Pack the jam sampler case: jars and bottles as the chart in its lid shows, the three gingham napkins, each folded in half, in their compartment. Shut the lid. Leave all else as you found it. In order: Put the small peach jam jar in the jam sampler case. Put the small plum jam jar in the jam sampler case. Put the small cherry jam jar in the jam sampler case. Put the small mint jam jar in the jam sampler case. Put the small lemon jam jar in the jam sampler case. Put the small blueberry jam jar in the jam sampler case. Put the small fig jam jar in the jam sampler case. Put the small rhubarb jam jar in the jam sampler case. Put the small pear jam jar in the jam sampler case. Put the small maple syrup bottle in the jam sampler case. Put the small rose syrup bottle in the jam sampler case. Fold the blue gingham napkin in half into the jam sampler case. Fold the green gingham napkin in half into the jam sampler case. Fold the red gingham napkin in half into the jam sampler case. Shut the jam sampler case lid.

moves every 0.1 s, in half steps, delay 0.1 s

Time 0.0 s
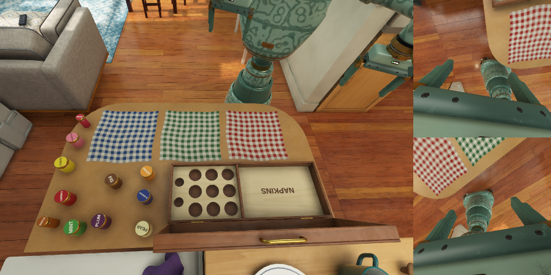C559 R522594412500600501406500534110e475544467 L627604360501600501406500534110e684566401

hold
R494498495492498502500
R484496488478494505500
R478494484470492505500 L501498502
R476494482468490506500
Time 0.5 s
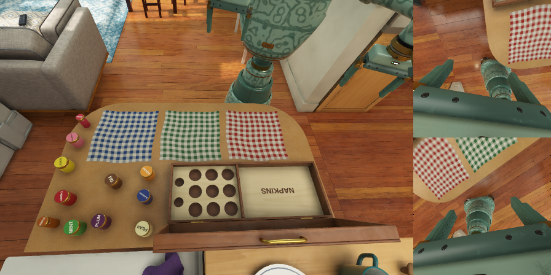C559 R519594410497599487405501531110e472544470 L627604360501600501406500534110e684566401

R475494481469490508500
R477494480471492507500
R478494482471492507500
R478492482469492508500
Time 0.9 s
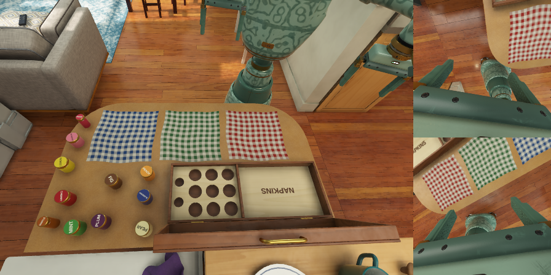C559 R514593405494593464403502523110e467547477 L628604360500600501406500534110e684566401

R478492482468490506500
R478492484470490505500
R478492484471492507500
R478490482469492508500
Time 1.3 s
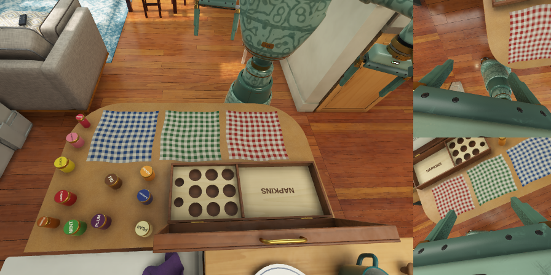C559 R509591402493584446401502517110e464550483 L627604360500600501406500534110e684566401

R478490482468492506500
R478492484468490506500
R484494490478494505500
R493496498490498503500
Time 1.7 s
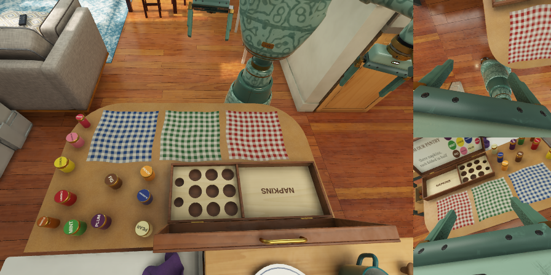C559 R505590398493569428400501510110e460555490 L627604360501600501406500534110e684566401

hold
hold
hold
B501498502
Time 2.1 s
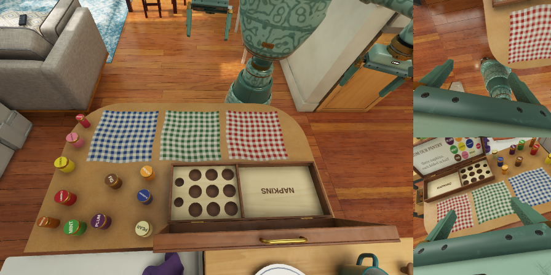C559 R504589397493567426400500509110e459556492 L628604360501600501406500534110e684566401

B503492509
B506485517
B509477525
B511470533
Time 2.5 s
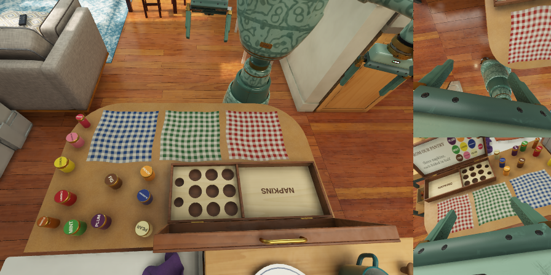C559 R503589393497567426400500504110e453556485 L628604361500600501404500530110e682566405

B514463541
B518457548
B520452554
B522448560
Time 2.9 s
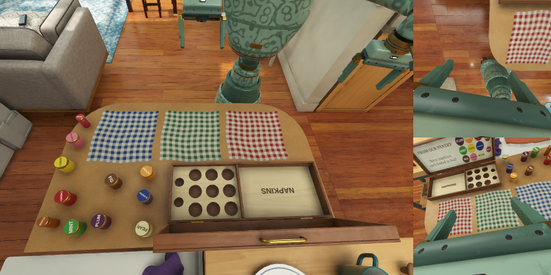C559 R500589380507567426401500490110e437556463 L628604367500600501401500515110e675566418

B524444564
B526441567
B526438570
B527437572
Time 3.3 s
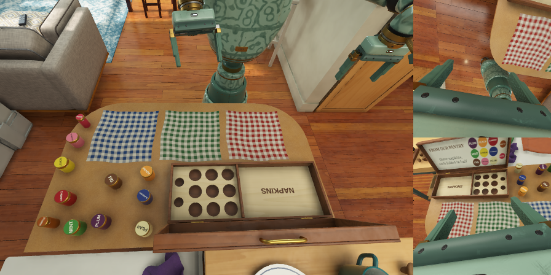C559 R499589363521567428404500472110e424556438 L627604373500600501400500498110e666566429

B528437572
B527437571
B526439569
B525441567
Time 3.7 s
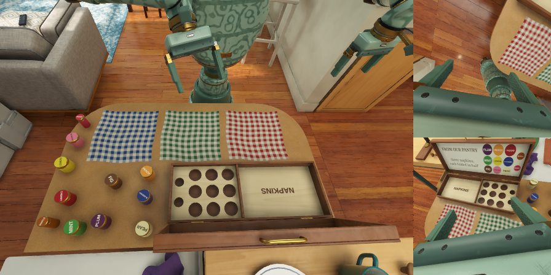C559 R502590339538567436414500449110e411556389 L624604381500600501404500473110e646566447

B524444564
B522448559
B520452553
B517458547
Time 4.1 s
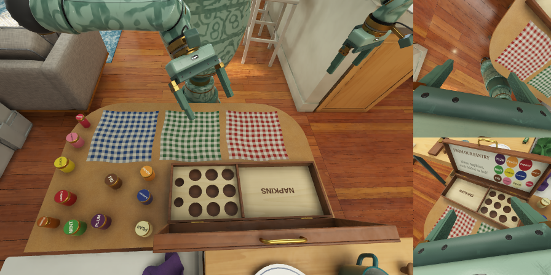C559 R508590323549567444425500434110e409556355 L621604386500600501410500456110e630566455

B515464541
B512470533
B509477525
B505485517
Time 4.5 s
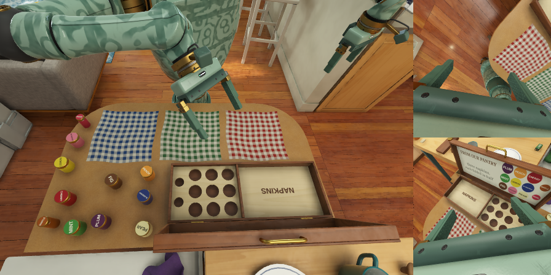C559 R513590314555567449432500427110e412556335 L618604388500600501416500446110e620566458

B502493509
hold
hold
hold
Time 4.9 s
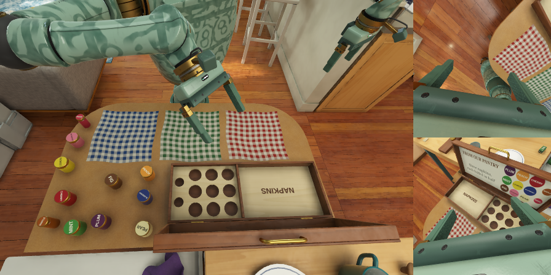C559 R515589313555567450433500426110e412556333 L618604390500600501416500445110e619566459

hold
hold
hold
R499502503501502502500
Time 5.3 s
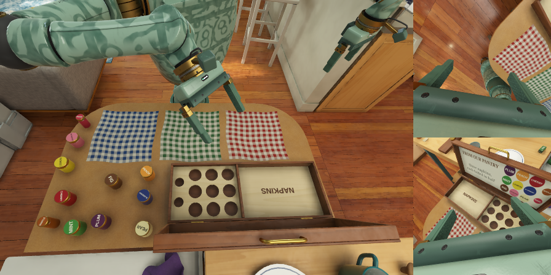C559 R515589313555567450433500426110e412556333 L618604390500600501416500445110e619566459

R492520500508510504500
R483538499515518508500
R480546498518520511500
R481548500518520511500
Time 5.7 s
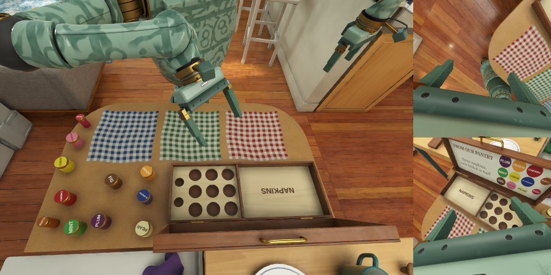C559 R512597313546574451425503434110e414557332 L618604389500600501416500445110e619566459

R480548502518520511500
R480548502518522511500
R480548502518522511500
R480548502516520512500
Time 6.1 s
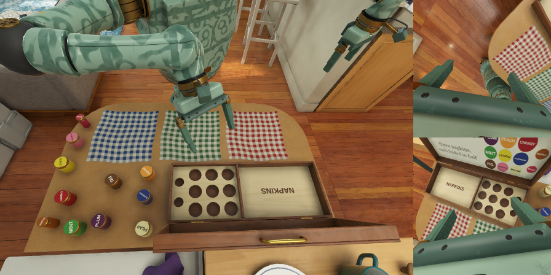C559 R507608313532584456415505448110e418558331 L618604390500600501416500445110e619566459

R480546502516520512500
R480546502518522511500
R480546502518522511500
R480546502518522511500
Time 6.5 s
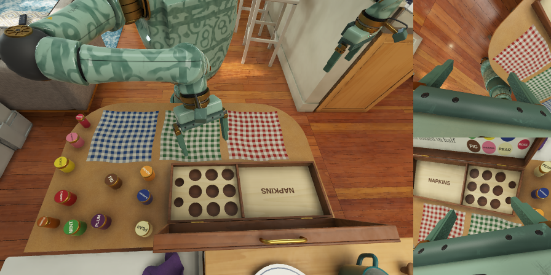C559 R503618313517592464407503463110e421561329 L618604390500600501416500445110e619566459

R480546504518520511500
R482542503516518510500
R488524502510512505500
R496506501
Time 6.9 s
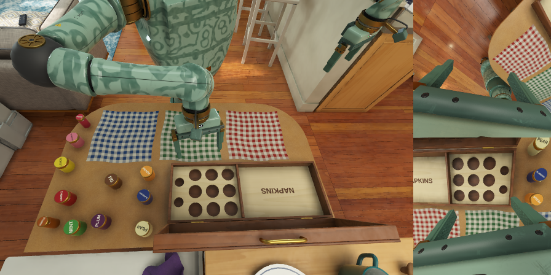C559 R499627314507596473403500476110e424564329 L618604389500600501416500445110e619566459

hold
hold
hold
hold
R469514501498504501460
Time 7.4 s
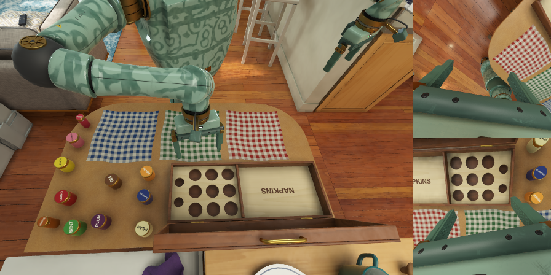C559 R499627314507596473403500476110e424564328 L618604389500600501416500445110e619566459

R438530503498508501460
R427534502497508499460
R429534501496508499484
R429534501496510501500
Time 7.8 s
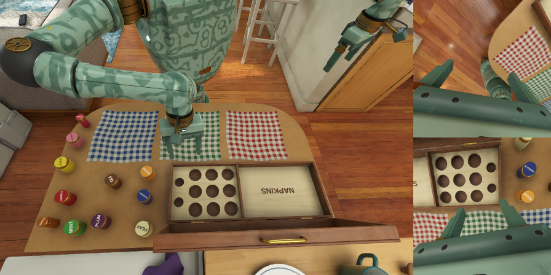C559 R485634314505595471402500482064e411567332 L618604389500600501416500445110e619566459

R430534503498510501500
R428534504497510499500
R427534502496508499500
R427534502496508501500
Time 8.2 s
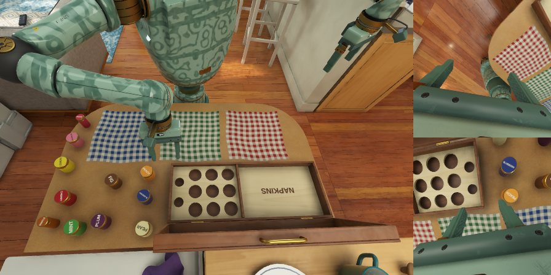C559 R469642315504595468401500489064e398571339 L618604390500600501416500445110e619566459

R430534503498510501500
R430534503498510501500
R434532504496508501500
R459518502
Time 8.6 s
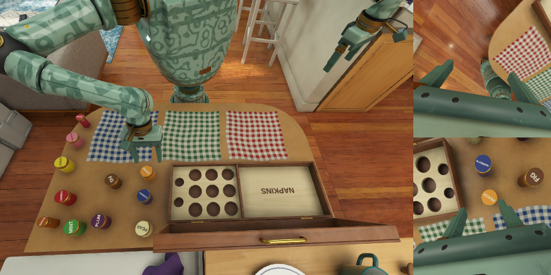C559 R454649315501594466400500496064e387573348 L618604390500600501416500445110e619566459

R487506500500502500500
R500500500
hold
hold
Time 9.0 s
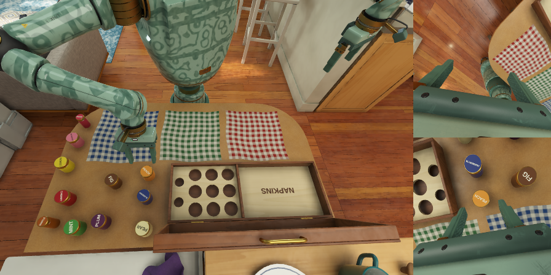C559 R453650315501594466400500497064e386573349 L618604389500600501416500445110e619566459

hold
R505524482
R509546468
R506550477
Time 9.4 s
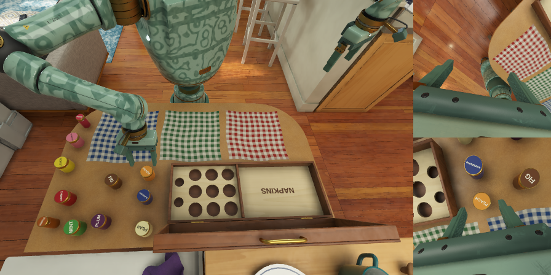C559 R453654313501594466400500497064e387574348 L618604390500600501416500445110e619566459

R502544493
R501532502
R501520502
hold
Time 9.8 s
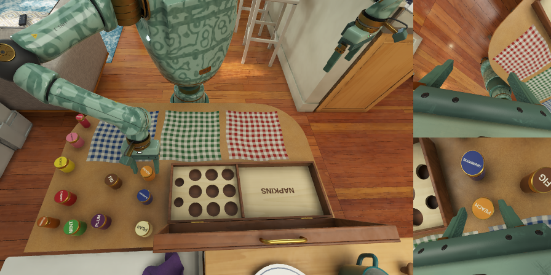C559 R454663311501594466400500497064e392577344 L618604390500600501416500445110e619566459

R498502501
hold
hold
hold
hold
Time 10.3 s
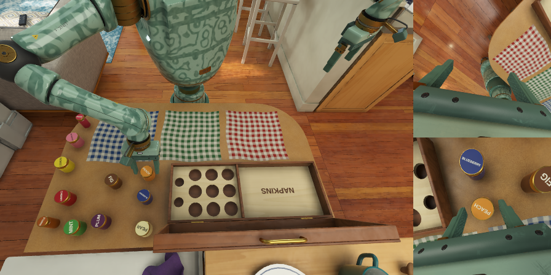C559 R454663311501594466400500497064e391577344 L618604390500600501416500445110e619566459

R500500500500500500495
hold
R501498502500500500495
hold
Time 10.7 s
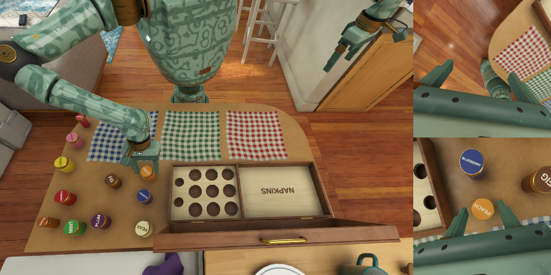C559 R454664311501594466400500497054e392577344 L618604390500600501416500445110e619566459

R500498500500500500495
hold
R500500500500500500495
hold
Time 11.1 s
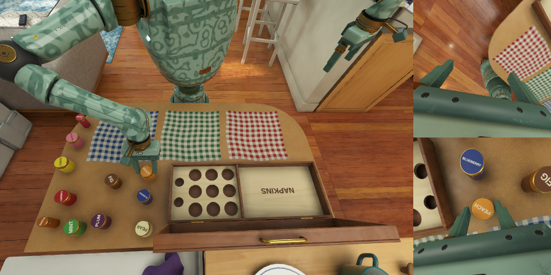C559 R454663311501594466400500497044e392577344 L618604390500600501416500445110e619566459

R500500500500500500495
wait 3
R498500501500500500495
hold
hold
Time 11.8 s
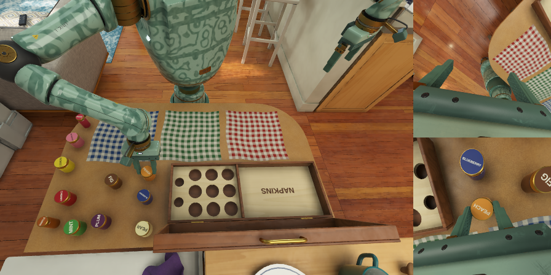C559 R454663311501594466400500497043e392577344 L618604390500600501416500445110e619566459

hold
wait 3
R498476501
R498448501
R504430499
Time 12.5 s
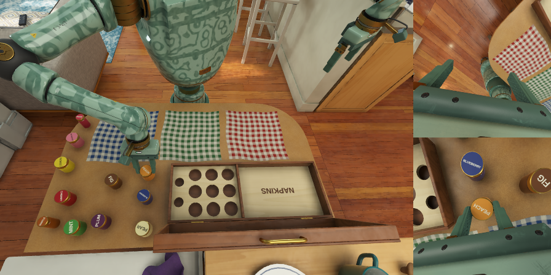C559 R453660310501594466400500497043e391576345 L618604389500600501416500445110e619566459

R513424496
R541440483e521484481
R566466471e553484456
R579486463
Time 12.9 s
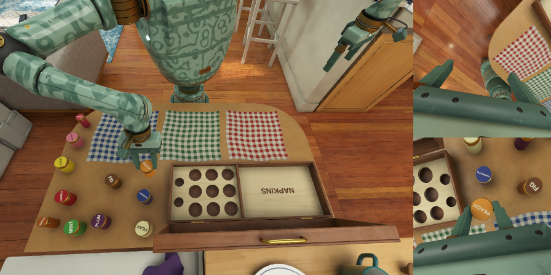C559 R462646307501594466400500496043e394572341 L618604390500600501416500445110e619566459

R582496462497500499500
R583498464
R581498464
R582498462
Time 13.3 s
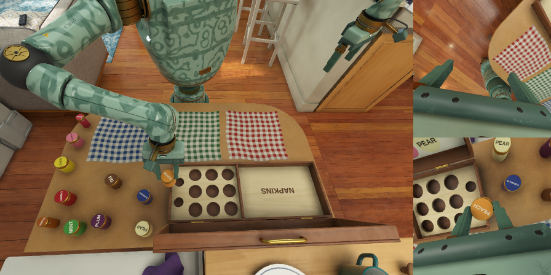C559 R480645298501594466400500497043e412572332 L618604390500600501416500445110e619566459

R582500462
R581500464
R581498464
R575498466
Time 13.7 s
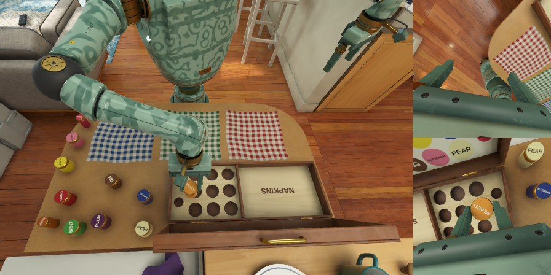C559 R498645290501594466400500497043e431573327 L618604389500600501416500445110e619566459

R568500468
R556506470
R544516472
R526524477
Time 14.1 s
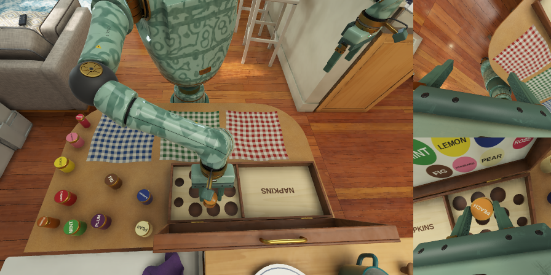C559 R510646283501594466400500497043e443575327 L618604389500600501416500445110e619566459

R509526482
R501516489500500500500
hold
hold
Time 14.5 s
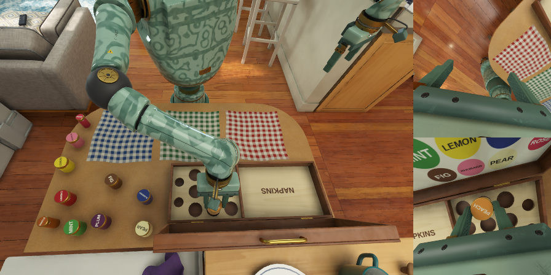C559 R513651280501594466400500496043e449578327 L618604389500600501416500445110e619566459

hold
hold
R497506499
R499516498
R500522500
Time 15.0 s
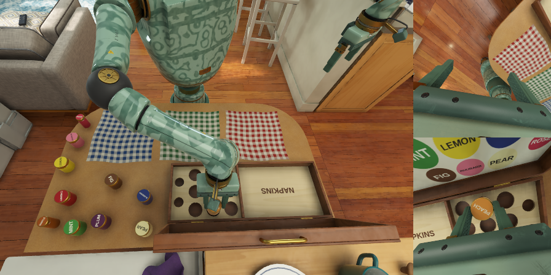C559 R513653280501594466400500497043e450579328 L618604389500600501416500445110e619566459

R500522500
R500522500
R501520502
R499518503
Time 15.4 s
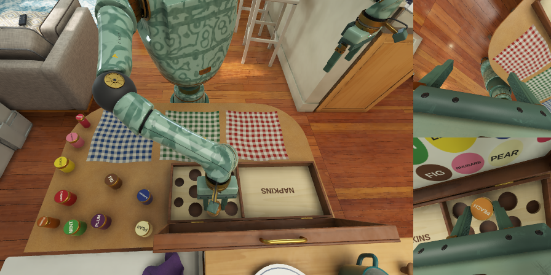C559 R513657279501594466400500497043e451582328 L618604390500600501416500445110e619566459

R499524503
R499526498
R500526494
R500524492
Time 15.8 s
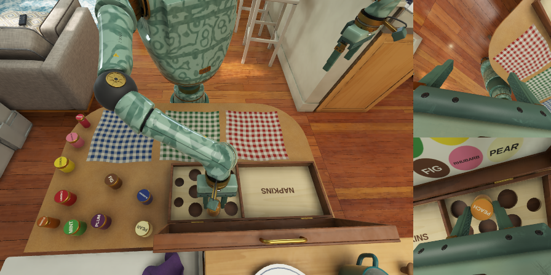C559 R513658281501594465400500497043e451583328 L618604390500600501416500445110e619566459

hold
hold
hold
R499508490502500499500
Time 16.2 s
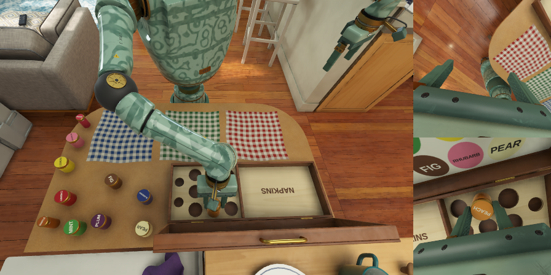C559 R513659281501594466400500497043e451583328 L618604390500600501416500445110e619566459

R500500492504500501500
R501492496506500500500
R500486500506500500500
R499486503511500501500
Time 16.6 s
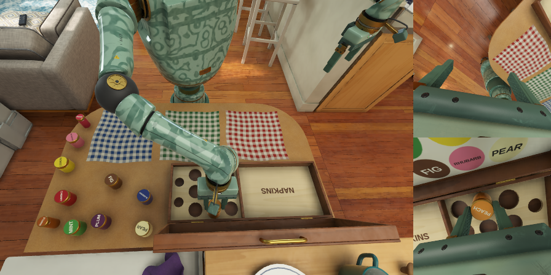C559 R513658280501595470400500497043e451583328 L618604389500600501416500445110e619566459

R498488501515500502500
R499492498517500501500
R501494497519500500500
R500496500517500501500
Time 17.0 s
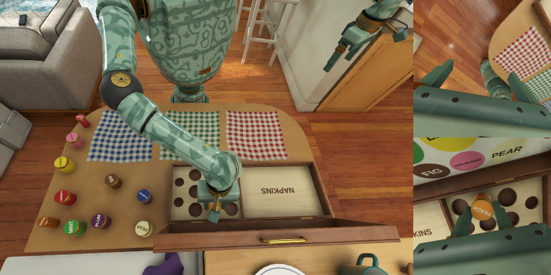C559 R513656280501599483400500496043e456582329 L618604389500600501416500445110e619566459

R499496503515500502500
R498496501515500502500
R498498501513500500500
R501498502506500500500
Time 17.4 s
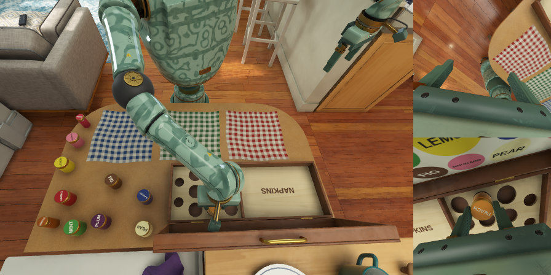C559 R513656280500600495400500496043e461583330 L618604389500600501416500445110e619566459

hold
R498498501500500500500
R498498501
hold
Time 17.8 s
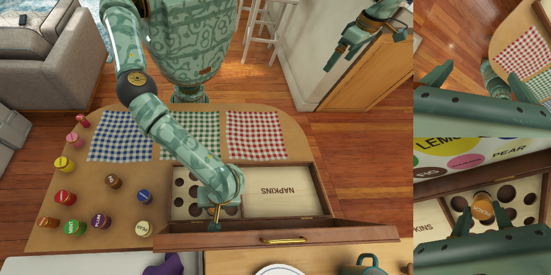C559 R513656280500600496400500496043e462583331 L618604389500600501416500445110e619566459

R500500500
R499504498
R500506500
R500506500
R498506501
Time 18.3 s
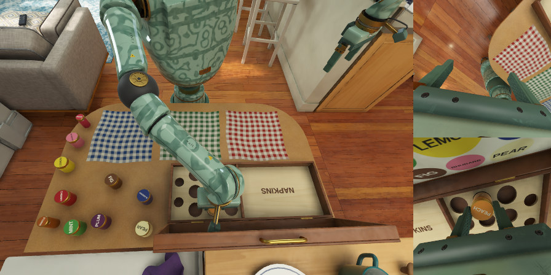C559 R514657280500600496400500496043e463583331 L618604389500600501416500445110e619566459

R499506503
R498506501
R498506501
R499508503
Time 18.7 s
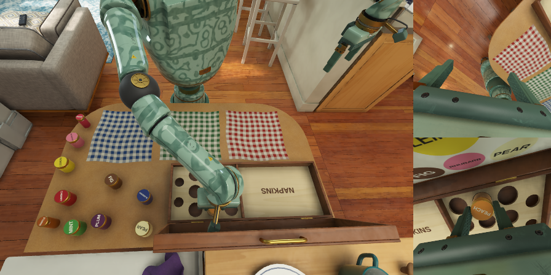C559 R513658280500600496400500496043e463584331 L618604389500600501416500445110e619566459

R501510502
R500510500
R500508500
R500506500
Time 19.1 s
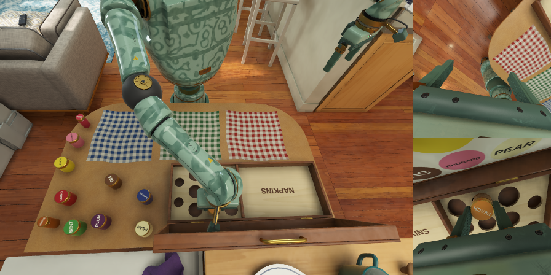C559 R513661280500600496400500496043e464586332 L618604389500600501416500445110e619566459

hold
R499500503
hold
hold
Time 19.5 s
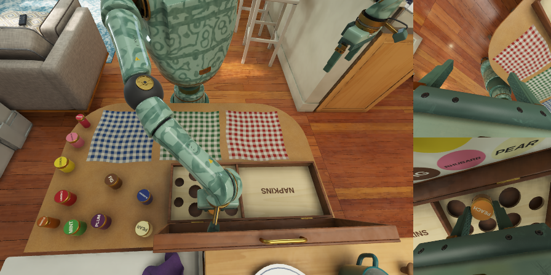C559 R514662280500600496400500496043e465587332 L618604389500600501416500445110e619566459

R498500501502500499510
hold
hold
R501490502
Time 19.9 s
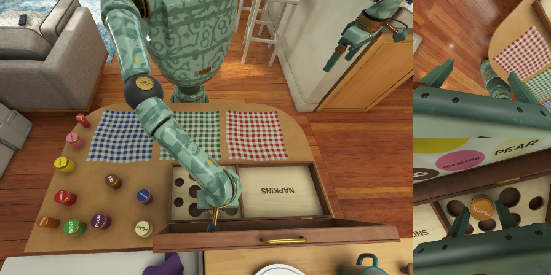C559 R513662280501600496400501496053e465587332 L618604389500600501416500445110e619566459

R501480502
R498470501
R499464503
R499464504
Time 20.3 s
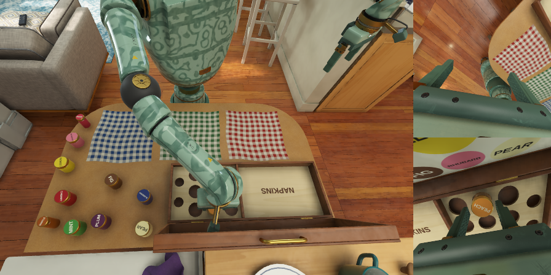C559 R513657280501600496400500496053e462583331 L618604389500600501416500445110e619566459

R500470506
R499482504
hold
hold
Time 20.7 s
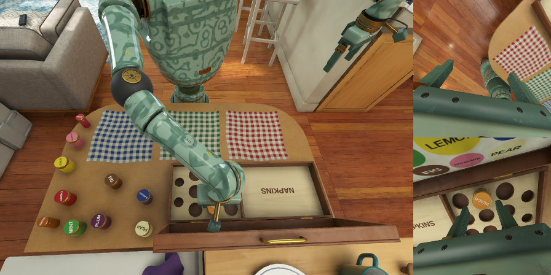C559 R513652281500600496400500496053e460580330 L618604390500600501416500445110e619566459

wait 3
R501498502
hold
R500498500
hold
hold
R468496497498500501507
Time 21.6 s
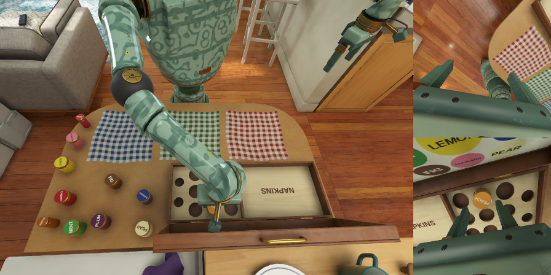C559 R514652281500600497400500496053e460580330 L618604389500600501416500445110e619566459

R435494493
R415492491
R409494491497500499500
R407496489494500500500
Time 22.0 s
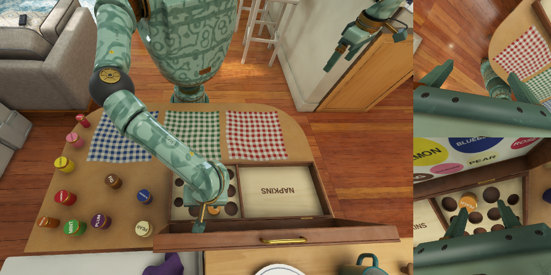C559 R499651279500600495400500496060e442578327 L618604389500600501416500445110e619566459

R407498489490500501500
R407498489489500499500
R407498489489500499500
R406498487490500501500
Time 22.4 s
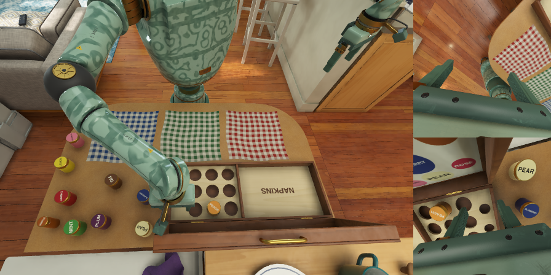C559 R479651277501599487400500496060e422576329 L618604390500600501416500445110e619566459

R406498487490500501500
R409498489489500499500
R407500489489500499500
R406498487490500501500
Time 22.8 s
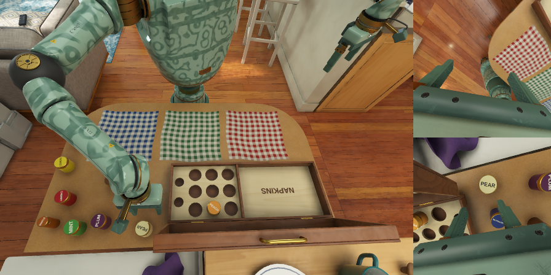C559 R458650274501598479400500496060e405575335 L618604389500600501416500445110e619566459

R406498487490500501500
R409498489489500499500
R409500489489500499500
R415508491490500501500
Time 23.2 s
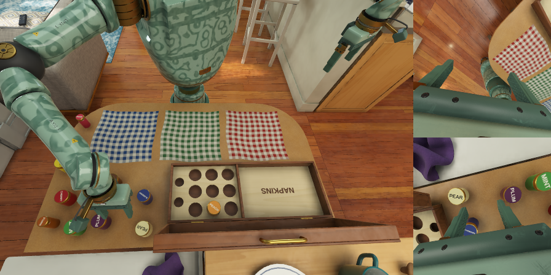C559 R437650272501596471400500496060e393574343 L618604389500600501416500445110e619566459

R429520493492502500500
R455536495494500500500
R479548498
R494546500
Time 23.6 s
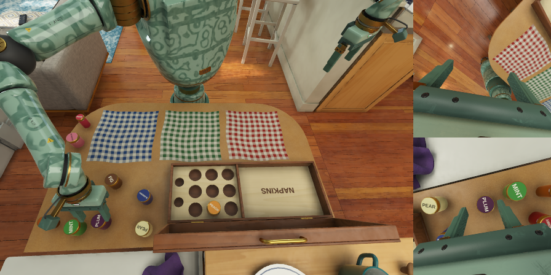C559 R425655270501594466400500496060e389575346 L618604390500600501416500445110e619566459

R498538501
R501520502
R500504500
hold
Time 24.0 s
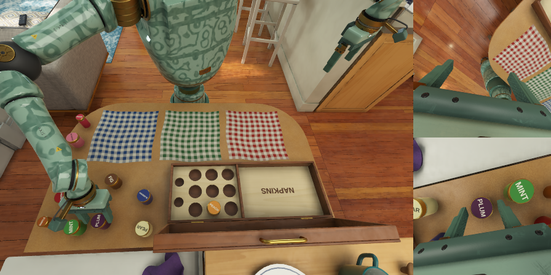C559 R424663270501594466400500496060e391578345 L618604389500600501416500445110e619566459

hold
R501500502500500500495
hold
hold
R500498500500500500495
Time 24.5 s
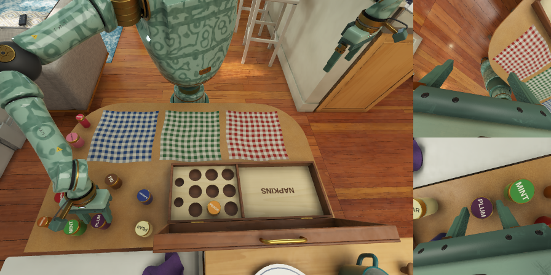C559 R424663270501594466400500496055e391578345 L618604390500600501416500445110e619566459

hold
R500498500500500500495
hold
R499500503500500500495
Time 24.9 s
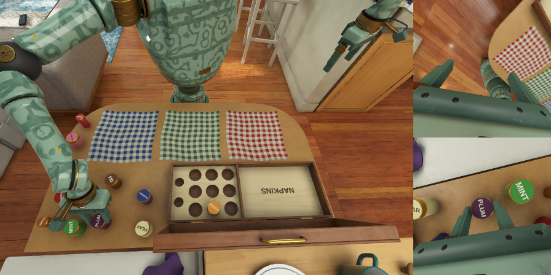C559 R424663270501594466400500496045e391578345 L618604389500600501416500445110e619566459

hold
R500500500500500500495
R500496500
R500476500
R500450500
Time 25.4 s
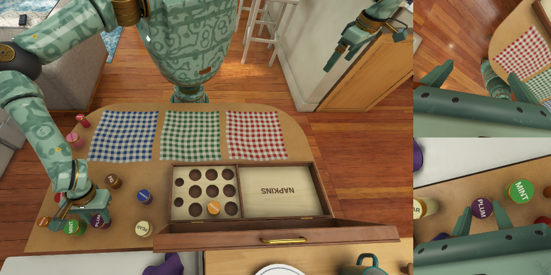C559 R424663270501594466400500496042e391578345 L618604389500600501416500445110e619566459

R504430501
R513422502
R544442505
R574470508
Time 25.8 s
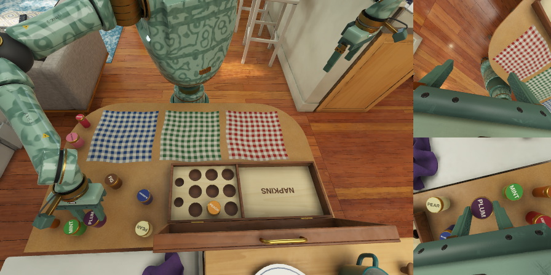C559 R428647271501594466400500496042e388574347 L618604390500600501416500445110e619566459

R591488509
R593496511
R591498511
R591498511499500498500e551498468
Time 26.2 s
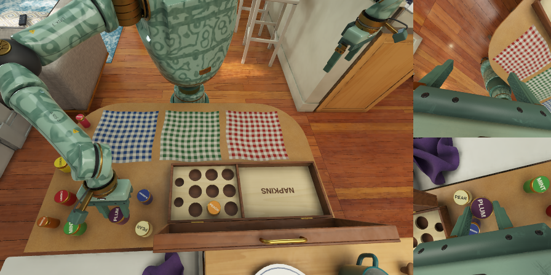C559 R448646273501594466400499496042e397575340 L618604389500600501416500445110e619566459

R592500513
R592500513
R590500512
R590498512
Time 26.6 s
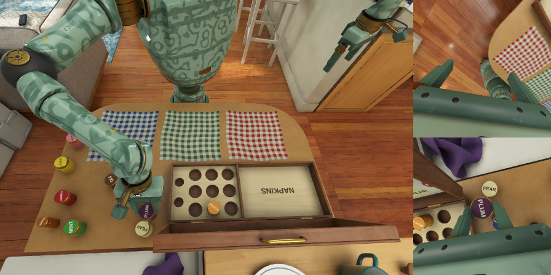C559 R469646275501594466400500496042e410575333 L618604389500600501416500445110e619566459

R591498511
R591498511
R590498512
R592498513
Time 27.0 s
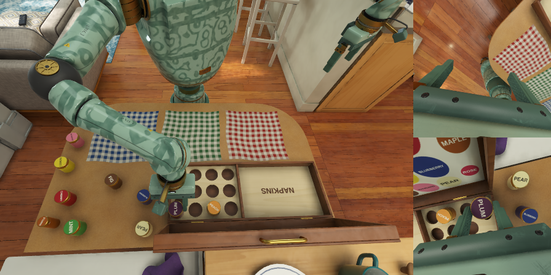C559 R489646277501594466400500496042e426576328 L618604389500600501416500445110e619566459

R592498513
R590498512
R590498512
R588498513499500498500
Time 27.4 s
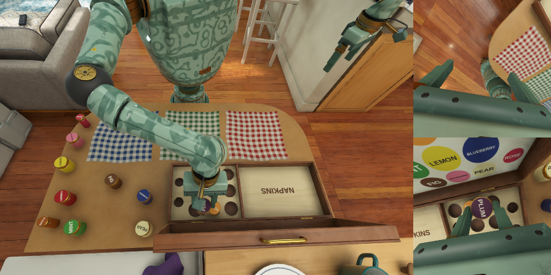C559 R509646280501594466400499496042e444577327 L618604389500600501416500445110e619566459

R583498512
R576500510
R559514507
R540528502
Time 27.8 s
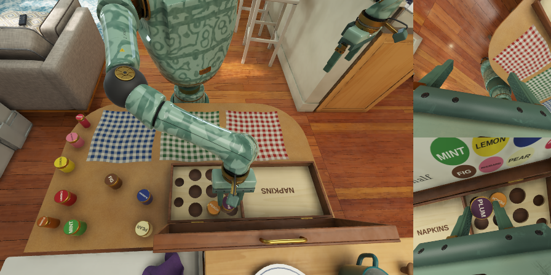C559 R526647281501594466400500497042e461579330 L618604390500600501416500445110e619566459

R520534498
R506532498
R497518499
R497504499
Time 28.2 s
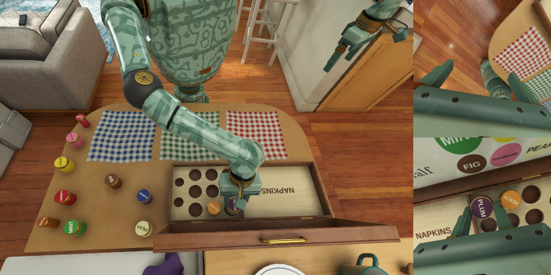C559 R529654281502594466400500496042e466583332 L618604389500600501416500445110e619566459

R498498501
hold
R498498501
R498504501
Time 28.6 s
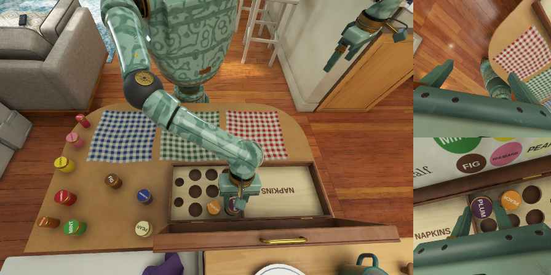C559 R529654281502594466400500496042e466583332 L618604389500600501416500445110e619566459

R497510503
R497510503
R498506501
R500506500
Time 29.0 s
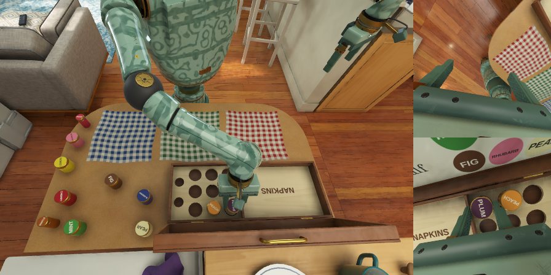C559 R528656281502594466400500496042e466585332 L618604389500600501416500445110e619566459

R501506502
R499506503
R498506501
R498508501
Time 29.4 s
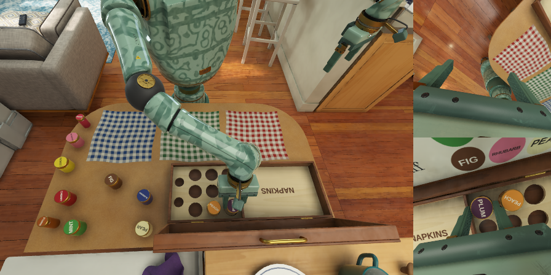C559 R528658281502594466400500496042e466586333 L618604389500600501416500445110e619566459

R501510502
R501510502
R501508502
R498504501
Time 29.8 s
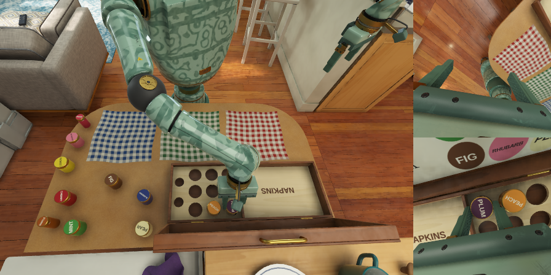C559 R528660281501594466400500496042e467587333 L618604389500600501416500445110e619566459

R498500501
hold
R501498502
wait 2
R500500500500500500511
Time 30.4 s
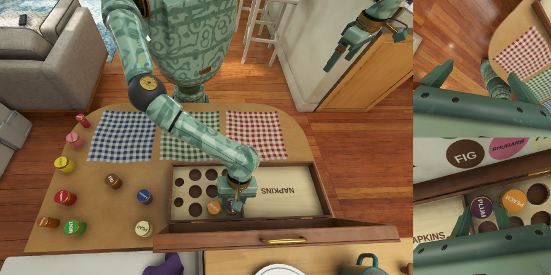C559 R528661281501594466400500496042e467587333 L618604389500600501416500445110e619566459

hold
hold
hold
R498496501
R498488501
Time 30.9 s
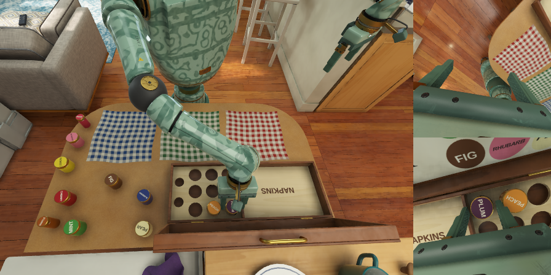C559 R528661281501594466400500496053e467588333 L618604389500600501416500445110e619566459

R498480501
R501472502
R499466503
R499464504
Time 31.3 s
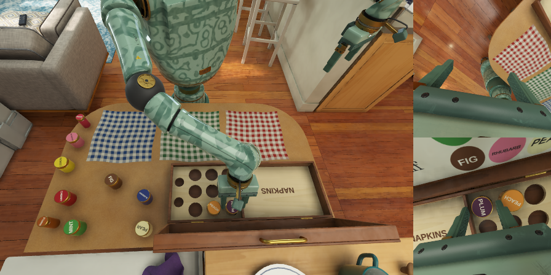C559 R528656281502594466400500496053e465584332 L618604389500600501416500445110e619566459

R500470506
R499480504
hold
hold
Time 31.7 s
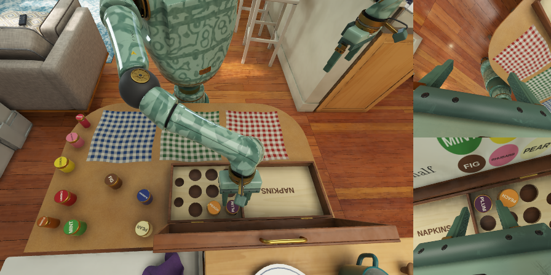C559 R528651282501594465400500496053e464581331 L618604390500600501416500445110e619566459

hold
R470498503500500500507
R438496503
R419494502
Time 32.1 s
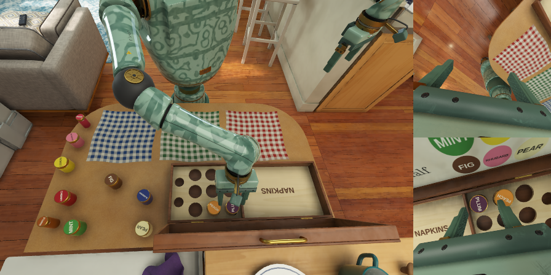C559 R522651282501594465400500496060e456580329 L618604390500600501416500445110e619566459

R411496503
R408496506e407496491
R408498506503504501500
R407500504
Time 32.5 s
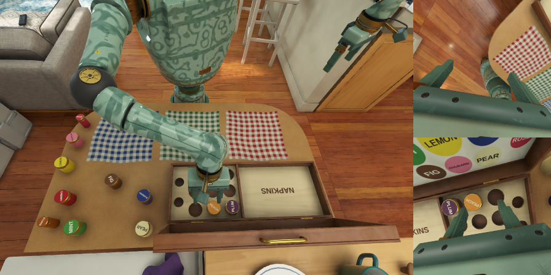C559 R502650283501594466400500497060e436578327 L618604390500600501416500445110e619566459

R407500504500504500500
R407498504500504500500
R407498504500504500500
R409500503501504502500
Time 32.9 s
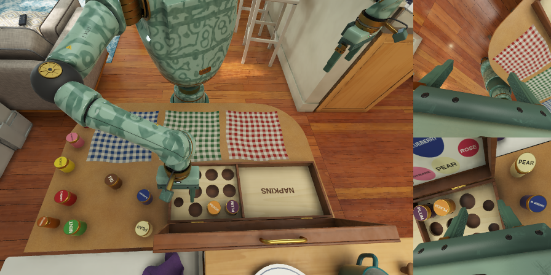C559 R481650284500594465400501500060e417577330 L618604389500600501416500445110e619566459

R409500503501504502500
R409500503500504500500
R407500504500504500500
R408498506501504502500
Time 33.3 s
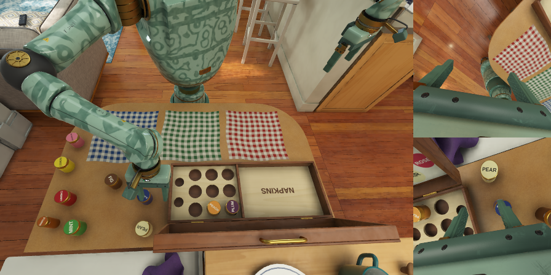C559 R461650285499594465400500503060e401575337 L618604389500600501416500445110e619566459

R408498506501504502500
R407500504500504500500
R409500503500504500500
R409498503500504500500
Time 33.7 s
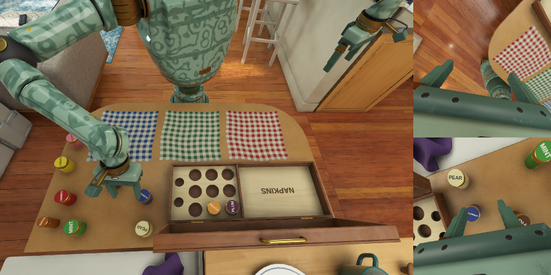C559 R441650286498594466400500506060e388574347 L618604390500600501416500445110e619566459

R407498504500504500500
R407500504501506502500
R408500506
R407498504500504500500
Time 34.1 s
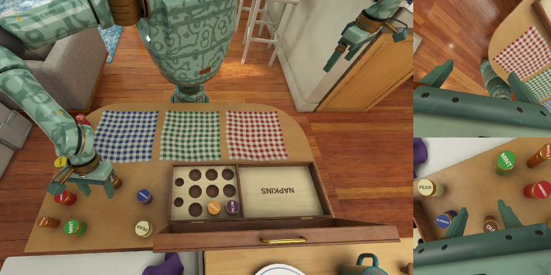C559 R420650287497594466400500509060e378572358 L618604390500600501416500445110e619566459

R409498503500504500500
R409500505500504500500
R411502505500504500500
R418510505501504502500
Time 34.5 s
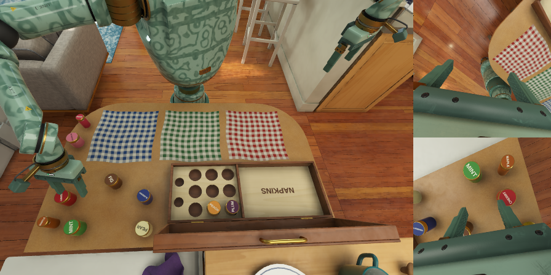C559 R400650288496594466401500512060e372570366 L618604390500600501416500445110e619566459

R432522504501504502500
R457538503
R480548502
R494544500
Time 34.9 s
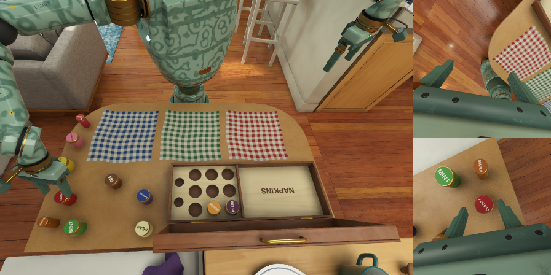C559 R390657289495594466401500514060e372570368 L618604390500600501416500445110e619566459

R500534500
R501520502
hold
hold
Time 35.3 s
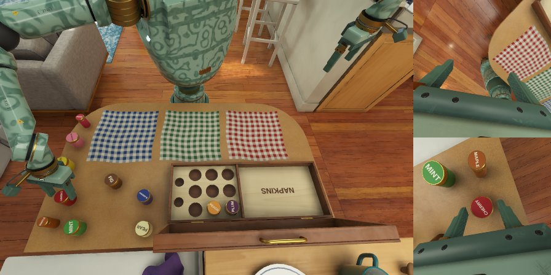C559 R390663289495594466401500514060e373571364 L618604389500600501416500445110e619566459

R500498500
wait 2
R500498500500500500495
hold
R500500500500500500495
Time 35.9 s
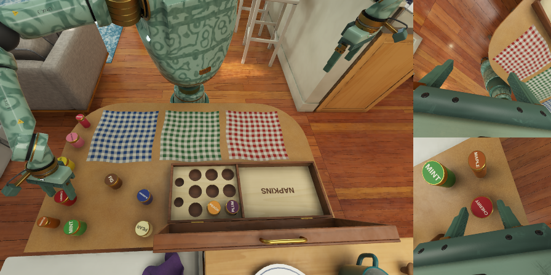C559 R390663289495594466401500514055e373571364 L618604390500600501416500445110e619566459

R500500500500500500495
R499500503500500500495
R499498503500500500495
R500498500500500500495
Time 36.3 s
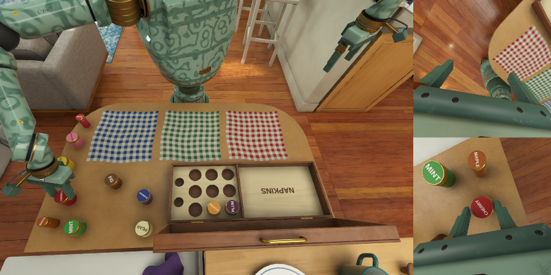C559 R390663289495594466401500514045e373571364 L618604389500600501416500445110e619566459

R500500500500500500495
R500500500500500500495
hold
R500486500500500500495
R500462500e488500521 Le499500498
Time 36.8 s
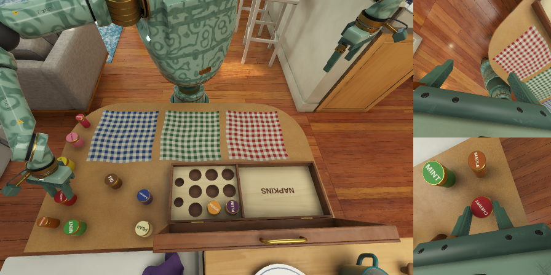C559 R390663289495594466401500514042e373571365 L618604390500600501416500445110e619566459

R504438501
R509422501
R529432499
R563460495500498500500
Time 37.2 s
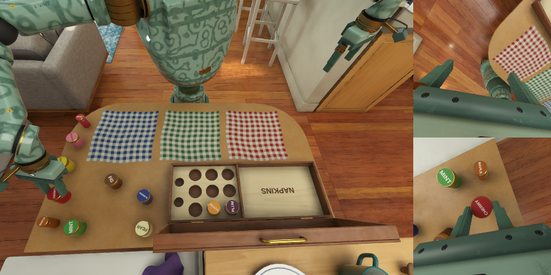C559 R391649289495594466401500514042e370570370 L618604390500600501416500445110e619566459

R587482492500496500500
R594494494499494498500
R595498496
R593500496500496500500
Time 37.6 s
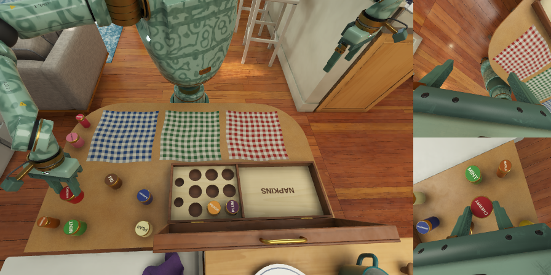C559 R410645287496594466401500511042e375571362 L618604389500600501416500445110e619566459

R595500496500494500500
R597500495
R594498494499496498500
R592498494499494498500e546502452
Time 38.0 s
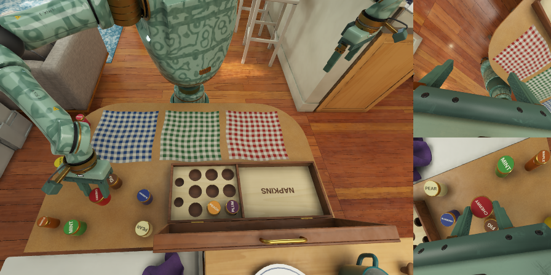C559 R431646286497594466400500508042e384573351 L618604389500600501416500445110e619566459

R593500496e552502452
R593498496500496500500
R593500496500494500500
R595498496
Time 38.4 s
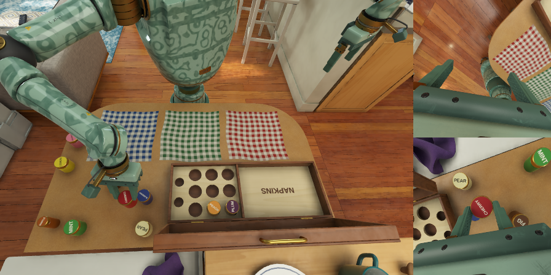C559 R452646284498594466400500504042e396574340 L618604389500600501416500445110e619566459

R593498496499496498500
R593498496499494498500
R593498496
R593498496500496500500
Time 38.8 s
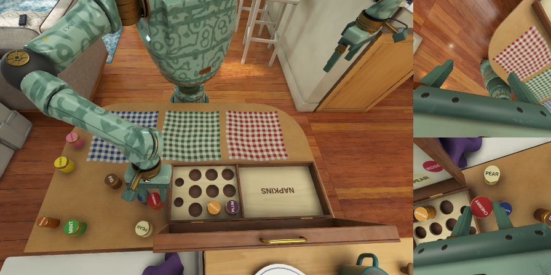C559 R470646283500594466400500501042e408575334 L618604389500600501416500445110e619566459

R591498495500494500500
R584498495
R570506497499496498500
R553520496
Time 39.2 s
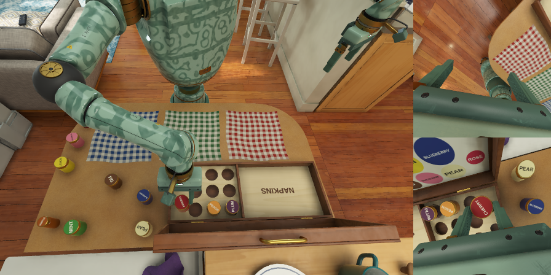C559 R492646281501594466400500498042e428577328 L618604389500600501416500445110e619566459

R532532494498498501500
R513534496
R501526497
R498510501
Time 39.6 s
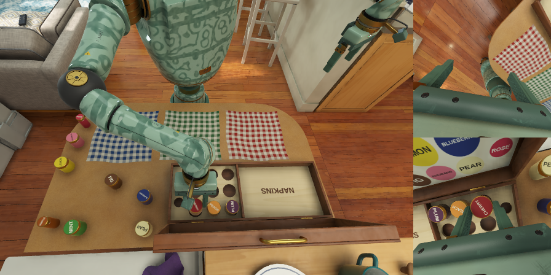C559 R498653280501594466400500496042e434581328 L618604389500600501416500445110e619566459

hold
hold
R500498500
hold
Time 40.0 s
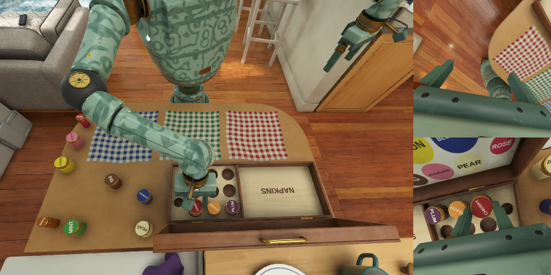C559 R498654280501594466400500496042e434582328 L618604389500600501416500445110e619566459

hold
R498504501
R496508501
R498508501
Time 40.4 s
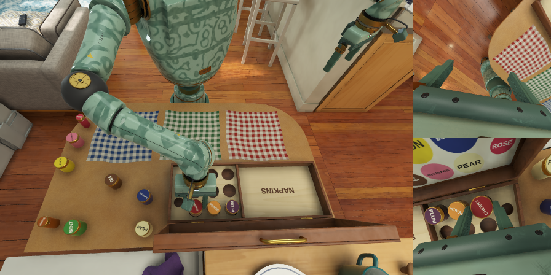C559 R498655280501594466400500496042e434582328 L618604389500600501416500445110e619566459

R498506501
R499506503
R498506501
R500508500
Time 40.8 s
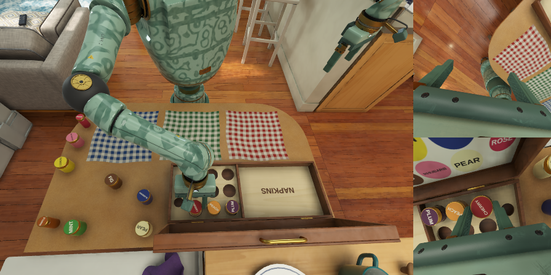C559 R498657280501594466400500496042e434583328 L618604389500600501416500445110e619566459

R501508502
R501508502
R498508501
R498508501
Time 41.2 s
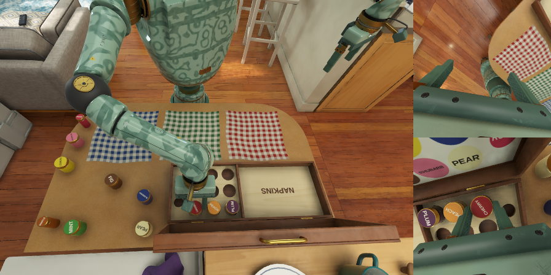C559 R498659280501594466400500496042e435584328 L618604389500600501416500445110e619566459

R501508502
R501504502
R500502500
hold
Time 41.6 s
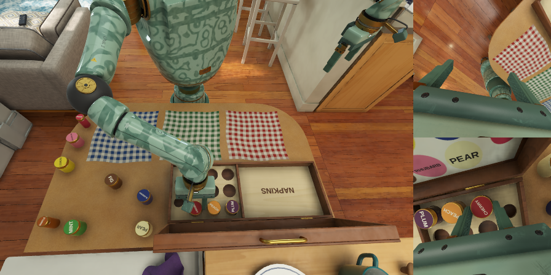C559 R498660280501594466400500496042e435585328 L618604389500600501416500445110e619566459

hold
R499500503500500500511
hold
hold
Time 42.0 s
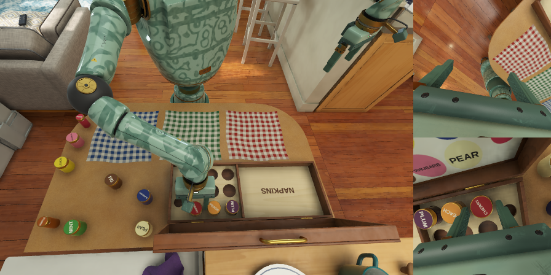C559 R498661280501594466400500496053e435585328 L618604390500600501416500445110e619566459

hold
R500496500
R500488500
R500480500
R499472503
R499466503
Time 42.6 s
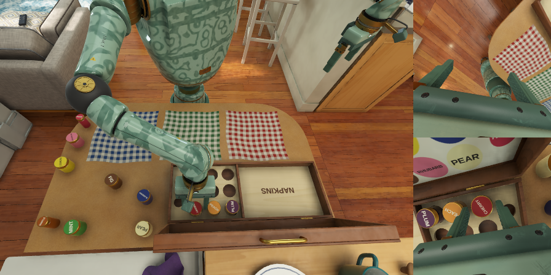C559 R498658280501594466400500496053e434583328 L618604389500600501416500445110e619566459

R499464504
R500468506
R499482504
hold
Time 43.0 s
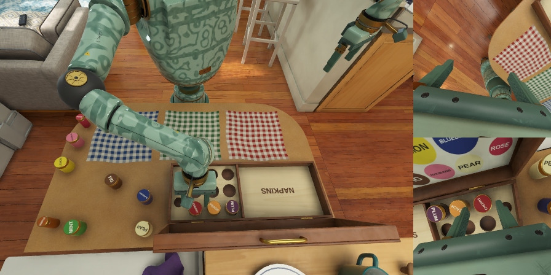C559 R498651281501594465400500496053e433580328 L618604390500600501416500445110e619566459

hold
hold
R472496496500500500507
R440494489
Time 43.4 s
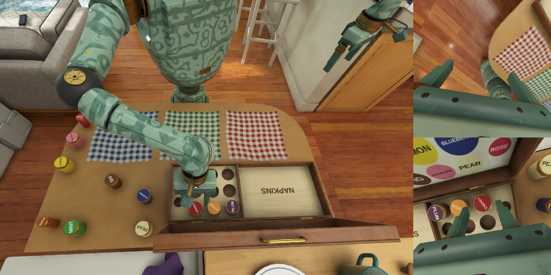C559 R496650281501594466400500496060e431579328 L618604389500600501416500445110e619566459

R421494487
R414496485
R413498483500504500500
R414500485500506500500
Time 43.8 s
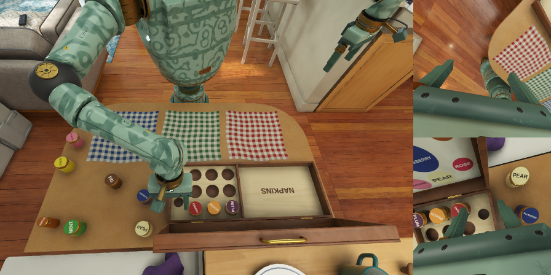C559 R480650278501594465400500497060e420578330 L618604389500600501416500445110e619566459

R412500486500506500500
R410498486500506500500
R411498484500506500500
R414500485501506502500
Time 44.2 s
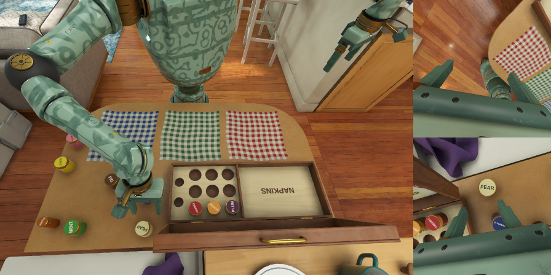C559 R458650274500594466400500502060e403577336 L618604390500600501416500445110e619566459

R414500485501506502500
R411498484500506500500
R411498484500506500500
R412500486500506500500
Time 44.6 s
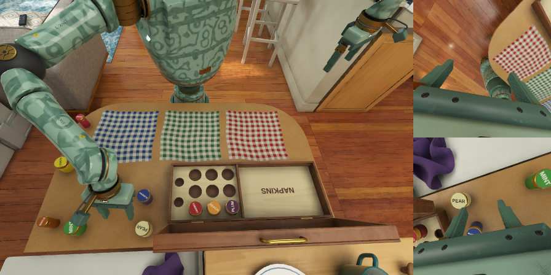C559 R438650271498594466400500506060e394576342 L618604390500600501416500445110e619566459

R412500486500506500500
R412500486500506500500
R412500486501506502500
R414500485499506503500
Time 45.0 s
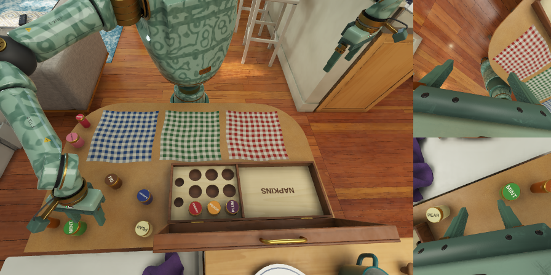C559 R419650267496594466401500511060e388575347 L618604390500600501416500445110e619566459

R427512487498506501500
R441528491500504500500
R465540494
R485548498
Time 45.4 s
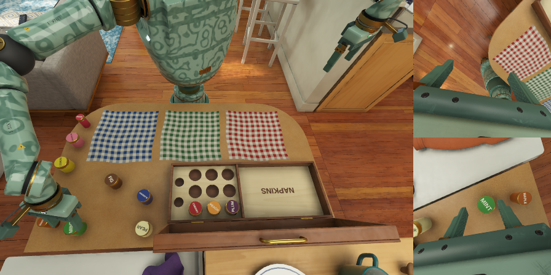C559 R406655265495594466401500514060e387575348 L618604390500600501416500445110e619566459

R496544501
R500534500
R500518500
hold
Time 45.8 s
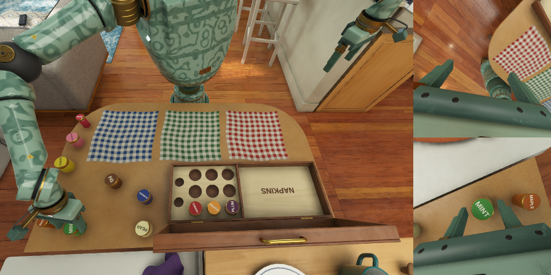C559 R405664265495594466401500514060e390579346 L618604389500600501416500445110e619566459

hold
hold
R500498500500500500495
hold
R501500502500500500495
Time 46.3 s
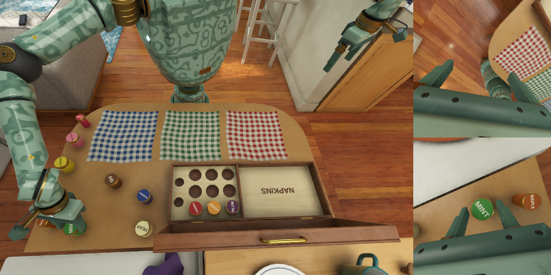C559 R405664265495594466401500514055e390579346 L618604389500600501416500445110e619566459

hold
R498498501500500500495
R500498500
R500498500500500500495
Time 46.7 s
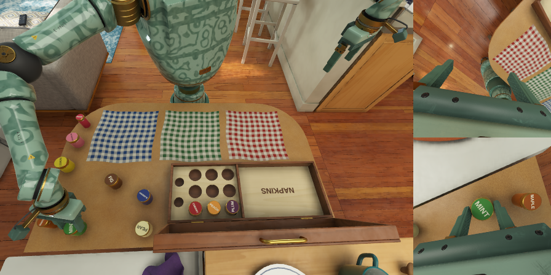C559 R405664265495594466401500514046e390579346 L618604389500600501416500445110e619566459

hold
R500500500500500500495
hold
R501486502
R500464500
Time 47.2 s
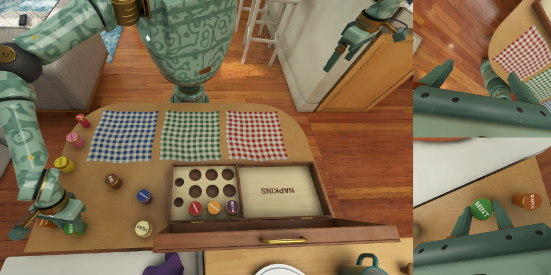C559 R406663265495594466401500514043e390579346 L618604389500600501416500445110e619566459

R501440502
R505422503
R526430509
R559456515500498500500
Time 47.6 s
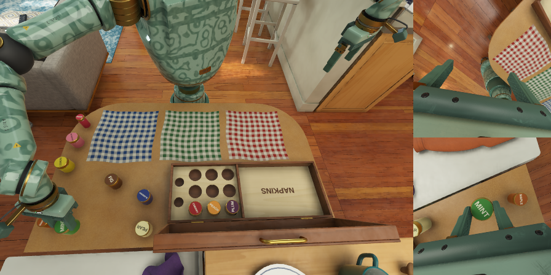C559 R408648266495594466401500513043e386574349 L618604390500600501416500445110e619566459

R581478519
R589492523500496500500
R589498525499496498500
R591500524499496498500e523498480
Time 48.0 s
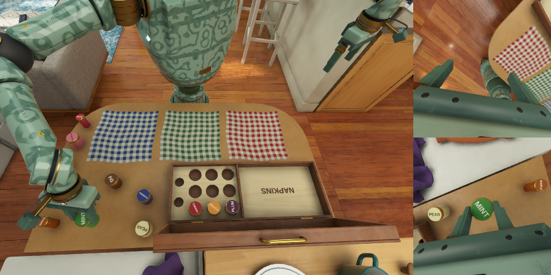C559 R427646271496594466401500511043e389574346 L618604389500600501416500445110e619566459

R591500524500496500500e530500476
R591498524500496500500e532500475
R589500525501496497500
R589498525501496497500
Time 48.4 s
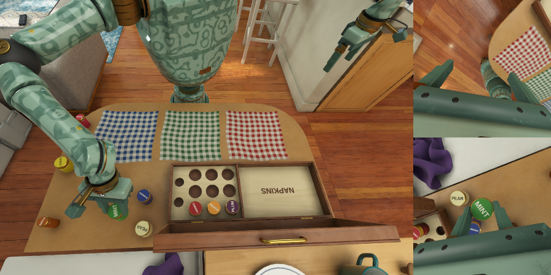C559 R447646276497594466400500508043e396575341 L618604389500600501416500445110e619566459

R589498525500496500500
R589498525500496500500
R589498525500496500500
R591498524499496498500
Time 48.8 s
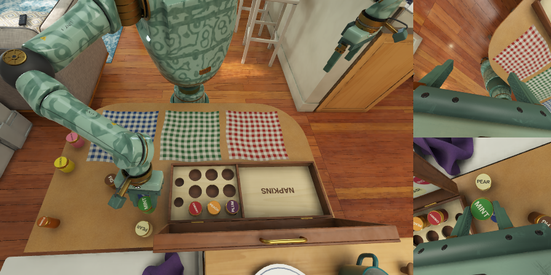C559 R464646280498594466400500506043e404575336 L618604389500600501416500445110e619566459

R589500525499496498500
R589500525500496500500
R589498525500496500500
R589498525499496498500
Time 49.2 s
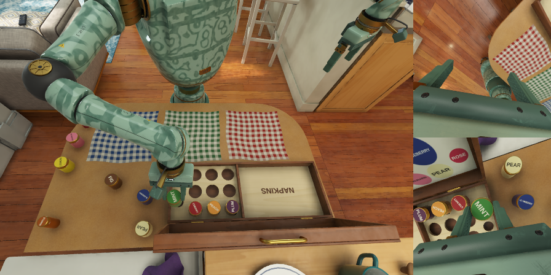C559 R484646285499594466400500503043e417577330 L618604389500600501416500445110e619566459

R589498525499496498500
R589498525500496500500
R589498525500496500500
R587498525500496500500
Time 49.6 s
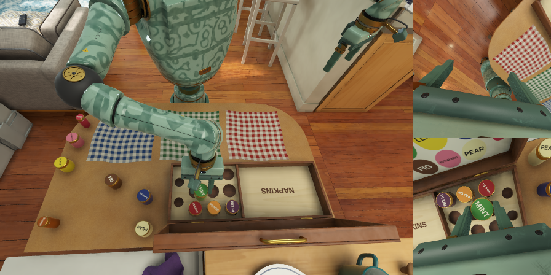C559 R507646291500594466400500500043e438578327 L618604389500600501416500445110e619566459

R585498524500496500500
R580500521499496498500
R566508517499496498500
R548524512
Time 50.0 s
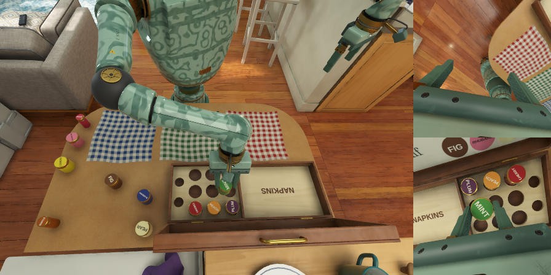C559 R524647295501594466400500497043e455579328 L618604390500600501416500445110e619566459

R526536504
R510536499
R500526500
R497510499
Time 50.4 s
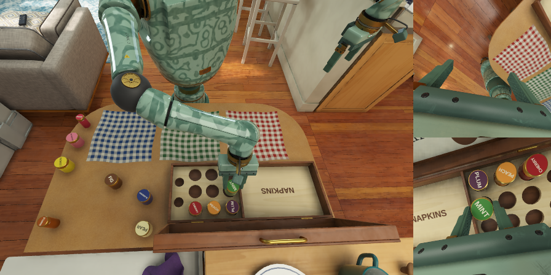C559 R528654295501594466400500497043e459584330 L618604389500600501416500445110e619566459

hold
hold
R497502503
R497508505
R497508503
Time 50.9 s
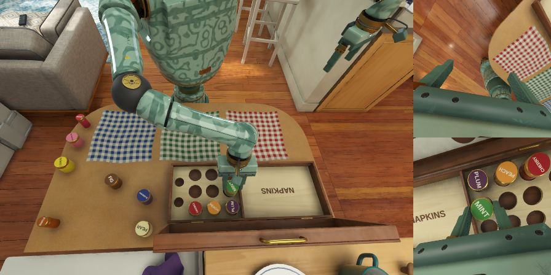C559 R528655296501594466400500497043e459585330 L618604389500600501416500445110e619566459

R499506503
R498506501
R500506500
R500506500
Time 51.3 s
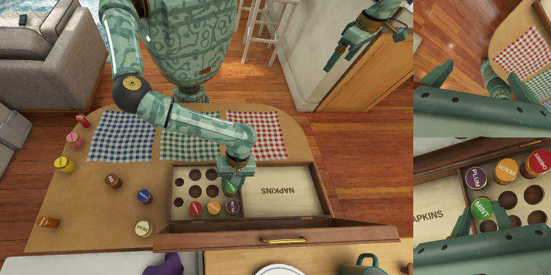C559 R528657296501594466400500497043e459586330 L618604389500600501416500445110e619566459

R501506502
R499508503
R499510503
R498510501
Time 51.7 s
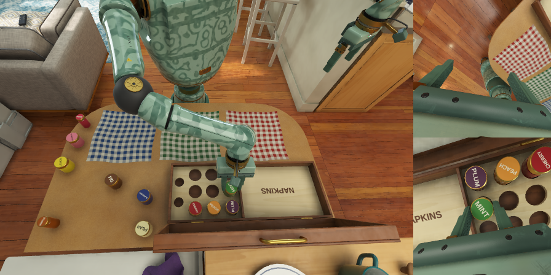C559 R528659296501594466400500497043e459586331 L618604389500600501416500445110e619566459

R500508500
R501504502
R501502502
hold
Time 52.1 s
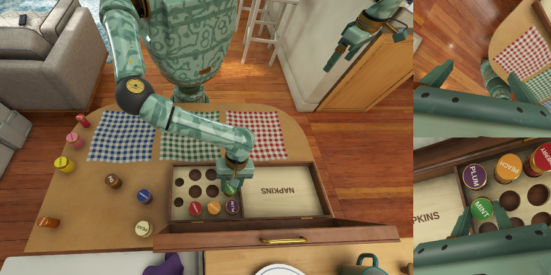C559 R528661296501594466400500497043e460588331 L618604389500600501416500445110e619566459

hold
R498500501500500500510
hold
hold
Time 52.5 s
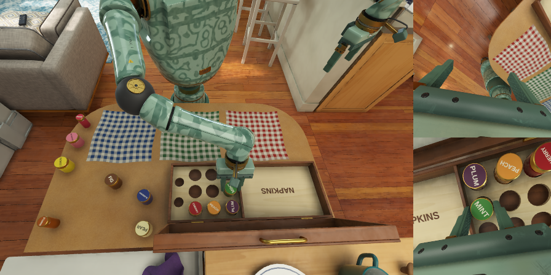C559 R528661296501594466400500497052e460588331 L618604390500600501416500445110e619566459

hold
R500496500
R500488500
R500480500
R499472503
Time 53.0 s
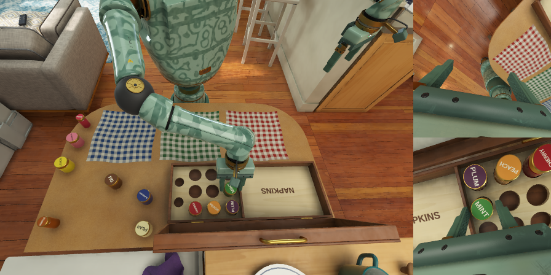C559 R528659296501594466400500497053e460586331 L618604389500600501416500445110e619566459

R499466504
R499464504
R499468504
R499482504
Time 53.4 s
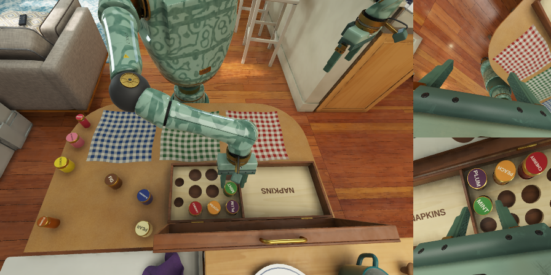C559 R528652297501594466400500497053e458582330 L618604390500600501416500445110e619566459

hold
hold
hold
R468498504500500500513
R436496509e433498487
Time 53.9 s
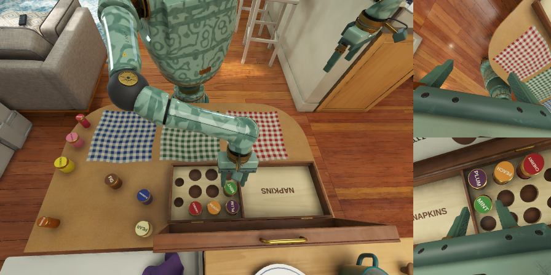C559 R527651297501594466400500497054e455581329 L618604389500600501416500445110e619566459

R418494511e417498488
R409494511
R409496511
R409498511500504500500
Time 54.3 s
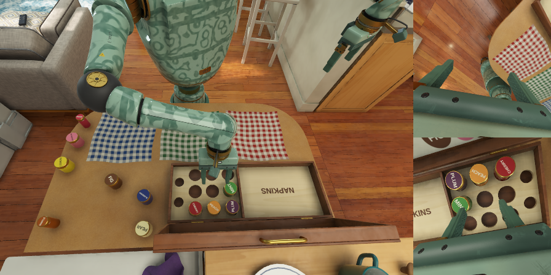C559 R511650299502594466400500497066e441580327 L618604389500600501416500445110e619566459

R407498512501506502500
R405498513501506502500
R405500513500508500500
R405500513500508500500
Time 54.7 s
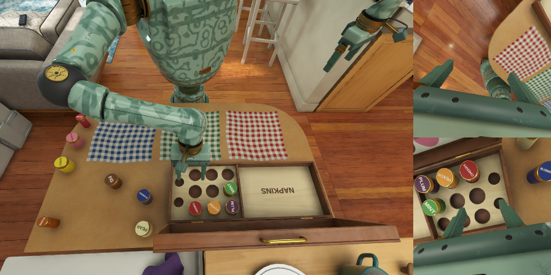C559 R488650302500594465400500501066e417578331 L618604389500600501416500445110e619566459

R407500512501508502500
R409500511501508502500
R407500512501508502500
R405498513500508500500
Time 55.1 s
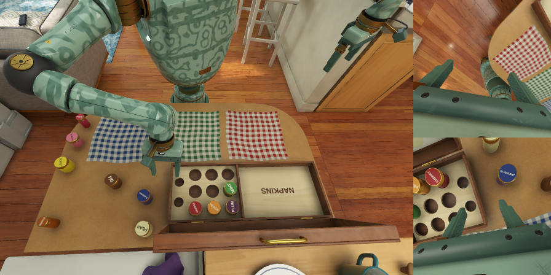C559 R468650305498594466400500507066e399576339 L618604389500600501416500445110e619566459

R407498512500506500500
R407500512501506502500
R407500512501508502500
R407500512500508500500
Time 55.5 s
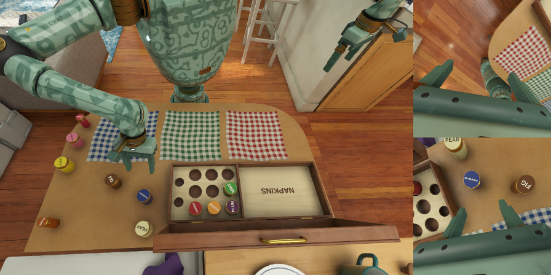C559 R447650308496594466401500512066e383574351 L618604390500600501416500445110e619566459

R407498512500508500500
R407498512501508502500
R407500512501508502500
R407500512500508500500
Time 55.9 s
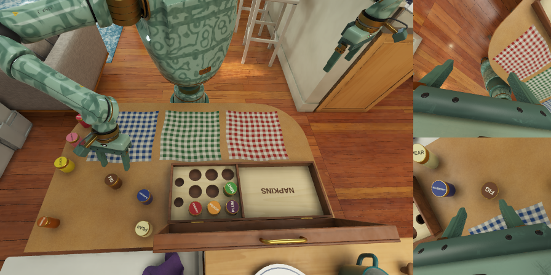C559 R427650311494594466402500518066e372570366 L618604390500600501416500445110e619566459

R407498512500508500500
R406498515500508500500e473492567
R408498514500506500500
R407498512500506500500
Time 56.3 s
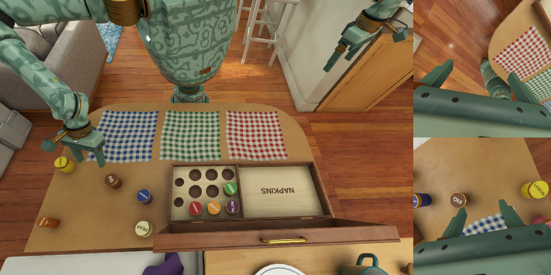C559 R409650313492594467403500523066e367567378 L618604390500600501416500445110e619566459

R407500512501508502500
R409502511501508502500e490492547
R418510511500506500500e493500538
R432524511500506500500e495502525
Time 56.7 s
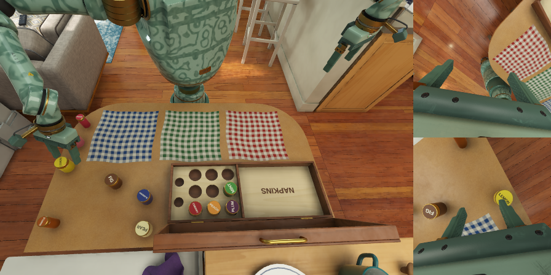C559 R386651316491594467404500529066e363565393 L618604390500600501416500445110e619566459

R458540507e499508503
R482548502e503514482
R496546499e504516478
R501536502e502514487
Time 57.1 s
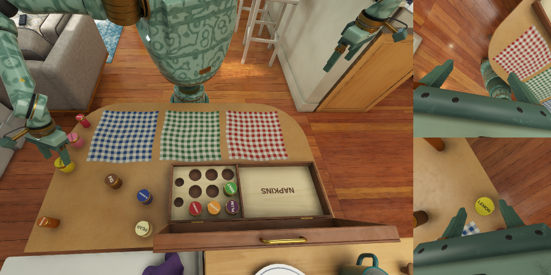C559 R378660317490594468405500531066e363567391 L618604390500600501416500445110e619566459

R499518503
hold
R501500502
hold
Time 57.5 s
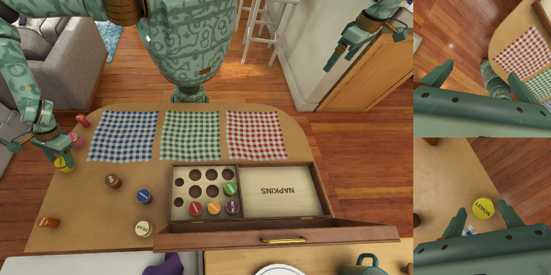C559 R378664317490594467405500531066e364568390 L618604390500600501416500445110e619566459

R500500500500500500495
hold
R500498500500500500495
hold
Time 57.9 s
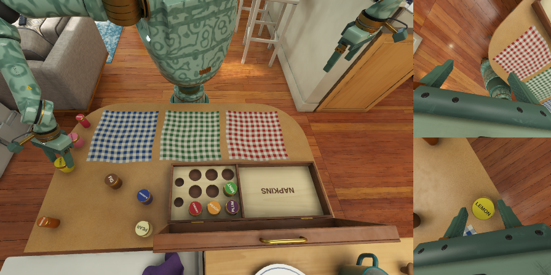C559 R378664317490594467405500531056e364568390 L618604390500600501416500445110e619566459

R501500502500500500495
hold
R500500500500500500495
hold
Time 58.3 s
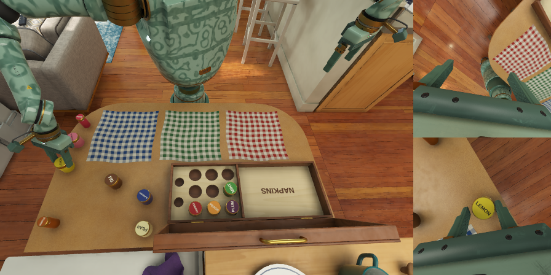C559 R378664317490594468405500531046e364568390 L618604390500600501416500445110e619566459

R500498500500500500495
hold
R500500500500500500495
hold
R500494500
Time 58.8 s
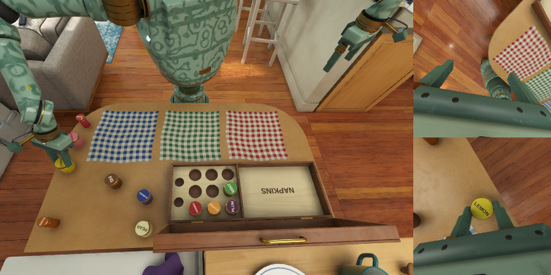C559 R378664317490594468405500531043e364568389 L618604390500600501416500445110e619566459

R500474500
R500452500
R504430501
R512422498e496480528
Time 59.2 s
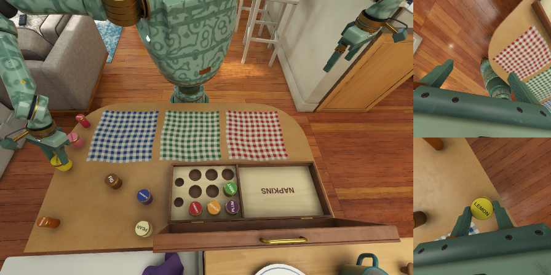C559 R379656317490594468405500531043e363566392 L618604389500600501416500445110e619566459

R540442494500498500500
R572470488500494500500
R588488485500492500500
R592496486500494500500
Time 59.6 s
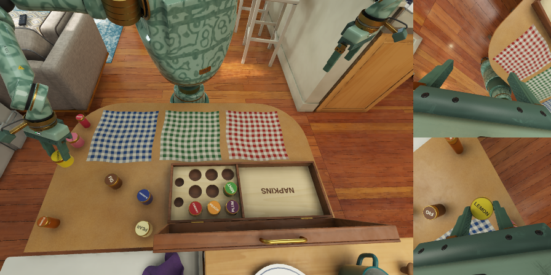C559 R392646315491594468404500527043e364563390 L618604389500600501416500445110e619566459

R592500486497494499500e516520443
R592500486499492498500
R592498486499492498500
R590500487500494500500
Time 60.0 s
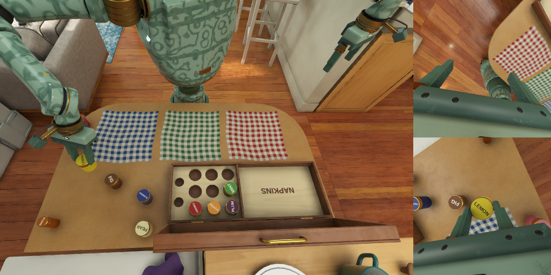C559 R410646312492594467403500523043e366566380 L618604390500600501416500445110e619566459

R593500488500494500500
R593498488499492498500
R591500489499492498500
R590500487500492500500
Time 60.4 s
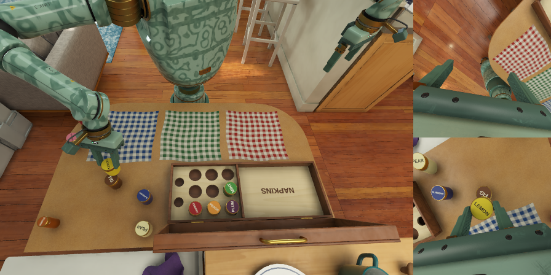C559 R433646309494594466401500517043e376571361 L618604389500600501416500445110e619566459

R590500487500494500500
R592498486499494498500
R593498488499492498500e565512440
R591498489500492500500e570510443
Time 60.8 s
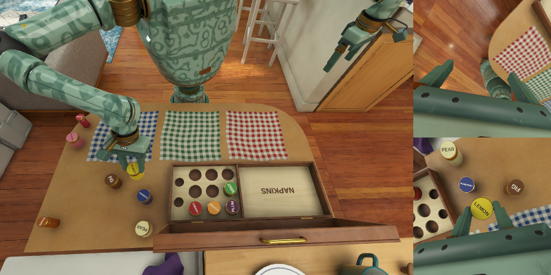C559 R453646306496594466401500512043e389575346 L618604389500600501416500445110e619566459

R590498487500492500500e574512448
R590500487499494498500e576512453
R591498489499494498500
R591498489500492500500
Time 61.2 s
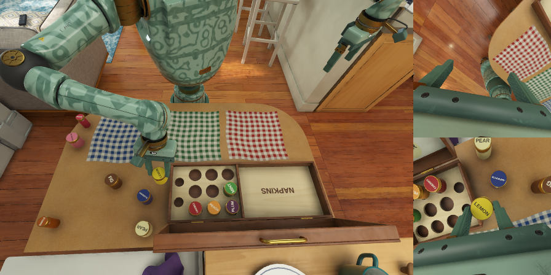C559 R473646302498594466400500507043e405577335 L618604389500600501416500445110e619566459

R590496487497492499500
R591498489497494499500
R591498489500494500500
R588498487500492500500
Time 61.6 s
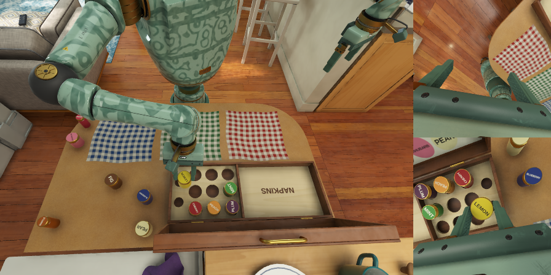C559 R491646300499594466400500502043e419579330 L618604389500600501416500445110e619566459

R584498488499492498500
R576500489499494498500
R558514490499494498500
R539528492
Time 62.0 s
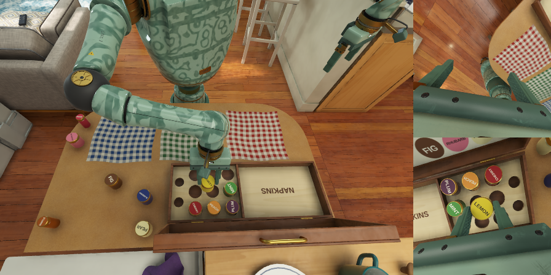C559 R510647296501594466400500497043e440581327 L618604390500600501416500445110e619566459

R519534494
R503532497
R497518499498500501500
hold
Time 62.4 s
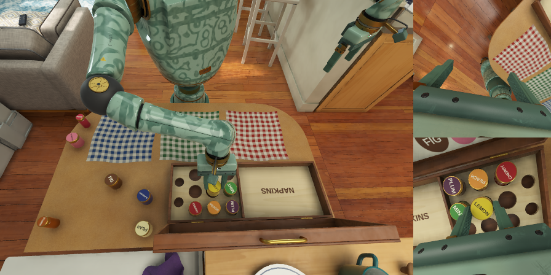C559 R513654295501594466400500496043e443585328 L618604389500600501416500445110e619566459

hold
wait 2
R498506501
R497512503
R497512503
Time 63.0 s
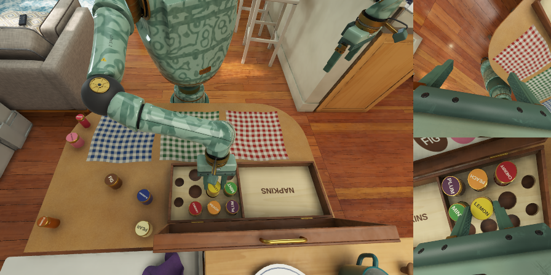C559 R513655295501594466400500496043e443586328 L618604389500600501416500445110e619566459

R499508503
R501506502
R500506500
R498506501
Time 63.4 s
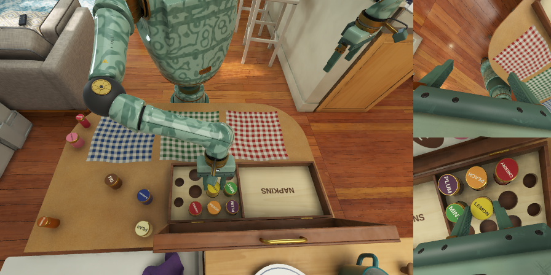C559 R513657295501594465400500496043e443587329 L618604389500600501416500445110e619566459

R498508501
R498508501
R501510502
R501510502
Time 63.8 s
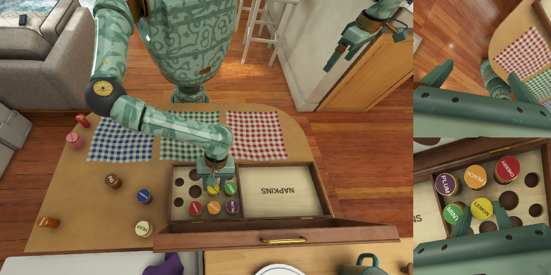C559 R513659295501594465400500496043e443587329 L618604389500600501416500445110e619566459

R498508501
R498504501
hold
R501500502
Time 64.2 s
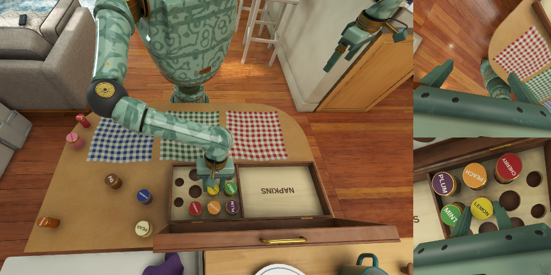C559 R513661295501594465400500496043e444589329 L618604389500600501416500445110e619566459

hold
hold
R498500501500500500510
hold
hold
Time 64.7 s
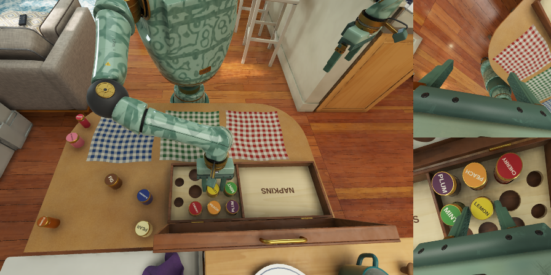C559 R512661295501594465400500496053e444589329 L618604390500600501416500445110e619566459

R500498500
R500496500
R501488502
R499480503
R499472503
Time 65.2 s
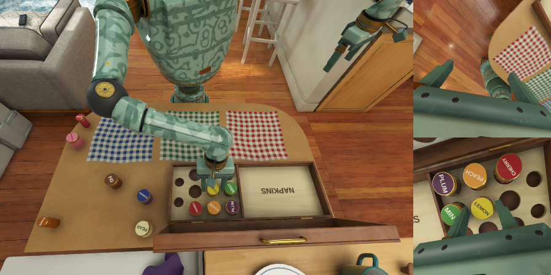C559 R513660296501594465400500496053e443587329 L618604389500600501416500445110e619566459

R499466503
R499464504
R500468506
R501482504
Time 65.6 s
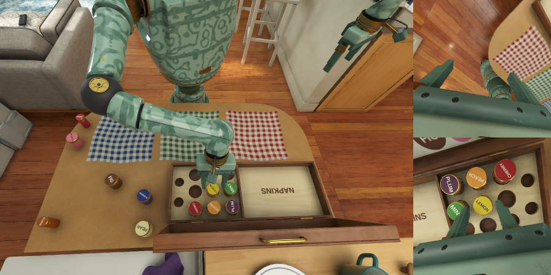C559 R512654296501594465400500496053e442584328 L618604389500600501416500445110e619566459

hold
hold
R469494495500500500507
R436492490
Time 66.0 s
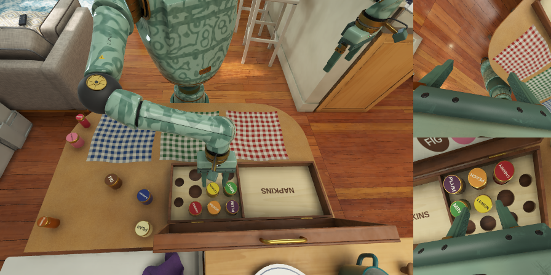C559 R512651296501594465400500496053e440582328 L618604389500600501416500445110e619566459

R417494490
R409496491
R409498489
R409500489
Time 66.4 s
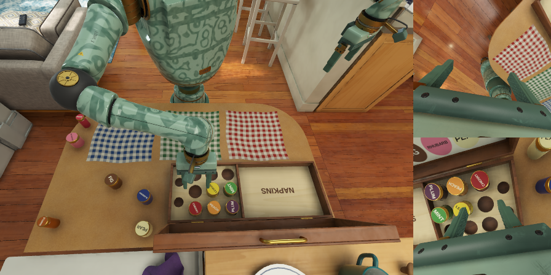C559 R493650294502594465400500496060e422580330 L618604389500600501416500445110e619566459

R409500489
R406498487
R406498487
R410502488
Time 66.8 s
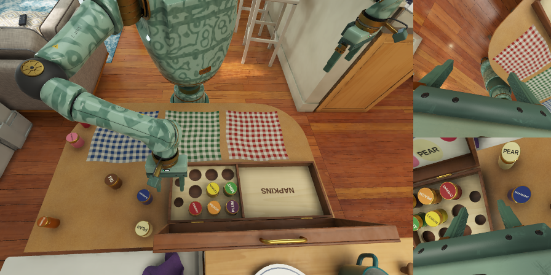C559 R475650292502594465400500496060e409579334 L618604390500600501416500445110e619566459

R419512490
R431522492
R456538495
R480550498
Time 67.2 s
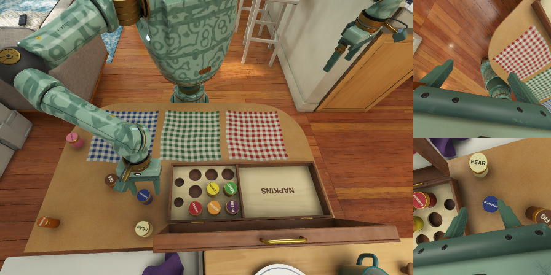C559 R456654289502594466400500496060e396578341 L618604390500600501416500445110e619566459

R494546500
R499536503
R501520502
hold
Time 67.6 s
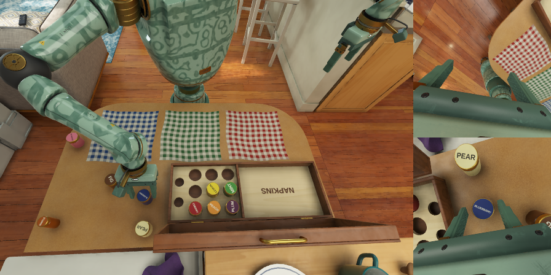C559 R455663289501594466400500496060e397581341 L618604389500600501416500445110e619566459

hold
R500498500500500500495
hold
R500498500500500500495
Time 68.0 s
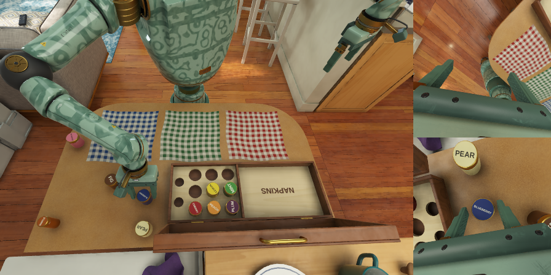C559 R455664289502594466400500497055e397581341 L618604389500600501416500445110e619566459

R501498502500500500495
R499500503500500500495
R498500501500500500495
R500500500500500500495
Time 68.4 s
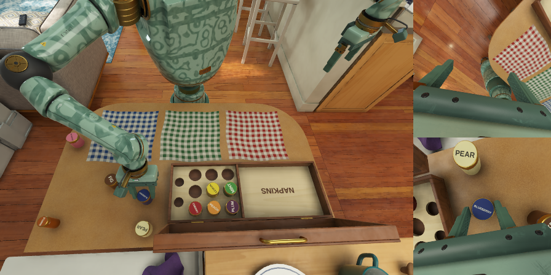C559 R455664289501594466400500497045e397581341 L618604390500600501416500445110e619566459

R500498500500500500495
hold
R500498500500500500495
R501494502
R501474502
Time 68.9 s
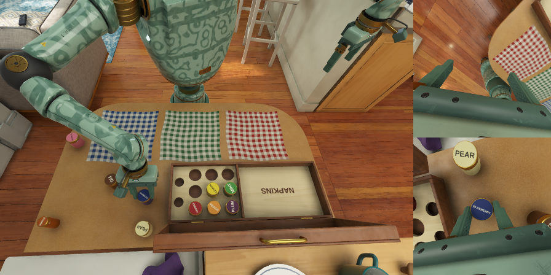C559 R455663289501594466400500496043e397581341 L618604389500600501416500445110e619566459

R500450500
R503432501
R514424504
R542442506
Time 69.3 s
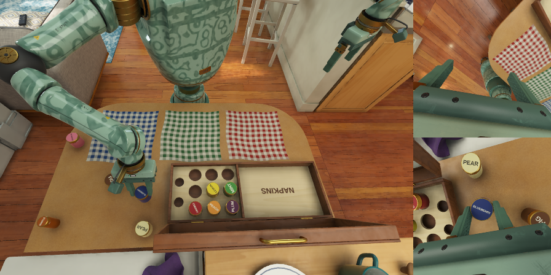C559 R456652289502594466400500496043e395578342 L618604389500600501416500445110e619566459

R571468512
R588486513
R592496513
R591498516
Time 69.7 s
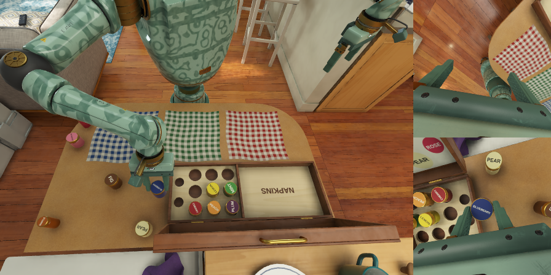C559 R474646292501594466400500496043e407578335 L618604389500600501416500445110e619566459

R589498516
R582500514
R575504512
R557518507
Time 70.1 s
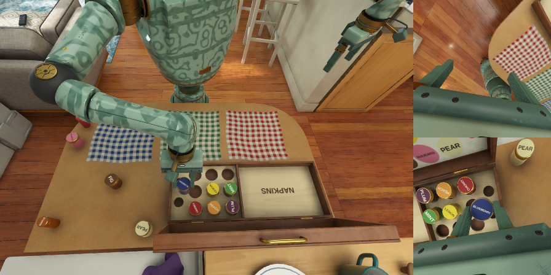C559 R493646295501594466400500497043e423579329 L618604389500600501416500445110e619566459

R535532504
R515536502
R504532499
R499518498
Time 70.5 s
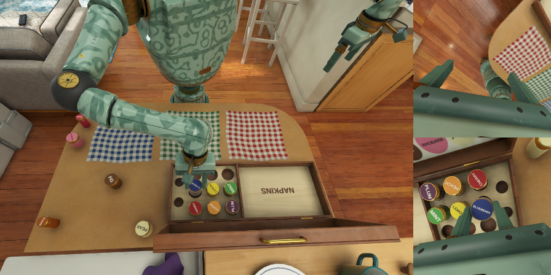C559 R497654295501594466400500496043e428584329 L618604389500600501416500445110e619566459

R500504500
hold
hold
R498504501
R496510501
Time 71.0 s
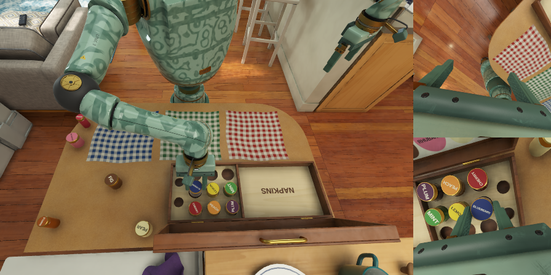C559 R498655295501594466400500496043e429584329 L618604389500600501416500445110e619566459

R498510501
R498506501
R501504502
R501506502
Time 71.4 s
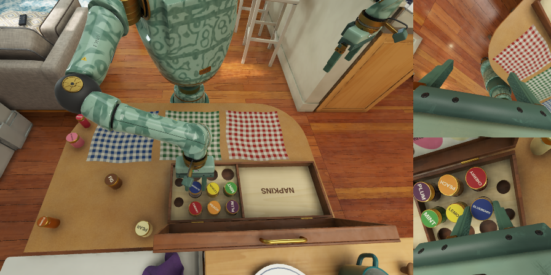C559 R497657295501594466400500496043e429585329 L618604389500600501416500445110e619566459

R498508501
R498508501
R498508501
R500510500
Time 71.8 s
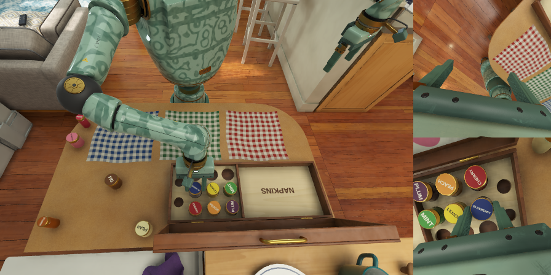C559 R497659295501594466400500496043e429586329 L618604389500600501416500445110e619566459

R500508500
R499506503
R499504503
R500502500
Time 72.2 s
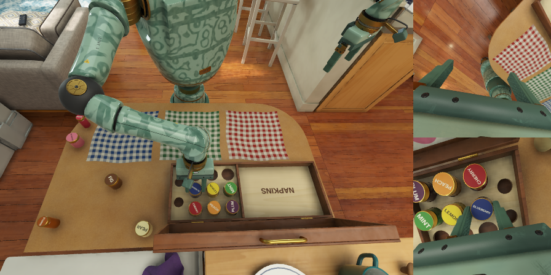C559 R497661295501594466400500496043e429587329 L618604389500600501416500445110e619566459

R500500500
hold
hold
R499500503500500500510
hold
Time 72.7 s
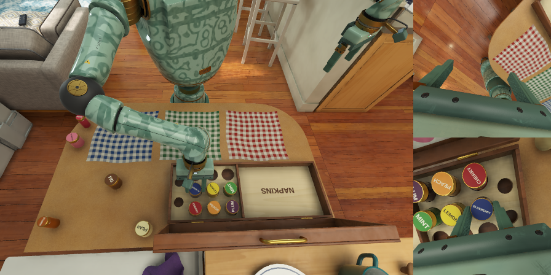C559 R497661295501594466400500496043e429588330 L618604389500600501416500445110e619566459

R500498500
R500498500
R500494500
R501486502
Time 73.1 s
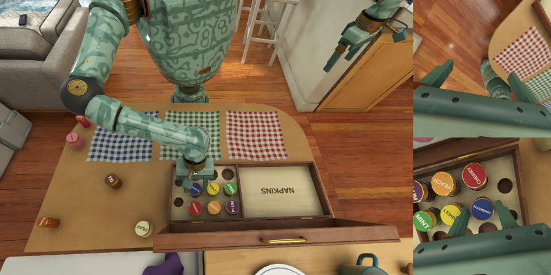C559 R497661295501594466400500496053e429587329 L618604389500600501416500445110e619566459

R499474503
R499466503
R499466503
R499466504
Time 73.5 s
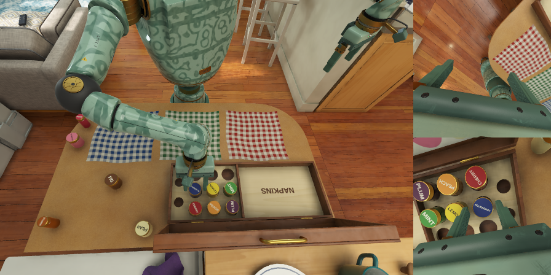C559 R497656295501594466400500496053e428584329 L618604390500600501416500445110e619566459

R499474504
hold
R501498502
hold
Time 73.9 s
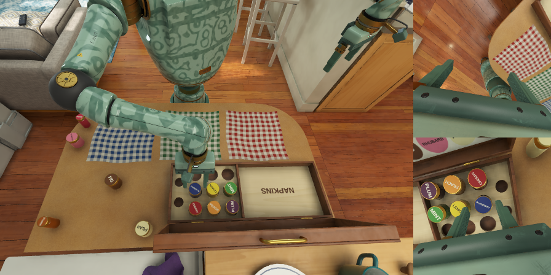C559 R497651296501594466400500496053e428582329 L618604390500600501416500445110e619566459

hold
R470496503500500500507
R440494504
R422494505502500499500
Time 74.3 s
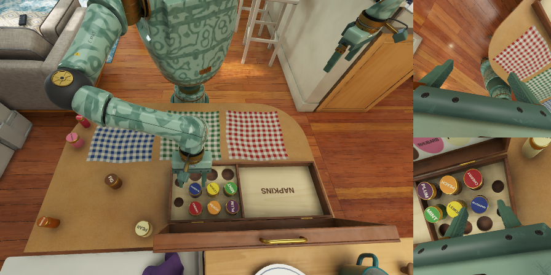C559 R491651296501594466400500496060e421581330 L618604389500600501416500445110e619566459

R414496508504500501500
R414498508506500500500
R414498508509500501500
R413498508511500501500
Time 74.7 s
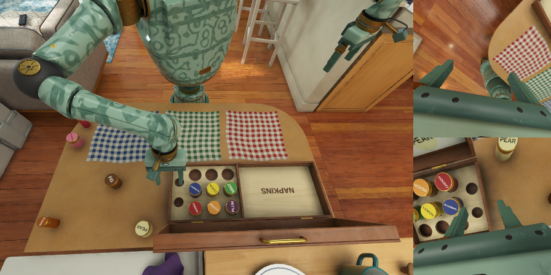C559 R475650298501595469400500496060e409579334 L618604390500600501416500445110e619566459

R413500508509500501500
R413500508509500501500
R413500508509500501500
R413500508509502501500
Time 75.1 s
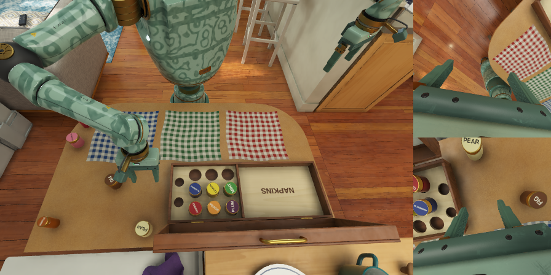C559 R455650300501597476400500496060e394576342 L618604390500600501416500445110e619566459

R413500508509502501500
R413500508509500501500
R417502509508500500500
R429514507508500500500
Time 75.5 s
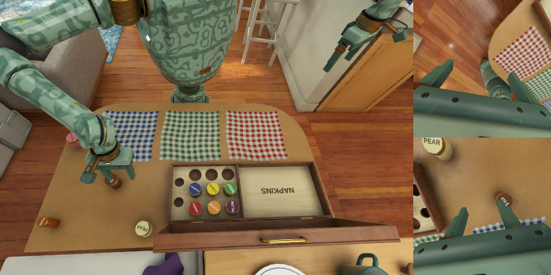C559 R434651302501599483400500496060e380572355 L618604390500600501416500445110e619566459

R443530505507500502500
R465542502
R486546502
R496542501
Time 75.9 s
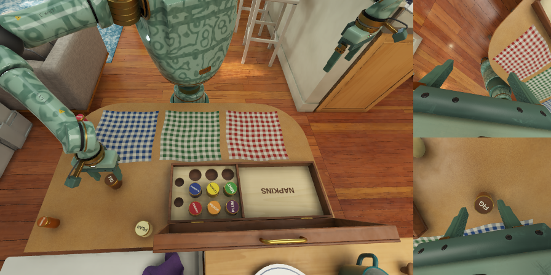C559 R426659303500599486400500496060e379573356 L618604389500600501416500445110e619566459

R499534503
R501518502
hold
hold
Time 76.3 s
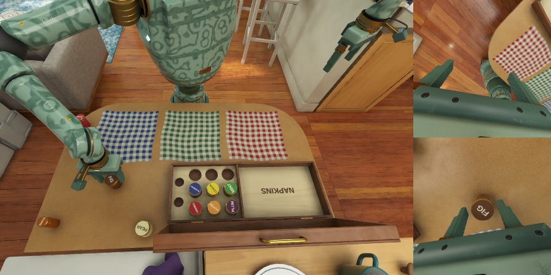C559 R426664303500599486400500496060e380574355 L618604389500600501416500445110e619566459

R500498500500500500495
hold
R500498500500500500495
R500498500500500500495
R500498500500500500495
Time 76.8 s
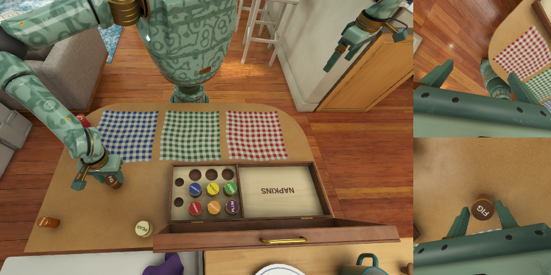C559 R426664303500599486400500496050e380574355 L618604389500600501416500445110e619566459

R500500500500500500495
R501500502500500500495
R501500502500500500495
hold
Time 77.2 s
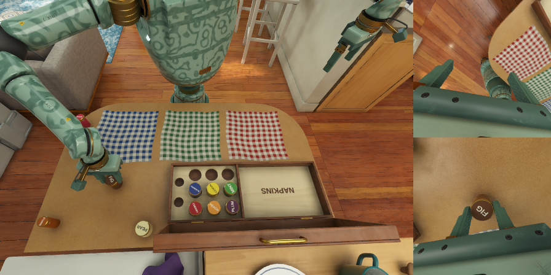C559 R426664303500599486400500496044e380574355 L618604389500600501416500445110e619566459

hold
R498496501499500498495
R498476501
R500452500500500500500
R505432503
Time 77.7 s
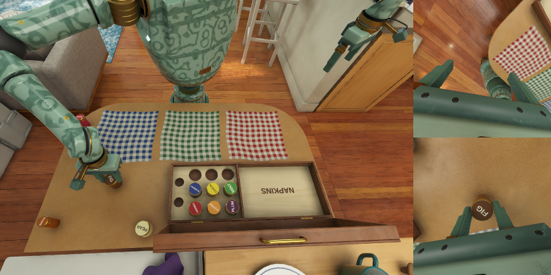C559 R426660303501599486400500496043e379573356 L618604389500600501416500445110e619566459

R513424502
R541442504
R569466506
R586486507
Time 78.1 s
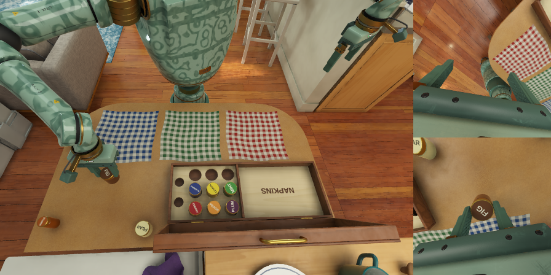C559 R430648303501599486400500496043e378571357 L618604390500600501416500445110e619566459

R591496509
R591498511
R589498510499500498500e553512454
R589500510e557508455
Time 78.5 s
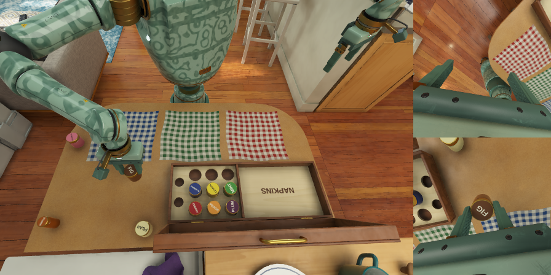C559 R452646305500599486400500496043e391575345 L618604389500600501416500445110e619566459

R591500509e564508455
R589500510
R589498510
R589498510
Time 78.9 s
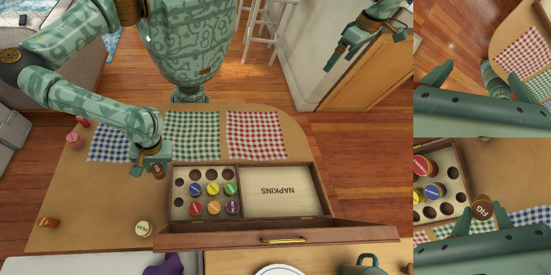C559 R471646307500599486400500496043e406577335 L618604389500600501416500445110e619566459

R590498512
R590498512
R589498510
R589498510
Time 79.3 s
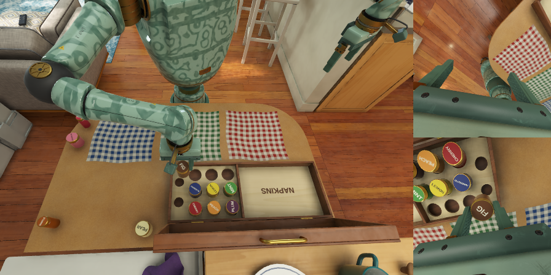C559 R492646309500599486400499496043e424579329 L618604389500600501416500445110e619566459

R589498510
R589498510499500498500
R587498511
R583498510
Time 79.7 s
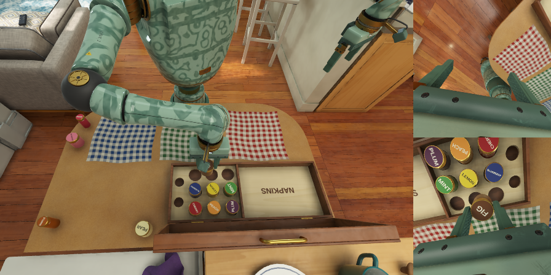C559 R509646311500599486400500496043e438580327 L618604389500600501416500445110e619566459

R574502508
R554518504
R534532500
R514536498
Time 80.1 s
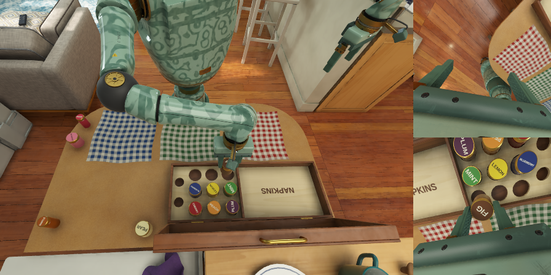C559 R526649312500599486400500496043e456583329 L618604390500600501416500445110e619566459

R503534497
R499520498
hold
hold
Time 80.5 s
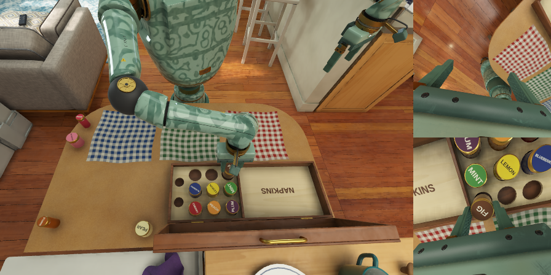C559 R527655311501599486400500496043e457586330 L618604389500600501416500445110e619566459

hold
R496500499
R496504499
R497506499
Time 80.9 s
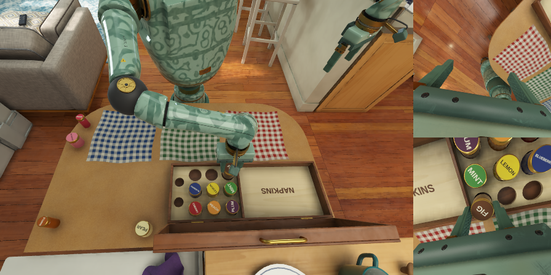C559 R527656311501599486400500496043e456586330 L618604389500600501416500445110e619566459

R498506501
R499506503
R500506500
R500506500
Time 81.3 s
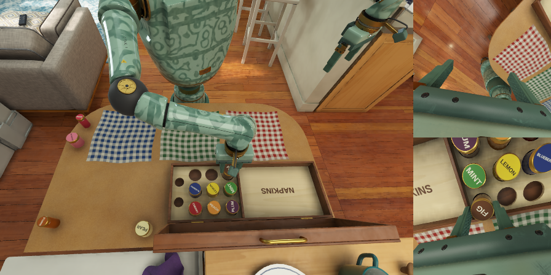C559 R527657311501599486400500496043e456587330 L618604389500600501416500445110e619566459

R499506503
R499508503
R498510501
R500510500
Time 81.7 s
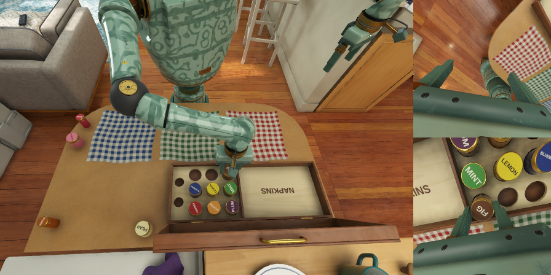C559 R527659311501599486400500496043e457588330 L618604389500600501416500445110e619566459

R500508500
R501504502
R501502502
hold
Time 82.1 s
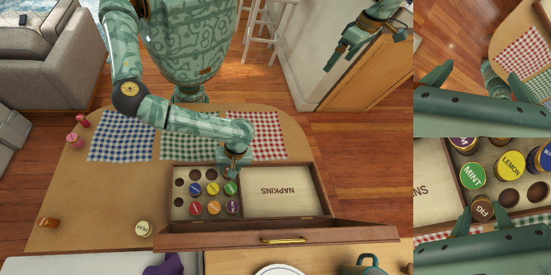C559 R527661311501599486400500496043e457589331 L618604389500600501416500445110e619566459

R498498501
hold
hold
R500498500500500500510
hold
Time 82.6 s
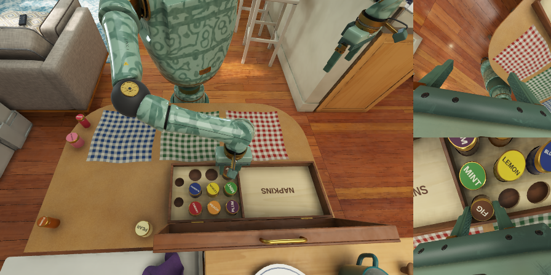C559 R527661311501599486400500496048e457589331 L618604389500600501416500445110e619566459

hold
R499490503
R499480503
R501470502e497490497
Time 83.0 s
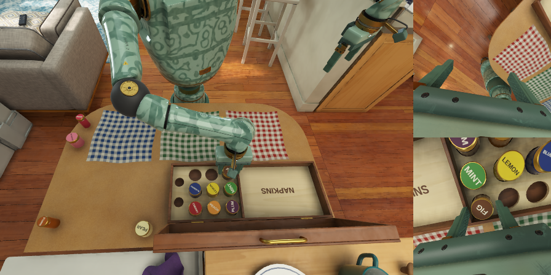C559 R527660311501599486400500496053e457589331 L618604389500600501416500445110e619566459

R499466503e497488497
R499466504e497484497
R499470504
R499482504
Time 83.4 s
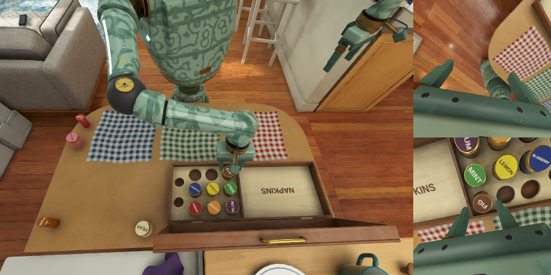C559 R527652312501599486400500496053e456585330 L618604390500600501416500445110e619566459

R499494503
hold
hold
R469496508500500500511
R437496513
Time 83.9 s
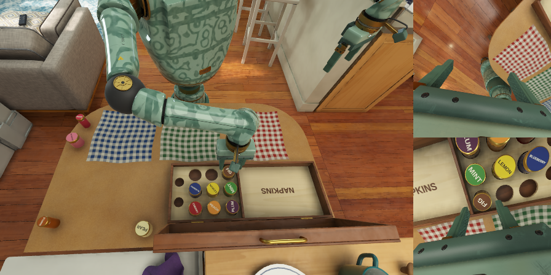C559 R526651312501599486400500496054e453584329 L618604389500600501416500445110e619566459

R419496515
R411496517
R408496520500502500500
R408498520501504502500
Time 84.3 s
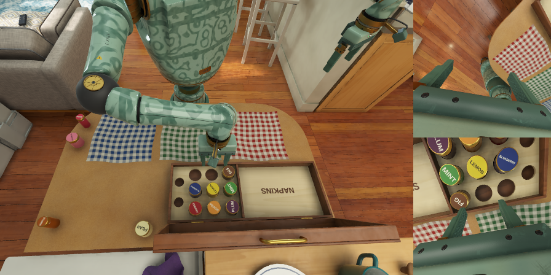C559 R508650316501599486400501496064e434583328 L618604389500600501416500445110e619566459

R407498518501508502500
R405500519503510501500
R405500519502510499500
R407500518500508500500
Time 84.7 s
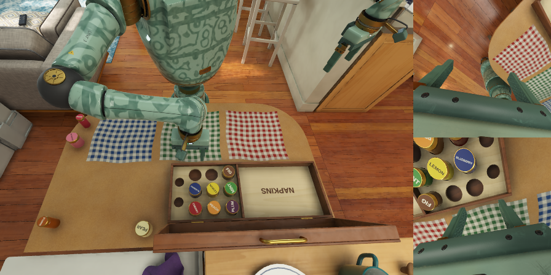C559 R488650320500599486400500502064e414581332 L618604389500600501416500445110e619566459

R407500518501508502500
R408500520501510502500
R407500518501510502500
R407498518501510502500
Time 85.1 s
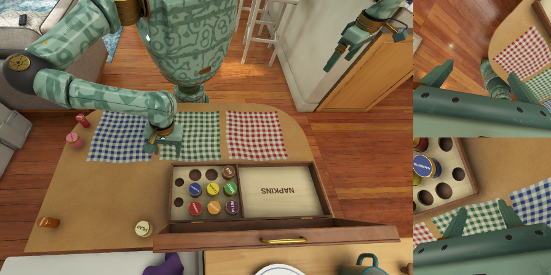C559 R467650325499599486400500509064e396578341 L618604389500600501416500445110e619566459

R407500518500508500500
R408500520500508500500
R410500520501510502500
R407500518501510502500
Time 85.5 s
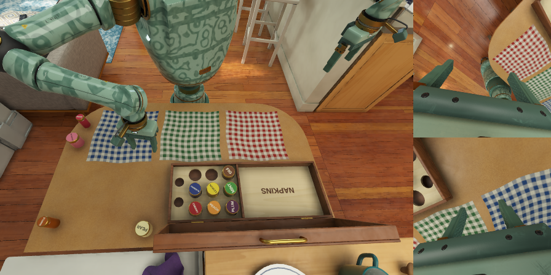C559 R447650329498599486401501516064e380573356 L618604390500600501416500445110e619566459

R407498518500508500500
R407498518500508500500
R409500518501510502500
R408500520501510502500e468472579
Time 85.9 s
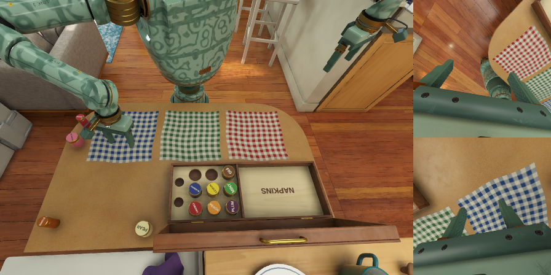C559 R427650333497599486403501523064e369565373 L618604390500600501416500445110e619566459

R407500518501510502500e472474580
R407498518500510500500e479474580
R407498518500508500500e485472574
R410500520501508502500e490478568
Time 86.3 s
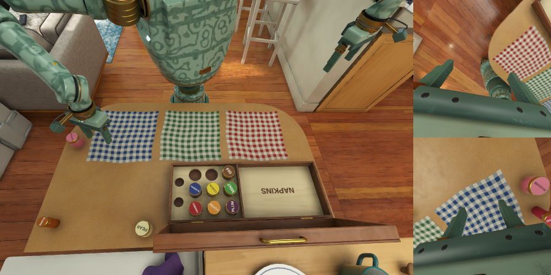C559 R409651337496599487404500529064e365561387 L618604390500600501416500445110e619566459

R408500520501510502500
R410502520500510500500
R419510517500508500500
R431524513501506502500
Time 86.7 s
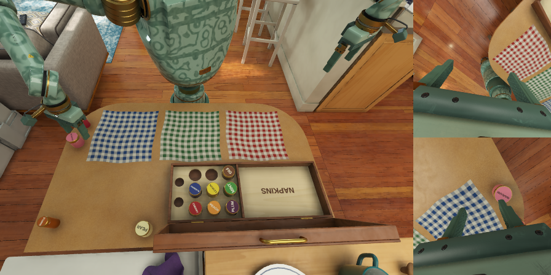C559 R387651342496599487407501537064e363555403 L618604390500600501416500445110e619566459

R456540507501504502500e497516503
R482550503
R496546501
R500536500
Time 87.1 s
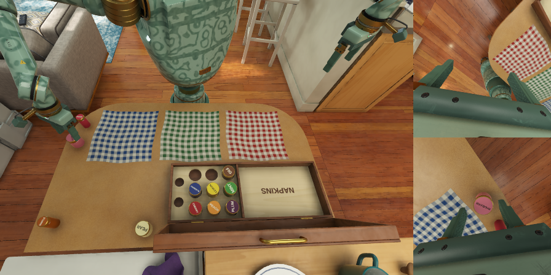C559 R379661343495599487408500539064e363559401 L618604390500600501416500445110e619566459

R501520502
hold
hold
hold
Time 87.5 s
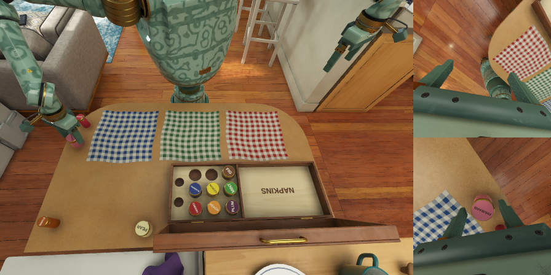C559 R379664343495599487408500539064e363560400 L618604390500600501416500445110e619566459

R500498500500500500495
hold
R500500500500500500495
hold
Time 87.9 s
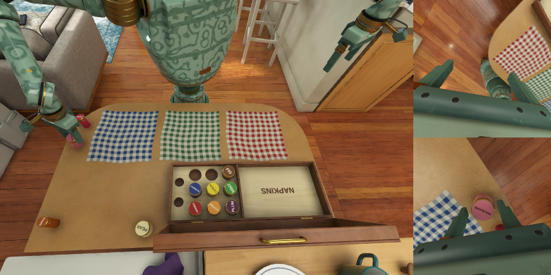C559 R379664343495599487408500539054e363560400 L618604390500600501416500445110e619566459

R500500500500500500495
hold
R500498500500500500495
hold
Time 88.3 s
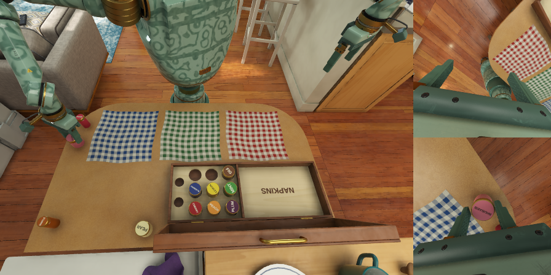C559 R379664343494599487408500539044e363560400 L618604390500600501416500445110e619566459

R500500500500500500495
hold
R498496501
R498476501
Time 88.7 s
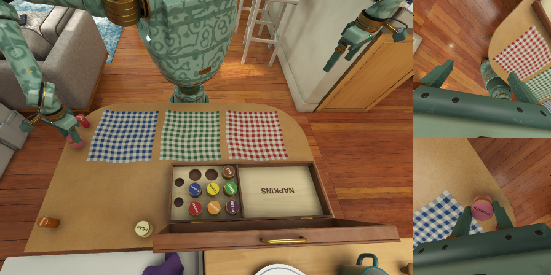C559 R379664343495599487408500539043e363560400 L618604390500600501416500445110e619566459

R500450500500500500495e501480525
R504430501e502472535
R514422498e505466530
R541442491500496500500e504478505
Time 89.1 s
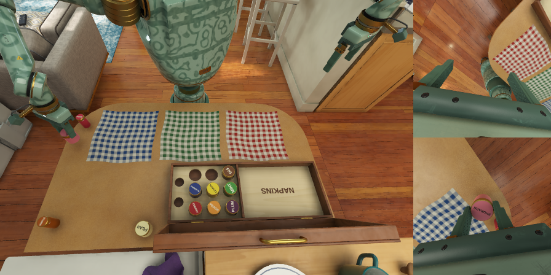C559 R380650343494599487408500539043e364554406 L618604390500600501416500445110e619566459

R572470484500492500500
R588490479500492500500
R592498478499492498500
R592500480499492498500
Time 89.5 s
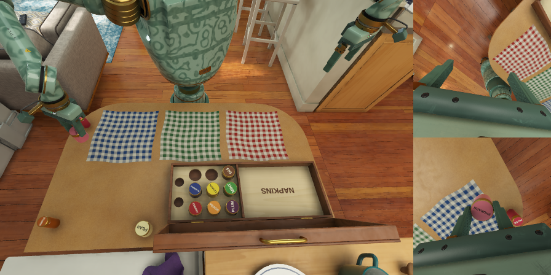C559 R398646339495599487406500533043e364555396 L618604389500600501416500445110e619566459

R590498480499492498500e507532435
R592498480499492498500
R592500480500490500500
R592500480500490500500
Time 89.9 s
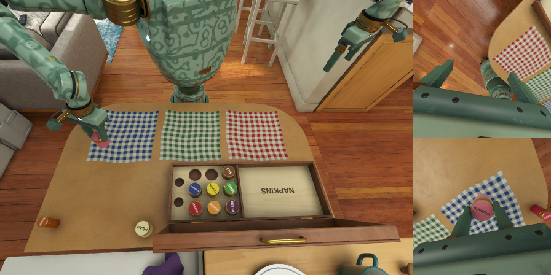C559 R418646334496599487404499527043e367561380 L618604390500600501416500445110e619566459

R592500480499492498500
R590500480499492498500
R590500480499492498500
R590498480500492500500
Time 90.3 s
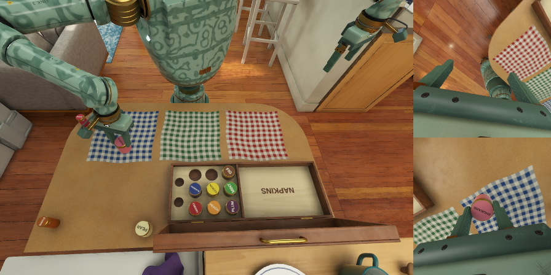C559 R435646330497599486402500521043e372567366 L618604390500600501416500445110e619566459

R590498480500492500500
R592498480499490498500
R592498480499490498500
R590500480500492500500e574524441
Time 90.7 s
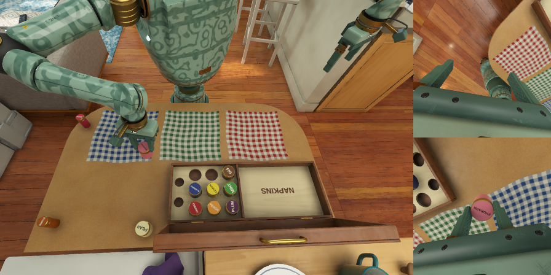C559 R458646324498599487401500514043e389578346 L618604389500600501416500445110e619566459

R590500480500492500500e578520447
R588498481499492498500e580518454
R588498481499492498500e580516461
R588498481499490498500e584512466
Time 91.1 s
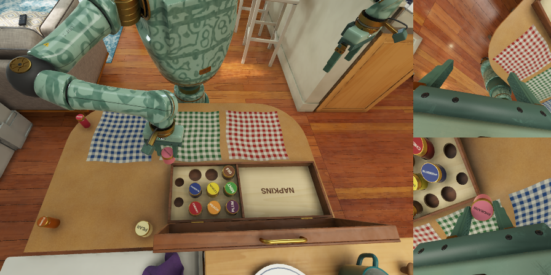C559 R478646319499599487400500508043e407582335 L618604389500600501416500445110e619566459

R589498483499490498500
R590498480497492499500
R590498480498492501500
R583500483500490500500
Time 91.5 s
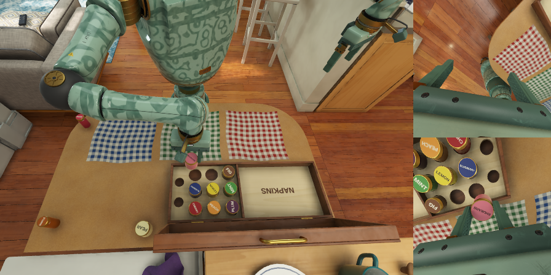C559 R498646315499599486400499501043e427583329 L618604389500600501416500445110e619566459

R574502483499492498500
R556516485499494498500
R538530488
R519536492
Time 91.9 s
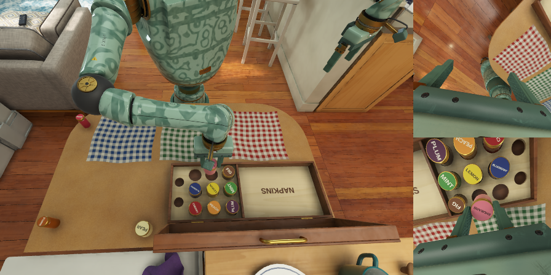C559 R512650311500599487400500496043e440586328 L618604389500600501416500445110e619566459

R503534495
R497520497
hold
R498498501
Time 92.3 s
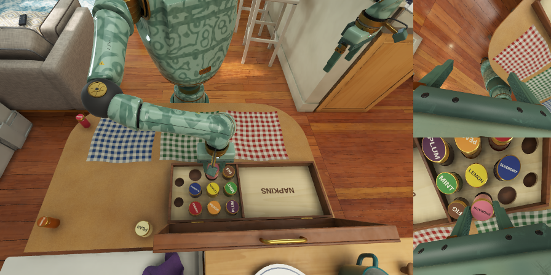C559 R512655311501599486400500496043e441588329 L618604389500600501416500445110e619566459

hold
R498500501
R497504499
R496508499
R498510501
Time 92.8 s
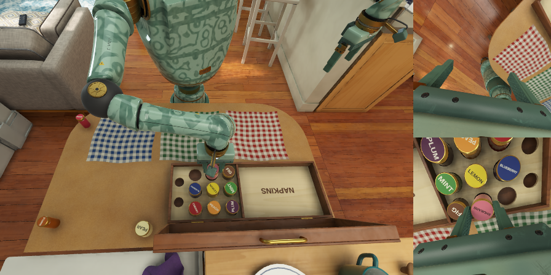C559 R512656310501599486400500496043e441589329 L618604389500600501416500445110e619566459

R498508501
R498506501
R498506501
R501506502
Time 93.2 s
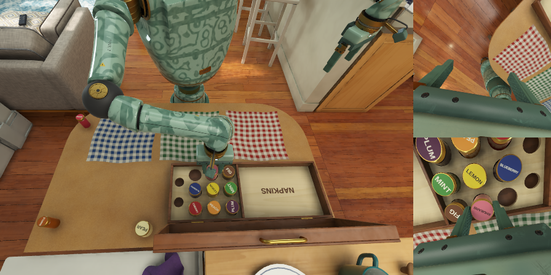C559 R512658310501599486400500496043e441590329 L618604389500600501416500445110e619566459

R501506502
R500508500
R500510500
R499510503
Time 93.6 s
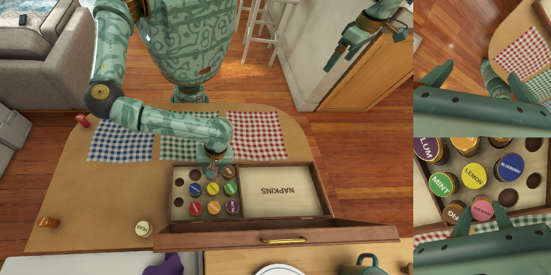C559 R512660310501599486400500496043e441591330 L618604389500600501416500445110e619566459

R499508503
R500504500
R500502500
hold
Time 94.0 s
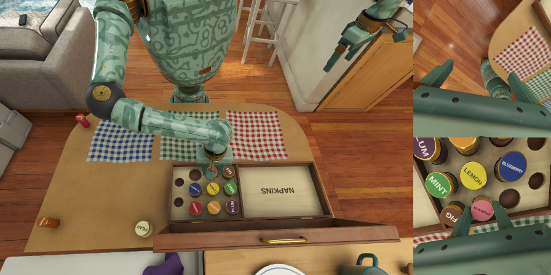C559 R512662310501599486400500496043e442592330 L618604389500600501416500445110e619566459

hold
R499500503500500500510
hold
hold
R500498500
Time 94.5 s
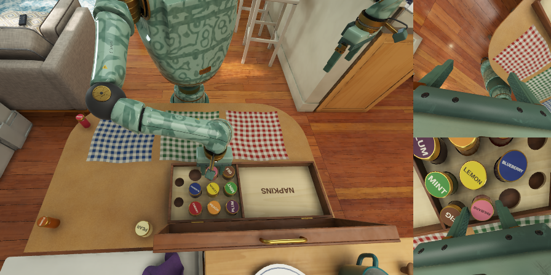C559 R512662311501599486400500496053e441592330 L618604390500600501416500445110e619566459

R500496500
R500488500
R500480500
R499472503
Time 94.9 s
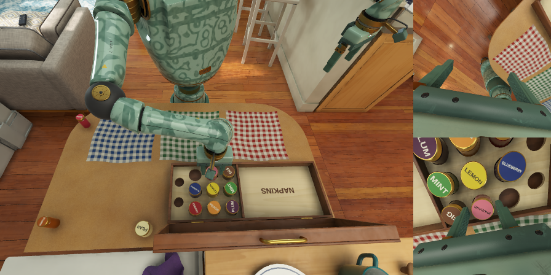C559 R512660310501599486400500496053e441591330 L618604389500600501416500445110e619566459

R499466503
R499464504
R500470506
R499482504
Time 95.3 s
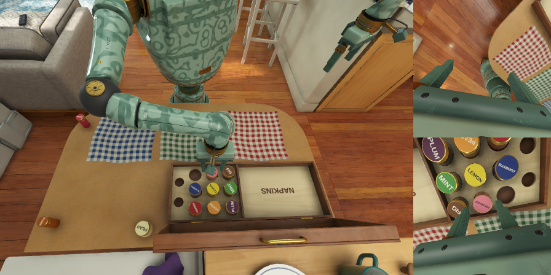C559 R512652311501599486400500496053e440587328 L618604390500600501416500445110e619566459

hold
hold
hold
R480496483500500500505
R457494463
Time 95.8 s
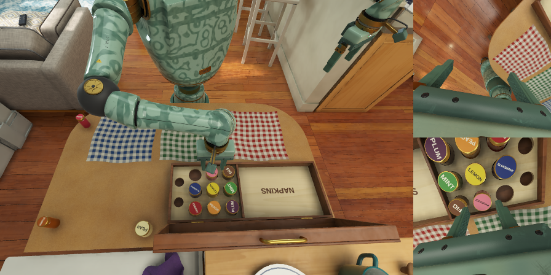C559 R511652311501599486400500496056e440586328 L618604390500600501416500445110e619566459

R440494449498496501500
R435494445496492499500e447498504
R436496442496490499500
R435500445496488499500
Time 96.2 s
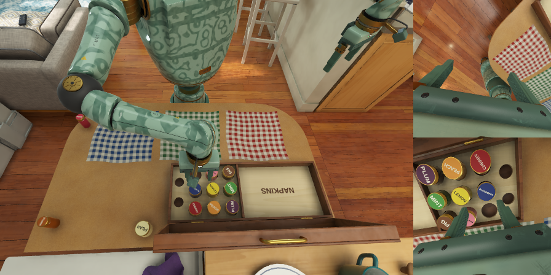C559 R497651298502599484400500491058e428585329 L618604389500600501416500445110e619566459

R435500445496488499500
R436500442494488500500
R436498442494488500500
R434498443496486499500
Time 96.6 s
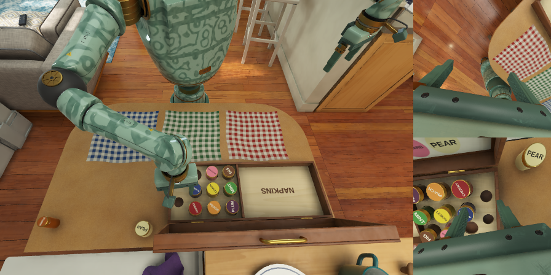C559 R482651285504598481402501482058e418583331 L618604389500600501416500445110e619566459

R434498443496486499500
R437500444494488500500
R437500444494488500500
R440500448496488499500
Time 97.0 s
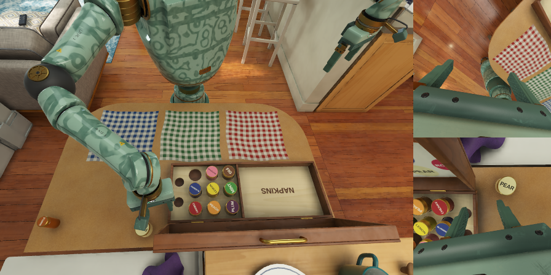C559 R468651273507597478404500471058e412582333 L618604390500600501416500445110e619566459

R448510455496490499500
R463522468496492499500e499496498
R474534479e507490496
R486540490498498501500e511502496
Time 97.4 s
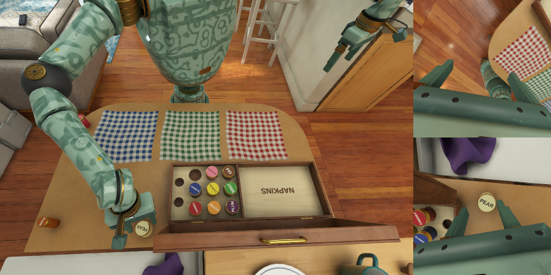C559 R460654265509597476406500466058e411582333 L618604389500600501416500445110e619566459

R495542497
R498538501
R501524502
R501508502
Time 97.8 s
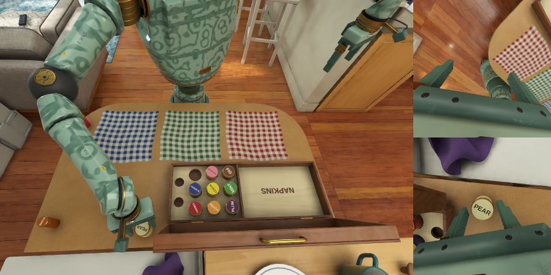C559 R459664264509597476406500465058e414585333 L618604389500600501416500445110e619566459

hold
hold
R500500500500500500495
hold
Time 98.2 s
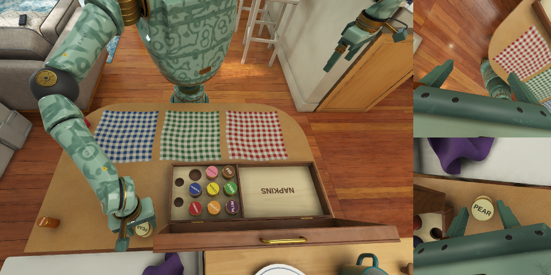C559 R459664264509597476406500465053e414585333 L618604390500600501416500445110e619566459

R500498500500500500495
hold
R498498501500500500495
hold
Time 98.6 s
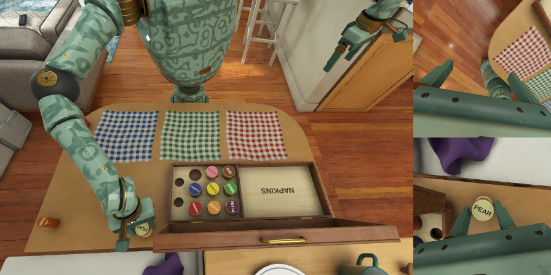C559 R459664264509597476406500465043e414585333 L618604390500600501416500445110e619566459

R501500502500500500495
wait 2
R498486501
R500462500
R503438501
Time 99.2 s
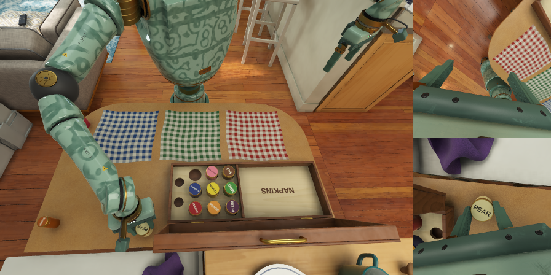C559 R459663264509597476406500465043e414584333 L618604389500600501416500445110e619566459

R504424505
R515432522500504500500e482462502
R536456543500510500500e488470502
R550478560500512500500
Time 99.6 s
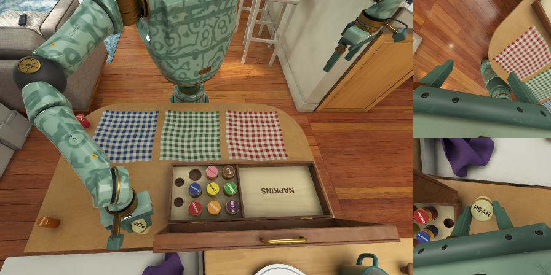C559 R461648268508597475405500467043e409576333 L618604389500600501416500445110e619566459

R556492566499512498500
R557498568501514497500
R555500569502514499500
R555500569500512500500
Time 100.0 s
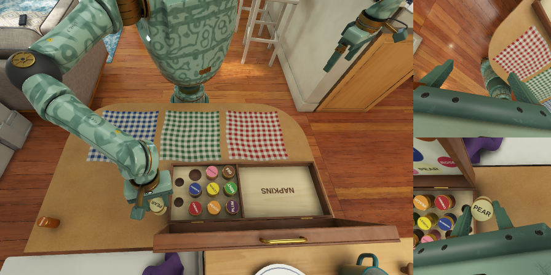C559 R472646280506597475403500476043e410575333 L618604390500600501416500445110e619566459

R557498570500512500500
R557498570502514499500
R555498569502514499500
R552500566499512498500
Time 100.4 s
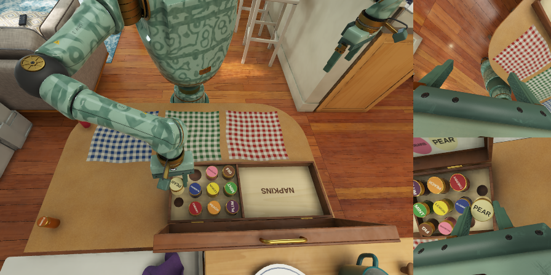C559 R486646298503597474401500488043e418575330 L618604389500600501416500445110e619566459

R548500560499512498500
R540512546502510499500
R526528530
R513538515500502500500
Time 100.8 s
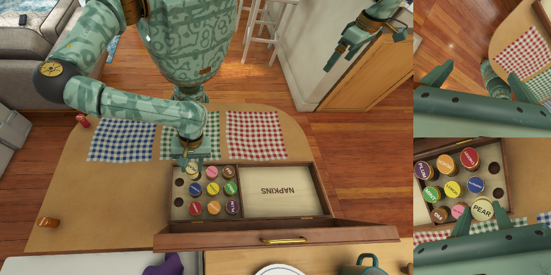C559 R496648309501597474400500496043e426578328 L618604390500600501416500445110e619566459

R503536503
R499524498
hold
R500500500
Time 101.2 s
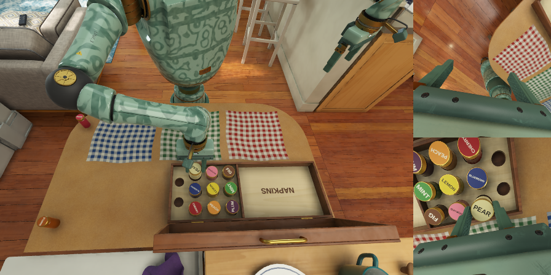C559 R497655310501597474400500497043e427581329 L618604389500600501416500445110e619566459

hold
hold
R498502501
R496506501
R496508501
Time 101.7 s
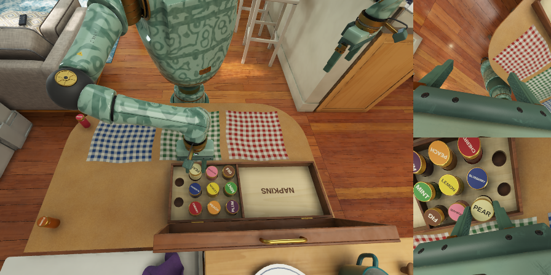C559 R497656310501597474400500496043e427581329 L618604389500600501416500445110e619566459

R499508503
R501506502
R500506500
R500506500
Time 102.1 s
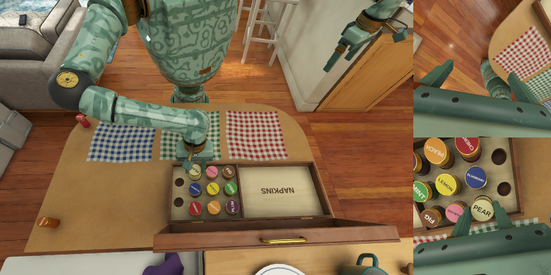C559 R497657310501597474400500497043e427582329 L618604389500600501416500445110e619566459

R500506500
R499508503
R499510503
R501510502
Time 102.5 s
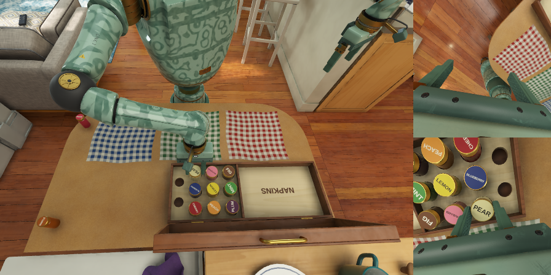C559 R496660310501597474400500496043e428583329 L618604389500600501416500445110e619566459

R500508500
R500506500
hold
hold
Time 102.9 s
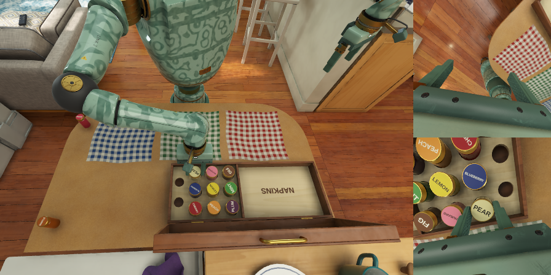C559 R497662310501597474400500497043e428584329 L618604389500600501416500445110e619566459

R498500501500500500510
hold
hold
R501492502
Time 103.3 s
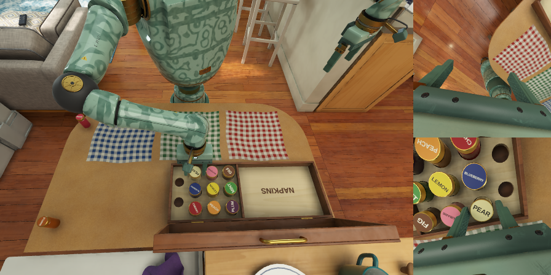C559 R496662310501597474400500497053e428584329 L618604390500600501416500445110e619566459

R501484502
R500474500
R499466503
R499466504
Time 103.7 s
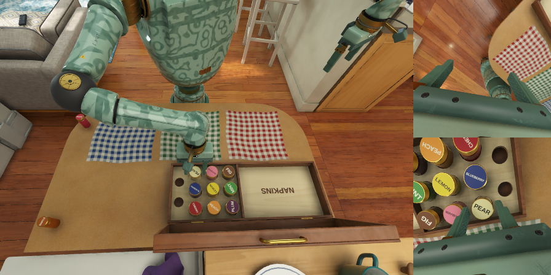C559 R497659310501597474400500497053e427583329 L618604390500600501416500445110e619566459

R499468504
R499476504
hold
R499498503
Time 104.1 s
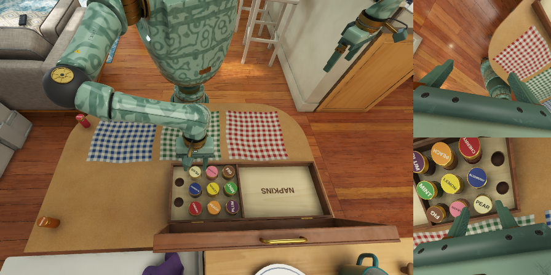C559 R497652311501597474400500496053e426579328 L618604390500600501416500445110e619566459

hold
R500500500500500500497
R483496493
R455490483
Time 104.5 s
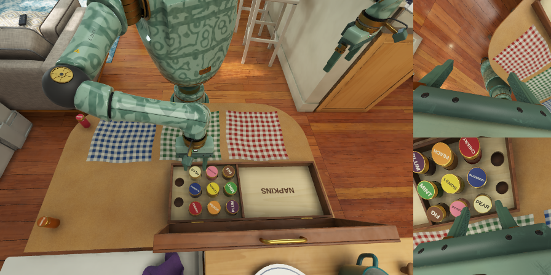C559 R495651310501597474400500496050e425579329 L618604390500600501416500445110e619566459

R432484475
R420484471
R415488468498502501500
R412492467498506501500
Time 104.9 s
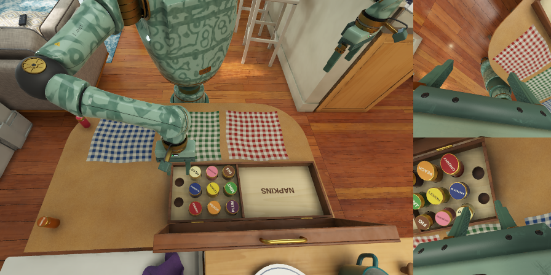C559 R478649304501596474400500497050e410576333 L618604389500600501416500445110e619566459

R414496466498510501500
R412498467496510501500
R412498467496510501500
R412498467498512501500
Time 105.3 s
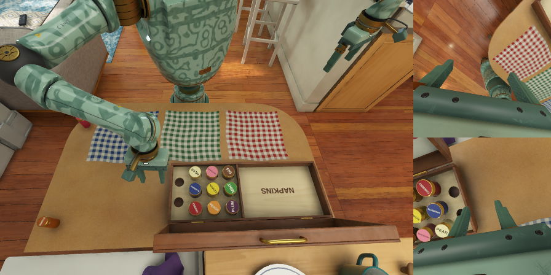C559 R459648296499596472400500504050e396574340 L618604390500600501416500445110e619566459

R414498466498510501500
R414498466496510501500
R412498467496510501500
R412498467498510501500
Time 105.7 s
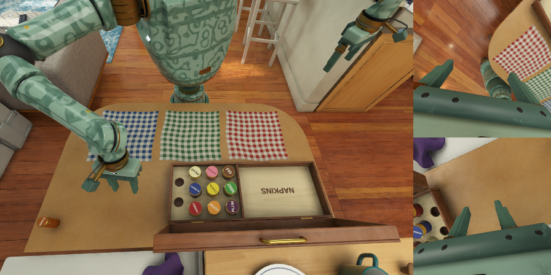C559 R440648289497595470401500512050e387573348 L618604390500600501416500445110e619566459

R412498467498510501500
R414500466497510503500
R414500466497510503500
R412498467496510501500
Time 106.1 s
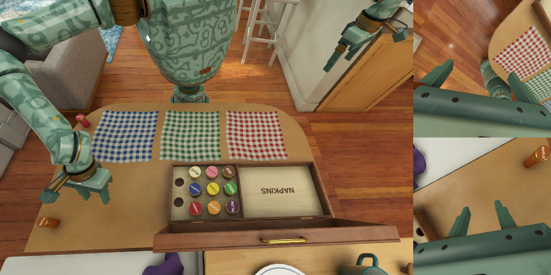C559 R421648281493595469402500520050e382573352 L618604390500600501416500445110e619566459

R413498468496510501500
R415498468498510501500
R417498469498510501500
R424500471496510501500
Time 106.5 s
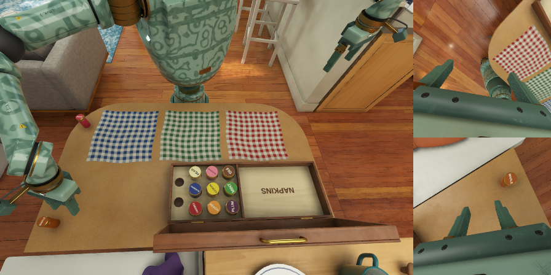C559 R404648275491594468404500526050e380572355 L618604390500600501416500445110e619566459

R431504473496508501500
R440508477
R453508483
R462508487
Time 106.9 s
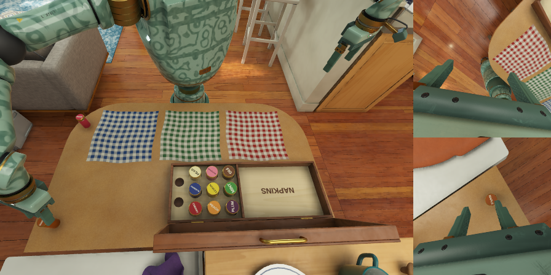C559 R389649269490594467405500531050e381573354 L618604390500600501416500445110e619566459

R474504491
hold
R498500501
hold
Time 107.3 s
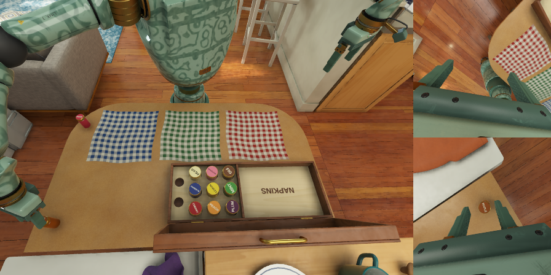C559 R385650267490594467405500531050e382574353 L618604390500600501416500445110e619566459

hold
R501512502
R501534502
R501544502
R501540502
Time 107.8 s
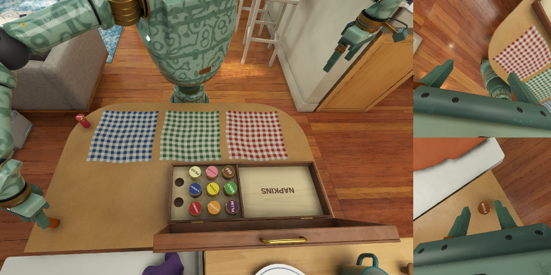C559 R385657268490594467405500531050e383575351 L618604389500600501416500445110e619566459

R501530502
R499520503
R498510501
hold
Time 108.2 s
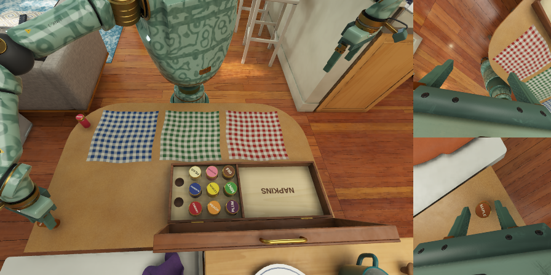C559 R385662268489594467405500531050e385577350 L618604390500600501416500445110e619566459

hold
R501498502500500500495
hold
R500498500500500500495
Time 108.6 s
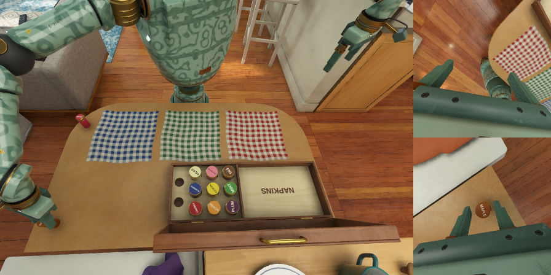C559 R385662268490594467405500531045e385577350 L618604390500600501416500445110e619566459

hold
R500500500500500500495
hold
R501500502500500500495
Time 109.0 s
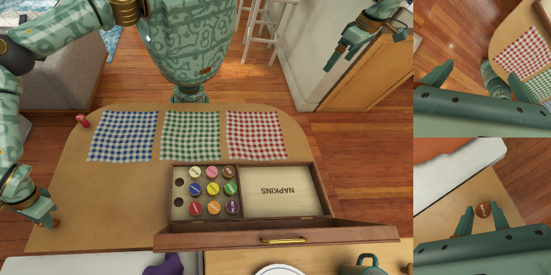C559 R385662268489594467405500531035e385577350 L618604390500600501416500445110e619566459

hold
R500498500500500500495
hold
R500498500500500500495
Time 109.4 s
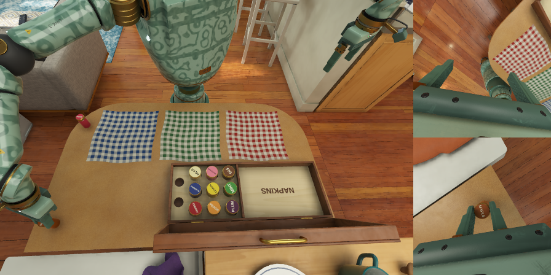C559 R385662268489594467405500531029e385577350 L618604389500600501416500445110e619566459

R501484502
R499462503
R501440502
R503422501
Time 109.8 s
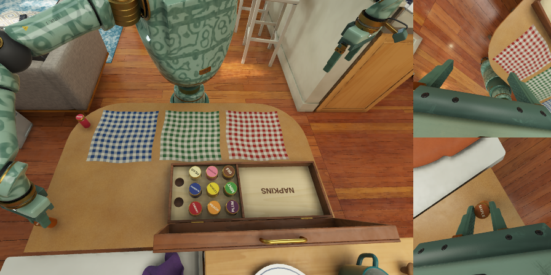C559 R385654268489594467405500531029e383574352 L618604389500600501416500445110e619566459

R523430506500498500500
R554452511500494500500
R575474512500492500500
R586492513502492499500
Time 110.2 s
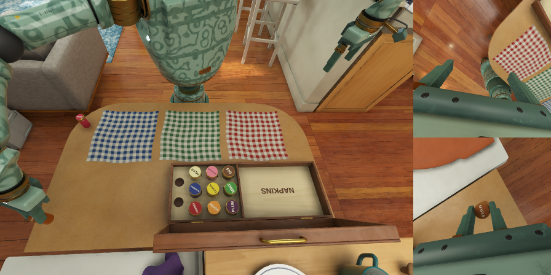C559 R395643270490594467404500527029e380572355 L618604390500600501416500445110e619566459

R591500516501492497500
R589500518499490498500
R589498518500490500500
R589500516500490500500e520498477
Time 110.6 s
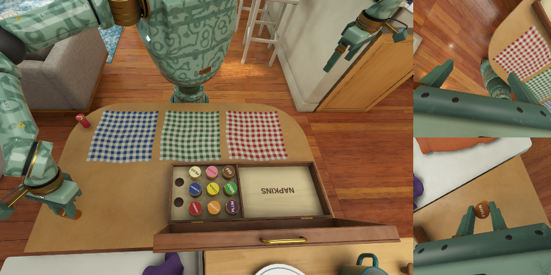C559 R415643273493594466402500520029e383573352 L618604390500600501416500445110e619566459

R589500516500490500500e525496473
R589498516499492498500
R589500518502492499500
R589500518502490499500
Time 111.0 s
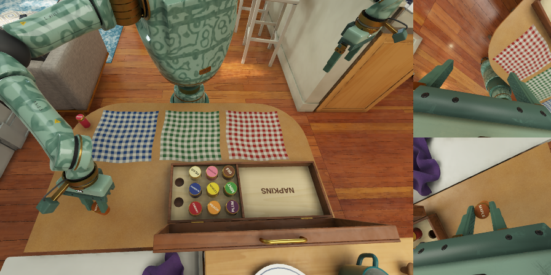C559 R435643277495594466401500514029e389573346 L618604389500600501416500445110e619566459

R589500518500490500500
R589498518499490498500
R589498518499490498500
R589498516500492500500
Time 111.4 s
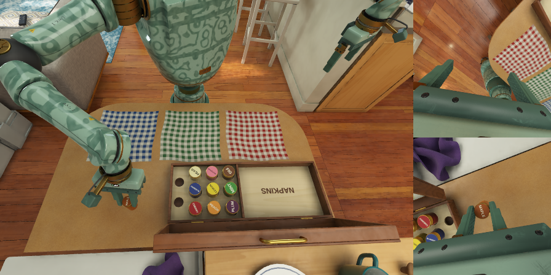C559 R455643280498594466400500506029e398574339 L618604389500600501416500445110e619566459

R587498517500492500500
R587498517499490498500e554500473
R585500518499490498500e557498474
R578502516500490500500
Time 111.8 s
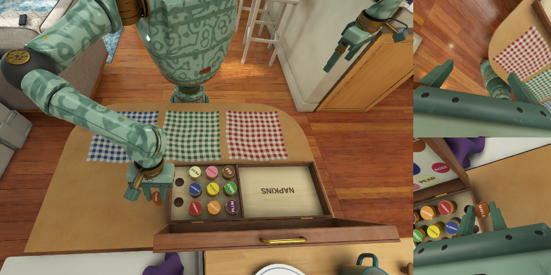C559 R474643284500594466400500499029e410574333 L618604389500600501416500445110e619566459

R560516511500492500500
R537532505
R517540501
R506536498
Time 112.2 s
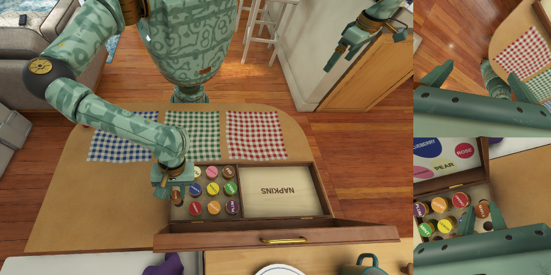C559 R484649285501594466400500496029e419577330 L618604389500600501416500445110e619566459

R499524498
hold
hold
hold
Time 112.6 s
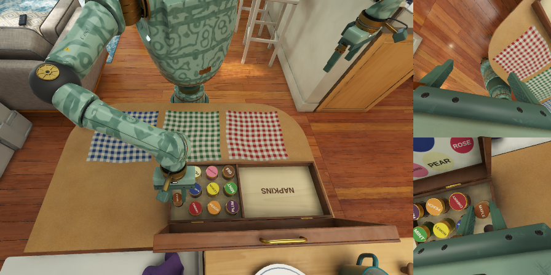C559 R484652285501594466400500496029e419579330 L618604389500600501416500445110e619566459

hold
R499502503503500497500
R499504503504500492500
R498506501
R498506501
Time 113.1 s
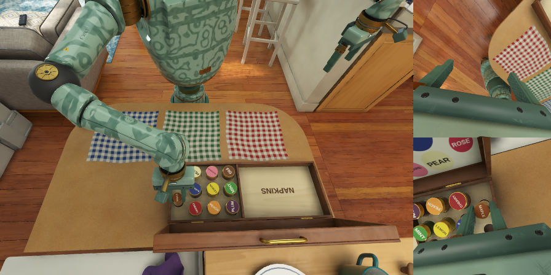C559 R484653285505594467400503496029e418580331 L618604389500600501416500445110e619566459

R499506503
R501506502
R500506500
R500506500
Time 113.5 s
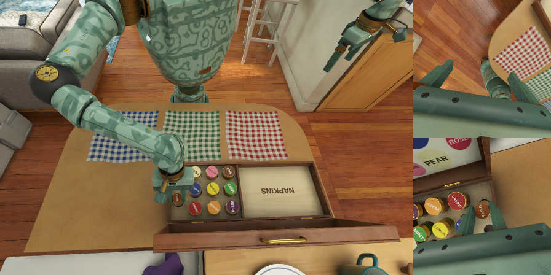C559 R484655285505594467400503496029e418580331 L618604389500600501416500445110e619566459

R500508500
R498508501
R499508503
R499510503
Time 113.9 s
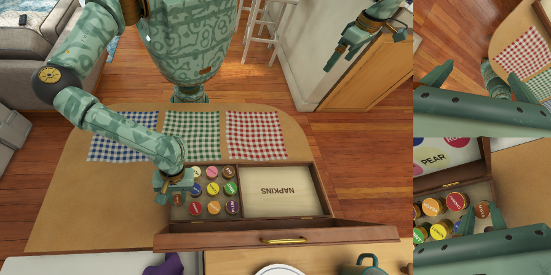C559 R484657285505594467400504496029e418581331 L618604389500600501416500445110e619566459

R501510502
R500508500
R500504500
R501502502
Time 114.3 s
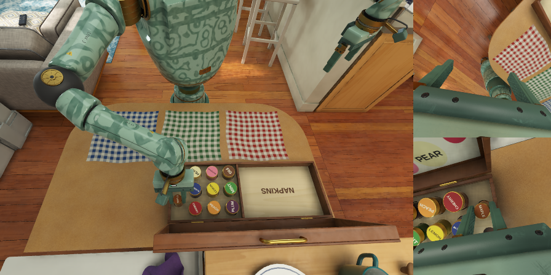C559 R484659285505594467400503496029e419582331 L618604389500600501416500445110e619566459

hold
hold
R498498501
hold
hold
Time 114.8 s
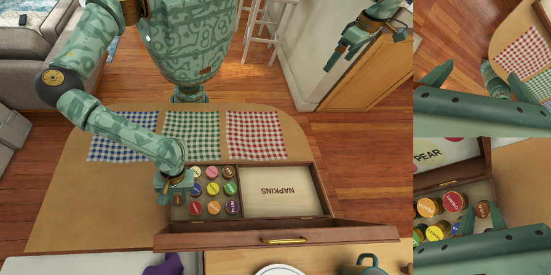C559 R484659285505594467400503496029e419582331 L618604389500600501416500445110e619566459

hold
R500500500500500500511
hold
hold
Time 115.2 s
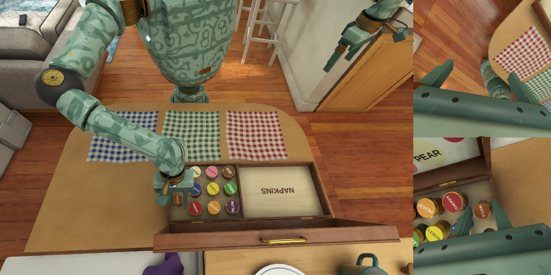C559 R484660285505594467400503496040e419582331 L618604389500600501416500445110e619566459

hold
R498494501
R500484500
R501474502
R501468504
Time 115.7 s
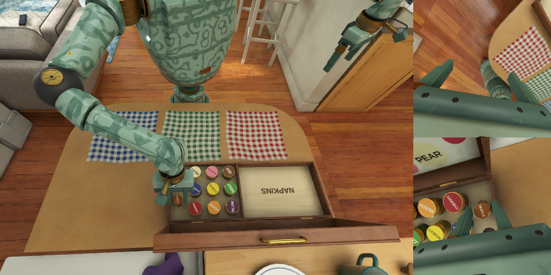C559 R484657285505594467400504496040e418581331 L618604389500600501416500445110e619566459

R499466504
R499466504
R497474505
hold
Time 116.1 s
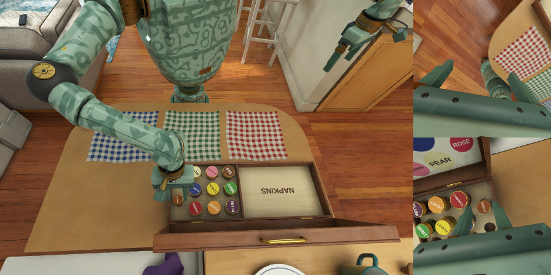C559 R484650286505594467400504496040e417578331 L618604390500600501416500445110e619566459

hold
hold
hold
R475496520500500500512
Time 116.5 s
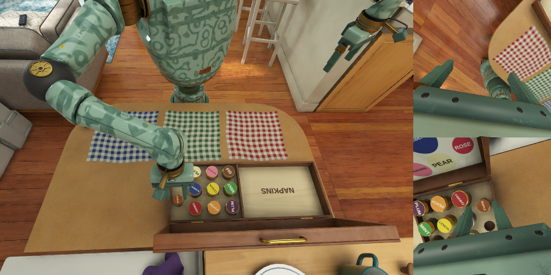C559 R484649286505594467400503496040e417578331 L618604389500600501416500445110e619566459

R449494539
R433492548
R429492554
R427494556502506499500
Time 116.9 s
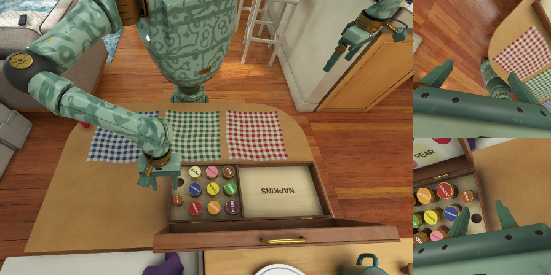C559 R470648296505594467400504496052e402576337 L618604390500600501416500445110e619566459

R424498557504510501500
R424500557504512501500
R424500557504512501500
R424500557504512501500
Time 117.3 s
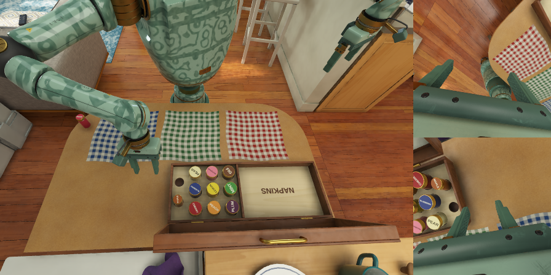C559 R454648309502595469400504504052e387574348 L618604389500600501416500445110e619566459

R423500555506514500500
R423500555506514500500
R425500557504512501500
R424500557504512501500
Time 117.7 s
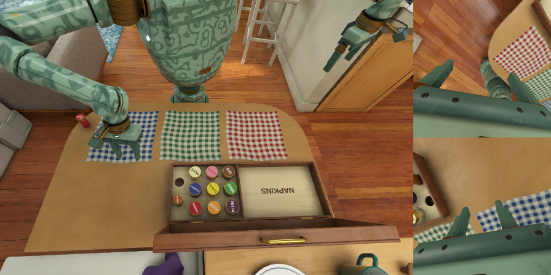C559 R439648319500596472401504513052e377572359 L618604389500600501416500445110e619566459

R424500557504514501500e453486584
R424500557504514501500
R425500555504512501500
R423500555504512501500
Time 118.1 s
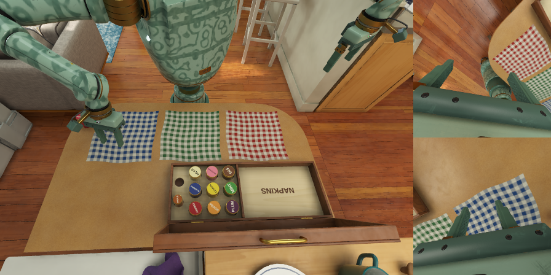C559 R421648334497597475403503524052e365566383 L618604390500600501416500445110e619566459

R424498557504512501500e480476598
R424498557504512501500e489476598
R425500557504512501500e496474594
R425500557505514503500e501474592
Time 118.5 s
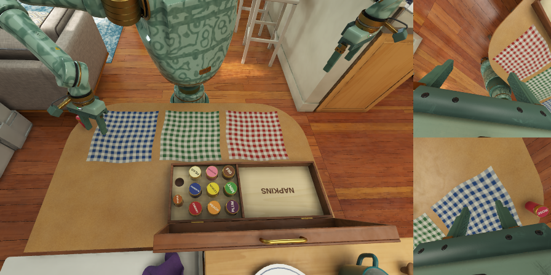C559 R404648347495598479406502533052e363560405 L618604390500600501416500445110e619566459

R424500557504514501500e510468587
R424500557504512501500e517454574
R427500556504512501500e521438546
R436512549504512501500e517442516
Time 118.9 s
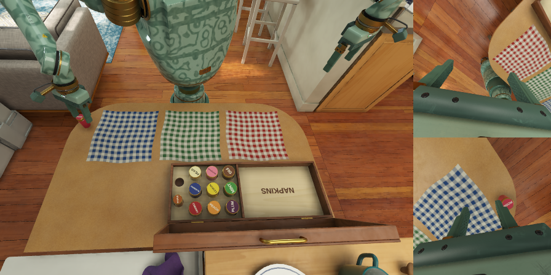C559 R388648359493598482409501543052e366550421 L618604390500600501416500445110e619566459

R447528538504510501500e510460491
R467542523e499486471
R486550509e490514468
R495546504
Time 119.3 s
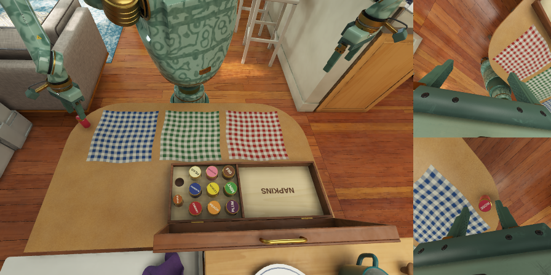C559 R380657365492598485412500547052e366547416 L618604389500600501416500445110e619566459

R498536501
R500520500
hold
hold
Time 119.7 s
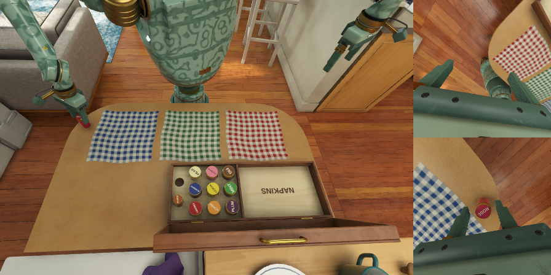C559 R380662365492598485412500547052e365551414 L618604390500600501416500445110e619566459

hold
R500498500500500500495
hold
R500500500500500500495
hold
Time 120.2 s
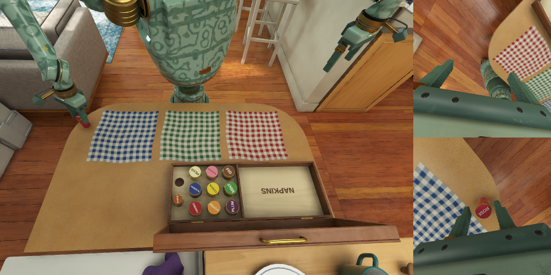C559 R380662365492598485412500547042e365551414 L618604390500600501416500445110e619566459

R500500500500500500495
hold
R501498502500500500495
hold
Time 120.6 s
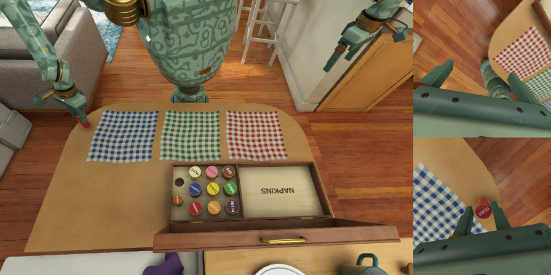C559 R380662365492598485412500547037e365551414 L618604390500600501416500445110e619566459

R500500500500500500495
hold
R500500500500500500495
hold
R500488500
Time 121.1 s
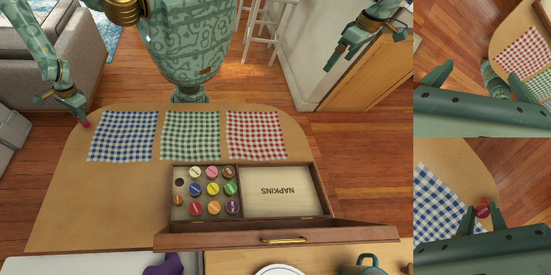C559 R380662365492598485412500547029e365551414 L618604390500600501416500445110e619566459

R500464500
R500442500e518436498
R502426499e529418499
R517430488500498500500
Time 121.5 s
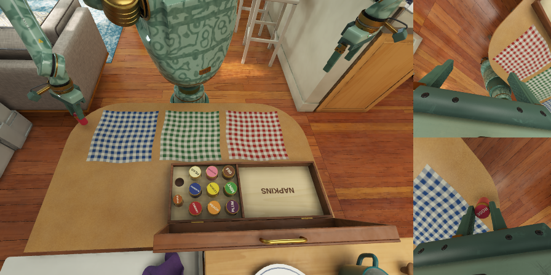C559 R380655365492598485412500547029e367543414 L618604390500600501416500445110e619566459

R544450474500494500500
R563472461499490498500
R574490454499488498500
R578500453500488500500e482536441
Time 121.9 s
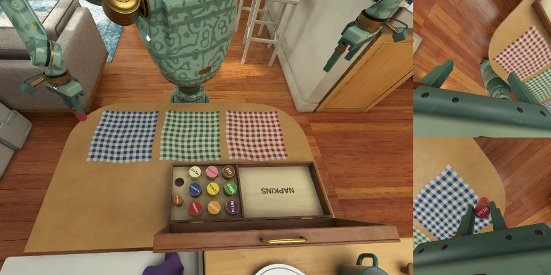C559 R388643360492599485410500543029e371534411 L618604390500600501416500445110e619566459

R560502463500492500500
R526500482
R505500496
hold
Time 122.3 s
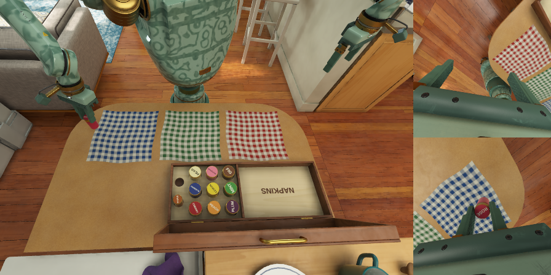C559 R400643352493599485407499538029e368540401 L618604389500600501416500445110e619566459

hold
hold
R513498481499496498500
R529498459499492498500
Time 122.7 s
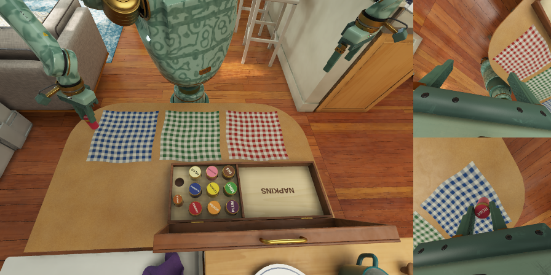C559 R400643352494599484407500537029e368541399 L618604390500600501416500445110e619566459

R540500441500490500500
R548498431498490501500e500540431
R553498429498488501500e503546430
R558498430498488501500e507546429
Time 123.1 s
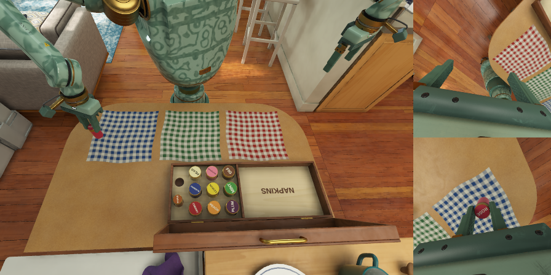C559 R410643338495599484405500530029e368549384 L618604389500600501416500445110e619566459

R563498434497488499500
R569498439497488499500
R576498447499488498500
R574498456499488498500
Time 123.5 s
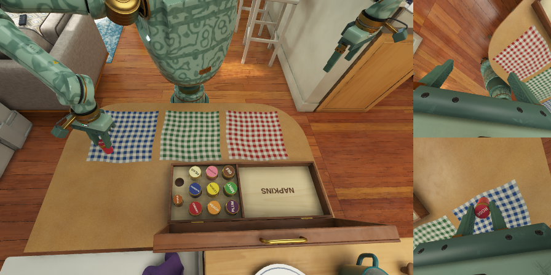C559 R424643324497598483402501521029e372560368 L618604389500600501416500445110e619566459

R547498475
hold
hold
hold
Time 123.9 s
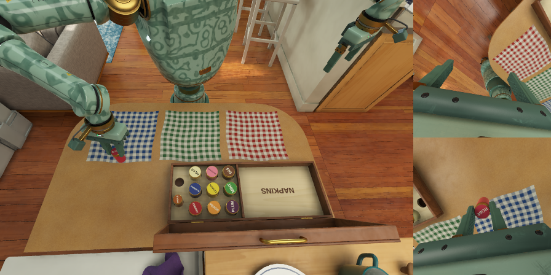C559 R432643319498598482401501516029e374564363 L618604389500600501416500445110e619566459

hold
R500500500
R500500500
R500500500
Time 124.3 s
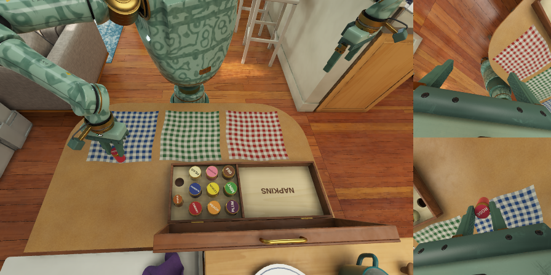C559 R432643319498598482401501516029e374564363 L618604390500600501416500445110e619566459

hold
hold
R538500486500496500500
R576500474500490500500
R590500472501490497500
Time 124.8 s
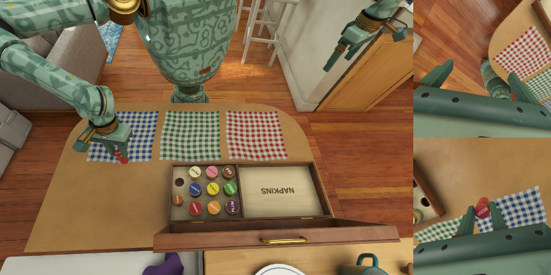C559 R438643317499598483401501514029e376567361 L618604390500600501416500445110e619566459

R590498474499490498500
R590498478499490498500
R590498478499490498500
R591498476499490498500e569536453
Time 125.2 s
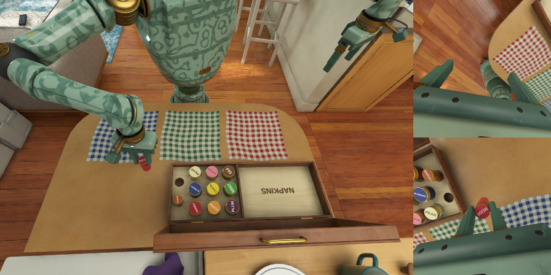C559 R460643310501599483400502505029e392583345 L618604390500600501416500445110e619566459

R588500475499490498500e572526457
R583500478499490498500
R574504481499490498500
R553520483499494498500
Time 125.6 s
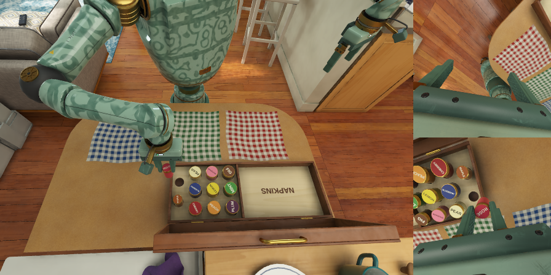C559 R479643305503599484400503498029e408588336 L618604389500600501416500445110e619566459

R532534488
R515538493499498498500
R503534497
R497520499
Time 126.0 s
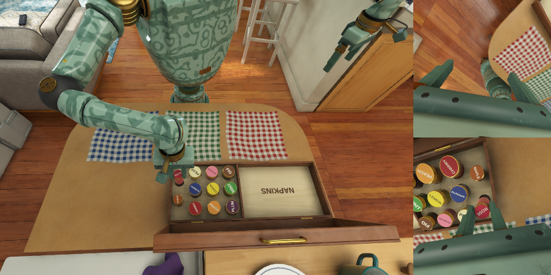C559 R484651302505599483400504496029e412593335 L618604389500600501416500445110e619566459

R498506501
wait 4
R498496501
hold
R499498503
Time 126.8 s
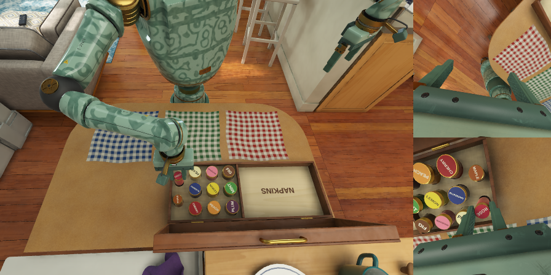C559 R483652302505598483400504496029e412593336 L618604389500600501416500445110e619566459

hold
hold
R498502501
R498506501
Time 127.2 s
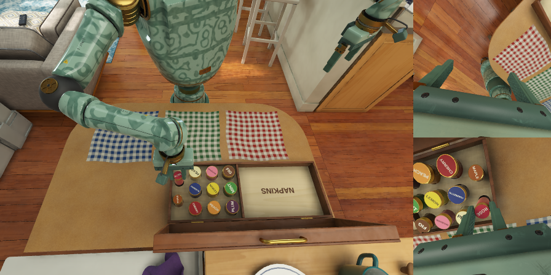C559 R483652303505598483400504496029e412593336 L618604389500600501416500445110e619566459

R498508501
R500508500
R500506500
R498506501
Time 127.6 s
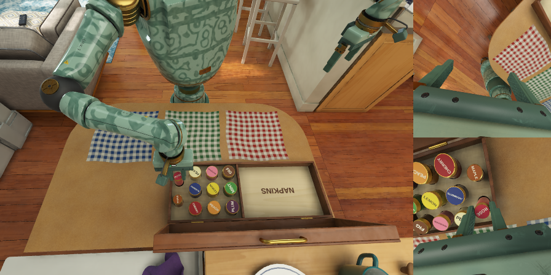C559 R483654302505599483400504496029e412594336 L618604389500600501416500445110e619566459

R499506503
R501506502
R501508502
R500508500
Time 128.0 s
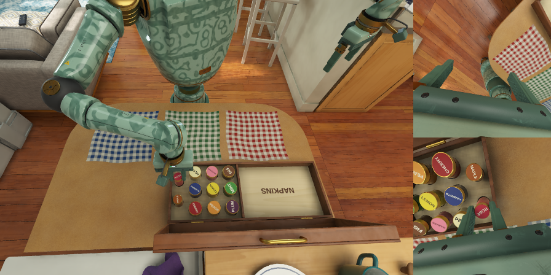C559 R483656303505598483400504496029e412595336 L618604390500600501416500445110e619566459

R500508500
R500510500
R499510503
R501506502
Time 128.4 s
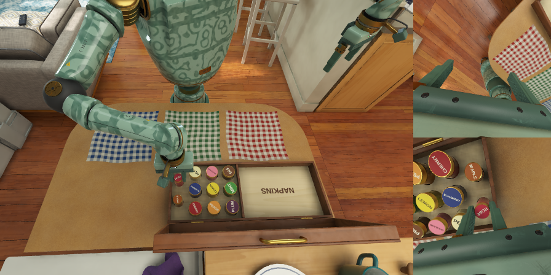C559 R483658302505599483400504496029e413595336 L618604389500600501416500445110e619566459

R500504500
hold
R498502501
hold
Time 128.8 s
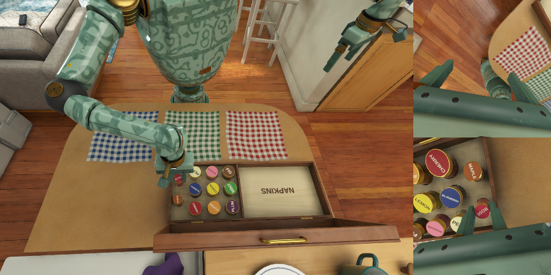C559 R483659302505598483400504496029e413596337 L618604389500600501416500445110e619566459

hold
hold
R501498502500500500511
hold
hold
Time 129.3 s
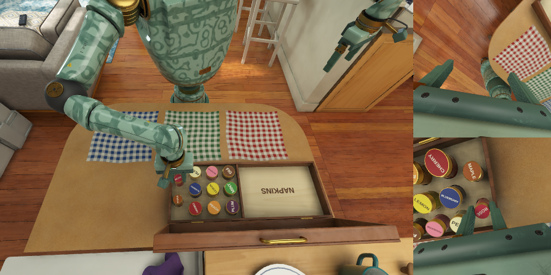C559 R483659303505598483400504496040e413596337 L618604389500600501416500445110e619566459

hold
R500492500
R500478500
R498462501
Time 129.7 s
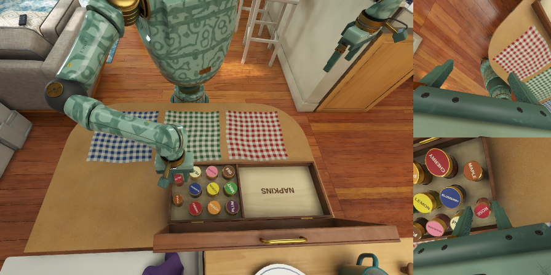C559 R483659303505599483400504496040e413596336 L618604389500600501416500445110e619566459

R499446504
R499440511
R498438515
R500444521
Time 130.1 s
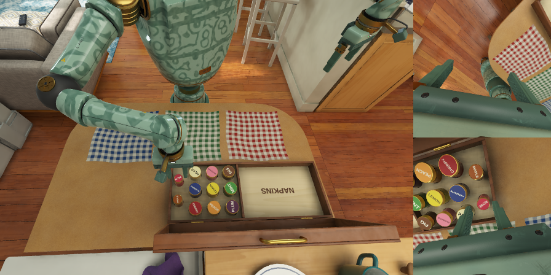C559 R483648304505598483400504496040e411591335 L618604389500600501416500445110e619566459

R499452523
R498460521
R498466520
R498478515
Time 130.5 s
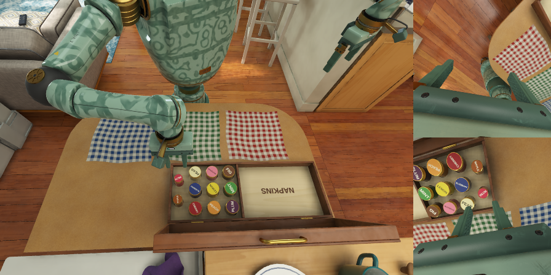C559 R483636309505598483400504496040e409585335 L618604390500600501416500445110e619566459

R500490506
hold
R500500500
hold
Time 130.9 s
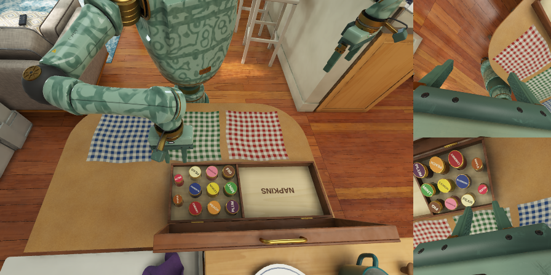C559 R483634310505598483400504496040e409585335 L618604389500600501416500445110e619566459

B500500497
B499499487
B499497473
B498496459
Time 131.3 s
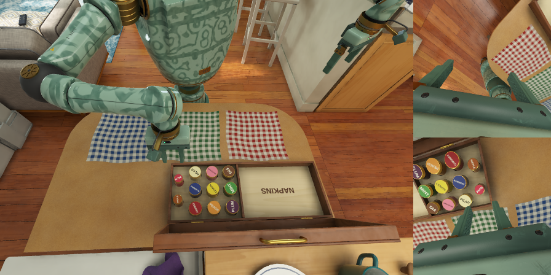C559 R477634310504598483400504500040e404585338 L615604384500600501414500449110e619566453

B497495447
B497495439
B497494433
B496494429
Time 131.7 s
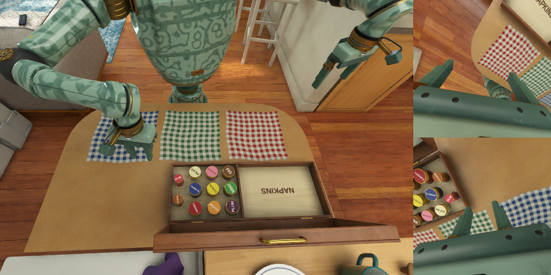C559 R448634314501598483402504518040e382585354 L598604361500600501406500465110e615566428

B496494429
B497494432
B497494438
B497495446
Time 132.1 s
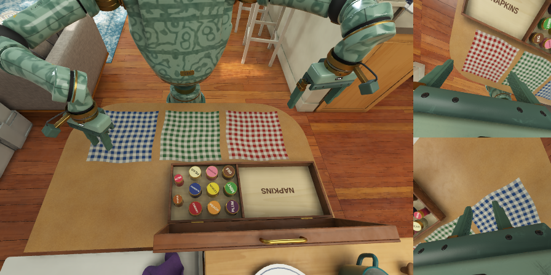C559 R418634324497599483408504538040e362585378 L574604339500600501401500485110e604566402

B498496457
B499497470
B499499484
hold
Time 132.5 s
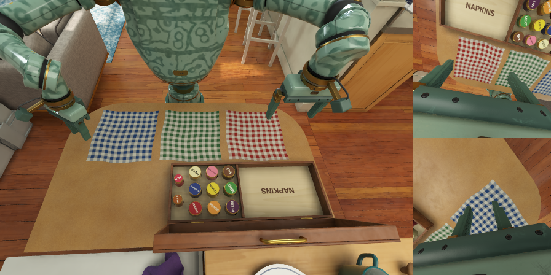C559 R404634331496599483412504547040e354585390 L561604330500600501400501495110e598566390

hold
hold
hold
hold
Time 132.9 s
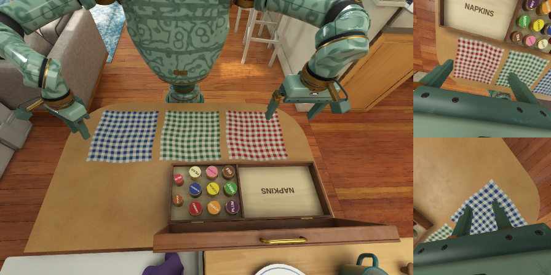C559 R405634331495599483412504547040e354585390 L562604331500600501400500495110e598566390

hold
hold
R499502504500504500496 L485506505500506500460
R496506508502510499500 L465514509500514500460
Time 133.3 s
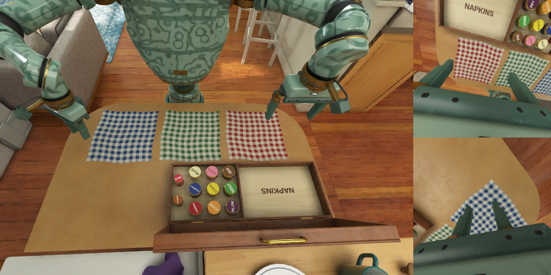C559 R405635332495599483413504548036e354585390 L561605331500600501400500497110e598566390

R493510513501514497500 L445524513500522500460
R493512517501518497500 L429530516500528500460
R493514519503520497500 L420534519500532500466
R493514519503522497500 L418536519500532500500
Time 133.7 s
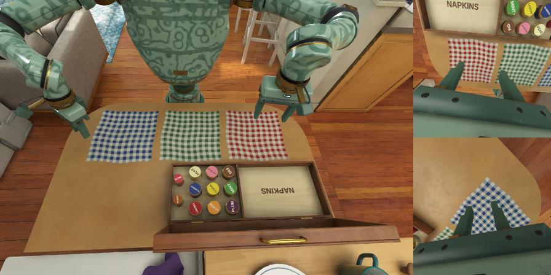C559 R403637335495599486420505559036e353586392 L546611334501600501402501517070e594570385

R493516519501522497500 L418536519500532500500
R493514519501522497500 L418536519501534502500e463534468
R493514519503522497500 L418536519501534502500
R493514519503520497500 L418536519498532501500
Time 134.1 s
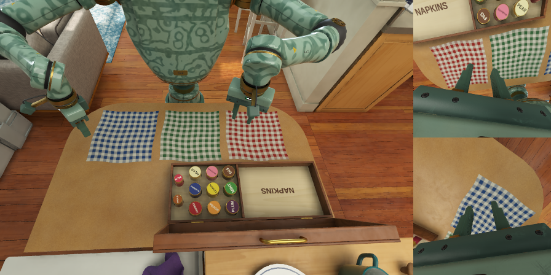C559 R402641339495599488431505573036e351587395 L528620338501600501409500542036e586576378

R493514519503520497500 L418536519498532501500
R493514519503522497500 L417536522501534502500
R493516519503522497500 L416536520501532502500
R493514517501522497500 L418536519500532500500e438540475
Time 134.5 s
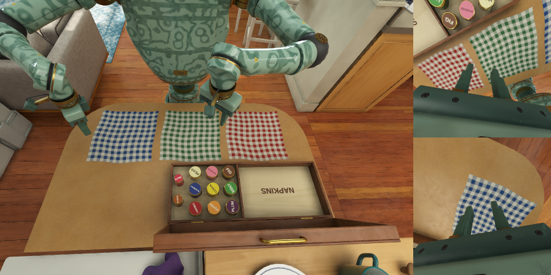C559 R400644343496600492444505583036e350589397 L509628343500600501423500563036e574583372

R493514519501522497500 L418536519500534500500
R493514519503522497500 L418536519499534503500
R493514519503520497500 L418536519498532501500
R493514519503520497500 L418536519498532501500
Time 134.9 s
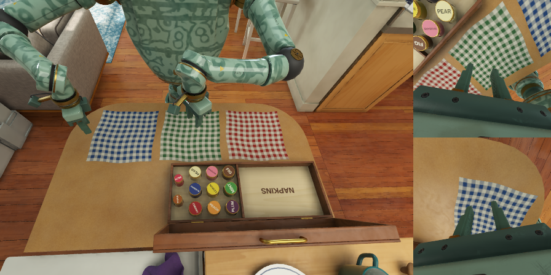C559 R399648347497600494459504591036e349589401 L491636347501600500442500581036e559591367

R493516519501522497500 L418536519501532502500e427542495
R493516519502522499500 L418536519501532502500e425542500
R495514516504522499500 L418536519498534501500e424538505
R495514516503522497500 L420536519498534501500e423534509
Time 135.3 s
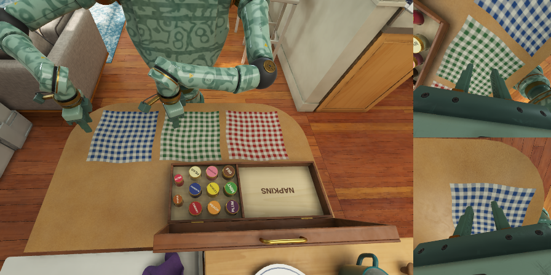C559 R398651350497600496473503596036e348590403 L475644351500600501461499592036e546597367

R493514519503522497500 L418536519498532501500e423532516
R493514519501520497500 L420534519498532501500e422530520
R495512516501518497500 L429530516498528501500
R496508514501516497500 L443524513499522503500
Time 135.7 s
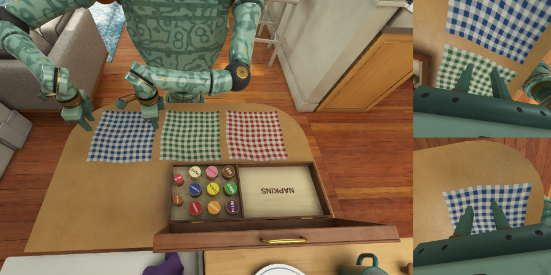C559 R396654354499600499489501599036e347590406 L457652355501600500485500599036e528604370

R499506511501512497500 L459518509501518502500
R500506506502506499500 L473514506500512500500
R499502504500504500500 L486506502498506501500
R499500503500502500500
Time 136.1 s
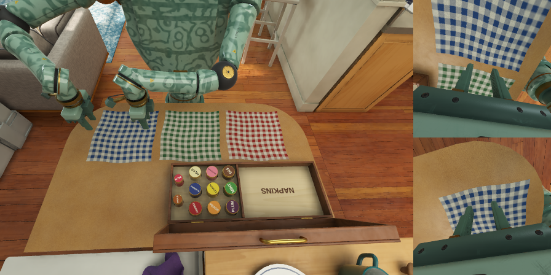C559 R396656356500600500498500600036e346590408 L448656357500600500498500600036e518607374

hold
hold
R502516499 L500520500
R503534501 L500540500
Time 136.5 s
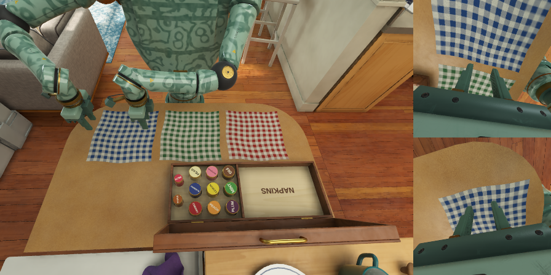C559 R396657356500600500498500600036e346591408 L448657357500600500497500600036e518608374

R501542502 L500544500
R501540502 L502542499
R502536499 L500538500
R503532501 L500536500
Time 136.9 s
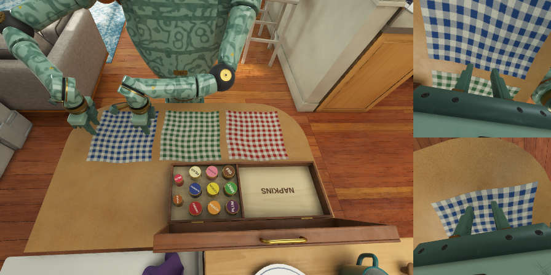C559 R396666356500600500498500600036e348595407 L448667357500600500498500600036e517612377

R501528502 L500532500
R501526502 L500528500
R501522502 L500522500
R502516499 L500516500
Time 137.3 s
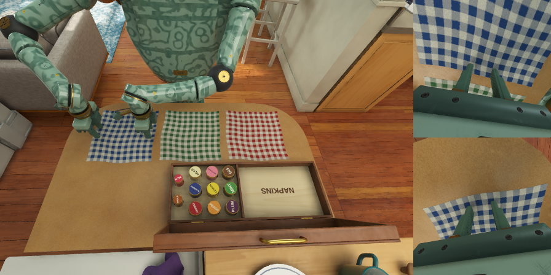C559 R396672356500600500498500600036e349598407 L448673357500600500498500600036e516615379

R502510499 L501512502
R501506502 L501506502
hold
L500502500
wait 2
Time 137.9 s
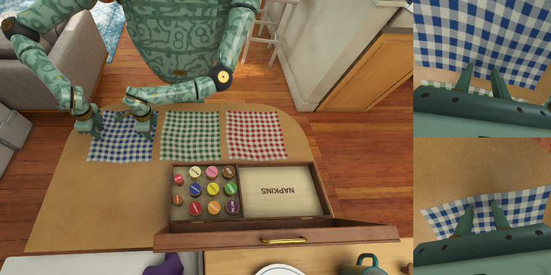C559 R396674356500600500498500600036e349598407 L448675357500600500498500600036e516615380

R500502500500500500497 L501502502500500500497
hold
R500502500500500500497 L502502499500500500497
hold
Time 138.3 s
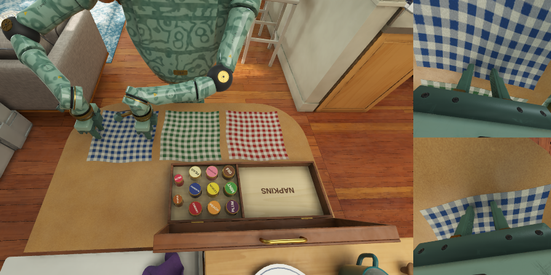C559 R396674356500600500498500600031e349598407 L448675357500600500498500600031e516615380

R500502500500500500497 L502502499500500500497
hold
R500502500500500500497 L500502500500500500497
hold
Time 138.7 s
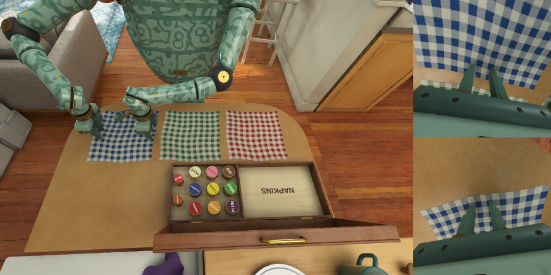C559 R396674356500600500498500600026e349598407 L448675357500600500498500600025e516615380

R500502500500500500497 L500502500500500500497
hold
R500502500500500500497 L500502500500500500497
hold
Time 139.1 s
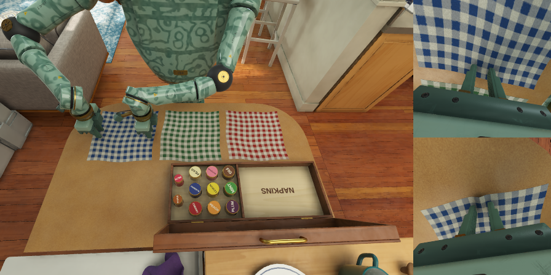C559 R396674356500600500497500600021e349598407 L448675357500600500498500600020e516615380

R500502500500500500497 L502502499500500500497
hold
R497502499498500501497 L500502500500500500497
hold
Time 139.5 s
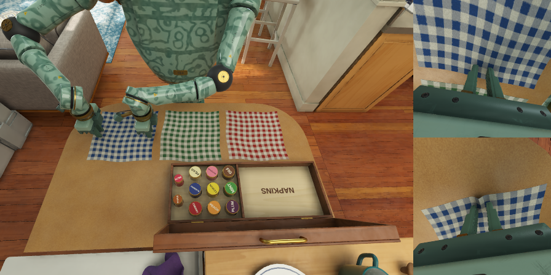C559 R396674356500600500497500600016e349598407 L448675357500600500498500600015e516615380

R499502498500500500497 L500502500500500500497
hold
R497502499500500500497 L502502499500498500497
hold
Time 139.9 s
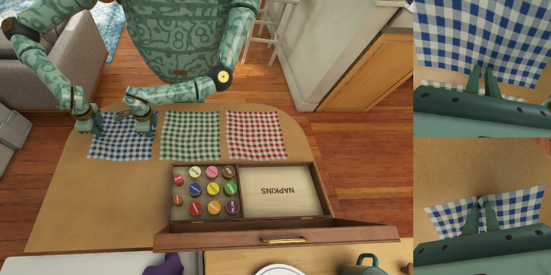C559 R396674356500600500497500600012e349598407 L448675357500600500497500600009e516615380

L500502500500500500497
hold
R497502499498500501497 L500502500500500500497
hold
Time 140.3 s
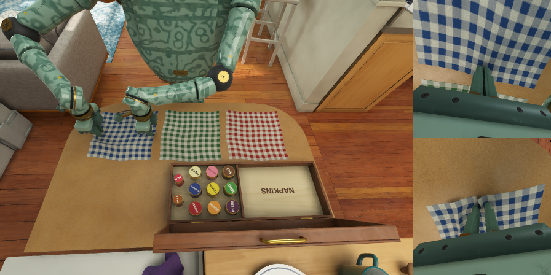C559 R396674356500600500497500600011e349598407 L448675357500600500497500600000e516615380

R497502499500502500500
hold
hold
hold
R497502499500500500497 L500496500500500500540
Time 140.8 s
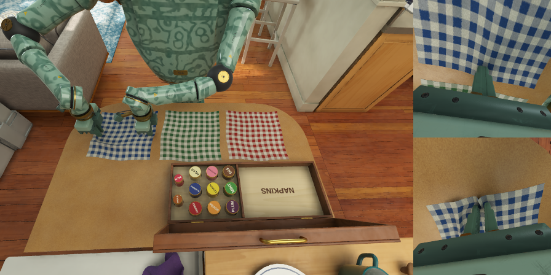C559 R396674356500600500497500600011e349598407 L448675357500600500497500600000e516615380

L502488499500500500540
L504486501500500500540
R498502501498500501497 L509490503
L509498503
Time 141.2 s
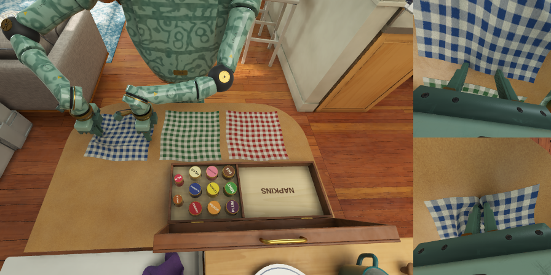C559 R396674356500600500497500600008e349598407 L449673357500600500497500600056e517615379

L509504501
L505508503
R500502500500500500497 L503510501
R498502501500500500504 L500512500
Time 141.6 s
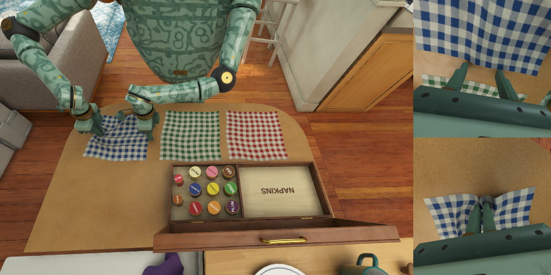C559 R396674356500600500497500600006e349598407 L450674357500600500497500600056e519616379

R498502501500500500504 L500510500
hold
hold
hold
hold
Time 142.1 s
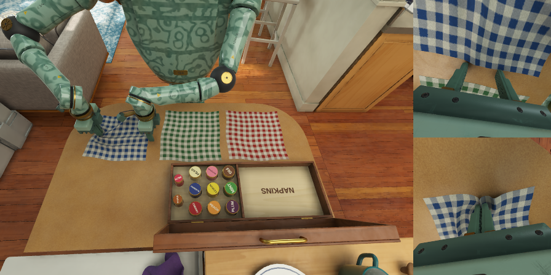C559 R396674356500600499497501600002e349598407 L451675357500600501497499600056e519616380

L500494500
L498486501
L493480498
L484480497
L474488496
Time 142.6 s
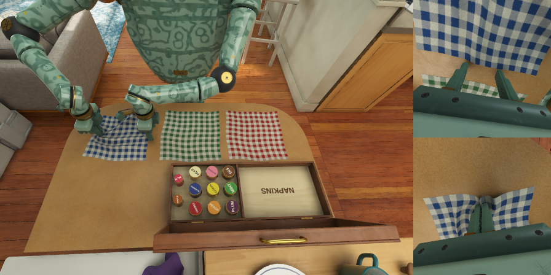C559 R396674356500600499497501600002e349598407 L449672357500600500497500600056e517614379

L469498493
L480508496
L493516498
L500518500
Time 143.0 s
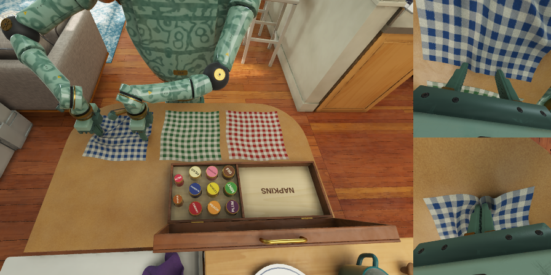C559 R396674356501600499497501600002e349598407 L445673356500600500497500600056e512613380

L500514500
L500510500
L500506500
hold
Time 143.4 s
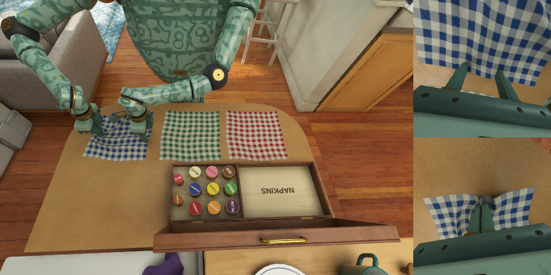C559 R396674356500600499497501600002e349598407 L445675356500600500497500600056e512614381

hold
L500504500500500500497
L500504500500500500496
hold
L501504502500500500497
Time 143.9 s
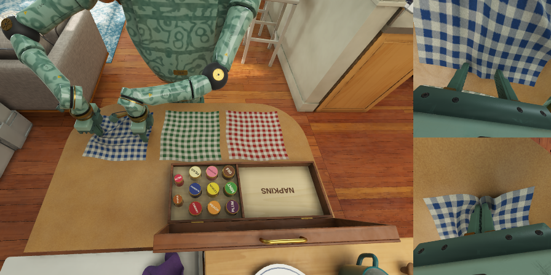C559 R396674356500600499497501600002e349598407 L445675356500600500497500600052e512614381

hold
L500504500500500500497
hold
L501504502500500500497
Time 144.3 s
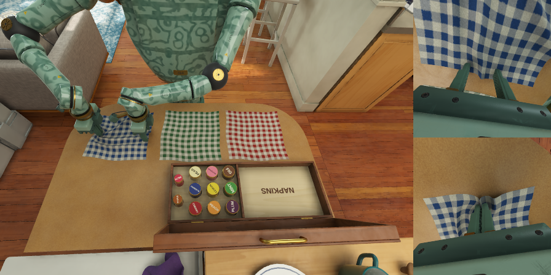C559 R396674356500600499497501600002e349598407 L444675356500600500497500600047e512614381

hold
L500504500500500500497
hold
L500504500500500500497
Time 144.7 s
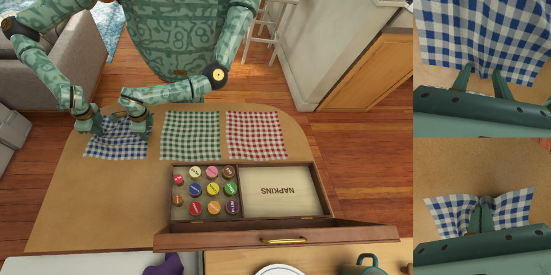C559 R396674356500600499497501600002e349598407 L444675356500600500497500600042e512614381

hold
L501504502500500500497
hold
L500504500500500500497
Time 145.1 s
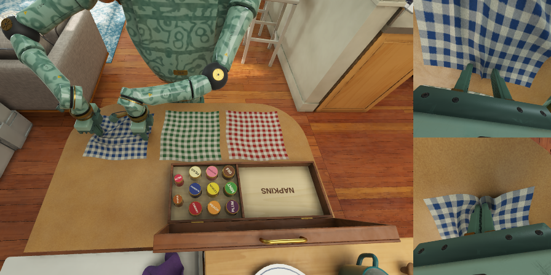C559 R396674356500600499497501600002e349598407 L444675356500600500497500600037e512614381

hold
L500504500500500500497
hold
L501504502500500500497
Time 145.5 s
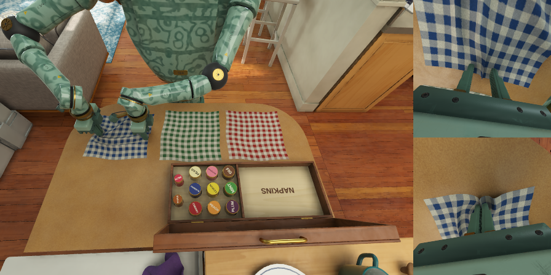C559 R396674356500600499497501600002e349598407 L444675356500600500497500600032e512614381

hold
L500504500500500500497
hold
L502504499500500500497
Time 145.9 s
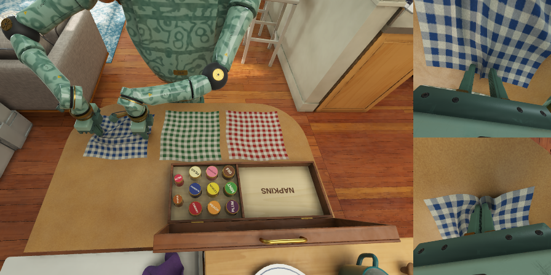C559 R396674356500600499497501600002e349598407 L444675356500600500497500600027e511614381

hold
L501504502500500500497
hold
L502504499500500500497
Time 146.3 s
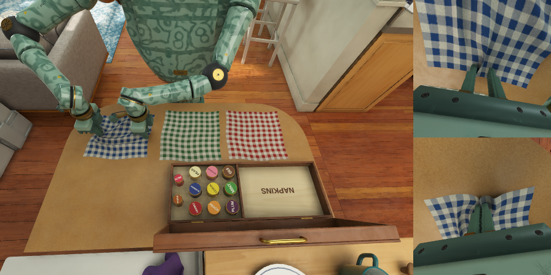C559 R396674356500600499497501600002e349598407 L444675356500600500497500600022e512614381

hold
L502504499500500500497
hold
L500504500500500500497
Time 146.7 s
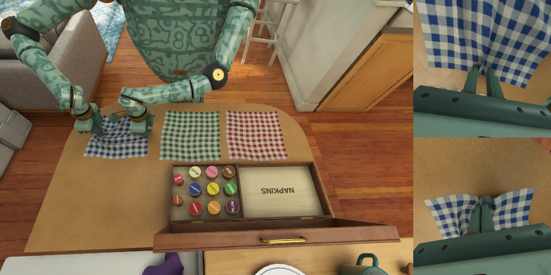C559 R396674356500600499497501600002e349598407 L444675356500600500497500600018e512614381

hold
L502504499500500500497
hold
L502504499500500500497
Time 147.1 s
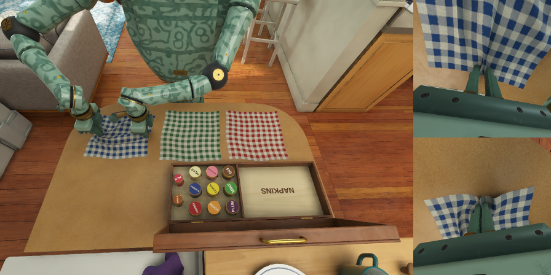C559 R396674356500600499497501600002e349598407 L444675356500600500497500600013e512614381

hold
L502504499500500500497
hold
L502504499499500498497
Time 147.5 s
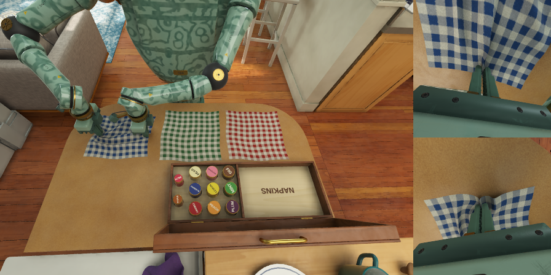C559 R396674356500600499497501600002e349598407 L444675356500600500497500600006e512614381

hold
hold
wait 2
R500498500 L502500499500500500504
R500492500 L502494499498500501500
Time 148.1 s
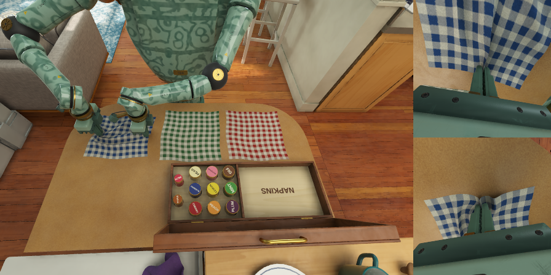C559 R396674356500600499497501600002e349598407 L444675356500600500497500600002e512614381

R501482497498500501500 L502484499
R501474497 L502476499497500499500
R501470497498500501500 L502470499
R501466496496500499500 L503466497496500501500
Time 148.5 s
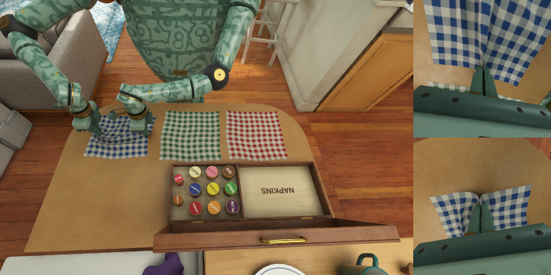C559 R396668355500600498497502600002e348596407 L445670355500600498497502600002e513612379

R501460496496500499500 L503460497496500501500
R503454497496500499500 L502454499496500499500
R503452495496500499500 L502452499496500499500
R501452496496500501500 L503452497496500499500
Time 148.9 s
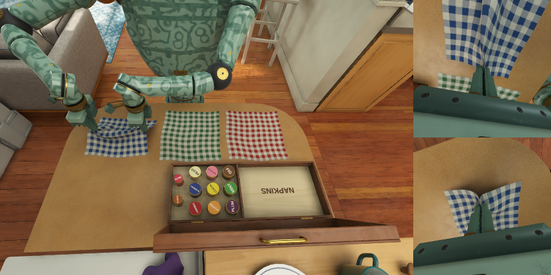C559 R397659354501600494497506600002e346592408 L445660355500600495497505600002e515609376

R503452495496500501500 L503452497496500499500
R503452495496500499500 L503452497496500499500
R503454495496500499500 L503454497496500499500
R501454496496500499500 L501452497496500499500e501478489
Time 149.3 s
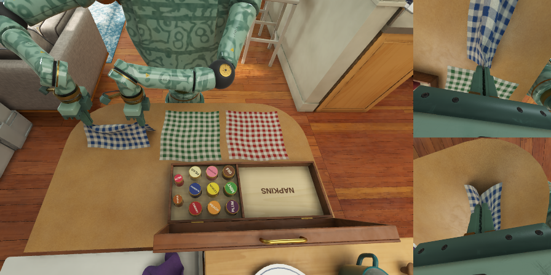C559 R397648353500600491497509600002e345588408 L446650354500600491497509600002e516604373

R501452496496500499500 L501452497496500499500
R503454495496500499500 L502454499496500499500
R503460495496500501500 L504460499496500499500
R501466496496500501500 L503468497496500499500
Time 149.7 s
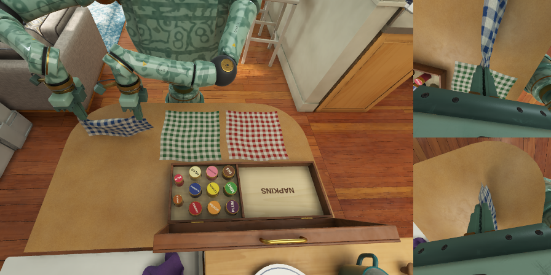C559 R397638352500599488497512599002e344584408 L446640353500599487497513599002e516598370

R501474497 L501474497
R502482499497500499500 L500482500
R500490500 L501490502
hold
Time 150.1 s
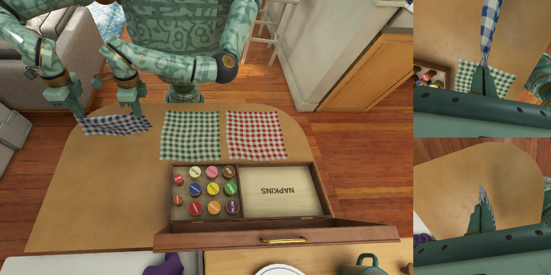C559 R397634351501599486497514599002e344583409 L446636353500599486497514599002e516595369

hold
hold
hold
hold
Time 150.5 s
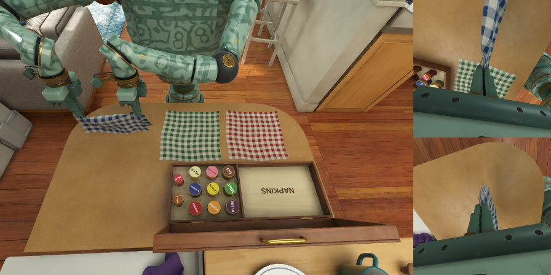C559 R397634351501599486497514599002e344583409 L446636353500599486497514599002e516595369

hold
hold
hold
hold
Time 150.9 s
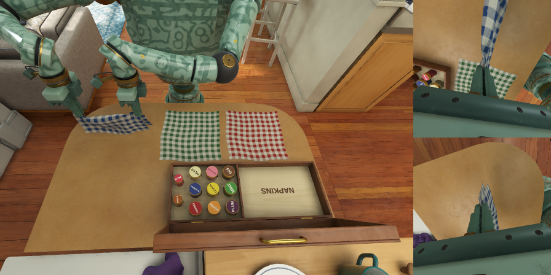C559 R397634351501599486497514599002e344583409 L446636353500599486497514599002e516595369

hold
hold
hold
hold
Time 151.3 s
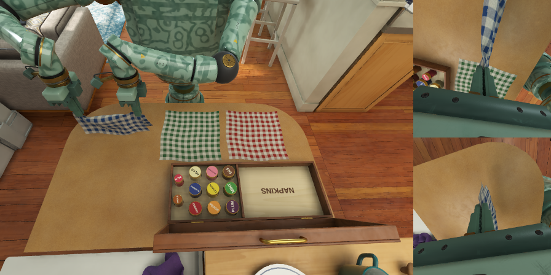C559 R397634351501599486497514599002e344583409 L446636353500599486497514599002e516595369

hold
hold
hold
hold
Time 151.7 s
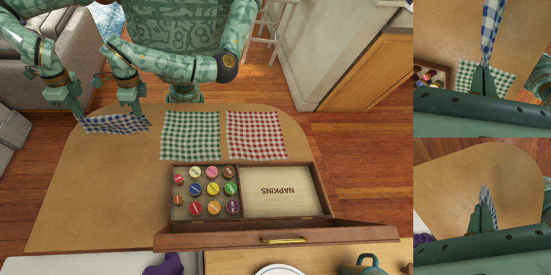C559 R397634351501599486497514599002e344583409 L446636353500599486497514599002e516595369

hold
B500505502
B499515505
B498527509
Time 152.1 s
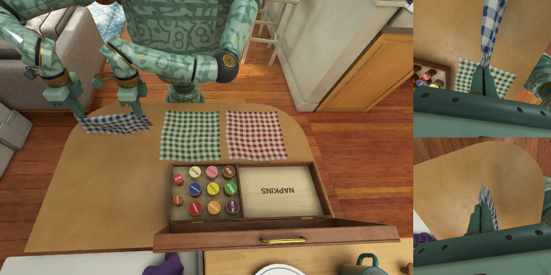C559 R400635351501599486497514599002e347583408 L449636353501599487497514599002e520595369

R509496501 B498538514
B497546517
B497552519
B496555520
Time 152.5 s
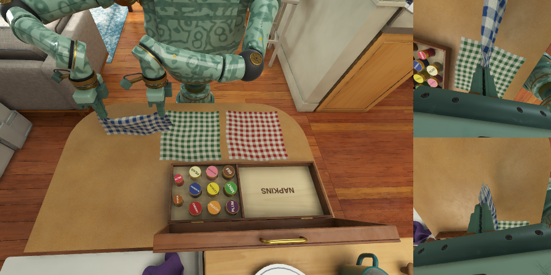C559 R421634350501599486493514599002e362583405 L470636354501599487492514599002e536595372

B496556520
B496554519
B497548517
B498540515
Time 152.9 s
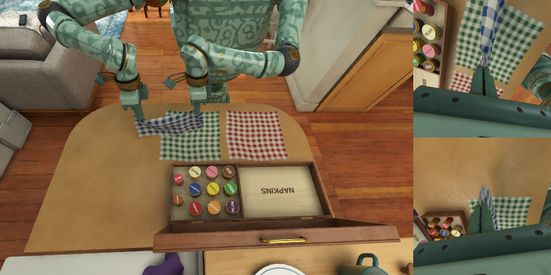C559 R455634350502599486486514598002e395583400 L504636357502599487486514598002e571595381

R496502499500500500500 B498531511
B499520507
hold
hold
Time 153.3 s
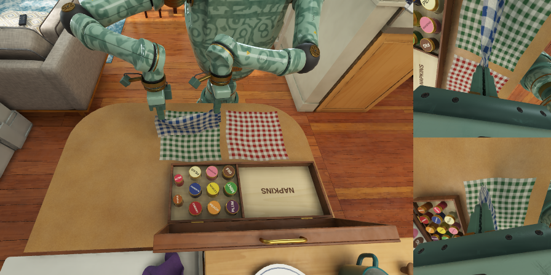C559 R467634350502599486484514598002e406583399 L516636359502599487484514598002e582595384

hold
hold
hold
hold
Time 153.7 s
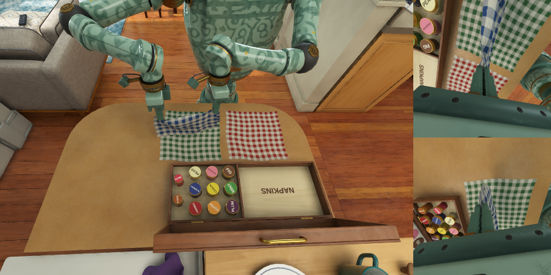C559 R466634350502599486484514598002e406583399 L515636358502599487484514598002e582595384

hold
hold
R501498502
hold
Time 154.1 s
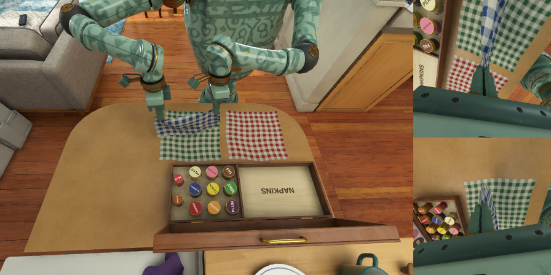C559 R466635350502599486484514598002e406583399 L515636358502599487484514598002e582595384

hold
R500500500
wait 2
R508498500 L508498500
R520496498498500501500 L520498496498500501500
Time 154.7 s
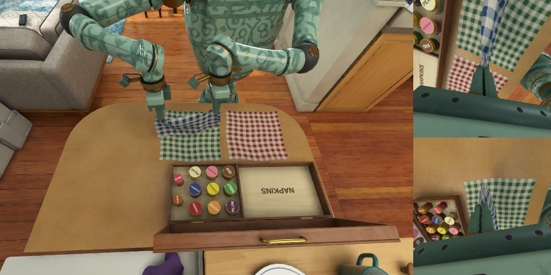C559 R467634350502599486484514598002e406583399 L515636358502599487484514598002e582595384

R532496494496502499500 L533496492496502499500
R540494494496502499500 L541496489
R548494493496502499500 L548496487496502499500
R556492491496504499500 L557496487496504499500
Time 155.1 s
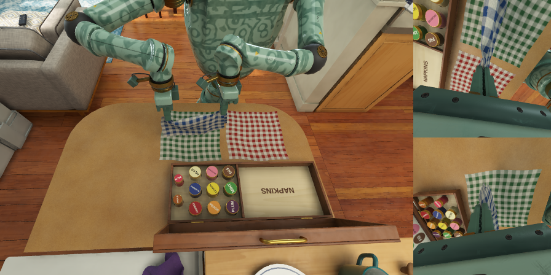C559 R475633349502599483485517597002e411587392 L524635356502599483485517597002e591595383

R564492491494504500500 L564494484496504499500e558510505
R570490489493502498500 L572494482493502498500
R572490488493502498500e551502449 L574494481491502499500
R574490488491504499500e554486445 L574492481493504498500
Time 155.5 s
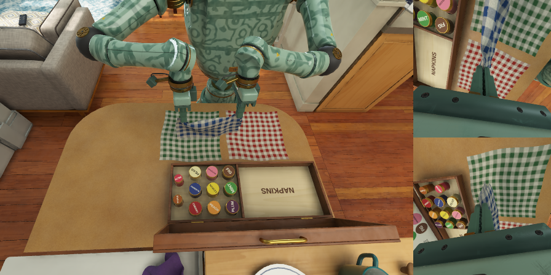C559 R490632346502598479488521597002e421590381 L539634352502598478488522597002e605597385

R574490488491504499500e557480447 L576492481493504498500
R574490488493504498500e558476451 L576494481493504498500
R574490489493504498500e561474454 L576494481493504498500
R574490489493504498500e562468456 L576492481492504500500
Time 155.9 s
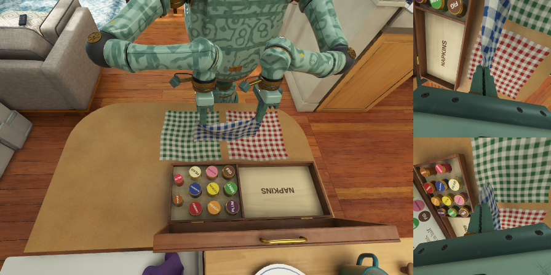C559 R504630343502596474491526596002e431587372 L554633348502597474491526596002e615598388

R574490489493504498500e563466460 L576494481492504500500
R574490488493502498500e571468465 L576494481493504498500
R572490488493502498500e568464470 L574494481493504498500
R571490486491504499500e569462474 L573492479491502499500
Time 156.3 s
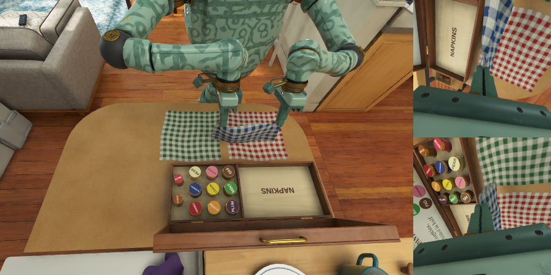C559 R523628340502595468494532595002e449577361 L573631343501595468495532595002e630601396

R569490481491504499500e571464480 L571494472491504499500
R566490471489504499500e569470485 L568494462489504499500
R558492457487502498500e560474490 L560496452487502498500
R550494445482500497500e553478494 L551498442482500497500
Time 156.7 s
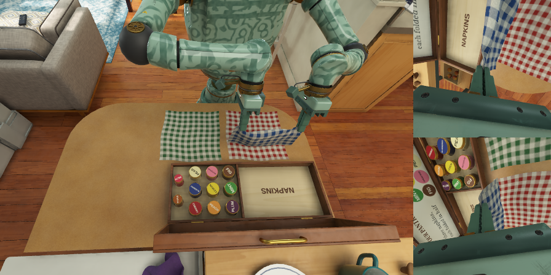C559 R536627334501592462497538592002e462571358 L586630336501593462497538592002e636603401

R539496436480500498500e543480497 L540498433480500498500
R531498430480500498500e537486499 L532500427479500498500
R524498423479500498500e534488500 L524500423477500501500
R520498423479500500500e532490501 L520500423477500501500
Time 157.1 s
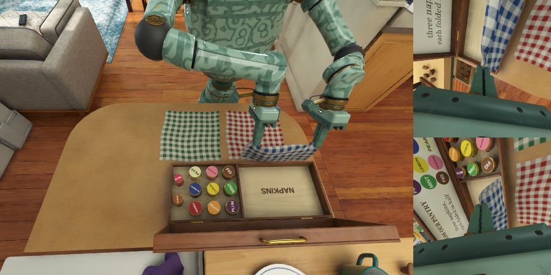C559 R545626317501585447498553585002e474566357 L595631318501585448498552585002e635606402

R518500423479498498500e532492501 L519502425477500499500
R515502426477498499500e534492502 L515502426477500499500
R513504433481500500500e533494504 L512504431479500500500
R511508440485500498500e530506503 L508508439483500499500
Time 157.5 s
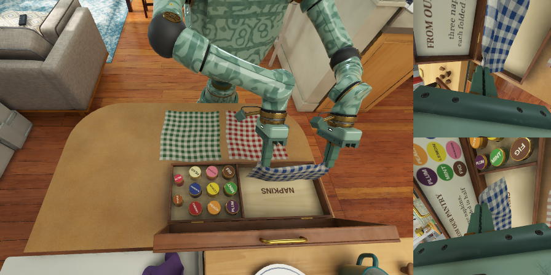C559 R549627300501576435498565576002e482564357 L599632302501576435498565576002e631606400

R506514446487498500500e521520502 L506512446487500500500
R504518451492498500500e515532502 L502516451492500500500
R501520458494500500500e518526503 L500518458494500500500
R499520465493500498500e520516502 L499516463494498500500
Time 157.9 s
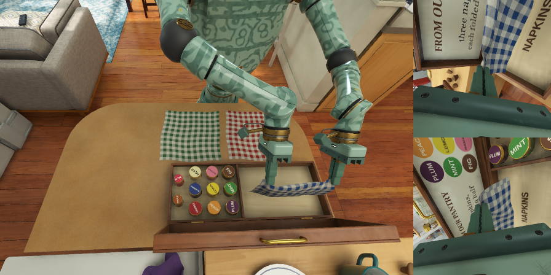C559 R550630289502571430498570571002e487569358 L601636291502572431499569572002e625606396

R499518471494500500500e518512505 L498514467494498500500
R499516475 L496514474494500500500
R498512480496500499500 L495510478
R499510484 L498508482496500501500
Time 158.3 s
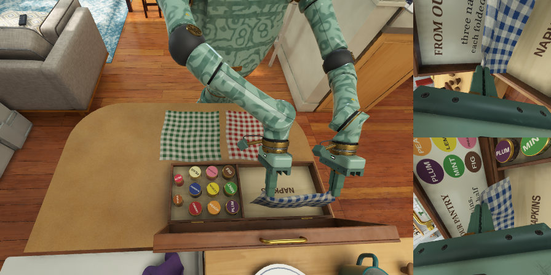C559 R550634283502569428498572569002e491573359 L601639284502569428498572569002e621604393

R499506490 L499504490
hold
R500498500498500501500
R498498501
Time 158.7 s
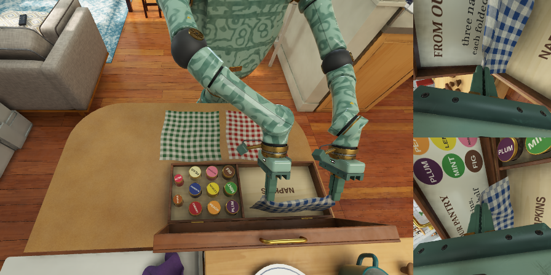C559 R550635281502568427498573568002e492574359 L601640283502568427498573568002e620604392

hold
hold
hold
hold
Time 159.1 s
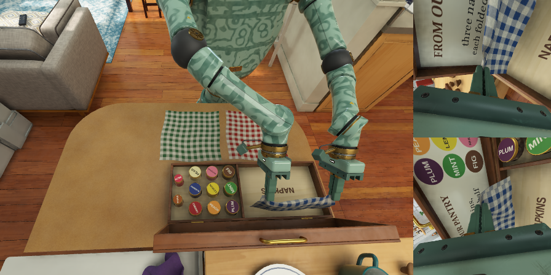C559 R550635281502568427498573568002e492574359 L601640283502568427498573568002e620604392

hold
hold
hold
hold
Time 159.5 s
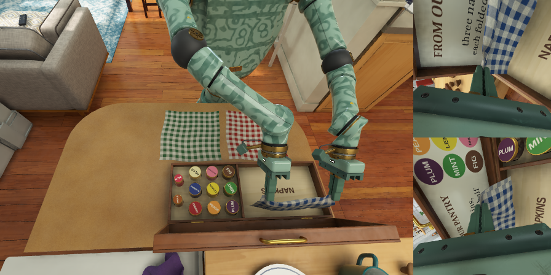C559 R550635281502568427498573568002e491574359 L601640283502568427498573568002e620604392

hold
hold
L498500501
R501504497 L499506498497500499500
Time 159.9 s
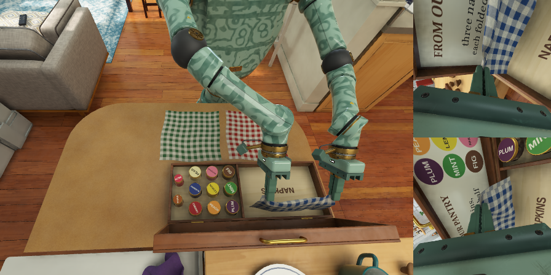C559 R550635281502568427498573568002e491574359 L601640283502568427498573568002e620604392

R501510496498500501500 L500512494
R502516493 L501518491497500499500
R501518491496500499500 L500520492496500501500
R503522495 L501524496
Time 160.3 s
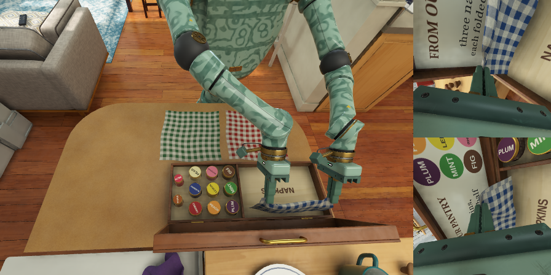C559 R551638280502567426498574567002e494577360 L601644281502567426498574567002e617605392

R502526499500500500500 L502526499
R500526513504500501500 L500524508504500499500
R499524525508500500500 L500522519508500500500
R498522528508500500500 L497520524509500501500
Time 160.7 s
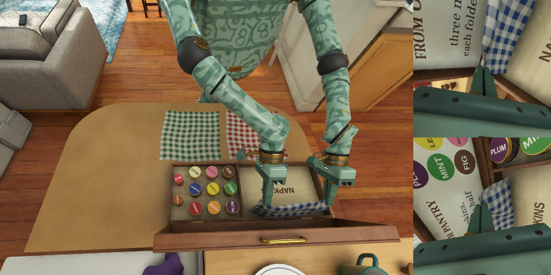C559 R551643281502568427498573568002e495580360 L601649282502568427498573568002e616606392

R499524530509500501500 L498520526511500501500
R499524530511500501500 L499520525510500499500
R498524528511500501500 L501520523510500499500
R498524528511500501500 L499520523511500501500
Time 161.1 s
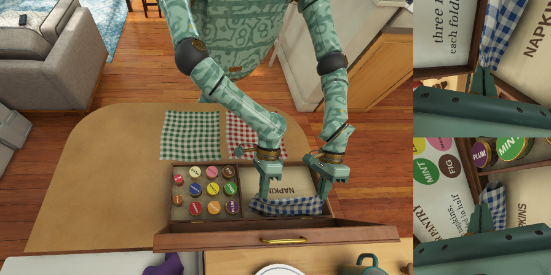C559 R551650288502574433498567574002e493581360 L601654288502574433498567574002e618608394

R499524530510500499500 L499518523509500501500
R499524530510500499500 L499518523509500501500
R498524528511500501500 L499520525511500501500
R498524528509500501500 L499522525510500499500
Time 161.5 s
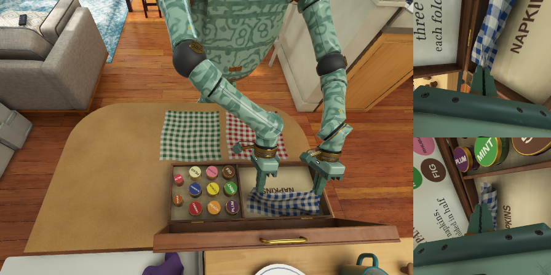C559 R550655294502579439498561579002e491583360 L601659293501579439498561579002e619610396

R498524528509500501500 L499522525510500499500
R498526526511500501500 L499520525511500501500
R499526525510500499500 L499520523509500501500
R499524525508500500500 L498520521508500500500
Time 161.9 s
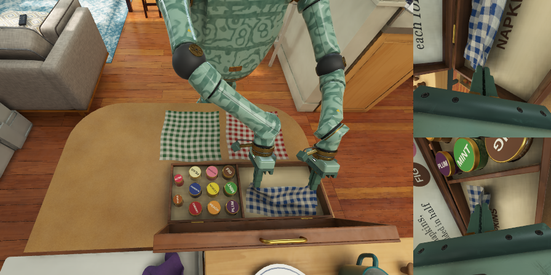C559 R550661300502583445498555583002e491585360 L601664298501583445498555583002e620612398

R499520523509500501500 L498518521508500500500
R498518520509500501500 L498516520509500501500
R500518519506500500500 L499516517507500502500
R499516517506500500500 L499514517506500500500
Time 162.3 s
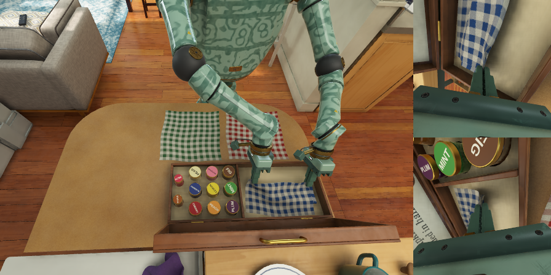C559 R550666304501586450497550586002e491587361 L600668302501586450497550586002e621613399

R498514515 L498512515
R498510513504500499500 L500510513504500499500
R499510511504500499500 L501508510504500501500
R500506506
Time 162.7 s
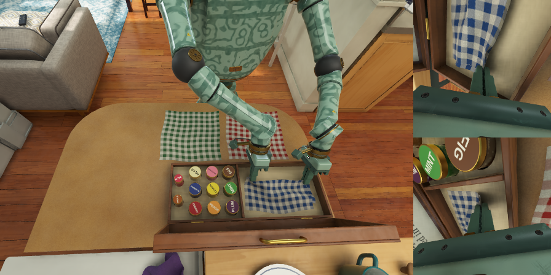C559 R550669307502588453497547588002e490588361 L600670305501588453497547588002e621614400

hold
hold
L499498503
hold
hold
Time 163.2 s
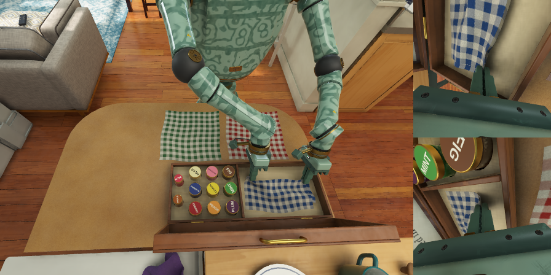C559 R550669307502588453497547588002e490588361 L600670305501588453497547588002e621615400

R499498504504500501500 L499498504504500499500
R500498506509500501500 L499496509510500499500
R500496506513500500500 L499496511513500500500
R498496507515502500500 L500498515515502502500
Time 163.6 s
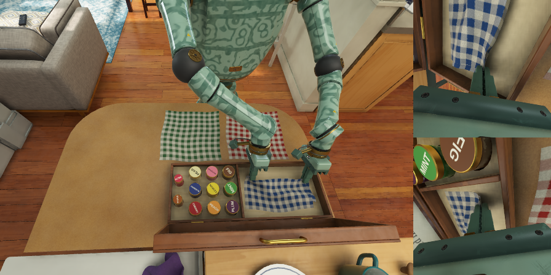C559 R550669308501590457497543590002e491588361 L600670307501590457497543590002e620613399

R498496507515502502500 L499498517515500502500
R499498509515500502500 L498496515515500500500
R499498509515500500500 L498496515515500500500
R499496509513500500500 L498496515515500500500
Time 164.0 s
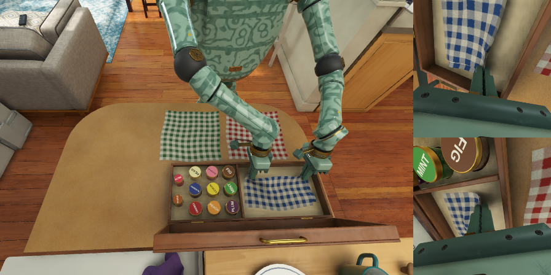C559 R550668310501595468498532595002e492588361 L600670310501595467498533595002e619612397

R500496506513500500500 L500496513513500500500
R500496506511500501500 L499496511511500501500
R500498506509500501500 L499496509511500501500
R499498504508500500500 L499498509508500500500
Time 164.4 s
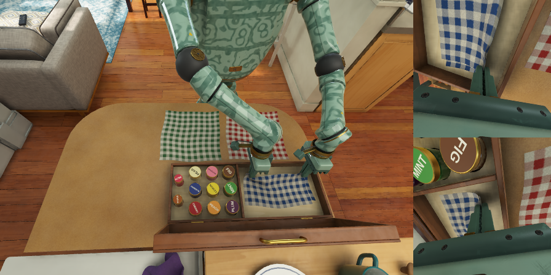C559 R550668311500597476498524597002e494588362 L600669312500597476497524597002e617610395

L500498506
R499498503 L501498502502500499500
hold
hold
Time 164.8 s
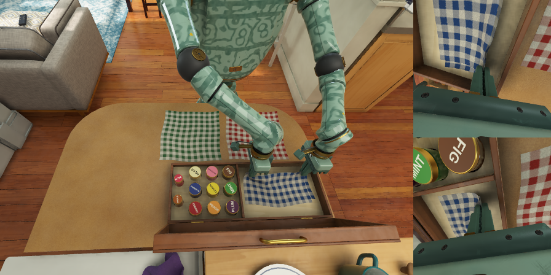C559 R550668312501598479497521598002e494588362 L600669313501598480497521598002e617609394

hold
hold
R500500500500500500512 L501498502500500500512
hold
hold
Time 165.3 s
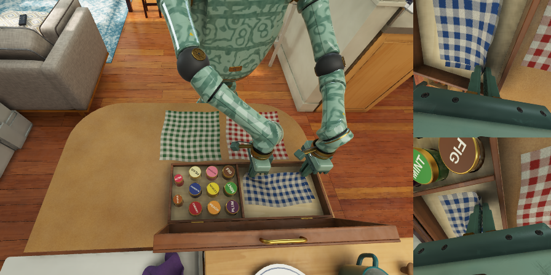C559 R550668311501598479498521598014e494588362 L600669313501598480497520598014e617609394

hold
R499494503 L498496501
R500486500 L500486500
R499476498 L499476498
R499468498 L499468498
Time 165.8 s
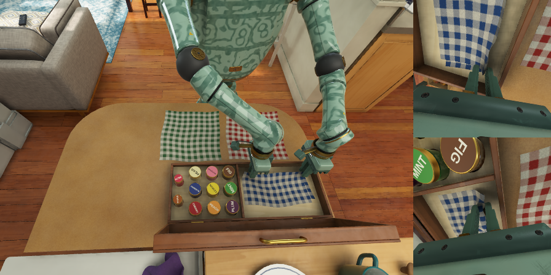C559 R550666311501598479498521598014e493587361 L600668313501598480497520598014e617609394

R499462496 L499462498
R499456498 L501456497
R502452499 L500454500
R502454499 L500454500
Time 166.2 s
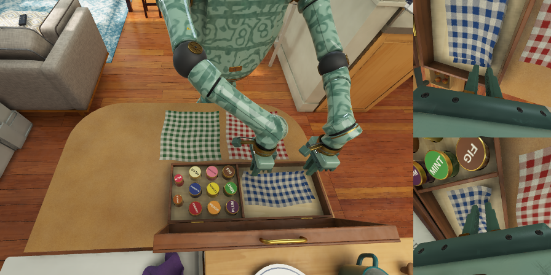C559 R550657311501598479497521598014e491580359 L600658312501598479497521598014e619606393

R500458500 L500458500
R500460500 L500462500
R500466500 L498466501
R501470502 L501470502
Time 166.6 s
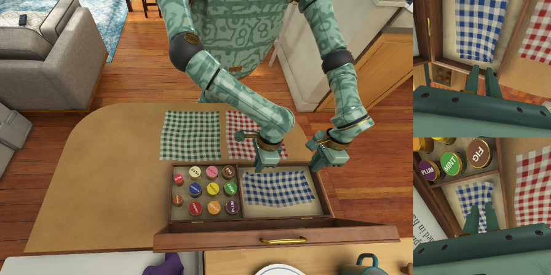C559 R550648310501598479498521598014e490575359 L600649312501598479497521598014e620603392

R499480503 L501480502
R500490500 L501490502
hold
hold
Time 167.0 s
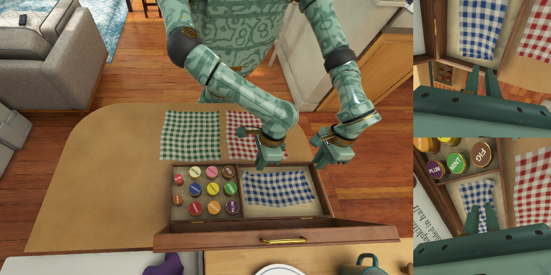C559 R550645310501598479497521598014e489573358 L600646312501598480497520598014e621602392

hold
R481502512503500501540 L482502510500500500540
R463506522503500501540 L464506520503500501540
R448508529502500499533 L450508528504500501530
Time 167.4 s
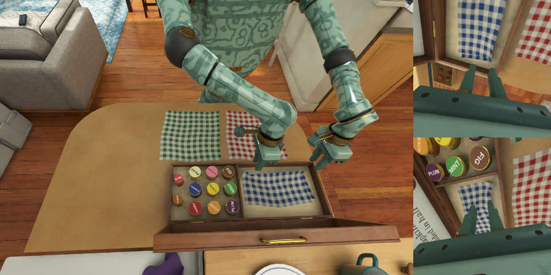C559 R546645313500598480497520598052e485572358 L597647314500598480497520598054e620603392

R439510534504500499500 L442510535
R428512539506500500500 L435512539504500501500
R423514543506500500500 L428514543506500500500e485512500
R419514544506500500500 L426514544506500500500e481512500
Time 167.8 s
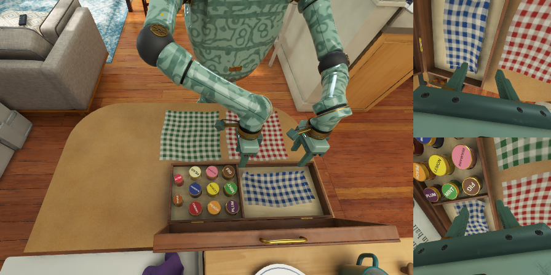C559 R531648321501599483497517599056e467571357 L582650323501599483497517599056e618607393

R418514546507500502500 L426514544506500500500
R420514546507500502500 L424514545506500500500
R420514546506500500500 L426514546506502500500
R417514545506500500500 L426514544507502502500
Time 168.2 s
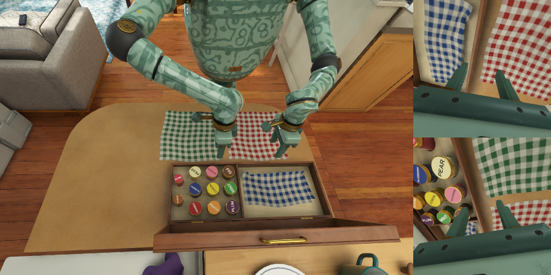C559 R513651331501599487497513599056e449571361 L566653333501599488498512599056e612610393

R417516545507500502500 L424514545507500502500
R420516546507500502500 L424514545506500500500
R420514546507500502500 L426514544506500500500
R419514544506500500500 L426514544506500500500
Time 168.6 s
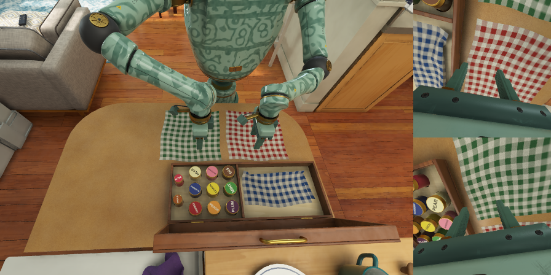C559 R495655341500600492497508600056e433571368 L549656342500600492497508600056e603613393

R421514543506500500500 L428512543504500501500
R425514542507500502500 L431512542504500501500
R431512540507500502500 L437512539504500501500
R438510536 L442512535504500501500
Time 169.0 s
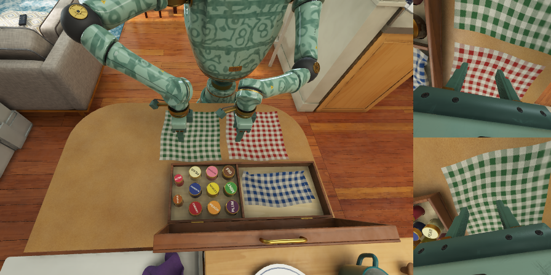C559 R479658351500600496497504600056e419572379 L534659352500600496497504600056e593614393

R442508530504500501500 L449510531504500501500
R450508528 L456506526504500501500
R459508523503500501500 L462506525504500501500e469508508
R466506519503500501500 L469506520
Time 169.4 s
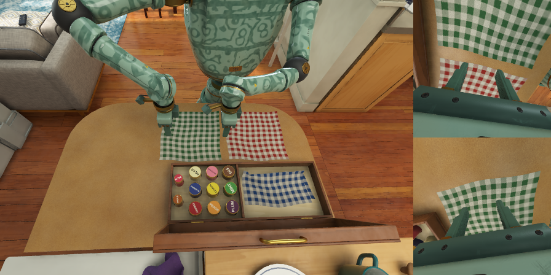C559 R468660357500600499497501600056e411572389 L523661358500600499497501600056e585615394

R473504515 L475504514
R486502509 L486502509
hold
R501498502
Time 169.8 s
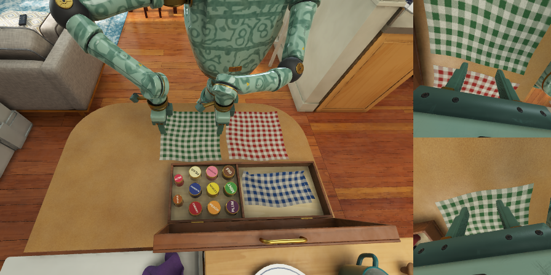C559 R464661359500600499497501600056e409573392 L520662360500600500497500600056e583616395

hold
R500502500502500499500 L500500500
R500516500 L500514500
R498528501 L502530499
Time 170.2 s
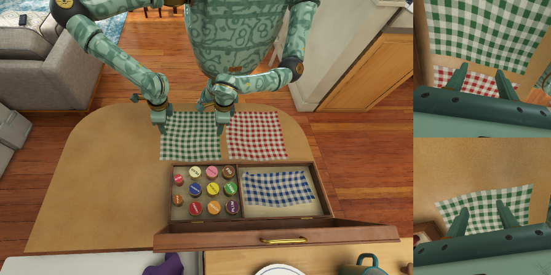C559 R464662359500600500497500600056e409573391 L520663360500600499497501600056e582616395

R497534499 L502534499
R497532499 L500534500
R498530501 L500530500
R498526501 L502526499
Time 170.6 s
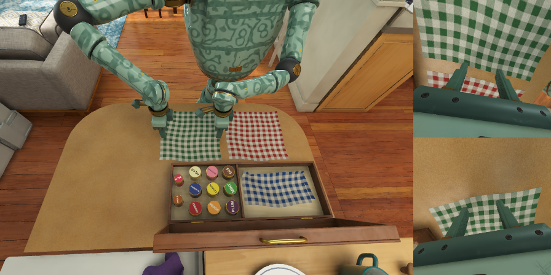C559 R463670359500600500497500600056e411576389 L520671359500600500497500600056e582618397

R498520501 L502520499
R500516500 L500516500
R500510500 L500512500
R498506501 L500506500
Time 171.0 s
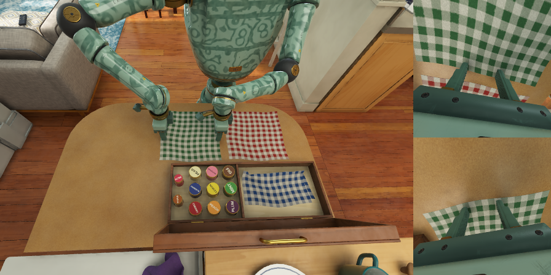C559 R463673358500600500497500600056e412577388 L520675359500600500497500600056e581620398

hold
hold
R500502500500500500497 L500504500500500500497
hold
R500502500498500501497
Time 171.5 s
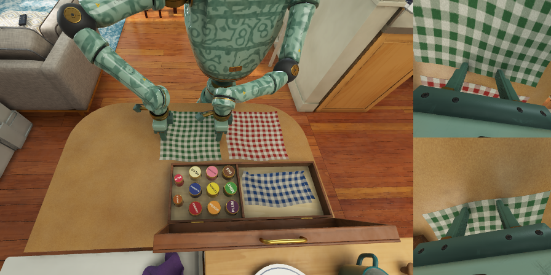C559 R463674359500600500497500600053e412578388 L520675360500600500498500600054e581619398

L501504497500500500497
R499502498500500500497
L502502499498500501497
R499502498500500500497
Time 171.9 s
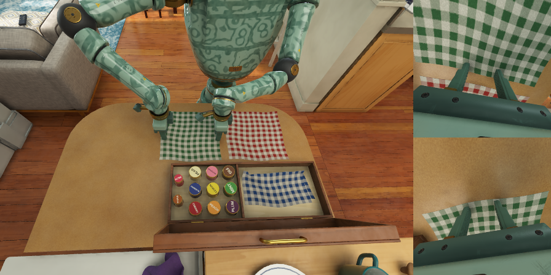C559 R463674359500600500497500600048e412578388 L520675359500600500498500600048e581619398

L502504499500500500497
R500502500498500501497
L501504497500500500497
R499502498500500500497
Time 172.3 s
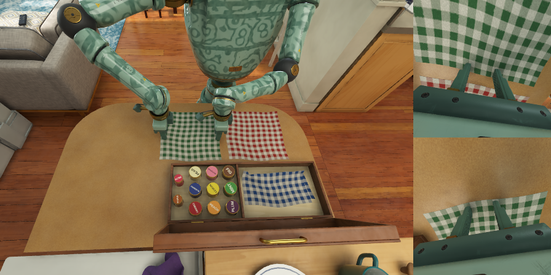C559 R463674359500600500497500600043e412578388 L520675360500600500498500600043e581619398

L502502499500500500497
R499502498500500500497
L502504499500500500497
R500502500498500501497
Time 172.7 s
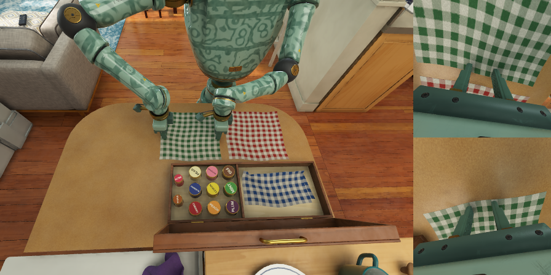C559 R463674359500600501497499600037e412578388 L520675359500600500498500600038e581619398

L500504500500498500497
R500502500500502500497
L502502499500500500497
R499502498500500500497
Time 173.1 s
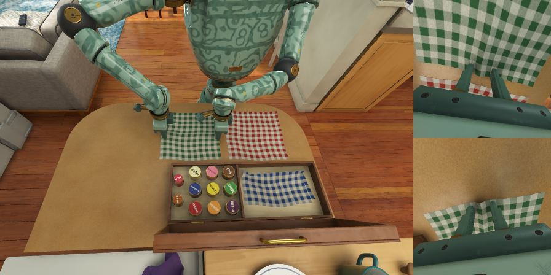C559 R463674359500600500497500600032e412578388 L520675359500600500497500600035e581619398

L500504500500500500497
R499502498500500500497
L502502499500500500497
R500502500498500501497
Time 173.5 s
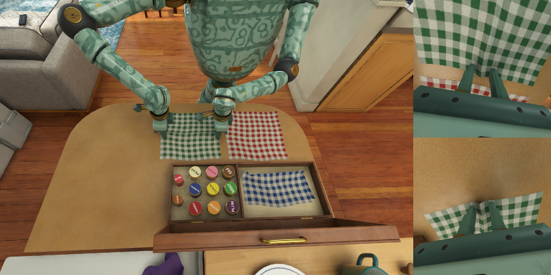C559 R463674358500600501497499600027e412578388 L520675359500600500497500600028e581619398

L500504500500500500497
R500502500500500500497
L500502500500500500497
R499502498499500498497
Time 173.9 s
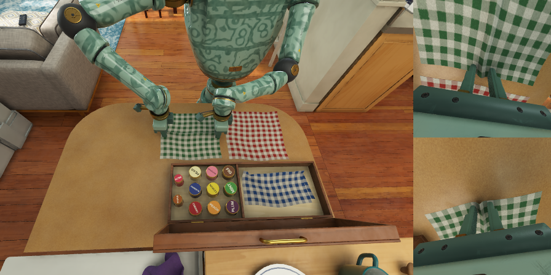C559 R463674359499600500497500600022e412578388 L520675359500600500497500600023e581619398

L502504499500500500497
R500502500500500500497
L502502499500500500497
R499502498500500500497
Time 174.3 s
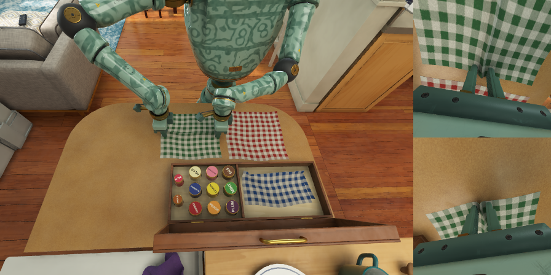C559 R463674359500600500497500600016e412578388 L520675359500600500498500600018e581619398

L502504499500500500497
R498502501498500501497
L501504502500500500497
R500502500500500500497
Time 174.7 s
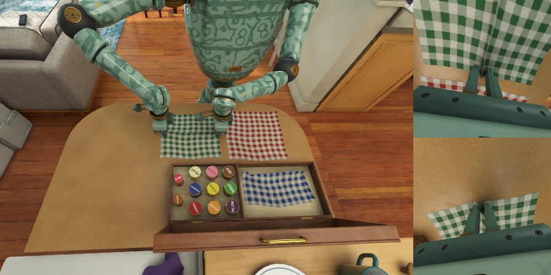C559 R463674359500600500497500600011e412578388 L520675359500600500498500600013e581619398

L502504499500500500497
R500502500500500500497
L502504499500498500497
hold
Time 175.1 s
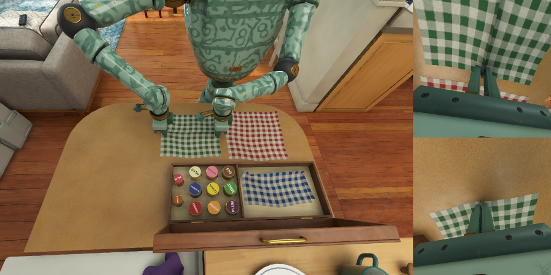C559 R463674359500600500497500600002e412578388 L520675359500600500498500600009e581619398

L502502499500500500497
hold
hold
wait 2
R500494500 L502496499499500498504
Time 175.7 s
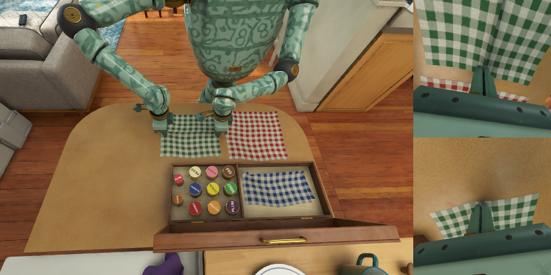C559 R463674359500600500497500600002e412578388 L520675359500600500497500600002e581619398

R500486500 L502488499
R499478498498500501500 L500476500498500501500
R500470500 L500470500
R500464500498500501500 L503464501498500501500
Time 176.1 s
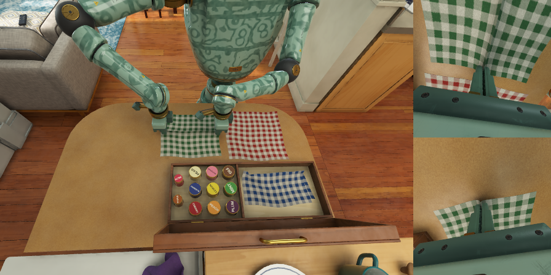C559 R463670358500600499497501600002e411577389 L520671359500600499497501600002e582619397

R499460498498500501500 L502460499497500499500
R501452497496500499500e490478514 L500454500497500499500
R499448498 L500448500497500499500
R499444498498500501500 L502442499497500499500
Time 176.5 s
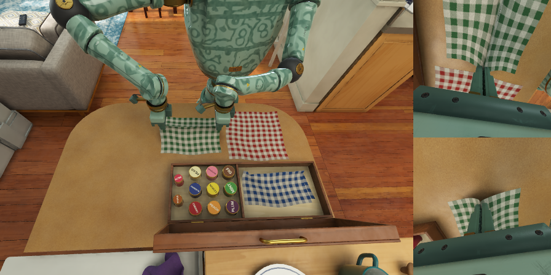C559 R463660358500600497497503600002e408573392 L520662359500600497497503600002e583616395

R501442497496502501500 L501440497496500499500
R505440496 L503442497
R507440496496500499500 L508442498497500499500
R517446495494500500500 L517446495496500499500e518474484
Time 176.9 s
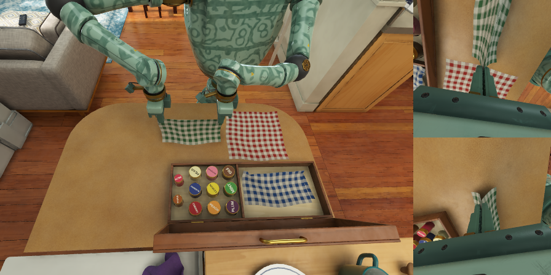C559 R464646357500600494497506600002e405569397 L521647358500600494497506600002e585608389

R527452492494500500500 L527450492494500500500
R534458487494500500500 L532460490492500500500
R538466486492500500500 L538468488491500499500
R538474488492500500500 L539474490491500499500
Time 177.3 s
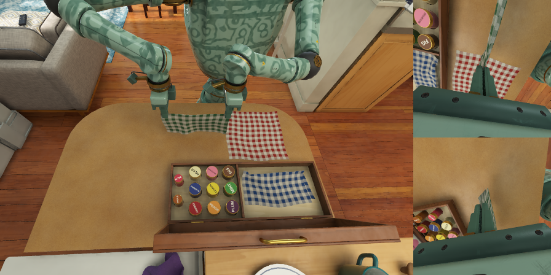C559 R471636354500599488498512599002e408566393 L528638355500599488497512599002e592604387

R538478488492500500500 L537478491494500500500
R535482491494500500500 L532482490494500500500
R532482490493500498500 L531482490494500500500
R529484491 L527484492496500499500e523498501
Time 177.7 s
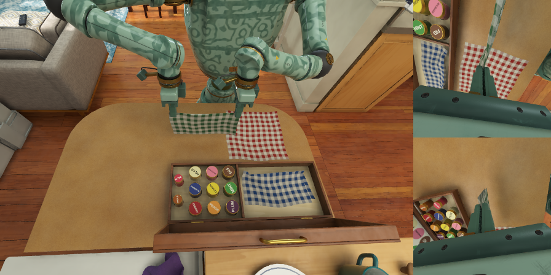C559 R478632352500598483498517598002e412564387 L535634353500598482497518598002e600601386

R525486492496500499500 L524486495496500499500e518500503
R521488493496498499500 L522488495496500499500
R518490497496498499500 L517490495496500499500
R512494498 L510494497
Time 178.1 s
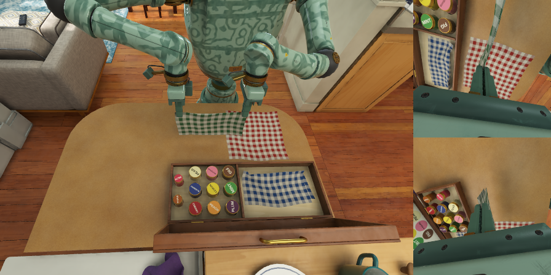C559 R483630350501598480497520598002e415562384 L540631352500598480497520598002e603601386

hold
hold
hold
hold
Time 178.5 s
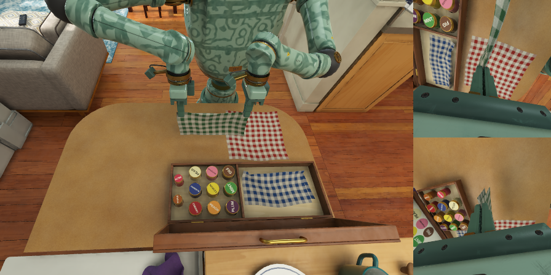C559 R484629350501598479497521598002e416562383 L540631352501598479497521598002e604601386

hold
hold
hold
hold
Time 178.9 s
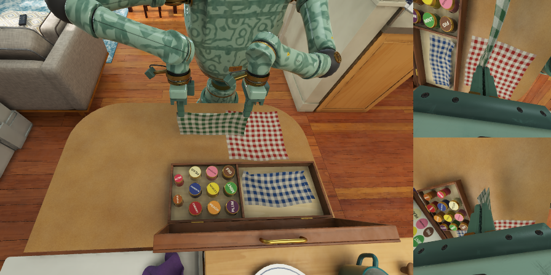C559 R484629350501598479497521598002e416562383 L540631352501598479497521598002e604601386

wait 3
R511498496498500501500 L511500496498500501500
R523498493496500499500 L525498492
R534498489496500499500 L536498489496500499500
R542498487496500499500e536488468 L542500487494500500500
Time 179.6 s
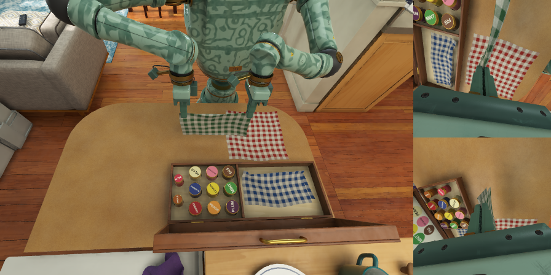C559 R487629349501597478497522597002e418562381 L544630350500598478497522598002e606601387

R549498483494500500500 L548500485494500500500
R557498480492500500500 L557498480493500498500
R565498480492500500500 L564498478491500499500e541520523
R571498478491500499500 L570498476491500499500e542524527
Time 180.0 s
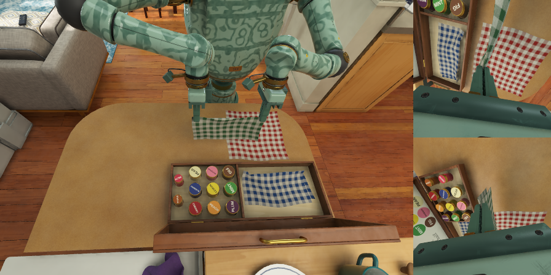C559 R500629344500596472497528596002e431560370 L557630345501596472498528596002e616605391

R572498476491500499500 L574496477491500499500e542520529
R572496476489500499500 L574496475489498499500
R572496476489500499500 L574498475489498499500
R574498475489500499500 L574498475489500499500
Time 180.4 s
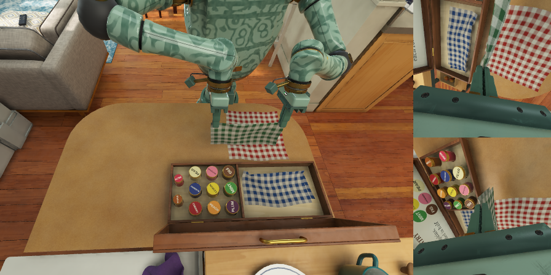C559 R515629339500594466497534594002e442559364 L572630340501594466497534594002e623608396

R572498469489500499500 L572498469489500499500
R567498465489500497500 L568498464489500499500
R560498456487500498500 L562498456487500500500
R554498445483500499500 L554498445483500499500e505514515
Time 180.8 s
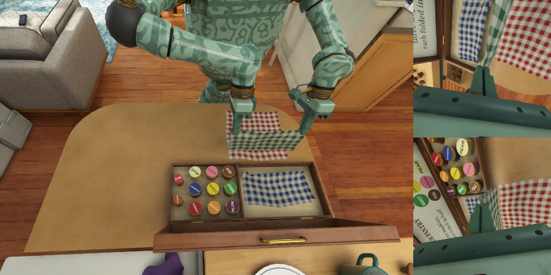C559 R532629330501591458498542591002e461560358 L589630331501591458498542591002e631611403

R545498436481498500500 L545500436480500498500e496514508
R534500429480498498500 L537500430479500498500
R527502425479500498500 L527500427479498500500
R521502425479500500500 L522500424479498500500
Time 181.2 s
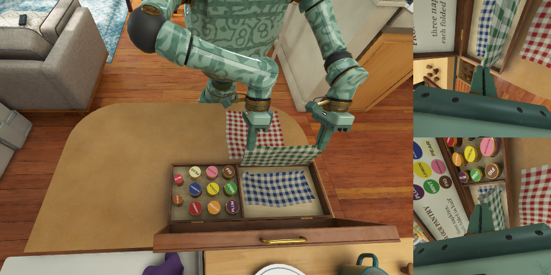C559 R540629314501584445498555584002e471563357 L597630316501584446498554584002e630612403

R519502425479500500500 L519500425479500498500
R515504428479500498500 L515502428479500498500
R511506434481498500500e530508501 L513506435481500500500
R508510439485498500500e528510502 L509508441485500500500
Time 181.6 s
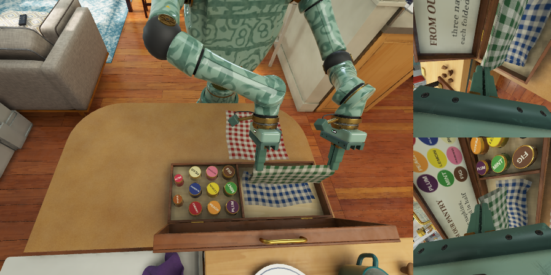C559 R544630298501575434498566575002e479566357 L602632300502575434498566575002e627610400

R506512446489500499500e521520502 L506512446487500500500
R502518451491500499500e520524502 L502516451489500499500
R499516456491500499500e516522503 L500514458492500500500
R497514463492500500500e513526502 L496514466494500500500
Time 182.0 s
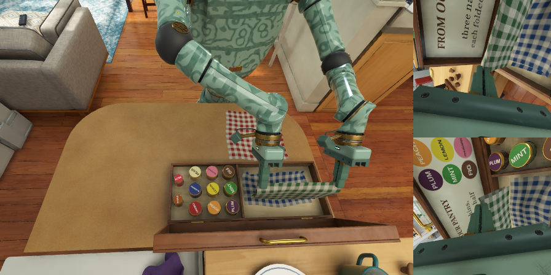C559 R546634287502570429498571570002e484571357 L603635289502570429498571570002e622608396

R496514468494500500500e513522502 L497514470494500500500
R497512471494500500500e516512503 L498510473494500500500
R498508480e516506503 L498508480
R498508486496500501500e511504503 L498506486496500501500
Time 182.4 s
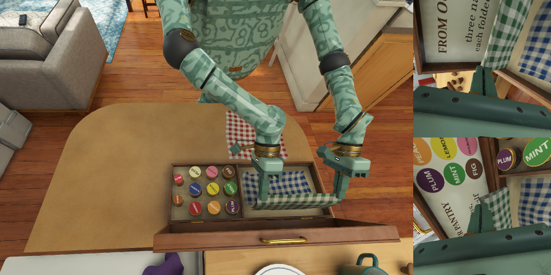C559 R546636281502568426498574568002e488574358 L603638283502568426499574568002e618606393

R500504492 L500502492
hold
hold
hold
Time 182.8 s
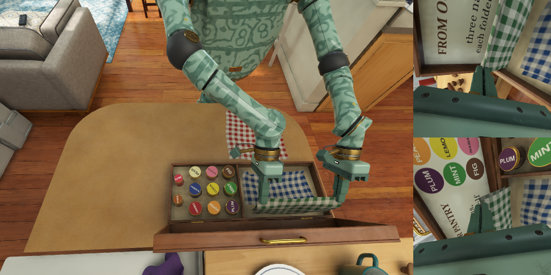C559 R546637280502567426498574567002e489575358 L603638281502567426498574567002e618606392

R498498501
hold
R497498499
hold
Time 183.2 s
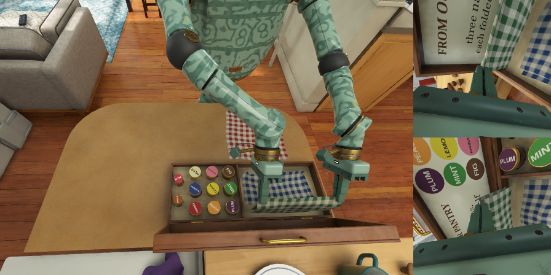C559 R546637279502567426498574567002e489575358 L603638281502567426498574567002e618606393

hold
hold
hold
hold
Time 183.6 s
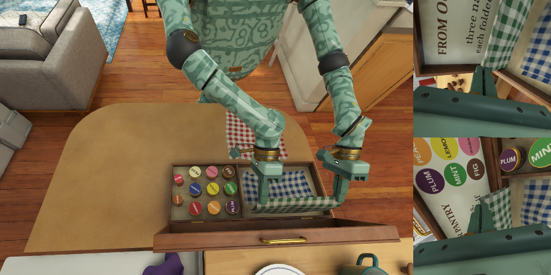C559 R546637279502567426498574567002e488575358 L603638281502567426498574567002e618606393

hold
R499506498 L499504498
R500512494497500499500 L500512494497500499500
R501518491 L501518491
R501520491496500501500 L500520492496500499500
R502524493 L500522492
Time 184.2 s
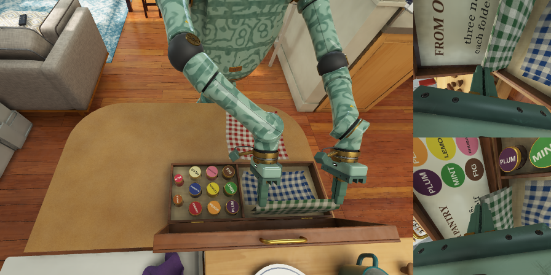C559 R546640278502566425498575566002e491578359 L603642280502566425499575566002e616606392

R501524497 L501524497
R500518513506500498500 L500518513504500501500
R500510527510500499500 L498512528511500501500
R498508534513500500500 L498508534515500500500
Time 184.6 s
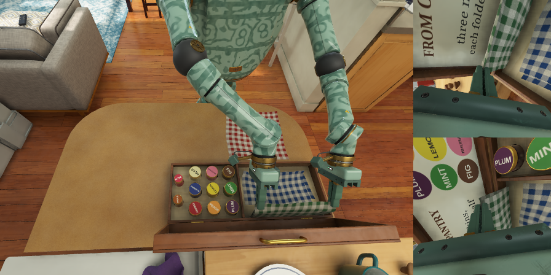C559 R546645279502567426499574567002e491580359 L603646281502567426499574567002e616608393

R498510534513500502500 L498512534515500502500
R499516532515500502500 L499516530515500502500
R499522530517500501500 L498522528517500501500
R497524530517500501500 L498524528517500501500
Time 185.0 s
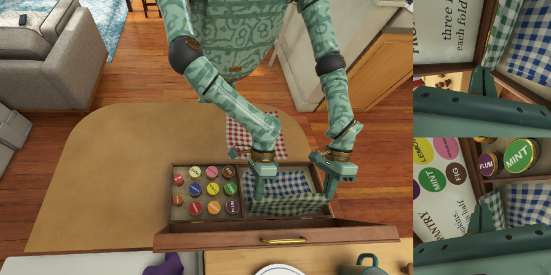C559 R546648286501575434498566575002e489579359 L603650288502575434498566575002e618610394

R499522530516500499500 L498522528517500501500
R498522528516500499500 L499522530516500499500
R498522528517500501500 L499524530516500499500
R499522530517500501500 L498524528517500501500
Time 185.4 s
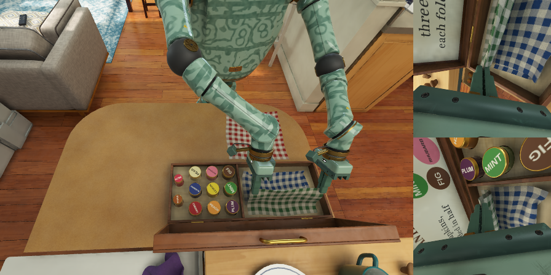C559 R545654292501583444498556583002e488581359 L602655294502583444498556583002e618611395

R499522530517500501500 L498522528517500501500
R499522530517500501500 L499520530517500501500
R499522530516500499500 L498520528515500502500
R498520528515500500500 L499520525515500500500
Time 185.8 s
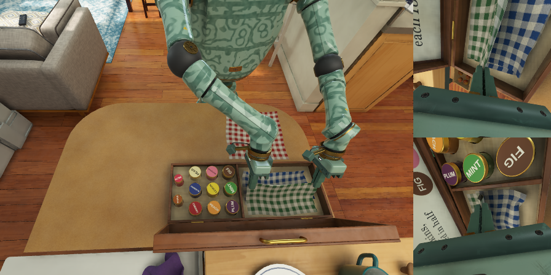C559 R545658298501589454497546589002e488582359 L602660299501589454498546589002e617611395

R498520526515500502500 L499520525515500500500
R499518525513500502500 L499518525515500500500
R499516523513500500500 L499516523513500500500
R498512520510500499500 L498514520511500501500
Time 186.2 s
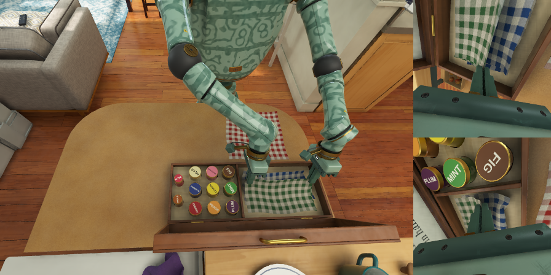C559 R545663304501594465497535594002e488584360 L602665305501594465498535594002e616612396

R499512517508500500500 L499512517509500501500
R500510515509500501500 L498510515509500501500
R500508513509500501500 L500508513508500500500
R499504509
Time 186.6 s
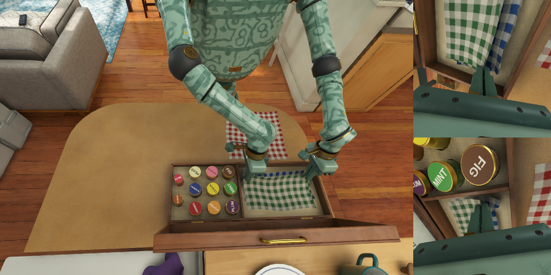C559 R545666307500596472497528596002e489586360 L602668309500596471497529596002e616612395

hold
hold
L501500502
R500498500500500500516 L501500502500500500516
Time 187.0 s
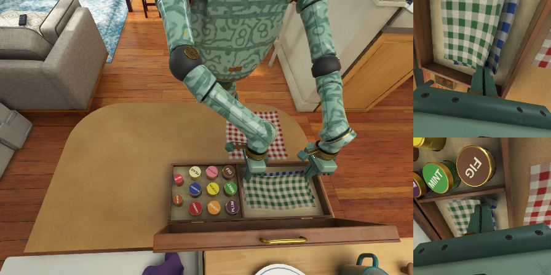C559 R545666308500596473497527596002e489586360 L602668309501596473498527596002e615612395

hold
hold
hold
L500496500
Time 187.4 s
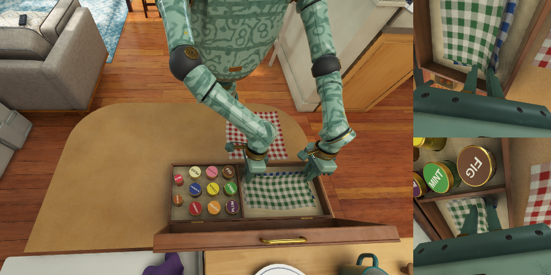C559 R545666308500596473497527596018e489586360 L602668309501596473498527596018e615612395

R501492502 L500490500
R501482502504500499500 L498482501504500501500
R498472501506500500500 L499474503506500500500
R498466501506500500500 L499468503506500500500
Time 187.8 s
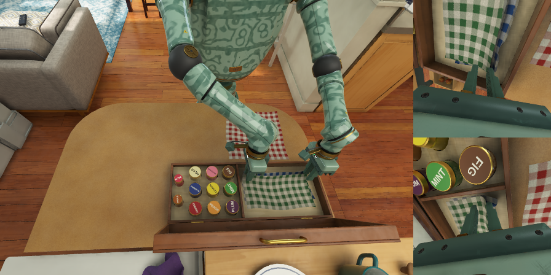C559 R545663308501597475497525597018e488584359 L602664309501597475497525597018e615610394

R499462503506500500500 L501462502506500500500
R499460503506500500500 L501460502506500500500
R500462500 L498460501
R500466500 L498464501
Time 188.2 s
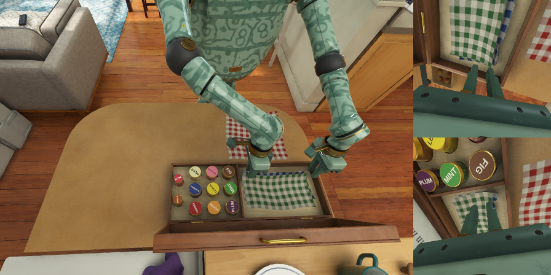C559 R545655308501598479497521598018e487579358 L602656310501598479497521598018e615607392

R501468502 L500470500
R501474502 L501474502
R500484500 L501484502
hold
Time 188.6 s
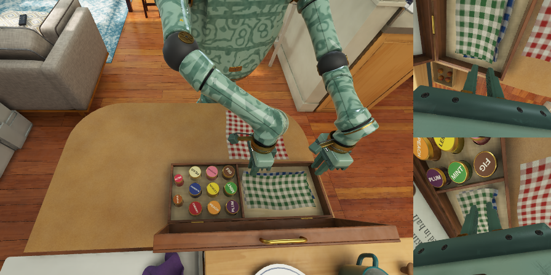C559 R545649308501598479497521598018e486575358 L602651310501598479497521598018e616605391

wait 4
R501500502
hold
hold
hold
R495500518503500501538 L493500519502500499538
R489500539504500501500 L487500540506500500500
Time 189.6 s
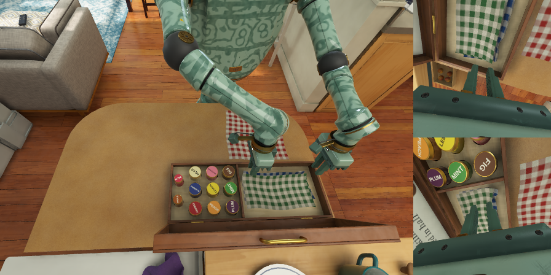C559 R545650309501598479497521598018e486575358 L602651310501598479497521598019e616607392

R483500553506500500500 L484500555506500500500
R480502565508500500500 L480502565509500501500
R478506576510500499500 L479506575511500501500
R477510582511500501500 L476510583511500501500
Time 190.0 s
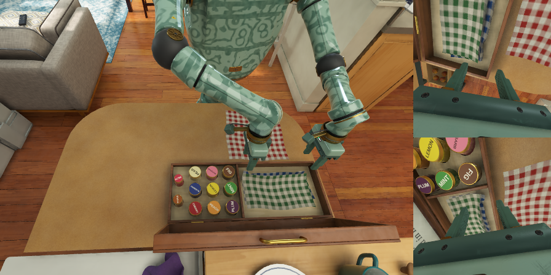C559 R541650321500599484497516599056e476573357 L598651323500599485497515599056e621614399

R479514586511500501500 L477516587511500501500
R481518586513500500500 L481520586511500501500
R481522581511500501500 L483522579511500501500
R483522574509502501500 L487522571511500501500
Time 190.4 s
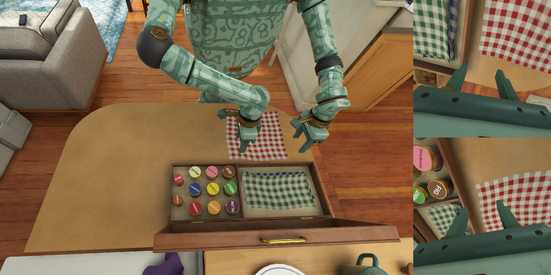C559 R537654340500600492497508600056e469574357 L593655341500600491497509600056e627620408

R487522565508500500500 L489522564509500501500
R491520557508500500500 L491520557508500500500
R491518551506500500500 L490518549506500500500
R490514543504500501500 L492516542506500500500
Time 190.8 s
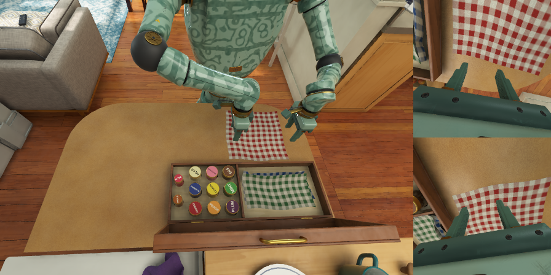C559 R534659354500600497497503600056e467577357 L591660354500600497497503600056e632622414

R494512535504500501500 L494512533
R496508526 L494508527504502501500e501508516
R497504516 L497506516e499506511
L499500504500500500500e501502502
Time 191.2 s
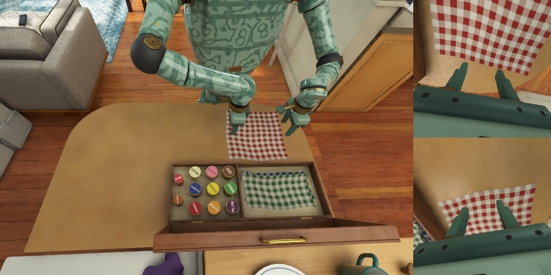C559 R533661360500600499497501600056e466578358 L590662361500600500497500600056e633623417

L501500502
hold
R501502502 L500502500
R501516502 L500514500
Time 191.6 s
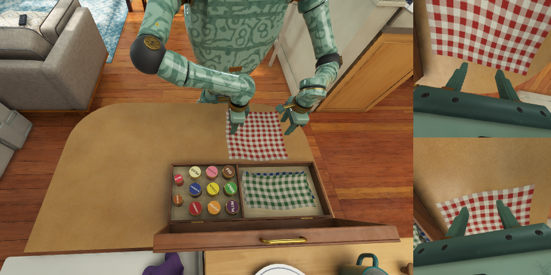C559 R533661361500600500497500600056e466579358 L590663362500600500498500600056e633624417

R500528500 L501528502
R498532501 L501534502
R498532501 L501532502
R498528501500500500500 L499528503
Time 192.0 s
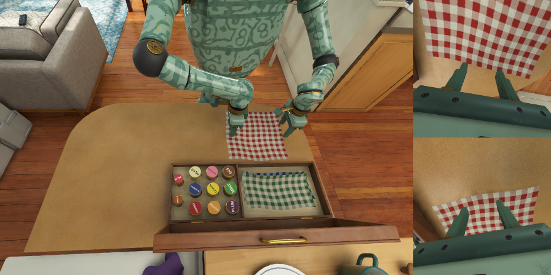C559 R533667361500600500497500600056e467583358 L590669362500600500497500600056e631627420

R500524500 L499526503
R501520502 L501520502
R500516500 L501516502
R498512501 L501512502
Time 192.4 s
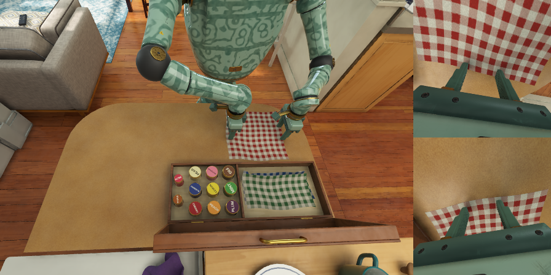C559 R533673361500600500497500600056e468586359 L590674362500600500498500600056e629629422

R499506503 L500506500
R500502500 L500506500
hold
hold
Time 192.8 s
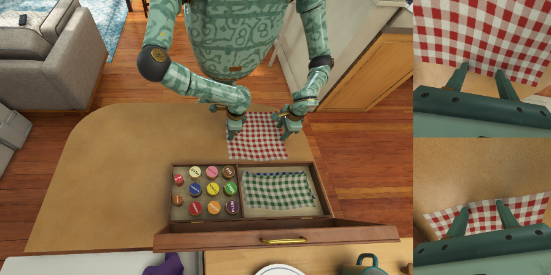C559 R532674361500600500497500600056e468586359 L590675362500600500498500600056e629629422

R500502500500500500497 L501506502500500500497
L500506500500500500496
hold
R500502500500500500497 L500506500498500501497
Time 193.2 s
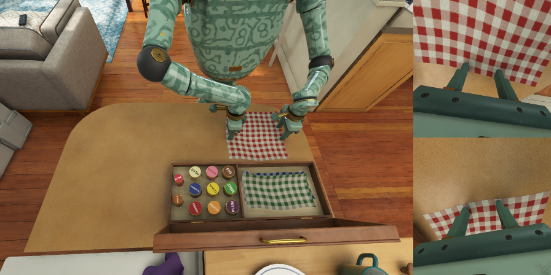C559 R532674361500600500497500600053e468587359 L590675362500600501498499600053e629629421

hold
R499502498500500500497 L500506500500500500497
hold
R499502498500500500497 L502506499498500501497
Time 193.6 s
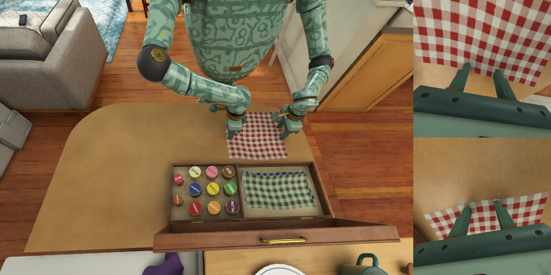C559 R532674361500600500497500600048e468587359 L590675362500600501498499600048e629629421

hold
R500502500500500500497 L502506499499500498497
hold
R500502500500500500497 L501506497498500501497
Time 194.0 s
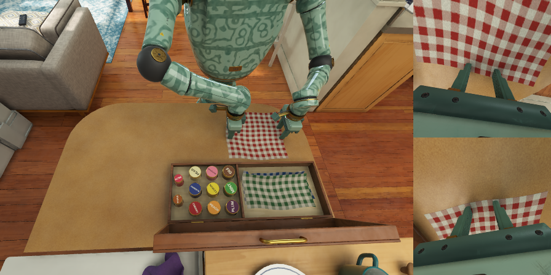C559 R532674361500600500497500600043e468587359 L590675362500600501498499600044e629629422

hold
R499502498500500500497 L502506499500500500497
hold
R499502498500500500497 L499506498497500499497
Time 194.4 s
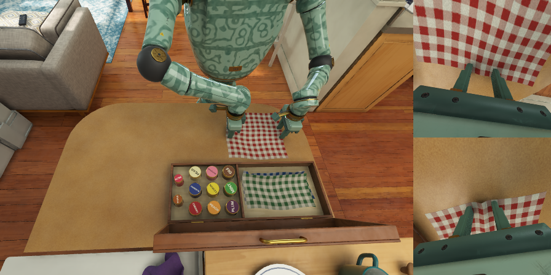C559 R532674361500600500497500600037e468587359 L590675362500600501498499600039e629629422

Le494508506
R500502500498500501497 L500506500500500500497
hold
R501502497500500500497 L501506497498498501497
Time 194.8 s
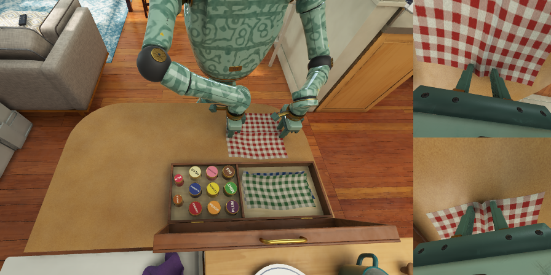C559 R532674361500600500497500600032e468587359 L590675363500600501498499600034e629629422

hold
R501502497500500500497 L501506497500500500497
hold
R499502498500500500497 L501506497498500501497
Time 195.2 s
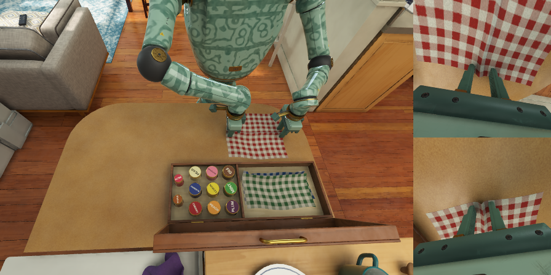C559 R532674361500600500497500600027e468587359 L590675362500600501498499600030e629629422

hold
R499502498500500500497 L499506498500500500497
hold
R499502498500500500497 L501506497497500499497
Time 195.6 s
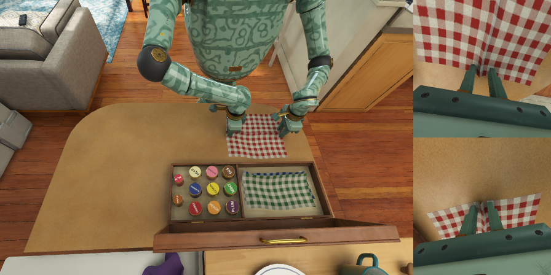C559 R532674361500600500497500600021e468587359 L590675362500600501498499600025e629629422

hold
R500502500500500500497 L500506500500500500497
hold
R499502498500500500497 L501506497498500501497
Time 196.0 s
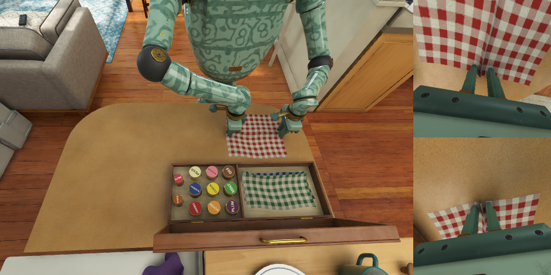C559 R532674361500600500497500600016e468587359 L590675362500600501498499600021e629629422

hold
R499502498500500500497 L501506497500498500497
hold
R502502499500500500497 L501506497498500501497
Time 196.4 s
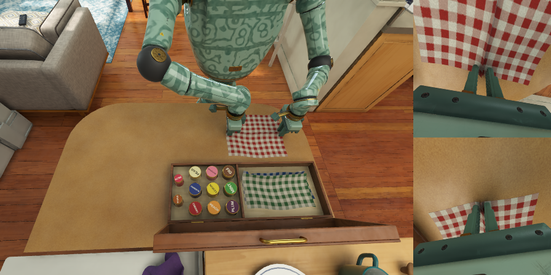C559 R532674361500600500497500600011e468587359 L590675362500600501497499600016e629629422

hold
R500502500500500500497 L500506500500500500497
hold
L501506497499500498497
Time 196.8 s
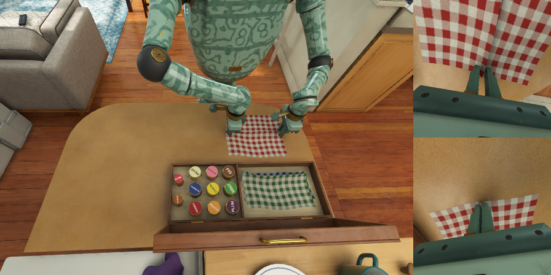C559 R532674361500600500497500600002e468587359 L590675362500600501497499600012e629629422

hold
L500506500498500501497
R500502500500500500508
hold
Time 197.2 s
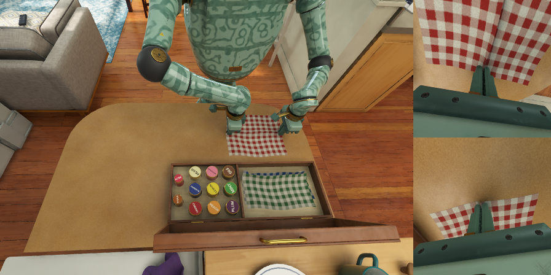C559 R532674361500600500497500600002e468587359 L590675362500600500497500600003e629629422

hold
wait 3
R499496498500500500504 L500498500500500500497
R499486498498500501500 L500490500
R502476499 L500478500
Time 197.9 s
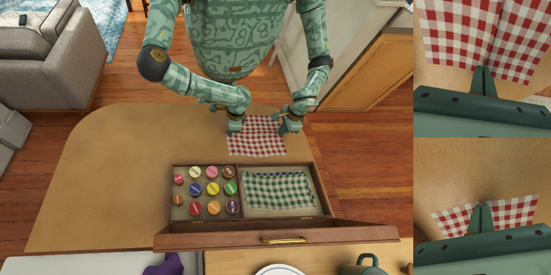C559 R532673361500600500497500600002e468586359 L590674362500600500498500600002e629629422

R500470500 L500468500498500501504
R499462498498500501500 L500462500
R501458497 L500458500498500501500
R501452497498500501500 L499452498497500499500
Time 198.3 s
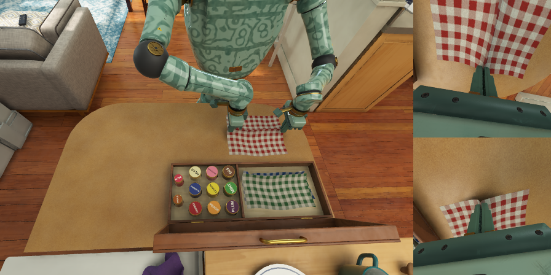C559 R533664360500600498497502600002e467580358 L590666362500600498497502600002e632626419

R499446498496500499500 L501446497497500499500e513476481
R499440498 L499440498498500501500
R501436497498500501500 L499436498496500501500
R503434495496500501500 L501434496496500499500
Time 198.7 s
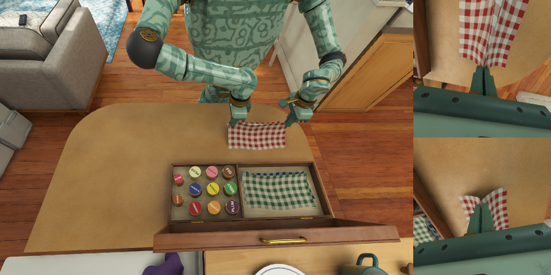C559 R533651360500600496497504600002e465572357 L590653361500600495497505600002e636619415

R503434491496500499500 L501436491496500499500
R504440480491500499500 L507438481492500500500e512466477
R508444466485500500500 L509444468485500500500
R515452455479500500500 L514454456481500500500e507478487
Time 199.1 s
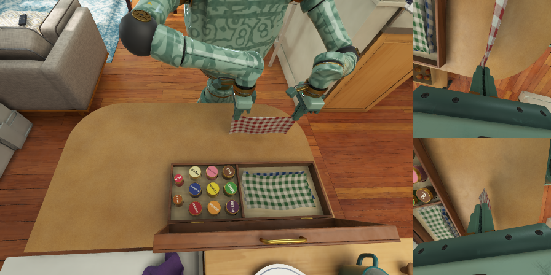C559 R533639356500600490497510599002e464565358 L591641358500599490497510599002e639612411

R519462446475500499500 L516460445477500499500e503486491
R517468440475500499500 L517466440475500499500
R516472436475500499500 L518472438474500498500
R517476434475500499500 L518478436474500498500
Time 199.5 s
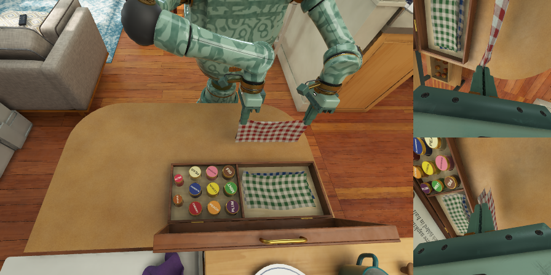C559 R538630342500596470497530595002e468557358 L595632343501596471497529596002e638610408

R517482434477500499500 L515482435475500499500
R515490433479500498500 L515490433477500499500
R513494433479500498500 L512496431479500498500
R511498434481500500500 L512498431481500500500
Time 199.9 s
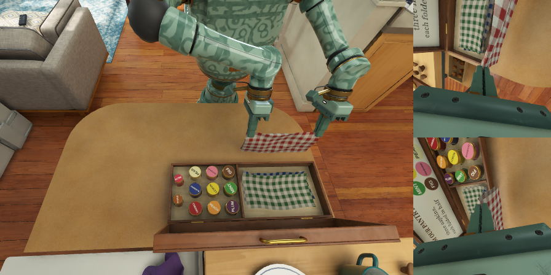C559 R541628327501589455498545589002e472556358 L598629328501590456498544590002e633613406

R511502434481500500500 L513500433481500500500
R511502434481500500500 L511502434479500500500
R509502434483498499500 L510502432479498498500
R509504434483498499500 L508502432480498498500
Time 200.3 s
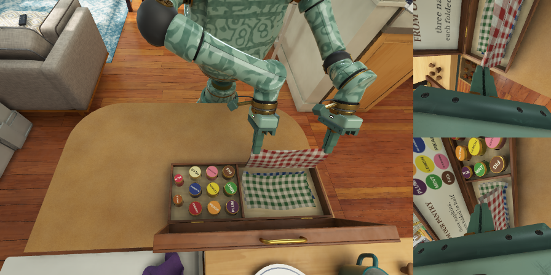C559 R543628311501583444497556583002e476558357 L601630313501583444497556583002e629613403

R509504434480500498500 L510504436481500500500
R509506441482500497500 L509506441481500500500
R506508446483500499500 L507508443483500499500
R504512451487500500500 L505512448487500500500
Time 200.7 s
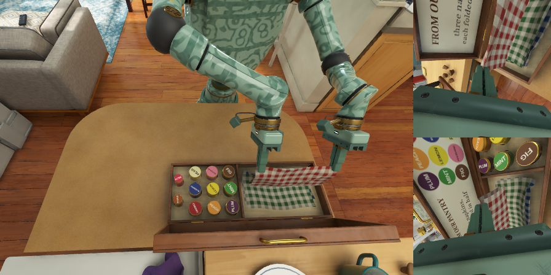C559 R545630297501575433498567575002e480563357 L602631299502575434498566575002e626611400

R503514455492500500500 L503514455491500499500
R502516460494500500500 L502516460491500499500
R501516464494500500500 L501516464494500500500
R501516468494500500500 L501516468494500500500
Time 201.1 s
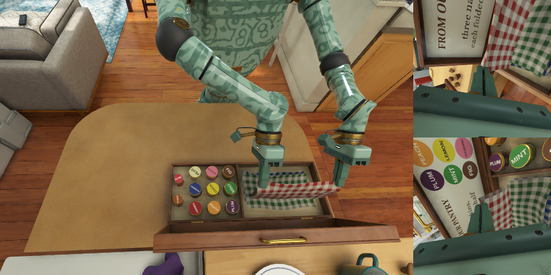C559 R546632289501571430498570571002e484567357 L603634290502571430498570571002e623610397

R500514473493500498500 L499514471494500500500
R501512477494498500500 L501514475494500500500
R500510479496498499500 L500510479
R499508484496500499500 L499508484496500499500
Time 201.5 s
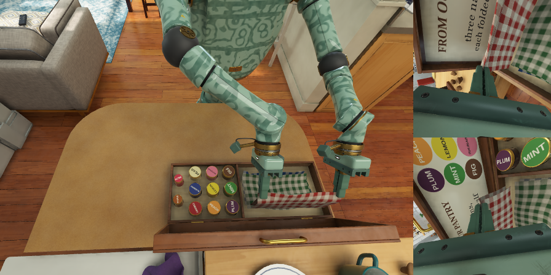C559 R546636282502568427498573568002e487573358 L603637283502568427498573568002e618607393

R500504485 L500506487
R500502492 L500502494
R502500499
hold
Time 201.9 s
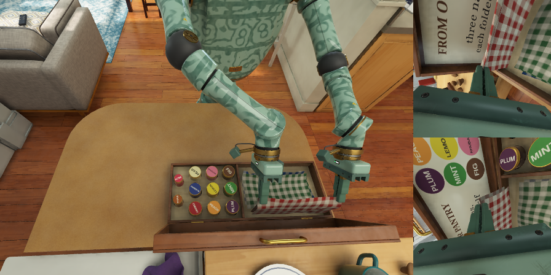C559 R546637280502567426498574567002e488575358 L603638281502567426498574567002e617607392

hold
L500500500
hold
hold
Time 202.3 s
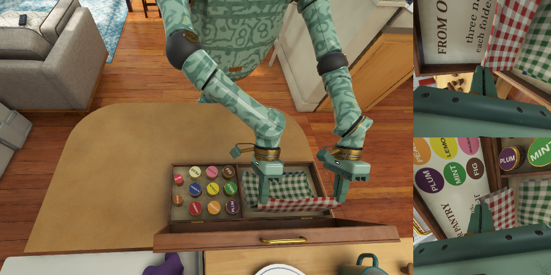C559 R546637280502567426498574567002e488575358 L603638281502567426498574567002e617607392

hold
hold
hold
hold
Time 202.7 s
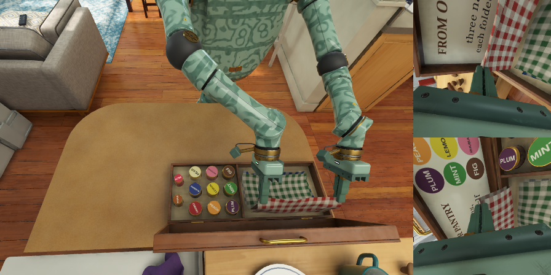C559 R546637280502567426498574567002e488575358 L603638281502567426498574567002e617607392

hold
hold
hold
hold
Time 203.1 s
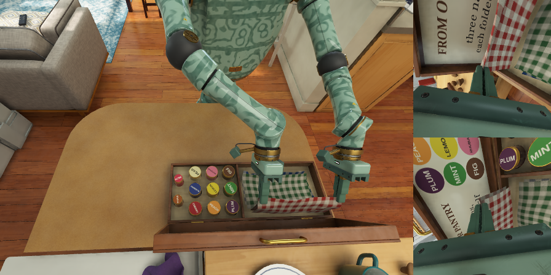C559 R546637280502567426498574567002e488575358 L603638281502567426498574567002e617607392

hold
hold
hold
hold
hold
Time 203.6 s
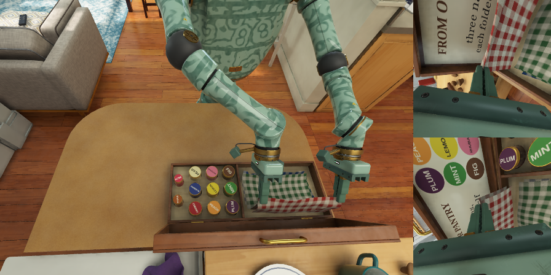C559 R546637280502567426498574567002e488575358 L603638281502567426498574567002e617607392

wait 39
R499506496498500501500 L499504498498500501500
R500512492496500499500 L500512494496500499500
R499516490496500499500 L500516487496500499500
R499520490496500499500 L500520487496500499500
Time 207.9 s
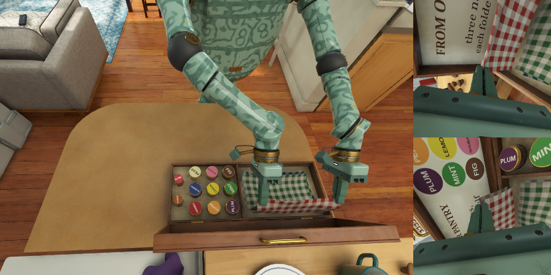C559 R546639278502566425498575566002e489576358 L603640280502566425499575566002e616607392

R498524488494500500500 L500522487494500500500
R499524490 L499524490
R500518506503500501500e509500503 L500518506503500501500
R499510525511500501500 L499510525511500501500
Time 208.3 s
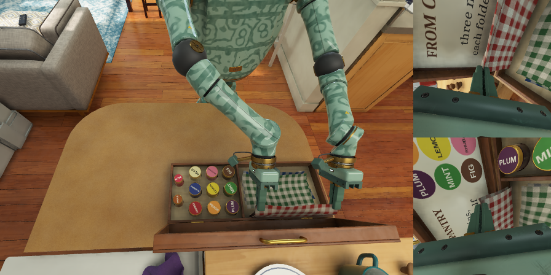C559 R546645277502565424498576565002e492581360 L603646278502565424498576565002e613607391

R500504534515500500500 L499506538515500500500
R498506534515500500500 L499506538515500500500
R497512532515500502500 L498512534515500502500
R499518530517500501500 L499518532517500501500
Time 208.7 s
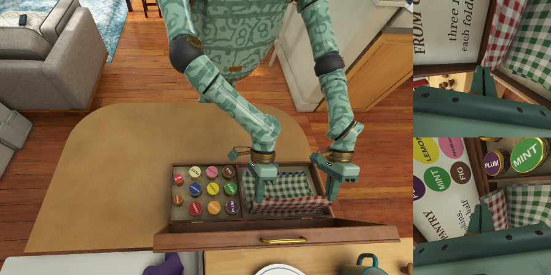C559 R546647284502573431497569573002e489578359 L603648286502573431498569573002e617610394

R499520530517502501500 L499522530517500501500
R497522530517500501500 L499522530517500501500
R499522532517500501500 L497522530517500501500
R499522530516500499500 L497522530517500501500
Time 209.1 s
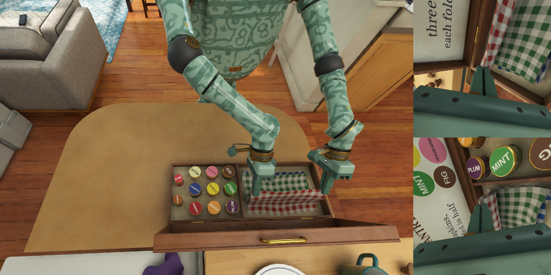C559 R545652290501581441497559581002e489579359 L603653292501581441498559581002e617611395

R499524530516500499500 L499522530516500499500
R497524530517500501500 L499522530519500500500
R497522530517500501500 L499524530519500500500
R499520530517500501500 L499522530517500501500
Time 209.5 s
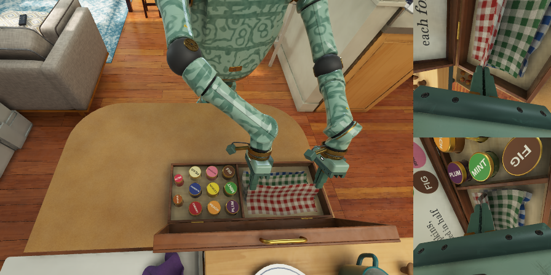C559 R545657297501588452497548588002e488580359 L603658299501588453498547588002e617611396

R499520530517500501500 L499522530515500502500
R498520528517500501500 L498520528515500500500
R498518526515500500500 L499516525515500500500
R499516523513500500500 L498514521513500500500
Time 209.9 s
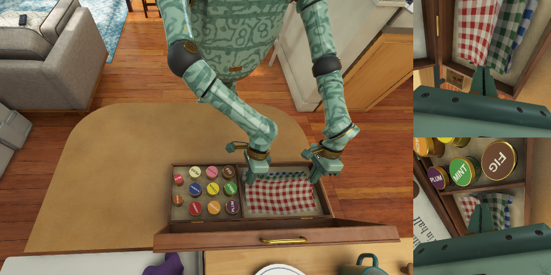C559 R545662303501593463497537593002e488582359 L602663305501593463497537593002e616612396

R500514519511500501500 L500514519511500501500
R500512519511500501500 L500514519511500501500
R499510517509502501500 L499510517510500499500
R498508513506500500500 L500508513508500500500
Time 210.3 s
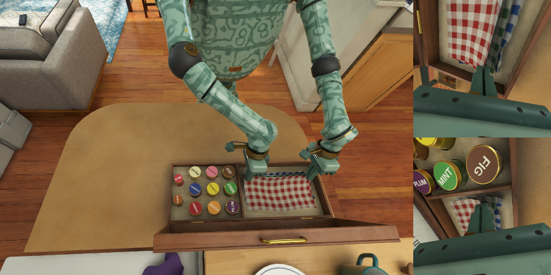C559 R545664307500596471497529596002e489584360 L602666309501596471497529596002e615613396

R499504509504500499500 L500504508
hold
hold
hold
hold
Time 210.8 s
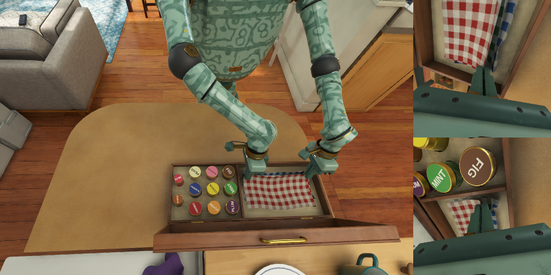C559 R545665308501596472498528596002e489584360 L602667310501596472497528596002e615613396

R500500500500500500516 L498498501500500500516
hold
hold
hold
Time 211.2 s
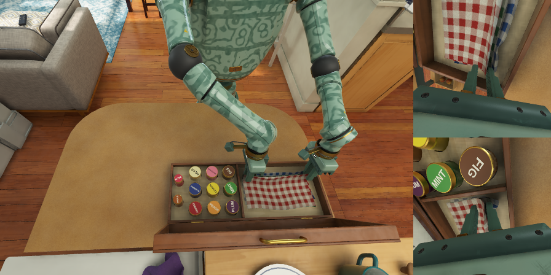C559 R545665308501596473498527596018e489584360 L602667310501596472497528596018e615613396

R498492501 L500494500
R498484501503500501500 L501484502502500499500
R498474501 L501474502504500499500
R500466500504500501500 L500466500504500501500
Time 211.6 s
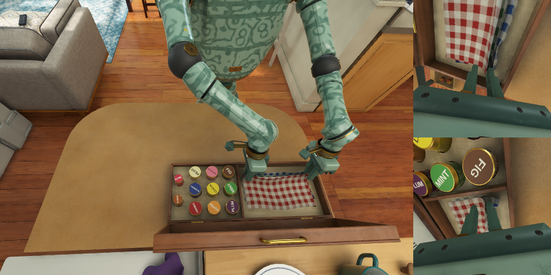C559 R545662308500596474497526596018e488582359 L602664310501597474497526596018e615612395

R498458501 L498458501504500501500
R498454501502500499500 L499454503
R500454500 L499454503
R501458502 L501458502
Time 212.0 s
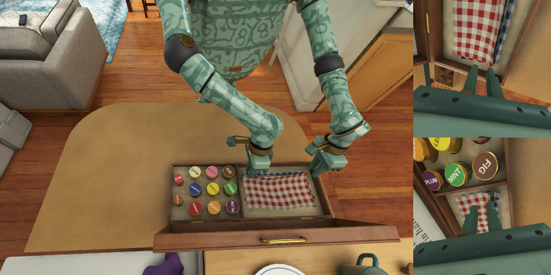C559 R544653308501597475497525597018e486576358 L602654310501597476497524597018e616609394

R501462502 L500462500
R500468500 L500468500
R500478500 L501478502
L501490502
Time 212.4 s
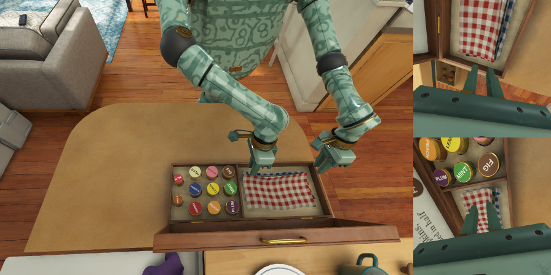C559 R545646308501597475497525597018e485572358 L602648310501597476497524597018e617607393

hold
hold
hold
R501498502e507480502
Re516464503
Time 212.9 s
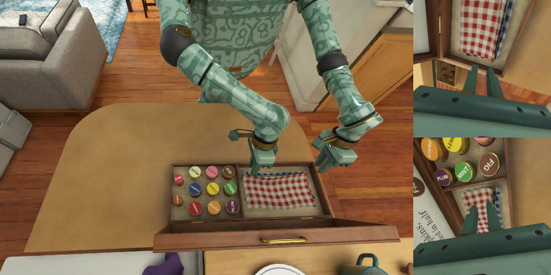C559 R544646308501597476497524597018e486570358 L602647310501597476497524597018e617607392

Re520462504
Re523464506
R501498502e525466507
R503498501501498497500e519472507 L499498504500500500540
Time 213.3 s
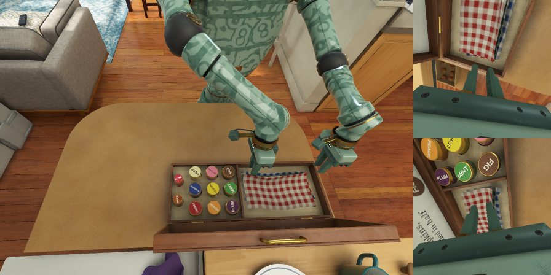C559 R544646308500597475498525597018e491562359 L602647310501597476497524597018e617607392

R503498503503492495500 L499496511498498501540
R508498506503486491500 L500496519496496501540
R513498507506480486500 L501494529493494504529
R517498507507476481500 L501494535491492505500
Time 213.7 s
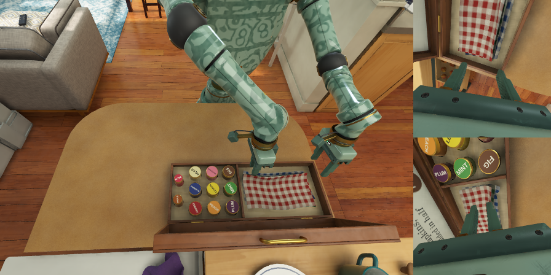C559 R546646308505597477493523597018e490560359 L602647312501597474496526597060e618609394

R519496509504474478500 L502494539492492502500
R519490507501474475500 L502492539492492502500
R518486503501476475500 L502492539491492505500
R518484503498478473500 L502494541491492505500e518528538
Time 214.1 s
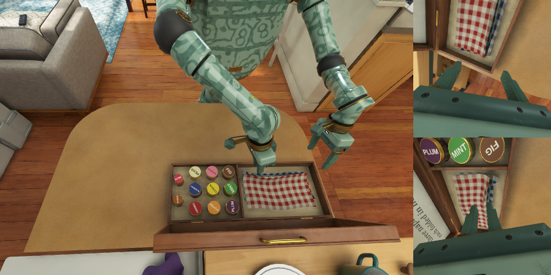C559 R550645309525595483478523595018e482563357 L603645320500595468489532594080e625616403

R519480500496478474500 L502494541493492504500
R517478501494480475500 L502494539493490504500
R515474495492484473500 L502494539490490503500
R517472493492486473500 L500492540490492503500
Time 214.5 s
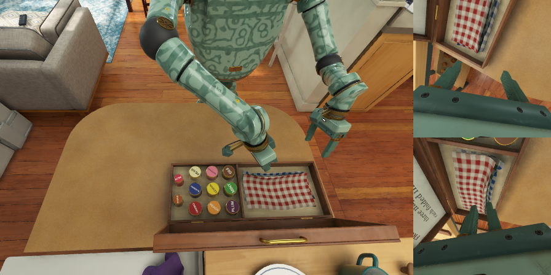C559 R555640309548586486467533589018e471569357 L603644330499592460480539590080e631622414

R517470493490488474500 L502492539493492504500
R513468490488490474500 L502494541493492504500
R510466486488492474500 L502494541490492503500
R510464484486494475500 L502494539490490503500
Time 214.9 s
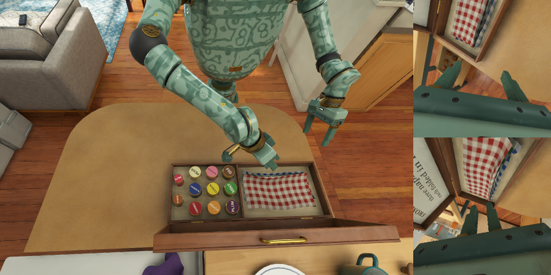C559 R558633307566574485467546582018e465574357 L603642339500589454474544586080e635625423

R509462482482498476500 L502494539493490504500
R508462479483500478500 L502492539493492504500
R505462475483502478500 L502492541490492503500
R502462474481504481500 L502494539490492503500e507512542
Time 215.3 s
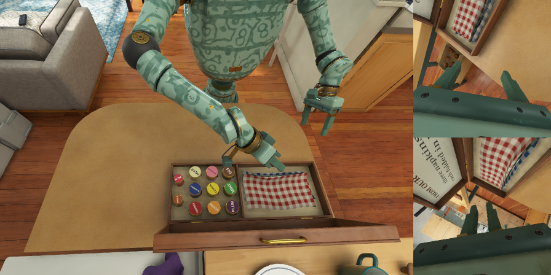C559 R560625302578559477475561575018e460578358 L604641348500585448467549580080e639627432

R502462472480506481500 L500494534493492504500
R501462468480508483500 L500494527495494504500
R498464467481510485500 L502496518496496501500
R496466466479512488500 L502498512
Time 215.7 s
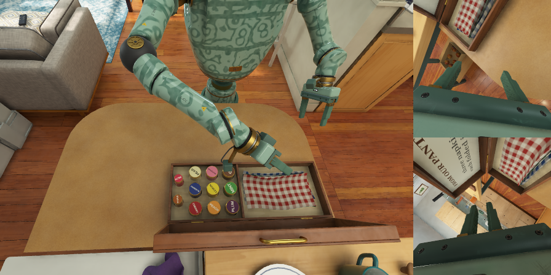C559 R560616296583544465488575565018e458581359 L604640355501582443461553576080e640629438

R493468464480514489500 L500500508
R494470466481516491500
R495474470483516493500e520416492
R493474471484514495500e539400492
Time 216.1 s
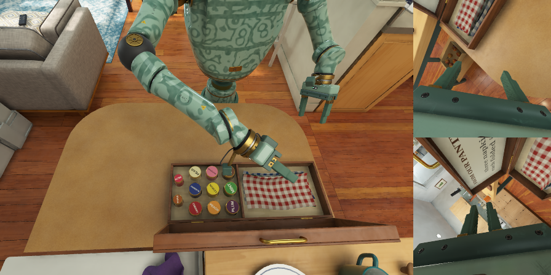C559 R559610288581531451501584554018e460571358 L604640356501582443461553575080e640629439

R484474463482518497500e543418497
R481476460481522500500
R477482459482524503500
R477486461485526505500e528478502
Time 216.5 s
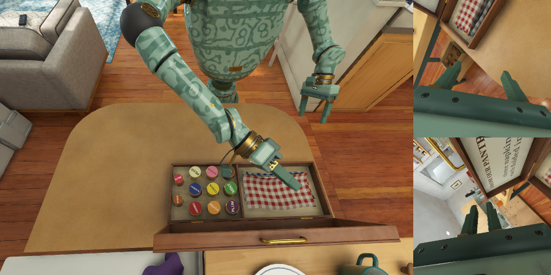C559 R555605280573522436509590542018e469558358 L604640356501582443461553575080e640629439

R479490465487526506500e525488501
R477494467488526508500e526488502
R476498470489526512500e526490502
R474500470492526513500e526492502
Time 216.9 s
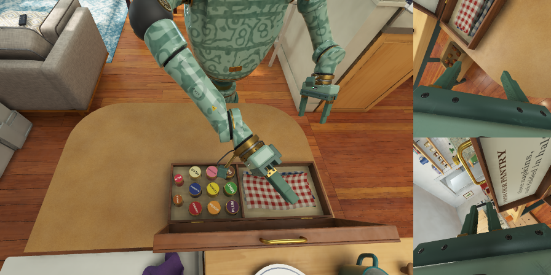C559 R550603272558519421511595530018e474555358 L604639356501582443461553575080e640628439

R473504475494526514500e528494502
R471506475495528516500e528494504
R474508483497524516500e523500501
R477510488500520515500e513504500
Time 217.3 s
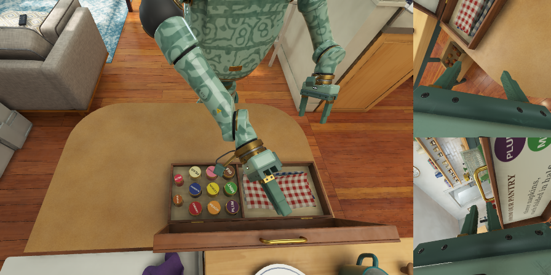C559 R544604266539520410505597524018e479555358 L604640356501582443461553575080e640628439

R482506491502514512500e510504499
R488506495500510508500e507500502
R494502500499506504500e506502500
hold
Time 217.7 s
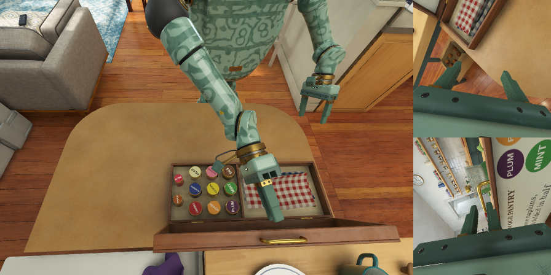C559 R541606264529523407499597524018e481555358 L604640356501582443461553575080e640629439

hold
R503500491
R509500481e510522497
R511502476e509534495
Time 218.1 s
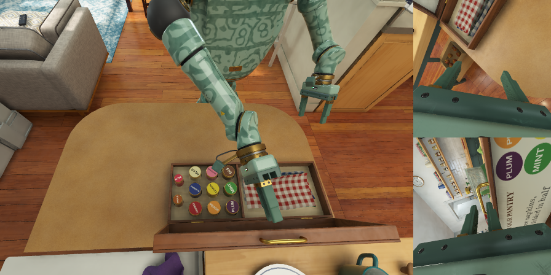C559 R541606263528523407499597524018e482557358 L604640356501582443461553575080e640629439

R511504474e513536496
R510502472e516538499
R509506474e519538500
R507506477e520534502
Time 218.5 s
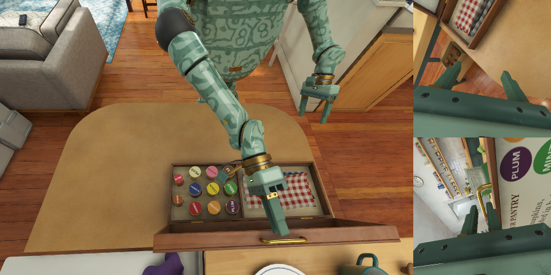C559 R544607256528524407499597524018e486566358 L604640356501582443461553575080e640629439

R507504481e518526505
R503504484e520524504
R503504489e516522503
R503500495e510514499
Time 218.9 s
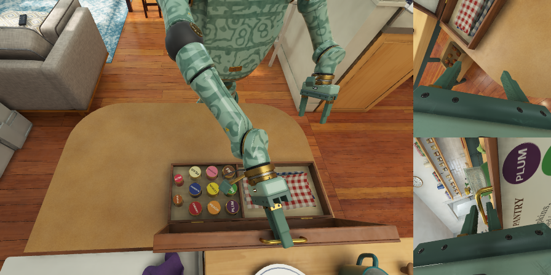C559 R545608252529523407499597524018e489570358 L604640356501582443461553575080e640629439

hold
hold
R498498501
R498498501500500500494
hold
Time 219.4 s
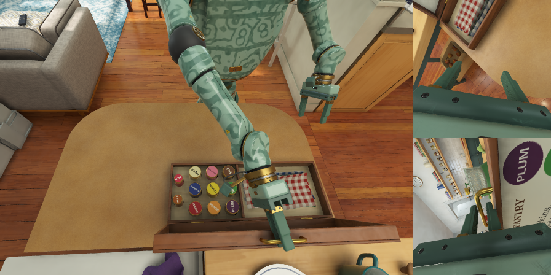C559 R545608251529523407499597524018e490572359 L604640356501582443461553575080e640629439

R500498500500500500496
hold
R501500502500500500497
hold
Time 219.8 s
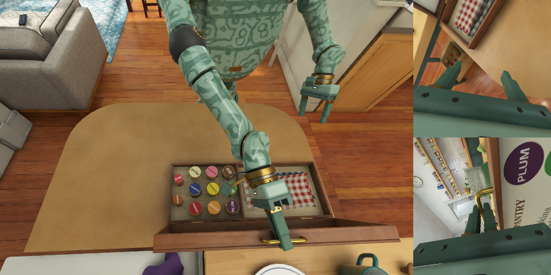C559 R545608251529523407500597524008e490572359 L604640356501582443461553575080e640629439

hold
hold
R500498506
R500494515501500502500
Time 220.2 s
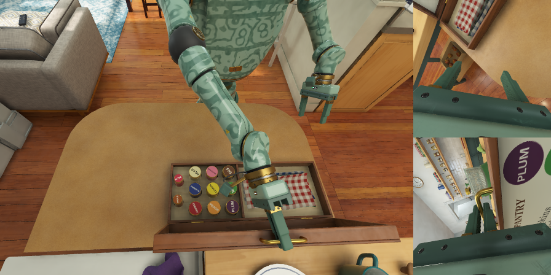C559 R545608252529523407500597524008e490571358 L604640356501582443461553575080e640629439

R499492523
R499490532503500503500
R500490540
R499490544
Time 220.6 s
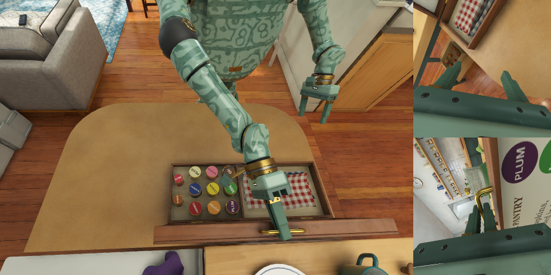C559 R545607258528525407500597526008e483565357 L604640356501582443461553575080e640629439

R500490548503498501500
R500492548
R500494548503500503500
R500496548
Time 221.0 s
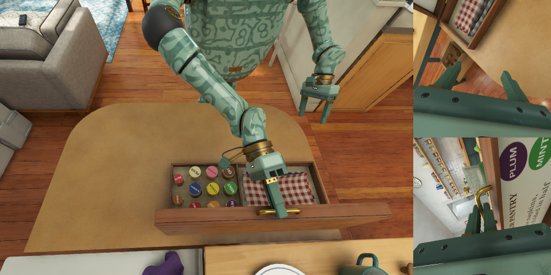C559 R545606267528526408500596527008e478561357 L604640356501582443461553575080e640629439

R500498548503498501500
R502500547503498501500
R502500541503500501500
R502500535
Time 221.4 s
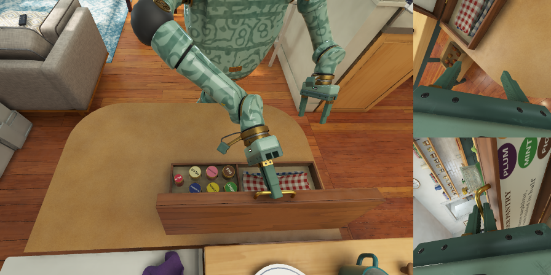C559 R544607278528528408500596529008e472557358 L604640356501582443461553575080e640629439

R504500526
R504498520501498502500
hold
hold
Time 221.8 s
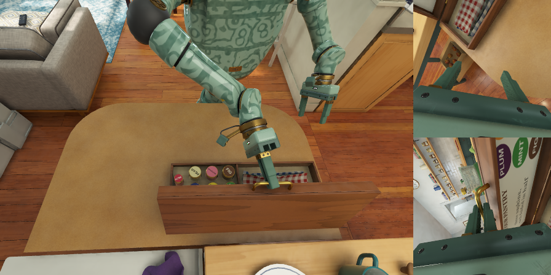C559 R544608282528529408500595530008e471557358 L604640356501582443461553575080e640629439

hold
R503496510
R503498516501500502500
R503502522503500501500
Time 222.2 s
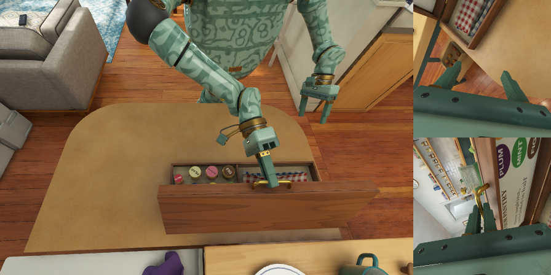C559 R544608284528529409500595531008e470557358 L604640356501582443461553575080e640629439

R503504529
R501508535
R500512540503498501500
R499516542
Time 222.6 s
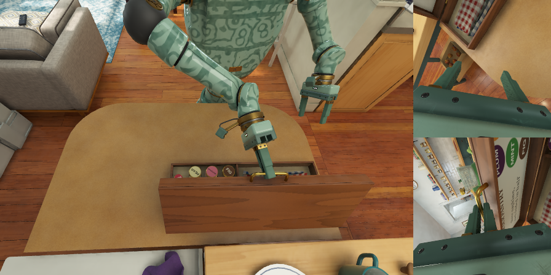C559 R544611291528531409500595532008e468557358 L604640356501582443461553575080e640629439

R498518540503500501500
R498520540503500501500
R498522540504498501500
R499524538
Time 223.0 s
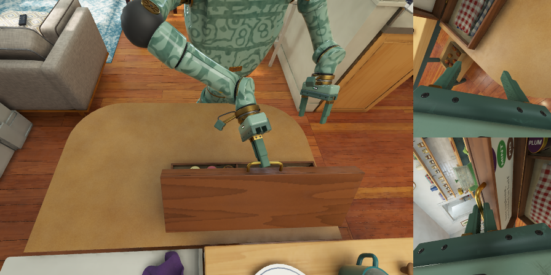C559 R543615300529533410500594534008e466560358 L604640356501582443461553575080e640629439

R499526536503500501500
R499528536504500501500
R498530534
R497532532503500501500
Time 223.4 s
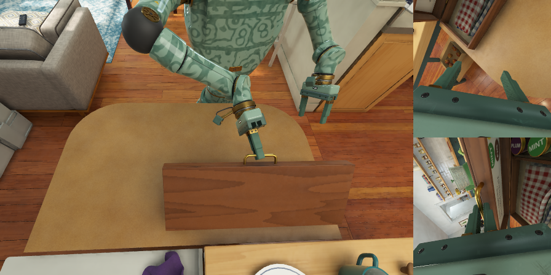C559 R543621308529534410499594535008e466564357 L604640356501582443461553575080e640629439

R497534530504500501500
R498534528504500501500
R498536528
R498538526503500501500
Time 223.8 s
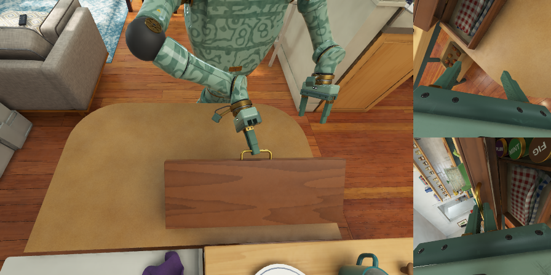C559 R543629314528536411499593537008e467569357 L604640356501582443461553575080e640629439

R499538523504500501500
R498540521504500501500e513520500
R498540520
R498542520504500501500
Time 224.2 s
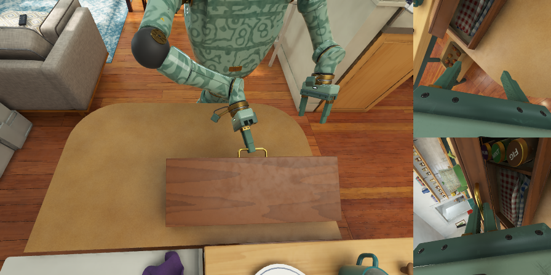C559 R542636319528538412499592539008e468573357 L604639356501582443461553575080e640629439

R497542518
R498542515
R498542513504500501500e500540506
R497540509e490544507
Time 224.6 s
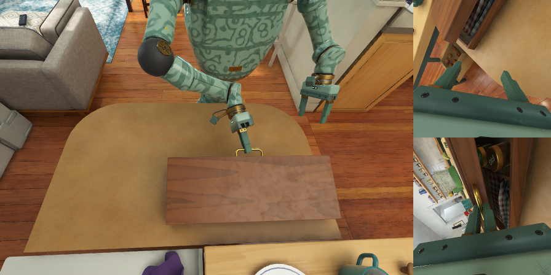C559 R542647323528540413499591541008e470582358 L604640356501582443461553575080e640629439

R498536507e494538508
R497532505502500499500e502524506
R497528503
R499526503502502499500
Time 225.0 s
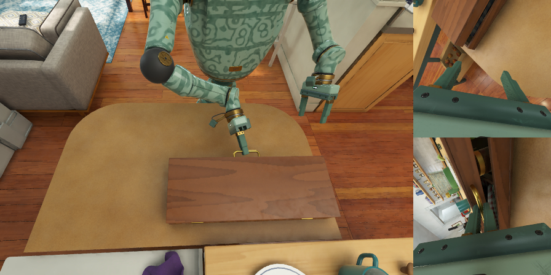C559 R542654325529541413498591542008e469588359 L604639356501582443461553575080e640629439

R498520501503502501500
R498516501
R497512499502500499500
R497508499
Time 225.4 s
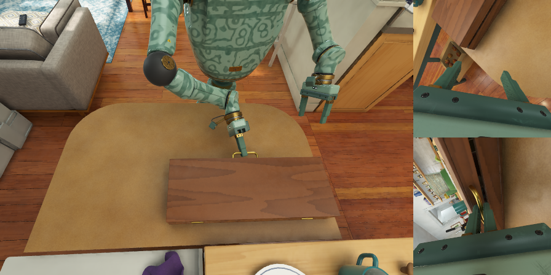C559 R542658325528542414498590544008e471591360 L604640356501582443461553575080e640629439

R497506499
hold
hold
hold
R497502499
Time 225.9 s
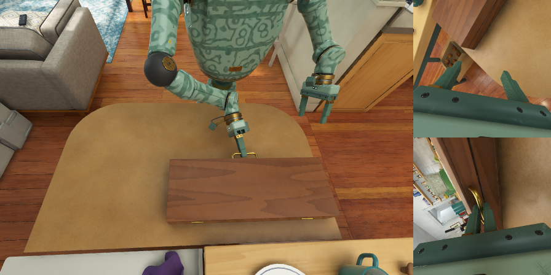C559 R542659325528542414498590544008e471592360 L604640356501582443461553575080e640629439

R497504499
R497504499
R498504501e493512504
R498506501
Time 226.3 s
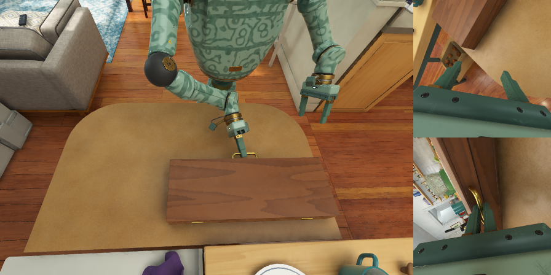C559 R542660326528542414498590543008e470593361 L604639356501582443461553575080e640629439

hold
hold
R498502501502502499522
R498500501
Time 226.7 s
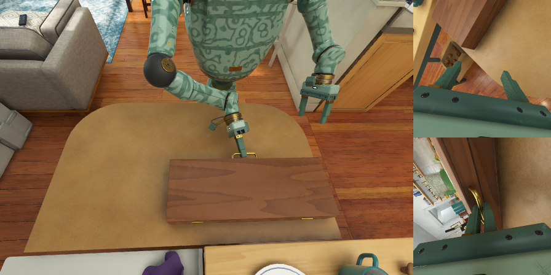C559 R542660326528542414499590544025e470594361 L604640356501582443461553575080e640629439

R500496500500500500500
R501496502
R497494511
R492488521
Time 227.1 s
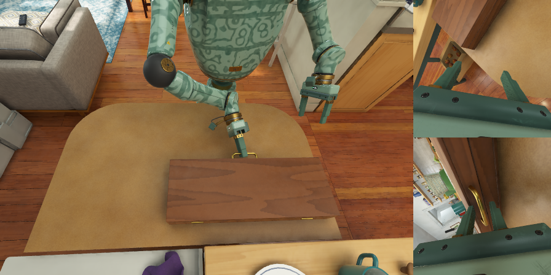C559 R542659326528542414498590544030e469593361 L604640356501582443461553575080e640629439

R489482531
R488478537
R488470543504500499500
R490464549508500500500
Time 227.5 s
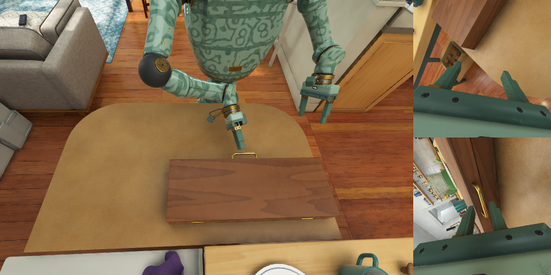C559 R539654335528544415499589545030e465593361 L604640356501582443461553575080e640629439

R491458547513500500500
R492456542515500502500
R495458537513502502500
R496460535511502501500
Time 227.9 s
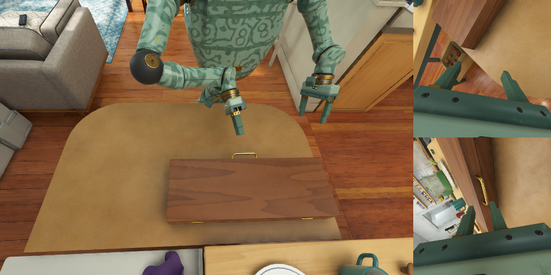C559 R538645344528552419498584554030e461590361 L604640356501582443461553575080e640629439

R497466530510500499500
R498470526510500499500
R496474522509500501500
R497480518506500500500
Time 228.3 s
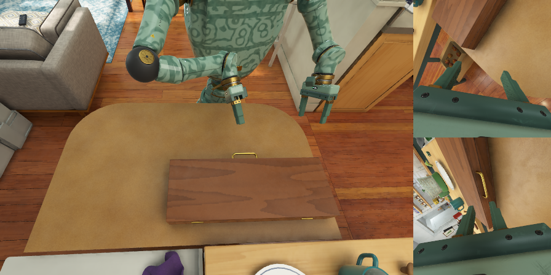C559 R537638351528558424498580560030e459588360 L604640356501582443461553575080e640629439

R499488511
hold
R500500500
hold
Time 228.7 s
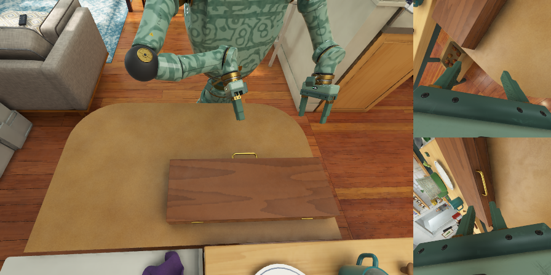C559 R537637352528559424498579561030e459587360 L604640356501582443461553575080e640629439

hold
hold
hold
hold
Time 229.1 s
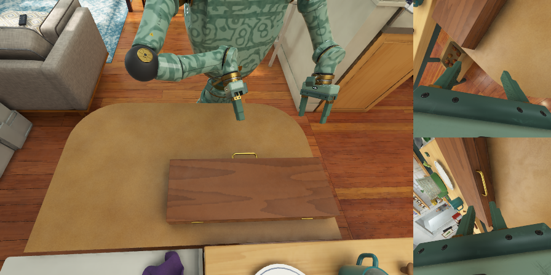C559 R537637352528559424498579561030e459588360 L604640356501582443461553575080e640629439

hold
hold
hold
hold
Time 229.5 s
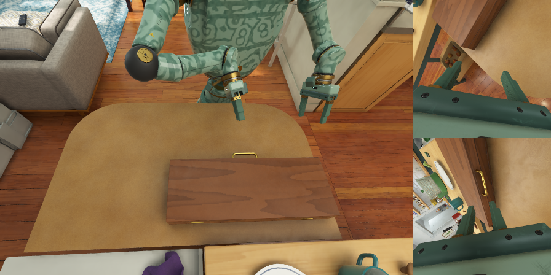C559 R537637352528559424498579561030e459588360 L604640356501582443461553575080e640629439

done
